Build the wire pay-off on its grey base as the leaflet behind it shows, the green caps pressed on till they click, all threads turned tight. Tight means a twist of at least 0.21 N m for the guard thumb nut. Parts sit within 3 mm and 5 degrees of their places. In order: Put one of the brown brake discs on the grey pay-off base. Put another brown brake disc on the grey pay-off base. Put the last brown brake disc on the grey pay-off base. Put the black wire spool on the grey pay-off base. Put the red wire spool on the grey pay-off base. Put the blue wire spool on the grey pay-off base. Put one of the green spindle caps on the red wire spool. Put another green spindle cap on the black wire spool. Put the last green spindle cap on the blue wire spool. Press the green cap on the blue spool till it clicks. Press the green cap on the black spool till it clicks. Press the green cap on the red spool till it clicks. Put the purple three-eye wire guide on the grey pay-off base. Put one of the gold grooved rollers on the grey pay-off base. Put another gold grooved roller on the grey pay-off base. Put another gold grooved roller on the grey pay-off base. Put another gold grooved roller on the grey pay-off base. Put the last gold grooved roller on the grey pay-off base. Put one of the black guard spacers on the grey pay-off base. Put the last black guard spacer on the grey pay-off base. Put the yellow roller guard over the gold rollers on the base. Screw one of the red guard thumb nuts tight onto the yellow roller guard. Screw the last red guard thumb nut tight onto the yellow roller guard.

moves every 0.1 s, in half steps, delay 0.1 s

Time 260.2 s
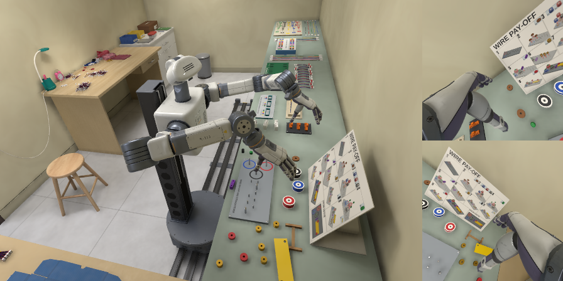C537 R536656407500600500596500474096t515488623i521606624m504606625r487607622l472604602e431619398 L592672501500600500404500526096t515512623i521394624m504394625r487393622l472396602e554657583

hold
R500498500 L500498500
R500490500e500490500 L500490500e500490500
R500478500e500478500 L500478500e500478500
R500464500e500464500 L500464500e500464500
R500456500e500456500 L500456500e500456500
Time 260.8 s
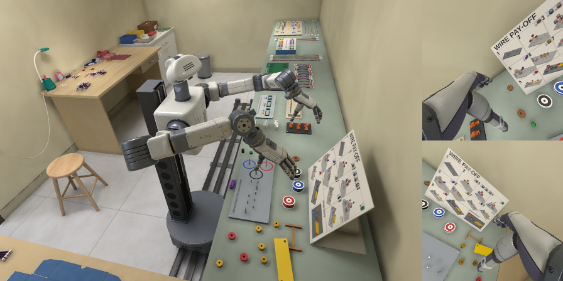C537 R536654407500600500596500474096t515488623i521606624m504606625r487607622l472604602e431615398 L592669501500600500404500526096t515512623i521394624m504394625r487393622l472396602e554653583

R500448500e501452502 L500448500e499450498
R500446500e501452502 L500446500e499450498
R500446500e500452503 L500446500e499452498
R500454500e500456500 L500454500e500456500
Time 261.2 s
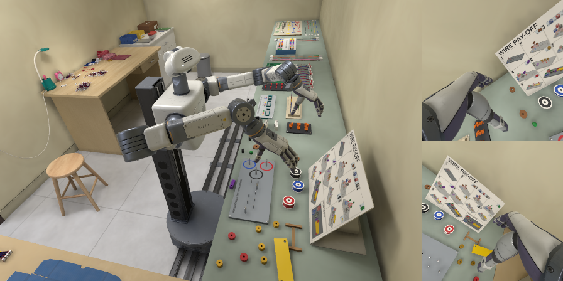C537 R536643407500600500596500474096t515488623i521606624m504606625r487607622l472604602e431606398 L592658501500600500404500526096t515512623i521394624m504394625r487393622l472396602e554643582

R500456500e500456500 L500456500e500456500
R500460500e499458498 L500460500e501458502
R500458500e500454500 L500458500e500456500
R500454500e500454500 L500454500e500456500
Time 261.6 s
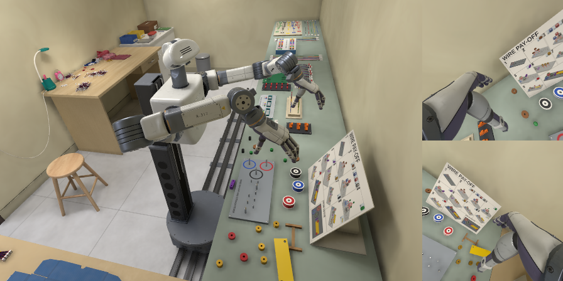C537 R536634407500600500596500474096t515488623i521606624m504606625r487607622l472604602e431597398 L592650501500600500404500526096t515512623i521394624m504394625r487393622l472396602e554635582

R500454500e500454500 L500454500e500456500
R500454500e500456500 L500456500e500456500
R500458500e500456500 L500458500e501456502
R500456500e500456500 L500456500e501454502
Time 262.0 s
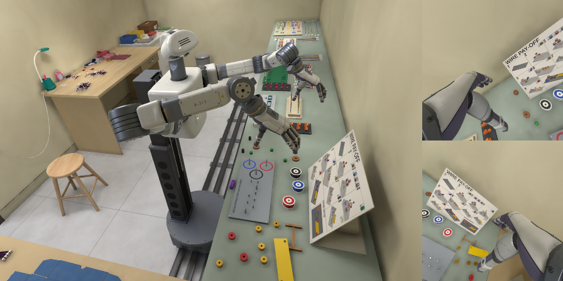C537 R536625407500600500596500474096t515488623i521606624m504606625r487607622l472604602e431588398 L592641501500600500404500526096t515512623i521394624m504394625r487393622l472396602e554626582

R500456500e500456500 L500456500e500456500
R500456500e500456500 L500456500e500456500
R500458500e500456500 L500458500e500458500
R500458500e500456500 L500456500e500456500
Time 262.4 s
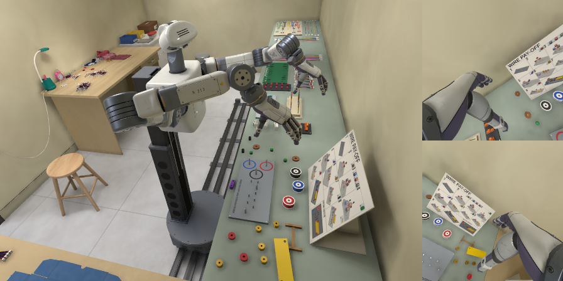C537 R536616407500600500596500474096t515488623i521606624m504606625r487607622l472604602e431579398 L592631501500600500404500526096t515512623i521394624m504394625r487393622l472396602e554617582

R500458500e500456500 L501458502e500456500
R500454500e500456500 L501454502e500456500
R500454500e500456500 L500456500e500456500
R500460500e499458498 L500460500e500458500
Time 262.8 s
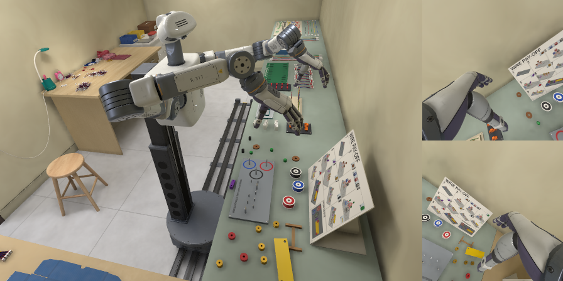C537 R536608407500600500596500474096t515488623i521606624m504606625r487607622l472604602e431571398 L592623501500600500404500526096t515512623i521394624m504394625r487393622l472396602e554608582

R500472500e498462497 L500470500e501464504
R500484500e498476497 L500482500e500478503
hold
hold
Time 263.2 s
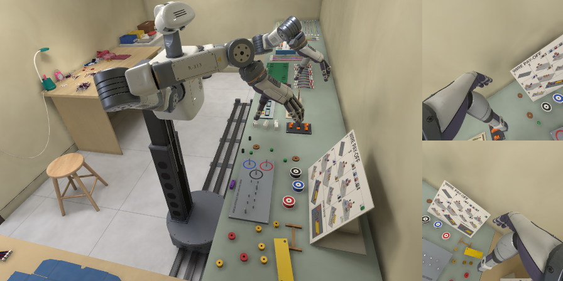C537 R536603407500600500596500473096t515488623i521606624m504606625r487607622l472604602e431565398 L592618501500600500404500526096t515512623i521394624m504394625r487393622l472396602e554603583

hold
hold
hold
B500498500
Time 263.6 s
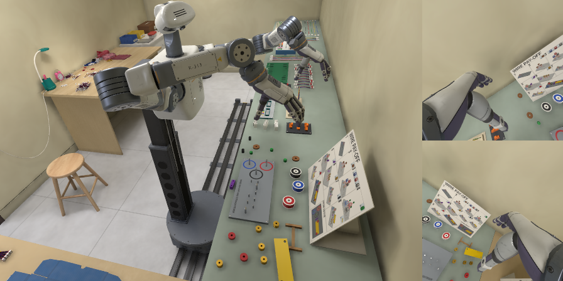C537 R536603407500600500596500474096t515488623i521606624m504606625r487607622l472604602e431566398 L592618501500600500404500526096t515512623i521394624m504394625r487393622l472396602e554603583

B500488500
B500474500
B500458500
B500447500
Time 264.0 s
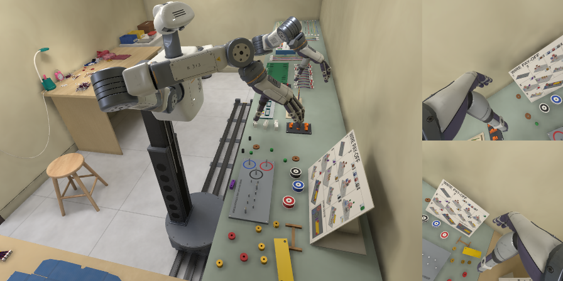C537 R534602400500600499596500474096t515488623i521606624m504606625r487607622l472604602e429565389 L590618494500600499404500526096t515512623i521394624m504394625r487393622l472396602e552603574

B500440501
B500440501
B499444500
B499453500
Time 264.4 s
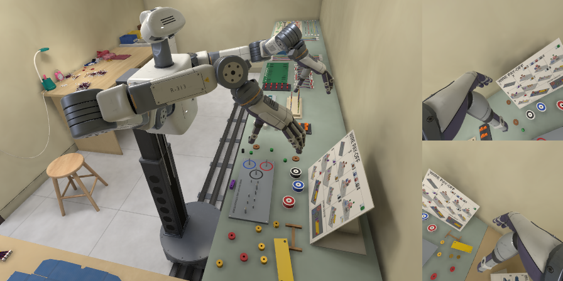C537 R527603374500600500596500474096t515488623i521606624m504606625r487607622l472604602e422566365 L582618468500600500404500526096t515512623i521394624m504394625r487393622l472396602e545603550

L501500509 B500467500
B500483500
hold
R504496512
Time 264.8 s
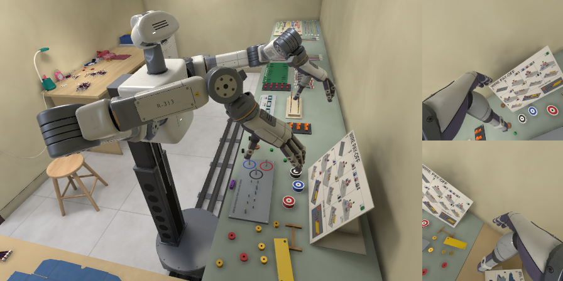C537 R524603364500600501596500474096t515488623i521606624m504606625r487607622l472604602e420566356 L580618458500600501404500526096t515512623i521394624m504394625r487393622l472396602e543603541

hold
hold
hold
B500500500
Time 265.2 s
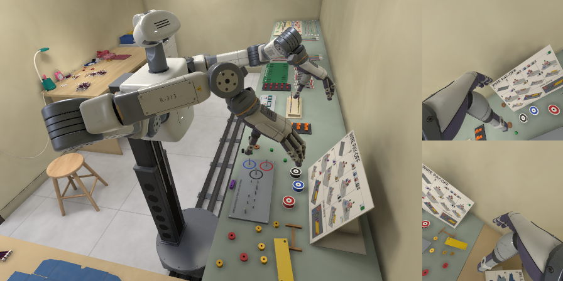C537 R524603367500600500596500474096t515488623i521606624m504606625r487607622l472604602e420565357 L580618461500600500403500526096t515512623i521394624m504394625r487393622l472396602e543603542

E510503
E534510
E561517
L501500502 E577522
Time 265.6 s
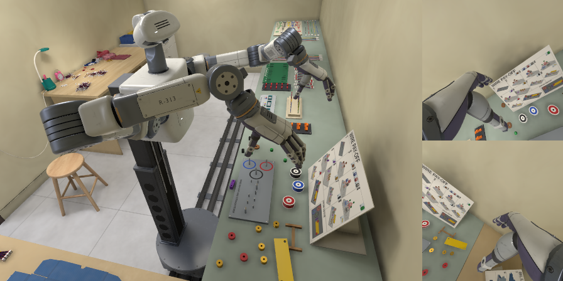C537 R525603367500600500596500474096t515488623i521606624m504606625r487607622l472604602e420565357 L580618461500600500403500526096t515512623i521394624m504394625r487393622l472396602e543603542

E569520
hold
L500500500
hold
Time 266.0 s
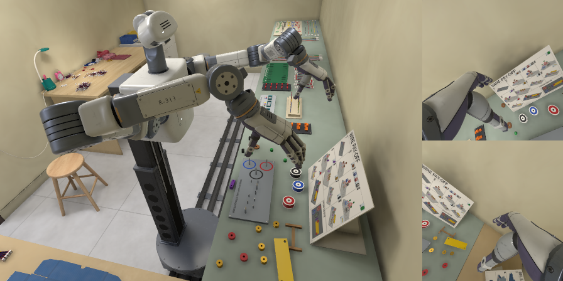C537 R524603366500600500596500474096t515488623i521606624m504606625r487607622l472604602e420565357 L580618460500600500404500526096t515512623i521394624m504394625r487393622l472396602e543603542

hold
hold
hold
hold
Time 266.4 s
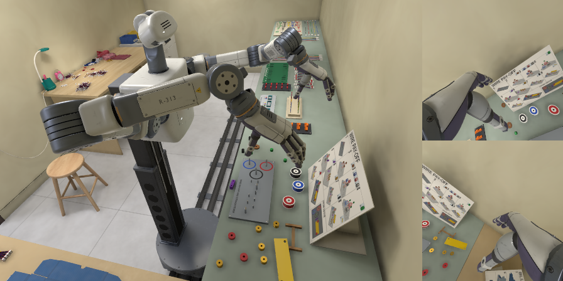C537 R524603366500600500596500474096t515488623i521606624m504606625r487607622l472604602e420565357 L580618460500600500403500526096t515512623i521394624m504394625r487393622l472396602e543603542

hold
Li501500500r500505501
Lm501500500r500528499l501515506
Li502500500m502500500r501560477l505546502
Lr502558452l507563477
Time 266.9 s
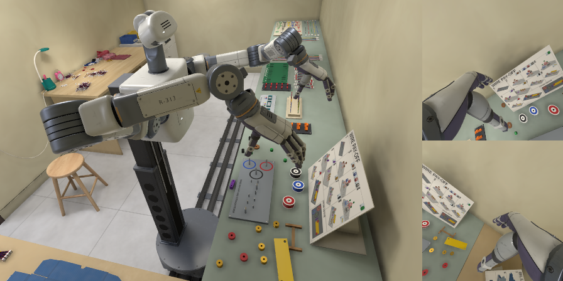C537 R524603366500600500596500474096t515488623i521606624m504606625r487607622l472604602e420565357 L580618460500600500403500526096t515512623i522394624m505394625r487414622l473406607e543603542

Lr505532448l506545454
Lr502507469l504516459
Lr500500490l501500479
Lr500499497
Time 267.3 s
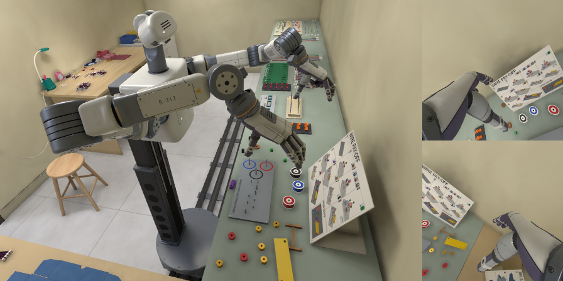C537 R524603366500600500596500474096t515488623i521606624m504606625r487607622l472604602e420565357 L580618460500600500403500526096t515512623i523394624m506394625r490460568l479461564e543603542

hold
Ri501500500r500495501 Ll500500499
Rm501500500r500472499l501485506
Ri502500500m502500500r501440477l505454502
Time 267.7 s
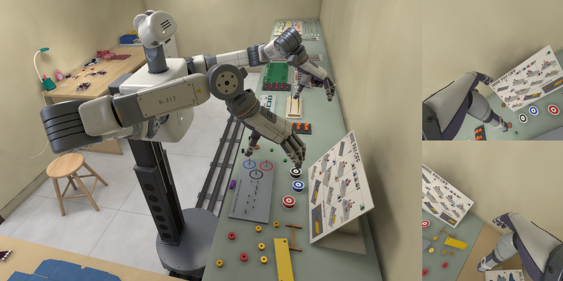C537 R524603366500600500596500474096t515488623i522605624m504606625r487596623l472601604e420565357 L580618460500600500404500526096t515512623i523394624m506394625r490459566l479461560e543603542

Rr502443452l507437477
Rr505469448l506455454
Rr502494470l504484459
Rr500500490l500500480
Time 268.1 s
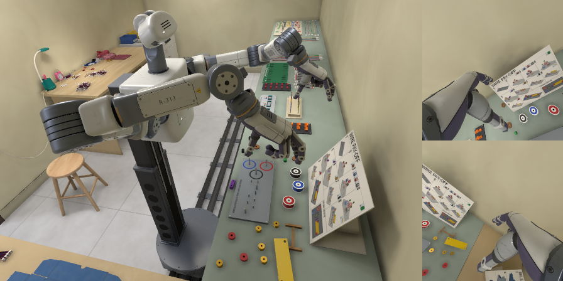C537 R524603366500600500596500474096t515488623i523606624m506606625r490541568l478539564e420565357 L580618460500600500404500526096t515512623i523394624m506394625r490459566l479461560e543603542

Rr500500498l501500497
Rr500500498l501500497
Rl501500498 L501506502501502502500
L503518503499506504500
Rl500500499 L508532506500512506500e501536510
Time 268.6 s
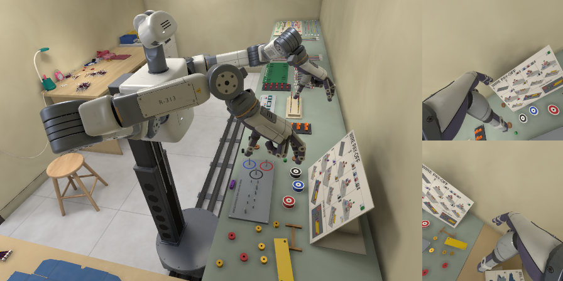C537 R524603366500600500596500474096t515488623i523606624m506606625r490540566l479539560e420565357 L580619461499600500404499528096t515512623i523394624m506394625r490459566l479461560e543604543

Re500500500 L511546509498518507500e499552513
L514562515498524509500e498566521
L516574520496528509500e494576524
L518588528496530509500e488586532
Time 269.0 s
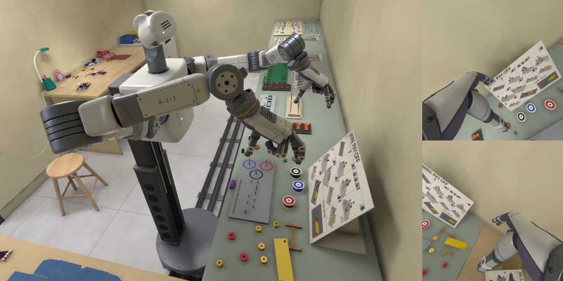C537 R524603366500600500596500474096t515488623i523606624m506606625r490540566l479539560e420565357 L582628463494600500408495540096t515512623i523394624m506394625r490459566l479461560e543616546

L518596535494532508500e482592534
L518604543493532506500e474598540
L516610552493532504500e466598543
L516614560494530502500e456598545
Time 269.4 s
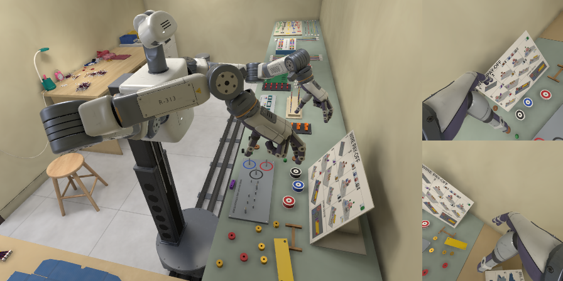C537 R524603366500600500596500474096t515488623i523606624m506606625r490540566l479539560e420566357 L586648470488599498420492559096t515512623i523394624m506394625r490459566l479461560e538635554

L514616567495528497500e451592547
L510616574496524493500e443588549
L507610577498522492500e441576549
L503604578499518490500e440566546
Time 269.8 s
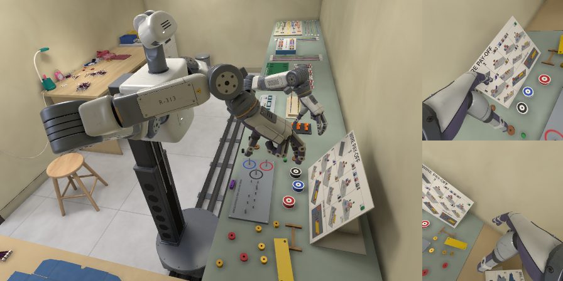C537 R525603366500600500596500474096t515488623i523606624m506606625r490540566l479539560e420565357 L588670483490599497432496573096t515512623i523394624m506394625r490459566l479461560e527653563

L500594575501516489500e443556543
L497582571503514489500e447546540
L495570564504512491500e453536534
L496554553504508493500e461524525
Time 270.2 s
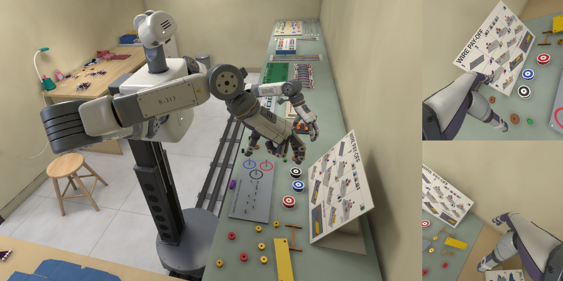C537 R524603366500600500596500474096t515488623i523606624m506606625r490540566l479539560e420566357 L589689498497600498440499580096t515512623i523394624m506394625r490459566l479461560e517662571

L497540540503506495500e472516518
L498524523e482510511
L499512511501502498500
hold
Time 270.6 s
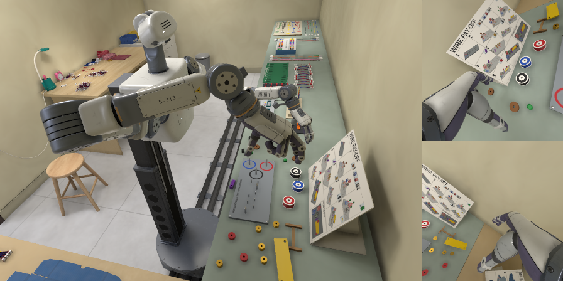C537 R524603366500600500596500474096t515488623i523606624m506606625r490540566l479539560e420566357 L588696505500600499443500582096t515512623i523394624m506394625r490459566l479461560e512665574

hold
hold
hold
R496502495500502500500
R489508482502506499500
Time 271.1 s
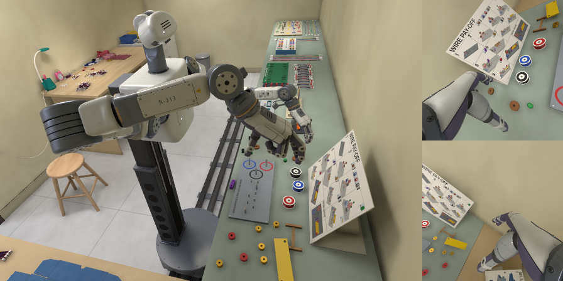C537 R524603366500600500596500473096t515488623i523606624m506606625r490540566l479539560e420566357 L588696505500600500443500582096t515512623i523394624m506394625r490459566l479461560e512664574

R481518468504510501500
R476526457506510500500
R476536449
R476544442
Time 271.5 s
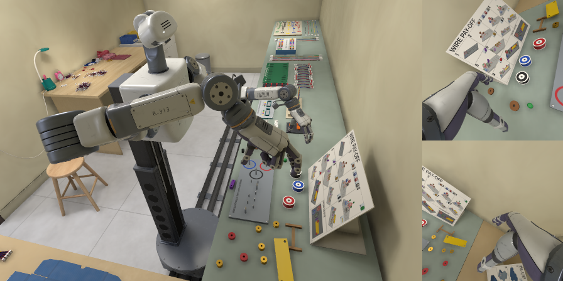C537 R520609357500600503595501468096t515488623i523606624m506606625r490540566l479539560e416573354 L588696505500600500443500582096t515512623i523394624m506394625r490459566l479461560e512664574

R477556440502498499500
R479570439502496501500
R480584441502494501500
R482596449503490503500
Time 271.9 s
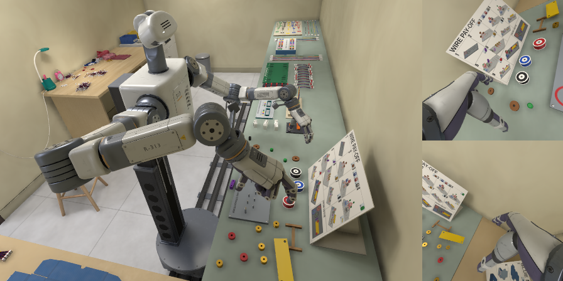C537 R516620347500600505595502470096t515488623i523606624m506606625r490540566l479539560e412588349 L588696505500600500443500582096t515512623i523394624m506394625r490459566l479461560e512664574

R485608461505488503500
R493618473505486503500
R501624489505482503500e511634495
R509628504503478503500e516626504
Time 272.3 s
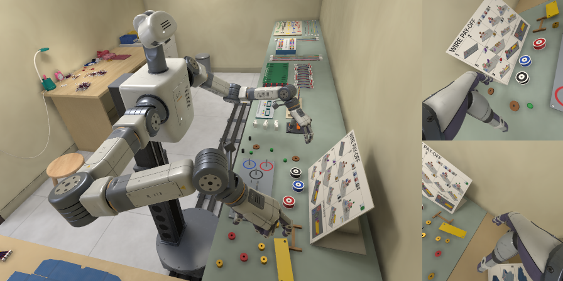C537 R514643341497600509598504480096t515488623i523606624m506606625r490540566l479539560e411613346 L588696505500600500443500582096t515512623i523394624m506394625r490459566l479461560e512665574

R514628515501472502500e527628513
R518628520498468501500e525624522
R520626528495464497500e527622532
R522622533493464498500e527612538
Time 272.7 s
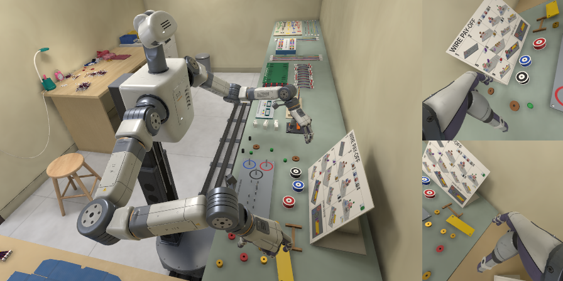C537 R517668345495600507600505501096t515488623i523606624m506606625r490540566l479539560e416638350 L588696505500600500443500582096t515512623i523394624m506394625r490459566l479461560e512664574

R522616542495464495500e529604544
R523606547495466495500e527594546
R523596552495468495500e525584547
R521582552495472497500e525572547
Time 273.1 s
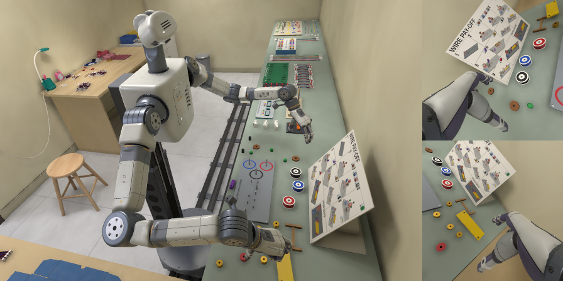C537 R522690354497600503597502524096t515488623i523606624m506606625r490540566l479539560e422657359 L588696505500600500443500582096t515512623i523394624m506394625r490459566l479461560e512665574

R518570549497476497500e522560544
R517558545499478496500e517548539
R513546538499482496500e513538532
R510532528499488496500e511528526
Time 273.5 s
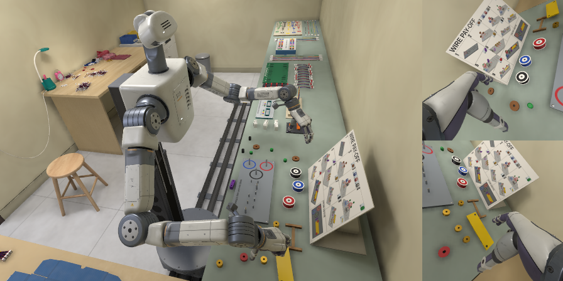C537 R525702363499600501592500539096t515488623i523606624m506606625r490540566l479539560e426668366 L588696505500600500443500582096t515512623i523394624m506394625r490459566l479461560e512665574

R505518517498494499500e504516515
R502508508
R501502502500498500500
hold
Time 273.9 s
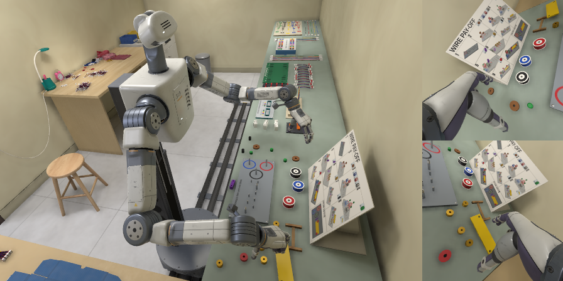C537 R526705365500600500591500542096t515488623i523606624m506606625r490540566l479539560e427670368 L588696505500600500443500582096t515512623i523394624m506394625r490459566l479461560e512665574

R500500500
hold
L500506500t500491501i500513501m500509500
L499520498t500488501i500515501m500512500
L499542498t500486501i501513500m500512500
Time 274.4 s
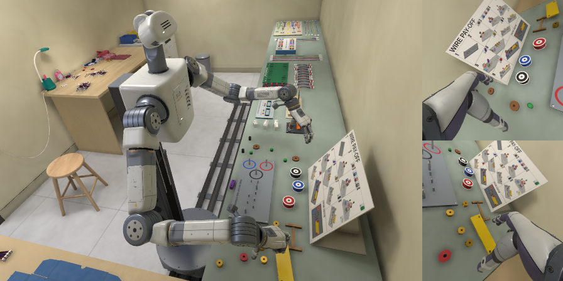C537 R526705365500600500591500542096t515488623i523606624m506606625r490540566l479539560e427670368 L588697505500600500443500582085t515504624i523406626m506402625r490459566l479461560e512665574

L499566498t500488500i501511500m500512500
L499584498500498500500t500488500i500512500m500512500
L499592496t500488500i500505500m500512500
L499588498t500495500i500505500m500505500
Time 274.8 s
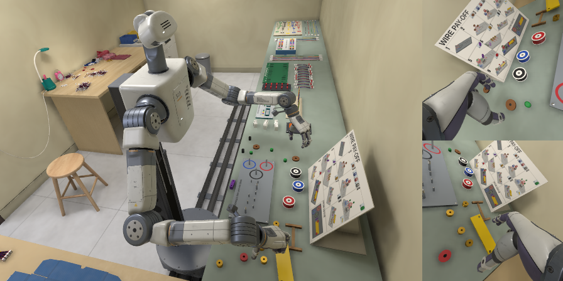C537 R526705365500600500591500542096t515488623i523606624m506606625r490540566l479539560e427670368 L588710505500600500443500582059t515491624i524419625m506415625r490459566l479461560e509669572

L499576498500500500500t500497500m500505500
L500560500i500502500m500501500
L500544500t500490499i499505499m500506499r500500498l500500498
L500528500t500498500i500502500m500501500r500501500l500500499
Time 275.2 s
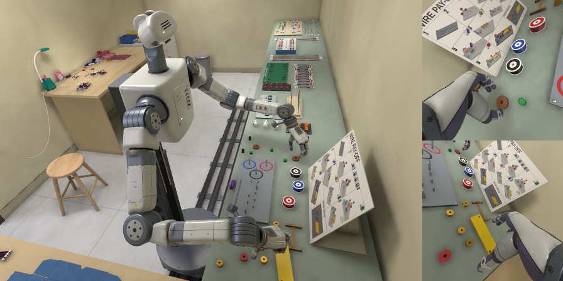C537 R526705365500600500591500542096t515488623i523606624m506606625r490540566l479539560e427670368 L588724505500600500443500582050t515486624i524421625m506420625r490459566l479461560e507672569

L500514500i500499500r500500501
Ll501500501
hold
hold
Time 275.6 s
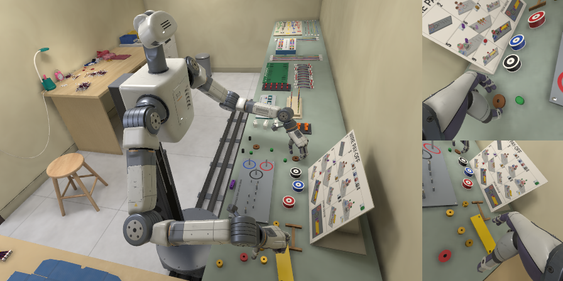C537 R526705365500600500591500542096t515488623i523606624m506606625r490540566l479539560e427670368 L588727505500600500443500582048t515484624i524421625m506422625r490460566l479461560e507673568

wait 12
L502504499
L502508499
L502510499
L500512500
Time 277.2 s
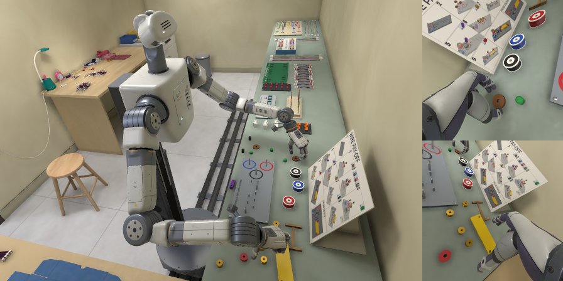C537 R526705365500600500591500542096t515488623i523606624m506606625r490540566l479539560e427670368 L588728505500600500443500582048t515484624i524421625m506422625r490460566l479461560e507673568

L500512500
L499514498
L500512500
L500514500
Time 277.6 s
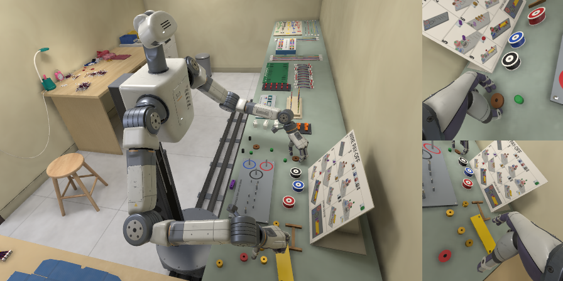C537 R526705365500600500591500542096t515488623i523606624m506606625r490540566l479539560e427670368 L588730504500600500443500582048t515484624i524421625m506422625r490460566l479461560e507673567

L500512500
L500512500
L500500500
Lm501499500
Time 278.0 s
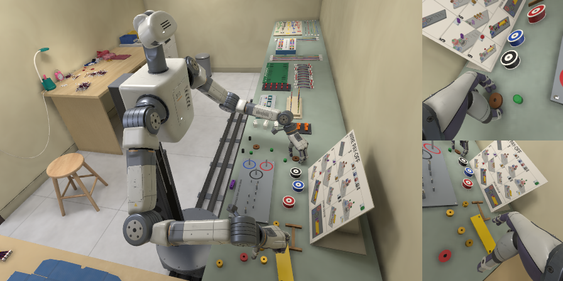C537 R526705365500600500591500542096t515488623i523606624m506606625r490540566l479539560e427670368 L588731504500600500443500582048t515485624i524421625m506422625r490460566l479461560e507674566

hold
hold
hold
hold
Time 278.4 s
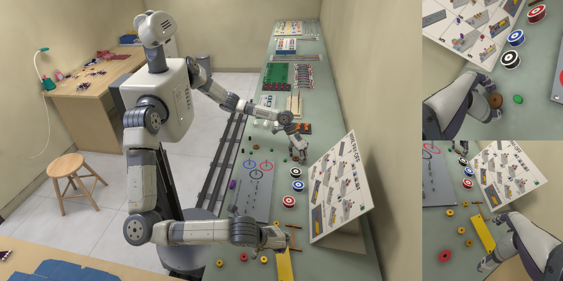C537 R526705365500600500591500542096t515488623i523606624m506606625r490540566l479539560e427670368 L588731504500600500443500582048t515485624i524421625m507421625r490460566l479461560e507674566

Lt500499500i500501500m500501500
Lt500495500i500505500m500505500
L500502500
Lt500495500i500505500m500505500
Lt500496500i500505500m500505500
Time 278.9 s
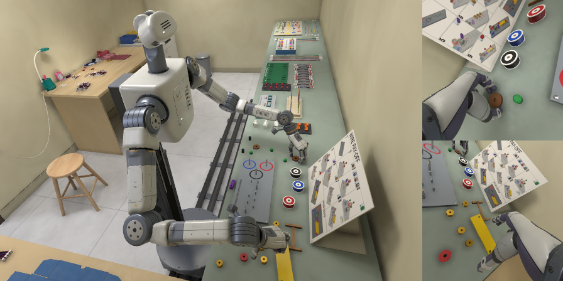C537 R526705365500600500591500542096t515488623i523606624m506606625r490540566l479539560e427670368 L588731504500600500443500582040t515481625i524426625m507426625r490460566l479461560e507674566

Lt500496500i500505500m500505500
Lt500495500i500505500m500505500
Lt500495500i500505500m500505500
L500504500t500499500i500505500m500502500
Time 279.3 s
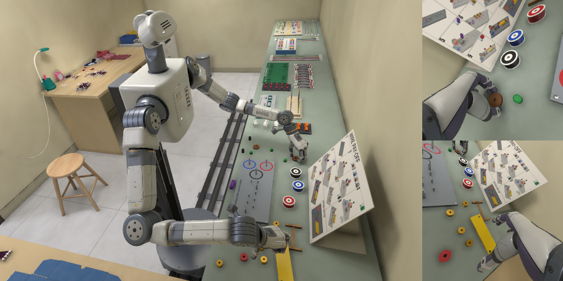C537 R526705365500600500591500542096t515488623i523606624m506606625r490540566l479539560e427670368 L588731504500600500443500582032t515479625i524433626m507432625r490460566l479461560e507674566

Lt500496499i500501500
Lt500492498i500501499m499502499r500500498l500500499
Lt501488498i499502499m499504499r500500497l500500497
Li499503499
Li499504499r500500497l501500497
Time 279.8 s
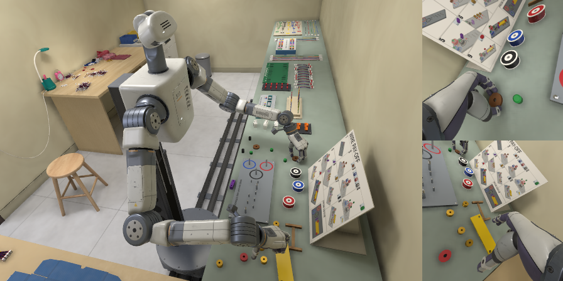C537 R526705365500600500591500542096t515488623i523606624m506606625r490540566l479539560e427670368 L588732504500600500443500582030t515478624i524433625m506432625r490460564l479461558e507674566

L500494500t500491498m500505498r500500497
L500476500r500500497l501499498
L496448499t500493499m500504499r500500497l500500498
L486422495t500494499i500502500l500500498
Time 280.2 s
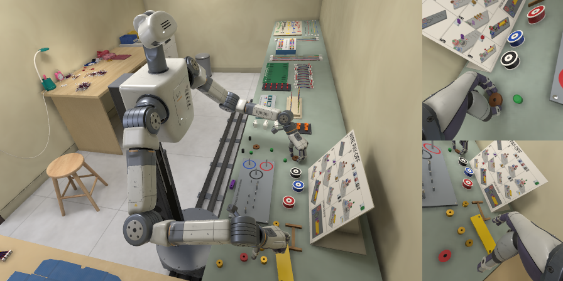C537 R526705365500600500591500542096t515488623i523606624m506606625r490540566l479539560e427670368 L588729504500600500443500582030t515477624i523433625m506432625r490460561l479460555e507673568

L462420490r499499498l500499498
L433440481l500499499
L410468475t500492498i500503499
L400486469r500499499l500499499
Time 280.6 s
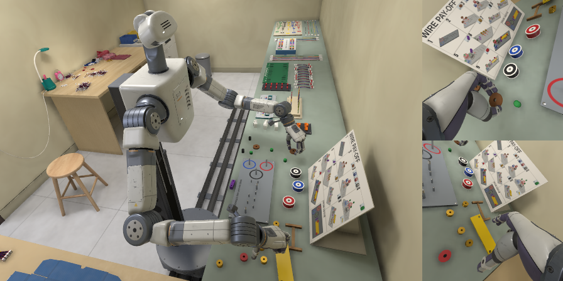C537 R526705365500600500591500542096t515488623i523606624m506606625r490540566l479539560e427670368 L579715502500600500442500582031t515478624i524433625m506432625r490459559l479460553e502672575

L398496470t500491498i499504499m500505498
L400500469r500499498l500499499
L408502474r500499498
L421502478
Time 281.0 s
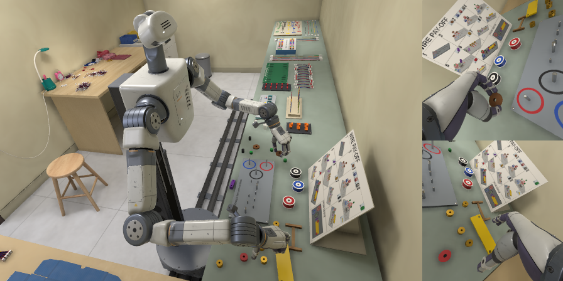C537 R526705365500600500591500542096t515488623i523606624m506606625r490540566l479539560e427670368 L559714496500600500442500582030t515477624i523433625m506432625r490458557l478458552e493676579

L437502482
L457504487
L473506493t499494500i500502500m501503499
L489508497r500500501
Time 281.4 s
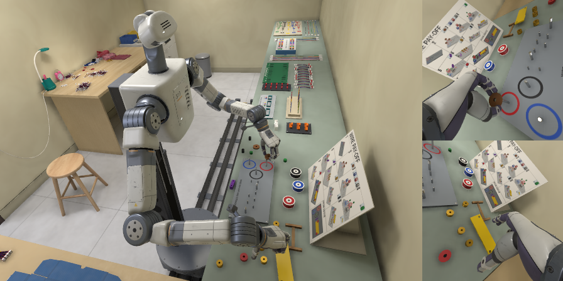C537 R526705365500600500591500542096t515488623i523606624m506606625r490540566l479539560e427670368 L548715493500600500442500582030t515477624i523433625m506432625r490458556l478458552e488677580

L498506499t499494499l501501501
hold
hold
hold
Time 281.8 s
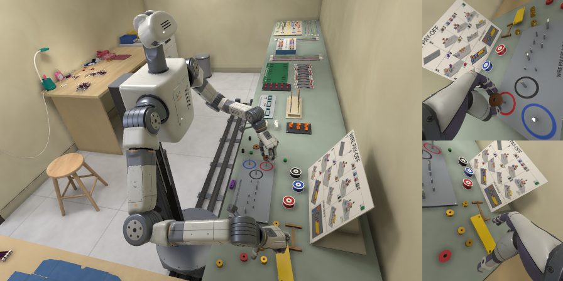C537 R526705365500600500591500542096t515488623i523606624m506606625r490540566l479539560e427670368 L547716493500600500443500582031t514478624i524433626m507432625r490458557l479459552e488678580

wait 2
L500502500
L499504498
L497506497
L497506497
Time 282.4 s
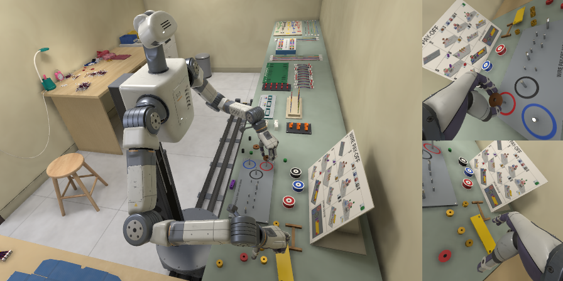C537 R526705365500600500591500542096t515488623i523606624m506606625r490540566l479539560e427670368 L547716492500600500443500582031t514478624i524433626m507432625r490458557l479459552e488678580

L499508498
L500510500
L500512500t501494499i499503499r500500501l500500501
L500512500
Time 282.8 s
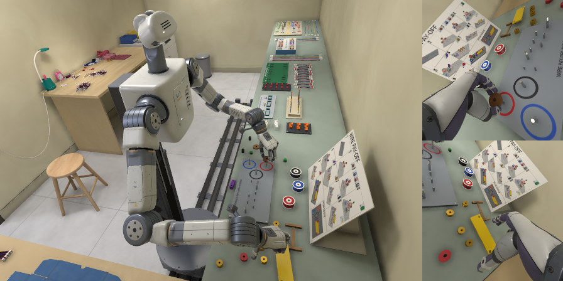C537 R526705365500600500591500542096t515488623i523606624m506606625r490540566l479539560e427670368 L547718492500600500443500582031t514478624i524433626m507432625r490458557l479459552e487678579

L500512500
L500512500
L500512500
L500512500
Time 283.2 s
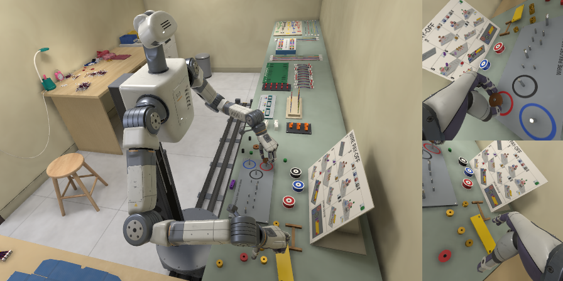C537 R526705365500600500591500542096t515488623i523606624m506606625r490540566l479539560e427670368 L547720492500600500443500582030t515478624i523433625m507432625r490458558l478459553e486679579

L500512500
L500514500
L501514502
L501512502
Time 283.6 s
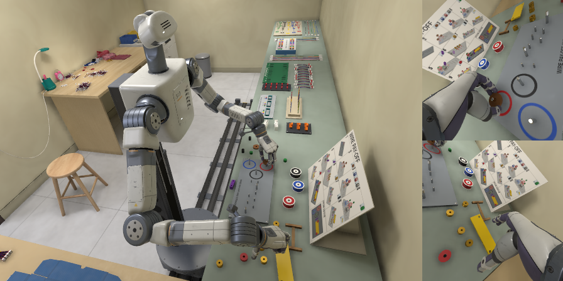C537 R526705365500600500591500542096t515488623i523606624m506606625r490540566l479539560e427670368 L547723492500600500443500582030t515478624i523433625m507432625r490458558l478459553e486679579

L500512500
L500512500
L500514500
L500512500
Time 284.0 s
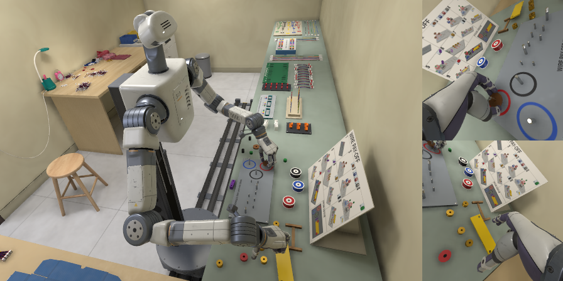C537 R526705365500600500591500542096t515488623i523606624m506606625r490540566l479539560e427670368 L547725492500600500443500582030t515478624i523433625m507432625r490458558l478459553e485680579

L500512500
L500512500
L500514500
L500510500
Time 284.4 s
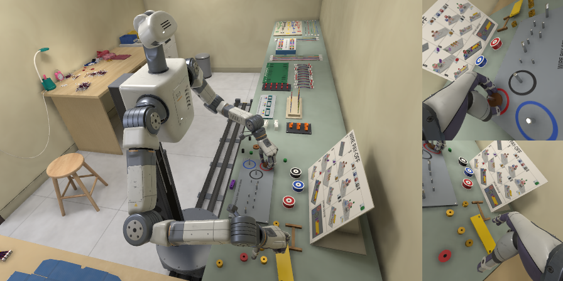C537 R526705365500600500591500542096t515488623i523606624m506606625r490540566l479539560e427670368 L547728492500600500443500582030t515478624i523433625m507432625r490458558l478459553e485680578

hold
L500500500t501492499m499504499
Lt501493499
hold
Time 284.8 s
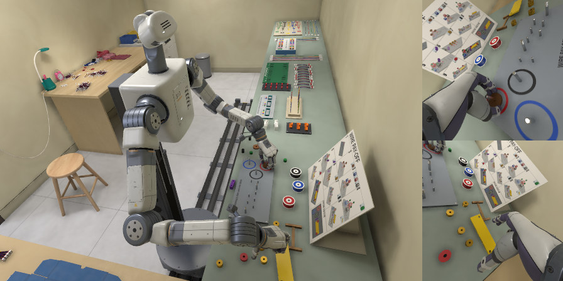C537 R526705365500600500591500542096t515488623i523606624m506606625r490540566l479539560e427670368 L547728492500600500443500582030t515478624i523433625m506432625r490458558l478459553e485680578

Lt500494499
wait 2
Lt500495499i500502499m500503499
Lt500498500i500501500m500501500
Lt500501500i500499500m500499500
Lt500503500i500497500m500497500
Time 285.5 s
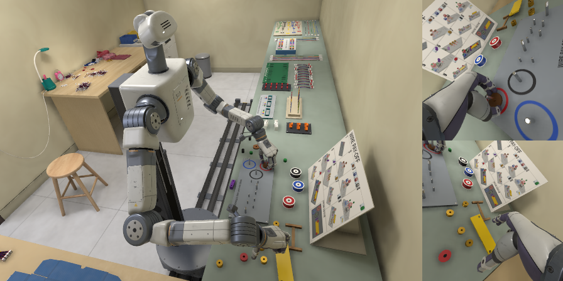C537 R526705365500600500591500542096t515488623i523606624m506606625r490540566l479539560e427670368 L547728492500600500443500582032t515479625i523432625m506431625r490458558l478459553e485680578

Lt500505500i500495500m500495500
Lt500508500i500490500m500491500r500501503l500501502
Lt500506500r500502503l501502503
Lt500502500m500495500r500502504l501502503
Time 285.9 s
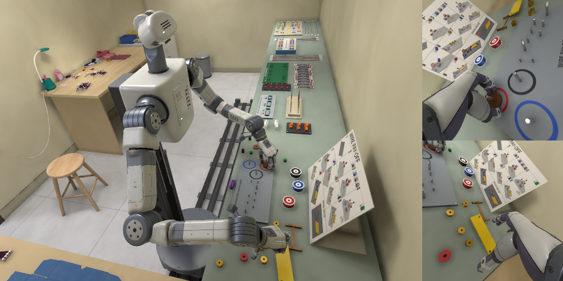C537 R526705365500600500591500542096t515488623i523606624m506606625r490540566l479539560e427670368 L547728492500600500443500582045t515485625i523425625m506425625r490459560l478460554e485680578

Lt500499500m501497500r500502503l501501503
Lr500500502l500500502
Lr500500502
Lr500500502l500500501
L500498500r500500502l500500501
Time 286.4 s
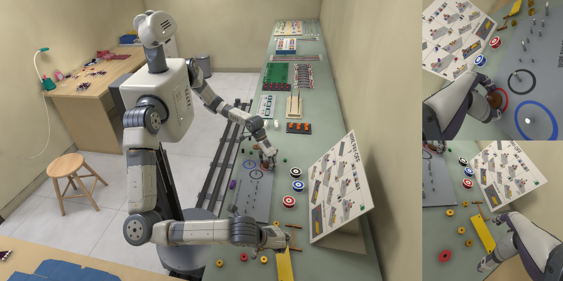C537 R526705365500600500591500542096t515488623i523606624m506606625r490540566l479539560e427670368 L547728492500600500443500582049t515485625i523422625m507421625r490460565l479461558e485680578

L500480500l500500501
L499458504m500501500
L497438526
L492430554500502500500
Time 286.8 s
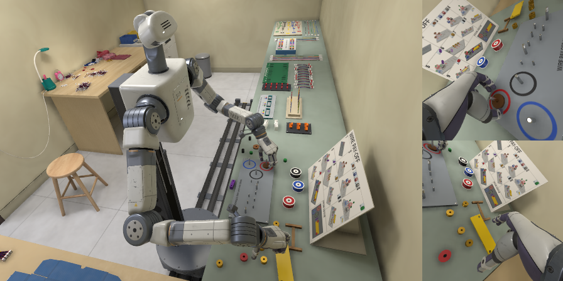C537 R526705365500600500591500542096t515488623i523606624m506606625r490540566l479539560e427670368 L547722494500600500443500582048t515485625i523422625m507421625r490460566l479461559e486678581

L488448586
L485474606
L482494617
L482500615
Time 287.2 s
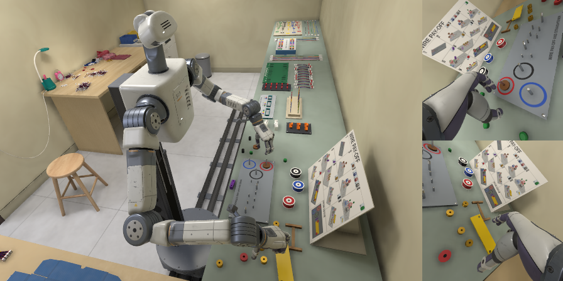C537 R526705365500600500591500542096t515488623i523606624m506606625r490540566l479539560e427670368 L544714513500600500443500582048t515485625i523422625m507421625r490460566l479461559e481665598

L484512614
L484524606
L487546582
L493562552e480488512
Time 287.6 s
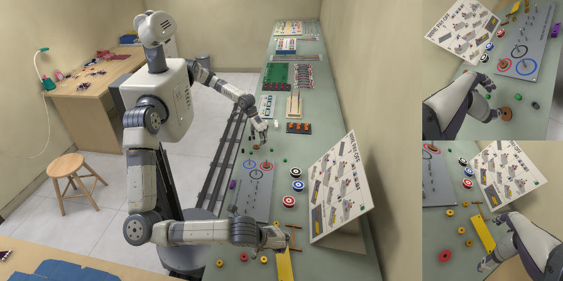C537 R526705365500600500591500542096t515488623i523606624m506606625r490540566l479539560e427670368 L541720534500600500443500582048t515485625i523422625m507421625r490460566l479461559e475649612

L498560523e486520494
L500546506
L500526500
L499510498500500500500
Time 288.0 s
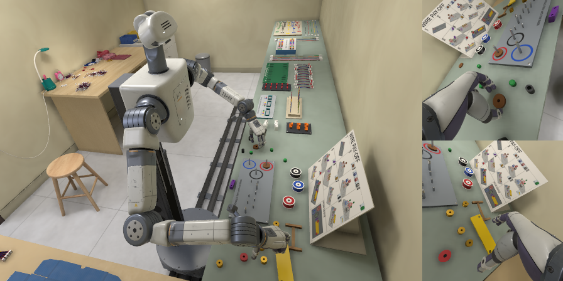C537 R526705365500600500591500542096t515488623i523606624m506606625r490540566l479539560e427670368 L541728536500600500443500582048t515485625i523422625m507421625r490460566l479461559e473652610

hold
hold
L500500500
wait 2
L500502500
L500504500
L500508500
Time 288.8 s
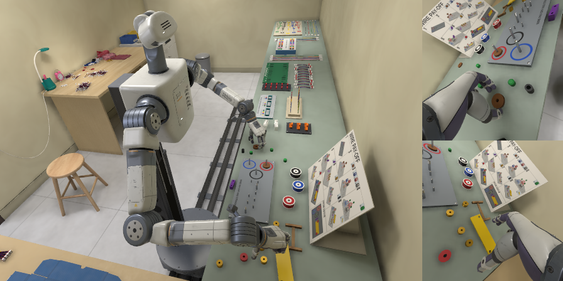C537 R526705365500600500591500542096t515488623i523606624m506606625r490540566l479539560e427670368 L541729536500600500443500582048t515485625i523422625m507421625r490460566l479461559e473653610

L500510500
L500512500
L500512500
L500512500
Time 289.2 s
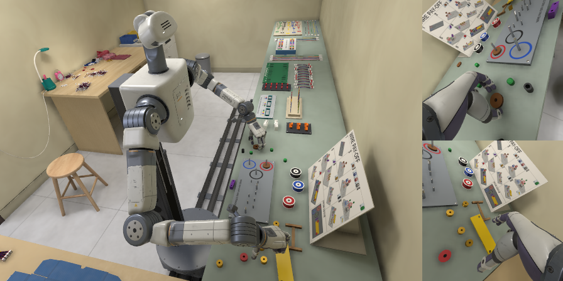C537 R526705365500600500591500542096t515488623i523606624m506606625r490540566l479539560e427670368 L541731536500600500443500582048t515485625i523422625m507421625r490460566l479461559e473654609

L500512500
L500500500
hold
Lm499500500
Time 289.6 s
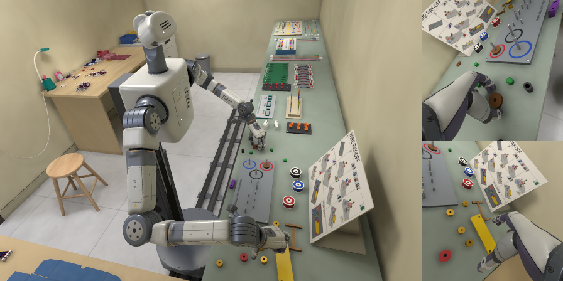C537 R526705365500600500591500542096t515488623i523606624m506606625r490540566l479539560e427670368 L541731536500600500443500582048t515485625i523422625m507422625r490460566l479461559e473654609

hold
hold
hold
Lt500499500i500501500m500501500
L500502500t500495500i500505500m500505500
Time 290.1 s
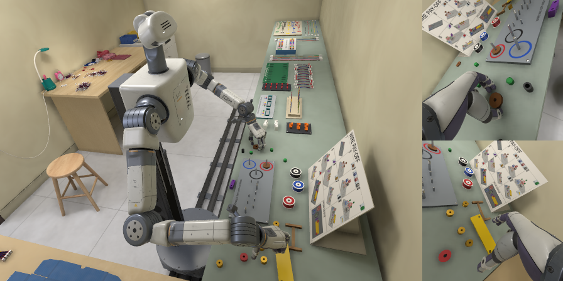C537 R526705365500600500591500542096t515488623i523606624m506606625r490540566l479539560e427670368 L541731536500600500443500582048t515485625i523422625m506422625r490460566l479461559e473654609

hold
Lt500495500i500505500m500505500
Lt500495500i500504500m501505500
Lt500495500i500504500m501505500
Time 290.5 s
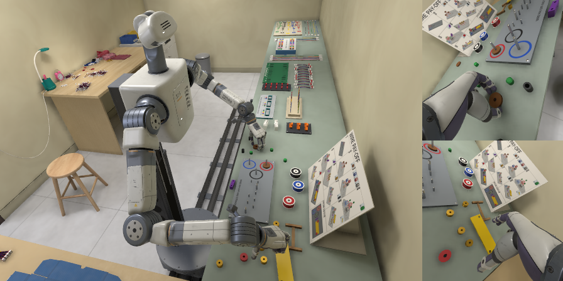C537 R526705365500600500591500542096t515488623i523606624m506606625r490540566l479539560e427670368 L540731536500600500443500582038t515482625i523428625m506428625r490460566l479461559e473654609

Lt500495499i500504500m500505500
L500504500t500494499i500504500m500505500
Lt500499500i500504500m499500500
Li500504500m500499500
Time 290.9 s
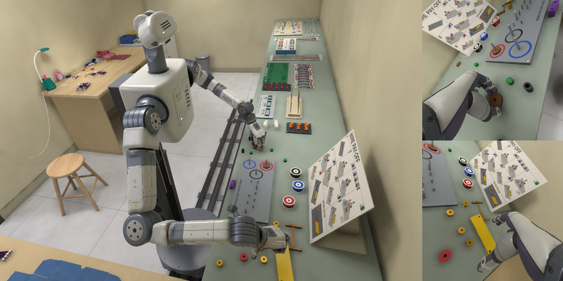C537 R526705365500600500591500542096t515488623i523606624m506606625r490540566l479539560e427670368 L541731536500600500443500582032t515479625i523432625m506432626r490460566l479461559e473654609

Lt500497500i500501500m500502500
Lt500492499i500502500m500505499r500499499l500499499
Lt501490498i500503499m500506498r500500497l501500497
Ll501499497
L500492500t501489498i499505499m500506499r500500497
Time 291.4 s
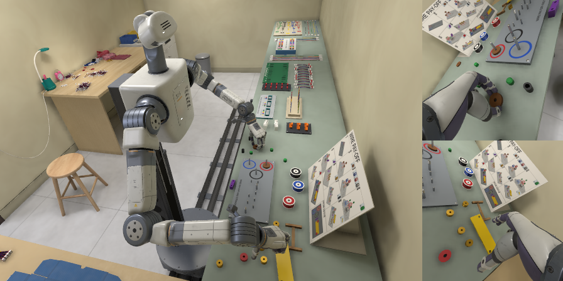C537 R526705365500600500591500542096t515488623i523606624m506606625r490540566l479539560e427670368 L541731536500600500443500582031t515479625i524433625m506432625r490460564l479461557e473654609

L500470500r500500497l501499498
L497440490500504500500r500500497l500500498
L491414474500512500500
L479420446500522500500m500506498r500500497l500500498
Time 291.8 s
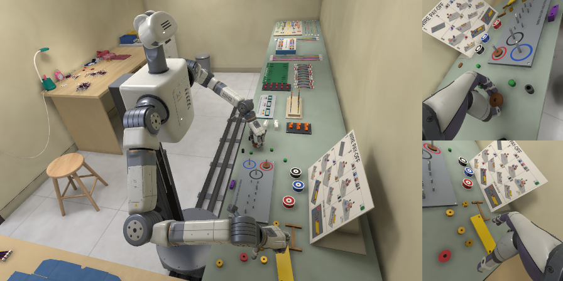C537 R526705365500600500591500542096t515488623i523606624m506606625r490540566l479539560e427670368 L540722534500600500446500584031t515479624i524433626m506433626r491460560l479460554e474649612

L469446417500530500500
L459476395498534501500
L457492387498536501500r499499498l500499498
L458498393500532500500
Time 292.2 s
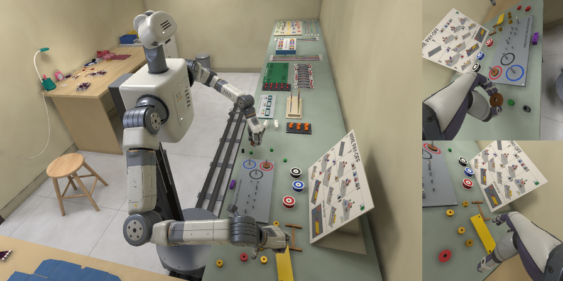C537 R526705365500600500591500542096t515488623i523606624m506606625r490540566l479539560e427670368 L534714519500600500462500593031t515479624i524433626m506433626r491460558l479460553e480657606

L462500407500528500500
L469500426500522500500r500498499l500499499
L479504448500518500500
L488506470500510500500
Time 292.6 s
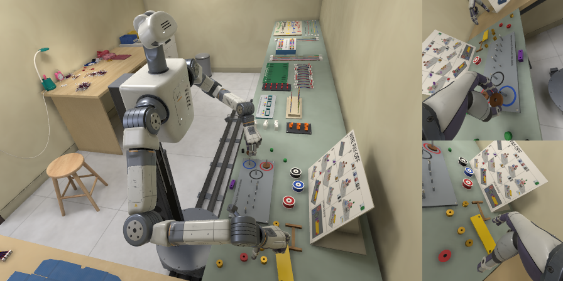C537 R526705365500600500591500542096t515488623i523606624m506606625r490540566l479539560e427670368 L527714501500600500480500598031t515479624i524433626m506433626r490458556l478459551e484667596

L494508487
L499506496
L500504500498500501500
hold
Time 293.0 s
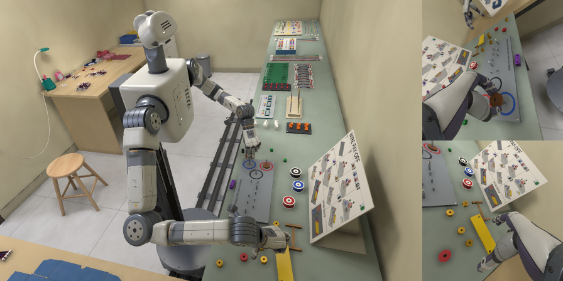C537 R526705365500600500591500542096t515488623i523606624m506606625r490540566l479539560e427670368 L526716498500600500483500599031t515479624i524433626m506433626r490458556l478458551e485668594

hold
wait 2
L500500500499500498500
L501502498499500496500
L501504498497500497500
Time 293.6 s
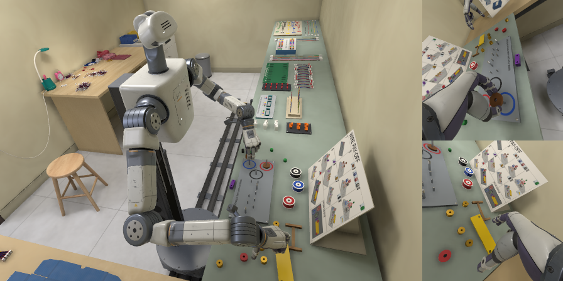C537 R526705365500600500591500542096t515488623i523606624m506606625r490540566l479539560e427670368 L526716499501600499483501599031t515479624i524433626m506433626r490458556l478458551e484668595

L499506498
L500508500499500498500
L500510500
L500512500
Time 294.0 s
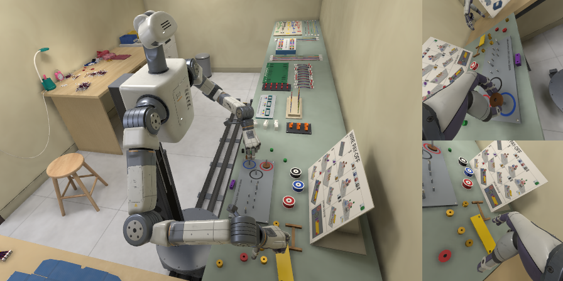C537 R526705365500600500591500542096t515488623i523606624m506606625r490540566l479539560e427670368 L526717498502600498483502599031t515479624i524433626m506433626r490458556l478458551e483668594

L500512500
L500512500
L500512500
L500512500
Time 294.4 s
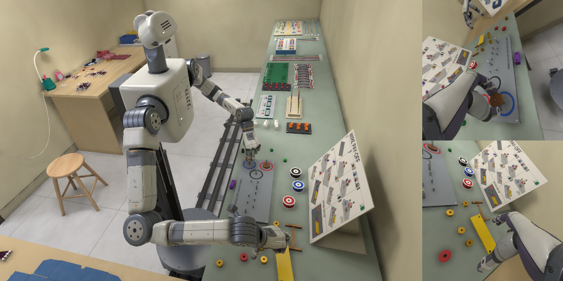C537 R526705365500600500591500542096t515488623i523606624m506606625r490540566l479539560e427670368 L526719498502600498483502599031t515479624i524433626m506433626r490458556l478458551e483669594

L500512500
L500512500
L500514500
L500512500
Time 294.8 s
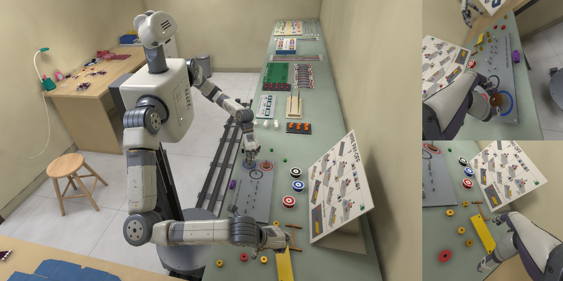C537 R526705365500600500591500542096t515488623i523606624m506606625r490540566l479539560e427670368 L526722498503600498483502599031t515479624i524433626m506433626r490458556l478458551e482670594

L500512500
L500512500
L500514500
L500514500
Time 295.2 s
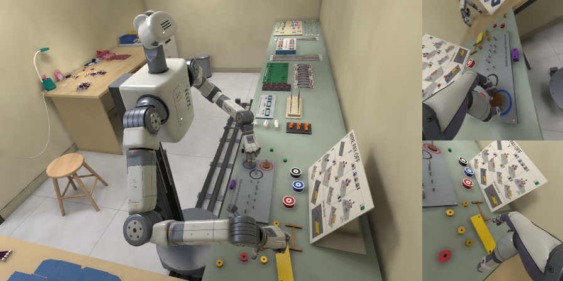C537 R526705365500600500591500542096t515488623i523606624m506606625r490540566l479539560e427670368 L526724498503600498483502599031t515479624i524433626m506433626r490458556l478458551e482670593

L500512500
L500512500
L500512500e492508494
L500514500
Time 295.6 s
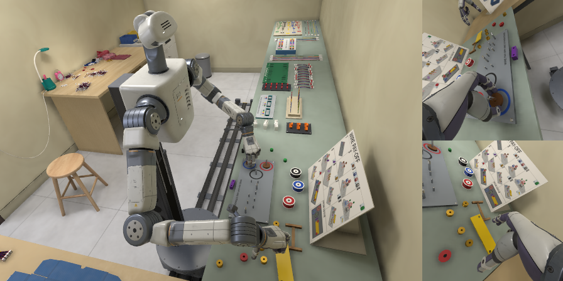C537 R526705365500600500591500542096t515488623i523606624m506606625r490540566l479539560e427670368 L526727498502600498483502599031t515479624i524433626m506433626r490458556l478458551e481671593

L500510500
hold
L500500500
hold
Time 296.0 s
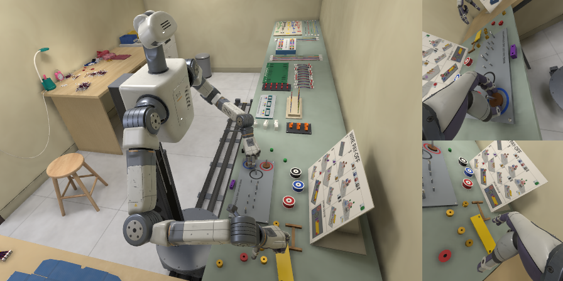C537 R526705365500600500591500542096t515488623i523606624m506606625r490540566l479539560e427670368 L526728498502600498483502599031t515479624i524433626m506433626r490458556l478458551e481672592

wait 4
Lt500492499i500503499m500505498
Lt500497500i500501500m500502500
Lt500501500i500499500m500499500
Lt500503500i500497500m500497500
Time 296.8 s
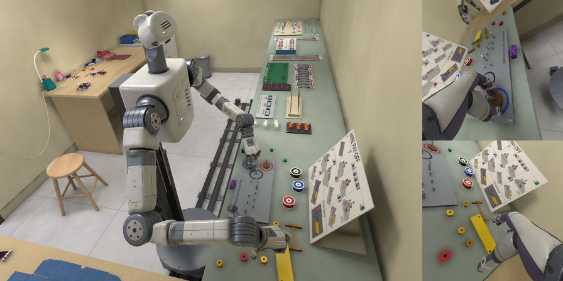C537 R526705365500600500591500542096t515488623i523606624m506606625r490540566l479539560e427670368 L526728498503600498483502599032t515479625i524433626m507432626r490458556l478458551e481672592

Lt500505500i500495500m500495500
Lt500509499i500489499m500488499r500500503l500501504
Lt500509499m500491499r500501504l500501503
Lt500505500i500495500m500495499r500500505l501502505
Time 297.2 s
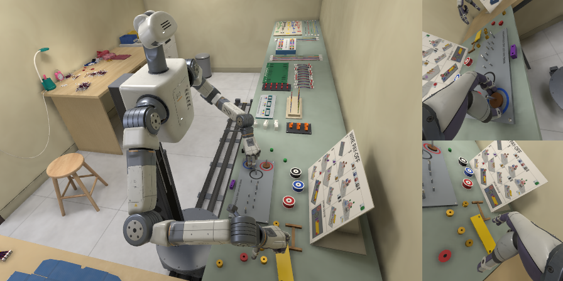C537 R526705365500600500591500542096t515488623i523606624m506606625r490540566l479539560e427670368 L526728498503600498483502599047t515486624i524425625m507423626r490458558l478459553e481672592

Lt500498500r500500504l500500503
Lt500496500r500500503l500500503
L500496500t500496500l500500502
L500476500r500500502
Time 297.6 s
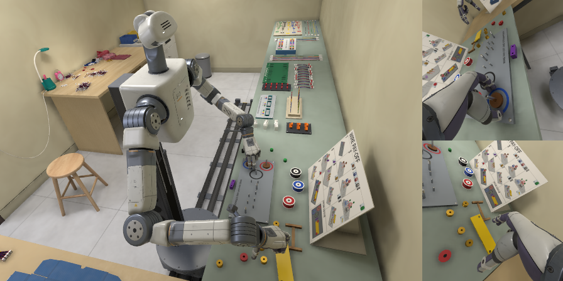C537 R526705365500600500591500542096t515488623i523606624m506606625r490540566l479539560e427670368 L526728498503600498483502599050t515486624i524422625m507421625r490458563l478460557e480672592

L508454500500498500500l500500501
L534434501500488500500l500500501
L565430501501478502500r500501501
L594452501501470502500m500501500
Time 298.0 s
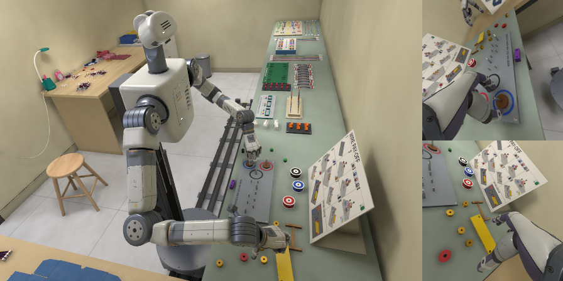C537 R526705365500600500591500542096t515488623i523606624m506606625r490540566l479539560e427670368 L530719498503600498478502598048t515485624i524422625m507421625r490458564l478460558e484670592

L612478500501466502500r500501501
L620496500501462502500r500501501l501501501
L624500497500462500500
L623500495500462500500
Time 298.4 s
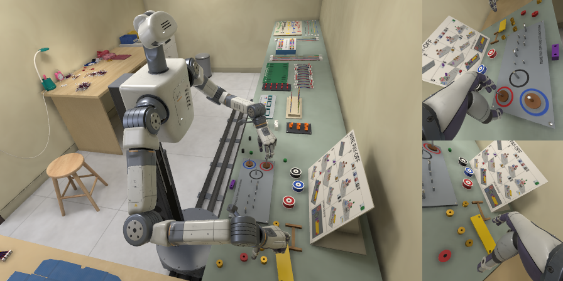C537 R526705365500600500591500542096t515488623i523606624m506606625r490540566l479539560e427670368 L552714498501600499456501590048t515485624i524422625m507422625r490460566l478461559e493673584

L623500493500464500500
L622500491500464500500
L622502489502464499500
L621502488502462499500
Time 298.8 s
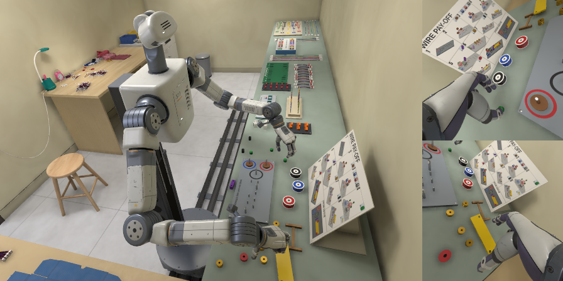C537 R526705365500600500591500542096t515488623i523606624m506606625r490540566l479539560e427670368 L576714497500600499435501576048t515485624i524422625m507422625r490460566l479461559e503674571

L623500487502462499500
L623500487499462498500
L623502487499464498500
L619512486502464499500
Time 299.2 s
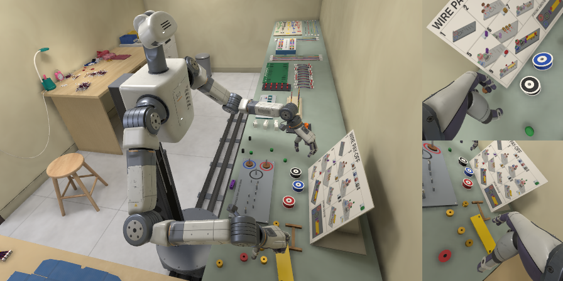C537 R526705365500600500591500542096t515488623i523606624m506606625r490540566l479539560e427670368 L600714494500600499418500557048t515485624i524422625m507422625r490460566l479461559e515671554

L613522488502464499500
L587546491502470499500
L555562495501478498500
L522564498501488498500
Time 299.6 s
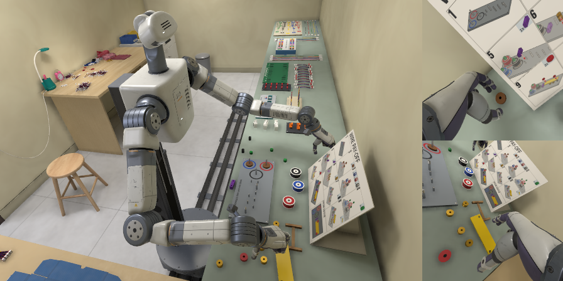C537 R526705365500600500591500542096t515488623i523606624m506606625r490540566l479539560e427670368 L619720492498600500408499538048t515485624i524422625m507422625r490460566l479461559e525663537

L506548500
L501528502
hold
hold
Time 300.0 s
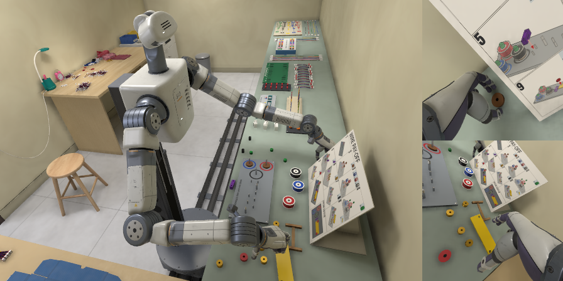C537 R526705365500600500591500542096t515488623i523606624m506606625r490540566l479539560e427670368 L621728492499600500406499535048t515485624i524422625m507422625r490460566l479461559e526662533

hold
hold
L500502500
L504504499
L505506496
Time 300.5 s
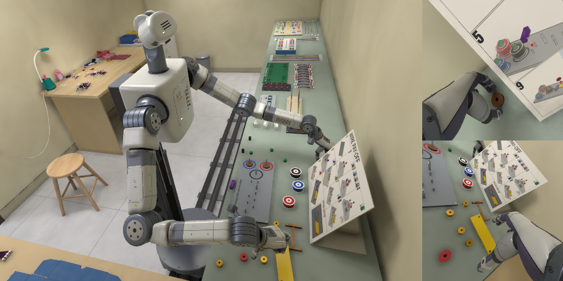C537 R526705365500600500591500542096t515488623i523606624m506606625r490540566l479539560e427670368 L621729492500600500406500535048t515485624i524422625m507422625r490460566l479461559e526662533

L505508496
L501512498
L500512500
L500512500
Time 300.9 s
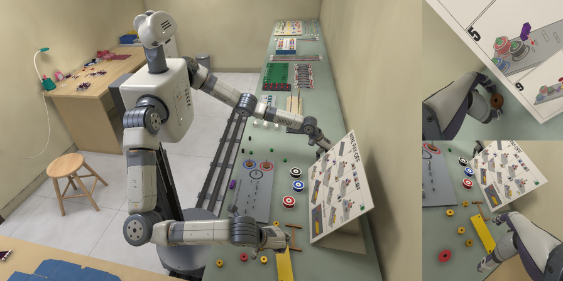C537 R526705365500600500591500542096t515488623i523606624m506606625r490540566l479539560e427670368 L622731491500600500406500535048t515485624i524422625m507422625r490460566l479461559e527660531

L500512500
L500512500
L498500501i500499500m500499500
hold
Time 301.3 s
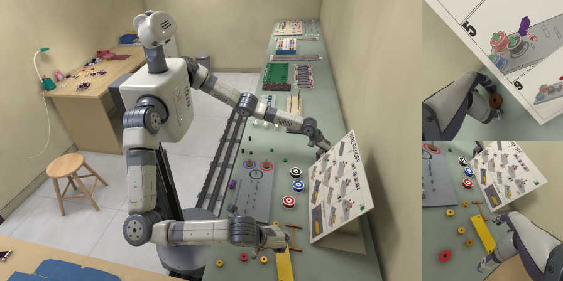C537 R526705365500600500591500542096t515488623i523606624m506606625r490540566l479539560e427670368 L622732491500600500406500535047t515485624i524423625m507422625r490460566l479461559e527660530

Li500499500
hold
hold
L500500500
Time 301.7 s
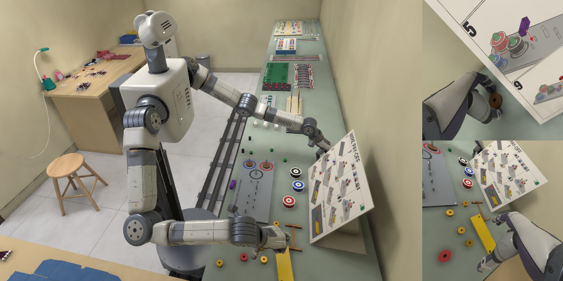C537 R526705365500600500591500542096t515488623i523606624m506606625r490540566l479539560e427670368 L622731492500600500406500535048t515485624i524422625m507421625r490460566l479461559e527660530

Lt500495500i500505500m500505500
L502502499
Li500505500
Lt500496500i500505500m500504500
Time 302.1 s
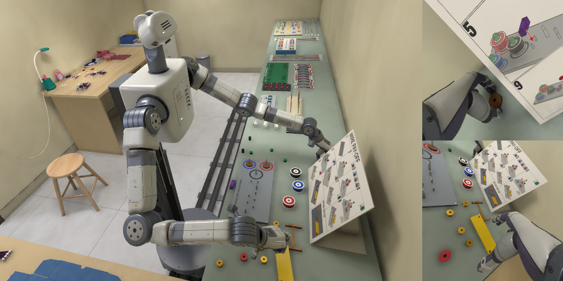C537 R526705365500600500591500542096t515488623i523606624m506606625r490540566l479539560e427670368 L622731491500600500406500535041t515481624i524425625m507426625r490460566l479461559e527660530

Li500505500m500504500
Lt500496500i500505500m500504500
Lt500496500i500505500m500505500
Lt500501500i500505500m500499500
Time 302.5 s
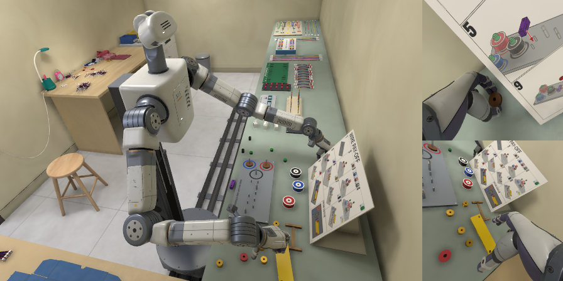C537 R526705365500600500591500542096t515488623i523606624m506606625r490540566l479539560e427670368 L622731491500600500406500535034t515478624i524430626m507429625r490460566l479461559e527660530

Li500506500
Lt500495499i500502499m500502499
Lt501489498i499502499m500505499r500500498l500500498
Lt501488498i499502499m500506499r500500497l501500497
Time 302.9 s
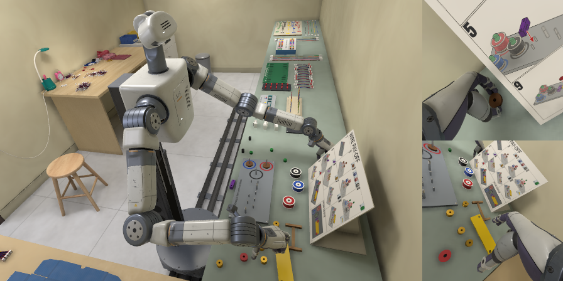C537 R526705365500600500591500542096t515488623i523606624m506606625r490540566l479539560e427670368 L622731491500600500406500535033t515479624i524433625m507430625r490460566l479461559e527660530

Li499503499m500504499r500500497
Lt501491499i499504499r500500497l501499497
L501484502r500500497
L500460500r500500497l500500498
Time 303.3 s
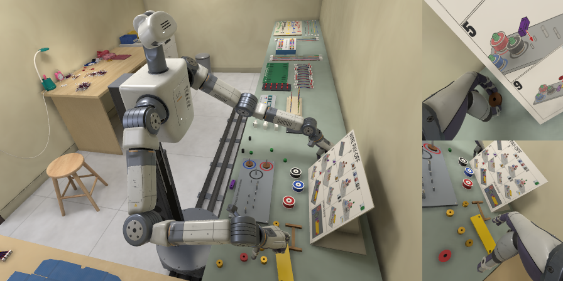C537 R526705365500600500591500542096t515488623i523606624m506606625r490540566l479539560e427670368 L622731492500600500406500535031t515477624i524432625m507430625r490460561l479460555e527660531

L500426500r500500497l500500498
L500400500
L487388499r500499497l500499498
L467392494
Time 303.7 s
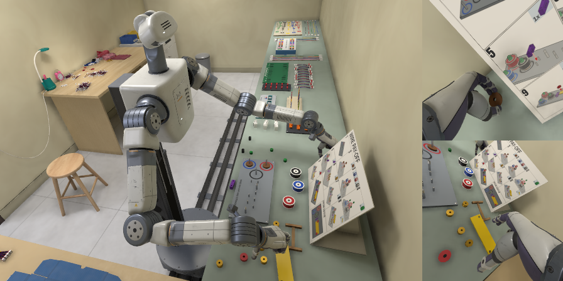C537 R526705365500600500591500542096t515488623i523606624m506606625r490540566l479539560e427670368 L622716492500600500406500535031t515477625i523432625m507430625r491460559l479460553e526662538

L435422491500500500500
L407454486r499499499l500499499
L386484484
L379494483
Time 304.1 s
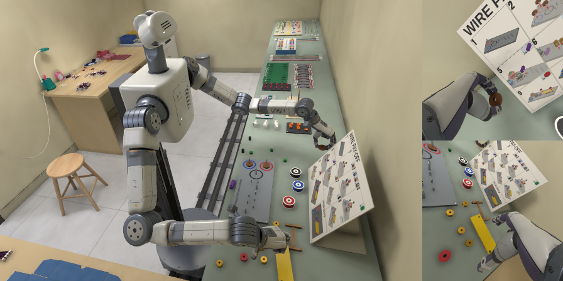C537 R526705365500600500591500542096t515488623i523606624m506606625r490540566l479539560e427670368 L608702490501600500406501534031t515477625i523432625m507430625r490459557l478459552e518670548

L379500481r500498499e442544539
L379502481e445538534
L381504481
L381504481
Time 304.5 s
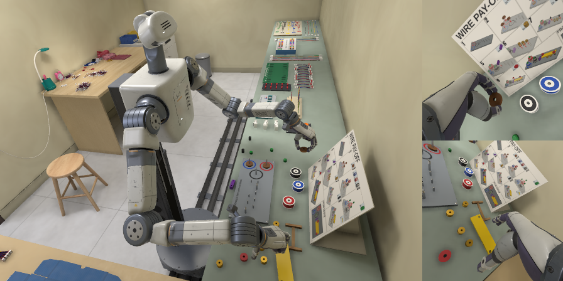C537 R526705365500600500591500542096t515488623i523606624m506606625r490540566l479539560e427670368 L584702486501600500406501534031t515477625i523432625m507430625r490457556l478459551e506678555

L381502481
L381502481
L381502481
L381504481
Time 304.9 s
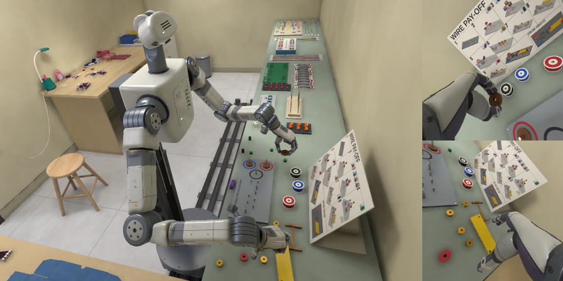C537 R526705365500600500591500542096t515488623i523606624m506606625r490540566l479539560e427670368 L561702483501600500406501534031t515477625i523432625m507430625r490457556l478459551e495684558

L381508483
L386518484e442520508
L409536488
L439556490
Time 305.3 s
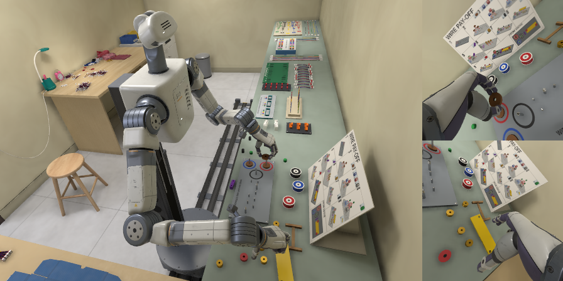C537 R526705365500600500591500542096t515488623i523606624m506606625r490540566l479539560e427670368 L538704480500600500406501534031t515477625i523432625m507430625r490457556l478459551e483689560

L470560496
L489552499
L500532500
L502516499
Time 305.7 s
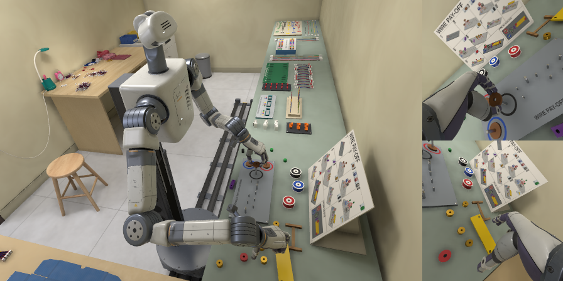C537 R526705365500600500591500542096t515488623i523606624m506606625r490540566l479539560e427670368 L532715479500600500406500534031t515477625i523432625m507430625r490457556l478459551e477690562

L500506500
hold
hold
hold
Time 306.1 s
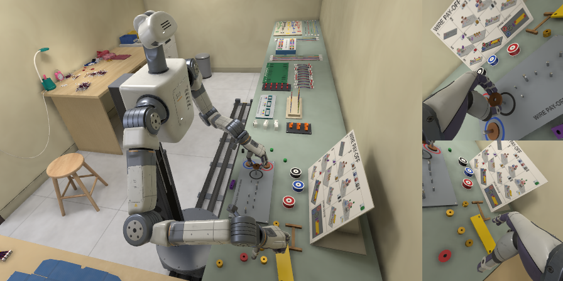C537 R526705365500600500591500542096t515488623i523606624m506606625r490540566l479539560e427670368 L532716479500600500406500535031t515477625i523432625m507430625r490457556l478459551e477690562

hold
L499500498
L498502499502500501500
L497504497504500501500
L499504498
L500506500
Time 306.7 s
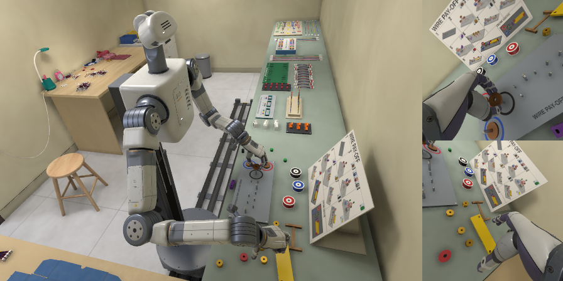C537 R526705365500600500591500542096t515488623i523606624m506606625r490540566l479539560e427670368 L532716479500600502406499535031t515477625i523432625m507430625r490457556l478459551e477690561

L501508502
L501512502
L500514500
L500514500
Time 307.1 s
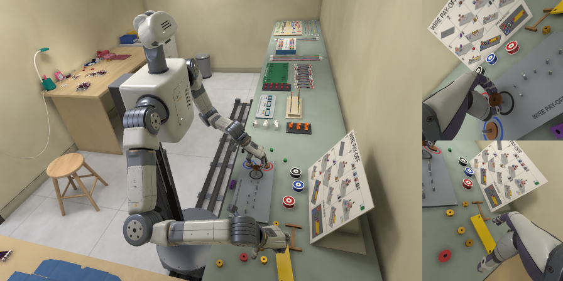C537 R526705365500600500591500542096t515488623i523606624m506606625r490540566l479539560e427670368 L532718479500600502406499535031t515477625i523432625m507430625r490457556l478459551e477690561

L500512500
L500512500
L500512500
L500512500
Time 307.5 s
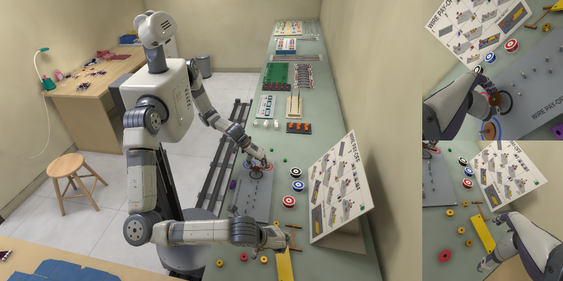C537 R526705365500600500591500542096t515488623i523606624m506606625r490540566l479539560e427670368 L532721479500600502406499535031t515477625i523432625m507430625r490457556l478459551e476690561

L500512500
L500514500
L500514500
L500512500t500491498i500503499m499505498
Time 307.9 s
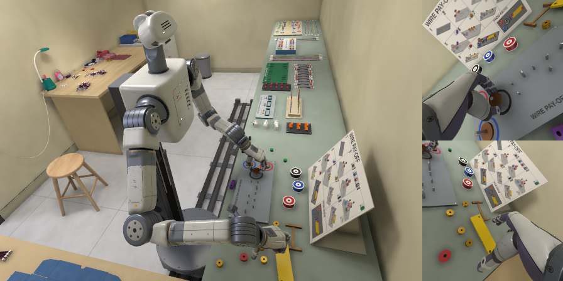C537 R526705365500600500591500542096t515488623i523606624m506606625r490540566l479539560e427670368 L532724479500600502406499535031t515477625i523432625m507430625r490457556l478459551e475690562

L500512500
L500512500
L500512500
L500512500
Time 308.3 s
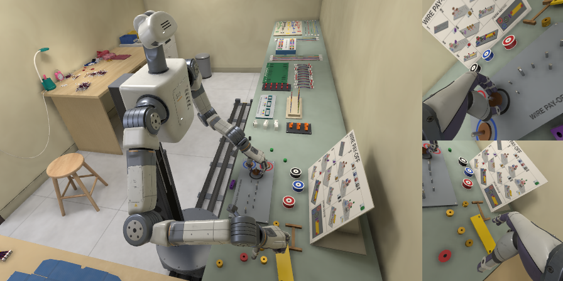C537 R526705365500600500591500542096t515488623i523606624m506606625r490540566l479539560e427670368 L532726479500600502406499535031t515477624i524432625m506431625r490457556l478459551e475690562

L500512500
L500514500
L500512500
hold
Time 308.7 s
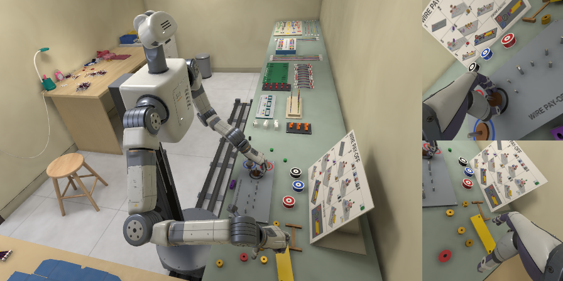C537 R526705365500600500591500542096t515488623i523606624m506606625r490540566l479539560e427670368 L532728479500600502406499535031t515477624i524432625m506431625r490457556l478459551e474690562

hold
Lt500492499i500503500m500503499
Lt500497500i500501500m500502500
Lt500501500i500499500m500499500
Lt500503500i500497500m500497500
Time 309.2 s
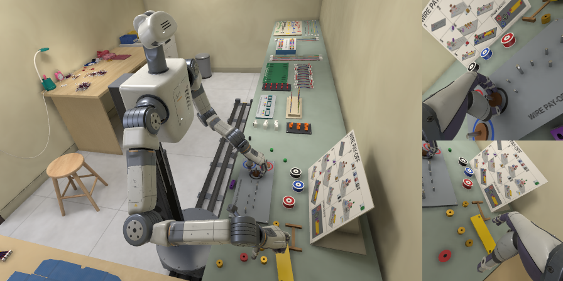C537 R526705365500600500591500542096t515488623i523606624m506606625r490540566l479539560e427670368 L532728479500600502406499535032t515478625i524432625m506430625r490457556l478459551e474690562

Lt500505500i500495500m500495500
Lt500514499i500484500m500486500r500502504l500501501
Lt500520499i500476499m500484500r500501503l500502505
Lt500514500i499476499r500502507
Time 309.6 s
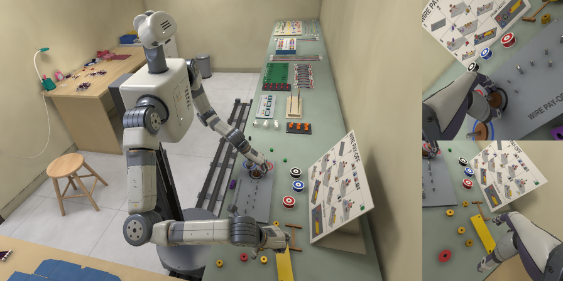C537 R526705365500600500591500542096t515488623i523606624m506606625r490540566l479539560e427670368 L532729479500600502406499535067t515495624i524412625m506415625r490458559l478460554e474690562

Lt500505500i499483498m501494500
Lt500499500i500499500m501496500r500500504l501500502
Li500506501m501497501r500500502
Li500508502m500497501r500500502l500500502
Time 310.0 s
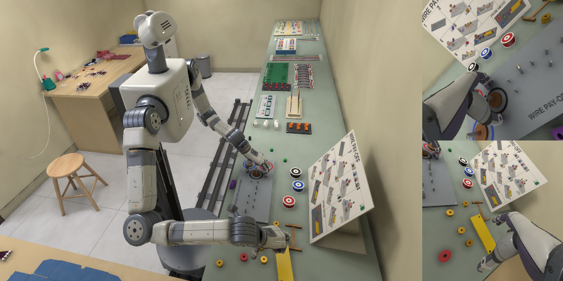C537 R526705365500600500591500542096t515488623i523606624m506606625r490540566l479539560e427670368 L532729479500600502406499535073t515496624i523406624m507411625r490459564l479461557e474690562

L500498500l500500502
L500484500e511498501
L504462499m500498500r500500501e518496499
L524438498500508500500m500501500l501500501
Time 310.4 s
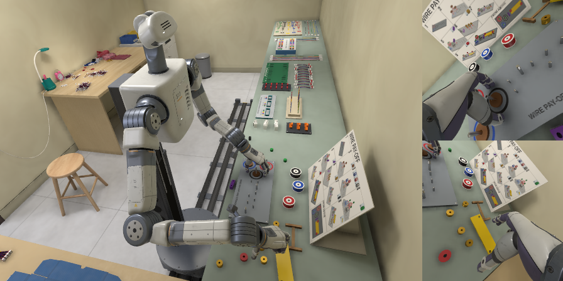C537 R526705365500600500591500542096t515488623i523606624m506606625r490540566l479539560e427670368 L532724479500600502406499535071t515496624i523411626m506409626r490459566l478461559e475690562

L551424496500518500500
L582440496500528500500
L606468494498532501500
L618492492498534501500
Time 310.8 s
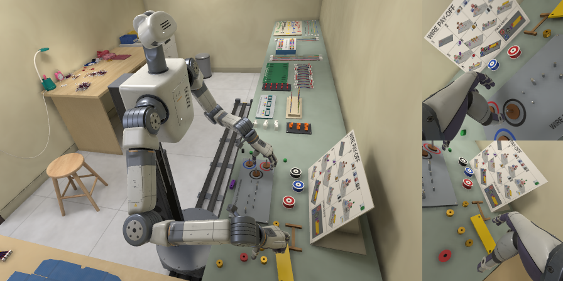C537 R526705365500600500591500542096t515488623i523606624m506606625r490540566l479539560e427670368 L546714478500600502413499549071t515496624i523411626m506410626r490459566l479461559e489686562

L620498492498534501500
L621502494498534501500
L619506494498534501500
L600520495498530499500
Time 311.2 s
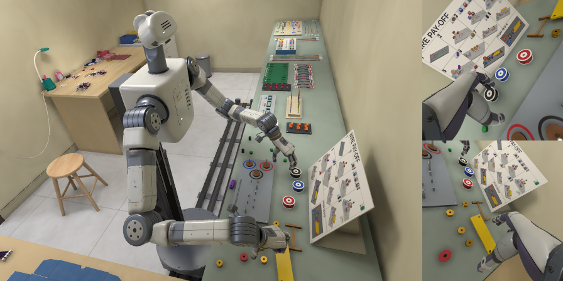C537 R526705365500600500591500542096t515488623i523606624m506606625r490540566l479539560e427670368 L570714476499600501427499568071t515496624i523411626m506410626r490459566l479461559e506677559

L575538494498526499500
L543546497498516499500
L520542499
L502528499
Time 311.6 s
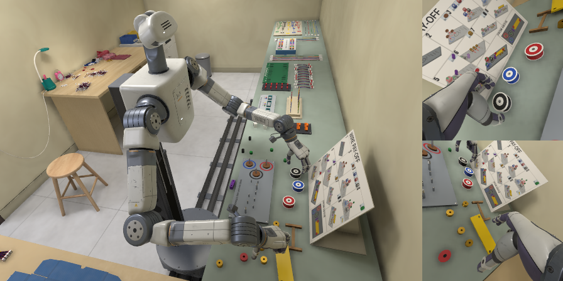C537 R526705365500600500591500542096t515488623i523606624m506606625r490540566l479539560e427670368 L581722476500600500436500577071t515496624i523411626m506410626r490459566l479461559e511675556

L498514501
hold
L500502500
hold
hold
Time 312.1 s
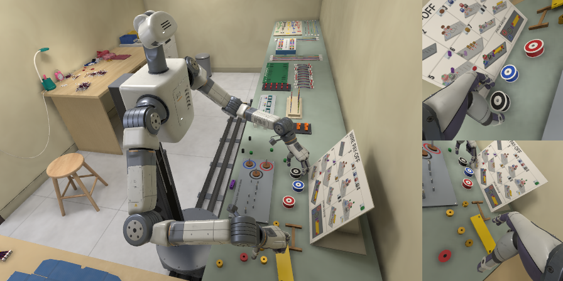C537 R526705365500600500591500542096t515488623i523606624m506606625r490540566l479539560e427670368 L580724476500600500436500577071t515496624i523411626m506410626r490459566l479461559e510675555

hold
L500510500t500494501i500503500m500505500
L501522498
L501528498t500495500i501503500m500505500
L502526499i501503500m500505500
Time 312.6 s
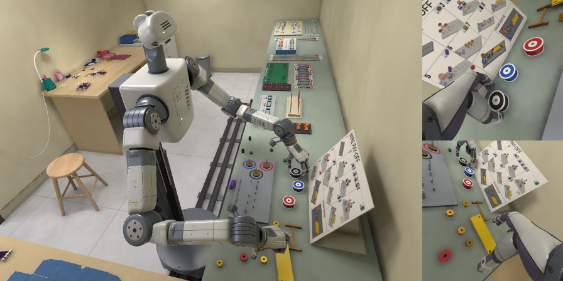C537 R526705365500600500591500542096t515488623i523606624m506606625r490540566l479539560e427670368 L580727475500600500436500577060t515490625i524414626m506416626r490459566l479461559e510676554

L501522502t500498500i500504500m500505500
L498518501t500496500i500504500m500505500
L500510500i500504500m500506500
Lt500496500i500505500m500506500
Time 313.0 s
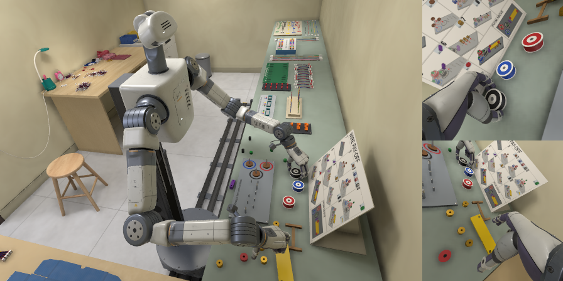C537 R526705365500600500591500542096t515488623i523606624m506606625r490540566l479539560e427670368 L580730475500600500436500577052t515487625i524418626m506422626r490459566l479461559e509676554

Lt500496500i500505500m500506500
Lt500501500i500505500m500501500
Li500506500
Li500506500m500500499
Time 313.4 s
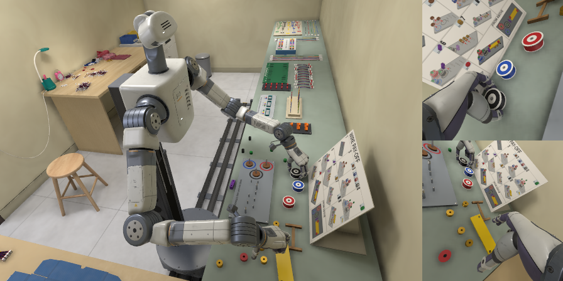C537 R526705365500600500591500542096t515488623i523606624m506606625r490540566l479539560e427670368 L581730475500600500436500577049t515488625i524425626m506424626r490459566l479461559e509676554

Lt500499500i500501500m500502500
Lt501492499i499502499m500504499r500500499l500500499
Lt501486499i499505499m500506499r500500497l500500497
Lt501483498i499507499m500507498
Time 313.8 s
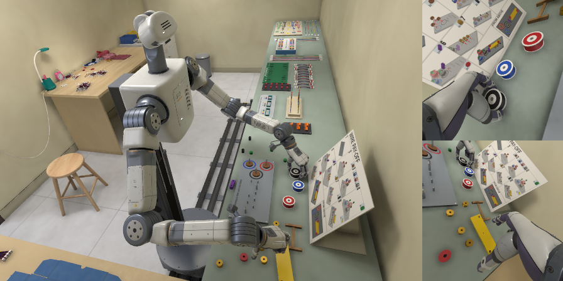C537 R526705365500600500591500542096t515488623i523606624m506606625r490540566l479539560e427670368 L581730475500600500436500577046t515487624i524426626m506426626r490459565l479461558e509676554

Lt501485498r500500497l501500497
Lt501484498i499509499m500509498r500500497
Lt501485498i499509498r500500497l500500498
Lr500500497l500500498
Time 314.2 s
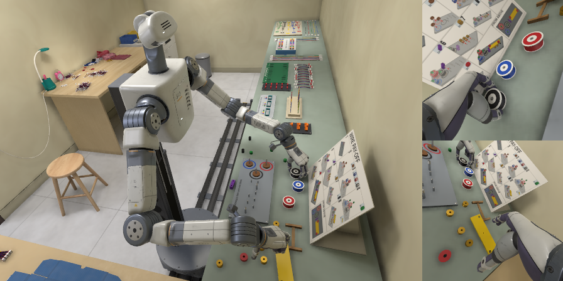C537 R526705365500600500591500542096t515488623i523606624m506606625r490540566l479539560e427670368 L581730475500600500436500577045t515486624i524426626m506426626r490460561l479461555e509676554

L500490500
L500472500r500499497l500499498
L494446500
L478420502
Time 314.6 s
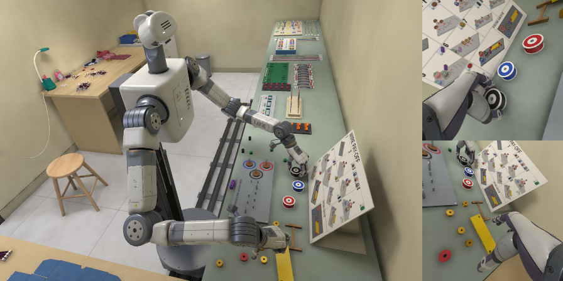C537 R526705365500600500591500542096t515488623i523606624m506606625r490540566l479539560e427670368 L580726475500600500436500577045t515486624i523427625m506427626r490459558l479460553e510676555

L453418503r499499498l500499499
L421442505
L396472508
L386490508
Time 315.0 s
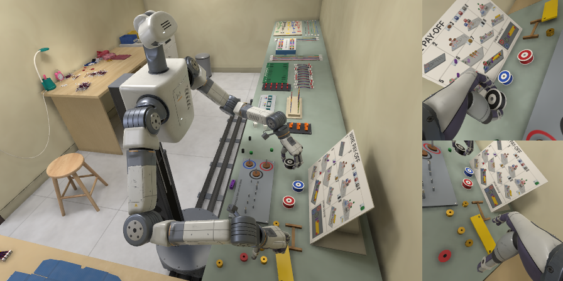C537 R526705365500600500591500542096t515488623i523606624m506606625r490540566l479539560e427670368 L564713477501600500436501577045t515486624i523427625m506427626r490458556l478459552e505677563

L386496508
L386500508
L394502506e453510534
L406502505e458508528
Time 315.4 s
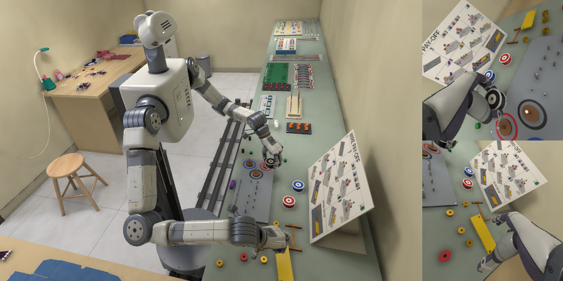C537 R526705365500600500591500542096t515488623i523606624m506606625r490540566l479539560e427670368 L544713478501600500436501577045t515486624i523427625m506427626r490458556l478459552e494680571

L427502506
L447504504
L468506503
L485508500
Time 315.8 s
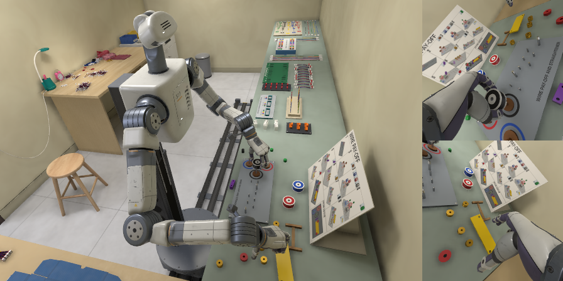C537 R526705365500600500591500542096t515488623i523606624m506606625r490540566l479539560e427670368 L532714479501600500436501577045t515486624i523427625m506427626r490458556l478459552e488681574

hold
L502504499
hold
Lt500484498i500508499r500499499l500499499
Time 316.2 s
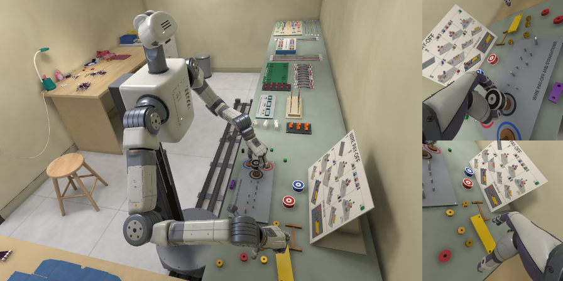C537 R526705365500600500591500542096t515488623i523606624m506606625r490540566l479539560e427670368 L532715479500600500436500577045t515486624i524427625m506427626r490458556l478459552e488681574

hold
hold
hold
L499500498
L498502499502500499500
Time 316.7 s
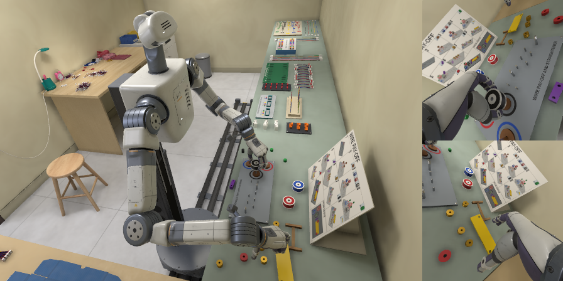C537 R526705365500600500591500542096t515488623i523606624m506606625r490540566l479539560e427670368 L532715479500600500436500577045t514486624i524427626m507426626r490457556l478458551e488681574

L498504499
L500508500
L500510500
L500512500
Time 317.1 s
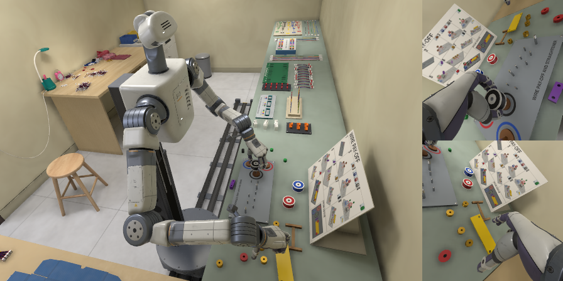C537 R526705365500600500591500542096t515488623i523606624m506606625r490540566l479539560e427670368 L532716479500600501436500577045t514486624i524427626m507426626r490457556l478458551e487682573

L500512500
L500514500
L498512501
L498512501
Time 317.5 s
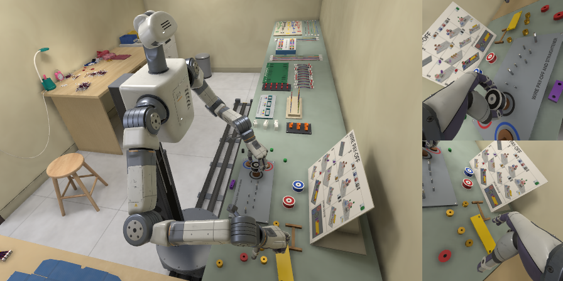C537 R526705365500600500591500542096t515488623i523606624m506606625r490540566l479539560e427670368 L532719479501600501436500577045t514486624i524427626m507426626r490457556l478458551e486682573

L500512500t502484498
L500512500
L500512500
L498512501
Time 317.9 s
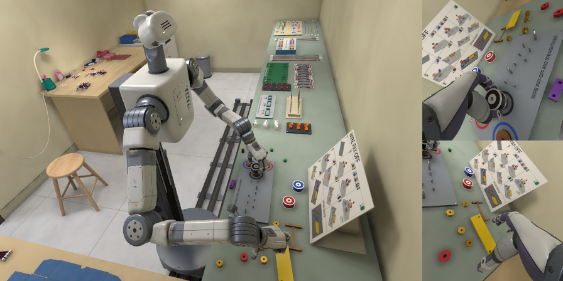C537 R526705365500600500591500542096t515488623i523606624m506606625r490540566l479539560e427670368 L532721479501600501436500577045t514486624i524427626m507426626r490457556l478458551e486682573

L500512500
L500512500
L500512500
L498512501
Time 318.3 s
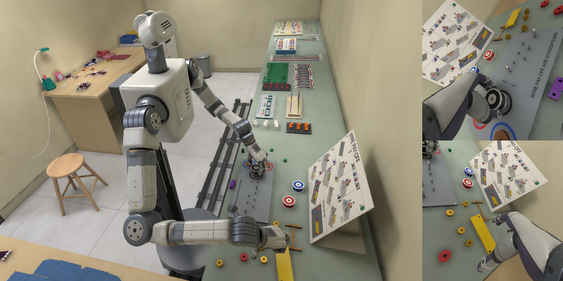C537 R526705365500600500591500542096t515488623i523606624m506606625r490540566l479539560e427670368 L532723479500600501436500577045t514486624i524427626m507426626r490457556l478458551e485683573

L500512500
L500510500
hold
Lt503484498
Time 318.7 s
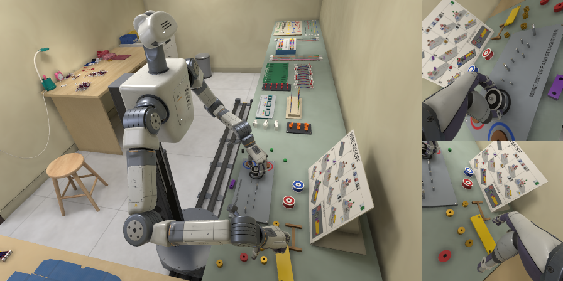C537 R526705365500600500591500542096t515488623i523606624m506606625r490540566l479539560e427670368 L532725479500600501436500577045t514486624i524427626m507426626r490457556l478458551e484683573

hold
hold
Lt501488499i499506499m500506498
Lt500497500i500502500m500502500
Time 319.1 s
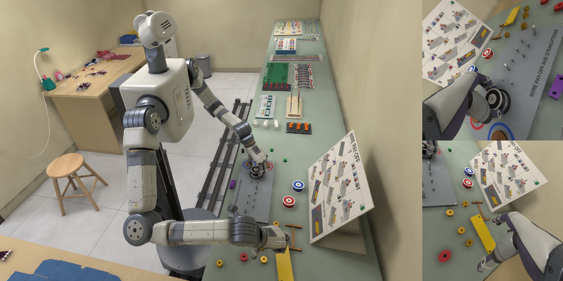C537 R526705365500600500591500542096t515488623i523606624m506606625r490540566l479539560e427670368 L532725479501600501436500577045t515486625i524427626m507426626r490457556l478458551e484683573

Lt500501500i500499500m500499500
Lt500503500i500496500m500496500
Lt500505500i500493500m500493500
Lt500513499i500484499m500484499r500501502l500501501
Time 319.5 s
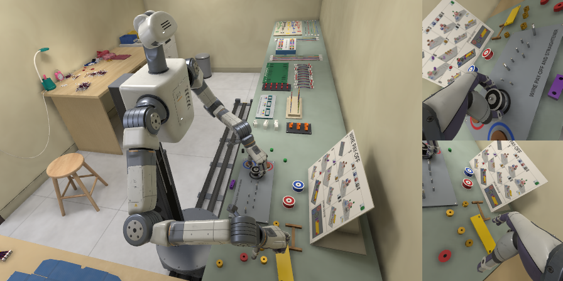C537 R526705365500600500591500542096t515488623i523606624m506606625r490540566l479539560e427670368 L532725479500600501436500577053t515490625i524422626m507422626r490457556l478458551e484683573

Lt500507500i499488500m500488500r500502506l500502503
Lt500503500r500501504l500502505
Lt500498500m500499500r500501507l501503505
Ll501501505
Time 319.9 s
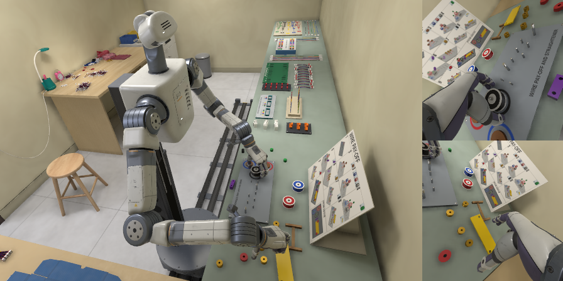C537 R526705365500600500591500542096t515488623i523606624m506606625r490540566l479539560e427670368 L532725479500600501436500577072t515497624i524410626m507410626r490459561l478461556e484683573

L500496500r500501504l501500504
L499478498r500500502l501500502
L504460493
L519446470
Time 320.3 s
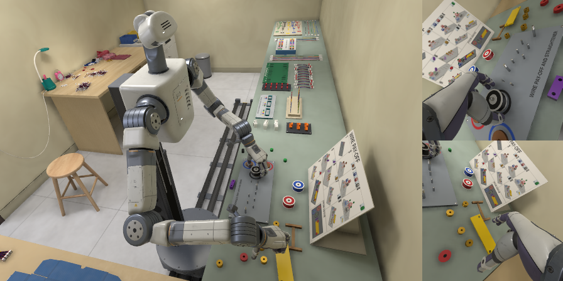C537 R526705365500600500591500542096t515488623i523606624m506606625r490540566l479539560e427670368 L533720478501600501436500577070t515496624i524410626m507411626r490460566l479461559e486683573

L535446445
L547462423
L555484412
L558496407
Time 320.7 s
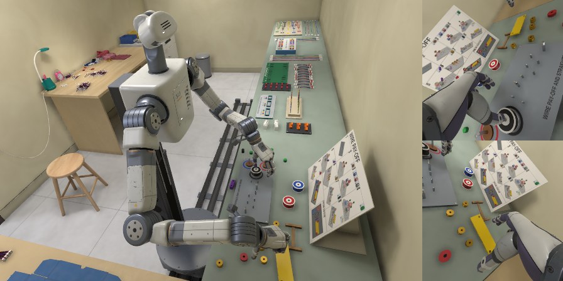C537 R526705365500600500591500542096t515488623i523606624m506606625r490540566l479539560e427670368 L542714463500600501436499577070t515496624i524410626m507411626r490460566l479461559e495684558

L558498407
L557500406
L558502407498500499500
L556506410
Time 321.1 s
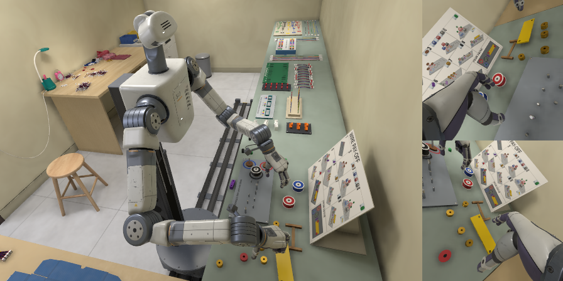C537 R526705365500600500591500542096t515488623i523606624m506606625r490540566l479539560e427670368 L552714446500600501436499577070t515496624i524410626m507411626r490460566l479461559e504682539

L553512415
L542526433
L529540455500500500500
L515544479
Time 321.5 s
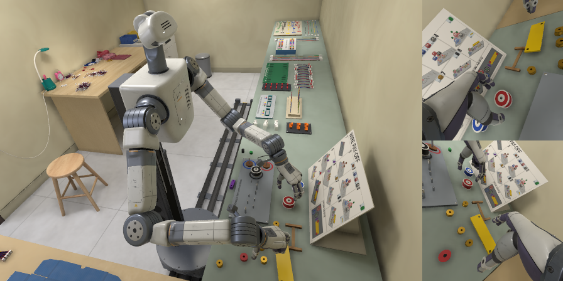C537 R526705365500600500591500542096t515488623i523606624m506606625r490540566l479539560e427670368 L560719432500600501436499577070t515496624i524410626m507411626r490460566l479461559e508678524

L504536493
L500520500
hold
L501502502
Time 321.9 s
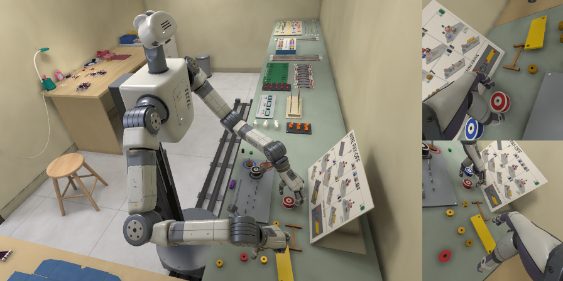C537 R526705365500600500591500542096t515488623i523606624m506606625r490540566l479539560e427670368 L561723431500600500436500577070t515496624i524410626m507411626r490460566l479461559e507678523

hold
hold
hold
L500510500t500495500i500503500m500505500
L500522500
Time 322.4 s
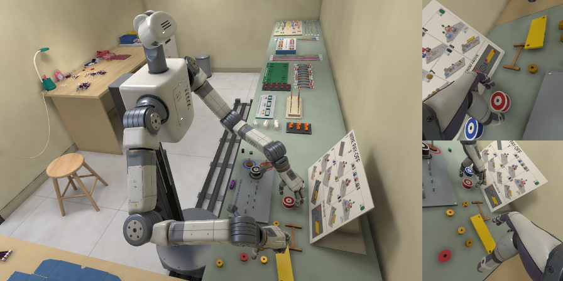C537 R526705365500600500591500542096t515488623i523606624m506606625r490540566l479539560e427670368 L561724432500600500436500577068t515495624i524411626m507412626r490460566l479461559e507678523

L498528501t500495500i500503500m500505500
L500526500t500495500i500503500m500505500
L500522500t500495500i500503500m500505500
L500518500t500496500i500503500m500505500
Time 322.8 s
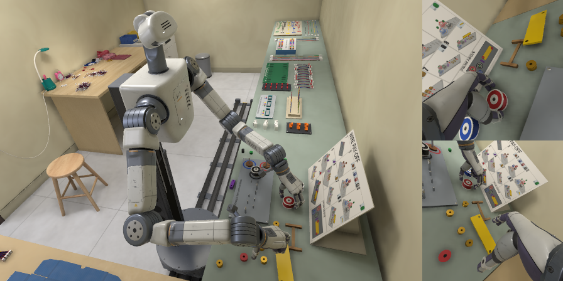C537 R526705365500600500591500542096t515488623i523606624m506606625r490540566l479539560e427670368 L561729432500600500436500577056t515488624i523415626m507419626r490460566l479461559e506679523

Lt500496500i500504500m500505500
Lt500496500i500504500m500505500
Lt500496500i500504500m500506500
Lt500501500i500505500m500501500
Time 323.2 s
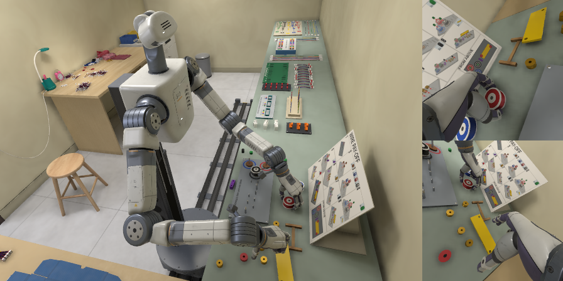C537 R526705365500600500591500542096t515488623i523606624m506606625r490540566l479539560e427670368 L561730432500600500436500577049t515486624i523420626m507424626r490460566l479461559e506679522

L500500500i500505500
Li500506500
Li500506499
Lt500498500i500501499m500502499
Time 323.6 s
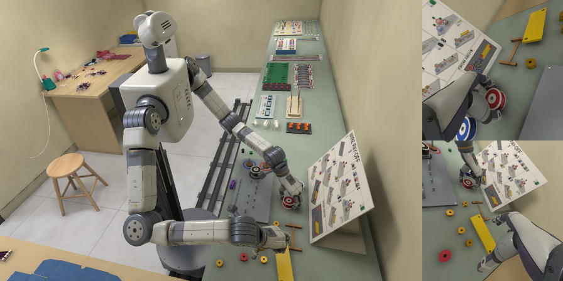C537 R526705365500600500591500542096t515488623i523606624m506606625r490540566l479539560e427670368 L561730432500600500436500577048t515487624i524425626m507423626r490460566l479461559e506679522

Lt501491499i500502499m500504498r500500499
Lt501485498i500505499m500506498r500500497l500500498
Lt501484498i499507499m500507498l501500497
Lr500500497
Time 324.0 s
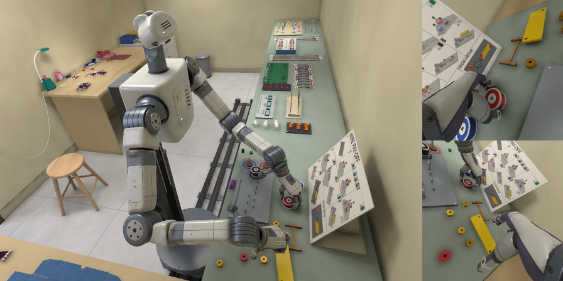C537 R526705365500600500591500542096t515488623i523606624m506606625r490540566l479539560e427670368 L561731432500600500436500577045t515485624i524425625m507425625r490460563l479461557e506679522

Li499508499m499508499r500500497l501499497
hold
L500490500r500500497l500500498
L500470500r500499497l500500498
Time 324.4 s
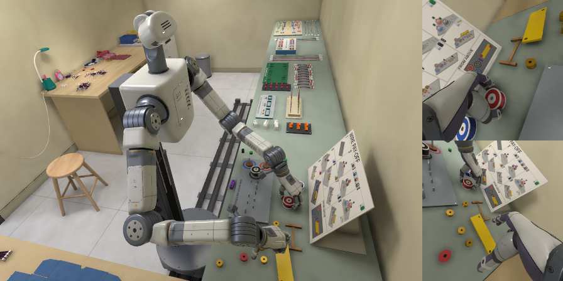C537 R526705365500600500591500542096t515488623i523606624m506606625r490540566l479539560e427670368 L561730432500600500436500577045t515485624i524426625m506425625r490460560l479460554e506679522

L500444508
L496420524
L489418551r500499498l500499498e513500556
L480444580e502508582
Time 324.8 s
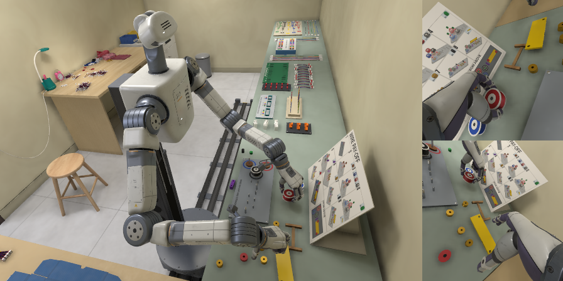C537 R526705365500600500591500542096t515488623i523606624m506606625r490540566l479539560e427670368 L560717436500600500436500577045t515485624i524426625m506425625r490459558l479460552e508679528

L475474604
L474492615t500485498r499499499l500499499
L472498618
L472502616
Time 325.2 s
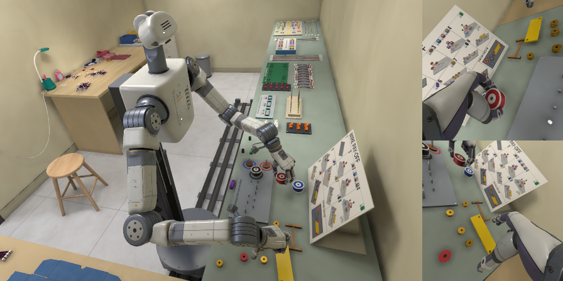C537 R526705365500600500591500542096t515488623i523606624m506606625r490540566l479539560e427670368 L555713460501600500436500577045t515485624i524426625m506425625r490458556l478459551e504681549

L474500615
L475500613
L476500608
L476502596
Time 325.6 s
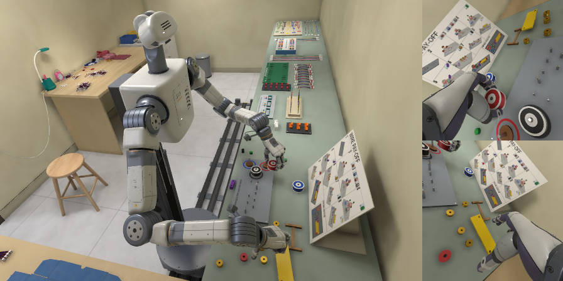C537 R526705365500600500591500542096t515488623i523606624m506606625r490540566l479539560e427670368 L550713480501600500436500577045t515485624i524426625m506425625r490458556l478459551e496679570

L481502576
L488504553
L494506533
L496508516
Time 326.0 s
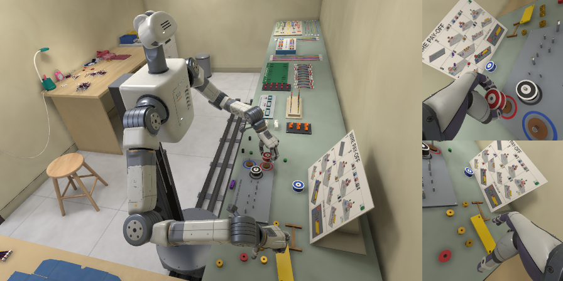C537 R526705365500600500591500542096t515488623i523606624m506606625r490540566l479539560e427670368 L547714492500600500436500577045t515485624i524426625m506425625r490458556l478459551e492675582

L499508504
hold
hold
L500498500
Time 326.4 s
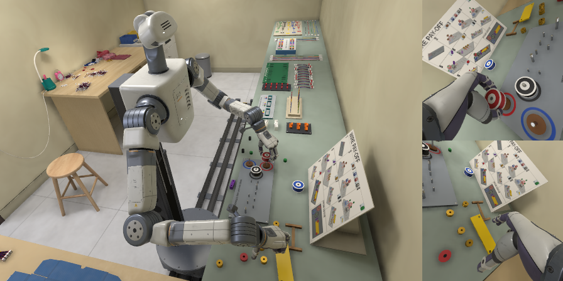C537 R526705365500600500591500542096t515488623i523606624m506606625r490540566l479539560e427670368 L547715492500600500436500577045t515485624i524426625m506425625r490458556l478459551e491675582

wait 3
L500500500
L498502501501500498500
L498504501
L498506501501500498500
L500506500
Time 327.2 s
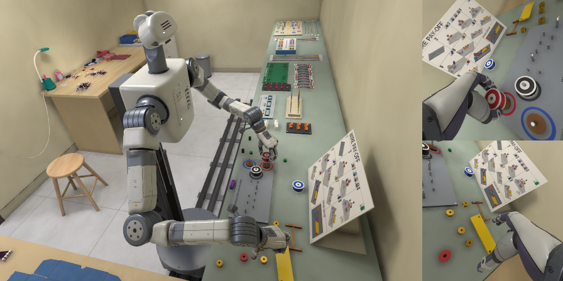C537 R526705365500600500591500542096t515488623i523606624m506606625r490540566l479539560e427670368 L547715492501600501436500577045t515485624i524426625m506425625r490458556l478459551e491675582

L500510500
L500512500
L498514501
L498512501
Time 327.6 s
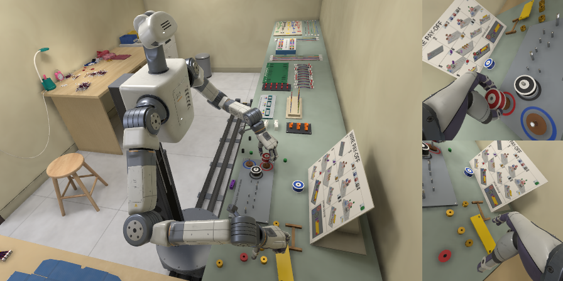C537 R526705365500600500591500542096t515488623i523606624m506606625r490540566l479539560e427670368 L547717492502600501436500577045t515485624i524426625m506425625r490458556l478459551e490676582

L500512500
L500512500
L500512500
L500512500
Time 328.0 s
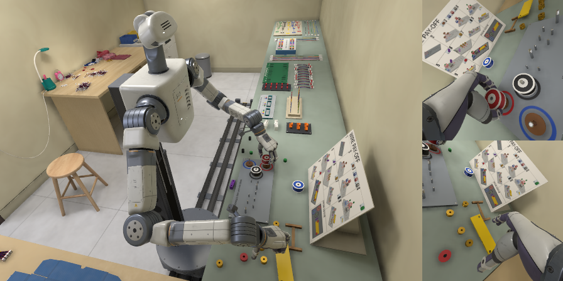C537 R526705365500600500591500542096t515488623i523606624m506606625r490540566l479539560e427670368 L547720492502600501436500577045t515485624i524426625m506425625r490458556l478459551e489676582

L500512500m501508497r500499500
L500512500
L500512500
L500512500
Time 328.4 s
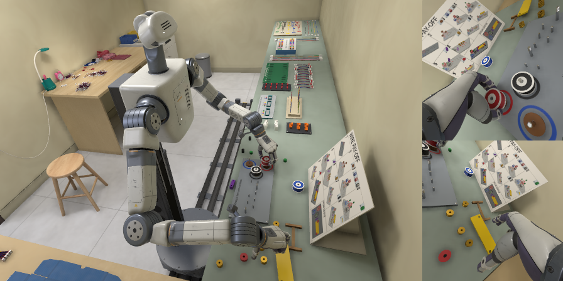C537 R526705365500600500591500542096t515488623i523606624m506606625r490540566l479539560e427670368 L547723492502600501436500577045t515485624i524426625m507425625r490457556l478459551e489677581

L500512500
L500512500
L500512500
L500510500
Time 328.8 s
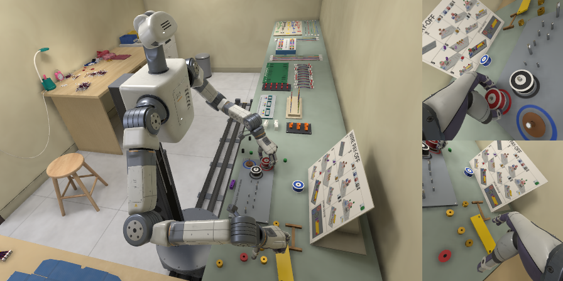C537 R526705365500600500591500542096t515488623i523606624m506606625r490540566l479539560e427670368 L547725492502600501436500577045t515485624i524426625m507425625r490457556l478459551e488677581

hold
hold
L498500501t502486498m499507498
Lt501493499i499503499m500504499
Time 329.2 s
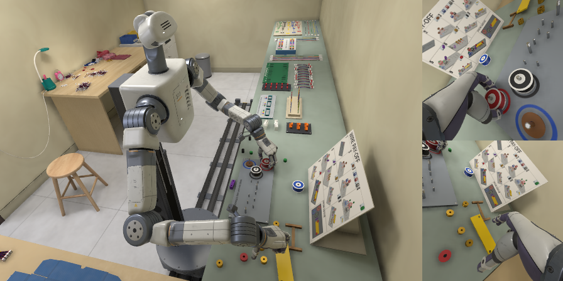C537 R526705365500600500591500542096t515488623i523606624m506606625r490540566l479539560e427670368 L547726492502600501436500577045t515485624i524426625m507425625r490457556l478459551e488677581

Lt500501500i500499500m501500500
L500500500t500502500i500498500m500498500
Lt500504500i500496500m500496500
Lt500511500i500487500m500488500r500501502l500501502
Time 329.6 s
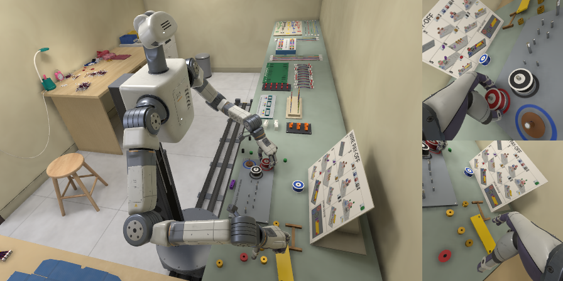C537 R526705365500600500591500542096t515488623i523606624m506606625r490540566l479539560e427670368 L547726492502600501436500577050t515488624i524423625m507423625r490457556l478459551e488677581

Lt500510500i500487500m500488500r500503504l500501503
Lt500505500r500502506l501502506
Li500497500m499497500r500501504l500500504
Ll500500502
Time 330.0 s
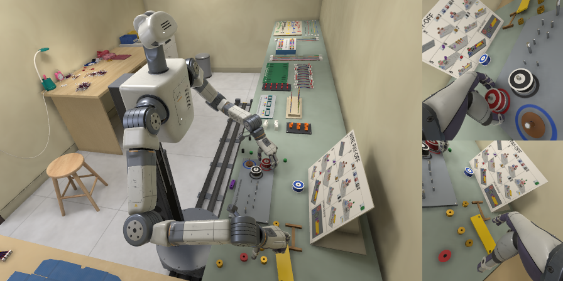C537 R526705365500600500591500542096t515488623i523606624m506606625r490540566l479539560e427670368 L547726492502600501436500577070t515496624i524411625m507411625r490460562l478460556e488677581

Lr500500502l500500502
hold
Lr500500502
L499486498r500500502l501500502
L501466498r500500502
L516448481
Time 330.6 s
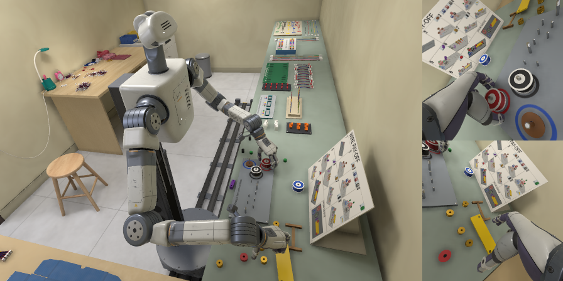C537 R526705365500600500591500542096t515488623i523606624m506606625r490540566l479539560e427670368 L547724492502600501436500577070t515496624i524410625m506411625r490460565l478461559e488677581

L536442457500504500500
L555454429498506501500
L566476416499506502500
L571494410501504502500
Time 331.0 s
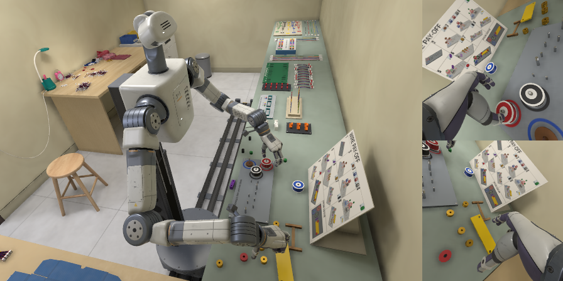C537 R526705365500600500591500542096t515488623i523606624m506606625r490540566l479539560e427670368 L556714481501600501438500579070t515496624i524410625m506411625r490460566l479460559e499678570

L574498407500506500500
L573502410500506500500
L571504410498506501500
L561516421498504501500
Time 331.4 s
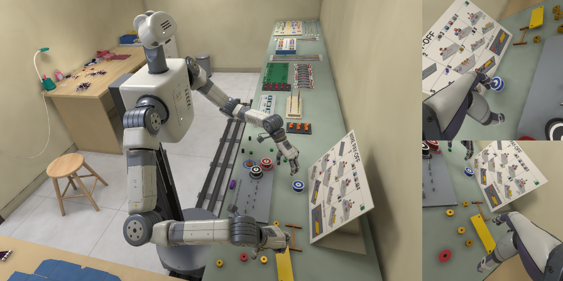C537 R526705365500600500591500542096t515488623i523606624m506606625r490540566l479539560e427670368 L569714465500600501441499581070t515496624i524410625m506411625r490460566l479460559e511676549

L548534439
L529546463499502498500
L514544484
L504530499
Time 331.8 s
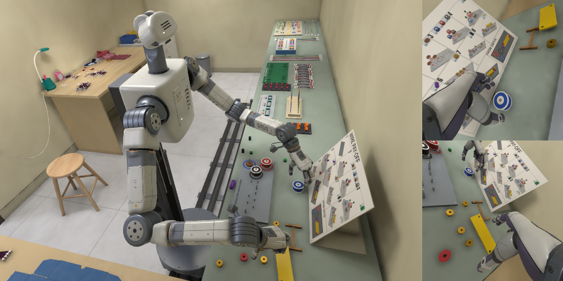C537 R526705365500600500591500542096t515488623i523606624m506606625r490540566l479539560e427670368 L577721453500600500443499582070t515496624i524410625m506411625r490460566l479460559e514674538

L499516502
hold
L500500500
hold
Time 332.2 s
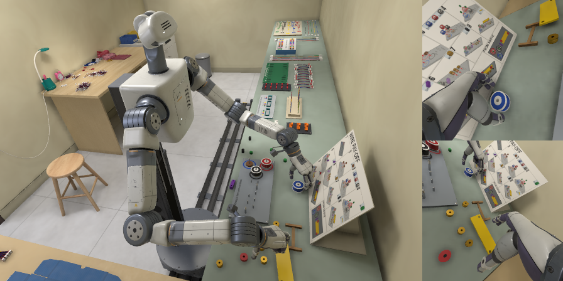C537 R526705365500600500591500542096t515488623i523606624m506606625r490540566l479539560e427670368 L577723454500600500443500582070t515496624i524410625m506411625r490460566l479460559e514675538

hold
L500510500t500494500i500505500m500505500
L499522498
L499528498i500505500m500505500
L499526498t500495500i500505500m500505500
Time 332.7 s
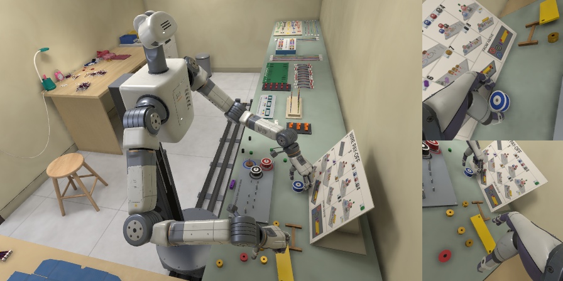C537 R526705365500600500591500542096t515488623i523606624m506606625r490540566l479539560e427670368 L577726453500600500443500582061t515491624i524415625m506415625r490460566l479460559e513675538

L500522500t500495500i500505500m500505500
L500520500i500505500m500505500
Lt500496500i500505500m500505500
L500504500t500496500i500505500m500505500
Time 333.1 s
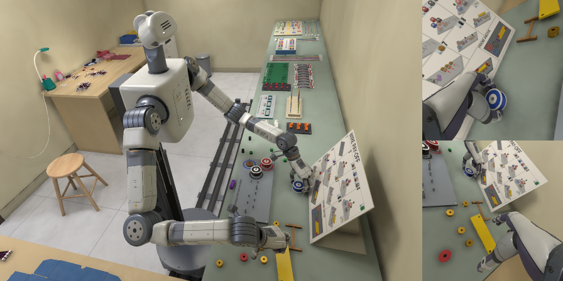C537 R526705365500600500591500542096t515488623i523606624m506606625r490540566l479539560e427670368 L577730453500600500443500582050t515486624i524421625m506421625r490460566l479460559e513676537

Lt500501500i500505500m500505500
Lt501500500i500501500m500501500
Lt501493499i500501499m500502499
Lt501486499i499503500m500503499r500500497l500500498
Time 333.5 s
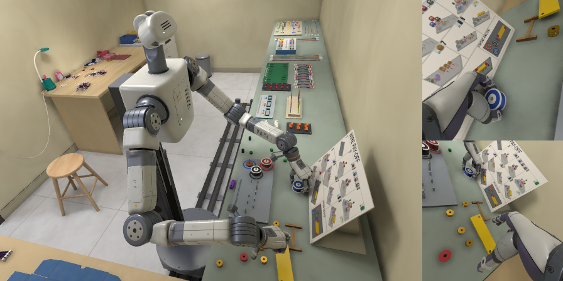C537 R526705365500600500591500542096t515488623i523606624m506606625r490540566l479539560e427670368 L577730453500600500443500582048t515487624i524424625m506424625r490460566l479460559e512676537

Lt501484498i499506499m500506498
Lt500486498i499507499r500500497l501500497
Lt500486498i499509499m500509498r500500497
L500490500l501499498
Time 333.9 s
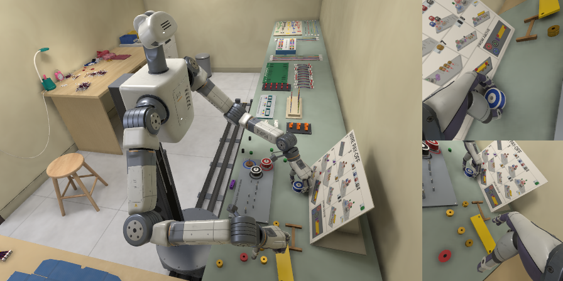C537 R526705365500600500591500542096t515488623i523606624m506606625r490540566l479539560e427670368 L577730453500600500443500582045t515484624i524424625m506423625r490460562l479460556e512676537

L500470500r500500497l500500498
L495444505500504500500
L485420512500512500500t500485498i499507499r500499497l500500498
L465420530500520500500
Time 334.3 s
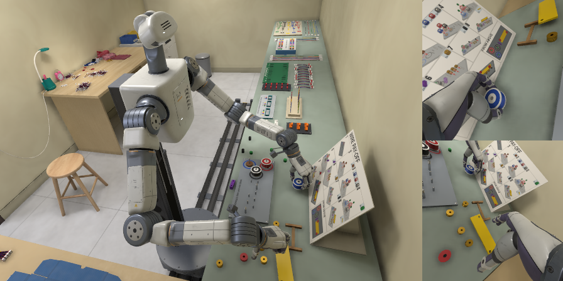C537 R526705365500600500591500542096t515488623i523606624m506606625r490540566l479539560e427670368 L576721454500600500445500584045t515484624i524425626m506424625r490459559l479460554e514675540

L443442549500528500500r500499498l500499498
L425472566501534502500
L416488573501536502500r500499498l500499498
L414496573501536502500
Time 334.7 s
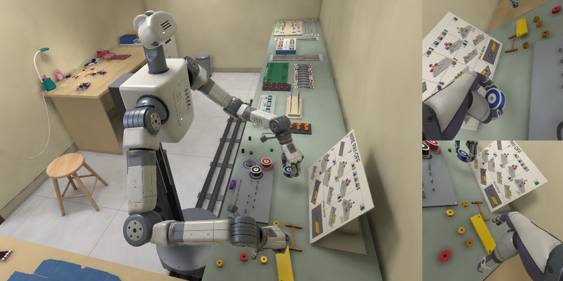C537 R526705365500600500591500542096t515488623i523606624m506606625r490540566l479539560e427670368 L563713466501600500464500593045t515484624i524425626m506424625r490458557l478459552e511674556

L412500574501536502500
L414502573501536502500
L414502573499536502500
L414502573499536502500
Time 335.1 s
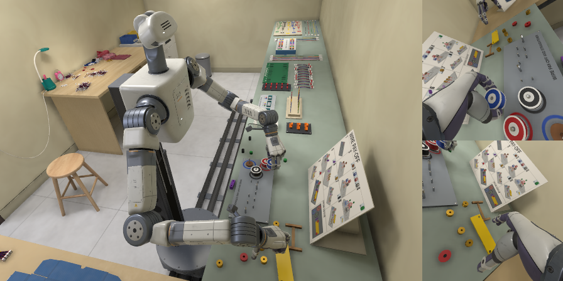C537 R526705365500600500591500542096t515488623i523606624m506606625r490540566l479539560e427670368 L546713480501600500487500599045t515484624i524425626m506424625r490458556l478459551e504672574

L416502573501536502500
L423502567501534502500
L432502560501530502500
L446502546500522500500
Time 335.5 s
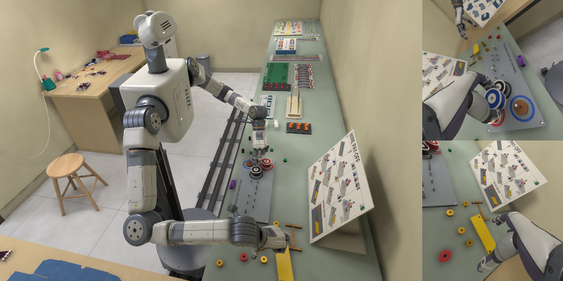C537 R526705365500600500591500542096t515488623i523606624m506606625r490540566l479539560e427670368 L530713495500600500512500599045t515484624i524425626m506424625r490458556l478459551e497666589

L463504533500516500500
L478506518
L490508509501504502500
L497506503
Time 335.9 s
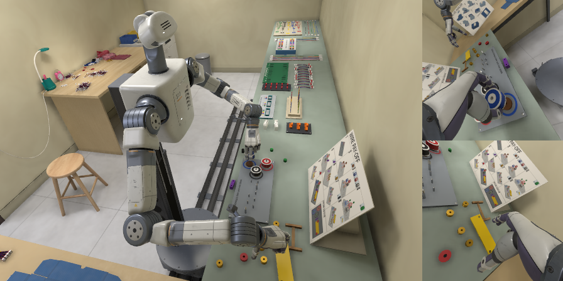C537 R526705365500600500591500542096t515488623i523606624m506606625r490540566l479539560e427670368 L526714498500600500517500598045t515484624i524425626m506424625r490458556l478459551e495663593

L500504500
hold
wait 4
L501502502
L501504502501500502500
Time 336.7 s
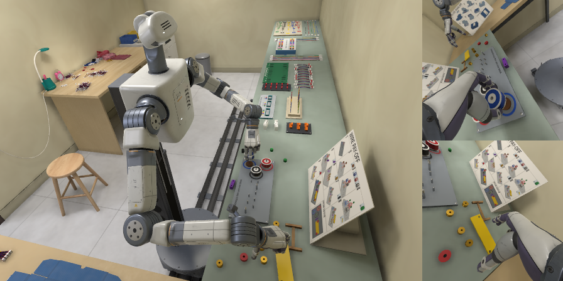C537 R526705365500600500591500542096t515488623i523606624m506606625r490540566l479539560e427670368 L526715498500600500517500598045t515484624i524425626m506424625r490458556l478459551e495664593

L501504502
L500506500
L500510500
L500512500
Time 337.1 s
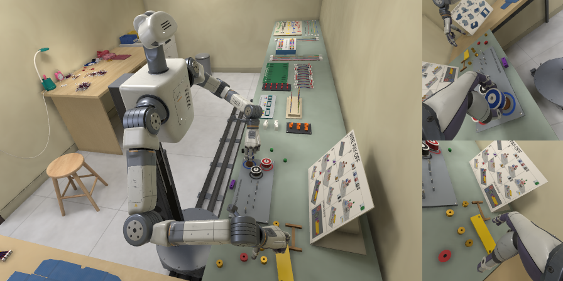C537 R526705365500600500591500542096t515488623i523606624m506606625r490540566l479539560e427670368 L526716499499600500517500598045t515484624i524425626m506424625r490458556l478459551e495664593

L500512500
L500512500
L500512500
L500512500
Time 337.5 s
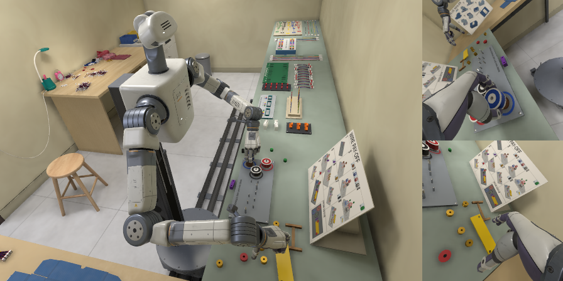C537 R526705365500600500591500542096t515488623i523606624m506606625r490540566l479539560e427670368 L526718498499600500517500598045t515484624i524425626m506424625r490458556l478459551e494665592

L500512500
L500512500
L500512500
L500512500
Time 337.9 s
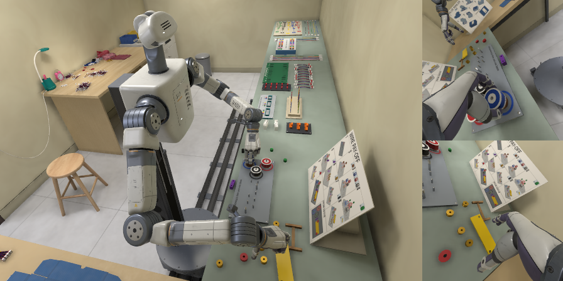C537 R526705365500600500591500542096t515488623i523606624m506606625r490540566l479539560e427670368 L526721498499600500517500598045t515484624i524425626m506424625r490458556l478459551e494665592

L500512500
L500512500
L500512500
L500512500
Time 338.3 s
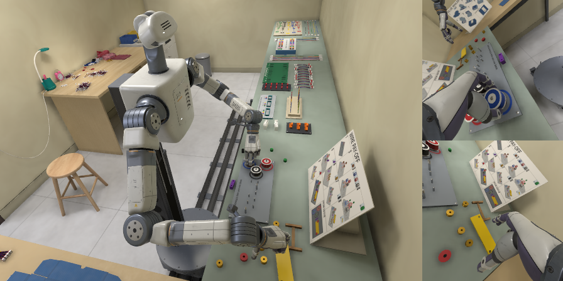C537 R526705365500600500591500542096t515488623i523606624m506606625r490540566l479539560e427670368 L526723499499600500517500598045t515484624i524425626m506424625r490458556l478459551e493666592

L500512500
L500508500
L500504500
hold
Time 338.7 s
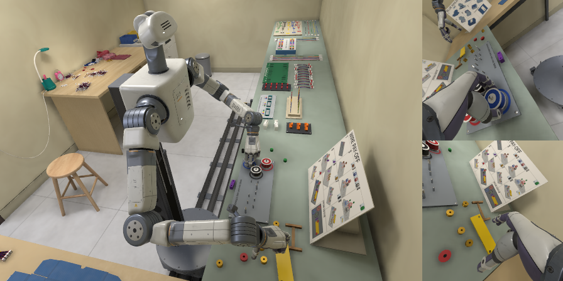C537 R526705365500600500591500542096t515488623i523606624m506606625r490540566l479539560e427670368 L526725498499600500517500598045t515484624i524425626m506424625r490458556l478459551e493667591

hold
Lt500490499i500505499m500505499r500499500
Lt500498500i500501500m500501500r500499500
Lt500501500i500498500m500498500r500501500
Lt500503500i500496500m500496500r500501500
Lt500504500i500496500m500496500
Lt500503500
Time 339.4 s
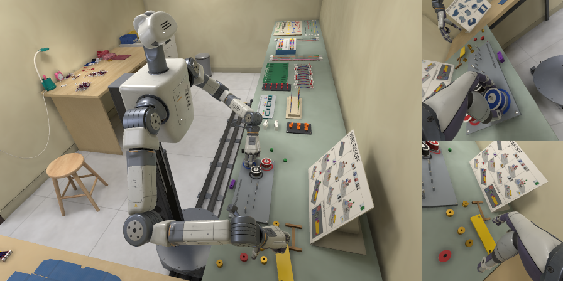C537 R526705365500600500591500542096t515488623i523606624m506606625r490540566l479539560e427670368 L526725498499600500517500598051t514487625i524422626m506421625r490458556l478459551e493667591

Lt500501500i500498500r500502502l501502502
Lt500499500r500501506l501502505
Ll500502505
Lr500500503
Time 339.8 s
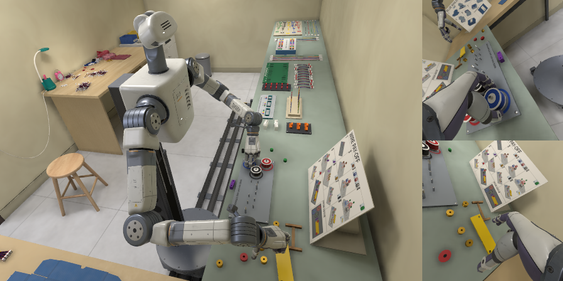C537 R526705365500600500591500542096t515488623i523606624m506606625r490540566l479539560e427670368 L526725499499600500517500598054t514488625i524419626m506419625r491460560l479461554e493667591

L500496500r500500502l500500502
L500488500r500500502l501500502
L500478500
L500470500r500500502l500500502
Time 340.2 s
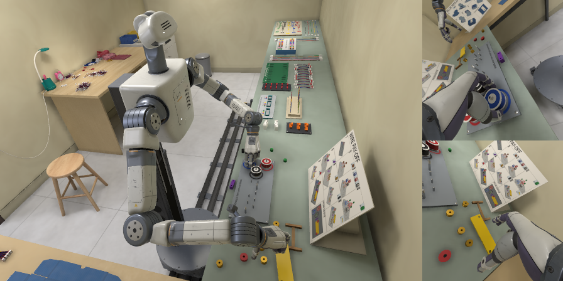C537 R526705365500600500591500542096t515488623i523606624m506606625r490540566l479539560e427670368 L526724499499600500517500598054t514488625i524419626m506419625r491460563l479461558e493666592

L500470500r499500502
hold
Lr500500501
L500500500r500500501
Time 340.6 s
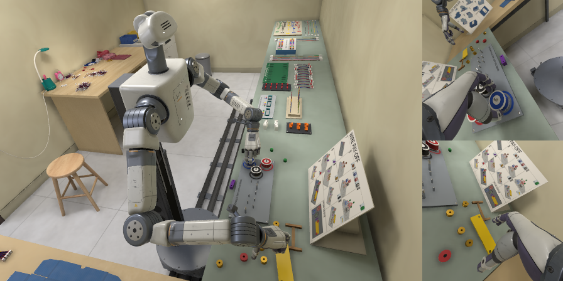C537 R526705365500600500591500542096t515488623i523606624m506606625r490540566l479539560e427670368 L526719499499600500517500598054t514488625i524419626m506419625r490460565l478461559e494665592

hold
Lt501498500i500502500m500502500
L506490500500498500500t501490500i500505500m500505500
L517474502500496500500t500495500i500505500m500505500
L545470504499488498500t500496500i500505500m500505500
L577476508499478498500t500496500i500505500m500505500
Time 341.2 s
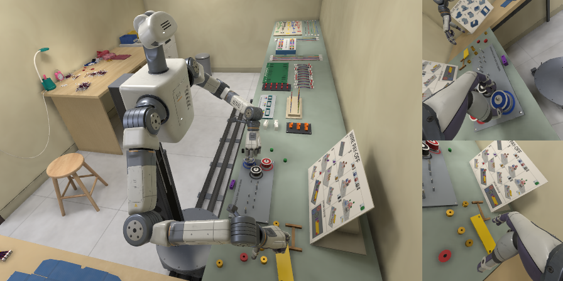C537 R526705365500600500591500542096t515488623i523606624m506606625r490540566l479539560e427670368 L528716499499600500516500599043t515482625i524424626m506424625r490460566l478461559e495664592

L600488510500470500500t500495499i499503499m500502499
L610496509500466500500t500499500i500502500m500501500
L610500509500466500500t500494499i500504500m500503500
L610500509499466498500t500501500i500500501m500500501
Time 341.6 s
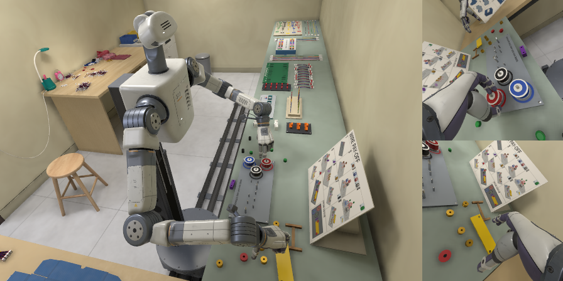C537 R526705365500600500591500542096t515488623i523606624m506606625r490540566l479539560e427670368 L550714501499600500493500600034t515477624i524429625m506428625r490460566l478461559e500664588

L608506510499466498500t500501500i499500500m500501500
L605516511499468498500i500499500
L583534508502472499500
L557550505502478499500
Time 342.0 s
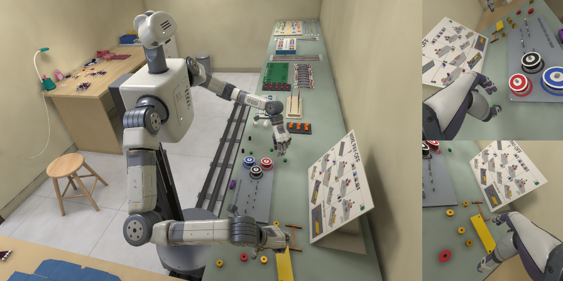C537 R526705365500600500591500542096t515488623i523606624m506606625r490540566l479539560e427670368 L568716502500600500473500596035t515478624i523429626m506428625r490460566l478461559e506666581

L525554501
L509544502499496498500
L500526500
hold
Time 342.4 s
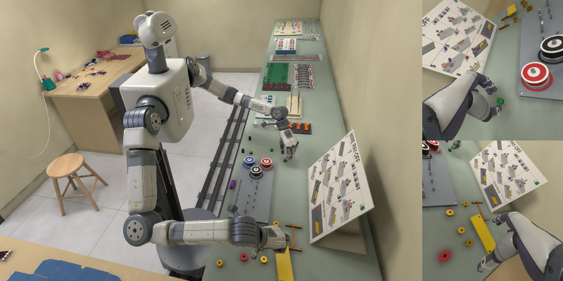C537 R526705365500600500591500542096t515488623i523606624m506606625r490540566l479539560e427670368 L574725503500600500466500594035t515478624i524429626m506428625r490460566l478461559e506669578

hold
hold
hold
L501512502t500495500i500506500m500505500
L502524499
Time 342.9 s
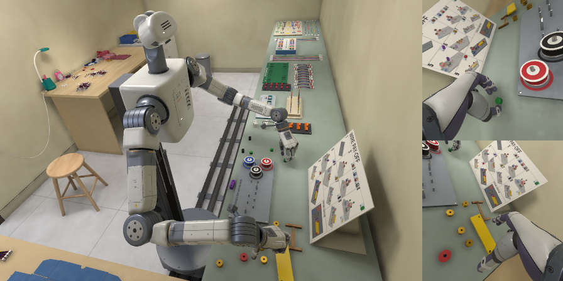C537 R526705365500600500591500542096t515488623i523606624m506606625r490540566l479539560e427670368 L573726503500600500466500594034t515478624i524429626m506429625r490460566l478461559e505669578

L500528500i500506500m500505500
L499522498t500496500i500506500m500505500
L500514500i500506500m500505500
Lt500496500i500506500m500505500
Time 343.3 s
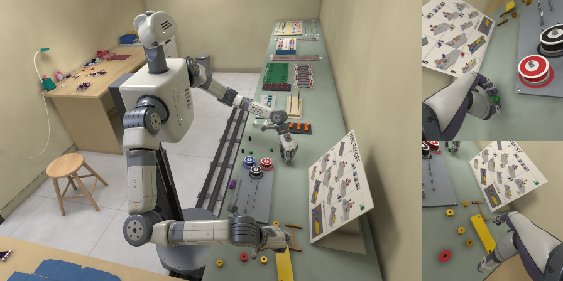C537 R526705365500600500591500542096t515488623i523606624m506606625r490540566l479539560e427670368 L574731503500600500466500594021t515472624i524437626m506436625r490460566l478461559e505670576

Lt500496500i500506500m500505500
Lt500496500i500506500m500505500
Lt500498500i500507499m500505500
Li499503499m500501499
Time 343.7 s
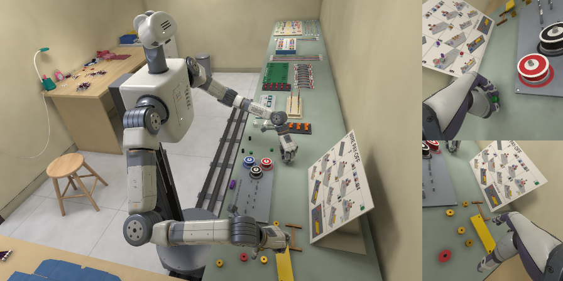C537 R526705365500600500591500542096t515488623i523606624m506606625r490540566l479539560e427670368 L574731503500600500466500594012t515470625i524444626m506441626r490460566l478461559e505670576

Lt500493498i499503498m500502498r500500499
L500500500t501487496i499503498m500503498r500500497l501499497
Lt501487496i499505498m500504498
Lm500505498r500500497
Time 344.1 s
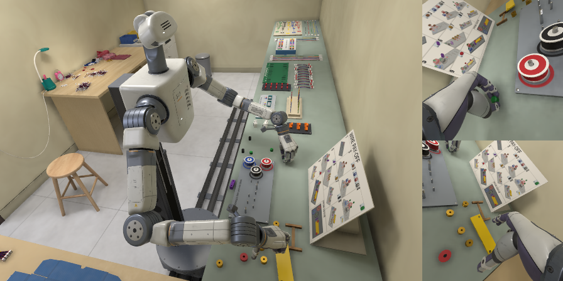C537 R526705365500600500591500542096t515488623i523606624m506606625r490540566l479539560e427670368 L574731503500600500466500594010t515468624i524444625m506441625r490460564l479461557e505670576

Li498506498m500506498r500500497l501499498
L500488500l500500498
L500466500r500500497l500500498
L491440496
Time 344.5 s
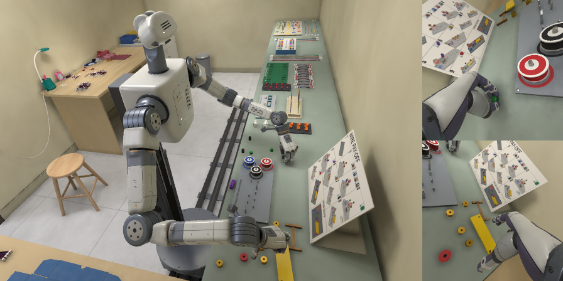C537 R526705365500600500591500542096t515488623i523606624m506606625r490540566l479539560e427670368 L574730503500600500466500594010t515468624i524445625m506441625r490460561l479460555e505669577

L472418489i499506498r500499497l500499498
L445424480
L417448469
L403478464r500499498l500499498
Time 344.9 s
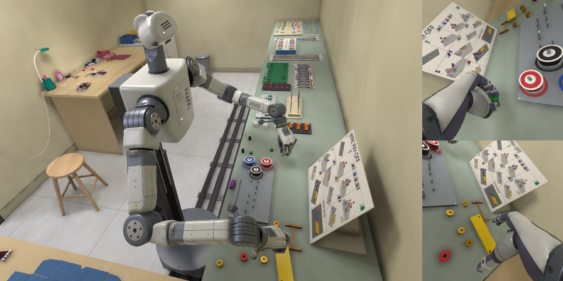C537 R526705365500600500591500542096t515488623i523606624m506606625r490540566l479539560e427670368 L564715499500600500466500594010t515468624i524445625m506441625r490459558l478459553e503667583

L407494465
L426502473
L447506479
L470506488
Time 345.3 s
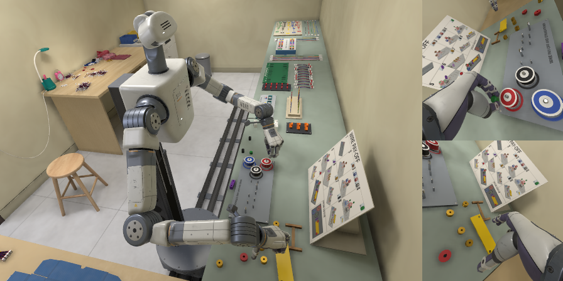C537 R526705365500600500591500542096t515488623i523606624m506606625r490540566l479539560e427670368 L549715494500600500466500594010t515468624i524445625m507441625r490458556l478458551e498669585

L486508494
hold
L500504500
hold
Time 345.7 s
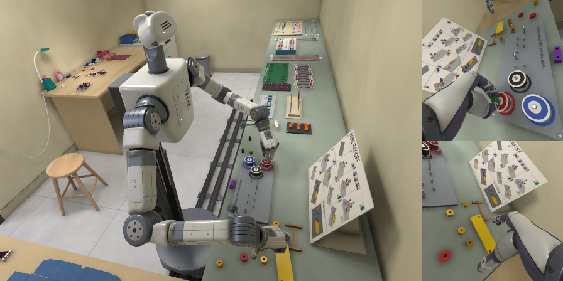C537 R526705365500600500591500542096t515488623i523606624m506606625r490540566l479539560e427670368 L547716493500600500466500594010t515468624i524445625m507441625r490458556l478458551e497670585

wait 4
L500502500
L500504500
L500506500
L500508500t502489497i499505498m499507497r499499500
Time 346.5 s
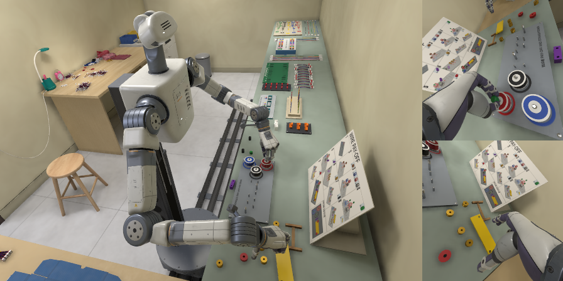C537 R526705365500600500591500542096t515488623i523606624m506606625r490540566l479539560e427670368 L547716493500600500466500594010t515468624i524445625m507441625r490458556l478458551e497670585

L500508500
L500508500
L500508500
L500510500
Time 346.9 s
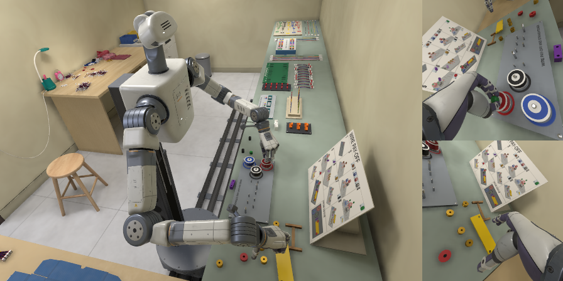C537 R526705365500600500591500542096t515488623i523606624m506606625r490540566l479539560e427670368 L547718493500600500466500594009t516468624i524445625m506442625r489457556l478458551e496670585

L500510500
hold
hold
hold
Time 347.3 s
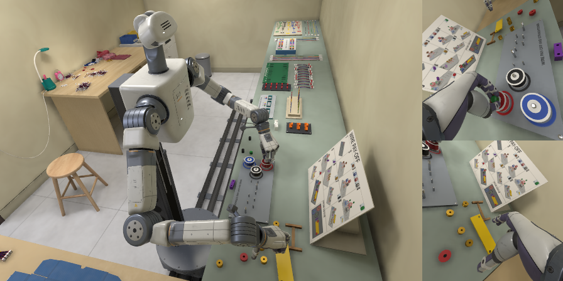C537 R526705365500600500591500542096t515488623i523606624m506606625r490540566l479539560e427670368 L547719493500600500466500594009t516468624i524445625m506442625r489457556l478458551e496670584

Lt500494499i499502500m500503499
Lt500501500i500501500m500501500
Lt500502500i500498500m500498500
Lt500504500i500496500m500496500
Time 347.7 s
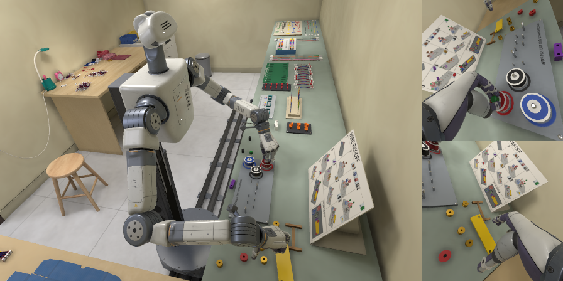C537 R526705365500600500591500542096t515488623i523606624m506606625r490540566l479539560e427670368 L547719493500600500466500594011t516469624i524444626m506442625r489457556l478458551e496670584

Lt500510500i500487500m500488500r500501502l500501501
Li500484500m500487500r500501504l501503503
Lt499505500i500489500m500492500l500501504
Lr500501506l501501503
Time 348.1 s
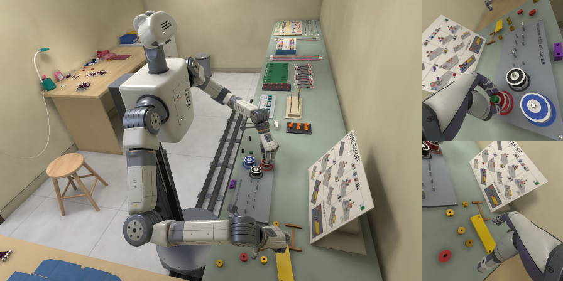C537 R526705365500600500591500542096t515488623i523606624m506606625r490540566l479539560e427670368 L547719493500600500466500594034t516478624i524430626m506429625r490459559l478460553e496670585

Lt499499500l500499504
Li499500500m501500500r500501505l501501504
Lr500500502l501501504
Lr500500502
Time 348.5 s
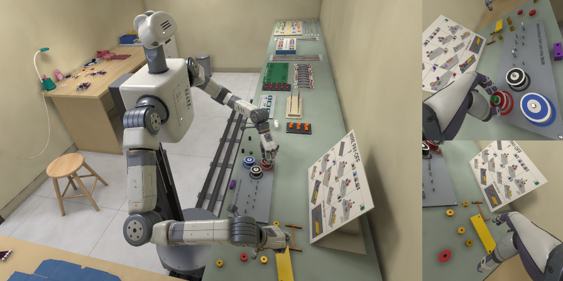C537 R526705365500600500591500542096t515488623i523606624m506606625r490540566l479539560e427670368 L547719493500600500466500594035t515478624i524428626m506428625r490460565l479461559e496670585

L501490504
L503472510
L513462532
L526466563
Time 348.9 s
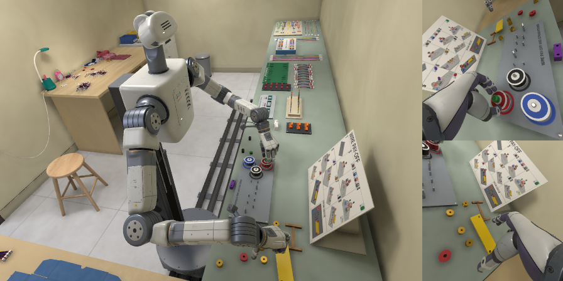C537 R526705365500600500591500542096t515488623i523606624m506606625r490540566l479539560e427670368 L547716494500600500466500594034t515478624i523428626m507428625r490460566l479461560e497668587

L538478591
L541492605
L541506605
L540520601
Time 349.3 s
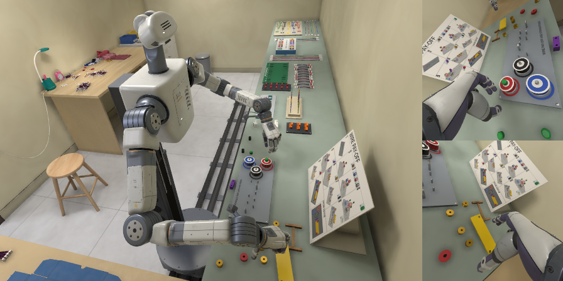C537 R526705365500600500591500542096t515488623i523606624m506606625r490540566l479539560e427670368 L554712512500600500466500594034t515478624i523428626m507428625r490460566l479461560e495658598

L533538582
L521556554
L510562528
L505550509
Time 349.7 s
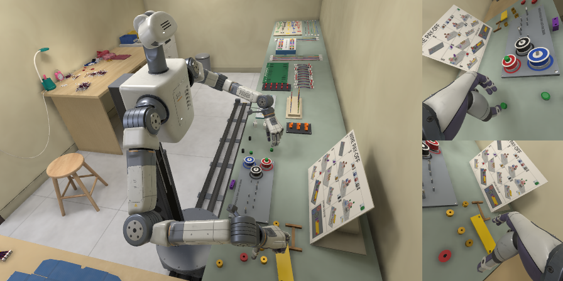C537 R526705365500600500591500542096t515488623i523606624m506606625r490540566l479539560e427670368 L560720526500600500466500594034t515478624i523428626m507428625r490460566l479461560e492657600

L501534502
hold
hold
hold
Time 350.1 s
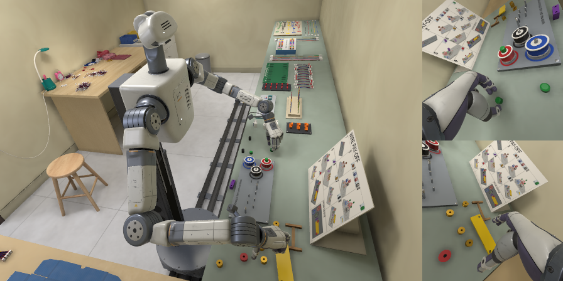C537 R526705365500600500591500542096t515488623i523606624m506606625r490540566l479539560e427670368 L560726527500600500466500594034t515478624i523428626m507428625r490460566l479461560e492659599

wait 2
L502512499t500495500i500506500m500505500
L501522498
L499528498t500495500i500506500m500505500
L499522498t500496500i500506500m500505500
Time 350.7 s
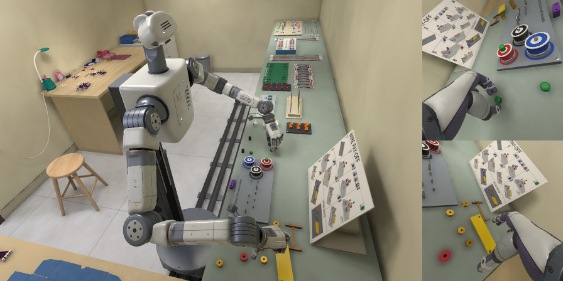C537 R526705365500600500591500542096t515488623i523606624m506606625r490540566l479539560e427670368 L560729526500600500466500594025t515473624i523434626m507433625r490460566l479461560e492661597

Lt500496500i500506500m500505500
L500504500t500496500i500506500m500505500
Lt500496500i500506500m500505500
Lt500496500i500506500m500505500
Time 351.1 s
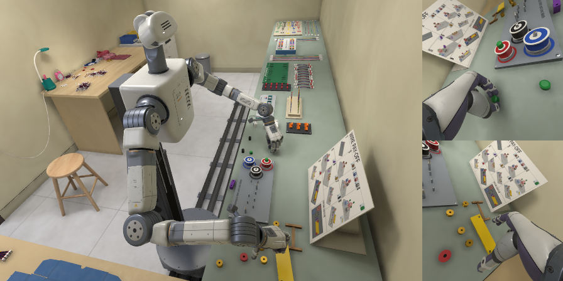C537 R526705365500600500591500542096t515488623i523606624m506606625r490540566l479539560e427670368 L560731526500600500466500594014t515469624i523440626m507439625r490460566l479461560e492661597

Lt500499500i500503500m500501500
Lt500495498i500503498m499502498r500500499l500500499
Lt501490497i499504498m499504498r500500497l500500498
Lt501487496i499505498m500505498l501500497
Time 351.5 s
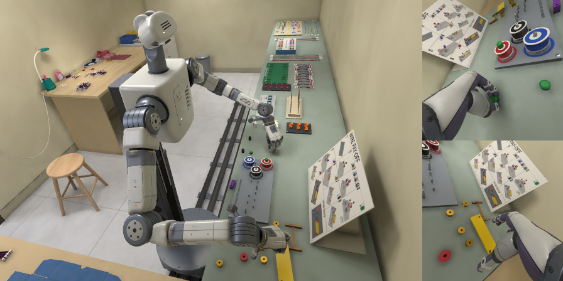C537 R526705365500600500591500542096t515488623i523606624m506606625r490540566l479539560e427670368 L560731526500600500466500594012t515468624i524443626m506440625r490460566l479461559e492661597

Lm500505498r500500497l501499497
L500490500i499506498m500506498r500500497
L500470500r500500497l501499498
L499444496r500500497l500500498
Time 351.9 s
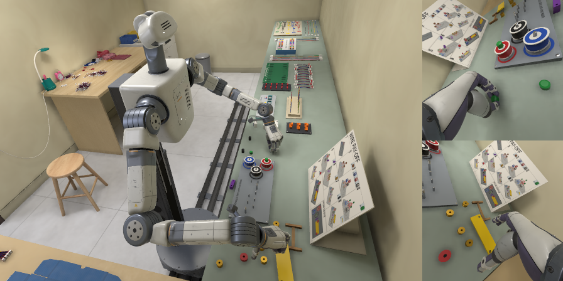C537 R526705365500600500591500542096t515488623i523606624m506606625r490540566l479539560e427670368 L560730526500600500466500594010t515467624i524444626m506440625r490460562l479460556e492661598

L492418488
L480418466r500499497l500500498
L463436440
L451464418
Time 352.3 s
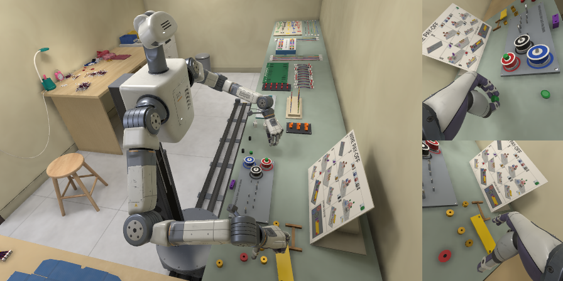C537 R526705365500600500591500542096t515488623i523606624m506606625r490540566l479539560e427670368 L558716522500600500466500594010t515467624i524444625m506440626r490459559l478460553e493656600

L445484407r500499498l500499498
L443496406
L442500404
L443500406r500499499l500499499
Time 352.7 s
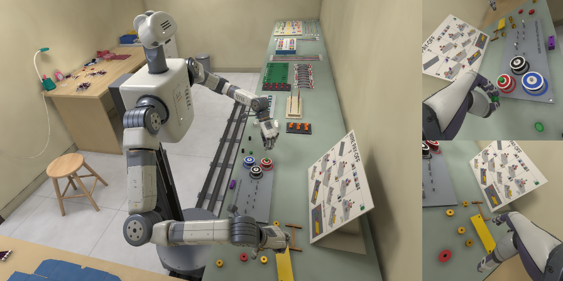C537 R526705365500600500591500542096t515488623i523606624m506606625r490540566l479539560e427670368 L545712502500600500466500594010t515467624i524444625m506440626r490458556l478459551e494663593

L443500406
L447502413
L454504423
L465508441
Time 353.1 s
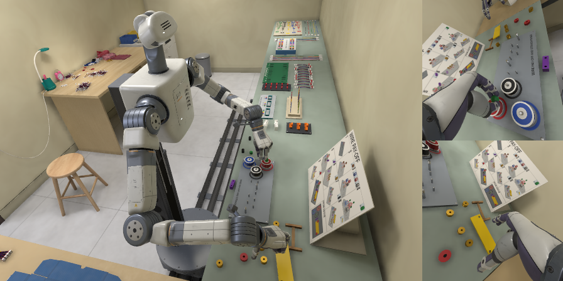C537 R526705365500600500591500542096t515488623i523606624m506606625r490540566l479539560e427670368 L536713486500600500466500594010t515467624i524444625m506440626r490457556l478458550e495673582

L477512463
L488514480
L493514491
hold
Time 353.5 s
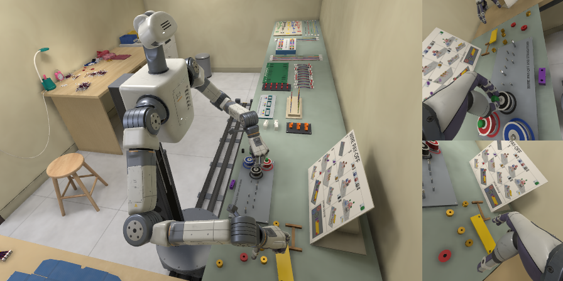C537 R526705365500600500591500542096t515488623i523606624m506606625r490540566l479539560e427670368 L532715479500600500466500594010t515467624i524444625m506440626r490457556l478458550e494676578

L500504500
hold
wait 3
L501500502
L501502502499500502500
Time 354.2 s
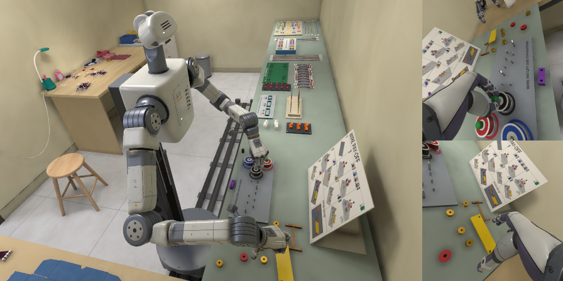C537 R526705365500600500591500542096t515488623i523606624m506606625r490540566l479539560e427670368 L532716479500600500466500594010t515467624i524444625m506440626r490457556l478458550e494676578

L501504502
L501506502
L500508500
L500508500
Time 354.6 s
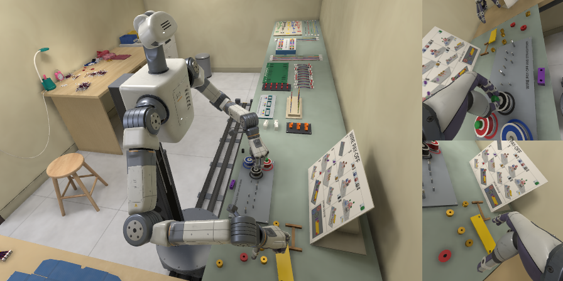C537 R526705365500600500591500542096t515488623i523606624m506606625r490540566l479539560e427670368 L532716480499600499466500594010t515467624i524444625m506440626r490457556l478458550e494676578

L500508500
L500508500
L500510500
L500508500t502489497i498506498m500507497
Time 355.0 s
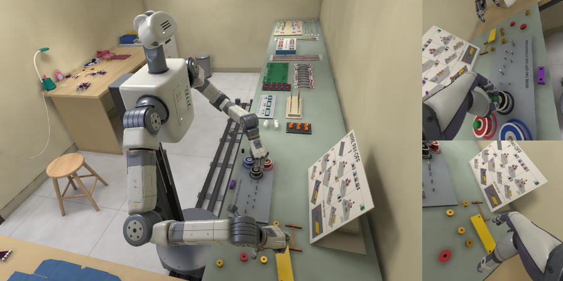C537 R526705365500600500591500542096t515488623i523606624m506606625r490540566l479539560e427670368 L532718479499600499466500594010t515467624i524444625m506440626r490457556l478458550e493677578

L500506500
hold
hold
hold
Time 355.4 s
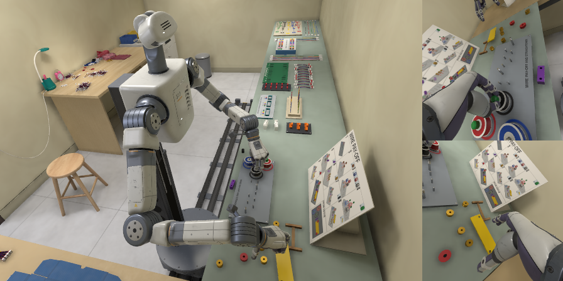C537 R526705365500600500591500542096t515488623i523606624m506606625r490540566l479539560e427670368 L532719479499600499466500594010t516468624i524444626m507441625r490457556l478458550e493677578

Lt500494499i499503499m500503499
Lt499500500i500501500m500501500
Lt500502500i500498500m500498500
Lt500504500i500496500m500496500
Lt500510500i500486500m500489500r500501502l500501501
Lt500510500i500485499m500488500r500503503l501502505
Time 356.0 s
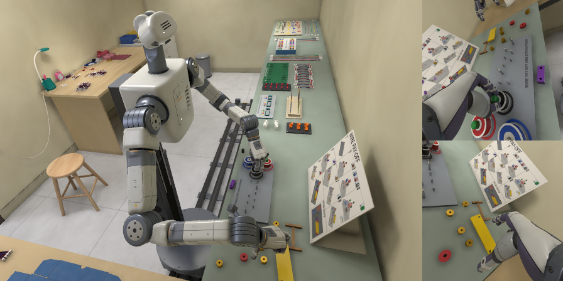C537 R526705365500600500591500542096t515488623i523606624m506606625r490540566l479539560e427670368 L532719479499600499466500594021t516473625i524438626m507436626r490458556l478459551e493677578

Lt500505500i500490500m500493500r500502506l501501504
Li500497500r500501504l501502504
Lr500500503l500501504
Li500501500m499500500r500500502l500501504
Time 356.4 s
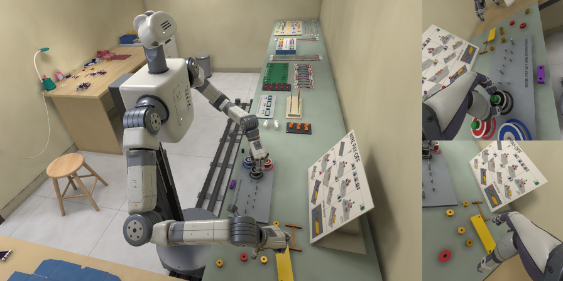C537 R526705365500600500591500542096t515488623i523606624m506606625r490540566l479539560e427670368 L532719479499600499466500594035t516478625i524428626m507428626r490460562l479461556e493677578

Lr500500502l500499503
Lr500500502l501500502
L499490504r500500502
L498474509r500500502
L500464531
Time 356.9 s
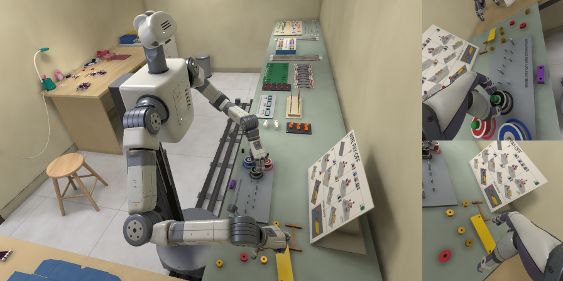C537 R526705365500600500591500542096t515488623i523606624m506606625r490540566l479539560e427670368 L532717480499600499466500594034t516478625i524429626m506428626r490460565l479461560e493676579

L500466562
L498478592
L499490608
L497498611500500500500
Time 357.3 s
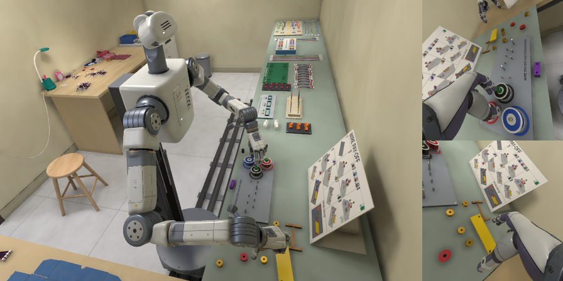C537 R526705365500600500591500542096t515488623i523606624m506606625r490540566l479539560e427670368 L532712493499600499466500594034t516478625i524429626m506428626r490460566l479461560e490666593

L499500610
L498508606
L499524602502500499500
L499544581
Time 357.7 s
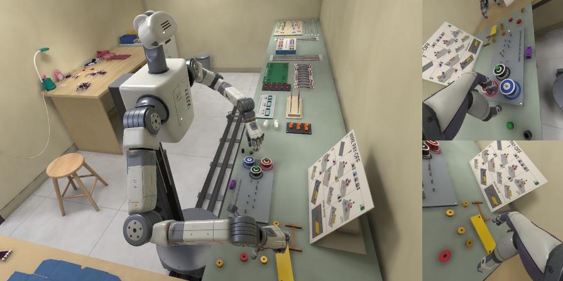C537 R526705365500600500591500542096t515488623i523606624m506606625r490540566l479539560e427670368 L531713514499600499466501594034t516478625i524429626m506428626r490460566l479461560e484648609

L500558552
L498560523
L500548508
L501530502
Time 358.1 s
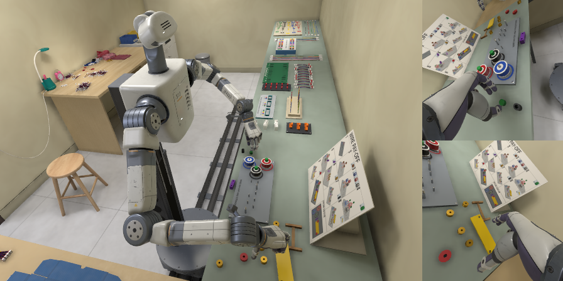C537 R526705365500600500591500542096t515488623i523606624m506606625r490540566l479539560e427670368 L531724524500600500466500594034t516478625i524429626m506428626r490460566l479461560e482647611

L500514500
hold
hold
hold
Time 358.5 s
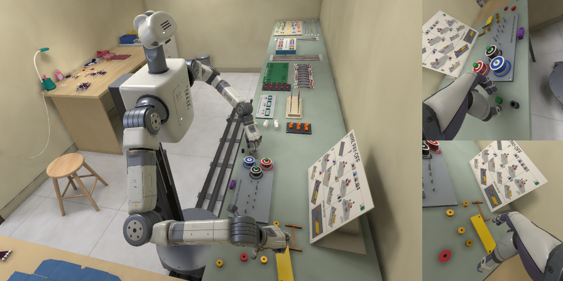C537 R526705365500600500591500542096t515488623i523606624m506606625r490540566l479539560e427670368 L531726524500600500466500594034t516478625i524429626m506428626r490460566l479461560e482648610

hold
L499512498t499495500i500506500m500506500
L499522498
L499528498t500495500i500506500m500506500
L500522500t500495500i500506500m500506500
L500514500t500495500i500506500m500506500
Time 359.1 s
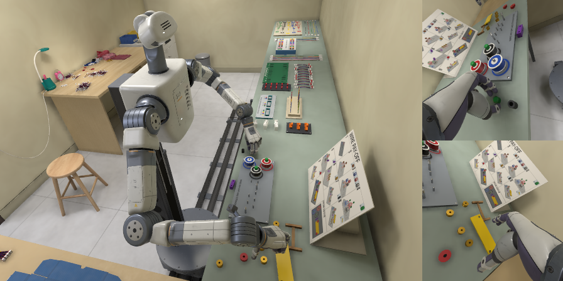C537 R526705365500600500591500542096t515488623i523606624m506606625r490540566l479539560e427670368 L531730524500600500466500594023t515472625i524435626m506435626r490460566l479461560e482651609

Lt500495500i500506500m500506500
Lt500495500i500506500m500506500
Lt500499500i500506500m500501500
L500500500i500507499
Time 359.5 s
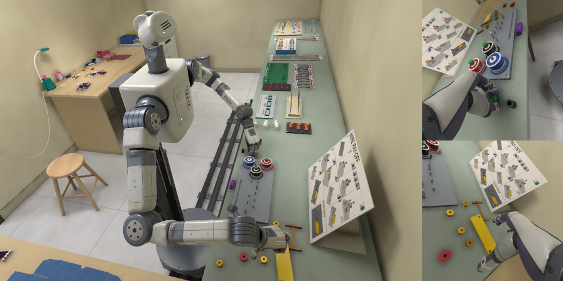C537 R526705365500600500591500542096t515488623i523606624m506606625r490540566l479539560e427670368 L531731524500600500466500594012t515469625i524442626m506441626r490460566l479461560e481651609

Lt500494498i499502499m500503498
Lt501488497i499502499m500506498r500499498l500499498
Lt501489498r500500497l501500497
Lt501490497i499504498l501500497
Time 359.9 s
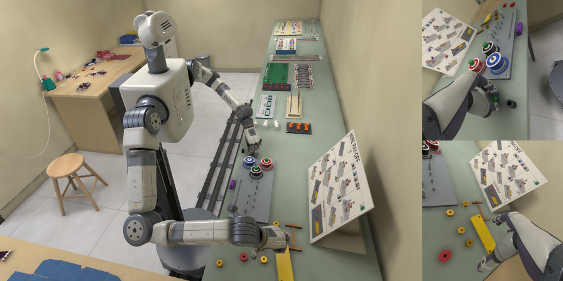C537 R526705365500600500591500542096t515488623i523606624m506606625r490540566l479539560e427670368 L531731524500600500466500594011t515468625i524443626m506441626r490460564l479461559e481651609

L500490500t501490497i499505498r500500497l501500497
L500474500m500506497r500500497
L499454496500502500500l500500498
L497434488500508500500r500500497l500500498
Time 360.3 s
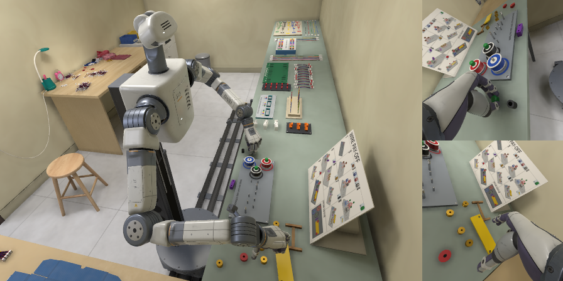C537 R526705365500600500591500542096t515488623i523606624m506606625r490540566l479539560e427670368 L531728524500600500466500594010t515467625i524444626m506441626r491460561l479461555e482649610

L495430472500518500500t501489497l500500498
L492440455500528500500r499499497l500499498
L486462435500534500500l500499498
L486480425500536500500m500507497
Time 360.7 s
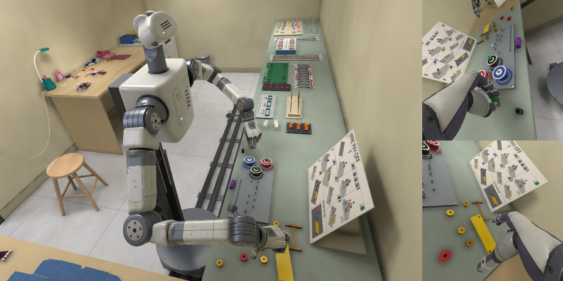C537 R526705365500600500591500542096t515488623i523606624m506606625r490540566l479539560e427670368 L530716517500600500480500598010t515467625i524444626m506441626r490460558l479460553e487649608

L484492426500534500500t501488497r500499499l500499499
L485498430500532500500i499505498r500498499
L487502444500526500500m499507497l500499499
L491504459500518500500t502487496
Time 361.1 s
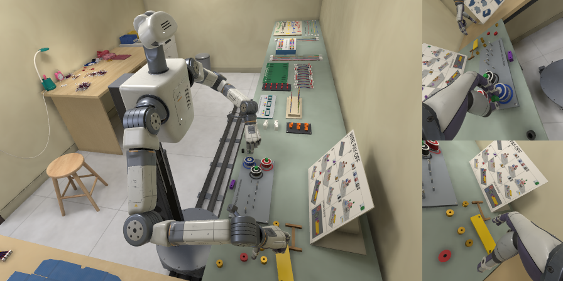C537 R526705365500600500591500542096t515488623i523606624m506606625r490540566l479539560e427670368 L527714503500600500502500600010t515468625i524444625m507441626r490458556l478459551e493659598

L495506474500510500500
L497508488r500499500
L501506498i498506498
hold
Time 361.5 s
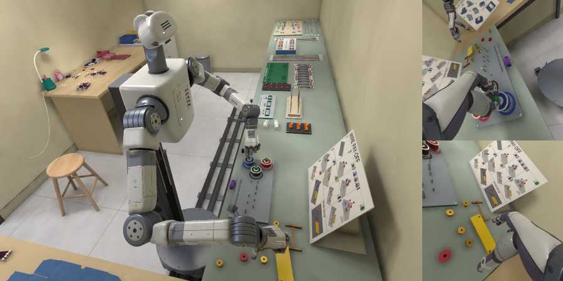C537 R526705365500600500591500542096t515488623i523606624m506606625r490540566l479539560e427670368 L526715499500600500509499600010t516467625i524443625m506441626r490457556l478459551e494662595

hold
hold
hold
hold
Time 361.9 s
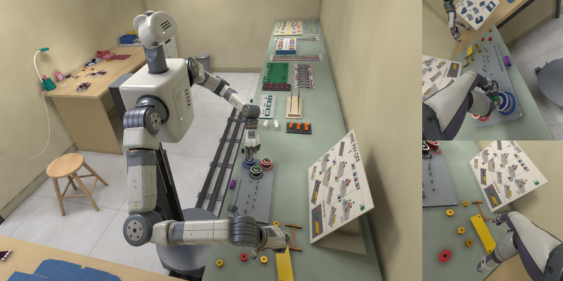C537 R526705365500600500591500542096t515488623i523606624m506606625r490540566l479539560e427670368 L526716499500600500509500600010t516467625i524443626m506441626r490457556l478459551e494662595

L500502500499500502500
L500504500
L500504500499500502500
L500506500
L500506500
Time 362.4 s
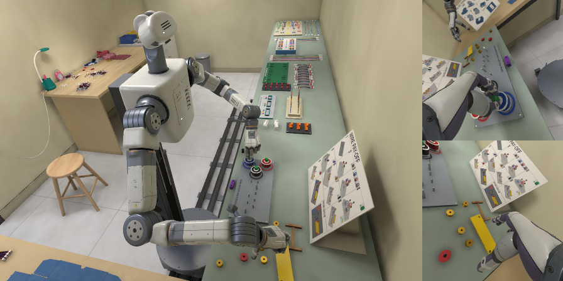C537 R526705365500600500591500542096t515488623i523606624m506606625r490540566l479539560e427670368 L526716499499600500509501600010t516467625i524443626m506441626r490457556l478459551e494662595

L498508501
L500508500t500488496m500508497
L500510500
L500508500
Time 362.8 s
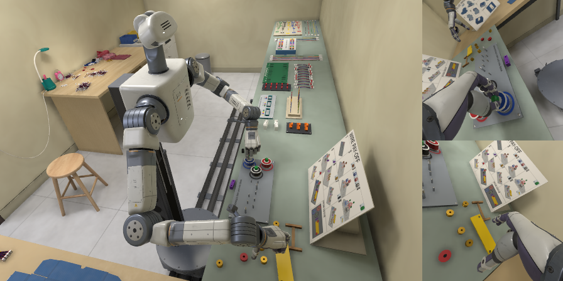C537 R526705365500600500591500542096t515488623i523606624m506606625r490540566l479539560e427670368 L526718499499600499509501600010t516467625i524443625m507441626r490457556l478459551e494662595

L500508500
L500506500
hold
hold
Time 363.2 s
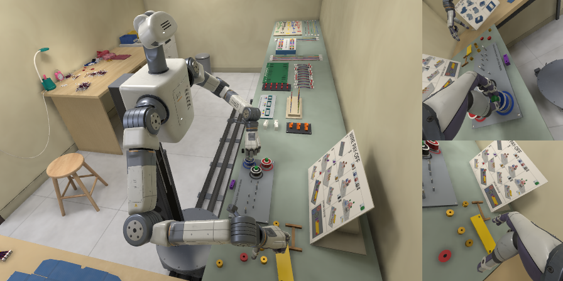C537 R526705365500600500591500542096t515488623i523606624m506606625r490540566l479539560e427670368 L526719499499600499509501600010t515468624i524444625m507442626r490457556l478459551e494663594

Lt500490498i499504499m499506498
Lt500497499i500501499m500502499
Lt500501500i500499500m500499500
Lt500503500i500497500m500497500
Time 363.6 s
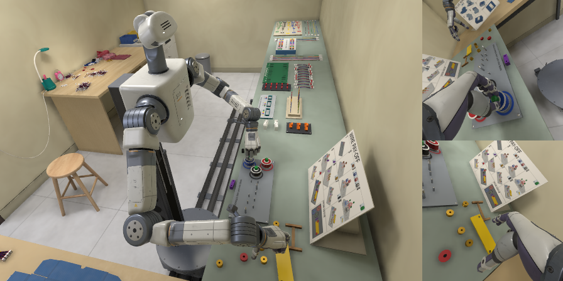C537 R526705365500600500591500542096t515488623i523606624m506606625r490540566l479539560e427670368 L526719499499600499509501600012t515469625i524443625m507441626r490457556l478459551e494663595

Lt500505500i500495500m500495500
Li500492500m500493500r500502503l500500503
L500500500t500501500i500494500m500496500r500503504l500501503
Li500497500r500502507l501502506
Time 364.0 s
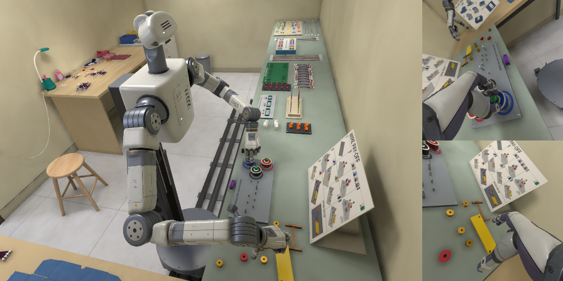C537 R526705365500600500591500542096t515488623i523606624m506606625r490540566l479539560e427670368 L526719499499600500509501600023t515473625i524436625m507435626r490458558l478459552e494663594

Lt500498500m500501499l500501503
Lr500500504l500500503
L500498500l500500502
L500486500r500500502
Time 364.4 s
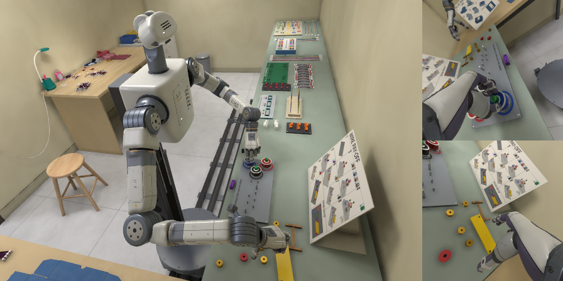C537 R526705365500600500591500542096t515488623i523606624m506606625r490540566l479539560e427670368 L526719499499600500509501600021t515471625i524435625m507435625r490460564l478460557e494663595

L500474500
L500464500l501500501
L500464500r500500501
L500474500
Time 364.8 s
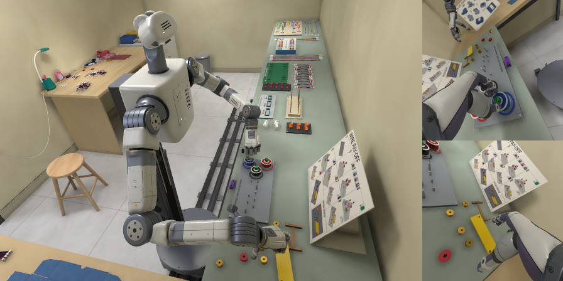C537 R526705365500600500591500542096t515488623i523606624m506606625r490540566l479539560e427670368 L526713499499600499509501600021t515471625i524435625m507435625r490460566l479460559e495661596

Ll500501501
hold
L500500500
hold
Lt504498500i500496501m500499501
Lt528486496i502477501m500487504r500501505l500500501
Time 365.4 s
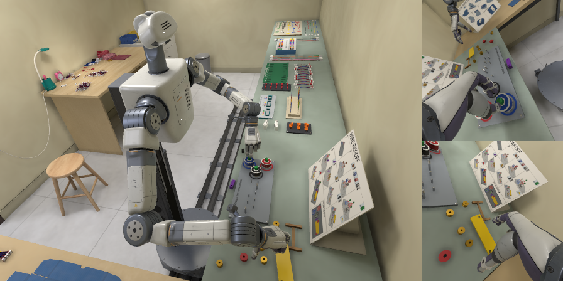C537 R526705365500600500591500542096t515488623i523606624m506606625r490540566l479539560e427670368 L526712499499600500509501600021t516471625i524434626m507435625r490460566l479461560e495660596

Lt546467484i503450492m500454503r498493532l500500514
Lt544451468i502439479m499436493r494453553l492478540
Lt519445458i501449472m498433476r490408533l483435536
Lt496457464i500472480m498460478r494411501l481424512
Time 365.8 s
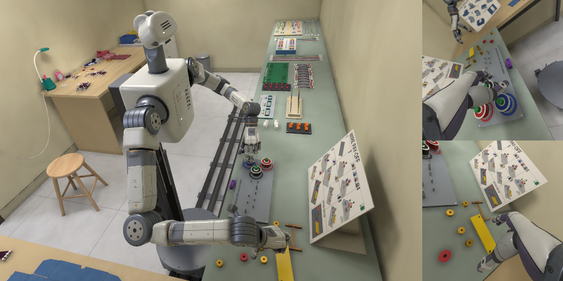C537 R526705365500600500591500542096t515488623i523606624m506606625r490540566l479539560e427670368 L526712499499600500509501600037t569413587i527364604m505359615r482392621l466419605e495660596

Lt488474478i500488489m499483486r500448481l488441485
Lt493492494i499500500m499497497l497480488
Lt498506505i493522518m499522513r501505503l499494494
Lt494522513i490555530m499569516r502545517l502517510
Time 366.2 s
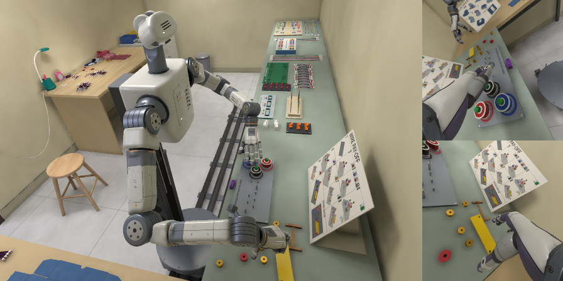C537 R526705365500600500591500542096t515488623i523606624m506606625r490540566l479539560e427670368 L526712499499600499509501600024t559399576i524364605m504357612r483364605l460382590e495660596

Lt483535512i493581522m501596483r505586496l511559509
Lt471543502i498570506m502575456r507583459l517576481
Lt472536494i500540497m502533457r505547451l513555460
Lt481523494i501514497m501507480r502512470l509519464
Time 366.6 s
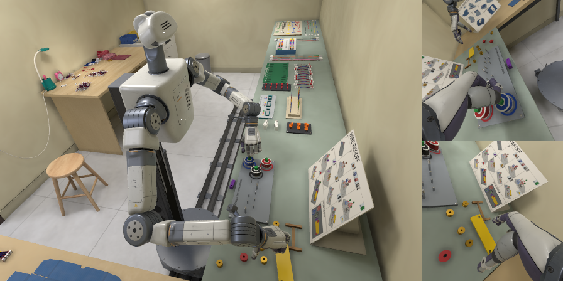C537 R526705365500600500591500542096t515488623i523606624m506606625r490540566l479539560e427670368 L526712499499600500509501600000t532445585i517448626m506455583r490459578l475459576e495660596

Lt492509497i500504499m501502493
Lt497503499i500502500m500500495r500500494l501500495
L501502502492500502500t498502499i500502499
L504502505481500507500
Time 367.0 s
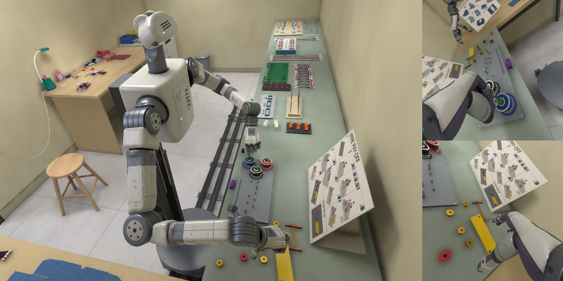C537 R526705365500600500591500542096t515488623i523606624m506606625r490540566l479539560e427670368 L526712499499600498509502600000t523455581i517452625m506456574r490460567l478461560e495660596

L505504511474500509500
L507506511470500510500t499500499
L505508511470500510500
L507506511468500511500i500498501
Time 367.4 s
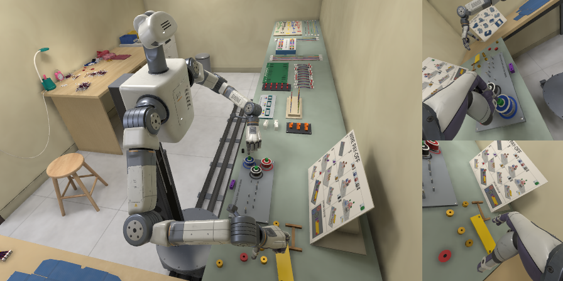C537 R526705365500600500591500542096t515488623i523606624m506606625r490540566l479539560e427670368 L526713500491597477508524597000t522457580i518455624m506456574r490460566l478461560e490659600

L505506509475500507500t499499500i500498501
L503506503486500504500
L500508500
L500508500
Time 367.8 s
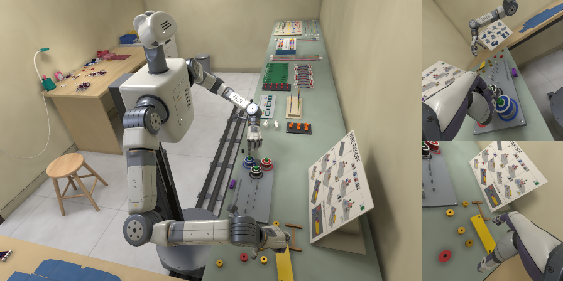C537 R526705365500600500591500542096t515488623i523606624m506606625r490540566l479539560e427670368 L527714501488594468507533594000t521456580i518453624m506456574r490460566l478461560e487660600

L500508500500500500500
L500508500
L500510500
L500512500
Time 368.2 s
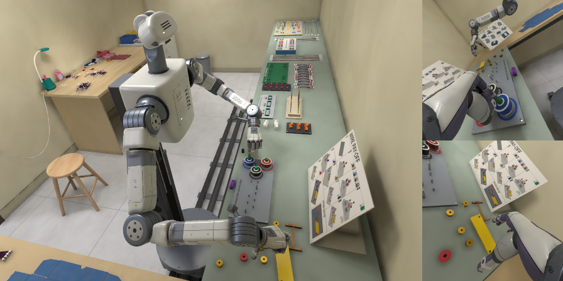C537 R526705365500600500591500542096t515488623i523606624m506606625r490540566l479539560e427670368 L527716501488594468507533594000t521456580i518453624m506456574r490460566l478461560e487661600

L500514500
L500518500i499499500
L500524500
L500530500
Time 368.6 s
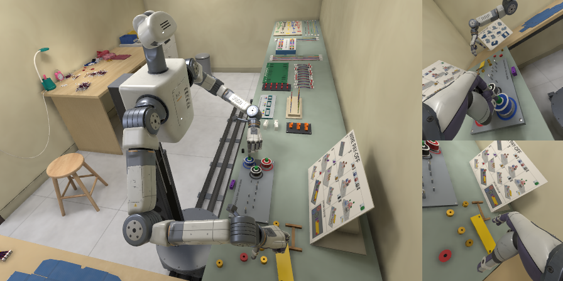C537 R525705365500600500591500542096t515488623i523606624m506606625r490540566l479539560e427670368 L527716500488594467507534594000t521456580i518454624m506456574r490460566l478461560e487662599

L501532502i500499500
hold
hold
L501518502
L502504499i499498501
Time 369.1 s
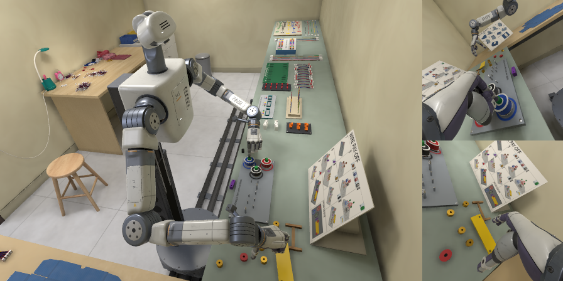C537 R525705365500600500591500542096t515488623i523606624m506606625r490540566l479539560e427670368 L527716500488593466507535594000t521456580i518455623m506456574r490460566l478461560e487662599

L507490479i499498501
L515478456i499496501
L522478430i499496501
L526488420i500499500
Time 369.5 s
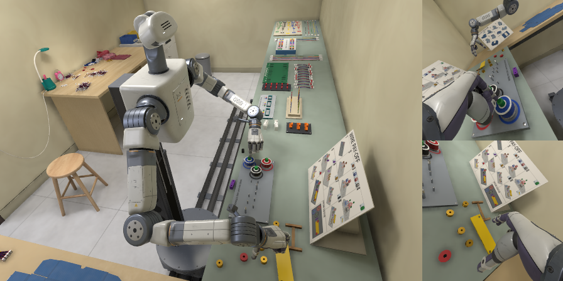C537 R526705365500600500591500542096t515488623i523606624m506606625r490540566l479539560e427670368 L529714495488594468507533594000t521456580i517452624m506456574r490460566l478461560e491665595

L523498425i500502500
L518500445
L510502470
L504506491i500499500
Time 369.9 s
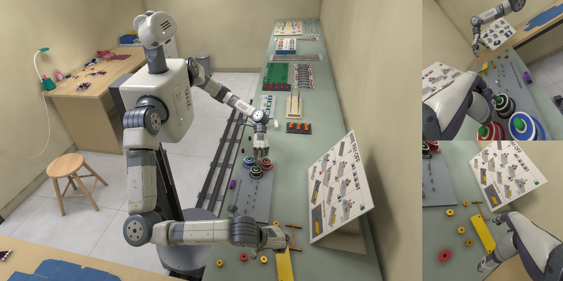C537 R526705365500600500591500542096t515488623i523606624m506606625r490540566l479539560e427670368 L533713482488594468507533594000t521456580i517453624m506456574r490460566l478461560e496670585

L500508500i500499500
L498508501
L500508500
L500508500
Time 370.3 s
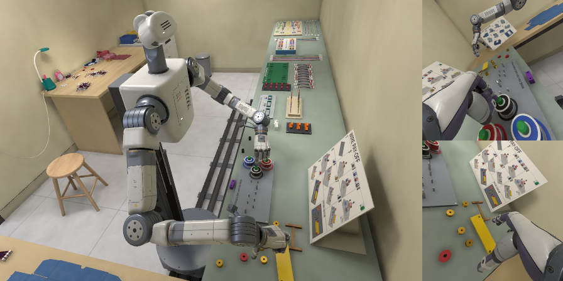C537 R526705365500600500591500542096t515488623i523606624m506606625r490540566l479539560e427670368 L533715481488594468507533594000t521456580i517452624m506456574r490460566l478461560e496670585

L500510500
L498514501
L498518501
L501522502i499496502
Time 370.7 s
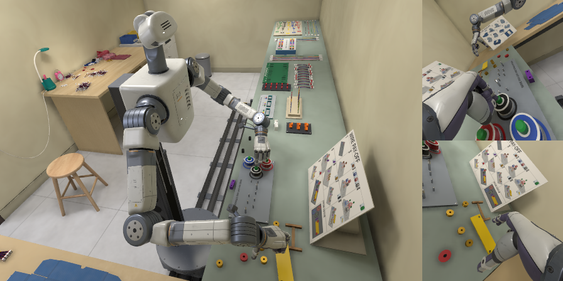C537 R526705365500600500591500542096t515488623i523606624m506606625r490540566l479539560e427670368 L533716481488594467507534594000t521456580i517452624m506456574r490460566l478461560e496671584

L501528502
L501534502i499497501
Li500499500
Li499500500
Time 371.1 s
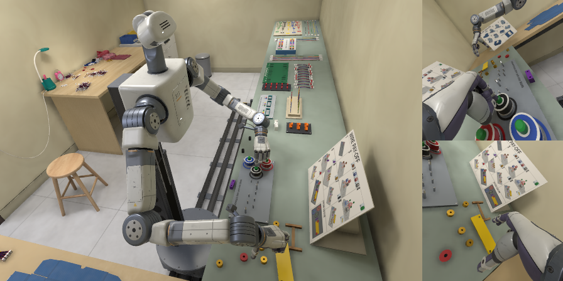C537 R525704365500600500591500542096t515488623i523606624m506606625r490540566l479539560e427670368 L533716481489593466507535593000t521456580i517451625m506456574r490460566l478461560e495671584

Li500502500
Li500499500
Li500501500
L499524502i500499500
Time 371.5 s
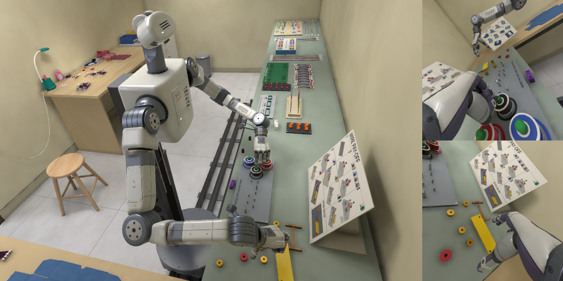C537 R525705365500600500591500542096t515488623i523606624m506606625r490540566l479539560e427670368 L533717481488593466507535593000t521456580i517453624m506456574r490460566l478461560e495671584

L499512502
L509498510
L525484524i500501500
L547478541i499497501
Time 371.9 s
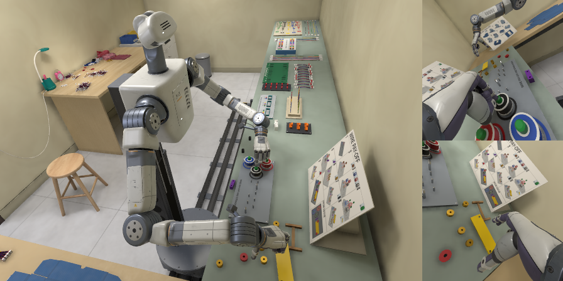C537 R526705365500600500591500542096t515488623i523606624m506606625r490540566l479539560e427670368 L534716482488594468507533594000t521456580i517451624m506456574r490460566l478461560e496670585

L560484554i500501500
L561494556
L553498548
L533502528
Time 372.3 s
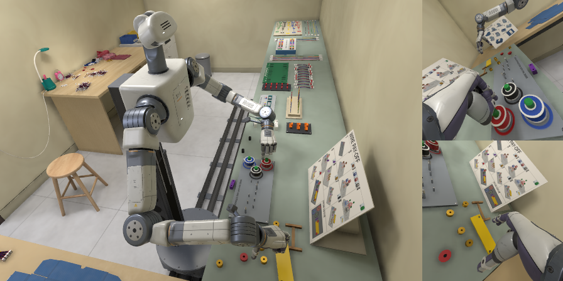C537 R526705365500600500591500542096t515488623i523606624m506606625r490540566l479539560e427670368 L545713492488594468507533594000t521456580i517452625m506456574r490460566l478461560e499667587

L516504514
L503508503
L500508500
L499508498
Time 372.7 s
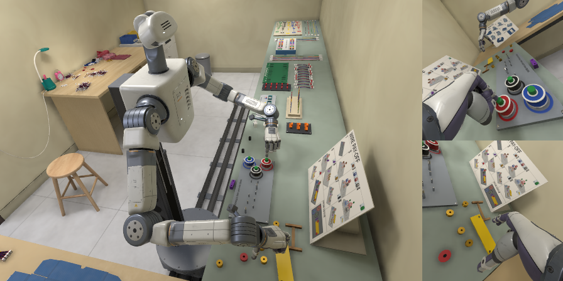C537 R526705365500600500591500542096t515488623i523606624m506606625r490540566l479539560e427670368 L548714495488594468507533594000t521456580i517452625m506456574r490460566l478461560e499667586

L500508500
L500512500
L500514500
L500516500
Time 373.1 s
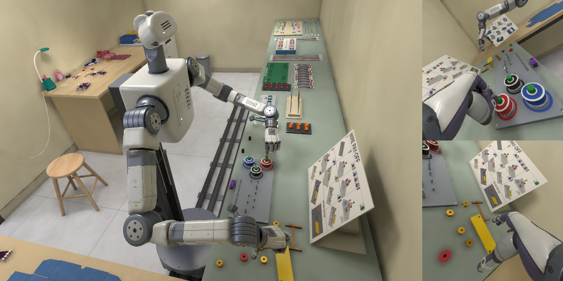C537 R526705365500600500591500542096t515488623i523606624m506606625r490540566l479539560e427670368 L548716495488594468507533594000t521456580i517452625m506456574r490460566l478461560e499668586

L500518500
L500524500
L500530500
L501532502
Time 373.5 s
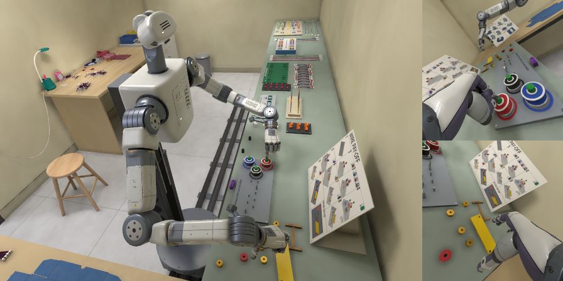C537 R525705365500600500591500542096t515488623i523606624m506606625r490540566l479539560e427670368 L548716494489594467507534594000t521456580i517453624m506456574r490460566l478461560e499668585

Li500499500
hold
Li500498501
Li499498501
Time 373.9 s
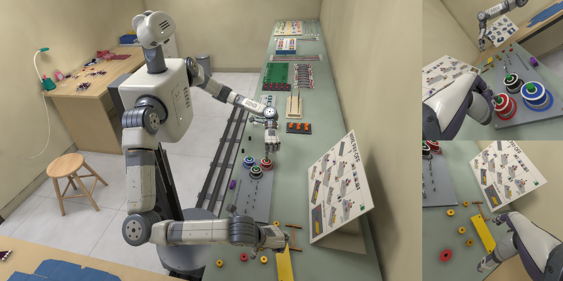C537 R525705365500600500591500542096t515488623i523606624m506606625r490540566l479539560e427670368 L548717494489593466507535594000t521456580i518454624m506456574r490460566l478461560e499668585

L499530502
L499518502
L500506500e504490507
L499490498512500499500e511482511
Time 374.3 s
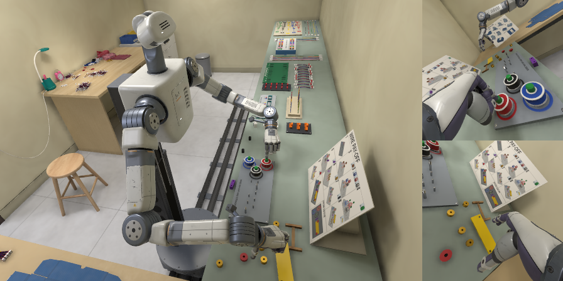C537 R525705365500600500591500542096t515488623i523606624m506606625r490540566l479539560e427670368 L548716495489594467507534594000t521456580i517451625m506456574r490460566l478461560e499668586

L499478496519500495500e518474512
L498470494528500490500
L496470495534500487500i500501500
L496474495536500486500
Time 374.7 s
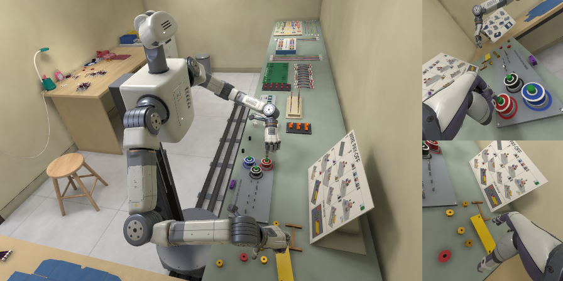C537 R526705365500600500591500542096t515488623i523606624m506606625r490540566l479539560e427670368 L548713495493598481508520598000t521456580i517451625m506456574r490460566l478461560e503662587

L498478494534500487500
L501486496523500492500
hold
hold
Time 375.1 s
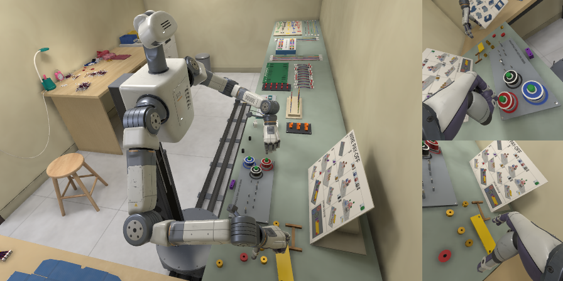C537 R526705365500600500591500542096t515488623i523606624m506606625r490540566l479539560e427670368 L548709495500600500509500600000t521456580i517453624m506456574r490460566l478461560e508660586

L500500500500500500500
hold
hold
Lt500500502i500496501m500500501
Lt499502517i498483504m500500512
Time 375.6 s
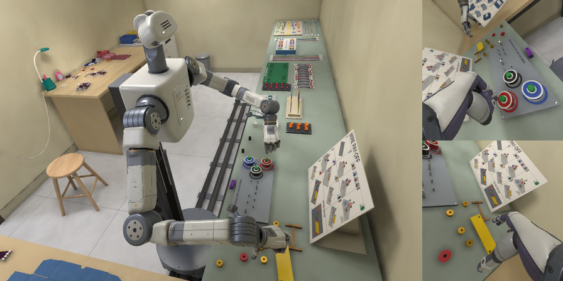C537 R526705365500600500591500542096t515488623i523606624m506606625r490540566l479539560e427670368 L548709495500600500509500600000t521456580i517453624m506456574r490460566l478461560e508660586

Lt497518538i499463505m499486535
Lt495547540i504455502m499463546l501500500
Lt496550524i507460496m499443535
Lt498537505m501459515
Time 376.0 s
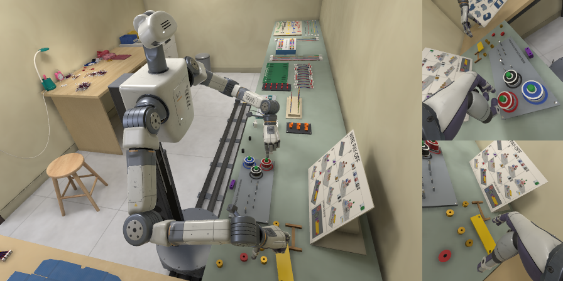C537 R526705365500600500591500542096t515488623i523606624m506606625r490540566l479539560e427670368 L548709495500600500509500600066t516495626i520408628m505421623r490460566l478461560e508660586

Lt499516497i504486496m502475501
Lt500506498m502488499
Lt500502499
hold
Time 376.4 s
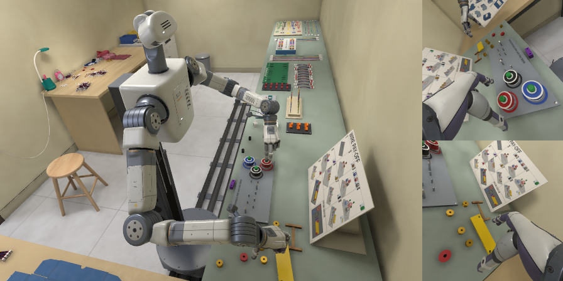C537 R526705365500600500591500542096t515488623i523606624m506606625r490540566l479539560e427670368 L548709495500600500509500600096t515511623i524399626m506395625r490460566l478461560e508660586

hold
hold
L480500487500502500500t500490502i500503500m500507501
L457500472500506500500t500483502i500509500m500513501
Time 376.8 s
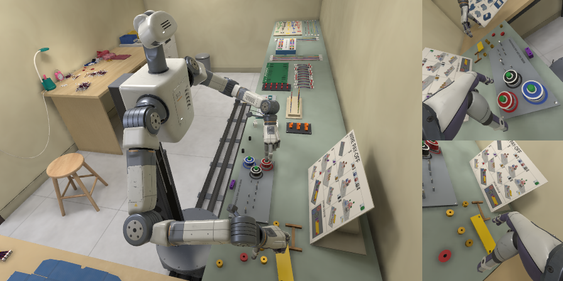C537 R526705365500600500591500542096t515488623i523606624m506606625r490540566l479539560e427670368 L548709495500600500509500600096t515512623i524399626m507394625r490460566l478461560e508660586

L428502456500512500500m500512500
L410500444500516500500t500496500i500504498m500511500
L397500435500516500500t500497500m500505500
L395500434500516500500i500503500m500504500
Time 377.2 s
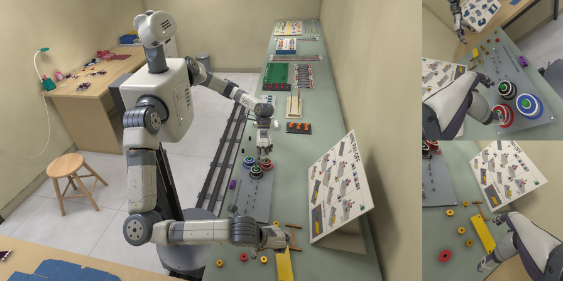C537 R526705365500600500591500542096t515488623i523606624m506606625r490540566l479539560e427670368 L533709485500600500517500598073t515497625i523408626m507409625r490460566l478461560e507664582

L395500434500516500500t500496500i500501500m500501500l500500499
L397502435500518500500t500489500i500505501m500505500r500499498l501499498
L400516438500518500500t500498500i500501500m500502500r500499500l501500500
L407534442501516502500t500492500i500506500m500505499r500500498l501500499
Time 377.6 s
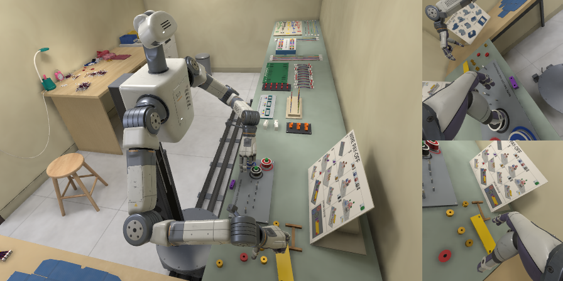C537 R526705365500600500591500542096t515488623i523606624m506606625r490540566l479539560e427670368 L513709472501600500529500596062t515489625i523412626m507413626r490460565l479461559e506671572

L435556460498512501500t500506500i500500499m500498500r500500501l500500501
L463570477498508501500
L486566494500504500500
L498548499500502500500i500499500
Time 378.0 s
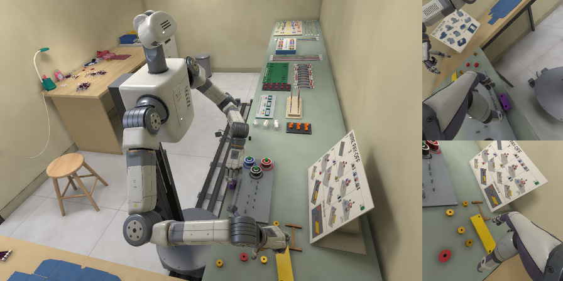C537 R526705365500600500591500542096t515488623i523606624m506606625r490540566l479539560e427670368 L501721465500600500536500593066t515493625i523412625m507412625r490460566l479461560e501677567

L502526499
hold
hold
hold
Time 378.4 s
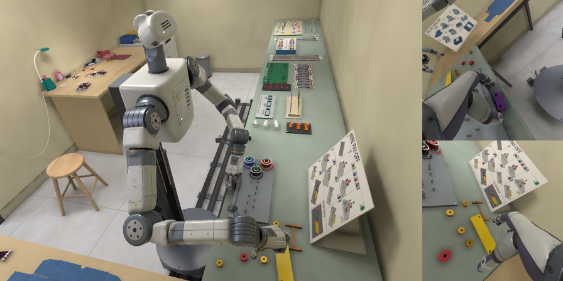C537 R526705365500600500591500542096t515488623i523606624m506606625r490540566l479539560e427670368 L501725465500600500536500593068t515495625i524412625m507412626r490460566l479461560e501678567

hold
L498512501t500498499i500506500m500505499
L498524501m500505499
L498528501500498500500t500496500i500506500m500505500
L500524500t500495500i500505500m500505500
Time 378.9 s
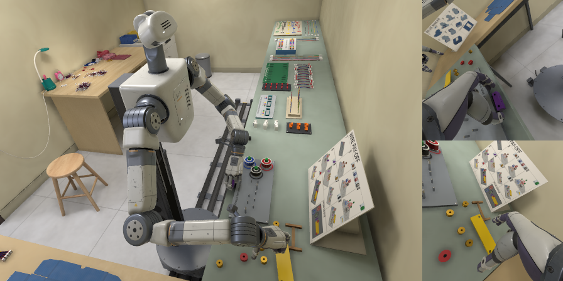C537 R526705365500600500591500542096t515488623i523606624m506606625r490540566l479539560e427670368 L501728465500600500536500593061t515493624i523417625m507416625r490460566l479461560e500678567

Lt500495500i500505500
L498506501t499495500i500505500m500505500
Lt499495500i500505500m500504500
Lt500496500i500505500m500504500
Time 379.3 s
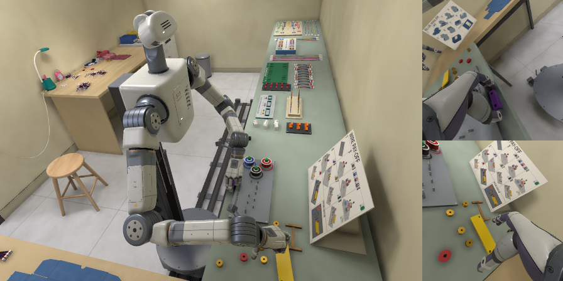C537 R526705365500600500591500542096t515488623i523606624m506606625r490540566l479539560e427670368 L501731465500600500535500594049t515487624i523423625m506422625r490460566l479461560e499679567

Lt500496500i500505500m500504500
Lt500501500i500499500m500504500
Lt500499500i500501500m500499500
Lt501494500i500502500m500501500l500500499
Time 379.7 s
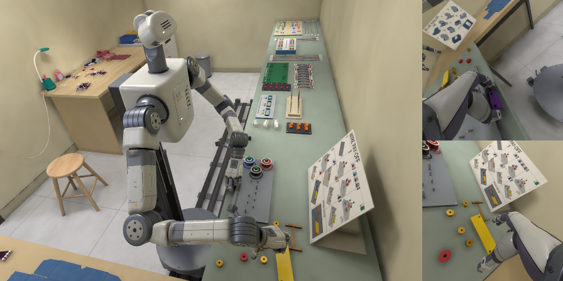C537 R526705365500600500591500542096t515488623i523606624m506606625r490540566l479539560e427670368 L500731465500600500535500594046t515486624i524425625m506424625r490460566l479461560e499679567

Lt501489499i500505499m500503499r500500497l500500497
Lt501487498i499506499m500505499l501500497
Lr500500497
L502488499i499507499m500507499r500500497l501499498
L502468499l501499498
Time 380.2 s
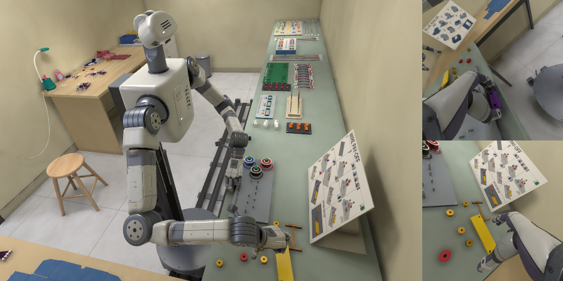C537 R526705365500600500591500542096t515488623i523606624m506606625r490540566l479539560e427670368 L500731465500600500535500594043t515483624i524426625m507425625r490460563l479461557e499679567

L506456498500494500500r500500497l500500498
L508458500500482500500t500488499r500500497l500500498
L513466501500470500500
L513474501500462500500m500505498r500499497l500499498
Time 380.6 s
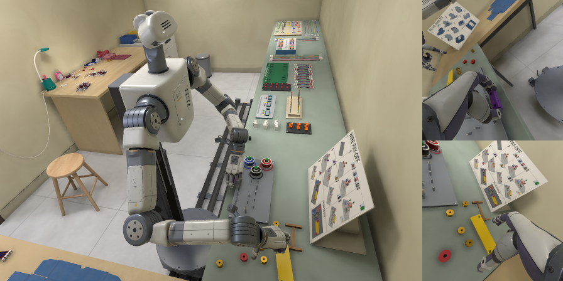C537 R526705365500600500591500542096t515488623i523606624m506606625r490540566l479539560e427670368 L502723465500600500528500596043t515484624i524426625m507426625r490460559l479460554e499678568

L516480500500460500500
L519484501500460500500
L523486500500460500500r500499499l500499499
L521490500500462500500
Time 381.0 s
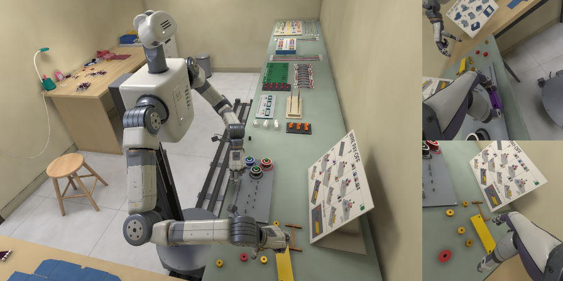C537 R526705365500600500591500542096t515488623i523606624m506606625r490540566l479539560e427670368 L505719465500600500501500600043t515484625i524426625m507426625r490459557l478459552e494680570

L523492500500462500500
L523494500500460500500r499499499l500500499
L524496498500460500500
L525498499500460500500
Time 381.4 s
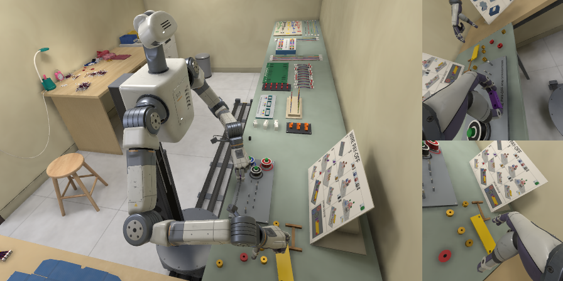C537 R526705365500600500591500542096t515488623i523606624m506606625r490540566l479539560e427670368 L510717465500600500474500597043t515484625i524426625m507426625r490458556l478458551e489683568

L525498499500460500500
L525500501502460499500
L525500499501462498500
L525500499499462498500
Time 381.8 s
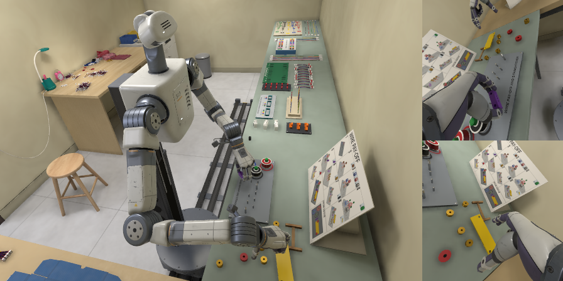C537 R526705365500600500591500542096t515488623i523606624m506606625r490540566l479539560e427670368 L515717465499600500449500586043t515484625i524426625m507426625r489457556l478458551e483687564

L525500499500460500500
L525500499500460500500
L525502499502460499500
L523502500502462499500
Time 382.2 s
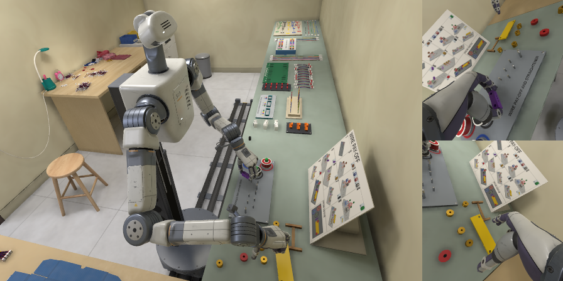C537 R526705365500600500591500542096t515488623i523606624m506606625r490540566l479539560e427670368 L520717465500600500426500567043t515484625i524426625m507426625r489457556l478458551e477690558

L525502499500460500500
L525504499499460498500
L525506499499460498500
L523508500502462499500e492508465
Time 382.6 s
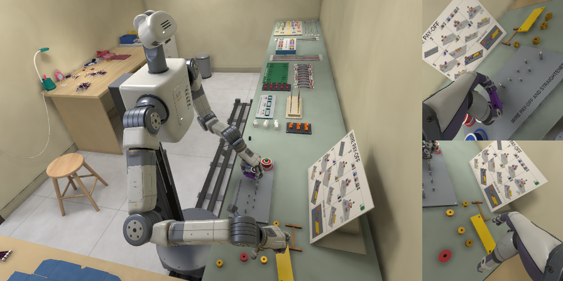C537 R526705365500600500591500542096t515488623i523606624m506606625r490540566l479539560e427670368 L525718465500600500412500547043t515484625i524426625m507426625r489457556l478458551e472693550

L520512499500466500500e508504475
L515518500500474500500e513500488
L508520500500486500500e510498497
L504514501
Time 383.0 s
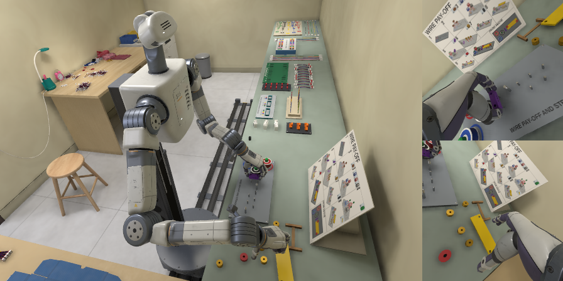C537 R526705365500600500591500542096t515488623i523606624m506606625r490540566l479539560e427670368 L528721465500600500404500528043t515484625i524426625m507426625r489457556l478458551e474693547

L502506499
L500502500
hold
hold
hold
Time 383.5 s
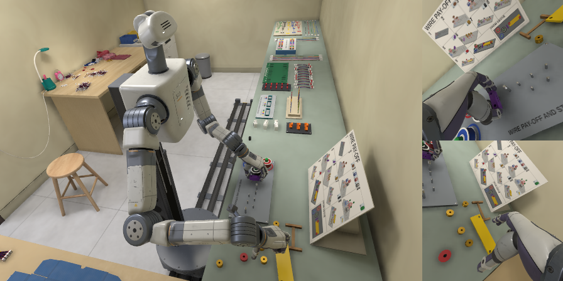C537 R526705365500600500591500542096t515488623i523606624m506606625r490540566l479539560e427670368 L529722465500600500404500527043t515484625i524426625m507426625r489457556l478458551e474693547

hold
L500502500
L498504501
L498506501498502501500
hold
L500506500
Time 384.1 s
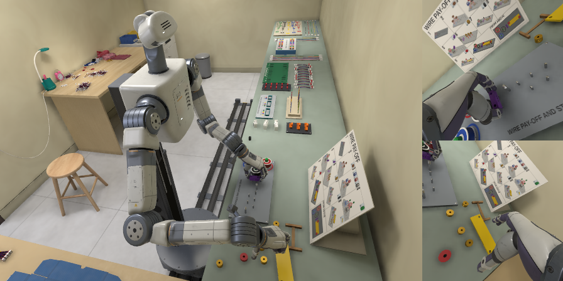C537 R526705365500600500591500542096t515488623i523606624m506606625r490540566l479539560e427670368 L528723465500600499404500528043t515484625i524426625m507426625r489457556l478458551e474693548

L500510500
L500514500
L500512500
L500512500
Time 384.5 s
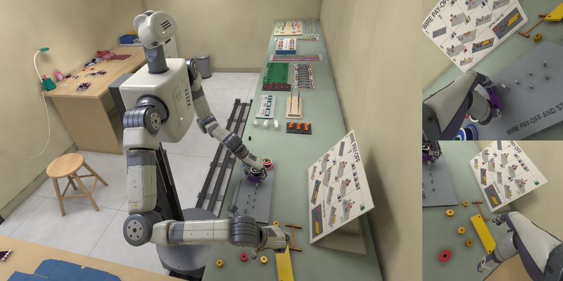C537 R526705365500600500591500542096t515488623i523606624m506606625r490540566l479539560e427670368 L528725465500600499404500528043t515484625i524426625m507426625r489457556l478458551e473693548

L500512500
L500514500
L500512500
hold
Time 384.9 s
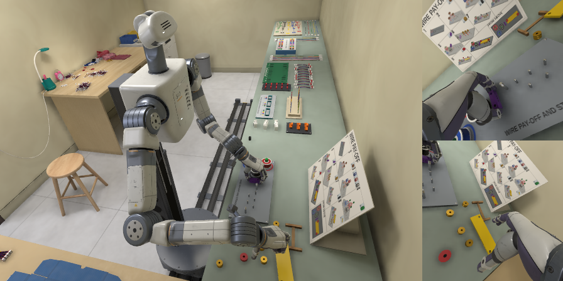C537 R526705365500600500591500542096t515488623i523606624m506606625r490540566l479539560e427670368 L528727465500600499404500528043t515484625i524426625m507426625r489457556l478458551e473693549

hold
R501500504t500501500i500499500m500499500 Lt500488498m500505499
R507502519500498500500t500512501i500485501m500488500 Lt500494500i500503500m500502500
R514504538500494500500 Lt500501500i500499500m500499500
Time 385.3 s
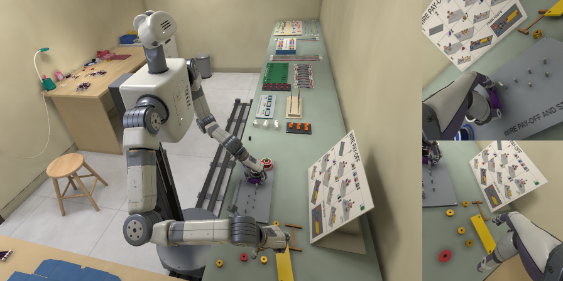C537 R526705366500600500591500542095t515491624i523600625m506603625r490540566l479539560e427670369 L528728465500600499404500528044t515484625i524426625m507425625r489457556l478458551e473693549

R526506563500490500500t500514501i501487500m500488500 Lt500503500i500498500m500498500
R532508587500486500500t500511500i501489500m500488500 L500498500t500504500i500496500m500496500
R538508600500484500500t500512500i500488500m500488500 L500478500t500504500i500496500m500496500
R538510601500484500500t500512500i500488500m500488500 L500452500t500502500i500495500r500501502l500501501
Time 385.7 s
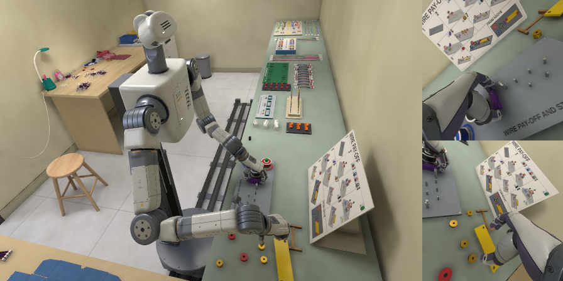C537 R532706381500600500587500550061t515508624i524582625m506586625r490540566l479539560e433673372 L528727465500600499404500528052t515488625i524422626m507421625r489457556l478458551e473693548

R539512603500482500500t500511500i500495500m500488500 L500420500500502500500t500499500m500498500r501503503l501503503e528496490
R538516600500484500500t500509500i500495500m501495500 L502402508500506500500r500502506l500501504e546490496
R534536586500484500500t500502500m501495500 L508400531500512500500r500501504l501501503e551484519
R528558571500484500500t500502500 L514412560501520502500r500500503l501500506
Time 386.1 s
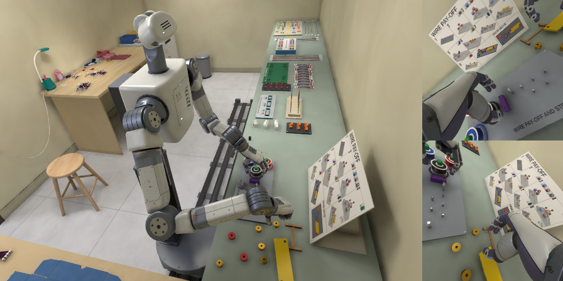C537 R540710400500600500580500559041t515519625i524574625m507576625r490540566l479539560e443678379 L529709467500600499405500531053t515488625i524419625m507420625r490460561l478460554e480692549

R517570545t500505499i500497499m500496499 L518446588502524501500r500500502
R506570523501494498500t500500499i500499500m500499500 L521474606502524499500r500500502
R500558506t500501500 L524496616500524500500r500500502
R498542501t500499500 L524500618500524500500r500500502
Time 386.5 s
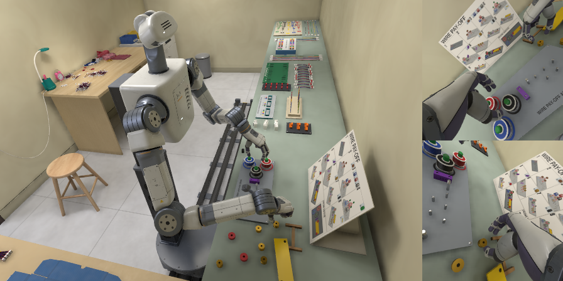C537 R542724407500600500577500564038t515520624i524573625m507573625r490540566l479539560e444681384 L533702486500600500411500546053t515487625i524419625m507420625r490460564l479461559e482685569

R500520500 L524502618500524500500r500500502
L524502618500524500500
L524500618500524500500
L524500618500524500500
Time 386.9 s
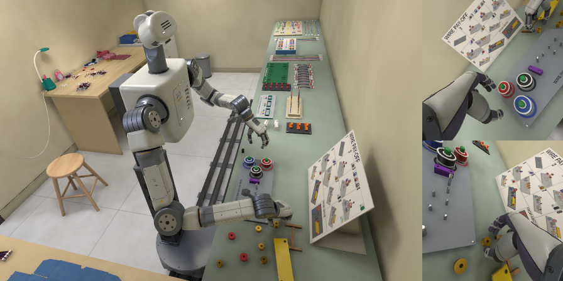C537 R542726407500600500577499564038t515521624i524573625m507573625r490540566l479539560e444681385 L538702510500600500421500561053t515487625i524419625m507420625r490460566l479461559e479668596

L524500616500524500500
L524500616500524500500
L524500618500524500500
L525502615500524500500e528306557
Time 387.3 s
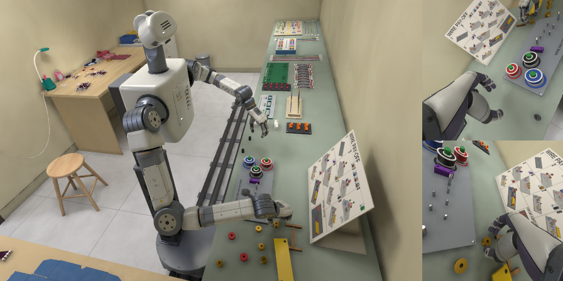C537 R542726407500600500577499564038t515521624i524573625m507573625r490540566l479539560e444681385 L542702533500600500432500573053t515487625i524419625m507420625r490460566l479461559e477639615

L521502600500522500500
L520502582500518500500e562328498
Re502502506 L516508558500512500500e537408492
L512512542500506500500e507474496
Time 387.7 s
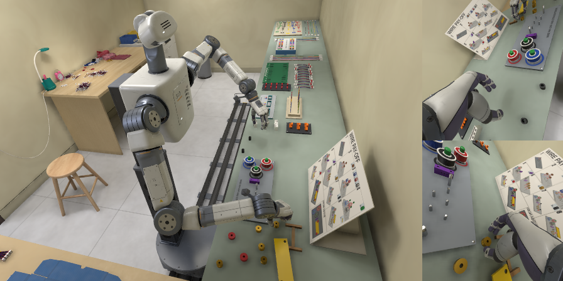C537 R542726406500600500577499564038t515521624i524573625m507573625r490540566l479539560e444681385 L547703550500600500442500581053t515487625i524419625m507420625r490460566l479461559e487607618

L504512522
hold
hold
hold
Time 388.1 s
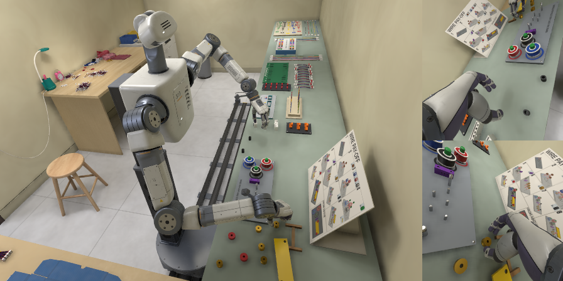C537 R542726407500600500577499564038t515521624i524573625m507573625r490540566l479539560e444682385 L547704553500600500443500582053t515487625i524419625m507420625r490460566l479461559e486608618

hold
hold
R500512500t500504501i500495500m500495500
R499524498
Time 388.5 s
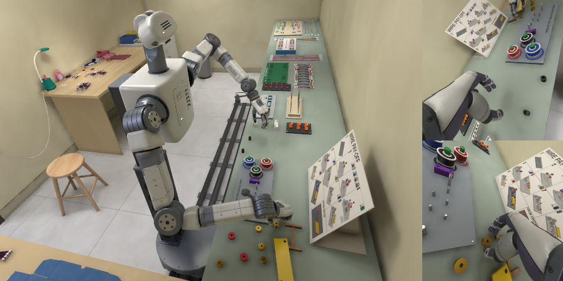C537 R542727406501600500577499564036t515521624i524572625m507572625r490540566l479539560e444682385 L547704553500600500443500582053t515487625i524419625m507420625r490460566l479461559e486608618

R499530498t500504500i500495500m500495500
R501522498t500505500i500495500m500495500
R500514500t500505500i500495500m500495500
Rt500505500i500495500m500494500
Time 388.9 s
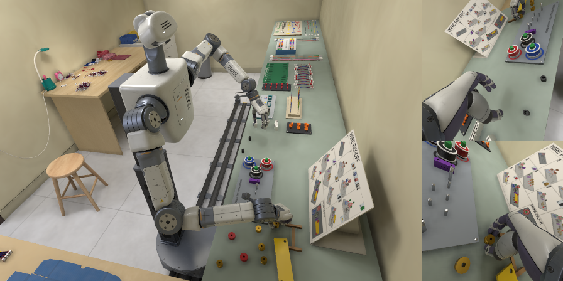C537 R542731406500600500577500564023t515527625i524565625m507565626r490540566l479539560e444682386 L547704553500600500443500582053t515487625i524419625m507420625r490460566l479461559e486608618

Rt500505500i500495500m500494500
Rt500505500i500495500m500494500
Rt500500499i500494500m500500499
Rt500506498i499498499m499497498
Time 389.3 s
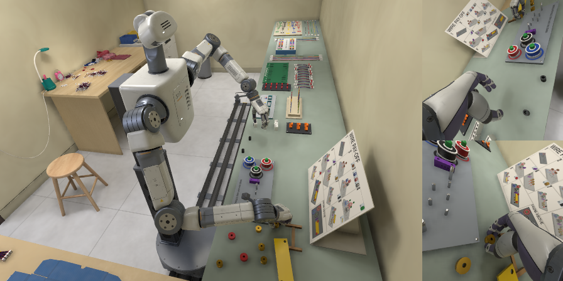C537 R542731406500600500577499564018t515528625i524560626m507562626r490540566l479539560e444682387 L547704553500600500443500582053t515487625i524419625m507420625r490460566l479461559e486608618

Rt501511497i499498499m499495498r500500498l500501498
Rt501514497i499498498r500500497l501500497
Rt501510498r500500497l501500497
R501488502m500495498r500500497l501500497
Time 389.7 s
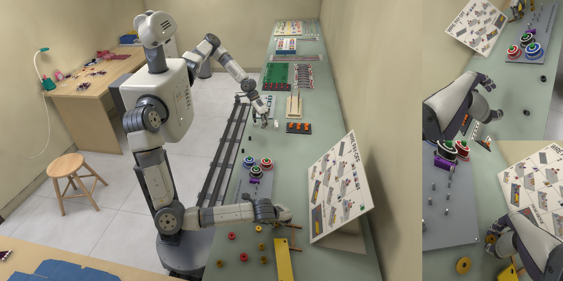C537 R542731406500600500577500564016t515530625i524561625m506562626r490540563l479539557e444682387 L547704553500600500443500582053t515487625i524419625m507420625r490460566l479461559e486608618

R499468504r500500497
R489450520500494500500r500500497l500500498
R470444548500486500500i499496499r500500497l500500498
R452456575500478500500t500510497m500494497l500500498
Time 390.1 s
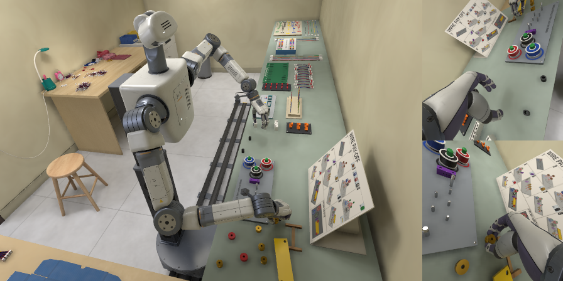C537 R539723410501600500574499567016t515530625i524561625m506562626r491540560l479539554e442682385 L547704553500600500443500582053t515487625i524419625m507420625r490460566l479461559e486608618

R443476594500474500500t501512497i499495499r500501498l500501498
R439494602501474502500m500493497r499501498
R439500602501474502500l500501499
R443500594501476502500r499501499l500501499
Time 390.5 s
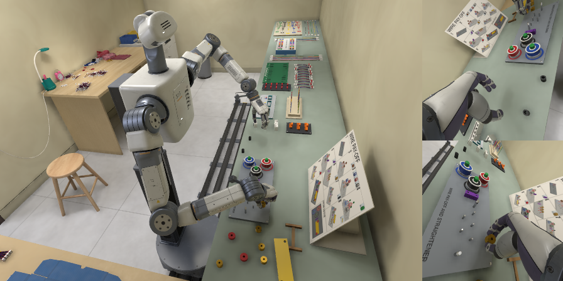C537 R526720432500600500560500580016t515530625i523561625m507562625r490541557l479540552e438684387 L547704553500600500443500582053t515487625i524419625m507420625r490460566l479461559e486608618

R450500582500478500500
R460504565500484500500e487514522
R471504545500488500500t500512496r500501499l500501499
R481506530
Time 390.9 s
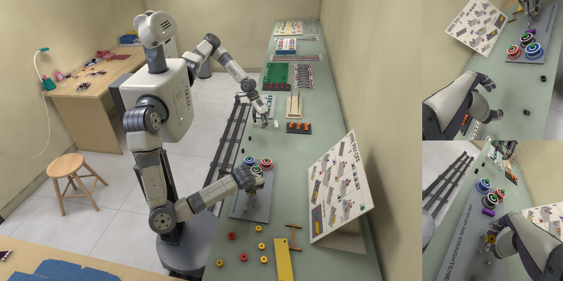C537 R519721443500600500552500586016t515530625i523561625m507562625r490542557l478541551e435686391 L547704553500600500443500582053t515487625i524419625m507420625r490460566l479461559e486608618

R492506510
R499506502
hold
hold
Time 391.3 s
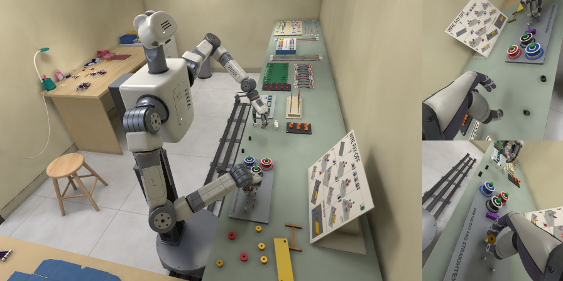C537 R518722445500600500551500586016t515530624i523561625m507562625r490542556l478542551e435686392 L547704553500600500443500582053t515487625i524419625m507420625r490460566l479461559e486608618

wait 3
R499502498502498499500
R499504496506498498500
R499506496506500500500
R499506498
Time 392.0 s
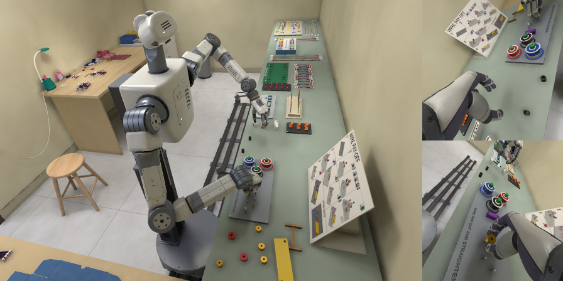C537 R518723444500600503550498586016t515530624i523561625m507562625r490542556l478542551e434686391 L547704553500600500443500582053t515487625i524419625m507420625r490460566l479461559e486608618

R500508500
R500510500
R500512500
R500512500
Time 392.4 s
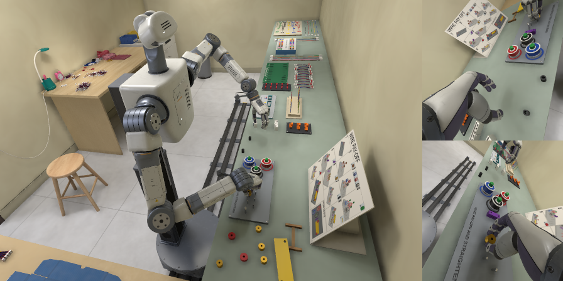C537 R518724444500600503550497586016t515530624i523561625m507562625r490542556l478542551e433686391 L547704553500600500443500582053t515487625i524419625m507420625r490460566l479461559e486608618

R500512500
R500512500
R500514500
R500514500
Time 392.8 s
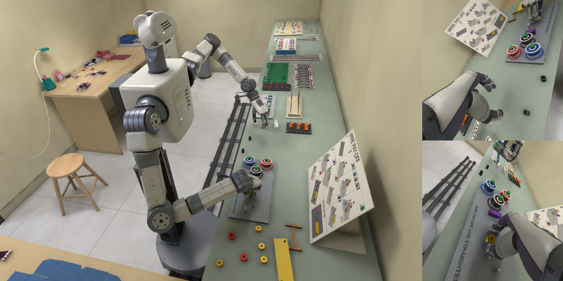C537 R518727444500600503551497586016t515530624i523561625m507562625r490542556l478542551e433687392 L547704553500600500443500582053t515487625i524419625m507420625r490460566l479461559e486608618

R500512500
hold
R500502500
R500500500
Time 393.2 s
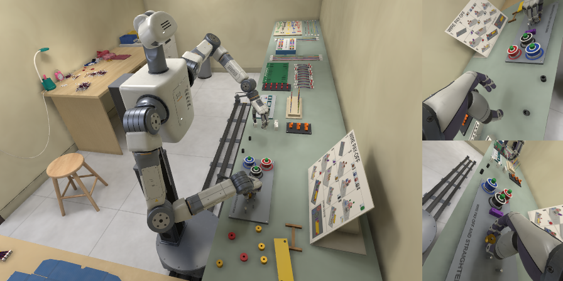C537 R518728444500600503551498586016t515530624i523561625m507562625r490542556l478542551e433687392 L547704553500600500443500582053t515487625i524419625m507420625r490460566l479461559e486608618

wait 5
Rt500508499i500496499m499496499
Rt500502500i500499500m500499500
Rt500498500i500502500m500501500
Rt500496500i499504500m500503500
Rt500494499i500508499m500508499r500500501l500500501
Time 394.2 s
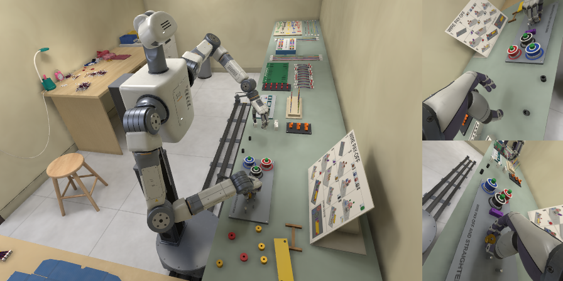C537 R518728444500600503551498586019t515528624i524562626m507563626r490542556l478542551e433687392 L547704553500600500443500582053t515487625i524419625m507420625r490460566l479461559e486608618

Rt500489500i500511500m500512499r500500503l500498504
Rt500489500m500508500r500499504l500499503
Rt500494500r500498507l501499504
Rt500497500i500501500l500500503
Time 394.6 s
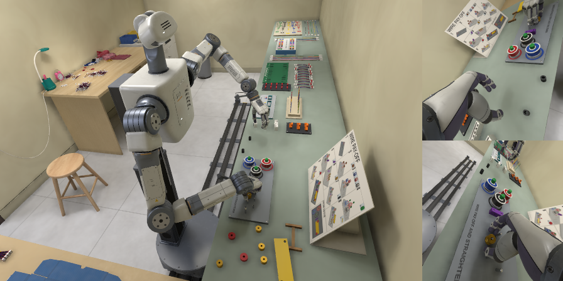C537 R518728444500600503551498586040t515518624i524573626m506574625r490541560l478541554e433687392 L547704553500600500443500582053t515487625i524419625m507420625r490460566l479461559e486608618

Rr500501503l501498504
Rt500501500r500500502
Rr500500502l501499503
R500494500
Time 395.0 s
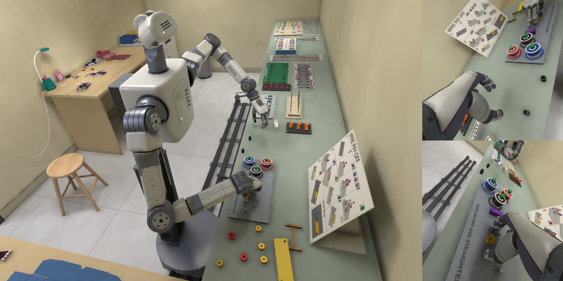C537 R518728444500600503551498586041t515517624i524573625m506574626r490541565l479539558e433687392 L547704553500600500443500582053t515487625i524419625m507420625r490460566l479461559e486608618

R499474498
R501454487t500502501
R504442455499498498500t500502500
R506446424500496500500
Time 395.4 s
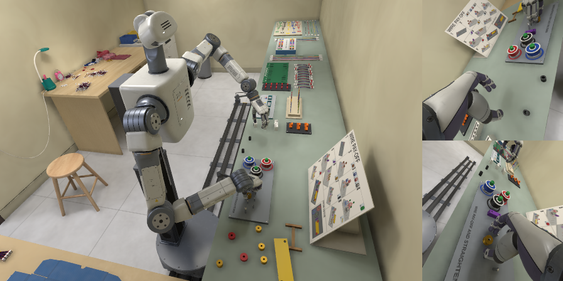C537 R518722443500600503550498586040t515519625i524573625m506574626r490541566l479539560e434685389 L547704553500600500443500582053t515487625i524419625m507420625r490460566l479461559e486608618

R507468398498496501500
R508488386498496501500
R509500381498494501500e494468454
R511500381e498470461
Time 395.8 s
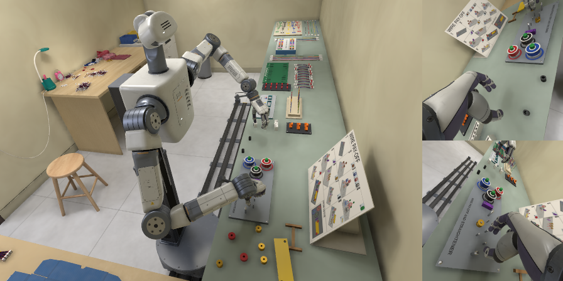C537 R520717423501600502548498588039t515520624i524573625m506574626r490541566l479539560e433678378 L547704553500600500443500582053t515487625i524419625m507420625r490460566l479461559e486608618

R511500381498496501500
R509500381498496501500
R509504383498494501500
R508512392
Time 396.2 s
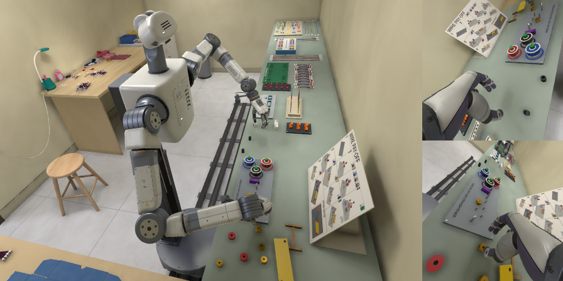C537 R522717400500600501545499589039t515520624i524573625m506574626r490541566l479539560e433672371 L547704553500600500443500582053t515487625i524419625m507420625r490460566l479461559e486608618

R507528413498496501500
R504542439
R504544468
R501536489
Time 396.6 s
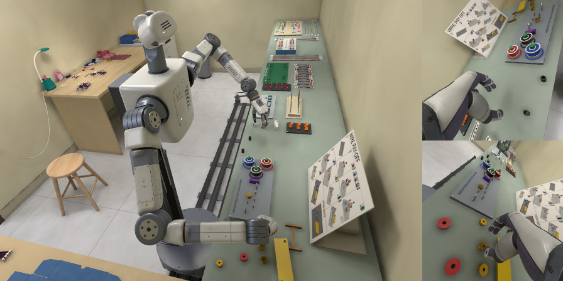C537 R523724383500600501543499590039t515520624i524573625m506574626r490541566l479539560e436671370 L547704553500600500443500582053t515487625i524419625m507420625r490460566l479461559e486608618

R500520500
hold
hold
hold
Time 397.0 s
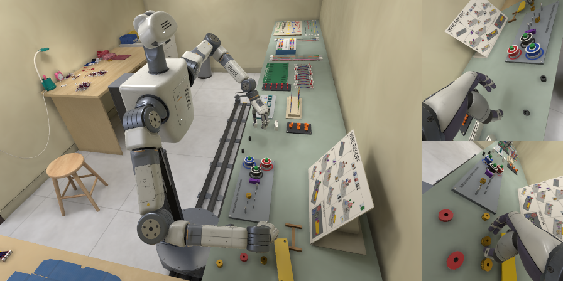C537 R523726383500600500543500590039t515520624i524573625m506574626r490541566l479539560e436671370 L547704553500600500443500582053t515487625i524419625m507420625r490460566l479461559e486608618

hold
R498512501t500504500i500495500m500494500
R498524501
R498528501t500504500i500495500m500494500
R500522500t500504500i500495500m500494500
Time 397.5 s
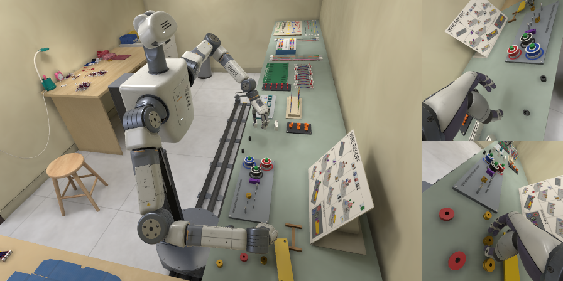C537 R523730383500600500543500590030t515524624i524568625m506568626r490541566l479539560e436672371 L547704553500600500443500582053t515487625i524419625m507420625r490460566l479461559e486608618

R500514500i500495500m500494500
Rt500504500i500495500m500494500
Rt500504500i500494500m500494500
Rt500504500i500494500m500494500
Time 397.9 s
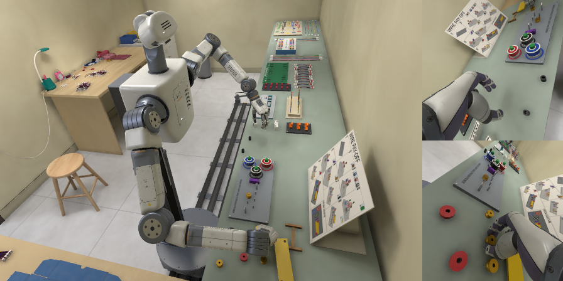C537 R523731383500600500543500590019t515527624i524562626m506561626r490541566l479539560e436673372 L547704553500600500443500582053t515487625i524419625m507420625r490460566l479461559e486608618

Rt500499500i500494500m500499499
Ri500494500
Rt500502500i500497500m500498499
Rt500508499i500498499m500495499l500500499
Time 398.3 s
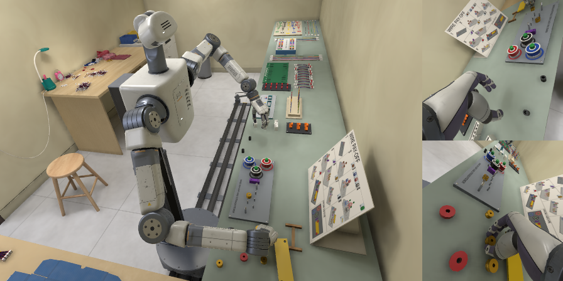C537 R523731383500600500543500590018t515526625i524556626m507560625r490541566l479539560e436673372 L547704553500600500443500582053t515487625i524419625m507420625r490460566l479461559e486608618

Rt501513497i499498498m500494498r500500497l500500498
Rt501515496i499496498m499493497l501500497
Ri499495498r500500497
Rt501513497r500500497l501501497
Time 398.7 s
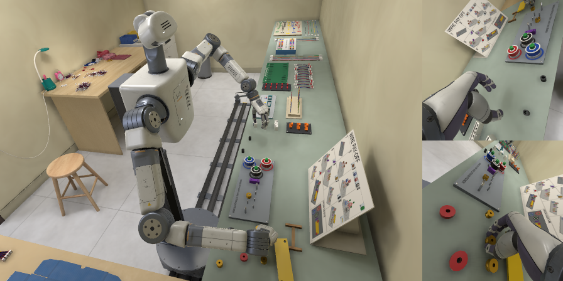C537 R522731383500600500543500590015t515528624i524557625m506560626r490541563l479539557e436673372 L547704553500600500443500582053t515487625i524419625m507420625r490460566l479461559e486608618

hold
Rr500500497l500500498
R500490500r500500497l500500498
R500468500
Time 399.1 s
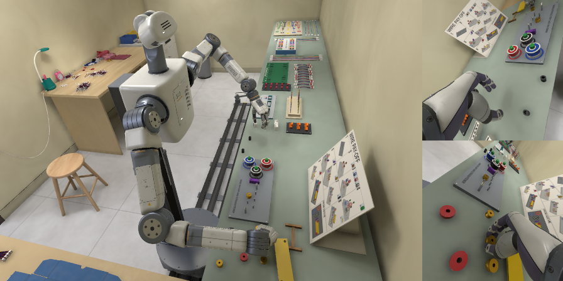C537 R522731383500600500543500590015t516528625i524557625m506559626r490540560l479539554e436672372 L547704553500600500443500582053t515487625i524419625m507420625r490460566l479461559e486608618

R500446506500494500500t500512497m500492497r500501497l500501498
R497430519500484500500
R495434541500472500500
R491452558500464500500r500501499l500501499
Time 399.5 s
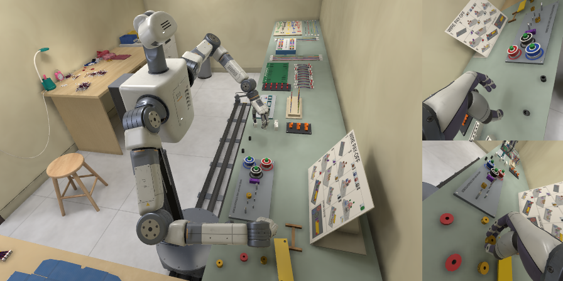C537 R522719387500600500534500594015t516528625i524557625m506559626r490541557l478540552e437670369 L547704553500600500443500582053t515487625i524419625m507420625r490460566l479461559e486608618

R491472573500460500500
R489488580500460500500
R489496582500458500500r499501499
R489500582500458500500
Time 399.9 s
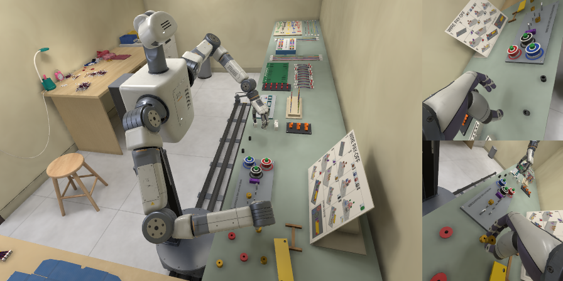C537 R520715402501600500507500600015t516528625i524557625m506559626r490542556l478541551e442671371 L547704553500600500443500582053t515487625i524419625m507420625r490460566l479461559e486608618

R489500580500460500500
R489500580501460502500
R487500582501460502500
R489500582500458500500
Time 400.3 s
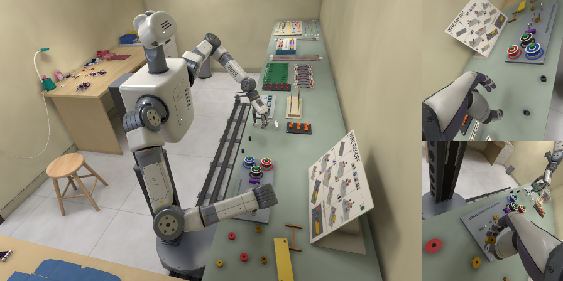C537 R518715418500600500479500598015t516528625i524557625m506559626r490543556l478541551e449673376 L547704553500600500443500582053t515487625i524419625m507420625r490460566l479461559e486608618

R489504580502460499500
R490512577502460499500
R492522562501468502500
R494530539500480500500
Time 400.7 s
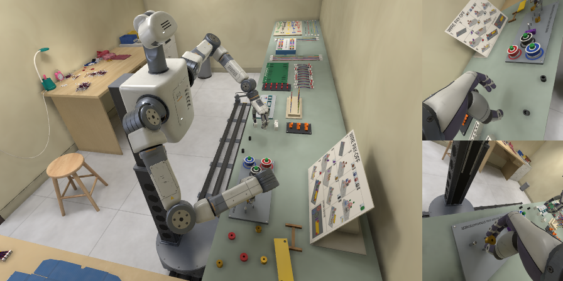C537 R516718433500600500454500589015t516528625i524557625m506559626r490543556l478541551e456676382 L547704553500600500443500582053t515487625i524419625m507420625r490460566l479461559e486608618

R498528515500492500500
R499520502
R500510500
hold
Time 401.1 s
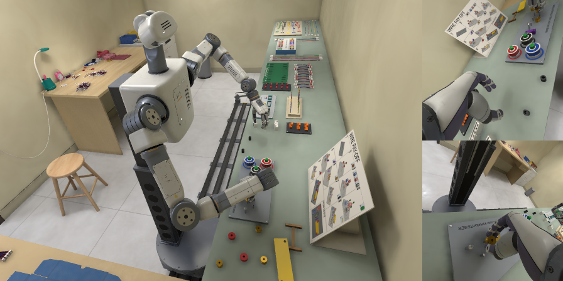C537 R515722435500600500451500587015t516528625i524557625m506559626r490543556l478541551e457677384 L547704553500600500443500582053t515487625i524419625m507420625r490460566l479461559e486608618

hold
hold
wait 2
R498500501
R496502501501498498500
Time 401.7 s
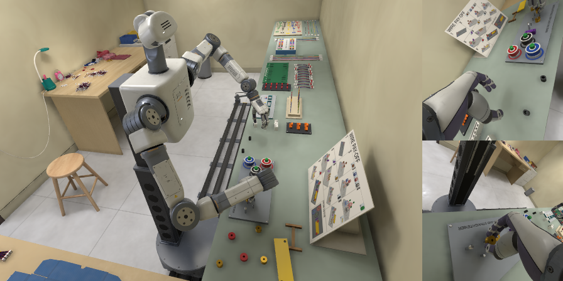C537 R515722435500600500451500587015t516528625i524557625m506559626r490543556l478541551e457677384 L547704553500600500443500582053t515487625i524419625m507420625r490460566l479461559e486608618

R496504499503498495500
R496506499
R498508499m500491496
R500510500
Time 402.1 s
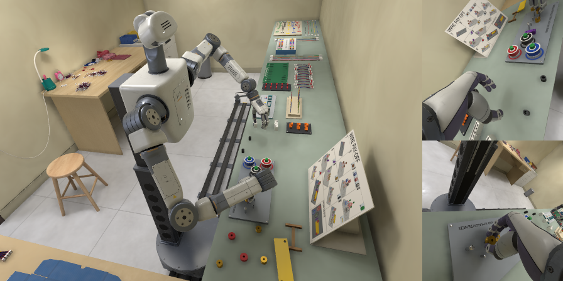C537 R515723435503600502450500587015t516528625i524557625m506559626r490543556l478541551e455677384 L547704553500600500443500582053t515487625i524419625m507420625r490460566l479461559e486608618

R500512500
R500514500
R500514500
R500512500
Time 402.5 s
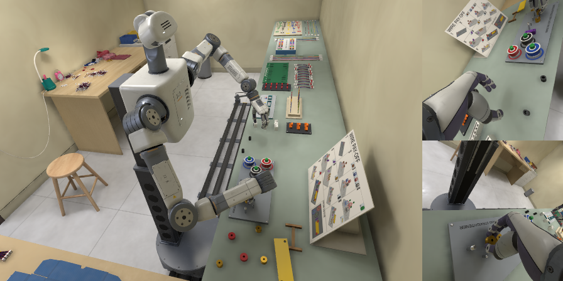C537 R515726435503600502450500587015t515528625i524556625m507559626r490543556l478541551e455677384 L547704553500600500443500582053t515487625i524419625m507420625r490460566l479461559e486608618

R500512500
R500512500
R500512500
R500508500
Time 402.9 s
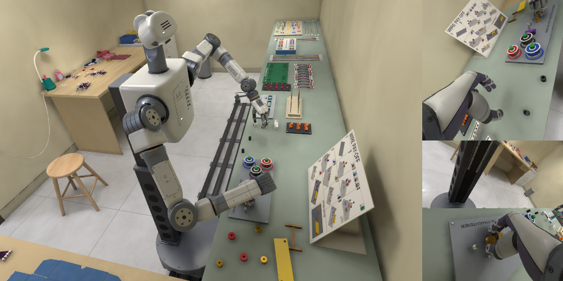C537 R515728435502600501450500587015t515528625i524556625m507559626r490543556l478541551e455678385 L547704553500600500443500582053t515487625i524419625m507420625r490460566l479461559e486608618

hold
R500500500
Ri499496499
hold
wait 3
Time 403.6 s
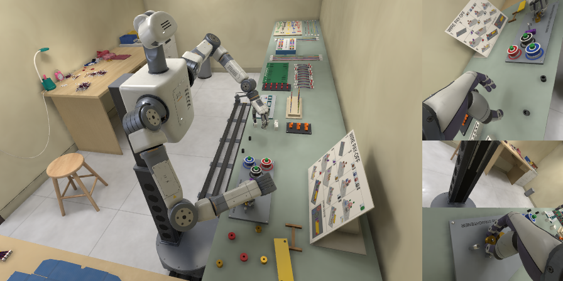C537 R515728435503600501450500587015t515528625i524556626m507559626r490543556l478541551e455678385 L547704553500600500443500582053t515487625i524419625m507420625r490460566l479461559e486608618

Rt500509498i499498499m499493497
Rt500503499i500499499m500498499
Rt500499500i500501500m500501500
Rt500497500i500503500m500503500
Rt500495500i500507500m500506500r500500501
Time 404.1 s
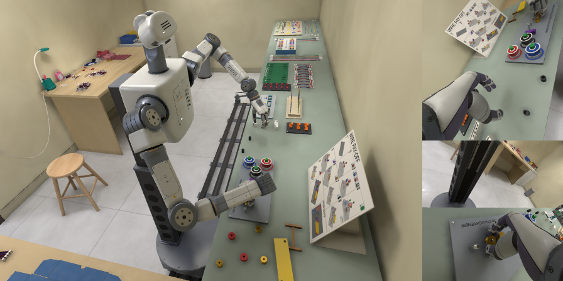C537 R515728435503600501450500587019t515526625i524558625m507561626r490543556l478541551e455678385 L547704553500600500443500582053t515487625i524419625m507420625r490460566l479461559e486608618

Rt500488499i500516500m500515499r500498503l500499504
Rt500490499m500511499r500498506l500499503
Rt500497500i500508500m499506500r500499504l501498506
Ri500503500l501499504
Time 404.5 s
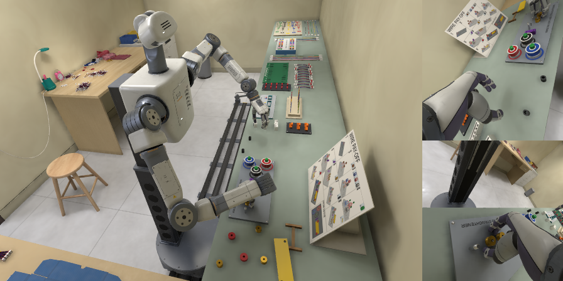C537 R515728435503600501450500587041t516518624i524573625m507574625r490541561l478539556e455678385 L547704553500600500443500582053t515487625i524419625m507420625r490460566l479461559e486608618

Rt498501500r500500502l501499504
Rt498501500
Rt498501500r500500502
R500494500i500499500r500500502
R500478500r500500502
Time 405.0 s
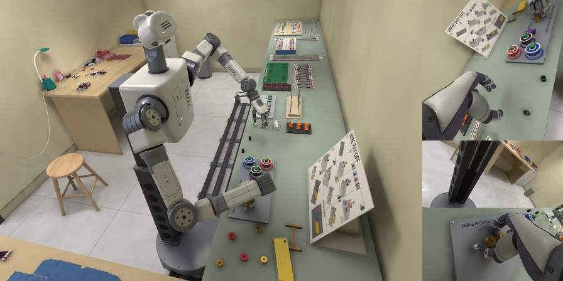C537 R515728435503600501450500587039t515519624i524574625m506573626r490541564l479539559e455678385 L547704553500600500443500582053t515487625i524419625m507420625r490460566l479461559e486608618

R502458493500502500500t498500500r500500502
R504438470500508500500t500501500
R507434442500512500500
R510454414501516502500
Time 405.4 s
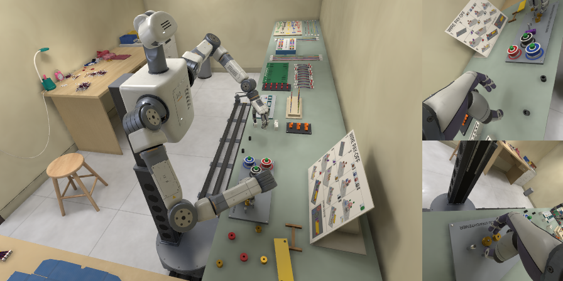C537 R515719431503600501453500588039t514520624i524573625m506573626r490541566l479539559e454675380 L547704553500600500443500582053t515487625i524419625m507420625r490460566l479461559e486608618

R512480399501520502500
R513496389499522502500
R513500389499520502500
R514500386499520502500
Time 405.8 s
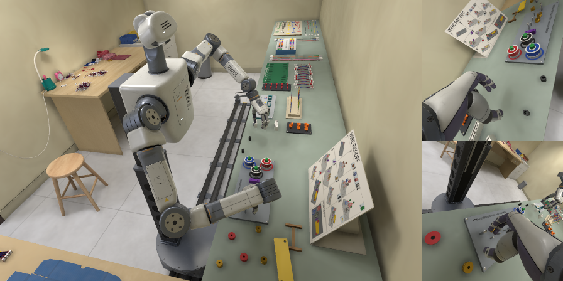C537 R517715411502600501465500594038t514520624i524573625m506573626r490541566l479539559e450670372 L547704553500600500443500582053t515487625i524419625m507420625r490460566l479461559e486608618

R514500386498520501500
R513500389498520501500
R513502389500520500500
R513508391501520502500
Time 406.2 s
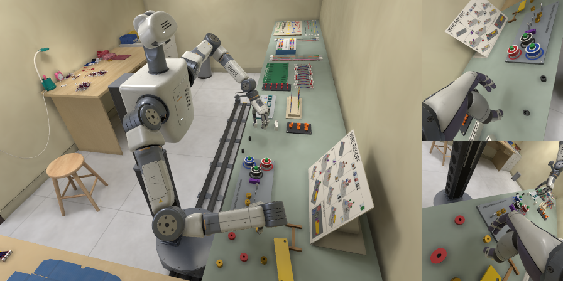C537 R520715389501600500478500598038t514520624i524573625m506573626r490541566l479539559e449664367 L547704553500600500443500582053t515487625i524419625m507420625r490460566l479461559e486608618

R512518399499520502500
R510536423498516501500
R505550451498512501500
R502550479
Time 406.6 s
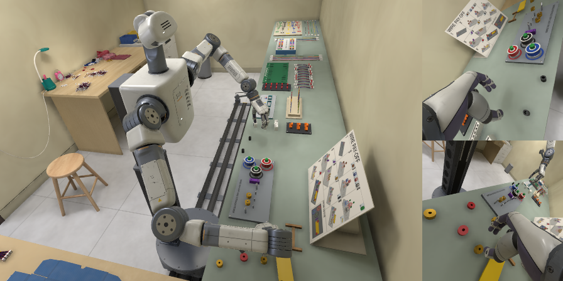C537 R522720371500600501490499600038t514520624i524573625m506573626r490541566l479539559e452662366 L547704553500600500443500582053t515487625i524419625m507420625r490460566l479461559e486608618

R500538494
R500520500
hold
hold
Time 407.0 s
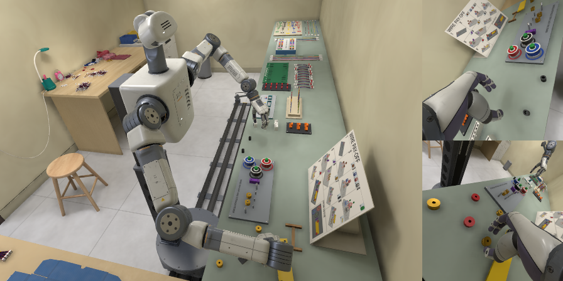C537 R522726369500600500492500600038t514520624i524573625m506573626r490541566l479539559e453663367 L547704553500600500443500582053t515487625i524419625m507420625r490460566l479461559e486608618

R500500500
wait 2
R501512502t501505500i500495500m500494500
R501522502
R501528502t500505500i500495500m500494500
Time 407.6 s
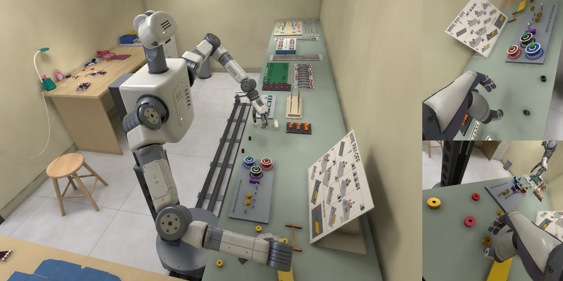C537 R522728370500600500492500600031t515523624i524569625m506569626r490541566l479539559e453664368 L547704553500600500443500582053t515487625i524419625m507420625r490460566l479461559e486608618

R502522499t500504500i500495500m500494500
R502514499t500504500i500495500m500494500
Rt500504500i500495500m500494500
R500500500t500505500i500495500m500494500
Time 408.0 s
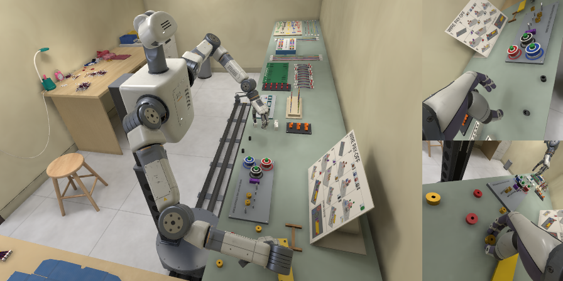C537 R523731370500600500492500600021t515527624i524564625m506563626r490541566l479539559e455665369 L547704553500600500443500582053t515487625i524419625m507420625r490460566l479461559e486608618

Rt499500500i500495500m500499500
Ri500494500m500500499
Ri500494500
Rt500503499i499499499m500498499
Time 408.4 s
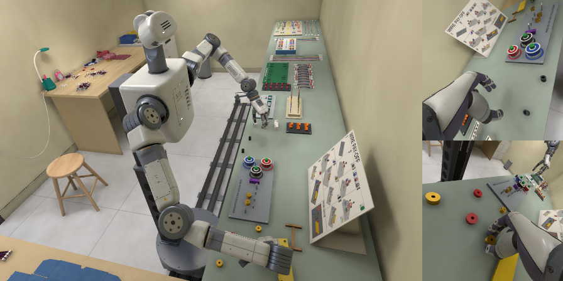C537 R523731370500600500492500600018t514527625i524557626m506562626r490541566l479539559e454665369 L547704553500600500443500582053t515487625i524419625m507420625r490460566l479461559e486608618

Rt501509498i499499499m500496499r500500499
Rt502512497i499498498m500495498r500500497l501500497
Ri499496499
Rt501509498m500495498r500500497
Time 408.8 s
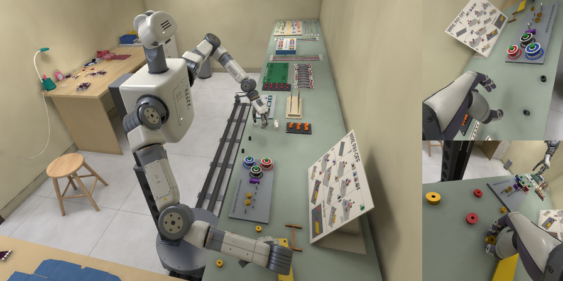C537 R522731370500600500492500600016t515529624i524558625m506561625r490541564l479539558e454665369 L547704553500600500443500582053t515487625i524419625m507420625r490460566l479461559e486608618

Rr500500497l501500497
Ri499495498
Rr500500497
R501490502r500501497l500501498
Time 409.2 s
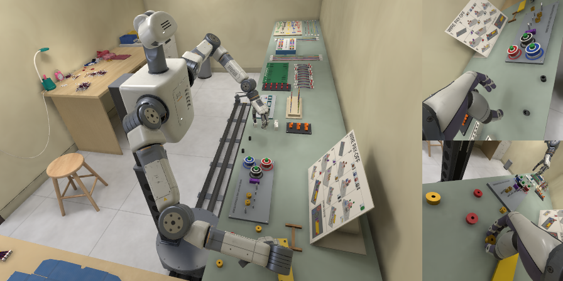C537 R522731370500600500492500600016t515529624i524558625m507561625r490540560l479539554e454665369 L547704553500600500443500582053t515487625i524419625m507420625r490460566l479461559e486608618

R499470504
R501454518500498500500
R502448551500492500500i499496499r500501498l500501499
R502456584500486500500
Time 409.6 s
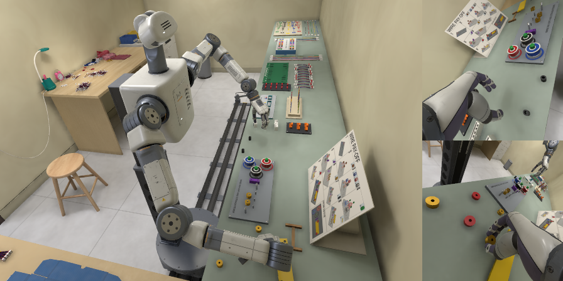C537 R523725372500600500491500600016t515529624i524558625m507561625r490541558l479540553e452664368 L547704553500600500443500582053t515487625i524419625m507420625r490460566l479461559e486608618

R504474605500482500500t500511498i499495499m499494498l500501499
R506490612500482500500t500512497i499494498r499501499l500501499
R505500617502482501500m499493497
R505500615500482500500t501512497m500493497
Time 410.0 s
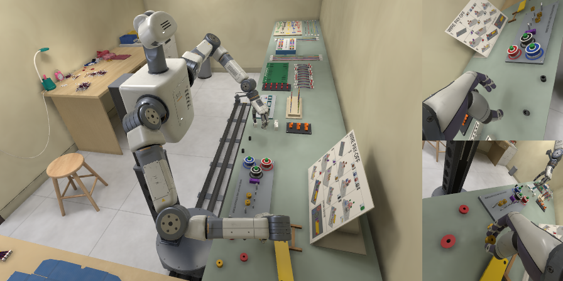C537 R524721395500600500478500598015t515529624i524558625m506561625r490542556l478542551e453668372 L547704553500600500443500582053t515487625i524419625m507420625r490460566l479461559e486608618

R505500617500480500500t501510497i499496498m500494497
R507498616500482500500t501509498i500497499m500495498
R508500618502482501500
R507500614502482499500t500509498
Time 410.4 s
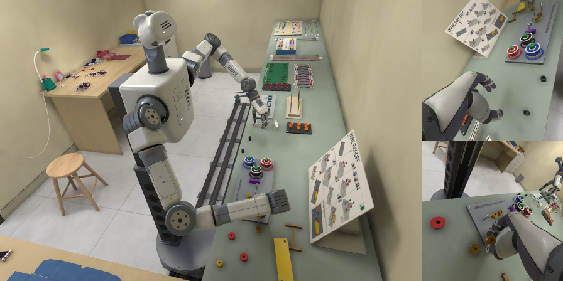C537 R525721415500600500467500594016t515529624i524558625m506561625r489542556l478542551e459673380 L547704553500600500443500582053t515487625i524419625m507420625r490460566l479461559e486608618

R504500613502482499500i499496499
R504500607500482500500
R505500592500484500500
R504500574500488500500
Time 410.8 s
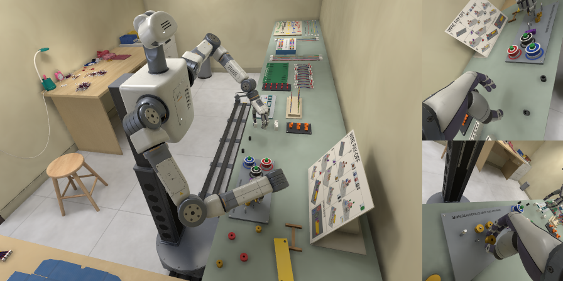C537 R526721439500600500454500589016t515529625i524558626m506561625r489542556l478542551e466676390 L547704553500600500443500582053t515487625i524419625m507420625r490460566l479461559e486608618

R502504553502492499500
R501506533
R500508515
R499506504500500500500
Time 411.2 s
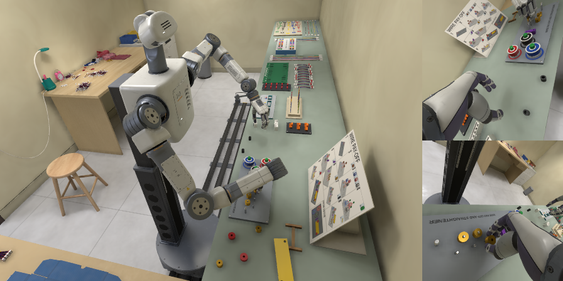C537 R526722447500600500451500587016t515529625i524558626m506561625r489542556l478542551e469677394 L547704553500600500443500582053t515487625i524419625m507420625r490460566l479461559e486608618

hold
hold
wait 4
R498502501499500498500
R498504501499500496500
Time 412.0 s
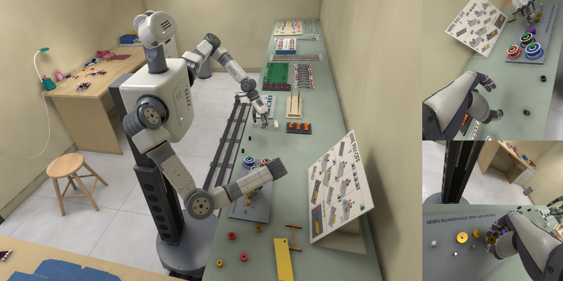C537 R526722447500600500451500587016t515529625i524558626m506561625r489542556l478542551e468677395 L547704553500600500443500582053t515487625i524419625m507420625r490460566l479461559e486608618

R498506501
R500508500
R500510500
R501512502
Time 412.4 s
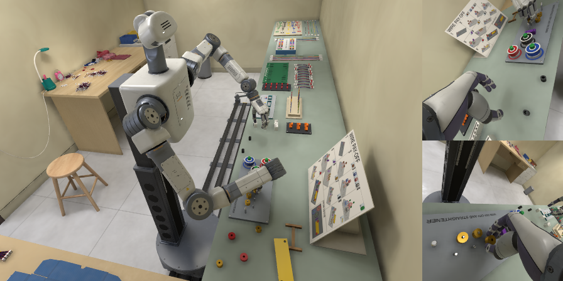C537 R526723447502600500451501587016t515529625i524558626m506561625r489542556l478542551e468677395 L547704553500600500443500582053t515487625i524419625m507420625r490460566l479461559e486608618

R500512500
R500512500
R500512500
R500512500
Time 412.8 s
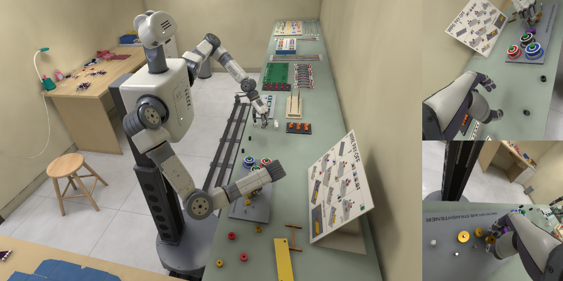C537 R526726447502600500451501587016t515529625i524558626m506561625r489542556l478542551e467678395 L547704553500600500443500582053t515487625i524419625m507420625r490460566l479461559e486608618

R500512500
R500512500
R500510500
hold
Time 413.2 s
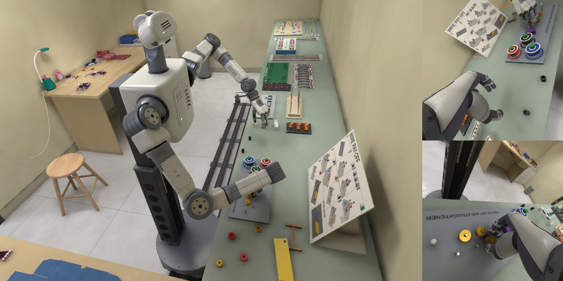C537 R526728447502600500451501587016t515529625i524558625m506561625r489542556l478542551e467678395 L547704553500600500443500582053t515487625i524419625m507420625r490460566l479461559e486608618

hold
Rt499506499i500498499m500497499
Rt500501500i500499500m500499500
Rt500498500i500502500m500502500
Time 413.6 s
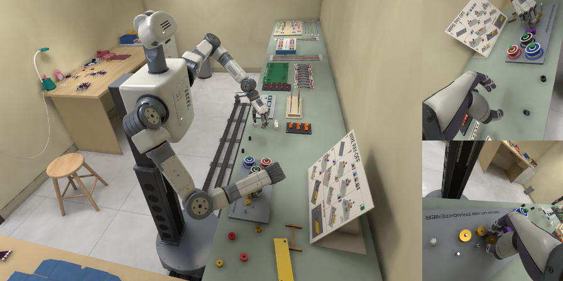C537 R526728447502600500451501587018t515527625i524558626m506561626r489542556l478542551e467678395 L547704553500600500443500582053t515487625i524419625m507420625r490460566l479461559e486608618

Rt500496500i500504500m500504500
Rt500493500i500512500m500509500r500499501l500499501
Rt500489500i500516500m500511500r501497503l500500503
Rt501489500i500517500r500498506l500499503
Rt501493499i499513499m500505500l501498506
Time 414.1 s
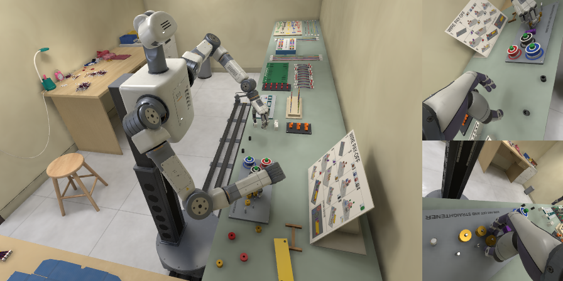C537 R526728447502600500451501587040t515517625i524572625m506572625r490540559l478541554e467678395 L547704553500600500443500582053t515487625i524419625m507420625r490460566l479461559e486608618

Rt500502500i499509500m500503500r500500503
Rt500505500i499503500r500500503l500500503
Ri500496501r500500503l500500502
Ri501493501r500500504
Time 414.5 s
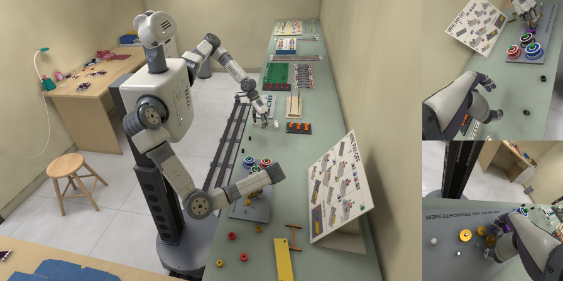C537 R526728447502600500451501587043t515520624i523580625m506575625r490540564l478540558e467678395 L547704553500600500443500582053t515487625i524419625m507420625r490460566l479461559e486608618

Rt500505499i501499500m500498499r500501503
Rt501513497i500496499m500493498r500501499l501500498
Rt501518496i499493499m500490498r500500497
Rt501512498i499494500m500494499r500500497l501501497
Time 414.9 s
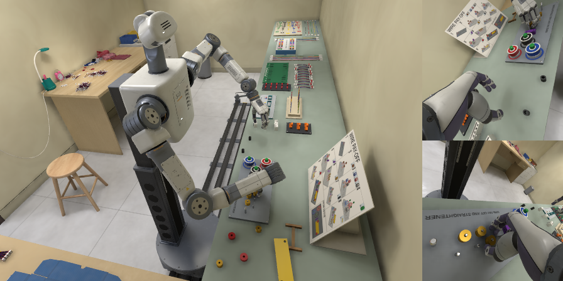C537 R526729447502600500451501587027t516529623i523575625m506568624r490540565l479539558e467678395 L547704553500600500443500582053t515487625i524419625m507420625r490460566l479461559e486608618

R500492500t499490502i500498501m500505502r500500502l500500502
R498470501t498486502l500500502
R496448493500504500500t498486501
R486434471500518500500t500496500l500500501
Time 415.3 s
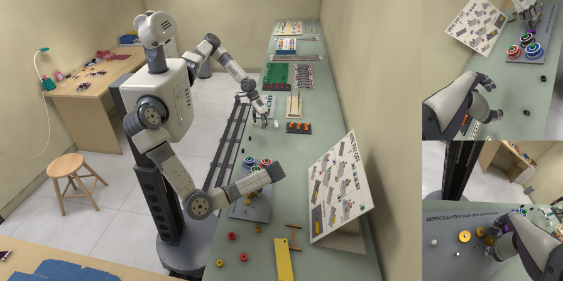C537 R526723447502600500452501587039t514519624i523573626m506573625r490540566l479540559e467677394 L547704553500600500443500582053t515487625i524419625m507420625r490460566l479461559e486608618

R471440446500530500500t501501500
R457462427500538500500t501503500
R452482418501542502500
R451496414501544502500t500501500
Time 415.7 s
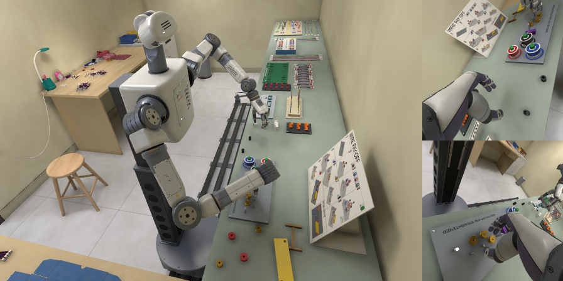C537 R517715432502600500477501597038t515520624i523573626m506573626r490540567l478539559e454677382 L547704552500600500443500582053t515487625i524419625m507420625r490460566l479461559e486608618

R453500413501542502500
R451502414500542500500
R451500414500542500500
R451500414500542500500
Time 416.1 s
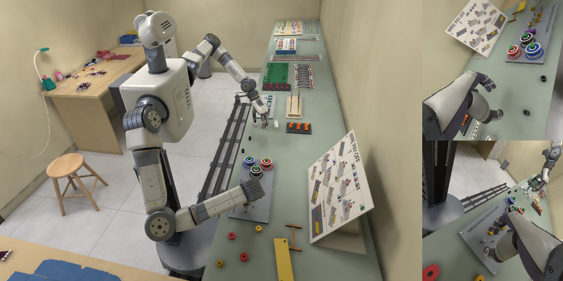C537 R509715417501600499503501600038t515520624i523573626m506573626r490540567l479539559e434673372 L547704553500600500443500582053t515487625i524419625m507420625r490460566l479461559e486608618

R451500414501542502500
R451502412501542502500e403462471
R451502414500542500500
R454502415500542500500
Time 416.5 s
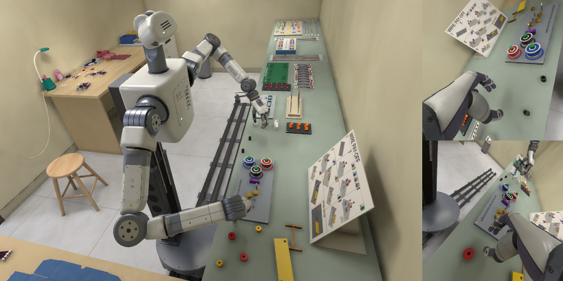C537 R498715398501600500535500594038t515520624i523573626m506573626r490540567l479539559e415665366 L547704553500600500443500582053t515487625i524419625m507420625r490460566l479461559e486608618

R453500413500542500500
R451500414500542500500
R451502414500542500500e423464507
R451506414501542502500
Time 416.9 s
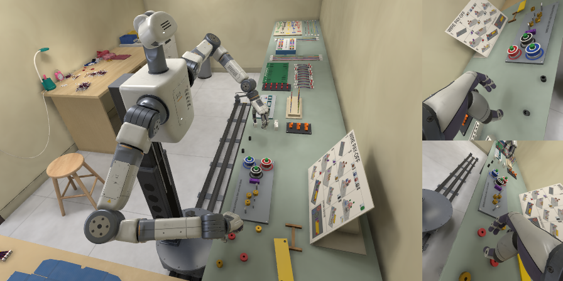C537 R490715383501600500557500582038t515520624i523573626m506573626r490540567l479539559e398656364 L547704553500600500443500582053t515487625i524419625m507420625r490460566l479461559e486608618

R455518421501540502500
R464538435500536500500
R475552455498528501500
R487552477498516501500
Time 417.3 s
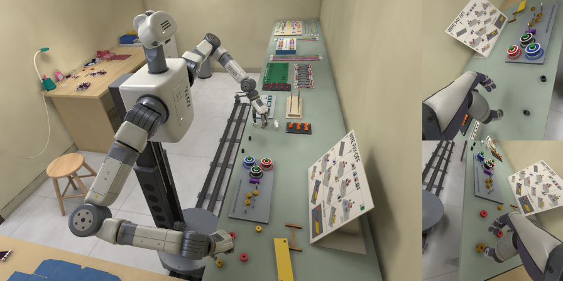C537 R482721370500600501576499565038t515520624i523573626m506573626r490540567l479539559e389656369 L547704553500600500443500582053t515487625i524419625m507420625r490460566l479461559e486608618

R496538493
R500520500
hold
hold
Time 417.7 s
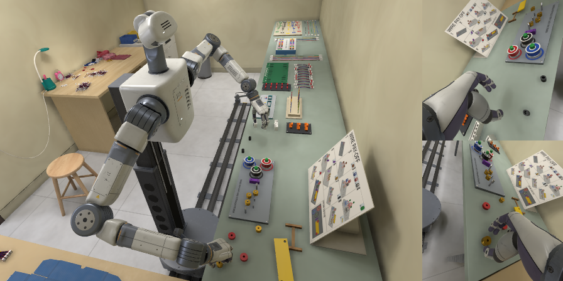C537 R482726369500600500577500563038t515520624i523573626m506573626r490540567l479539559e389658371 L547704553500600500443500582053t515487625i524419625m507420625r490460566l479461559e486608618

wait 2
R501512502t500505500i500493500m500495500
R501524502
R501528502t500505500i500493500m500494500
R500522500t500504500i500493500m500494500
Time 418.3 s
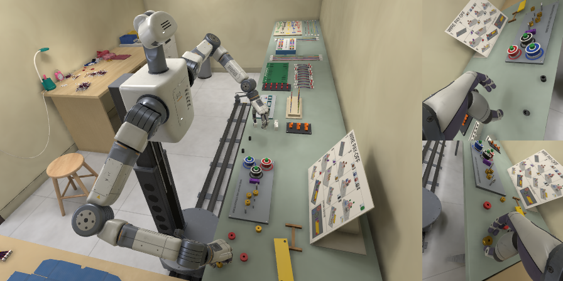C537 R482730369500600500577500564027t515525624i523566626m506568626r490540567l479539559e390660372 L547704553500600500443500582053t515487625i524419625m507420625r490460566l479461559e486608618

R500512500t500504500i500493500m500494500
Rt500504500i500493499m500494500
Rt500504500i500493499m500494500
Rt500501500i500498500m500499500
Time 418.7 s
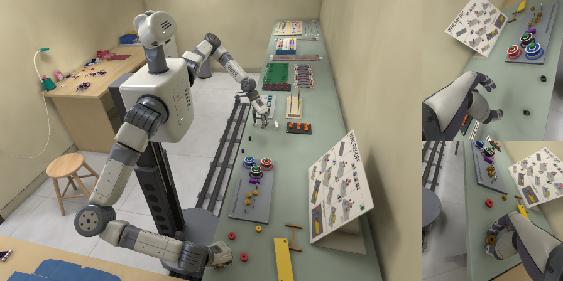C537 R482731369500600500577500564019t515527625i524560626m506562626r490540567l479539559e390660372 L547704553500600500443500582053t515487625i524419625m507420625r490460566l479461559e486608618

Rt500506498i499497499m500498498r500500499
Rt501511497i499496498m500497497r500500497l500500498
Rt501513497i499494498m500495498l501500497
Ri499494498m500495498r500500497
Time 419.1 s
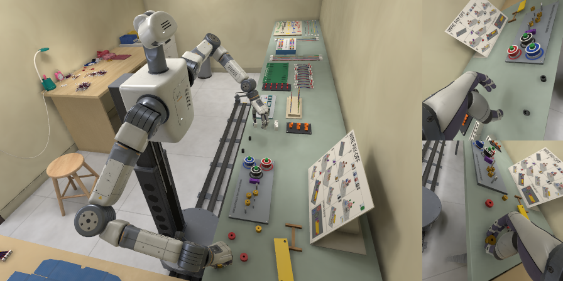C537 R482731369500600500577500564017t515529624i524558626m506562625r490540565l478539558e390660372 L547704553500600500443500582053t515487625i524419625m507420625r490460566l479461559e486608618

R500500500m500494498r500500497l501501498
R500490500r500500497l501500498
R500470500i499494498r500500497l500500498
R507444509500504500500
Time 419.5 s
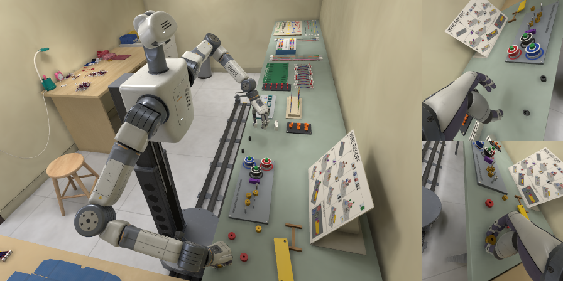C537 R482729369500600500577500564016t515529624i524558626m506562625r490540561l479540555e390659372 L547704553500600500443500582053t515487625i524419625m507420625r490460566l479461559e486608618

R518422526500514500500r500501497l500500498
R531428552500524500500
R545450575500532500500t501511497r500501497l500501498
R554480591502536501500e517542524
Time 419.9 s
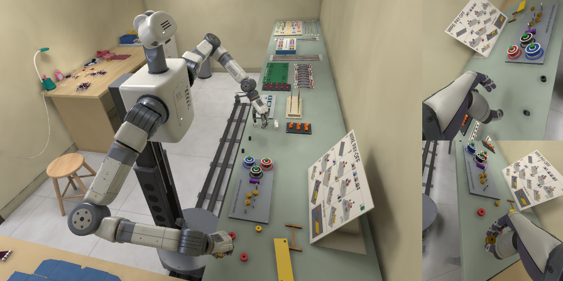C537 R486717376500600499584500555016t515529624i524558626m506562625r490541558l479540553e388657371 L547704553500600500443500582053t515487625i524419625m507420625r490460566l479461559e486608618

R559492596502538499500e528568542
R561498600500538500500r500501499l500501499e537584560
R560500598500538500500e545592575
R560500598500538500500
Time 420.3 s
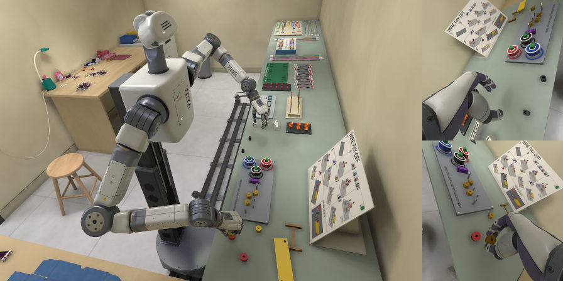C537 R497715395500600500595500532016t515529624i524558626m506562625r490542557l478541551e395672381 L547704552500600500443500582053t515487625i524419625m507420625r490460566l479461559e486608618

R561500600500540500500
R561498600499540498500
R560498598499540498500
R559500596500538500500
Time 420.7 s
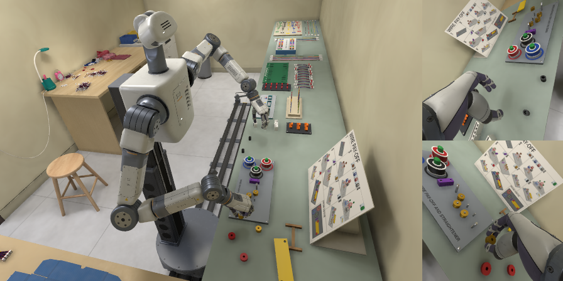C537 R509716414500600500600500505016t515529624i524558626m506562625r490542556l478542551e408688403 L547704553500600500443500582053t515487625i524419625m507420625r490460566l479461559e486608618

R559500594500536500500e572540605
R555506588498534501500e570524566
R548514576498530501500e562512529
R533524551499522498500e546504500
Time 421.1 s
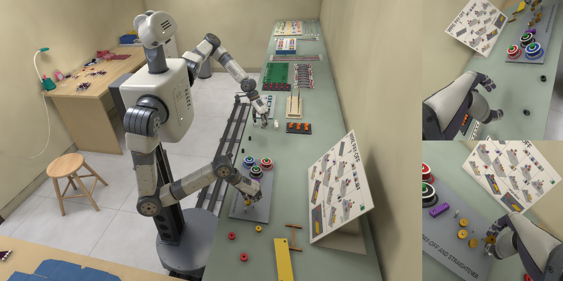C537 R521716432500600500598500481016t515529624i524558626m506562625r490542556l478542551e422694417 L547704553500600500443500582053t515487625i524419625m507420625r490460566l479461559e486608618

R518530526499512498500e524498481
R505528509e512496468
R501518502e506494469
R499510498e504496478
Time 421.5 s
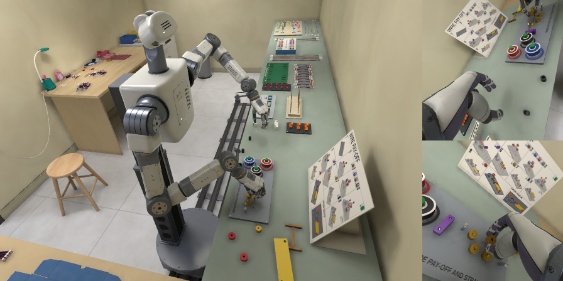C537 R524721438500600499596500473016t515529624i524558626m506562625r490542556l478542551e426694413 L547704553500600500443500582053t515487625i524419625m507420625r490460566l479461559e486608618

hold
hold
hold
hold
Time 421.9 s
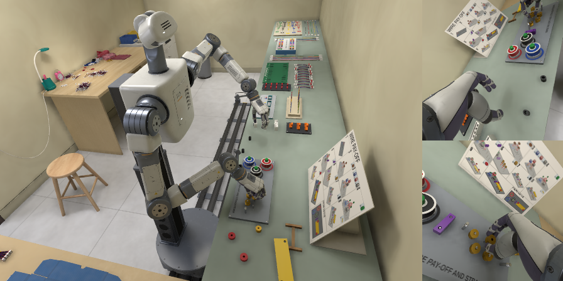C537 R524722438500600500596500474016t515529624i524558626m506562625r490542556l478542551e426693412 L547704553500600500443500582053t515487625i524419625m507420625r490460566l479461559e486608618

hold
R500500500502500501500
R501502502504500501500
R501504502
R499506502
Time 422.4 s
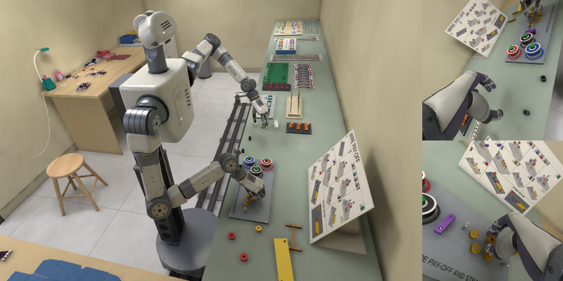C537 R524722438500600502596500474016t515529624i524558626m506562625r490542556l478542551e426693412 L547704553500600500443500582053t515487625i524419625m507420625r490460566l479461559e486608618

R500508500
R500510500
R500512500
R500512500
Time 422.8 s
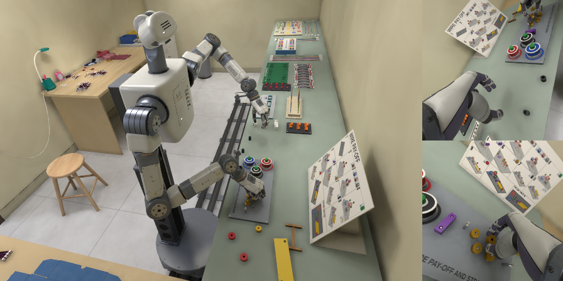C537 R524724438500600502596500474016t515529624i524558626m506562625r490542556l478542551e425693412 L547704553500600500443500582053t515487625i524419625m507420625r490460566l479461559e486608618

R500512500
R500512500
R500512500
R500512500
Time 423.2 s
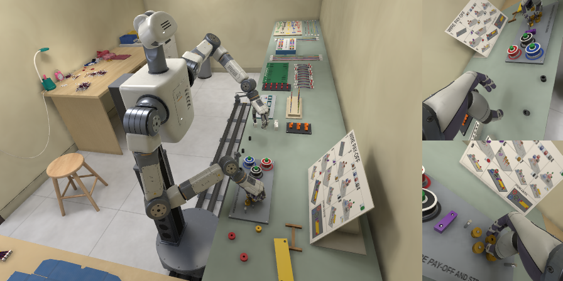C537 R524727438500600502596500474016t515529624i524558626m506562625r490542556l478542551e425693412 L547704553500600500443500582053t515487625i524419625m507420625r490460566l479461559e486608618

R500512500
hold
hold
hold
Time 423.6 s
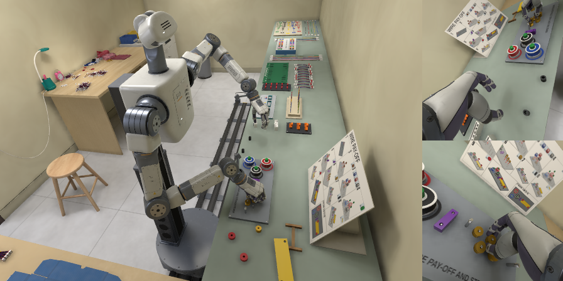C537 R524728438500600502596500474016t515529624i524558626m506562625r490542556l478542551e424693412 L547704553500600500443500582053t515487625i524419625m507420625r490460566l479461559e486608618

R500502500t501506499i499497499m500497499
Rt500501500i500499500m500499500
Rt500498500i500502500m500502500
Rt500496500i500504500m500504500
Rt500491500i500512500m500510500r500499502l500499501
Rt500490500i500516500m500512500r500499504
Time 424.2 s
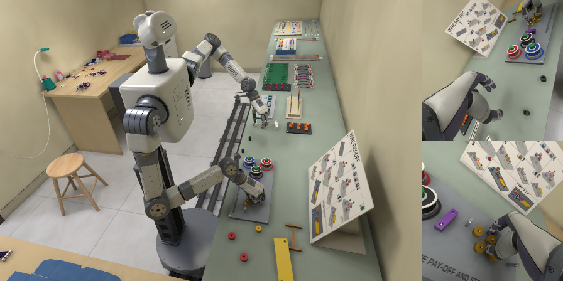C537 R524728438500600502596500474022t515526625i524561626m506565625r490542556l478542551e424693412 L547704553500600500443500582053t515487625i524419625m507420625r490460566l479461559e486608618

Rt500491500i500516499m500511500l501498505
Rt500494500i499511499m500507500r500499506l501499504
Ri499501500
Rt500501500i500496501m500502500r500500504l500500502
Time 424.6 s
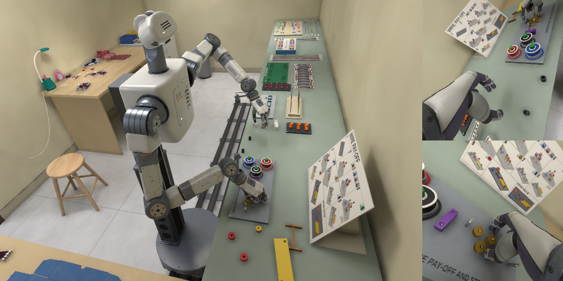C537 R524728438500600502596500474047t515516625i524579625m506576625r490540562l479540556e424693412 L547704553500600500443500582053t515487625i524419625m507420625r490460566l479461559e486608618

Rm500501500r500500502
Rt500503500i500497500m500499500r500500502l500500502
Rm500497500l500500502
Ri500498500
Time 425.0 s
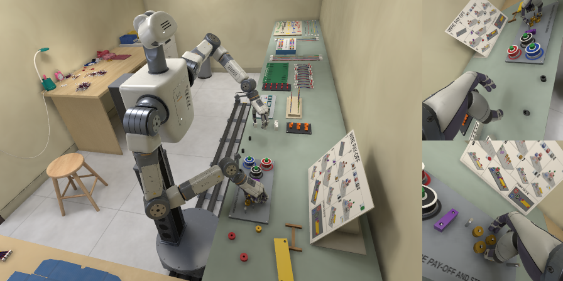C537 R524728438500600502596500474043t515518625i524574626m506577625r491540566l478540558e424693412 L547704553500600500443500582053t515487625i524419625m507420625r490460566l479461559e486608618

Rt500502500i500499500m500497500
Rt501506499i500497499
Rt501513498i499494499m500496499r500500497l501500498
Rt500501500i500501500m500500501r499500500l501500501
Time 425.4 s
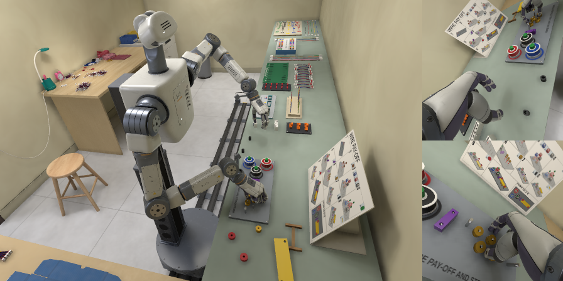C537 R524729438500600502596500474033t515524624i524570625m506573625r491540565l479540558e424693412 L547704553500600500443500582053t515487625i524419625m507420625r490460566l479461559e486608618

Rt500496501m500501501
hold
R500490500
R499474498
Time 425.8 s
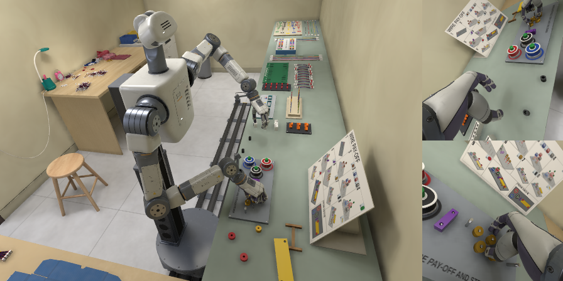C537 R524728438500600502596500474037t515521625i524573625m506573625r490540566l479539560e424693412 L547704553500600500443500582053t515487625i524419625m507420625r490460566l479461559e486608618

R501456481500498500500
R499452452500490500500
R499458421500484500500
R497476399498480501500
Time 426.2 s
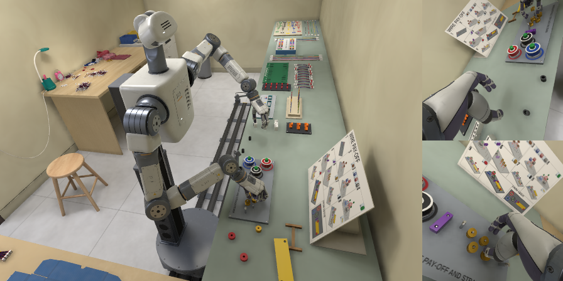C537 R524720432500600501597500478038t515520625i524573625m506573626r490540566l479539560e425692404 L547704553500600500443500582053t515487625i524419625m507420625r490460566l479461559e486608618

R497492391498478501500
R498502393500478500500
R498510403500480500500e478452413
R497524422499484498500e480458433
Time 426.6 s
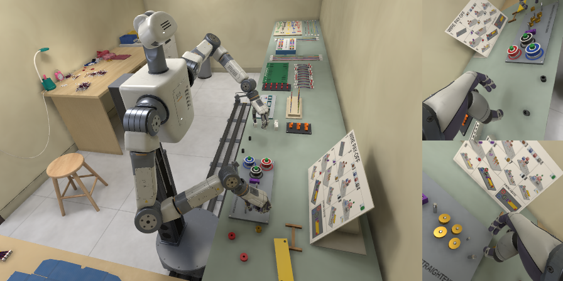C537 R523719412500600501600500492038t515520625i524573625m506573626r490540566l479539560e421683386 L547704552500600500443500582053t515487625i524419625m507420625r490460566l479461559e486608618

R498534447498488499500e485472461
R499536473
R500528492500498500500
R500516500
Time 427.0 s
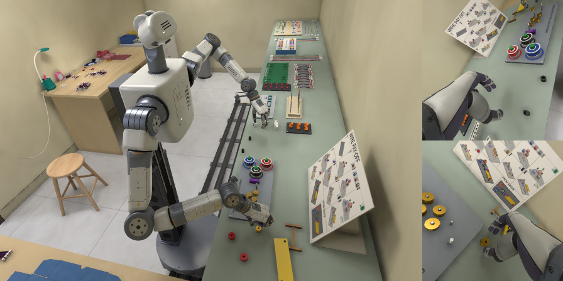C537 R523725402500600500600500499038t515520625i524573625m506573626r490540566l479539560e419680381 L547704552500600500443500582053t515487625i524419625m507420625r490460566l479461559e486608618

R500506500
hold
hold
hold
R499512502t500507500i500495500m500494500
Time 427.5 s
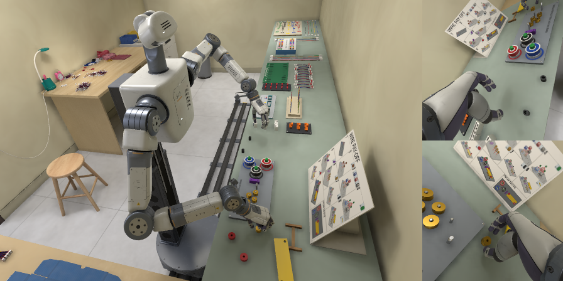C537 R523726402500600500600500499038t515520625i524573625m506573626r490540566l479539560e419680381 L547704553500600500443500582053t515487625i524419625m507420625r490460566l479461559e486608618

R499522502
R499528502t500506500i500495500m500494500
R500522500t500505500i500495500m500494500
R500514500t500505500i500495500m500494500
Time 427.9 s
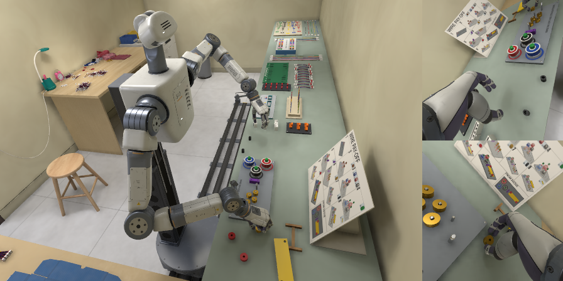C537 R523730402500600500600500499025t515527625i524568625m506567626r490540566l479539560e418681383 L547704553500600500443500582053t515487625i524419625m507420625r490460566l479461559e486608618

Rt500505500i500495500m500494500
Rt500501499i500495500m500499499
Ri500495500
Rt500505499i500499500m500497499
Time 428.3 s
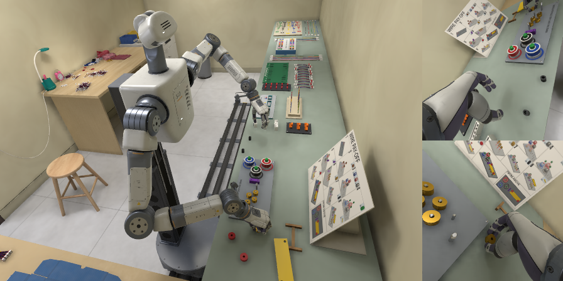C537 R523731402500600500600500499019t515529625i524562626m506563626r490540566l479539560e418681383 L547704553500600500443500582053t515487625i524419625m507420625r490460566l479461559e486608618

Rt501510498i499499499m500495499r500500498l500500499
Rt501512498i499498499m500494499r500500497l500500497
hold
Rt500509498i499496499m500494498r500500497l501500497
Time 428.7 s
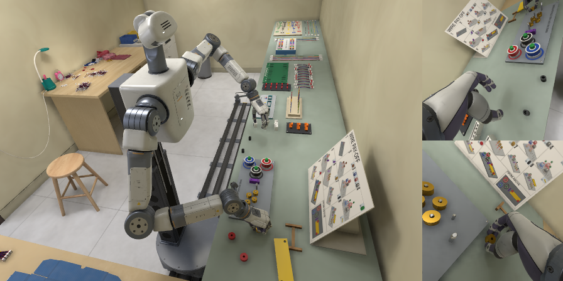C537 R523731402500600500600500499017t516531625i524563626m506562626r490540564l479540557e418681383 L547704553500600500443500582053t515487625i524419625m507420625r490460566l479461559e486608618

R500490500r500500497
R500472500l501501498
R500452515500496500500r500500497l500500498
R498438538500490500500
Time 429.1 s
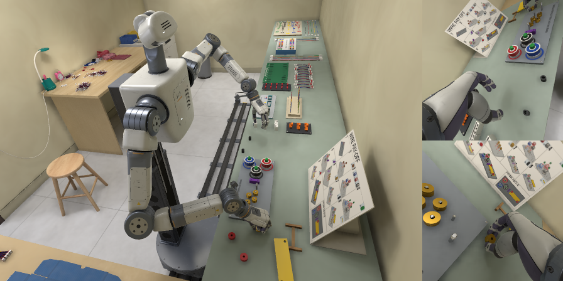C537 R523728402500600500600500499017t516531625i523563626m506562626r490540561l479540555e419680382 L547704553500600500443500582053t515487625i524419625m507420625r490460566l479461559e486608618

R496444568500486500500t500510497i500495498r500501497l500500498
R493464589500484500500t500511497m499493497l500501498
R494488593500484500500t500512496i499494498r500501498
R494500585500484500500i499495499r500501498l500501498
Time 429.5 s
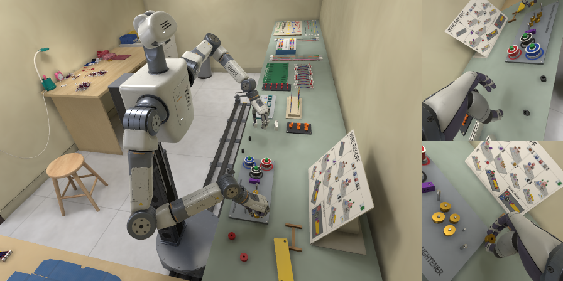C537 R522719416500600500600500509016t516531625i524562625m506562626r490541558l478541552e422682385 L547704553500600500443500582053t515487625i524419625m507420625r490460566l479461559e486608618

R495508564501488502500m500493497
R497514542500492500500t499508498i499497499m501494498r500501499l500501499
R498516521r500502500
R500512508502498499500
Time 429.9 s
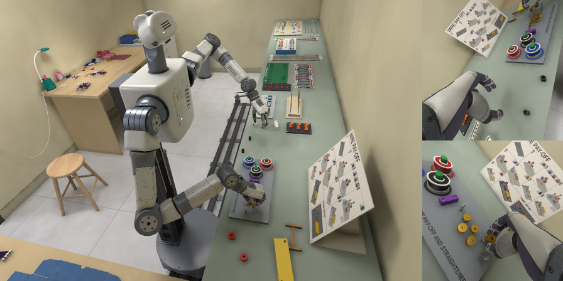C537 R521721428500600500599500516016t516531624i524562625m506562626r490542556l478542551e423685389 L547704553500600500443500582053t515487625i524419625m507420625r490460566l479461559e486608618

R501506502
hold
hold
hold
hold
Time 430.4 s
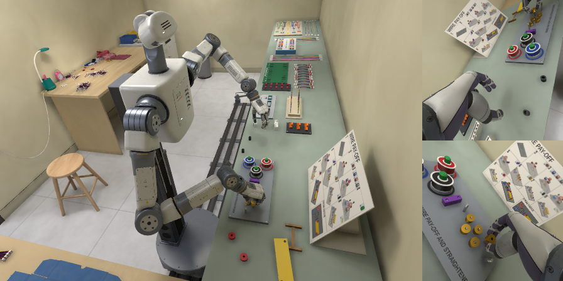C537 R521722428500600501599500516016t515531625i524562625m507562626r490543556l478542551e423685389 L547704553500600500443500582053t515487625i524419625m507420625r490460566l479461559e486608618

hold
R498500499498500499500
R496500499496500495500
R496502501496500493500
R498508501
R500510500
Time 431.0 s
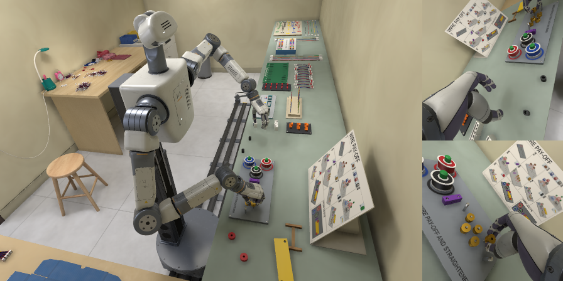C537 R521722428503600498599497516016t515531625i524562625m507562626r490543556l478542551e421685390 L547704553500600500443500582053t515487625i524419625m507420625r490460566l479461559e486608618

R500512500
R500512500
R500514500
R500514500
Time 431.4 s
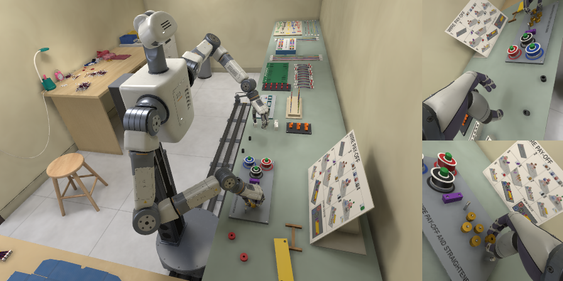C537 R521725428504600498599497516016t515531625i524562625m507562626r490543556l478542551e421685390 L547704553500600500443500582053t515487625i524419625m507420625r490460566l479461559e486608618

R500512500
R500512500
R500512500
R500512500
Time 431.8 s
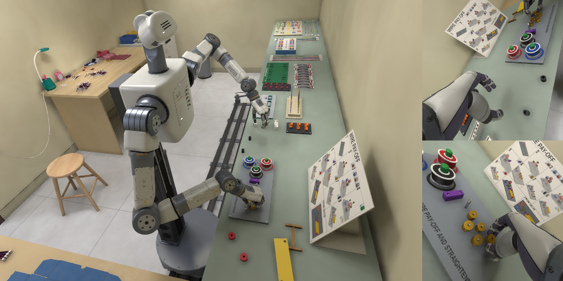C537 R521727428504600498599497517016t515531625i524562625m507562626r490543556l478542551e420686391 L547704553500600500443500582053t515487625i524419625m507420625r490460566l479461559e486608618

R500508500
R500504500
Rt500510497
Rt500511497i499496499m499493497
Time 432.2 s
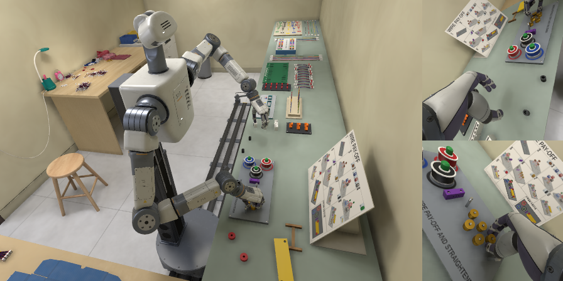C537 R521728428504600498599497516016t515531625i524562625m507562626r490543556l478542551e420686391 L547704553500600500443500582053t515487625i524419625m507420625r490460566l479461559e486608618

Rt501512497m499492497
Rt500507498i500497499m500495498 L492502502t500491500i500510500m500509500
Rt500501500i500499500m501499500 L474508505t501494500i500503500m500503500
Rt500498500i500502500m501502500 L453520511t500498500i500502500m500502500
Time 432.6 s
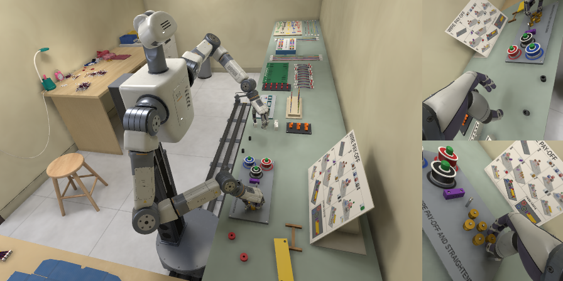C537 R521728428504600498599497517016t515531624i524562625m506562626r490543556l478542551e420686391 L546704553500600500443500582044t515483625i524424626m507424625r490460566l479461559e487605617

Rt500496500i500504500m500504500 L436544516t500495500i500506500m500505500
R500494500t500492500i500508500m500509500r500499501l500499501e498500499 L438564517i500506500m500505500e508508498
R500474500t500478500i500521500m500521499r500500503e498500501 L459578509i500506500m500505500e488558509
R500444500t500478499r500498506l501498505e509496489 L481576505t501491498i499505499m500504499
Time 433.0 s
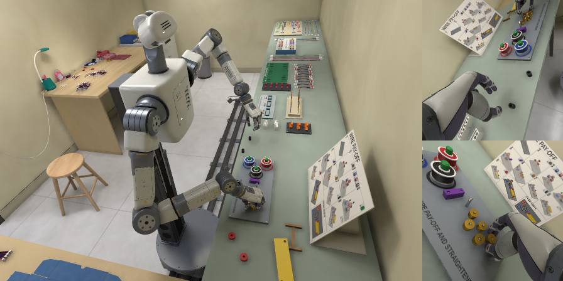C537 R521728428504600498599497516029t515525624i524569625m507570626r490543557l478541551e420686391 L535714556500600500443500582034t515478625i524429626m507428625r490460566l479461559e488605617

R500414500t500487500i500511500m500511499r500499503l501499503 L495558504t501480495i499510498m499509498r500499498l500500498
R501398489500496500500t500497500r500500502l501499506 L499536502t499500500i500499500m500501500r500500501l500501500
R503398466501492502500r500500502 L502516499m500498501r500500501l500500501e470542504
R505418436501488502500l500499504 L502506499t499510502e486518502
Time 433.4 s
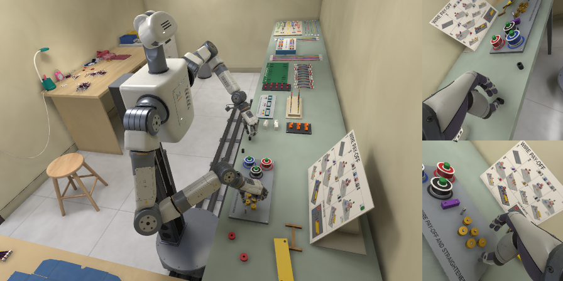C537 R521711427504600498598496518061t515508624i524584625m507585625r490542561l479539557e425683385 L533724556500600500443500582020t515469623i523434625m506433624r490460565l479461559e479621620

R508450407501488502500r500500502l500500502
R507478390501488502500r500500502
R509494381501488502500
R509498381501488502500r500499501
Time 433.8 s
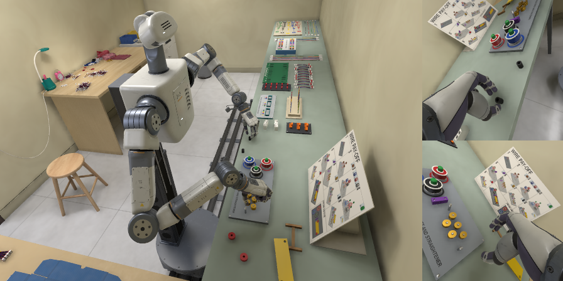C537 R522702409503600499597498526061t515509624i524584626m507585625r490542564l478539560e423672370 L534725556500600500443500582030t514475624i524430625m506431625r490460566l478461560e479621620

R511500381501488502500r500499501
R511500381501488502500e491450459
R509502383501488502500e498458469
R507502388501488502500e504466476
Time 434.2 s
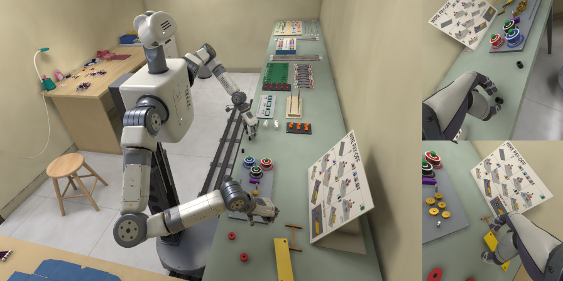C537 R524702385501600499594499534060t515509624i524584626m507585625r490541565l478539560e421661362 L534725556500600500443500582030t514475624i524430625m506431625r490460566l478461560e479621620

R506502401501490502500
R505508422501492502500
R506514445500494500500
R504516468500496500500
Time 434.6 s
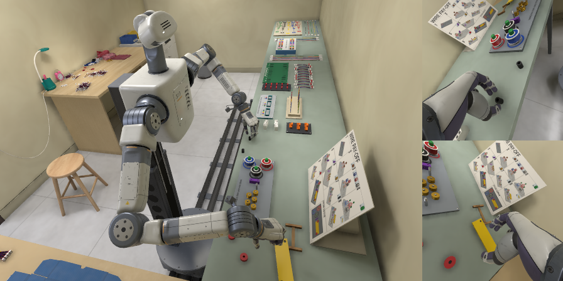C537 R525703366500600500591500541060t515509624i524584626m507585625r490540566l478539560e423658359 L534725556500600500443500582030t514475624i524430625m506431625r490460566l478461560e478621620

hold
hold
hold
R500500500 L500514500t501495500i500505500m500505500
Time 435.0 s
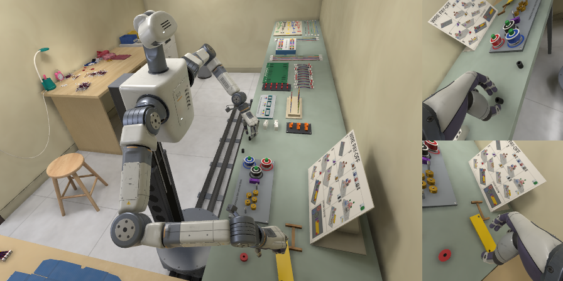C537 R526704364500600500591500541060t515509624i524584626m507585625r490540566l478539560e424658359 L534725556500600500443500582030t514475624i524430625m506431625r490460566l478461560e478621620

L499526498
L499530498t500495500i500505500m500505500
L500524500t500496500i500505500m500505500
L500514500t500497500i500505500m500505500
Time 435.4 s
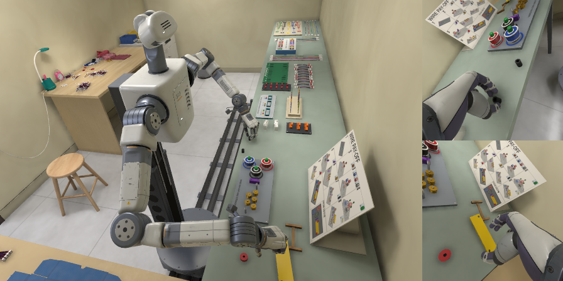C537 R526704364500600500591500541060t515509624i524584626m507585625r490540566l478539560e424658359 L534729556500600500443500582019t515470624i524436625m506436625r490460566l478461560e474630619

Lt500497500i500505500m500505500
Lt500496500i500505500m500505500
Lt500496500i500505500m500505500
Lt500501500i500506500m500500499
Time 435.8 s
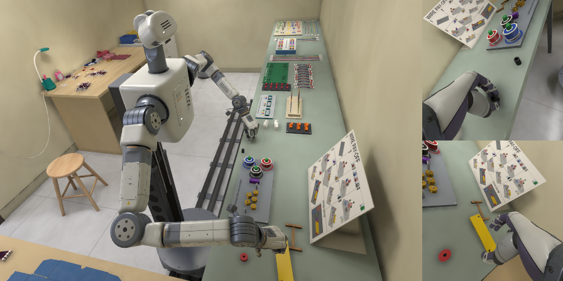C537 R526704364500600500591500541060t515509624i524584626m507585625r490540566l478539560e424658359 L534730556500600500443500582010t515467625i524443626m506442626r490460566l478461560e474630619

Li500506500
Lt500495499i499501499m500503499
L500502500t500490498i499502498m500506499r500500498l500500498
Lt501489497i499502498r500500497l501500497
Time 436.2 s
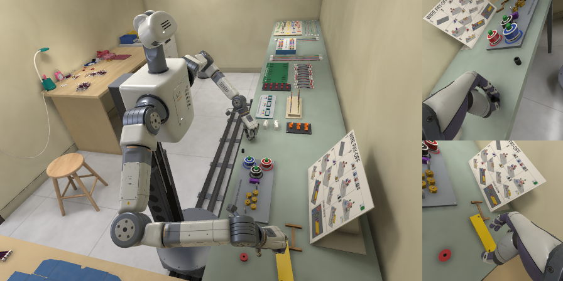C537 R526704364500600500591500541060t515509624i524584626m507585625r490540566l478539560e424658359 L534730556500600500443500582009t515468625i524446626m507442625r490460566l478461560e474631619

Li499504498m499506498r500500497
Lr500500497l501499497
Lt500492498i499504499r500500497
Lr500500497l500500498
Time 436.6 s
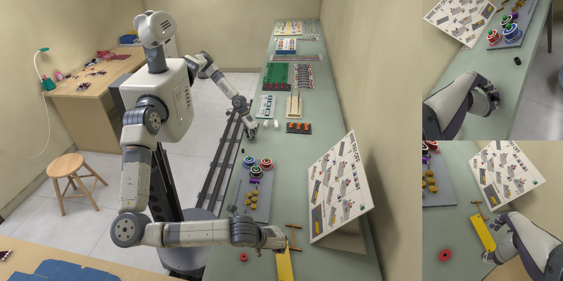C537 R526704364500600500591500541060t515509624i524584626m507585625r490540566l478539560e424658359 L534730556500600500443500582007t516466624i524446625m506443626r490460562l479460556e474631619

Lr500500497l500500498
L501490502
L501470502i499503499r500499498l500499498
L502452499
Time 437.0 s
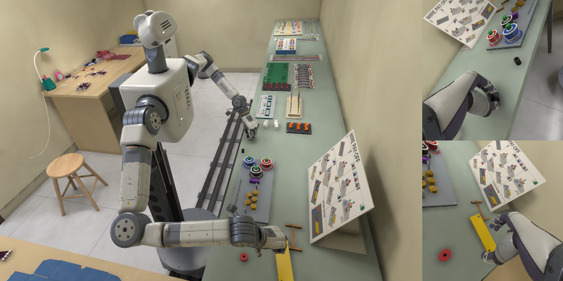C537 R526704364500600500591500541060t515509624i524584626m507585625r490540566l478539560e424658359 L534729556500600500443500582007t515467625i524446625m506443626r490460559l479460554e475627619

L502442491500498500500
L500440484500496500500t499491498r500499499l500499499
L498440476500496500500
L497448453498490501500
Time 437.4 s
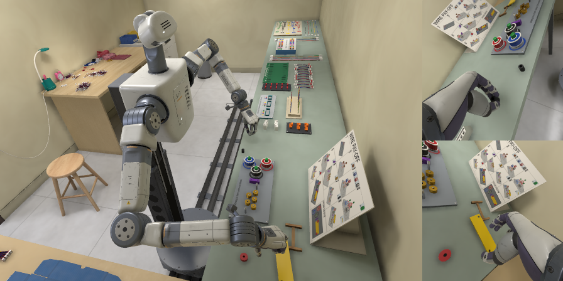C537 R526704364500600500591500541060t515509624i524584626m507585625r490540566l478539560e424658359 L534718554500600500442500581007t515467625i523446625m506443626r490459558l478458552e486608618

L494458425498486501500t500490497m500507497r499499499l500500499
L494474402500484500500
L496488393500484500500t500489497r500499499
L497498385500484500500m500507496r500499499
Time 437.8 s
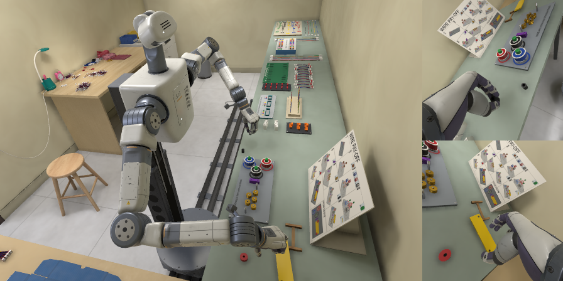C537 R525704364500600500591500541060t515509624i524584626m507585625r490540566l478539560e424658359 L532711536500600500434500575007t515466625i523446625m506443626r490458556l478458551e482623618

L497500385500482500500
L497500385500482500500t499489496
L495500385500484500500
L495500385500484500500
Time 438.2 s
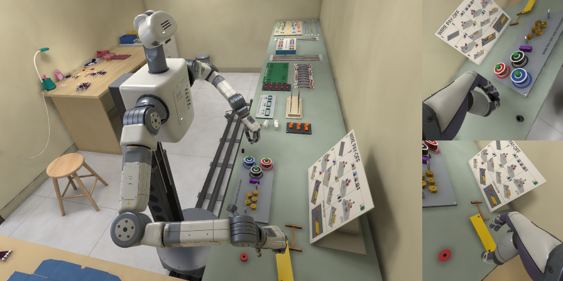C537 R526704364500600500591500541060t515509624i524584626m507585625r490540566l478539560e424658359 L532711516500600500426500568007t515466625i523446625m506443625r490457556l478458551e480656606

L495500383500484500500m499508496
L495500385500484500500t500488496
L495500383500484500500
L495500385500484500500t500488497
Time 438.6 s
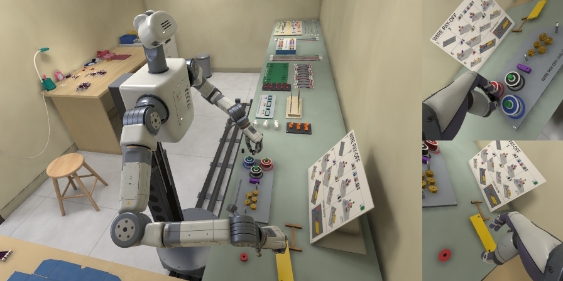C537 R526704364500600500591500541060t515509624i524584626m507585625r490540566l478539560e424658359 L531710494500600500419500559007t515466624i523446625m506443625r490457556l478458551e483678582

L495500383500484500500
L495500385502484499500
L495500385500484500500
L495504398500486500500
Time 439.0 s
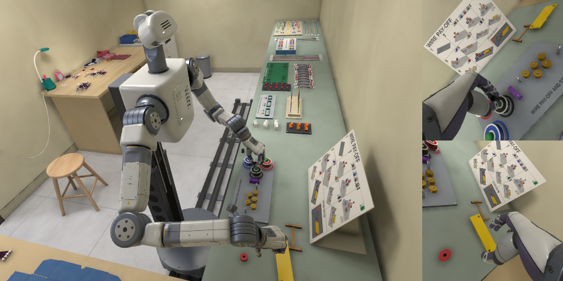C537 R526704364500600500591500541060t515509624i524584626m507585625r490540566l478539560e424658359 L530711471500600500413500550007t515466625i523445625m506443625r490457556l478458551e485689556

L495510414500488500500
L499518442499490498500
L499524467
L499522488
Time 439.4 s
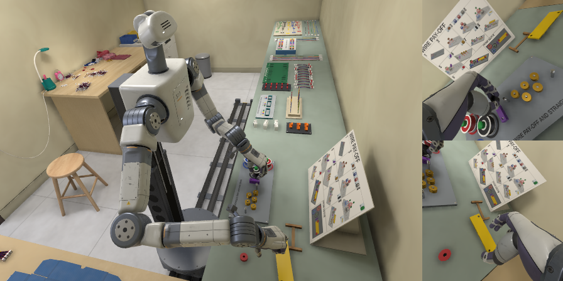C537 R526704364500600500591500541060t515509624i524584626m507585625r490540566l478539560e424658359 L530713455500600500409500542007t515466625i523445625m506443625r490457556l478458551e484691542

L499514496500500500500
L500506500
Lt499489496
hold
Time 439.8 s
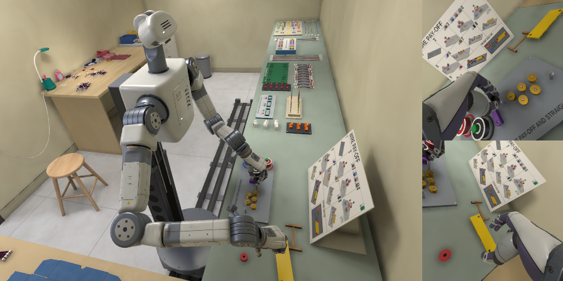C537 R526704364500600500591500541060t515509624i524584626m507585625r490540566l478539560e424658359 L529715454500600500409500542007t515466625i523445625m506443625r490457556l478458551e484691542

hold
hold
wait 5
L500500500498500501500
L498500501494500502500
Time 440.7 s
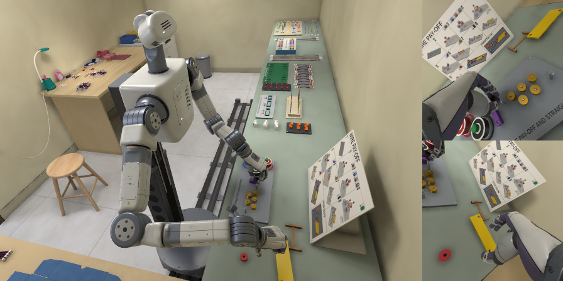C537 R526704364500600500591500541060t515509624i524584626m507585625r490540566l478539560e424658359 L529715455500600500409500542007t515466624i523445625m506443625r490457556l478458551e484691542

L498502501490500503500
L498506501
L499510502e501500510
L500512500
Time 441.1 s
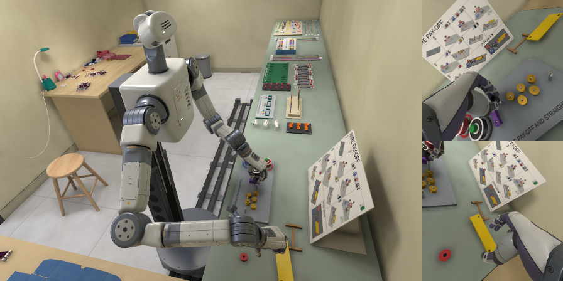C537 R526704364500600500591500541060t515509624i524584626m507585625r490540566l478539560e424658359 L529716454499600496409501542007t515466624i523445625m506443625r490457556l478458551e483691544

L500514500
L499514498
L498514501
L500512500
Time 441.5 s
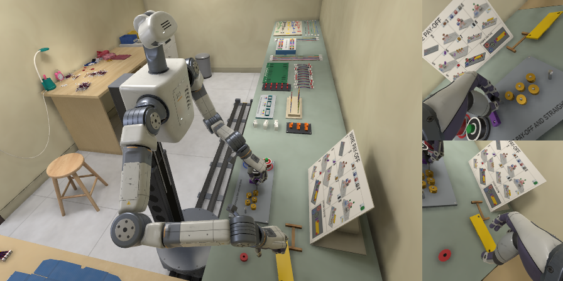C537 R526704364500600500591500541060t515509624i524584626m507585625r490540566l478539560e424658359 L529719454499600496409501542007t515466624i523445625m506443625r490457556l478458551e483691544

L500512500
L500512500t498489497m500509496
L500512500
L500512500
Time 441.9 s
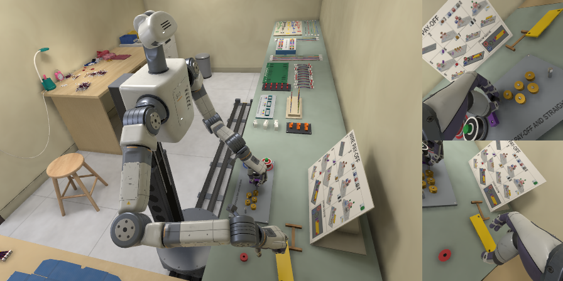C537 R526704364500600500591500541060t515509624i524584626m507585625r490540566l478539560e424658359 L529721454499600496409501542007t514466624i523445625m506443625r490457556l478458551e482692545

L500512500t499490497i500502499m500507497
L500512500t499492497m500506497
L500514500
L500514500
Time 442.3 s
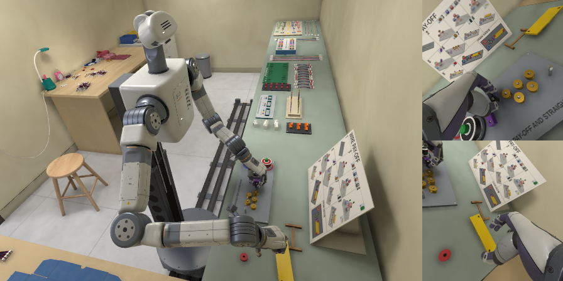C537 R526704364500600500591500541060t515509624i524584626m507585625r490540566l478539560e424658359 L529724454499600496409501542007t514467624i524446625m506443625r490457556l478458551e481692545

L500512500t499491498
L500512500
L500512500
L500512500
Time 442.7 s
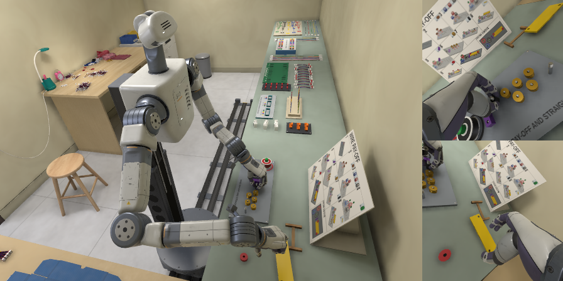C537 R526704364500600500591500541060t515509624i524584626m507585625r490540566l478539560e424658359 L529726454499600496409501542007t514467624i524446625m506443625r490457556l478458551e481692545

L500510500
hold
hold
Lt500491497
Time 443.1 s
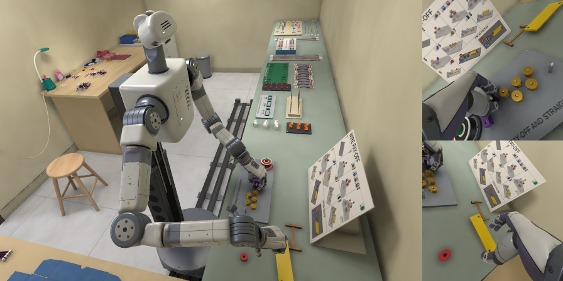C537 R526704364500600500591500541060t515509624i524584626m507585625r490540566l478539560e424658359 L529727454499600495409501542008t514467625i524446625m506443625r490457556l478458551e480692545

Lt500496499i500501500m500503499
R500500500 Lt500501500i500499500m500499500
Lt500503500i500497500m500497500
Lt500504500i500495500m500495500
Lt500510500i500487500m500488500r500501502l500501501
Lt501507500i500488500m500490500r500501504l500500503
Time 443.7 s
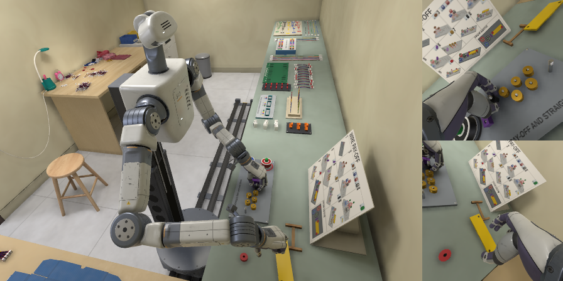C537 R526704364500600500591500541060t515509624i524584626m507585625r490540566l478539560e424658359 L529728454499600496409501542019t514472625i524439625m506437625r490457556l478459551e480692545

Lt501504500r500503505l500501504
Lr500501506l501502506
Lr500500504
Lr500499503
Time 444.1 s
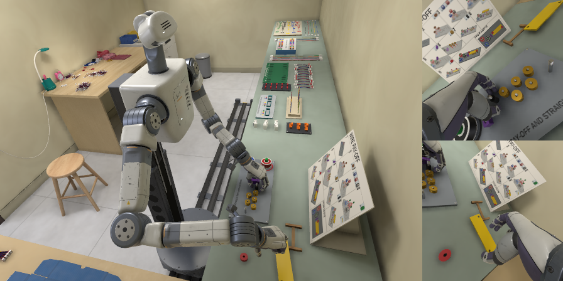C537 R525704364500600500591500541060t515509624i524584626m507585625r490540566l478539560e424658359 L529728454499600496409501542031t515476625i524431625m506430625r490459563l478461558e480692545

Lt500499500r500500502l500500502
L500498500
L500484500r500501501
L501464502r500501501
L498440515500506500500l501500500
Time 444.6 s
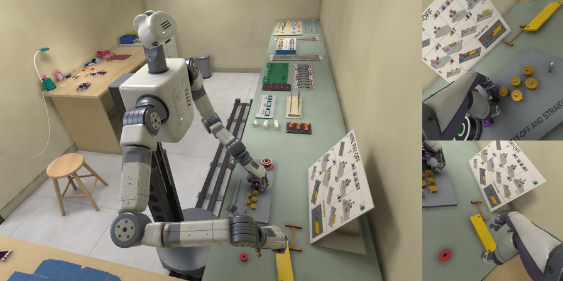C537 R525704364500600500591500541060t515509624i524584626m507585625r490540566l478539560e424658359 L529726455499600496409501542030t515476625i524431625m506430625r490460565l478461559e481692545

L497422534499516498500e529486538
L493432564501528498500
L489458590502536499500
L486486608502538501500
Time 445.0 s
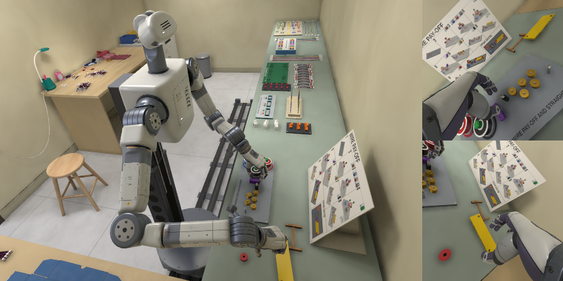C537 R525704364500600500591500541060t515509624i524584626m507585625r490540566l478539560e424658359 L528713463500600496416502554030t515476625i524431625m506430625r490460566l479461559e486688558

L487496611500540500500
L487498611500540500500
L486500614502540499500
L485500612502538499500
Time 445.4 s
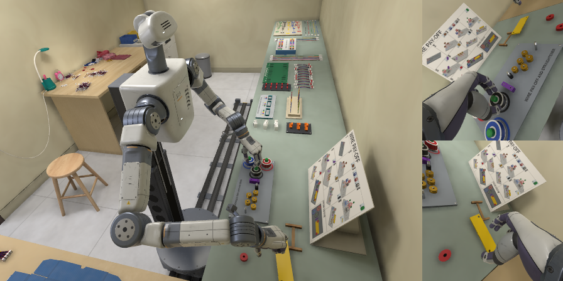C537 R525704364500600500591500541060t515509624i524584626m507585625r490540566l478539560e424658359 L525712485499600497433502574030t515476625i524431625m506430625r490460566l479461559e486674587

L487502611502538499500
L487502611502540499500
L488502613502540499500
L485508612502540499500
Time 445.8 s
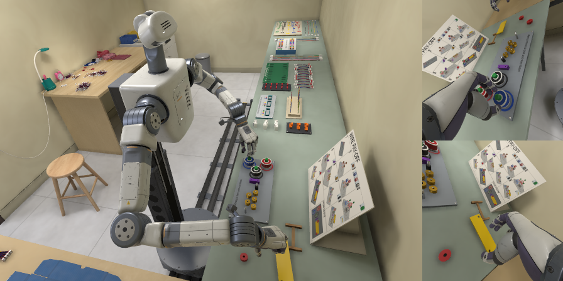C537 R525704364500600500591500541060t515509624i524584626m507585625r490540566l478539560e424658359 L523712507500600499456501590030t515476625i524431625m506430625r490460566l479461559e485648609

L486518608502538499500
L490538584500532500500
L496554555500524500500
L497558526500516500500
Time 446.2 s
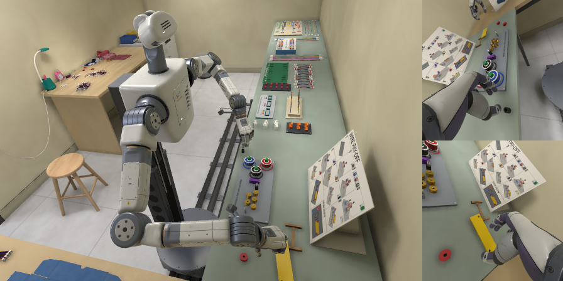C537 R525704364500600500591500541060t515509624i524584626m507585625r490540566l478539560e424658359 L520717526500600499478501598030t515476625i524431625m506430625r490460566l479461559e485632615

L498546509
L499528502
hold
hold
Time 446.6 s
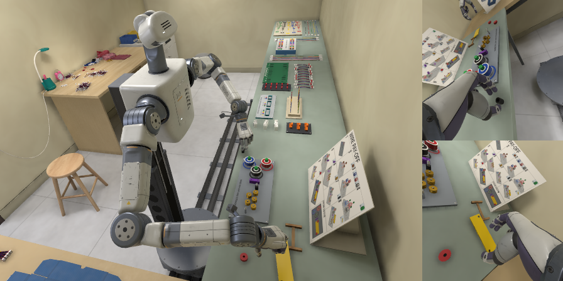C537 R526704364500600500591500541060t515509624i524584626m507585625r490540566l478539560e424658359 L520725528500600500483501599030t515476625i524431625m506430625r490460566l479461559e485635615

hold
hold
L502514499t500494500i500504501m500504501
L502526499
L499530498t500494500i500505500m500505500
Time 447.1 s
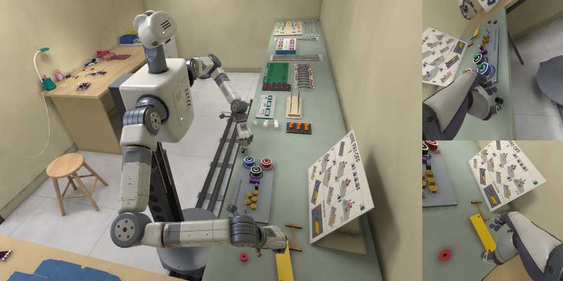C537 R525704364500600500591500541060t515509624i524584626m507585625r490540566l478539560e424658359 L520727528500600500483500599023t515471625i524434626m506433626r490460566l479461559e485637614

L500524500t500495500i500508500m500506500
L500514500t500495500m500506500
L500506500t500495500i500507500m500505500
Lt500495500i500508500m500506500
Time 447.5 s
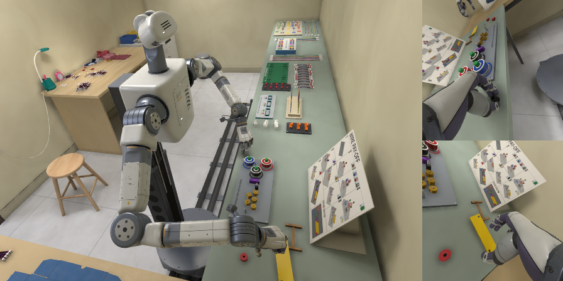C537 R525704364500600500591500541060t515509624i524584626m507585625r490540566l478539560e424658359 L520730528500600500483500599010t515466625i524441626m506440626r490460566l479461559e485639613

Lt500500499i500508499m500503499
Lt501495498i499503498
Lt501490497i498502498m500503498r500499498l500500498
Lt502486496i498502498r500500497
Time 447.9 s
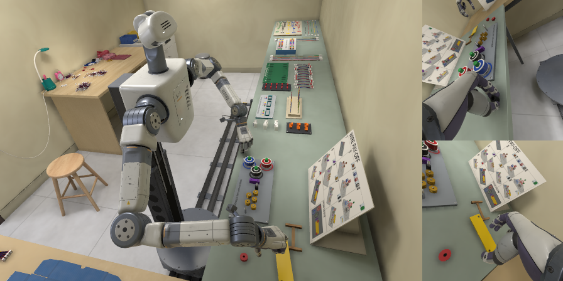C537 R525704364500600500591500541060t515509624i524584626m507585625r490540566l478539560e424658359 L520730528500600500483500599008t515466624i524445626m506442625r490460566l479461559e485639613

Lt501490497r500500497l501500497
Li499505498r500500497
L500488500t501492498i499506498m499505498r500500497l501500498
L500468500r500500497l500500498
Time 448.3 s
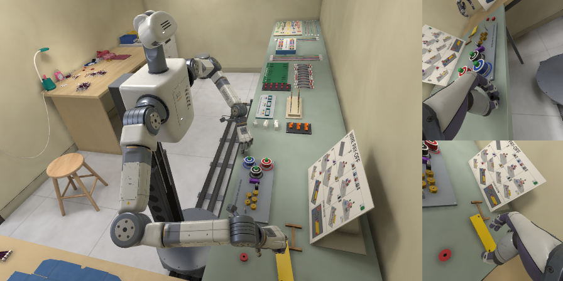C537 R525704364500600500591500541060t515509624i524584626m507585625r490540566l478539560e424658359 L520730528500600500483500599007t515464624i524443626m506441626r490460562l479461556e485639613

L500442492r500500497l500500498
L498418478m500504498l500500498
L496420449t501491497r500499497l500499498
L496444418l500499498
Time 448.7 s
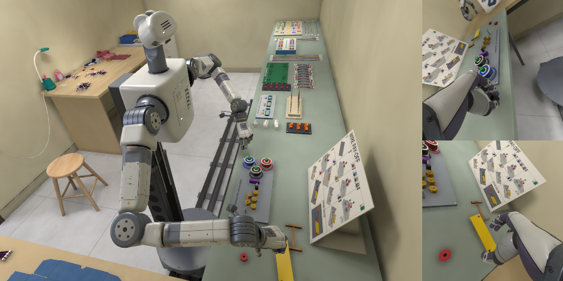C537 R525704364500600500591500541060t515509624i524584626m507585625r490540566l478539560e424658359 L520718525500600500483500599007t515464624i524444626m506441625r490460559l479460553e486633615

L491472392
L493490384
L493498384r499499499l500499499
L490500382
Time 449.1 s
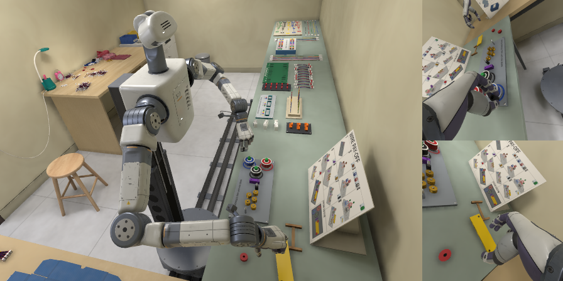C537 R526704364500600500591500541060t515509624i524584626m507585625r490540566l478539560e424658359 L518713502500600500483500599007t515464624i524444626m506441625r490459557l479459552e490654603

L491500384
L490498382r500498499
L492500382500500500500
L490500382
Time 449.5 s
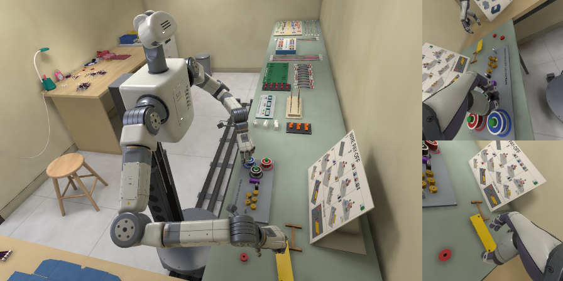C537 R525704364500600500591500541060t515509624i524584626m507585625r490540566l478539560e424658359 L517713482500600500483500599007t515464624i524444626m506441625r490458556l478459551e496672582

L491500384
L491498384t500490497
L490498382m500505498
L489500385t501489497i499506498
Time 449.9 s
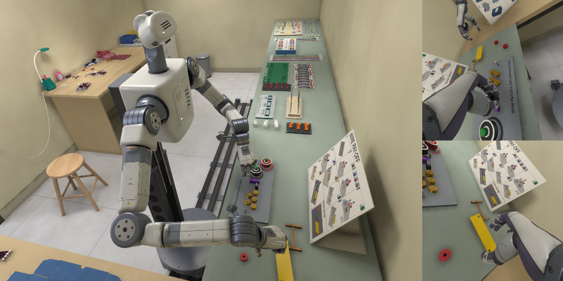C537 R525704364500600500591500541060t515509624i524584626m507585625r490540566l478539560e424658359 L515713459500600500483500599007t514464624i524444626m506441625r490457556l478459551e500681559

L491500384
L492500386
L492500394i498506498
L494502408
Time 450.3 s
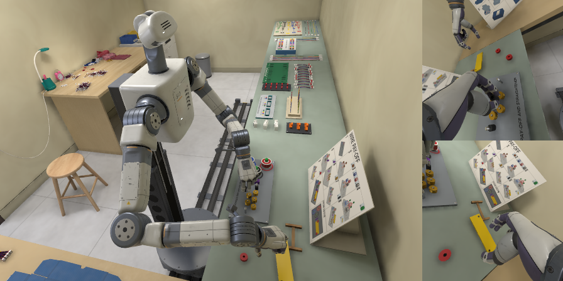C537 R525704364500600500591500541060t515509624i524584626m507585625r490540566l478539560e424658359 L513713433500600500483500599006t514464624i524444626m506441625r490457556l478459551e501683537

L495506429
L497514453
L497516474
L499512490
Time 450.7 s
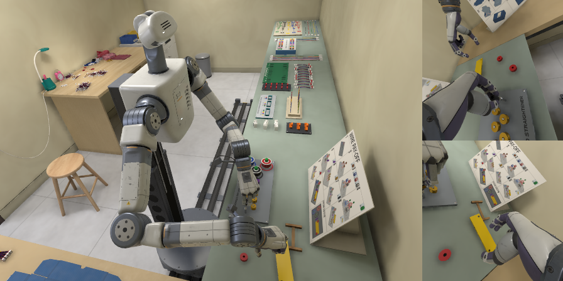C537 R525704364500600500591500541060t515509624i524584626m507585625r490540566l478539560e424658359 L512715423500600500483500599007t514464624i524444626m506441625r490457556l478459551e501683526

L499506498
hold
hold
hold
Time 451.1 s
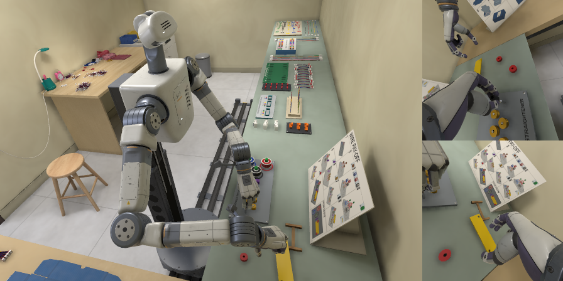C537 R525704364500600500591500541060t515509624i524584626m507585625r490540566l478539560e424658359 L512716422500600500483500599007t514464624i524444626m506441625r490457556l478459551e500683526

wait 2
L501502502
L499504504
L499506504499500502500
L499506502
L500508500
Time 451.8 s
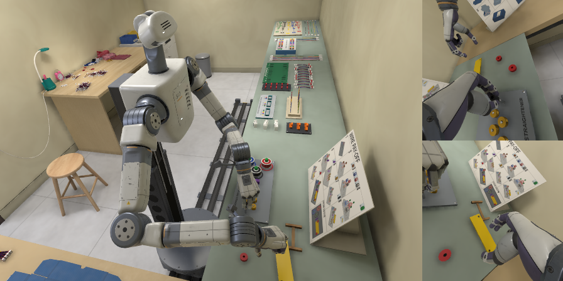C537 R525704364500600500591500541060t515509624i524584626m507585625r490540566l478539560e424658359 L512717423499600499483501599007t514464624i524444626m506441625r490457556l478459551e500683527

L500510500
L500512500
L500512500
L500512500
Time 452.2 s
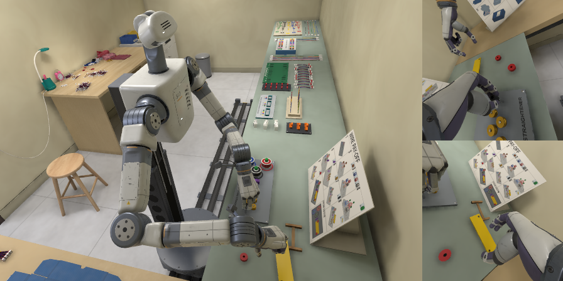C537 R525704364500600500591500541060t515509624i524584626m507585625r490540566l478539560e424658359 L512719423499600499483501599007t514464624i524444626m506441625r490457556l478459551e499684528

L500512500
L500512500
L500512500
L500514500
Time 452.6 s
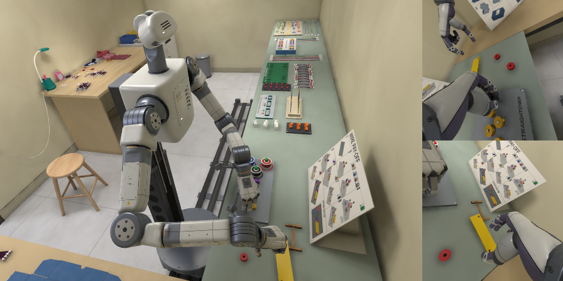C537 R525704364500600500591500541060t515509624i524584626m507585625r490540566l478539560e424658359 L512721423499600499483501599007t514464624i524444626m506441625r490457556l478459551e499684528

L500514500
L500514500
L500512500
L500512500
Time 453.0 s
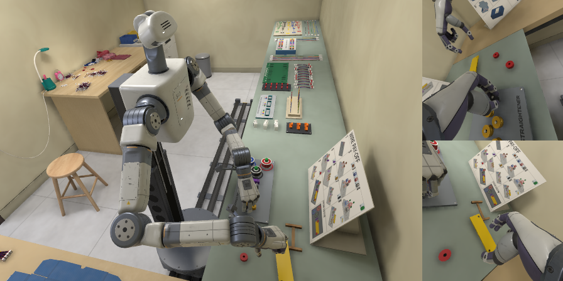C537 R525704364500600500591500541060t515509624i524584626m507585625r490540566l478539560e424658359 L512724423499600499483501599007t514464624i524444626m506441625r490457556l478459551e498685528

L500512500
L500514500
L500512500
L500512500
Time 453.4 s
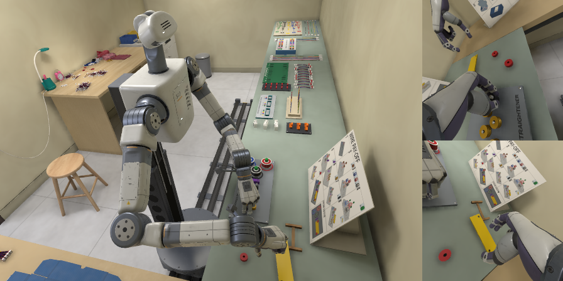C537 R525704364500600500591500541060t515509624i524584626m507585625r490540566l478539560e424658359 L512726423499600499483501599007t514464624i524444626m506441625r490457556l478459551e498685528

L500512500
hold
hold
R502502499500502500500
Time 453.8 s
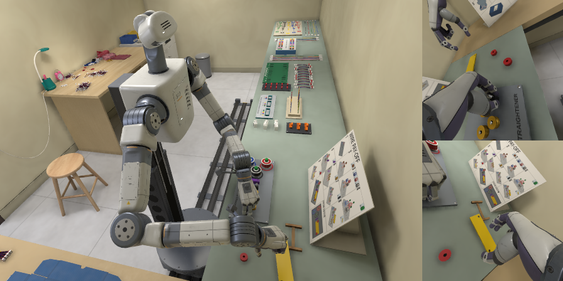C537 R525704364500600500591500541060t515509624i524584626m507585625r490540566l478539560e424658359 L512728423499600499483501599006t514464624i524444626m506441625r490457556l478459551e497685528

R517506502502510499500 L500502500t501495499i499503499m500503499
R533510506504522499500 Lt500501500i500499500m500499500
R544516509506532500500 Lt500502500i500497500m500497500
R546524510506536500500 L500498500t500504500i500496500m500495500
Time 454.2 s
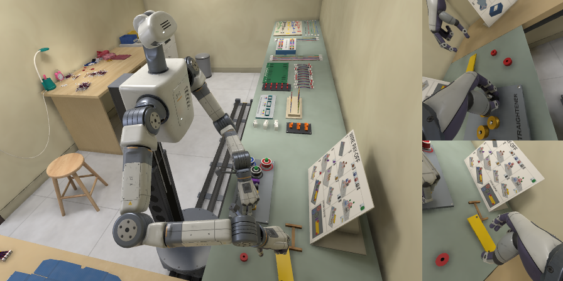C537 R529705365501600502595499532060t515509624i524584626m507585625r490540566l478539560e427661361 L512728423499600499483501599009t514465625i524443626m506440625r490457556l478459551e497685528

R545532506506536498500 L500478500t500511500i501487500m500488500r500502502l500501501
R539536506506536498500 L500452500t500520500i500479500m500480500r500501504l500501503e518490499
R530544504506538498500 L502422499m500486500r500503505l501503504
R522548504504536499500 L502404506500498500500t501510500i499491500r500501506l501501505
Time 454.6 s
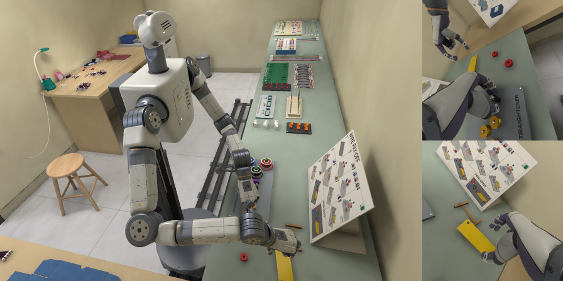C537 R538712366502600506600498508060t515509624i524584626m507585625r490540566l478539560e432668367 L512722423499600499483501599041t514480625i524425626m506424625r490458559l478460553e500684528

R513556503502526501500 L509398526500494500500
R508558500502516499500 L514412552502492499500r500500504l500500503
R504550501 L526444580502490499500
R501538502 L531472599500490500500r500500502l500500502
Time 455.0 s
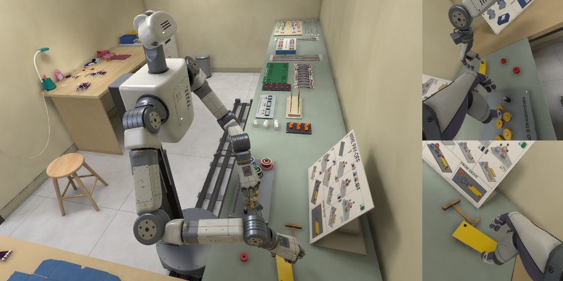C537 R541723367503600508600498491060t515509624i524584626m507585625r490540566l478539560e434673372 L514703429500600499479501598051t515486625i524420626m506421625r490460564l478461558e504681533

R500520500 L535494611500490500500
L533500613500490500500
L535502613502490501500
L535502611502490501500
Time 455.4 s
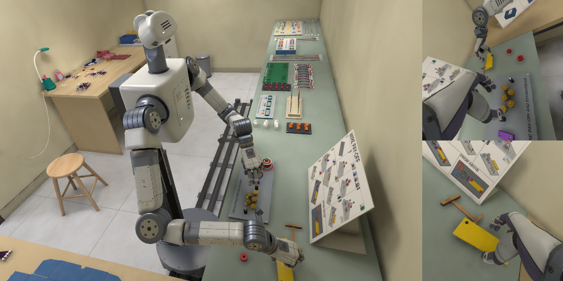C537 R541727367503600508600497491060t515509624i524584626m507585625r490540566l478539560e434674373 L520702451500600499472501596051t515486625i524421626m506421625r490460566l478461559e503680554

L535500611502490499500
L535500611500490500500
L535500613500490500500
L535502613500488500500
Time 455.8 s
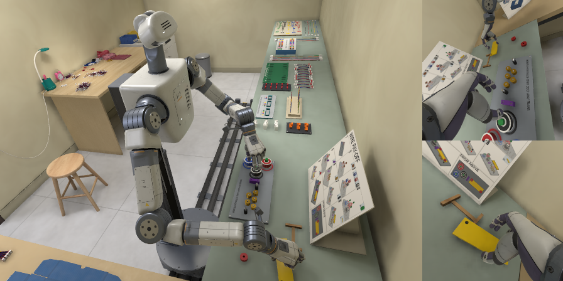C537 R541726367503600508600497491060t515509624i524584626m507585625r490540566l478539560e434674373 L528701473500600499465501594051t515486625i524421626m506421625r490460566l478461559e500674576

L533502611500488500500
L535502611502490501500
L535500611502490501500
L535500611500490500500
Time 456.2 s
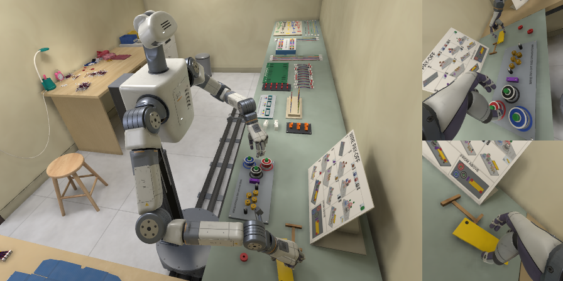C537 R541726367503600508600497491060t515509624i524584626m507585625r490540566l478539560e434674373 L534702495500600500459500591051t515486625i524421626m506421625r490460566l478461559e494662595

L535502611500490500500
L535502613500490500500
L535500613502488499500
L535500613502488499500
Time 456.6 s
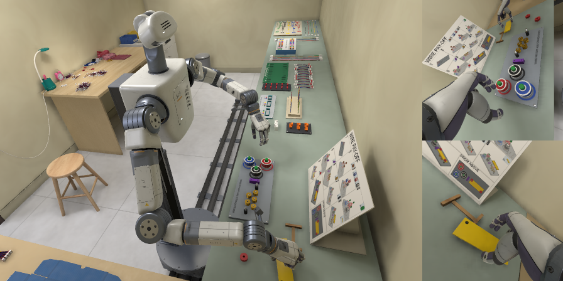C537 R541726367503600508600497491060t515509624i524584626m507585625r490540566l478539560e434674373 L542702520500600499451500587051t515486625i524421626m506421625r490460566l478461559e487644610

L534500609500490500500
L534502609500490500500
L530502595500490500500
L525506582500492500500
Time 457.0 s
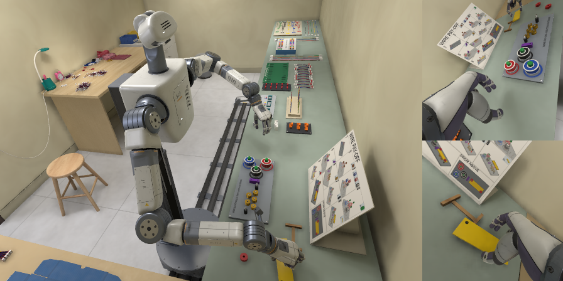C537 R541726367503600508600497491060t515509624i524584626m507585625r490540566l478539560e434674373 L548702539500600500446500584051t515486625i524421626m506421625r490460566l478461559e485624617

L518512557500496500500
L510516537502498499500
L505512517
L502506506500498500500
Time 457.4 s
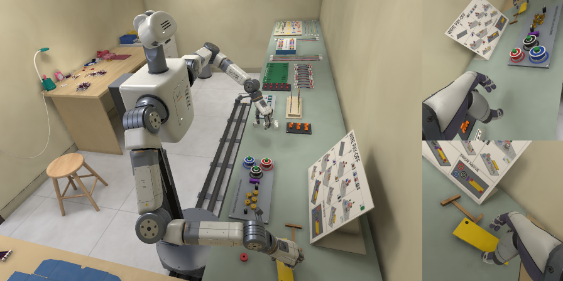C537 R541726367503600508600497491060t515509624i524584626m507585625r490540566l478539560e434674373 L551704549500600500443500582051t515486625i524421626m506421625r490460566l478461559e484619618

hold
hold
hold
R501510502501500502500
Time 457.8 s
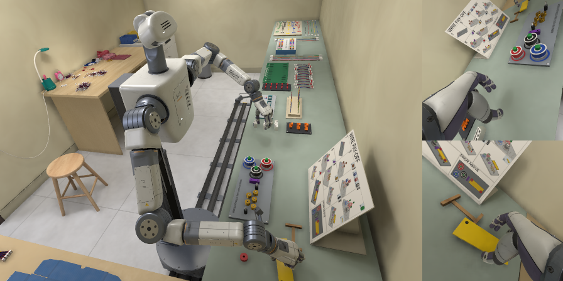C537 R541726367503600508600497491060t515509624i524584626m507585625r490540566l478539560e434674373 L551704549500600500443500582051t515486625i524421626m506421625r490460566l478461559e484619618

R499520504501500504500
R499524504501500504500
R501520502
R500512500
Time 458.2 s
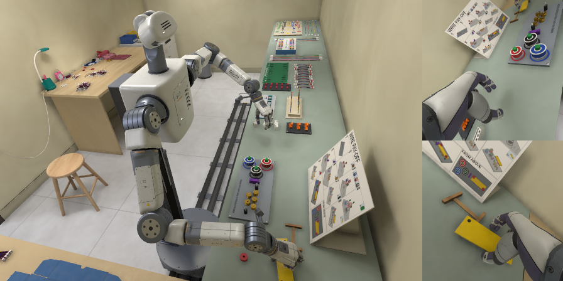C537 R541730367501600509600500491060t515509624i524584626m507585625r490540566l478539560e435675374 L551704549500600500443500582051t515486625i524421626m506421625r490460566l478461559e484619618

hold
hold
hold
Rt500505500i500495500m500495500
hold
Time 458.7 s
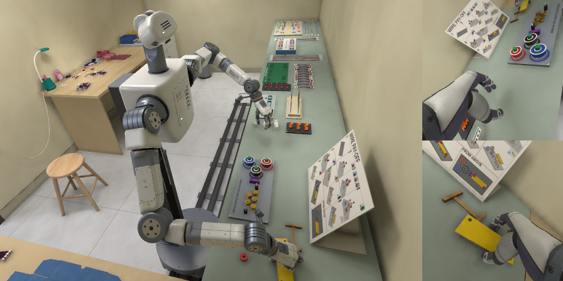C537 R541731368501600509600500491056t515511625i524581626m507582625r490540566l478539560e435675374 L551704549500600500443500582051t515486625i524421626m506421625r490460566l478461559e484619618

Rt500505500i500495500m500495500
Rt500504500i500495500m500495500
Rt500504500i500495500m500495500
Rt500499500i500499500m500495500
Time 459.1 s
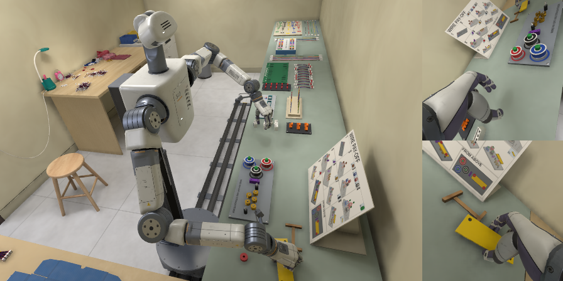C537 R541731368501600509600500491048t515514625i524577626m507577625r490540566l478539560e435675374 L551704549500600500443500582051t515486625i524421626m506421625r490460566l478461559e484619618

Rt500502500i499499500m500499500
Rt500507499i499497499m500499499r500500499l500500499
Rt500513498i499494499m499497499r500500497l501500497
Rm499496499
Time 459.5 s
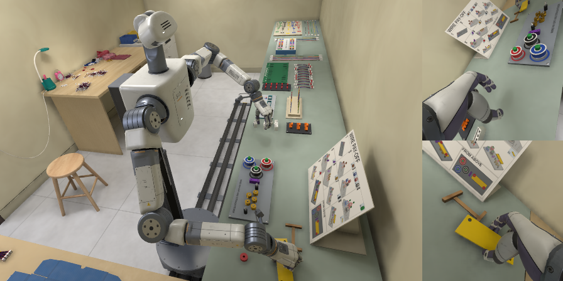C537 R541731368501600509600500491046t515515624i524576625m506577625r490541564l479539558e435675374 L551704549500600500443500582051t515486625i524421626m506421625r490460566l478461559e484619618

Rt501512499i500493499m500494499r500500497l501501497
Rr500500497l501500498
Rl500500498
Ri499493499r500500497l500500498
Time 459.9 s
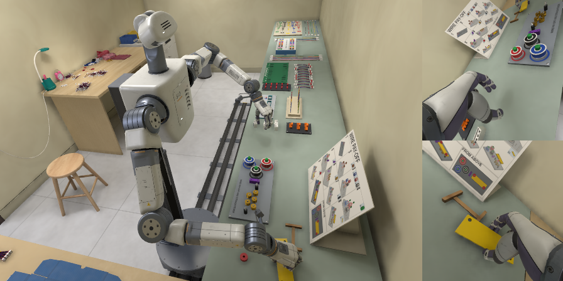C537 R541731367501600509600500491046t515515625i524576625m507576625r491540560l479540555e435675374 L551704549500600500443500582051t515486625i524421626m506421625r490460566l478461559e484619618

hold
Rr499501497l500501498
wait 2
R500480500r500501499l500501498
R499458504
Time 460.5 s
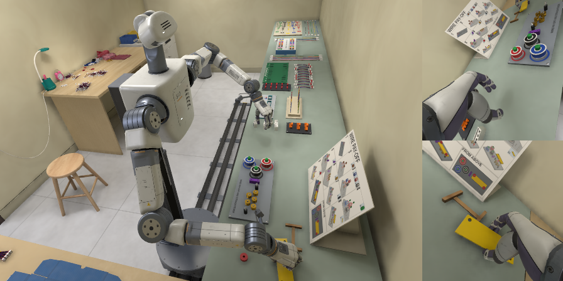C537 R541730368501600509600500491046t515515625i524576625m507576625r490541557l478541552e435675374 L551704549500600500443500582051t515486625i524421626m506421625r490460566l478461559e484619618

R494434522500502500500
R487428549498504501500r500501499
R478446579498506501500
R471470599496508501500
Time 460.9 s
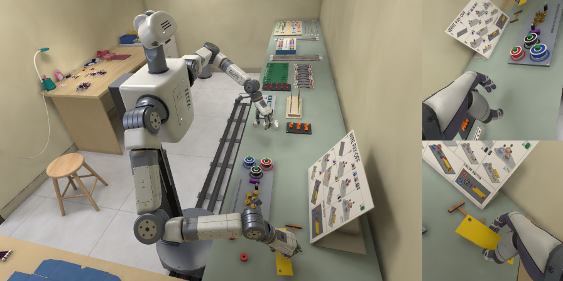C537 R538718376502600507599499489046t515515625i524576625m507576625r490542556l478542551e431674373 L551704549500600500443500582051t515486625i524421626m506421625r490460566l478461559e484619618

R469492612497508503500
R471498614496508501500
R471500612496508501500
R470500610496508501500
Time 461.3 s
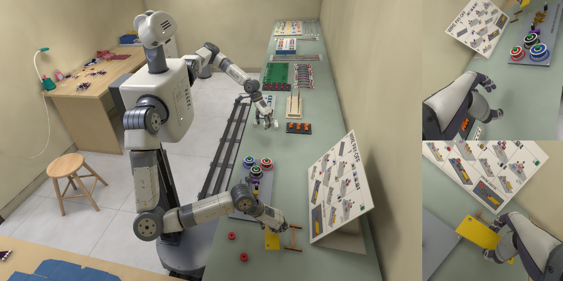C537 R532717397501600505598500483046t515515625i524576625m507576625r490543556l478542551e428681382 L551705549500600500443500582051t515486625i524421626m506421625r490460566l478461559e484619618

R469500612496508501500
R471500612498508501500
R469500612499508502500
R471500605497506503500
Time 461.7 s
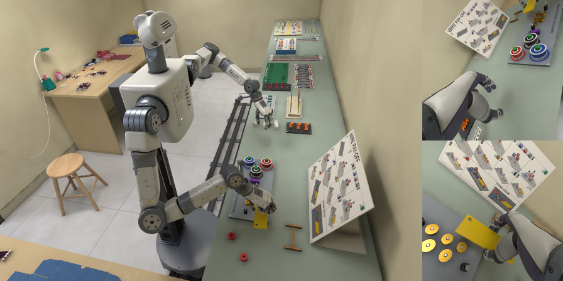C537 R526716419501600503597500477046t515515625i524576625m507576625r490543556l478542551e426688395 L551704549500600500443500582051t515486625i524421626m506421625r490460566l478461559e484619618

R474502594496506501500
R479502581498506501500
R483502559498504501500
R488506541
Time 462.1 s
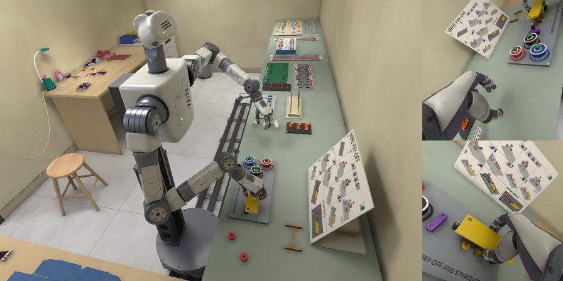C537 R522717436500600501596500473046t515515625i524576625m507576625r490543556l478542551e426692407 L551704549500600500443500582051t515486625i524421626m506421625r490460566l478461559e484619618

R495508520
R498508507
R500504500
hold
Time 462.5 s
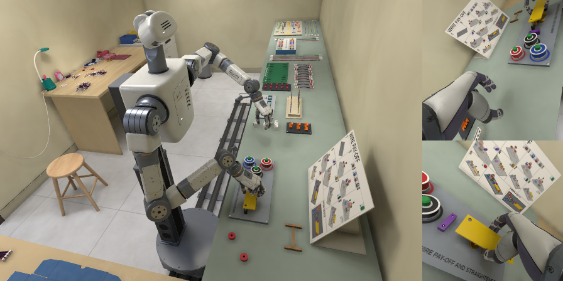C537 R521718438500600500596500473046t515515625i524576625m507576625r490543556l478542551e426693408 L551704549500600500443500582051t515486625i524421626m506421625r490460566l478461559e484619618

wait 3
R500500500498502501500
R501502502496504501500
R499504504496504501500
R501506502
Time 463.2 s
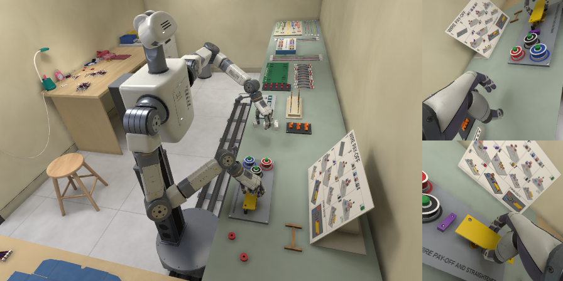C537 R521719439500600498596500471046t515515625i524576625m507576625r490543556l478542551e426693410 L551704549500600500443500582051t515486625i524421626m506421625r490460566l478461559e484619618

R500510500
R499512498
R498512499
R500512500
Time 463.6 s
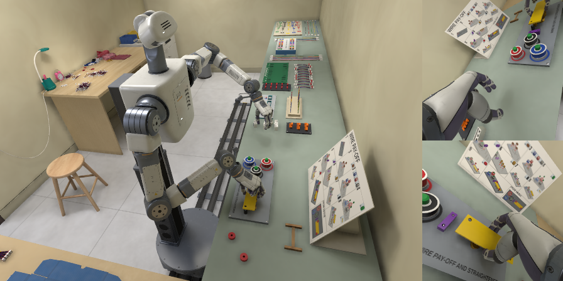C537 R521720438500600498596500471046t515515625i524576625m507576625r490543556l478542551e425693410 L551704549500600500443500582051t515486625i524421626m506421625r490460566l478461559e484619618

R500512500
R500512500
R500512500t502512498
R500512500
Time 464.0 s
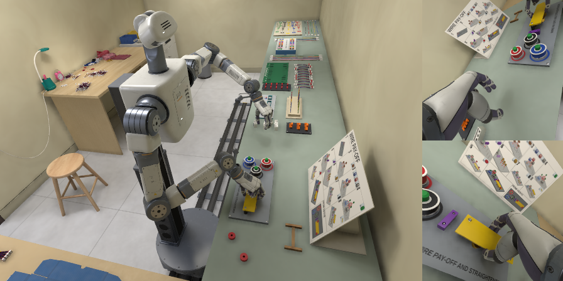C537 R521723438500600498596500471046t515515625i524576625m507576625r490543556l478542551e425693410 L551704549500600500443500582051t515486625i524421626m506421625r490460566l478461559e484619618

R500512500
R500508500
R500500500
hold
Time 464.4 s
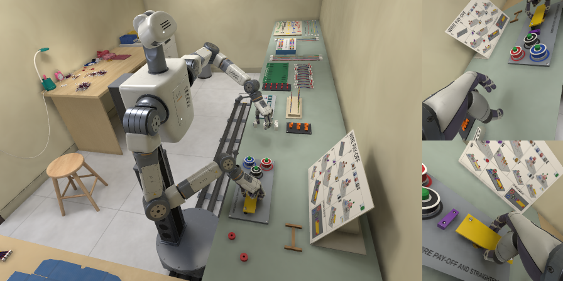C537 R521724439500600498596500471046t515515624i524576625m507576625r490543556l478542551e425693410 L551704549500600500443500582051t515486625i524421626m506421625r490460566l478461559e484619618

hold
hold
hold
hold
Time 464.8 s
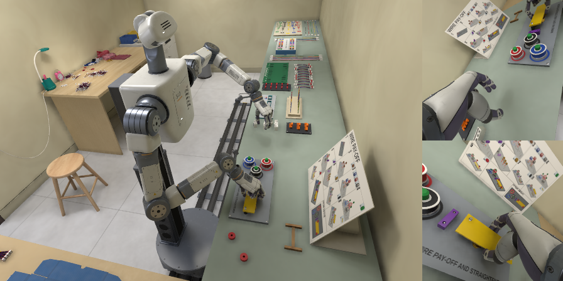C537 R521724439500600498596500471046t515515624i524576625m507576625r490543556l478542551e425693410 L551704549500600500443500582051t515486625i524421626m506421625r490460566l478461559e484619618

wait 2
R502502499
hold
R501502502
hold
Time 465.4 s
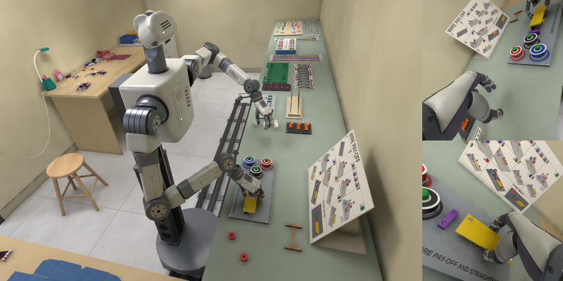C537 R521724439500600498596500471046t515515624i524575625m507576625r490543556l478542551e425693410 L551704549500600500443500582051t515486625i524421626m506421625r490460566l478461559e484619618

R499502502
R498502501
R498502499
hold
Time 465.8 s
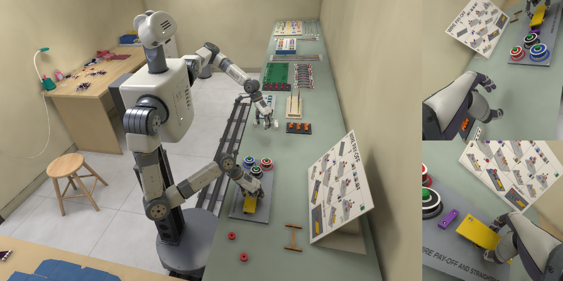C537 R521724439500600498596500471046t515515624i524576625m507576625r490543556l478542551e424693410 L551704549500600500443500582051t515486625i524421626m506421625r490460566l478461559e484619618

R501500498
R501500498
R502500499
R501500502499502502500
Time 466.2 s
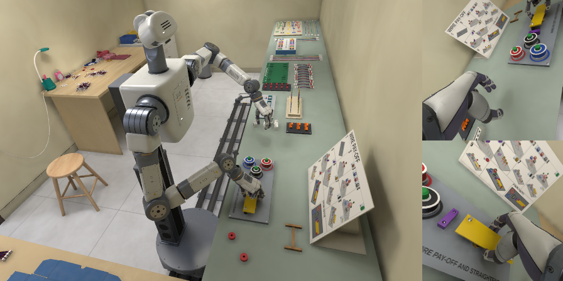C537 R521724438499600498596500471046t515515624i524576625m507576625r490543556l478542551e424693410 L551704549500600500443500582051t515486625i524421626m506421625r490460566l478461559e484619618

hold
R501500502
R500504500
hold
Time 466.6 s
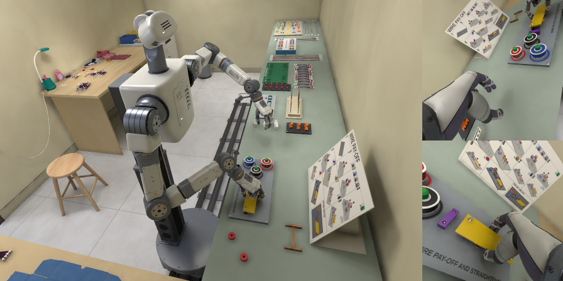C537 R521724439498600498596501471046t515515624i524576625m507576625r490543556l478542551e425693411 L551704549500600500443500582051t515486625i524421626m506421625r490460566l478461559e484619618

hold
R500502500t501511499i500495500m499495499
Rt501505500i500498500m500498500
Rt500499500i500501500m500501500
Rt500498500i500503500m500503500
Rt500496500i500504500m500505500
hold
Rt500498500i500503500m500503500r500499502l500499502
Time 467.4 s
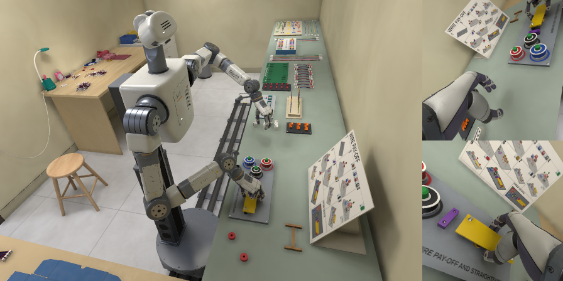C537 R521725439498600498596501471053t515512624i524579625m507580625r490543556l478542551e425693411 L551704549500600500443500582051t515486625i524421626m506421625r490460566l478461559e484619618

Rr500499504l500499503
Ri500502500r500497505l501497504
Rr500499506l501499505
Rt500501500
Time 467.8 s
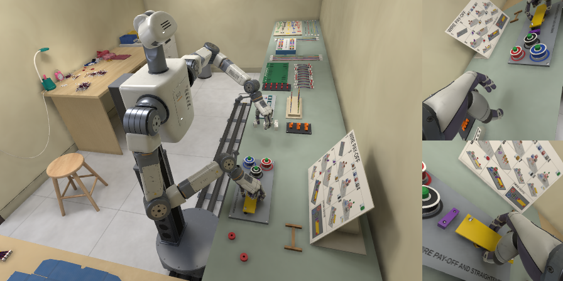C537 R521725439498600498596501470056t515511624i524582625m507582625r490540561l478539555e425693411 L551704549500600500443500582051t515486625i524421626m506421625r490460566l478461559e484619618

R500492500r500501503l500500503
R500482500r500500502
R500472500r500500502l500500502
R500470500
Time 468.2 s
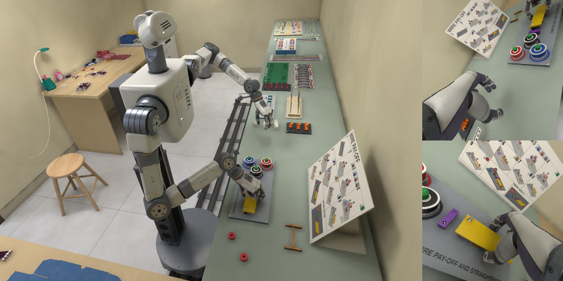C537 R521723439498600498596501471056t515511624i524582625m507582625r490540565l478539558e426693411 L551704549500600500443500582051t515486625i524421626m506421625r490460566l478461559e484619618

R500476500
hold
hold
hold
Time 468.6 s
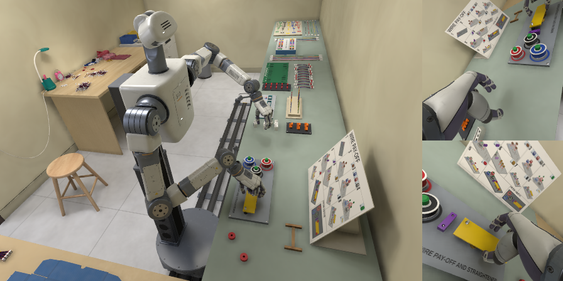C537 R521719439498600498596501470056t515511624i524582625m507582625r490541566l478539560e426693411 L551704549500600500443500582051t515486625i524421626m506421625r490460566l478461559e484619618

R492488488500492500500t500505500i500495500m500495500
R484478471500482500500
R472480450502472499500t500505500i500495500m500495500
R462490436502464499500t500508499i499497499m500496499r500500499l501500499
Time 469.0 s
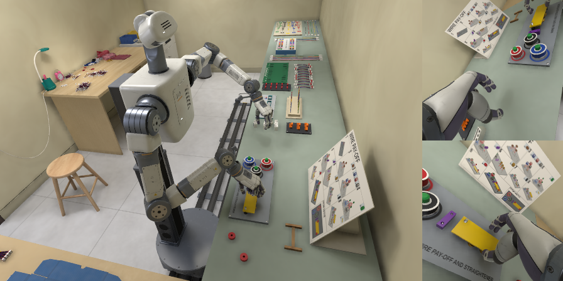C537 R518716434499600498598501481046t515516624i524577625m507577625r490541566l478539560e424691403 L551705549500600499443500582051t515486625i524421626m506421625r490460566l478461559e484619618

R455496427502460501500t500501500i500499500m500499500r500499500l501500500
R455498427502458501500
R458500429502458501500r500500501
R458500429502458499500
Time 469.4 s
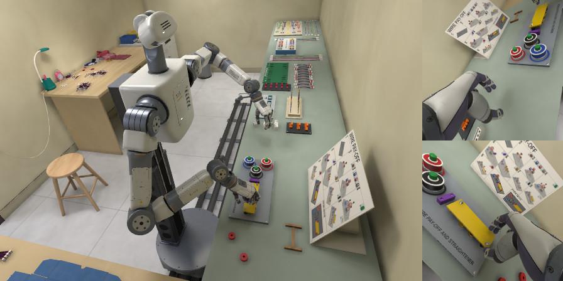C537 R509715420499600498600501509044t515518624i524576625m507576625r490540566l479539559e413679381 L551704549500600499443500582051t515486625i524421626m506421625r490460566l478461559e484619618

R458500429502458499500
R456500429502458499500
R458504429502458501500
R458514431502458501500
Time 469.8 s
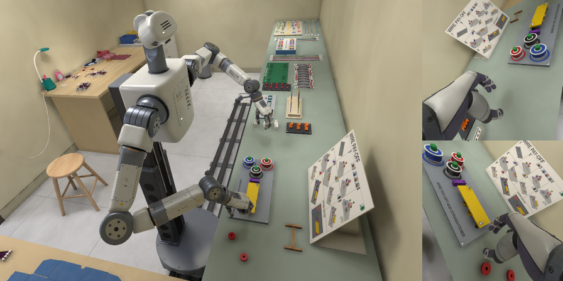C537 R502715408500600499594501534044t515517624i524576625m507576625r490540566l479539560e405656362 L551704549500600499443500582051t515486625i524421626m506421625r490460566l478461559e484619618

R467532441502462501500
R473548455502468499500
R485550475502480499500
R493542489500492500500
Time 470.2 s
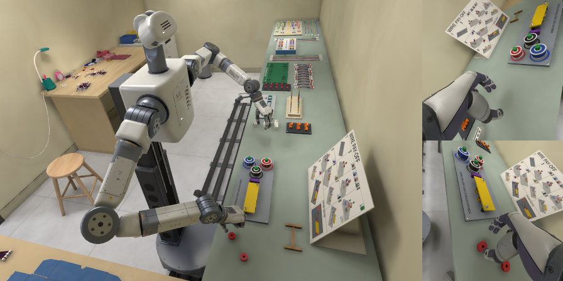C537 R496722397500600500583500556044t515517624i524576625m507576625r490540566l479539560e406644354 L551705549500600500443500582051t515486625i524421626m506421625r490460566l478461559e484619618

R500524500
hold
hold
hold
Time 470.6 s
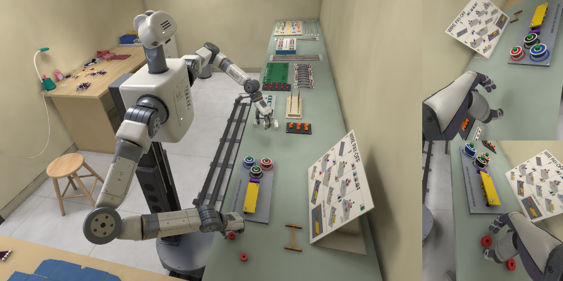C537 R495726396499600500582501557044t515517624i524576625m507576625r490540566l479539560e407646355 L551704549500600500443500582051t515486625i524421626m506421625r490460566l478461559e484619618

hold
R499512502t500505500i500495500m500495500
R499522502
R501526502t500505500i500495500m500495500
R502520499t500504500i500495500m500495500
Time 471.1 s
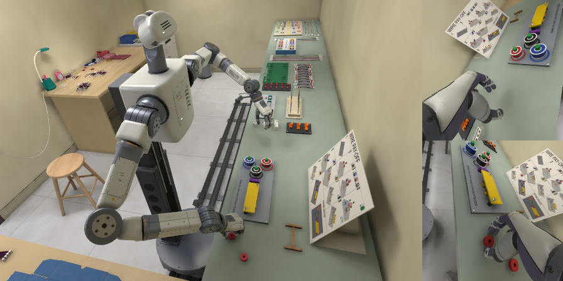C537 R495730397499600500582501557034t515522624i524571625m507571625r490540566l479539560e407648356 L551704549500600500443500582051t515486625i524421626m506421625r490460566l478461559e484619618

R500514500t500504500i500495500m500495500
Rt500504500i500494500m500495500
Rt500504500i500494500m500495500
Rt500504500i500494500m500495500
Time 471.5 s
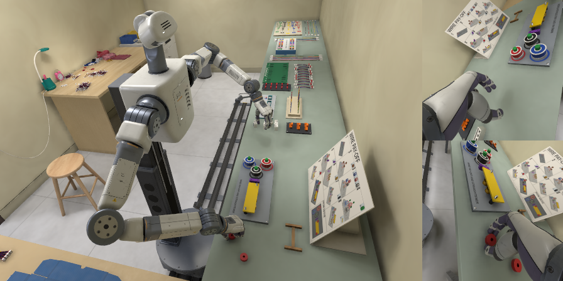C537 R495731397499600500582501557024t515526625i524564626m507565626r490540566l479539560e407649357 L551704549500600500443500582051t515486625i524421626m506421625r490460566l478461559e484619618

Rt500499500i500494500m500500499
hold
Rt500507499i499498499m500497499r500500499
Rt501513497i499498498m499494499r500500497l500500498
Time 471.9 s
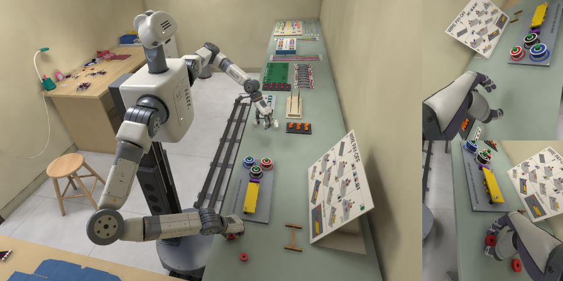C537 R495731397499600500582501557023t515525625i524561626m507564625r490540566l479539559e407649357 L551704549500600500443500582051t515486625i524421626m506421625r490460566l478461559e484619618

Rt501510498i499499499m500496499
R500490500t501510498i499496499m500495499r500500497l500500497
R500470500t500509498r500500497
R506446507500496500500m500494498r500500497l501500498
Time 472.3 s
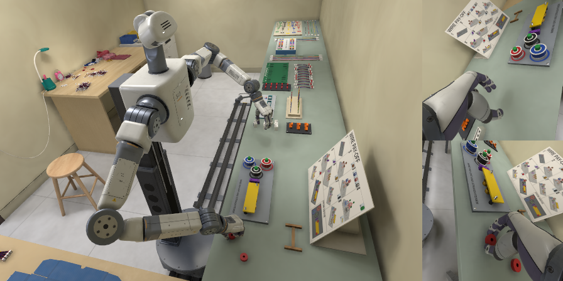C537 R495729397499600500582501557022t516527624i524562626m507564626r490540562l479539556e407648356 L551704549500600500443500582051t515486625i524421626m506421625r490460566l478461559e484619618

R512426522500490500500r500500497l501501498
R526426543500482500500r500500497l500501498
R537446569500474500500l500500498
R549474588502470499500t500510498m499494498r500501497l500500498
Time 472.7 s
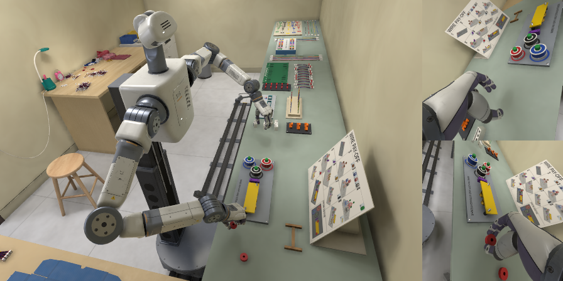C537 R500716404500600499576501565021t516526624i524562626m507564626r491540559l479540554e411647355 L551704549500600500443500582051t515486625i524421626m506421625r490460566l478461559e484619618

R555490595502468499500l500501498
R556498597501468502500
R554500597500468500500r499501499l500501499
R554500597500468500500t500511497l500501499
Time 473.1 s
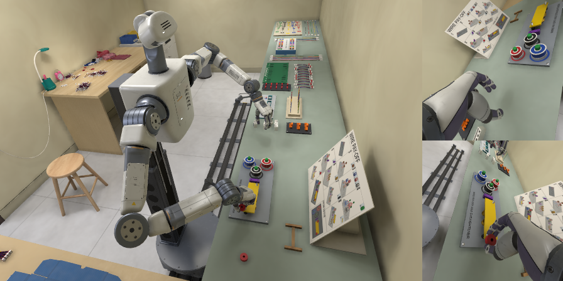C537 R511715423499600500560501580021t516527625i524562626m506564626r490541557l479541552e427664363 L551704549500600500443500582051t515486625i524421626m506421625r490460566l478461559e484619618

R553500595500470500500i499495498m500493497r499501499
R555500595500470500500r500502499
R553502593502470499500t500512497
R549500586500472500500
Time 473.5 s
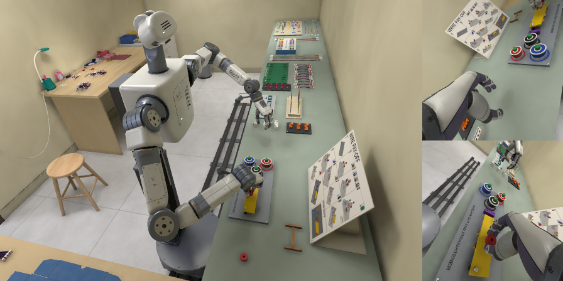C537 R521715442499600500541501591021t516526624i523561625m506564625r490543556l478542551e446673374 L551704549500600500443500582051t515486625i524421626m506421625r490460566l478461559e484619618

R541500574500476500500
R533502559500480500500
R524504541502486499500
R513506525
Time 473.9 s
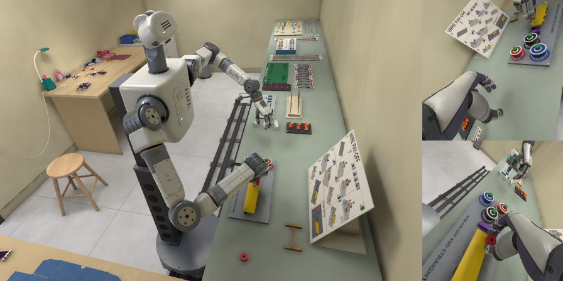C537 R529715455499600500527500596021t516526624i523561625m506564625r490543556l478542551e459675383 L551705549500600500443500582051t515486625i524421626m506421625r490460566l478461559e484619618

R507506509
R501506502
hold
hold
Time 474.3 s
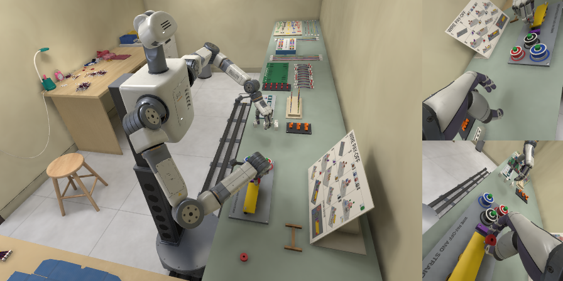C537 R529716455499600500527500596021t516526624i523561625m506564625r490543556l478542551e460676385 L551704549500600500443500582051t515486625i524421626m506421625r490460566l478461559e484619618

hold
hold
Rt499512497i500496499m500493497
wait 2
R498502501497498497500
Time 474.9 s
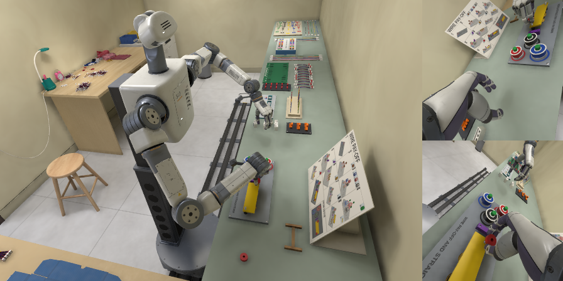C537 R529716455499600500527500596021t515526624i524561625m506564625r490543556l478542551e460676384 L551704549500600500443500582051t515486625i524421626m506421625r490460566l478461559e484619618

R496502501495498491500
R494502502495500489500
R496506501
R498510501
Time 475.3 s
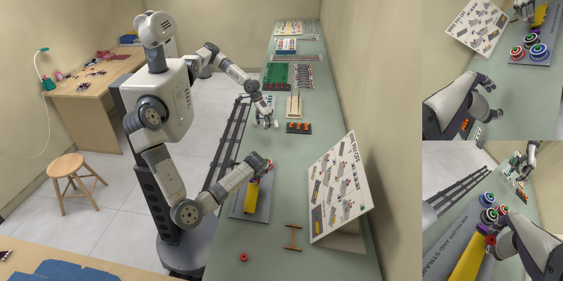C537 R528717456505600497527501596021t515526624i524561625m506564625r490543556l478542551e458676384 L551704549500600500443500582051t515486625i524421626m506421625r490460566l478461559e484619618

R500512500
R500510500
R500508500
R500508500
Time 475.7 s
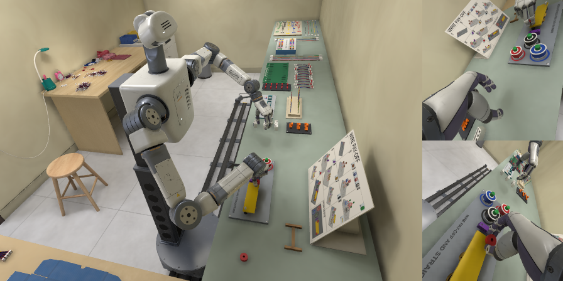C537 R528719456505600497527501596021t515526624i524561625m506564625r490543556l478542551e458676384 L551705549500600500443500582051t515486625i524421626m506421625r490460566l478461559e484619618

R500508500
R500508500
hold
hold
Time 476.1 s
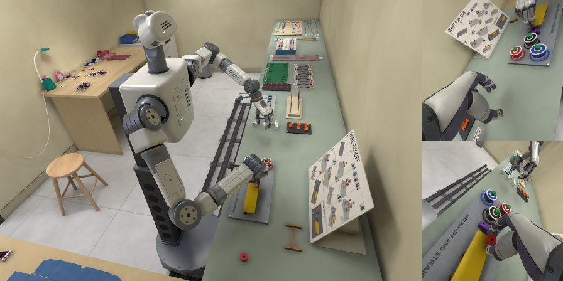C537 R528720456505600497527501596021t515526624i524561625m506564625r490543556l478542551e457677384 L551704549500600500443500582051t515486625i524421626m506421625r490460566l478461559e484619618

R502502499502548501500
R502502499504596505500e432544531
R502502499505624505500
R504502499505622505500
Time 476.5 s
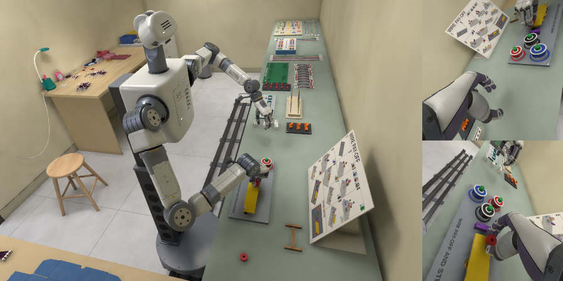C537 R529720456501600498570501571021t513527624i524561625m507564625r490543556l478542551e448683390 L551704549500600500443500582051t515486625i524421626m506421625r490460566l478461559e484619618

R503502497505582503500t502512497i499497499m499491496
R501502498502538501500
hold
hold
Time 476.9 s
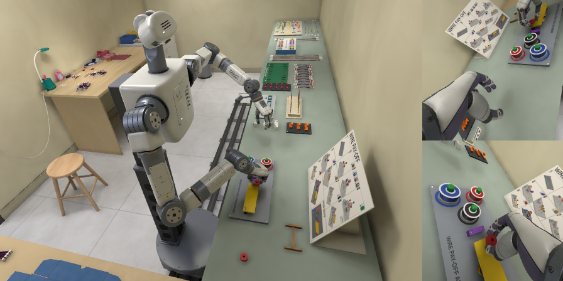C537 R529720456499600501591500542021t514527624i524561625m506564624r490543556l478542551e442688398 L551705549500600499443500582051t515486625i524421626m506421625r490460566l478461559e484619618

hold
R504502499t501506499i500498500m500496499
R510502499t500499500i500499500m500499500
R513502501t500498500i500502500m500502500
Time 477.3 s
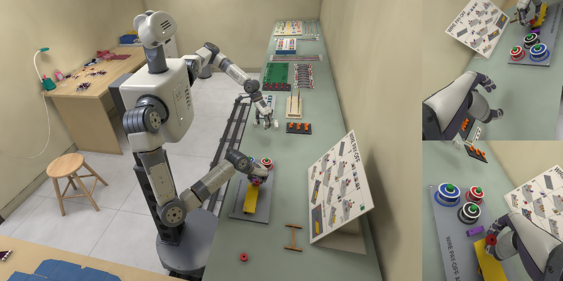C537 R529720456499600500591501542022t515525624i524561625m506564624r490543556l478542551e442688398 L551704549500600500443500582051t515486625i524421626m506421625r490460566l478461559e484619618

R513502503t499497500i500505500m500505500
R514502505t499493499i500514500m500511500r500499502l500499501
R512500507t499493499i500513500m500510500r500496503l501498505
R511500516m500507501r500499505l500499503
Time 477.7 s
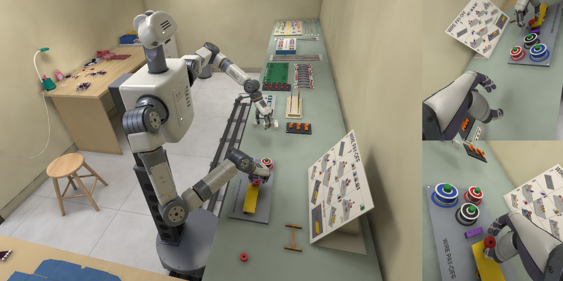C537 R532721457499600500591501542045t515514624i524574625m506574625r490541558l478540554e444688399 L551704549500600500443500582051t515486625i524421626m506421625r490460566l478461559e484619618

R511500526t499498500r500499503l501498503
R516500529t500501500r500501505l501498503
R522500527t502505500
R531500516t502509500r500501503l500500502
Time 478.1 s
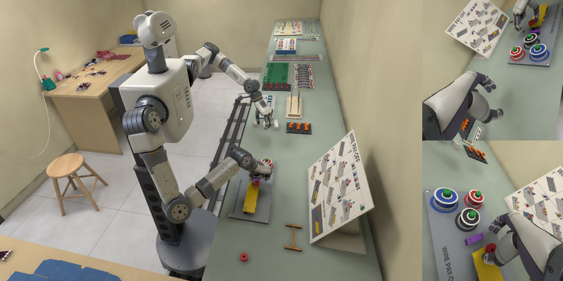C537 R534721461499600500591501542056t515505624i524576625m506576625r490541563l479538557e447689403 L551704549500600500443500582051t515486625i524421626m506421625r490460566l478461559e484619618

R539500506t500513500r500500502l500500502
R538500486t498515500
R526500468t494513500
R507500459t492508499r500499501
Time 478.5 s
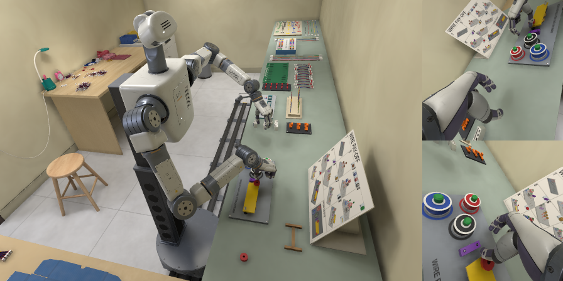C537 R540720460499600500591501541040t521522624i524576625m506576625r490541565l479538559e451688404 L551705550500600499443501582051t515486625i524421626m506421625r490460566l478461559e484619618

R487502462t491501500l500501501
R472502473t493496500
R465502487t496491501
R466504503t499488501
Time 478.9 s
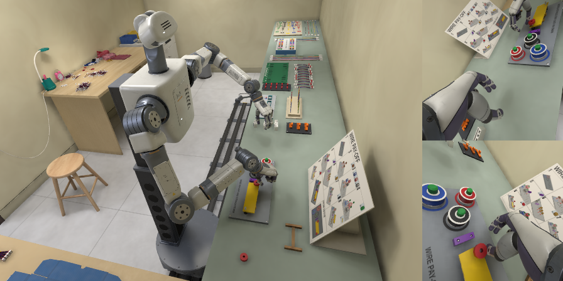C537 R537720455500600500591500541034t510527623i524576625m506576625r490540566l479539560e448688400 L551705549500600500443500582051t515486625i524421626m506421625r490460566l478461559e484619618

R469504517t503487502
R479502529t507488502
R489500534500500500500t510493501
R505500534t512499501
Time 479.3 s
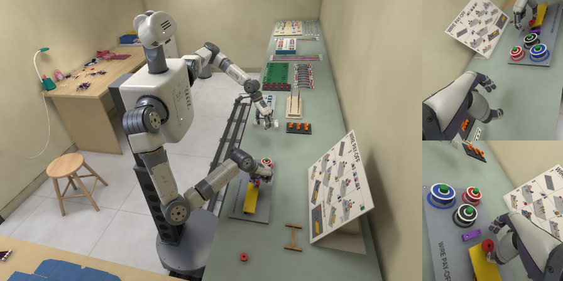C537 R533721458499600500591501542053t509509624i524576625m506576625r490540566l479539560e445689401 L551704549500600500443500582051t515486625i524421626m506421625r490460566l478461559e484619618

R520500528t510504500
R532500518t507508500
R536500504t503511500
R534500487t499512500
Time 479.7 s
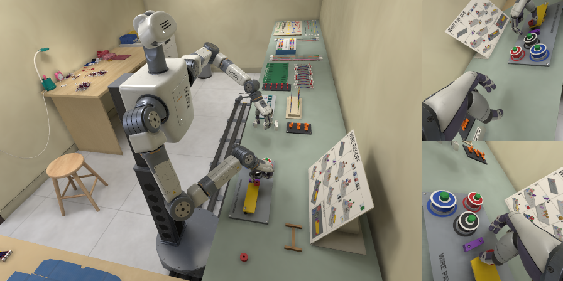C537 R538721462499600500591501542050t524511624i524576625m506576625r490540566l479539560e450689405 L551704549500600500443500582051t515486625i524421626m506421625r490460566l478461559e484619618

R525500470t496511500
R506502461
R487502460t492501500
R473504470t490495500
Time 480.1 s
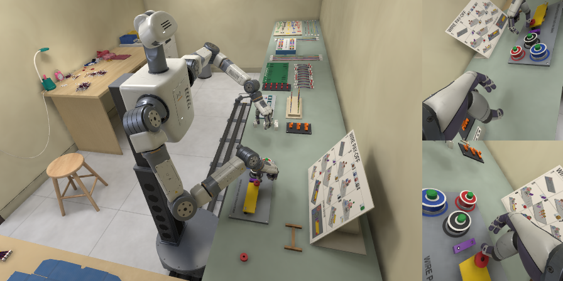C537 R540720457500600500591500541032t522529623i524576625m506576625r490540566l479539560e450688402 L552705550500600499443500582051t515486625i524421626m506421625r490460566l478461559e484619618

R466504482t489488501
R463506500t493483502
R464506514t498480502
R474504528t504483502
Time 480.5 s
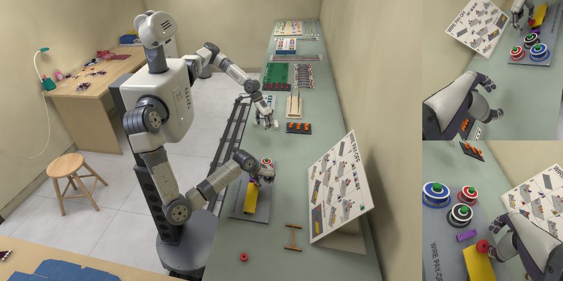C537 R534721455500600500591500541043t505519623i524576625m506576625r490540566l479539560e446688400 L551704549500600500443500582051t515486625i524421626m506421625r490460566l478461559e484619618

R489502536t508489501
R507500533t509496501
R520500528t509501501
R531500516t507507501
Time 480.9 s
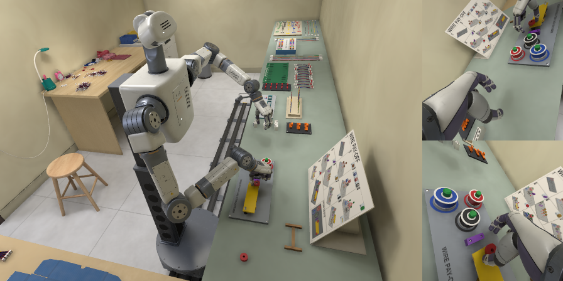C537 R534721461499600500591501542059t514502624i524576625m506576625r490540566l479539560e447689404 L551704549500600500443500582051t515486625i524421626m506421625r490460566l478461559e484619618

R536500504t505511500
R534500487t501515500
R525500470t496516500
R508500461t494513500
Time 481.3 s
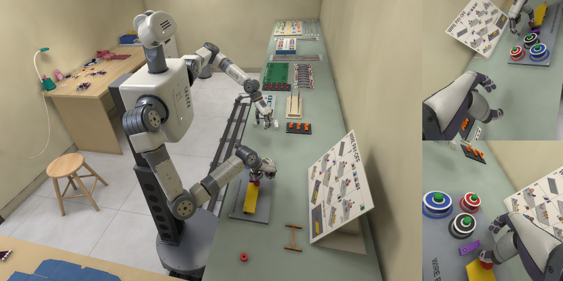C537 R539721461499600500591501541046t527515624i524576625m506576625r490540566l479539560e451688404 L551705550500600499443501582051t515486625i524421626m506421625r490460566l478461559e484619618

R491502459
R475504468t489499500
R466504482t487491500
R462506498t489484501
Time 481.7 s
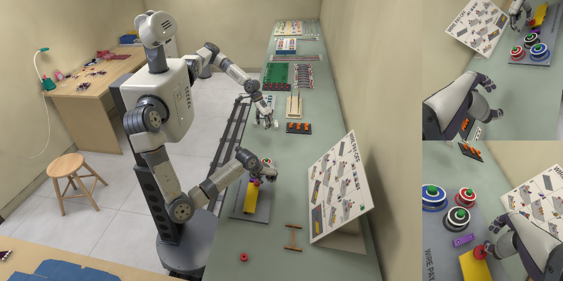C537 R537720455500600500591500541027t515534621i524576625m506576625r490540566l479539560e448688400 L552705549500600500443500582051t515486625i524421626m506421625r490460566l478461559e484619618

R464506514t494479502
R474506526t501479503
R487504535t505484502
R506502536t509492502
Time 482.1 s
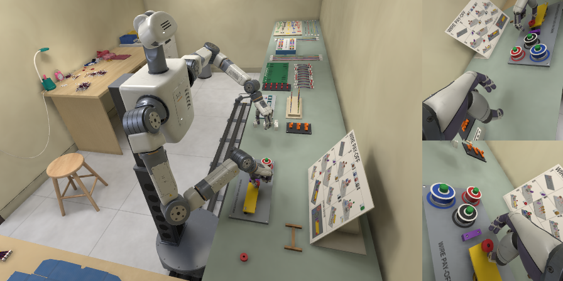C537 R533721458500600500591501542052t504509623i524576625m506576625r490540566l479539560e445689401 L551704549500600500443500582051t515486625i524421626m506421625r490460566l478461559e484619618

R521500530t511499501
R530500517t512505501
R536500504t509512501
R536500486t503515501
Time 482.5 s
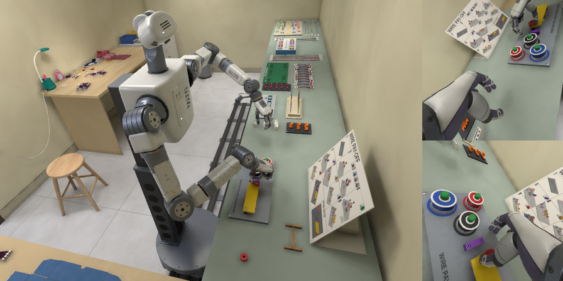C537 R537721462499600500591501542060t521501624i524576625m506576625r490540566l479539560e449689405 L551704549500600500443500582051t515486625i524421626m506421625r490460566l478461559e484619618

R527500472t498517500
R508502462t495516500
R493502458t490513500
R478504465t487504500
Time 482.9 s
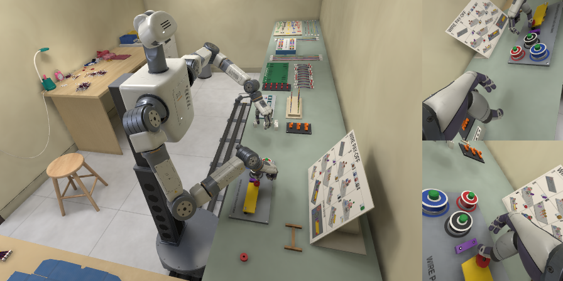C537 R539721458500600500591500541034t528527623i524576625m506576625r490540566l479539560e450688402 L551705550500600499443501582051t515486625i524421626m506421625r490460566l478461559e484619618

R469504479t487495501
R464506497t485487501
R465504508t487479503
R472504510t492472504
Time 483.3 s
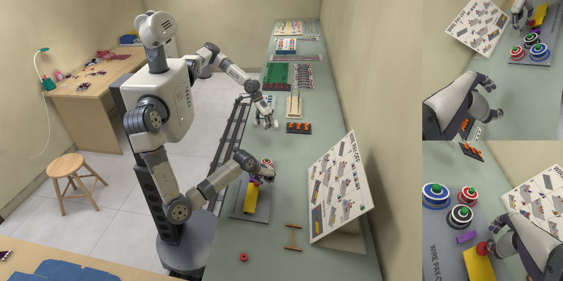C537 R535721456501600500591499541024t508538619i524576625m506576625r490540566l479539560e446688400 L552705549500600500443500582051t515486625i524421626m506421625r490460566l478461559e484619618

Rt498469504
Rt505469504
Rt511478502
Rt510500501
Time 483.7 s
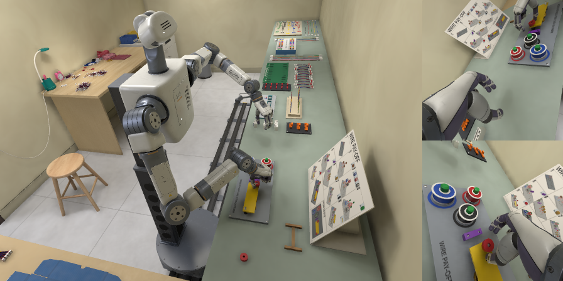C537 R533721457500600500591500542057t508504624i524576625m506576625r490540566l479539560e444689400 L551704549500600500443500582051t515486625i524421626m506421625r490460566l478461559e484619618

R500500500t507511501
Rt504513500
R500500500t501509500
R501500512t501508499
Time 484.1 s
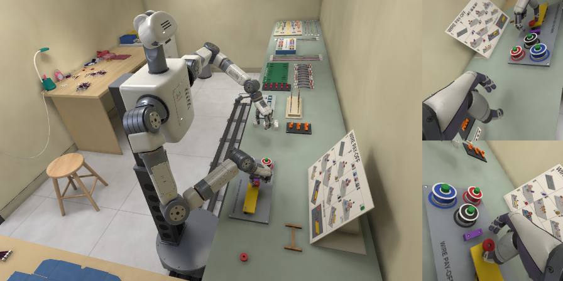C537 R532721457499600500591501542049t514512625i524576625m506576625r490540566l479539560e444689400 L551704549500600500443500582051t515486625i524421626m506421625r490460566l478461559e484619618

R504500524t501508499
R512498530t502509499
R522498527t503512500
R534498520t504515500
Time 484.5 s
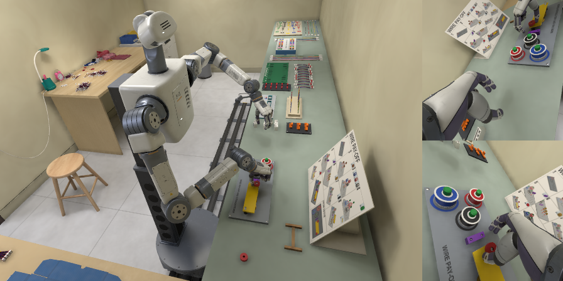C537 R534722460499600500591501542055t514506624i524576625m506576625r490540566l479539560e446689404 L551704549500600500443500582051t515486625i524421626m506421625r490460566l478461559e484619618

R541498512t503520499
R535498505t501525498
Rt497528498
Rt494530497
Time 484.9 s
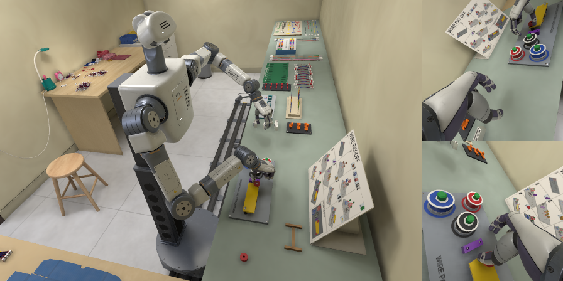C537 R538721462500600500591500541041t520520624i524576625m506576625r490540566l479539560e450689406 L551704549500600500443501582051t515486625i524421626m506421625r490460566l478461559e484619618

Rt495511498
Rt498493501
Rt499487502
R498500501
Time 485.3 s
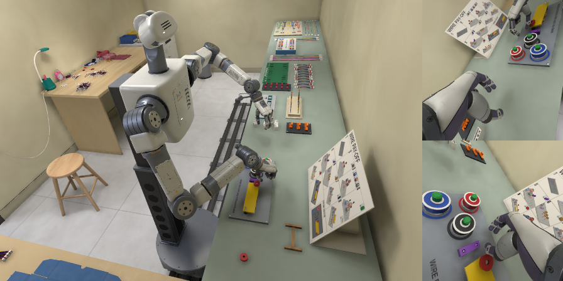C537 R539721462500600500591500541038t515523624i524576625m506576625r490540566l479539560e451689406 L551704549500600500443500582051t515486625i524421626m506421625r490460566l478461559e484619618

R498500501t500494501
Rt500495501
Rt500494501
hold
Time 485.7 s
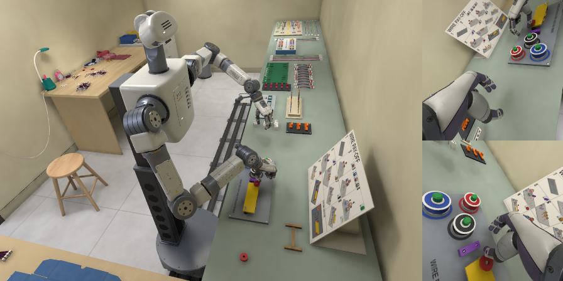C537 R539721462500600500591500542040t516521624i524576625m506576625r490540566l479539560e451689406 L551705549500600500443500582051t515486625i524421626m506421625r490460566l478461559e484619618

Rt499493500
Rt499492500
R502502491t499491500
R508502477
R504502464t498491501
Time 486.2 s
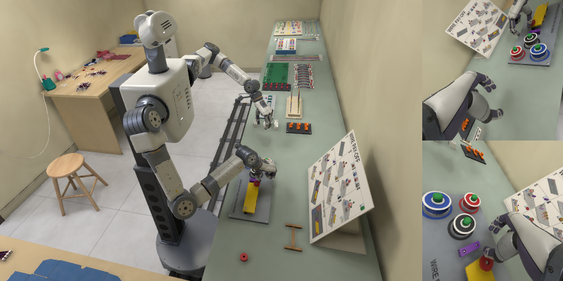C537 R539721462500600500591500542041t517520624i524576625m506576625r490540566l479539560e451689405 L551705549500600499443500582051t515486625i524421626m506421625r490460566l478461559e484619618

R493502458t494491500
R479504462t490489500
R470506467t487484501
R470506473t485478502
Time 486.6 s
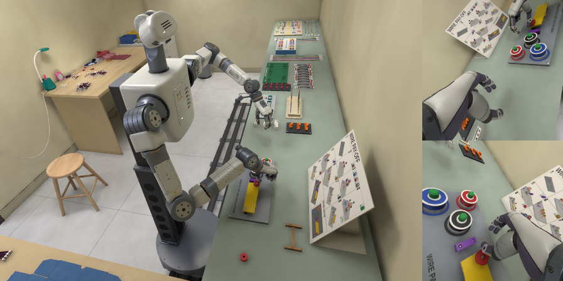C537 R538720458500600501591499541031t526530622i524576625m506576625r490540566l479539560e448688402 L552705550500600499443501582051t515486625i524421626m506421625r490460566l478461559e484619618

Rt483472502
Rt480464502
Rt478459502
Rt476456500
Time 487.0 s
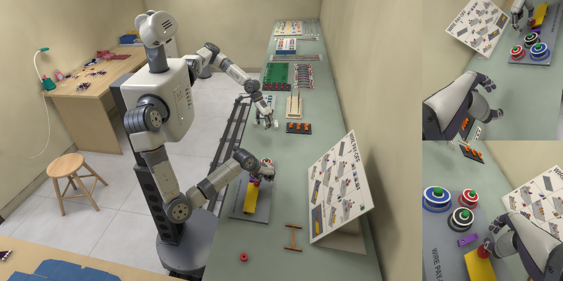C537 R536720457500600501591499541024t523537620i524576625m506576625r490540566l479539560e446688401 L552705550500600499443501582051t515486625i524421626m506421625r490460566l478461559e484619618

R491510484t484470503
R514512506t485470502i500497500m500497500
R529512531t484468502
R497512536t484468500
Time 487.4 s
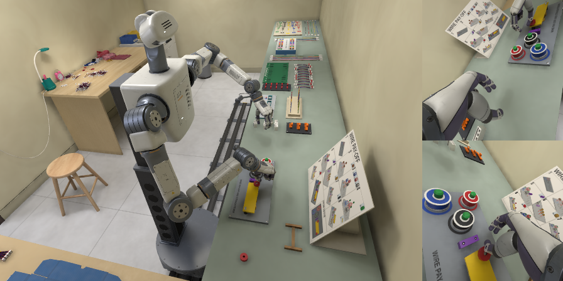C537 R538720460500600501591500541033t518526623i524574625m506575625r490540566l479539560e451689405 L551704550500600499443501582051t515486625i524421626m506421625r490460566l478461559e484619618

R448510516
R428508472
R437506436t501476501
R456504437t502467503
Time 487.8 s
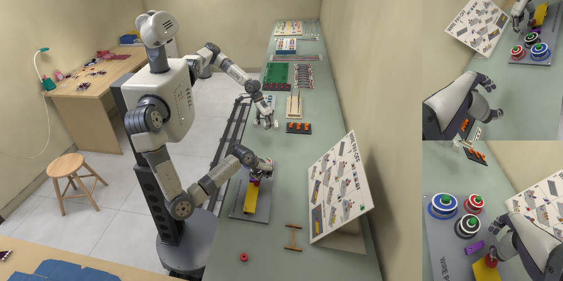C537 R534721462501600501591499542020t507538619i524573625m506573625r490540566l479539560e444689402 L552705550500600499443500582051t515486625i524421626m506421625r490460566l478461559e484619618

R468504457t500454504
Rt497447506
Rt495445507
Rt495445507
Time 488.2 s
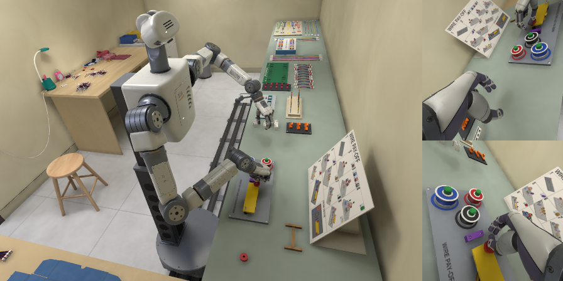C537 R532721458501600501591499542009t519549615i524573625m506573625r490540566l479539560e442689400 L553705550499600499443500582051t515486625i524421626m506421625r490460566l478461559e484619618

Rt494445507
Rt494466510i500496500m500495500
R474510480497504505500t495475507
R489522491499506504500t497485503i500495500m500495500
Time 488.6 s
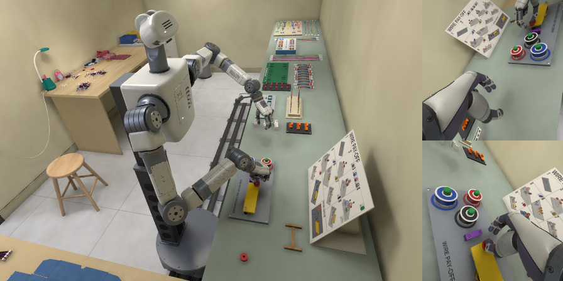C537 R529718456501600501591499541025t518531622i524571625m506571625r490540566l479539560e441688399 L551704549500600499443501582051t515486625i524421626m506421625r490460566l478461559e484619618

R503518497499508502500t499494501i500495500m500495500
R504502501498508501500t500504500i500501500m500499500
R499496502499506498500t500506500
R496496501499512498500t500506500
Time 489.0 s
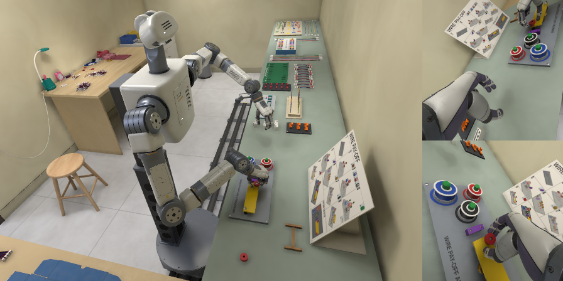C537 R529721455499600499593501537031t515522625i524568625m506567626r490540566l479539560e440689400 L552705549500600500443500582051t515486625i524421626m506421625r490460566l478461559e484619618

R499498498500524500500t500505500
R502502499500534500500t500505500
R502502499500540500500t500505500
R501500502499540498500t500502499i499499500m500498499
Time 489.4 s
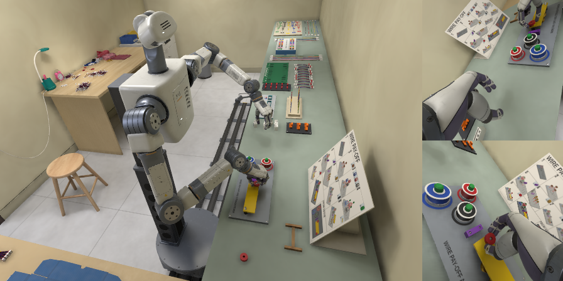C537 R529721455499600500599501517027t515527625i524570625m506568626r490540566l479539560e437692407 L552705549500600500443500582051t515486625i524421626m506421625r490460566l478461559e484619618

R498498501500542500500t501510497i499495499m500494498r500500499l500500498e490512546
R501500502500540500500t502519494i499491498m500490497r500500497e501506533
R502500501498540501500t503527490i499487497m500487495l501500497e512502520
R502500501498540501500t504526490r500500497e518500512
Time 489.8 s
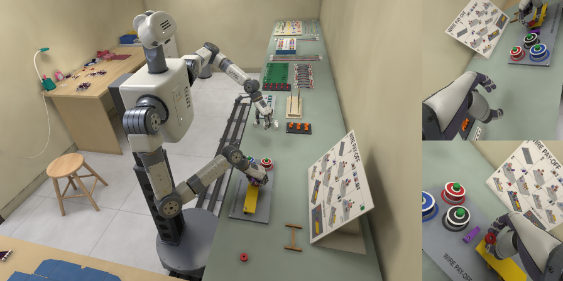C537 R529721455499600500599501490021t512530624i524566625m506565625r490540564l479539558e437693414 L551704549500600500443500582051t515486625i524421626m506421625r490460566l478461559e484619618

R502498499500542500500t506527490m499487495r500500497l501501497e520500511
R502498499500542500500t508527490i498490497e524500512
R502500499498542501500t510526490r500500497l500500498e523500516
R501500498498542501500t511527490l500500498
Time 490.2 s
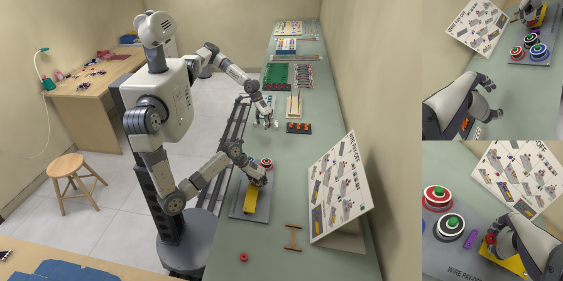C537 R529721455499600500594501466019t509531623i524564625m506565625r491540561l479540555e441693416 L551705549500600500443500582051t515486625i524421626m506421625r490460566l478461559e484619618

R501498498500542500500t512527490r500500497l500500498
R501498498500538500500
R501500498498528501500t514527490r499501498l500501498
R499500498498520501500
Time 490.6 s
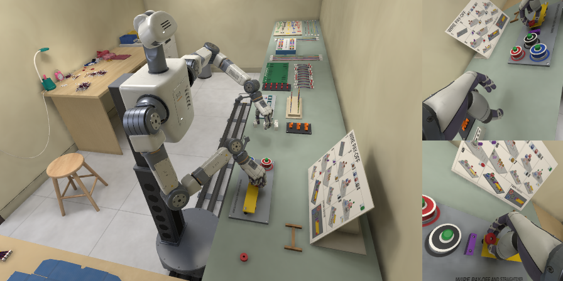C537 R529721455500600500582501443019t508531623i524564625m506565625r491540558l479540553e442694424 L551705549500600500443500582051t515486625i524421626m506421625r490460566l478461559e484619618

R499498498500516500500t516527489
R499500498500516500500r500502499l500501499
R500500500500498500500
Rt517527489
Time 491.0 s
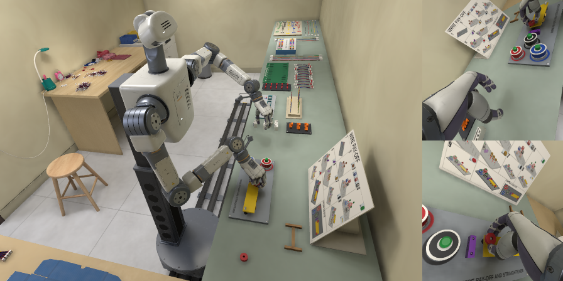C537 R529721455500600500576500435019t508531623i524564625m506566625r490542556l478542551e442694426 L551704549500600500443500582051t515486625i524421626m506421625r490460566l478461559e484619618

hold
Rt517527489i497489496m500486494
hold
Rt513522492i498491497m500489495
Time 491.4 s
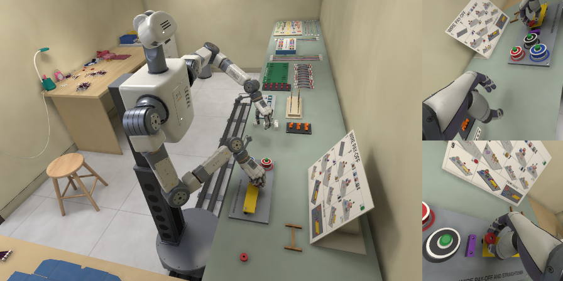C537 R529721455500600500579500439019t510531623i524565624m506565625r490542556l478542551e442694425 L551704549500600500443500582051t515486625i524421626m506421625r490460566l478461559e484619618

Rt506509498i499497499m499496498
Rt500499500i500501500m499501500
Rt500497500i500503500m499503500
Rt501496500i500505500m500505500
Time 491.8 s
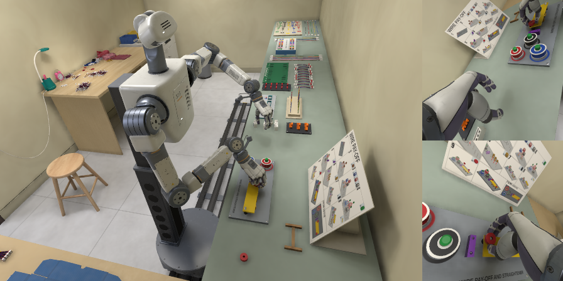C537 R529721455500600500579500439024t508528623i525566625m505567625r490542556l478542551e442694425 L551704549500600500443500582051t515486625i524421626m506421625r490460566l478461559e484619618

Rt504487500i500512500m500511500r500498503l500499501
Rt506486501i499508501m501507501r500498506l501498505
Rt505492501r500498506l500498504
Rt503499500r500500503l500499506
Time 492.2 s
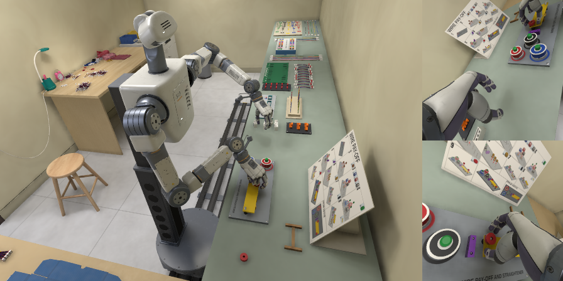C537 R529721455500600500579500438046t514515624i524576625m506576626r490540561l478540555e442694425 L551704549500600500443500582051t515486625i524421626m506421625r490460566l478461559e484619618

Rt501502500r500500502l500499504
R499498498r500500502l501499503
R498482494500498500500r500500502l501500501
R495466483500496500500r500500502l501500501
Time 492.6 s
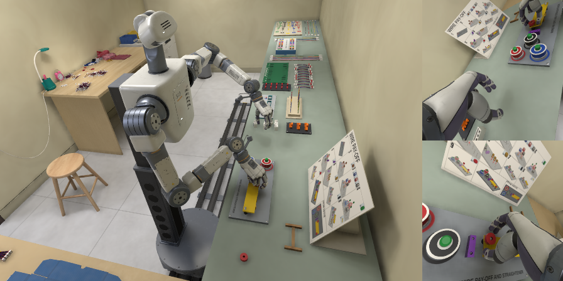C537 R529720455499600500579500439044t515517624i524576625m506576626r490540564l479539559e442694425 L551705549500600500443500582051t515486625i524421626m506421625r490460566l478461559e484619618

R487462454500486500500r500500502l500500501
R476472420500474500500
R469486394500468500500e449486383
R467494387500466500500e442474371
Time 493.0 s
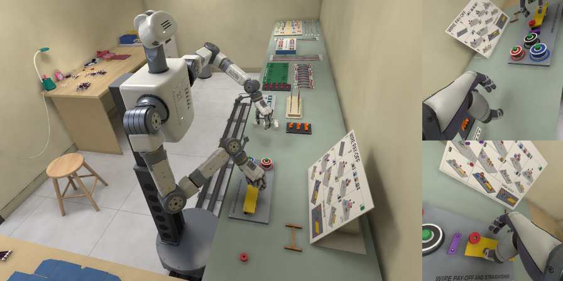C537 R525714441500600500587500451044t515517624i524576625m506576626r490540566l479539560e436693411 L551705549500600499443501582051t515486625i524421626m506421625r490460566l478461559e484619618

R467500387500464500500
R468500391500464500500
R468500391500464500500
R467498389500466500500
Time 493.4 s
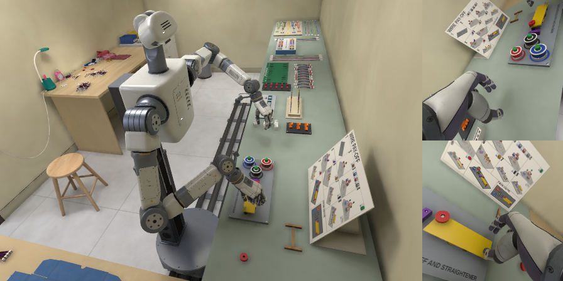C537 R518714419500600500596500473044t515517624i524576625m506576626r490540566l479539560e423684386 L551704549500600499443501582051t515486625i524421626m506421625r490460566l478461559e484619618

R467500387500466500500
R467500387500466500500
R467500387500464500500
R467500389502464501500
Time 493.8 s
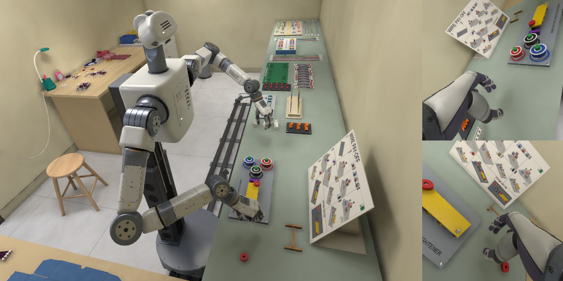C537 R511714394500600499600500501044t515517624i524576625m506576626r490540566l479539560e411663365 L551704549500600499443500582051t515486625i524421626m506421625r490460566l478461559e484619618

R470506392502466501500
R472516398502468499500
R477534417499474498500
R485550444499480498500
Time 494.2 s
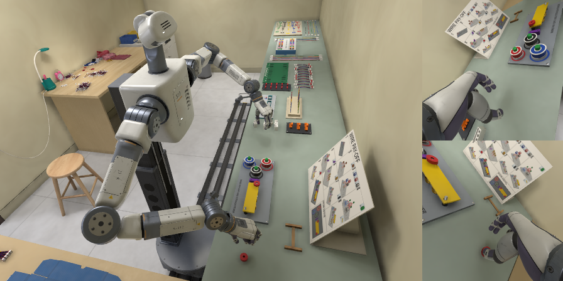C537 R506717377500600499598500519044t515517624i524576625m506576626r490540566l479539560e408640352 L551704549500600500443500582051t515486625i524421626m506421625r490460566l478461559e484619618

R493554473500488500500
R497544490
R498526501
R499512502
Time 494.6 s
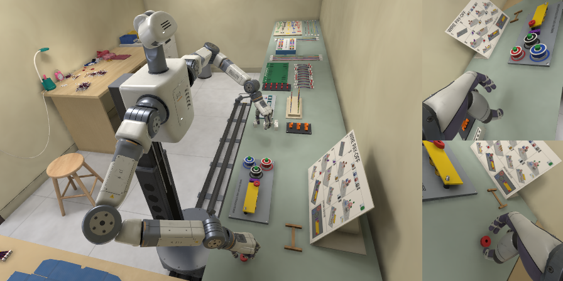C537 R505726374500600500597500524044t515517624i524576625m506576626r490540566l479539560e409643353 L551704549500600500443500582051t515486625i524421626m506421625r490460566l478461559e484619618

hold
hold
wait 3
R502500501
hold
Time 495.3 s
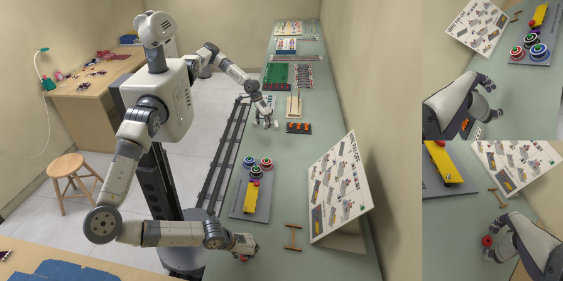C537 R505726374500600500597500524044t515517624i524576625m506576626r490540566l479539560e409643353 L551704549500600500443500582051t515486625i524421626m506421625r490460566l478461559e484619618

R502500499
hold
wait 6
R500510500t500505500i500495500m500494499
R500522500
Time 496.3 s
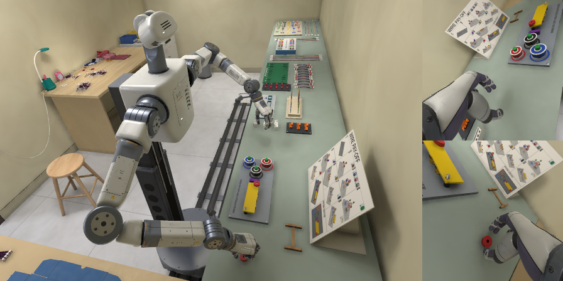C537 R505727374500600499597500524042t515518624i524575625m506575626r490540566l479539560e409643353 L551704549500600500443500582051t515486625i524421626m506421625r490460566l478461559e484619618

R500526500i500495500m500494500
R502522499t500504500i500495500m500495500
Ri500495500m500495500
Rt500504500i500495500m500495500
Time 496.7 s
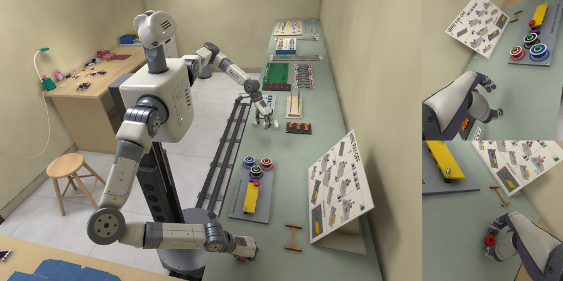C537 R505731374500600500597500524029t515524624i524568626m506567625r490540566l479539560e410647355 L551704549500600500443500582051t515486625i524421626m506421625r490460566l478461559e484619618

Rt500504500i500495500m500495500
Rt500501500i500495500m500498500
Rt500499500i500494500m500501500
Rt500504499i500499499m500498499
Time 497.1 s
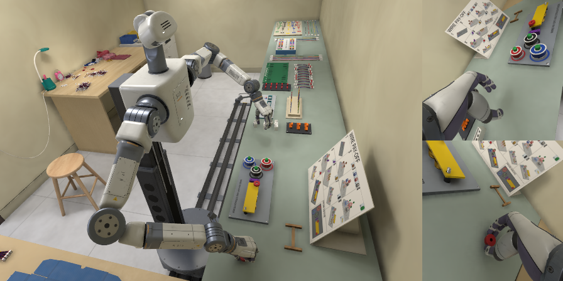C537 R505731374500600499597500524026t515523625i524562626m506565626r490540566l479539560e410647355 L551704549500600500443500582051t515486625i524421626m506421625r490460566l478461559e484619618

Rt501510498i499498499m500496499r500500499l500500498
Rm500496499r500500497l501500497
Rt501507499
R500490500t501508499i500496499m500496499r500500497l501501497
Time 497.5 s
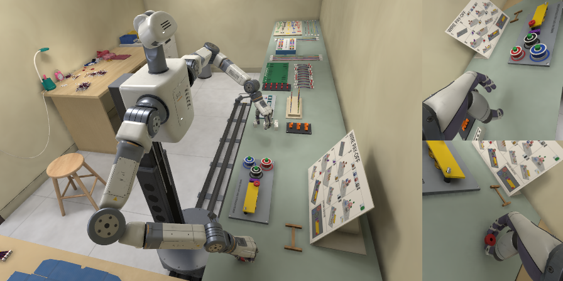C537 R505731374500600499597500524023t515526624i523564626m506564626r490540563l479539557e410647355 L551704549500600500443500582051t515486625i524421626m506421625r490460566l478461559e484619618

R500470500m500495498r500500497
R501444510500494500500i499495498r500500497l500500498
R504422528500486500500t500509498r500500497l500500498
R509424556500476500500i499496499l500500498
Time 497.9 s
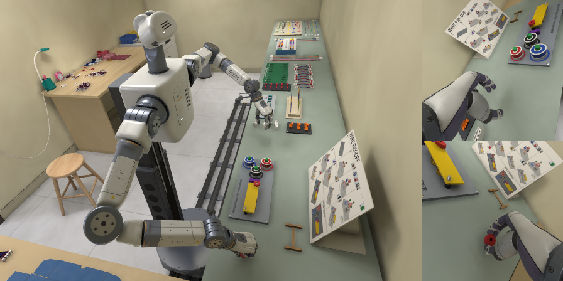C537 R506719377500600499595500530023t515526625i523563625m507563625r490540560l479540554e409640352 L551704549500600500443500582051t515486625i524421626m506421625r490460566l478461559e484619618

R513448586500468500500r500501497l500501498
R515476606501462502500t501510497i500495499l500501498
R517492616502460501500
R517498616502460499500r499501499l500501499
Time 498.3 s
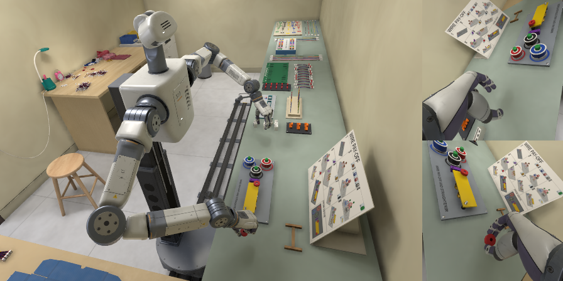C537 R508714395500600499587501550023t515526624i524563625m507564625r491541557l479541552e414646353 L551704549500600500443500582051t515486625i524421626m506421625r490460566l478461559e484619618

R517500614502462499500t501511498m499495498
R514500604500464500500
R513502594500468500500r500502499
R510504574500476500500
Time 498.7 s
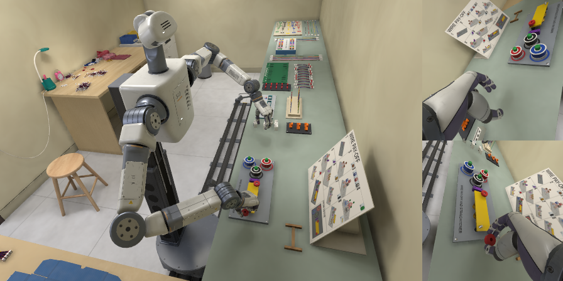C537 R511714416500600500571500570022t515526624i524563625m506563625r490542556l478541551e424658359 L551704549500600500443500582051t515486625i524421626m506421625r490460566l478461559e484619618

R508504552500484500500t501509498
R504506530500490500500t501508498i499496499m500496499
R501506512
R499506502
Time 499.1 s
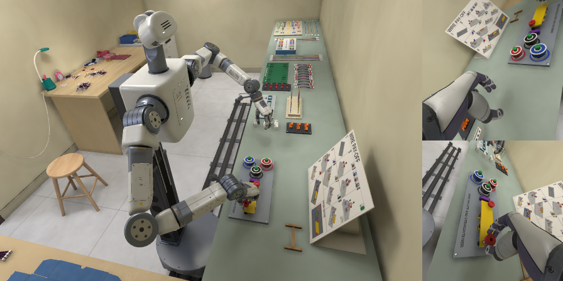C537 R513715423500600499565501576023t515526624i524564625m506564625r490543556l478541551e428662362 L551704549500600500443500582051t515486625i524421626m506421625r490460566l478461559e484619618

R500504500
hold
hold
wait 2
R498500499499500498500
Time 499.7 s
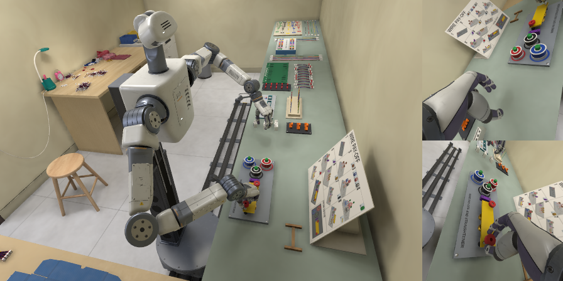C537 R513716423500600500566500576023t515526624i524564625m506564625r490543556l478541551e428663362 L551704549500600500443500582051t515486625i524421626m506421625r490460566l478461559e484619618

R498500499498500492500
R498502499498500492500
R498506499498500494500
R498510499
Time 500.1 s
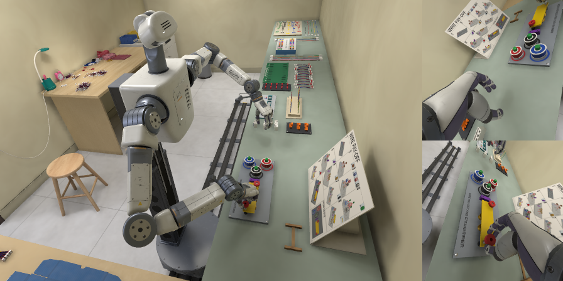C537 R512716423504600499565499576023t515526624i524564625m506564625r490543556l478541551e426662362 L551704549500600500443500582051t515486625i524421626m506421625r490460566l478461559e484619618

R499512498
R500510500
R500508500
R500508500
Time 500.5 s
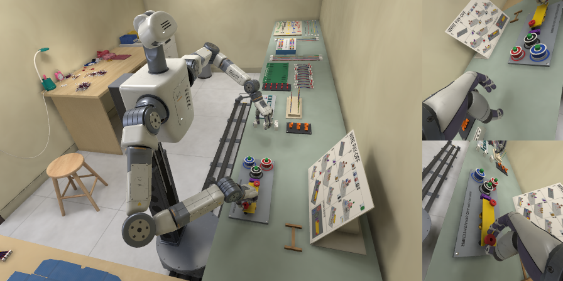C537 R512718423504600498565498576023t515526624i524564625m506564625r490543556l478541551e426663362 L551704549500600500443500582051t515486625i524421626m506421625r490460566l478461559e484619618

R500508500
R501508502
hold
hold
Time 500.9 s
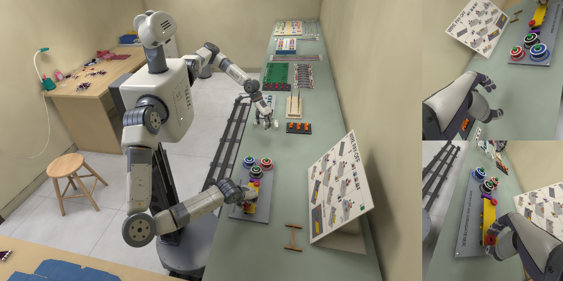C537 R512720423505600498565498576023t515526624i524563625m506563625r490543556l478541551e426663363 L551704549500600500443500582051t515486625i524421626m506421625r490460566l478461559e484619618

Rt500510498i499495499m500495498
Rt500511498
R500500500500506500500
R500502500502542501500i499495498
R500502500503580503500
R500502500504610505500e439582589
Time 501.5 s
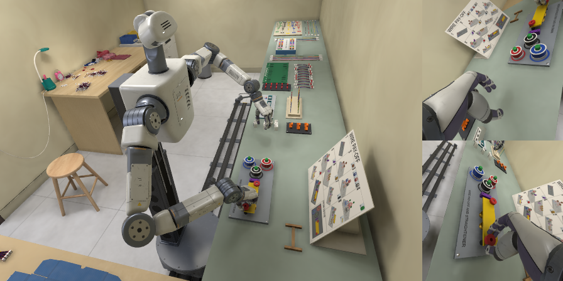C537 R512720423503600499577498563022t514526624i524563625m506563625r490543556l478541551e422667366 L551705549500600500443500582051t515486625i524421626m506421625r490460566l478461559e484619618

R502502499504620505500t503512498m500494498
R501502498503596503500
R499500498501550502500
Rt504511497
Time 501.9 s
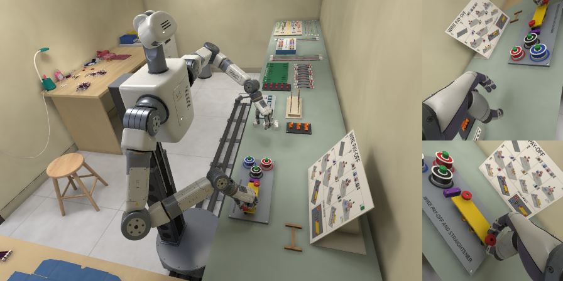C537 R512720423500600500600500501022t513526625i524563625m506564625r490543556l478541551e414681385 L551704549500600499443501582051t515486625i524421626m506421625r490460566l478461559e484619618

hold
hold
hold
R504502501t501509498
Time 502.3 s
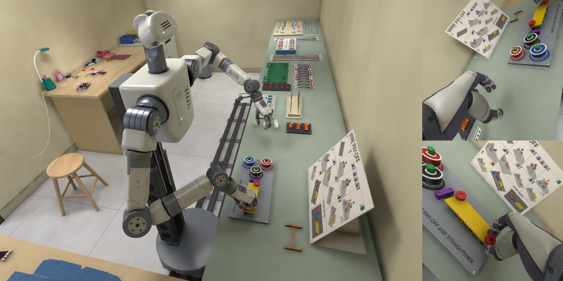C537 R512720422500600500600500499022t515527624i524564625m506564625r490543556l478541551e414681385 L551704549500600500443500582051t515486625i524421626m506421625r490460566l478461559e484619618

R510504499t501504499i499497499m500497499
R512502499t501500500i500501500m500501500
R512502499t500499500i500504501m500504501
R515502500t500498500i501507501m500507501
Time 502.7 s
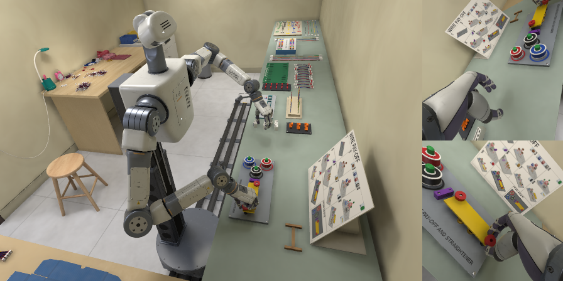C537 R513720422499600500600501499026t515522625i523563625m506563625r490543556l478541551e416682385 L551704549500600500443500582051t515486625i524421626m506421625r490460566l478461559e484619618

R515502502t500493499i500512500m500513500r500499502l500499502
R520500511r500500504l500499503
R522500519t502498500r500499504l501497504
R529500521m500502500r500498506l501499505
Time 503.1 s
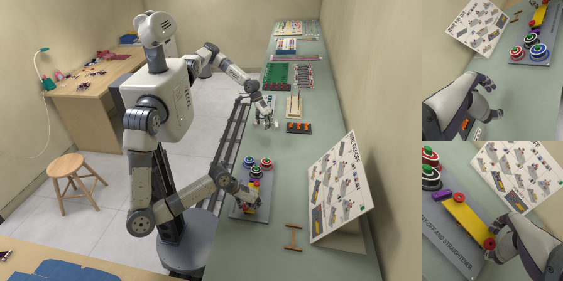C537 R516720423499600500600501499049t513511624i524575625m506576625r490543559l478540554e419684387 L551704549500600500443500582051t515486625i524421626m506421625r490460566l478461559e484619618

R533500514t503505500
R535500501t503509500r500499504l500500503
R536500486t501511499
R527500470t498512499r500500502l500500502
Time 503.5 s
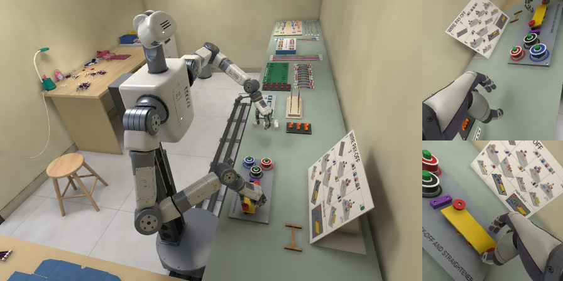C537 R522720426499600500600501499052t519509624i523576625m506577625r490540565l479539558e425685389 L551704549500600499443500582051t515486625i524421626m506421625r490460566l478461559e484619618

R512500459499500498500t495510499
R489502459t492505500
R472502473t492500500
R463502487t493495501
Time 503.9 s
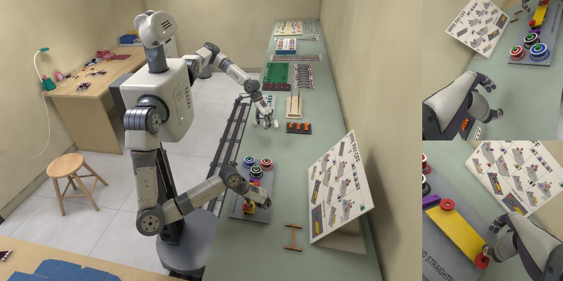C537 R523720420500600500600500498035t518526623i523576625m506577625r490540566l478539560e423683386 L552705549500600500443500582051t515486625i524421626m506421625r490460566l478461559e484619618

R464502504t495490502
R469504517t499487502
R479502529t502486502
R491502536t507488501
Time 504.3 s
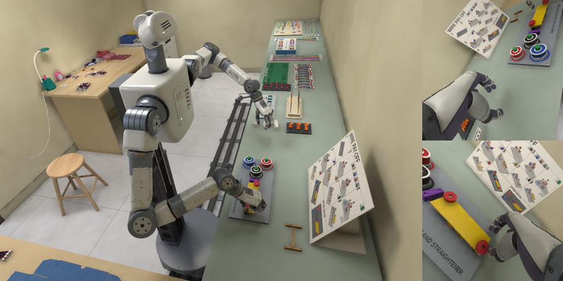C537 R517720420500600499600500499041t506521623i523576625m506577625r490540566l478539560e418682385 L551704549500600500443500582051t515486625i524421626m506421625r490460566l478461559e484619618

R506500536t510493501
R520500528t511499501
R531500516t509503501
R535500501t507507500
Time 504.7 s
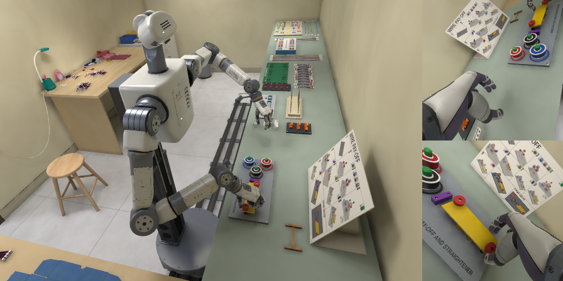C537 R519721425500600500600500499055t515506625i523576625m506577625r490540566l478539560e422685389 L551704549500600500443500582051t515486625i524421626m506421625r490460566l478461559e484619618

R536498486t503510500
R523500471t500512500
R510498462t496511500
R489502461t494507500
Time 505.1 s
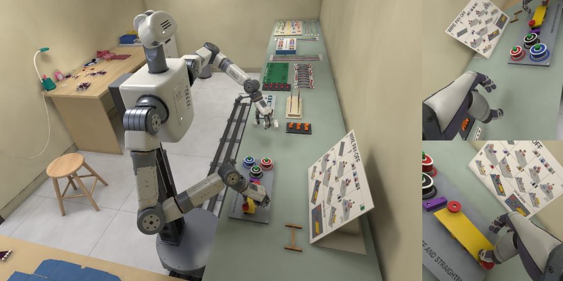C537 R524720423500600500600500498045t525516625i523576625m506577625r490540566l478539560e425685388 L551705550500600499443500582051t515486625i524421626m506421625r490460566l478461559e484619618

R473502470t492501500
R463504485t490496500
R461504500t489489501
R467506515t492483502
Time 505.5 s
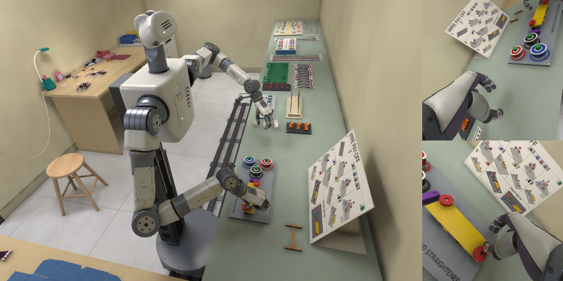C537 R520720419500600500600500498029t516533622i523576625m506577625r490540566l478539560e420682385 L552705549500600500443500582051t515486625i524421626m506421625r490460566l478461559e484619618

R474506528t497478502
R489504536t503479502
R504502536t507485501
R520500528t510494501
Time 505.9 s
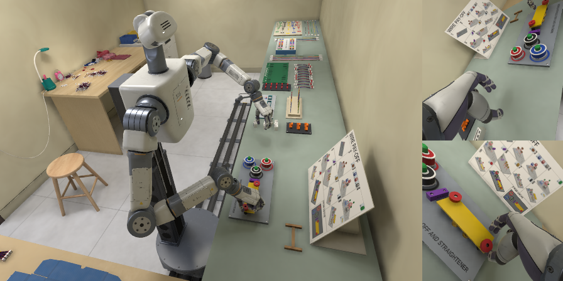C537 R517721423500600500600500499052t506509623i523576625m506577625r490540566l478539560e419684388 L551704549500600500443500582051t515486625i524421626m506421625r490460566l478461559e484619618

R529500515t510501501
R534500501t507505501
R534498487t505510500
R524500473t501513500
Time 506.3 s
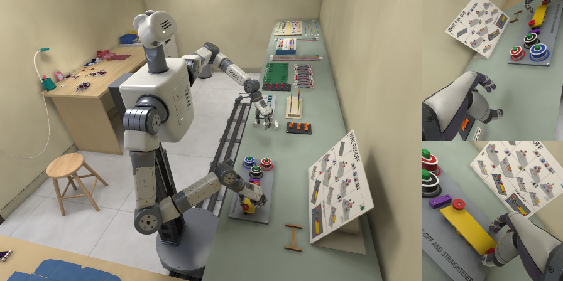C537 R522721425499600500600501499058t521503624i523576625m506577625r490540566l478539560e424686390 L551704549500600500443500582051t515486625i524421626m506421625r490460566l478461559e484619618

R512500461t497515500
R491500459t495513500
R476502465t490509500
R464504481t489500501
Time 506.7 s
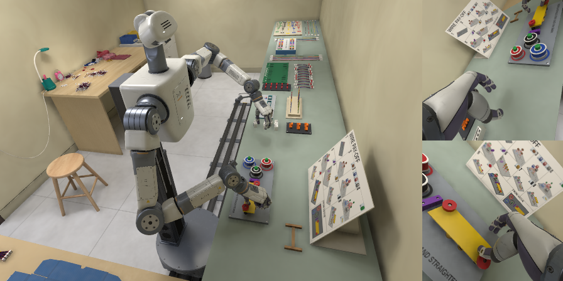C537 R523720421500600500600500498037t527525623i523576625m506577625r490540566l478539560e423684387 L552705550500600499443501582051t515486625i524421626m506421625r490460566l478461559e484619618

R462506496t487492501
R464506514t486485502
R472506526t489477503
R484508533t495473503
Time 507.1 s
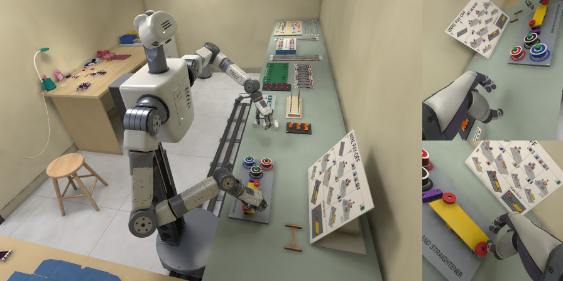C537 R519720420501600500600499498025t509536620i523576625m506577625r490540566l478539560e418683387 L552705549500600500443500582051t515486625i524421626m506421625r490460566l478461559e484619618

R495508535t500470503
R509506533t506473503
R521506525t515483503
R533502507t516497502
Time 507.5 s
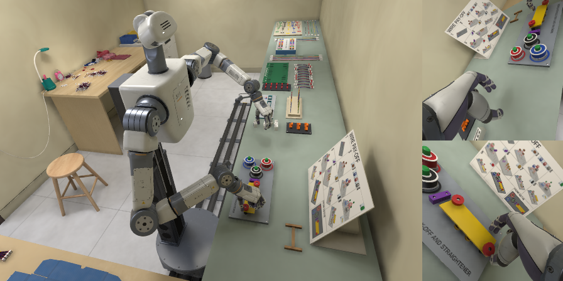C537 R519721425500600500600500499059t500502622i523576625m506577625r490540566l478539560e421685390 L551704549500600500443500582051t515486625i524421626m506421625r490460566l478461559e484619618

R535502490t518505502
R528500474t514513501
R514500461t505517501
R494500462t497519500
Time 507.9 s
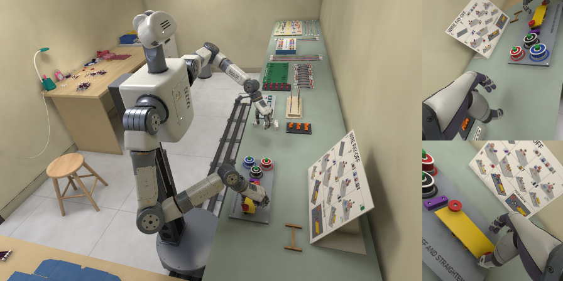C537 R524721424499600500600501499061t527500624i523576625m506577625r490540566l478539560e425685389 L551704550500600499443501582051t515486625i524421626m506421625r490460566l478461559e484619618

R476502467t491517500
R469502477t484513500
R467502486t481508500
R474504497t478502501
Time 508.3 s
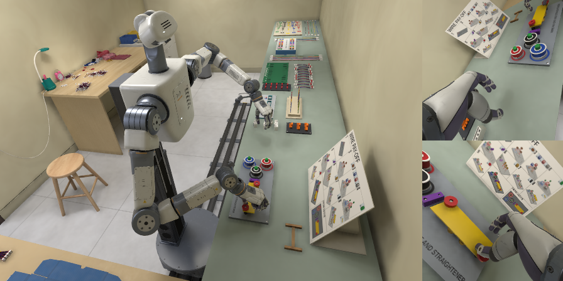C537 R519721421500600501600500498041t535520623i523576625m506577625r490540566l478539560e419683387 L551705550500600499443501582051t515486625i524421626m506421625r490460566l478461559e484619618

R481504505t477501501
R491504505t478500500
Rt480502499
Rt482503498
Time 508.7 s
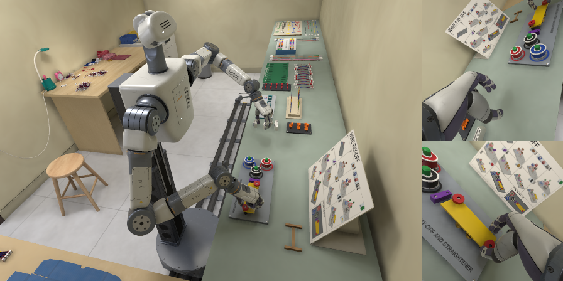C537 R516721423500600500600500498046t519516624i523576625m506577625r490540566l478539560e417684388 L551704549500600499443501582051t515486625i524421626m506421625r490460566l478461559e484619618

hold
Rt492507499
Rt498507500
R505498503t501507500
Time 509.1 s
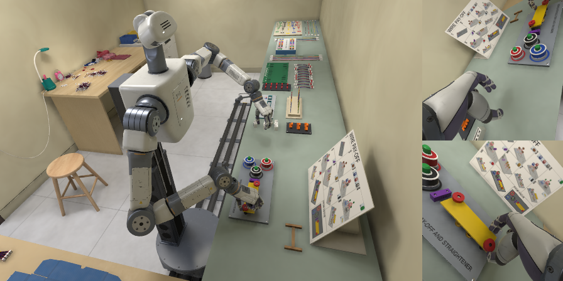C537 R516721422500600500600500498047t504515623i523576625m506577625r490540566l478539560e417684388 L551704549500600500443500582051t515486625i524421626m506421625r490460566l478461559e484619618

R509500512t503507500
R518500520t505508500
R526500520t508509500
R535498513t512512501
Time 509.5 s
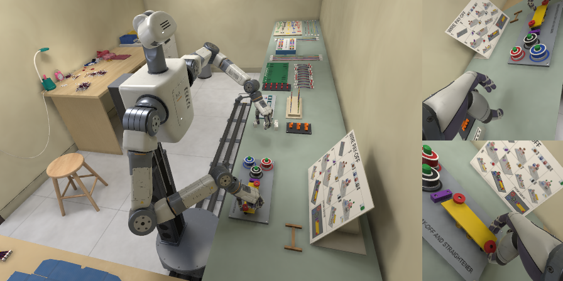C537 R517721424499600500600501499052t501509623i523576625m506577625r490540566l478539560e420685390 L551704549500600500443500582051t515486625i524421626m506421625r490460566l478461559e484619618

R542498501t515518501
R542498493t515525500
Rt508530499
Rt500522497
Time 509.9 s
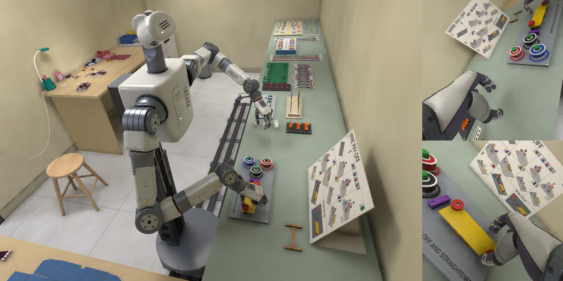C537 R524721425500600500600500498038t520523624i523576625m506577625r490540566l478539560e425686391 L551705550500600499443501582051t515486625i524421626m506421625r490460566l478461559e484619618

Rt497502500
Rt495491501
Rt496488502
hold
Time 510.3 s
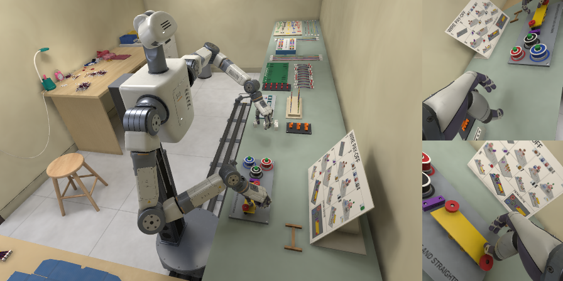C537 R524721424500600500600500499039t516522624i523576625m506577625r490540566l478539560e425686391 L551704549500600500443500582051t515486625i524421626m506421625r490460566l478461559e484619618

R502502499t499494500
R502502499t499495500
Rt498495500
R498502501
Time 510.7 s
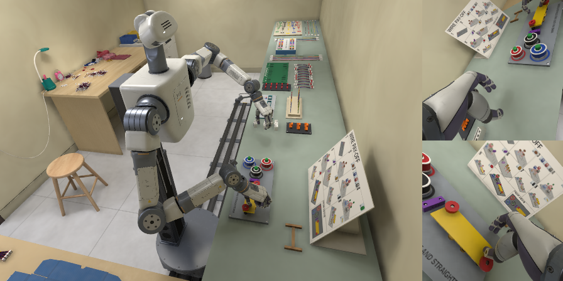C537 R525721424500600500600500499042t516519624i523576625m506577625r490540566l478539560e425686391 L551705549500600500443500582051t515486625i524421626m506421625r490460566l478461559e484619618

Rt498495500
Rt498494500
R498502499
R498502486
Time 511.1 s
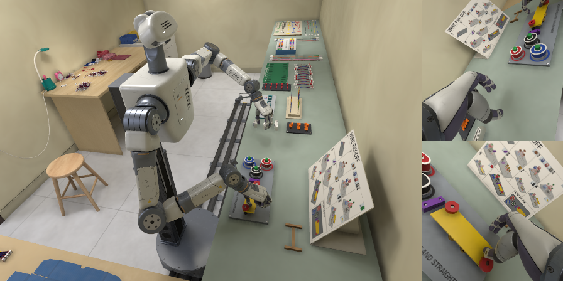C537 R525721424500600500600500499042t515519624i523576625m506577625r490540566l478539560e425686391 L551705549500600500443500582051t515486625i524421626m506421625r490460566l478461559e484619618

R496502472t498494501e493486475
R486502464t497493501
R473502470t494492501
R462504483t494489500
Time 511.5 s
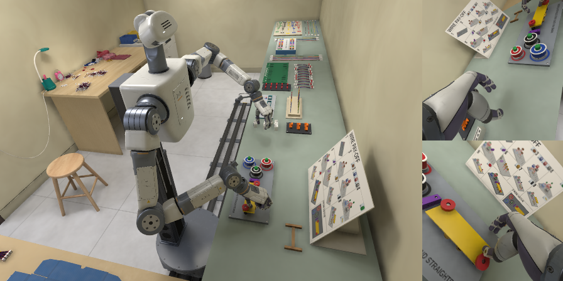C537 R524721420500600500600500498038t517523624i523576625m506577625r490540566l478539560e423683387 L552705550500600499443500582051t515486625i524421626m506421625r490460566l478461559e484619618

R460504498t496486500
R469502508t501486500
hold
Rt504496501
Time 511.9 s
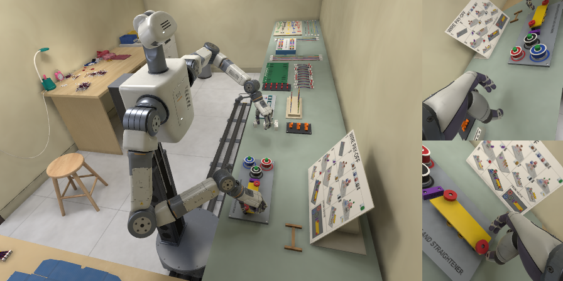C537 R517721419500600500600500499052t512510624i523576625m506577625r490540566l478539560e418682385 L551704549500600500443500582051t515486625i524421626m506421625r490460566l478461559e484619618

Rt503505501
R502500499t503508500
Rt503509500
R499500504t503510499
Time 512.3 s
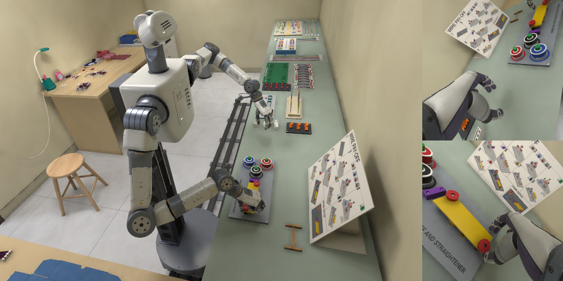C537 R517721419500600500600500499051t513511625i523576625m506577625r490540566l478539560e418682385 L551704549500600500443500582051t515486625i524421626m506421625r490460566l478461559e484619618

R497500513t503510499
R496500524t503510499
R503500532t505510500
R511498534t507511500
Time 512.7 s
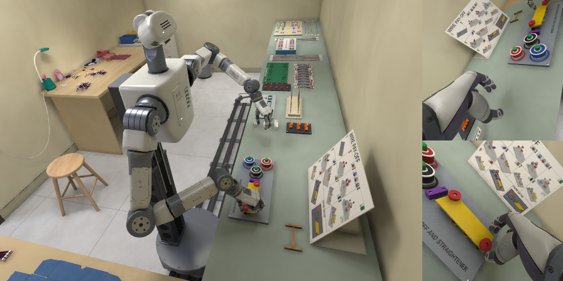C537 R516722421500600499600500499048t510513624i523576625m506577625r490540566l478539560e418683387 L551704549500600500443500582051t515486625i524421626m506421625r490460566l478461559e484619618

R526498528t509513500
R533498516t508515499
R526500505t503515498
Rt499510498
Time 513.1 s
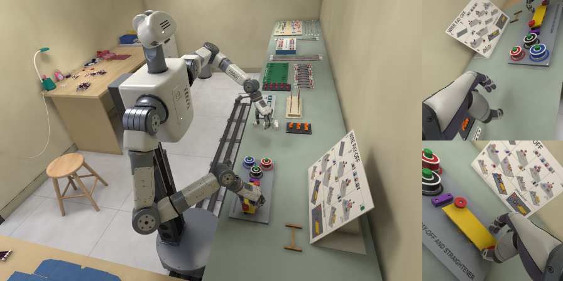C537 R520721426500600500600500499040t520521624i523576625m506577625r490540566l478539560e423686391 L551705550500600499443500582051t515486625i524421626m506421625r490460566l478461559e484619618

Rt497498500
Rt496493501
Rt496491501
Rt496491501
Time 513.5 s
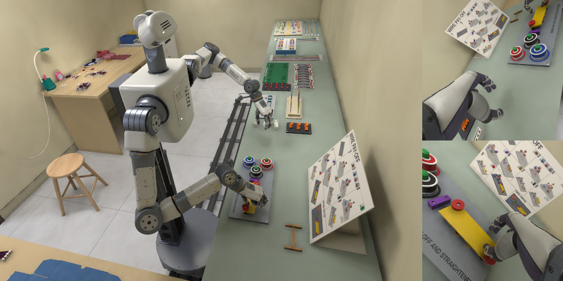C537 R521721426500600500600500499037t518524624i523576625m506577625r490540566l478539560e423686391 L551704549500600500443500582051t515486625i524421626m506421625r490460566l478461559e484619618

R503502497t495491501
R512502491t495491501
R519502480
R516502467t494494500
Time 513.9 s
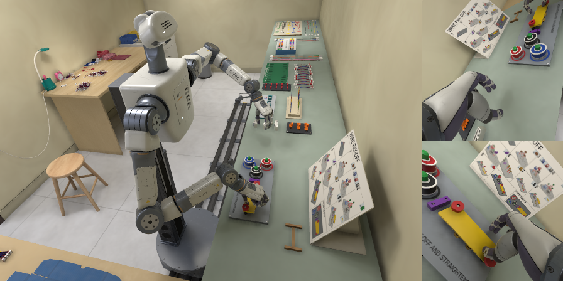C537 R523721426500600500600500499046t520515625i523576625m506577625r490540566l478539560e425686391 L551704550500600499443500582051t515486625i524421626m506421625r490460566l478461559e484619618

R505502457t492497499
R485504459t489497499
R473504468t486495499
R474506480t484490500
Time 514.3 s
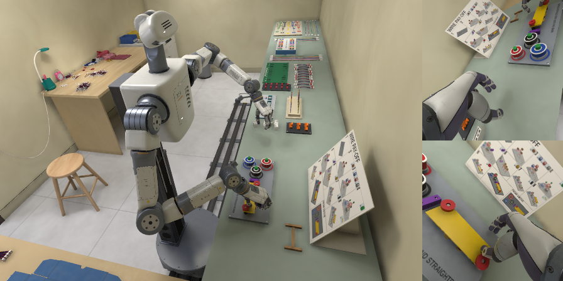C537 R524721421500600501600500498037t523525623i523576625m506577625r490540566l478539560e423684387 L552705550500600499443500582051t515486625i524421626m506421625r490460566l478461559e484619618

Rt483484501
Rt490483501
Rt497489500
Rt506502500
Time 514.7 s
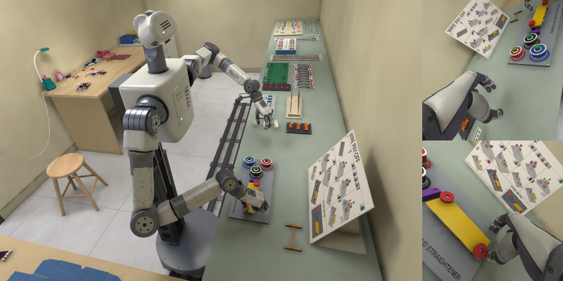C537 R521722418500600500600500498050t505511624i523576625m506577625r490540566l478539560e421683386 L551704549500600500443500582051t515486625i524421626m506421625r490460566l478461559e484619618

Rt509506501
Rt508507501
R499498496t507507500i500497500m500497500
R493498489t506506500
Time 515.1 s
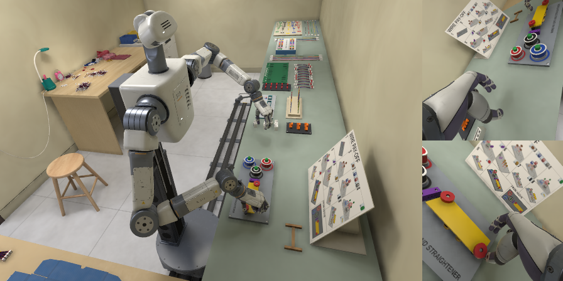C537 R521721418500600500600500499049t509512624i523576625m506577625r490540566l478539560e421683386 L551704549500600500443500582051t515486625i524421626m506421625r490460566l478461559e484619618

R483498492t505506500
R464498518t503505500
R450500539i500498500m500498500l501500499
R462500535t502508499i500495500m500495499r500500498l501500498
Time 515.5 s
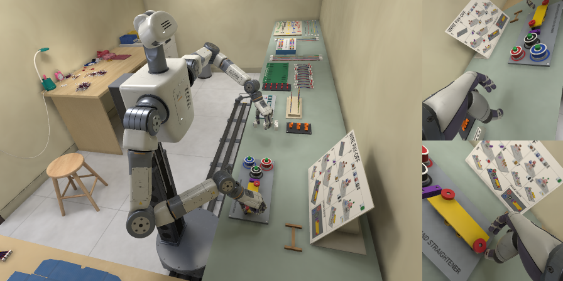C537 R516721419500600500600500499040t512519624i523573625m506574625r490540566l478539560e415682386 L552705549500600500443500582051t515486625i524421626m506421625r490460566l478461559e484619618

Rt503514498i500493499m500493498r500500497l501500497
Rt501500500i500502500m500502500r500500501l500500501
Rt500495501r500500502
R502500499t500496501i500500501m500500501
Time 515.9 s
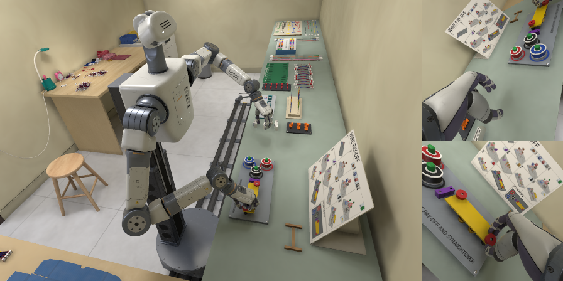C537 R512721422500600500600500499032t515524624i523570625m506571624r490540565l479539559e414682387 L551704549500600500443500582051t515486625i524421626m506421625r490460566l478461559e484619618

R500500500500502500500i500496500m500496500
R498500501500504500500i500495500
R498500501500506500500i500495500m500496500
R500500500500508500500i500495500m500496500
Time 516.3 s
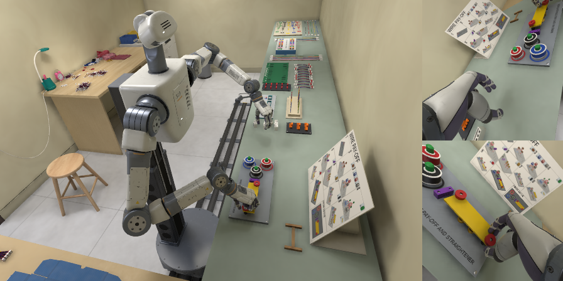C537 R512721422500600500600500497032t515521624i523567625m506568625r490540566l479539560e413683388 L551704549500600500443500582051t515486625i524421626m506421625r490460566l478461559e484619618

R502500499500508500500i500495500m500496500
R500500500500506500500i500495500m500496500
R500500500500516500500i500499500m500496501
R498500501500528500500i500501500m500496501
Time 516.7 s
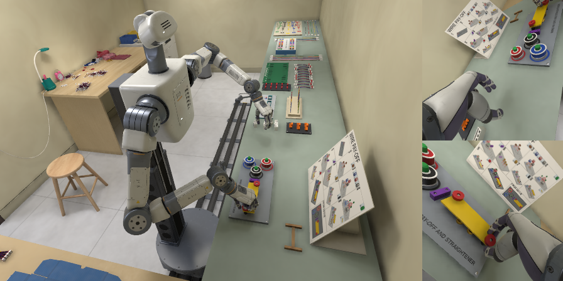C537 R513721422500600500600500492027t515521625i524563626m506564625r490540566l479539560e413684390 L551705549500600500443500582051t515486625i524421626m506421625r490460566l478461559e484619618

R498502501500538500500t500506499i500496499m500499499l500500499
R498502501500540500500t501516497i499491498m500495497r500500497l500500498
R498502501498540501500t502524493i498487496m500490494l501500497
R498500499498540501500t503526492i497486495m499487494r500500497
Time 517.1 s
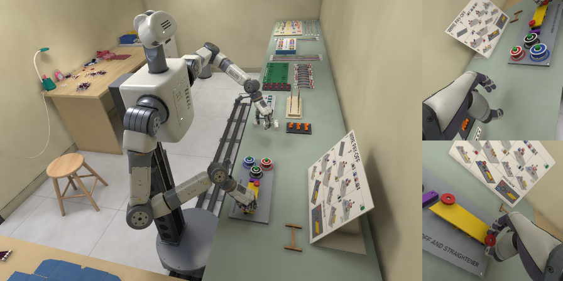C537 R513721422500600500594500467021t514526624i524561626m506563625r490540565l479539559e413689402 L551705549500600500443500582051t515486625i524421626m506421625r490460566l478461559e484619618

R499500498498542501500t504525492m499486494r500500497l501501497e510518553
R499500498500542500500t506526491i497485494m499484493r500500497
R497500497500542500500r500500497l500500498
R497500497500542500500i498486495r500500497l500500498e518512545
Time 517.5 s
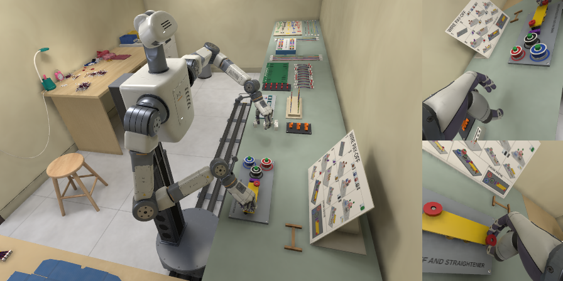C537 R513721423500600500582500443020t511527624i524559625m506564625r490540561l479540555e415692413 L551705549500600500443500582051t515486625i524421626m506421625r490460566l478461559e484619618

R497500497499534502500e521508523
R497500497499524502500t509526491m499483493r500501497l500501498
R495500497500516500500e511502503
R495500497500516500500
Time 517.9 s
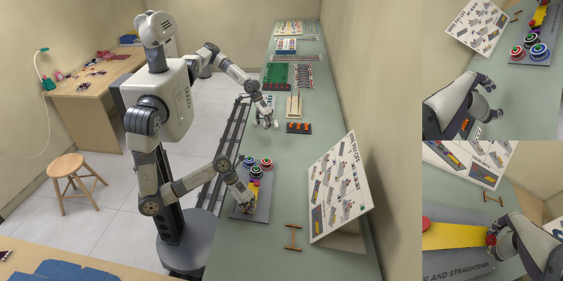C537 R513721422500600500569500427019t511527624i525559625m507564626r490541558l479541553e418694417 L552705549500600500443500582051t515486625i524421626m506421625r490460566l478461559e484619618

R496500499500514500500t511526491r499501499l500501499e512502497
R496500499501514502500
R496500499501514502500e514500496
R496500499501516502500t512526491m498482492r500501499l500500499
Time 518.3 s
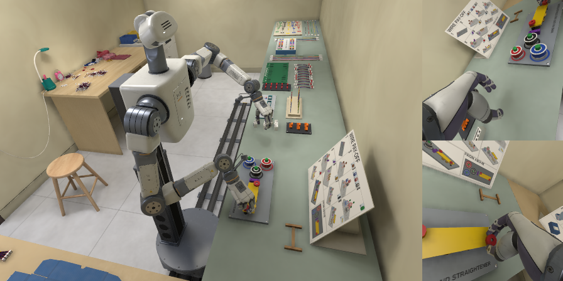C537 R513721422500600500562500421019t511527624i525559625m507565626r490542557l478542552e420694417 L552705549500600500443500582051t515486625i524421626m506421625r490460566l478461559e484619618

R496500499498514501500e512500499
R496500499498514501500
R496500499500514500500
R496500499501516502500
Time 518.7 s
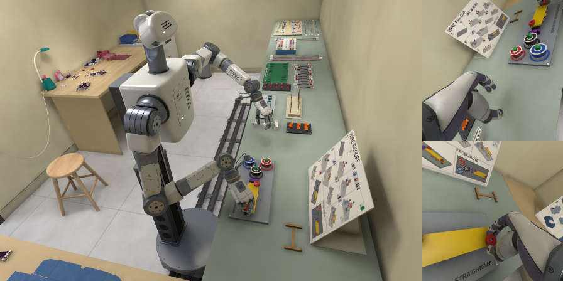C537 R513721422501600499554499416019t512527624i525559625m506565626r490543556l478542551e422694418 L552705549500600500443500582051t515486625i524421626m506421625r490460566l478461559e484619618

R496500499501516502500t513526491i496486494r500501500
R498500499501516502500
R498500499500516500500
R498500499500514500500
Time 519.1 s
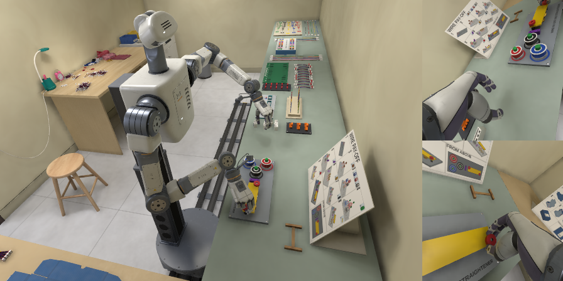C537 R513721422500600500545500411019t512527624i525559625m506564626r490543556l478542551e424695421 L551705549500600500443500582051t515486625i524421626m506421625r490460566l478461559e484619618

R496500499500514500500t514527490i496485494
R496500499501516502500
hold
R498500501500498500500
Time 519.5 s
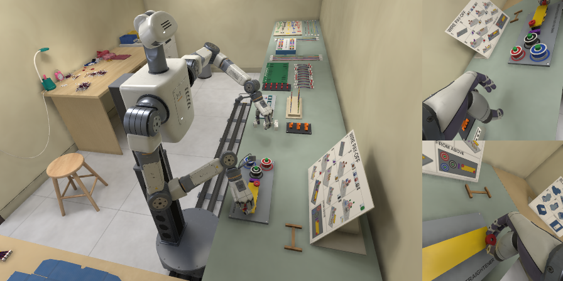C537 R513721422500600500538500407019t512528624i526559625m506564626r490543556l478542551e425695424 L552705549500600500443500582051t515486625i524421626m506421625r490460566l478461559e484619618

Rt515526490
hold
hold
Ri494484493
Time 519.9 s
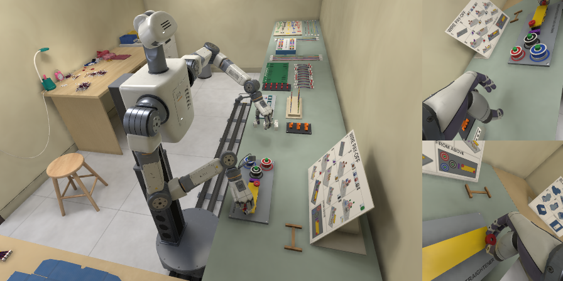C537 R513721422500600500540499408019t514528624i526559625m506564626r490543556l478542551e424695423 L551705549500600500443500582051t515486625i524421626m506421625r490460566l478461559e484619618

Rt511521493i495486495m500486494
Rt504508498i498495498m500494498
Rt500499500i501500500m500501500
Rt500497500i501503500m500503500
Rt501495500i501504500m500504500
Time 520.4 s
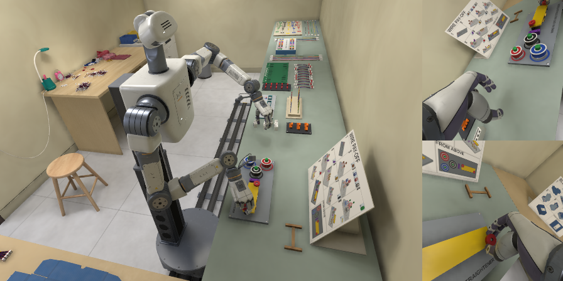C537 R513721422501600500540499408022t514526624i526560626m506566626r490543556l478542551e425695423 L551705549500600500443500582051t515486625i524421626m506421625r490460566l478461559e484619618

R499500498t501485500i500518499m500514499r500500503l500499501
Rt501484500i500524499m500519499r500498506l501498505
Ri497521499m500514499r500499504l501499504
Ri497508500m500505500r500498505l500499503
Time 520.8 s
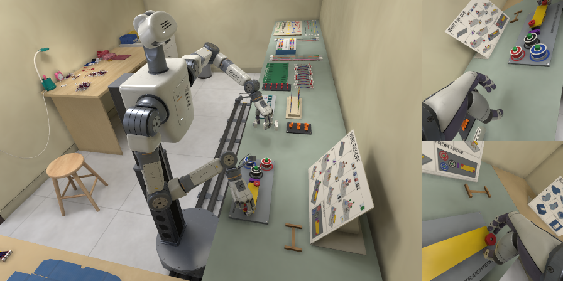C537 R512721422500600500540500408059t515510624i526584625m506584625r490542561l479540555e425695423 L551704549500600500443500582051t515486625i524421626m506421625r490460566l478461559e484619618

Rt500499500r500499504l500500502
Rt500500501i499498501r500498503
Rr500500502l500500502
Rr500500502
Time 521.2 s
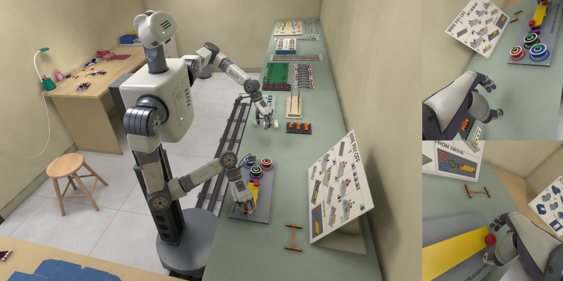C537 R512721422500600500540500408061t515509625i524584626m506584626r490540566l478539558e425695423 L551704549500600500443500582051t515486625i524421626m506421625r490460566l478461559e484619618

Rl500500502
R500496500
R500480500
R500458500l501500501
R500430500500496500500
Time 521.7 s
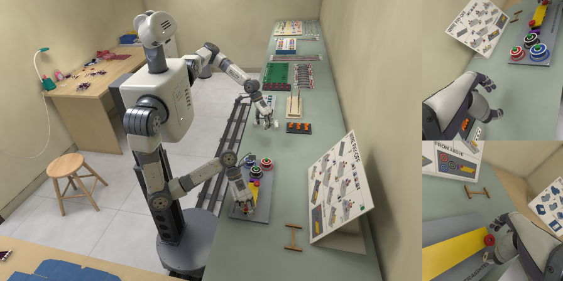C537 R512717422500600500540500408060t515509625i524584626m506584626r490540566l478540559e426695423 L551704549500600500443500582051t515486625i524421626m506421625r490460566l478461559e484619618

R499412496500490500500
R493410483500480500500e524498466
R487422466500468500500
R476448444501462502500
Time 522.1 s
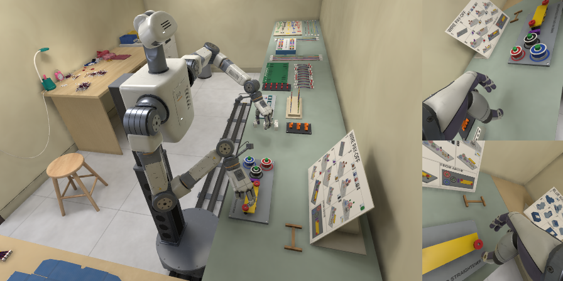C537 R511701419501600500551499414060t515509625i524584626m506584626r490540566l479540559e430695418 L551705549500600499443500582051t515486625i524421626m506421625r490460566l478461559e484619618

R470470429501460502500
R466488420500460500500
R464496421500460500500
R466500422500462500500
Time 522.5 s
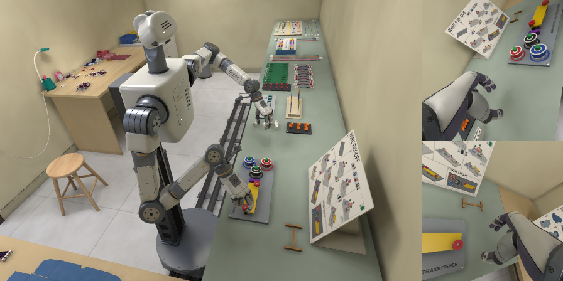C537 R505697404500600500573500431060t515509625i524584626m506584626r490540566l479540559e417690402 L551704549500600499443500582051t515486625i524421626m506421625r490460566l478461559e484619618

R470504427500464500500e416450421
R476510444500474500500
R484514465500484500500
R491512484500492500500
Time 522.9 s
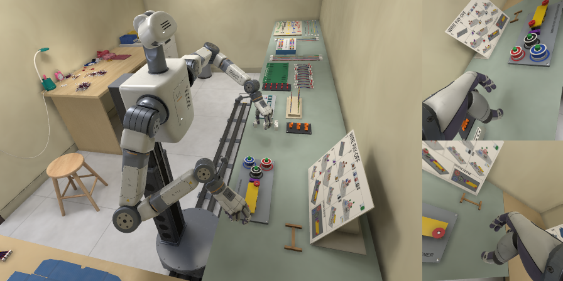C537 R500698393500600500584500446060t515509625i524584626m506584626r490540566l479540559e404682391 L551704549500600500443500582051t515486625i524421626m506421625r490460566l478461559e484619618

hold
hold
hold
hold
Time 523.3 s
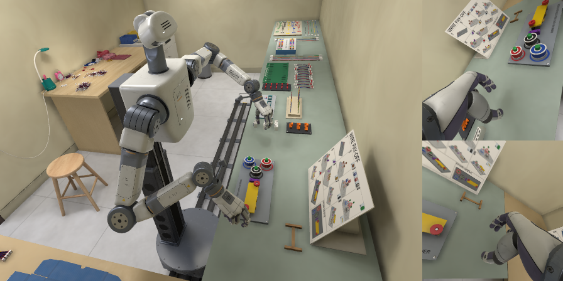C537 R500699392500600500585500448060t515509625i524584626m506584626r490540566l479540559e403681390 L551705549500600500443500582051t515486625i524421626m506421625r490460566l478461559e484619618

hold
hold
hold
hold
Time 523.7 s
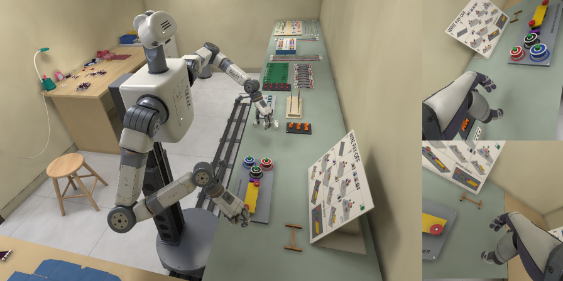C537 R500699392500600500585500447060t515509625i524584626m506584626r490540566l479540559e403681390 L551704549500600500443500582051t515486625i524421626m506421625r490460566l478461559e484619618

hold
hold
hold
hold
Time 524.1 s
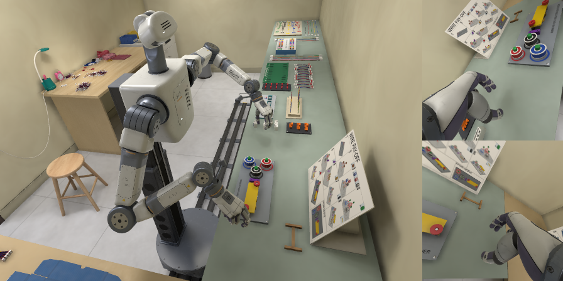C537 R500699392500600500585500447060t515509625i524584626m506584626r490540566l479540559e403681390 L551704549500600500443500582051t515486625i524421626m506421625r490460566l478461559e484619618

done
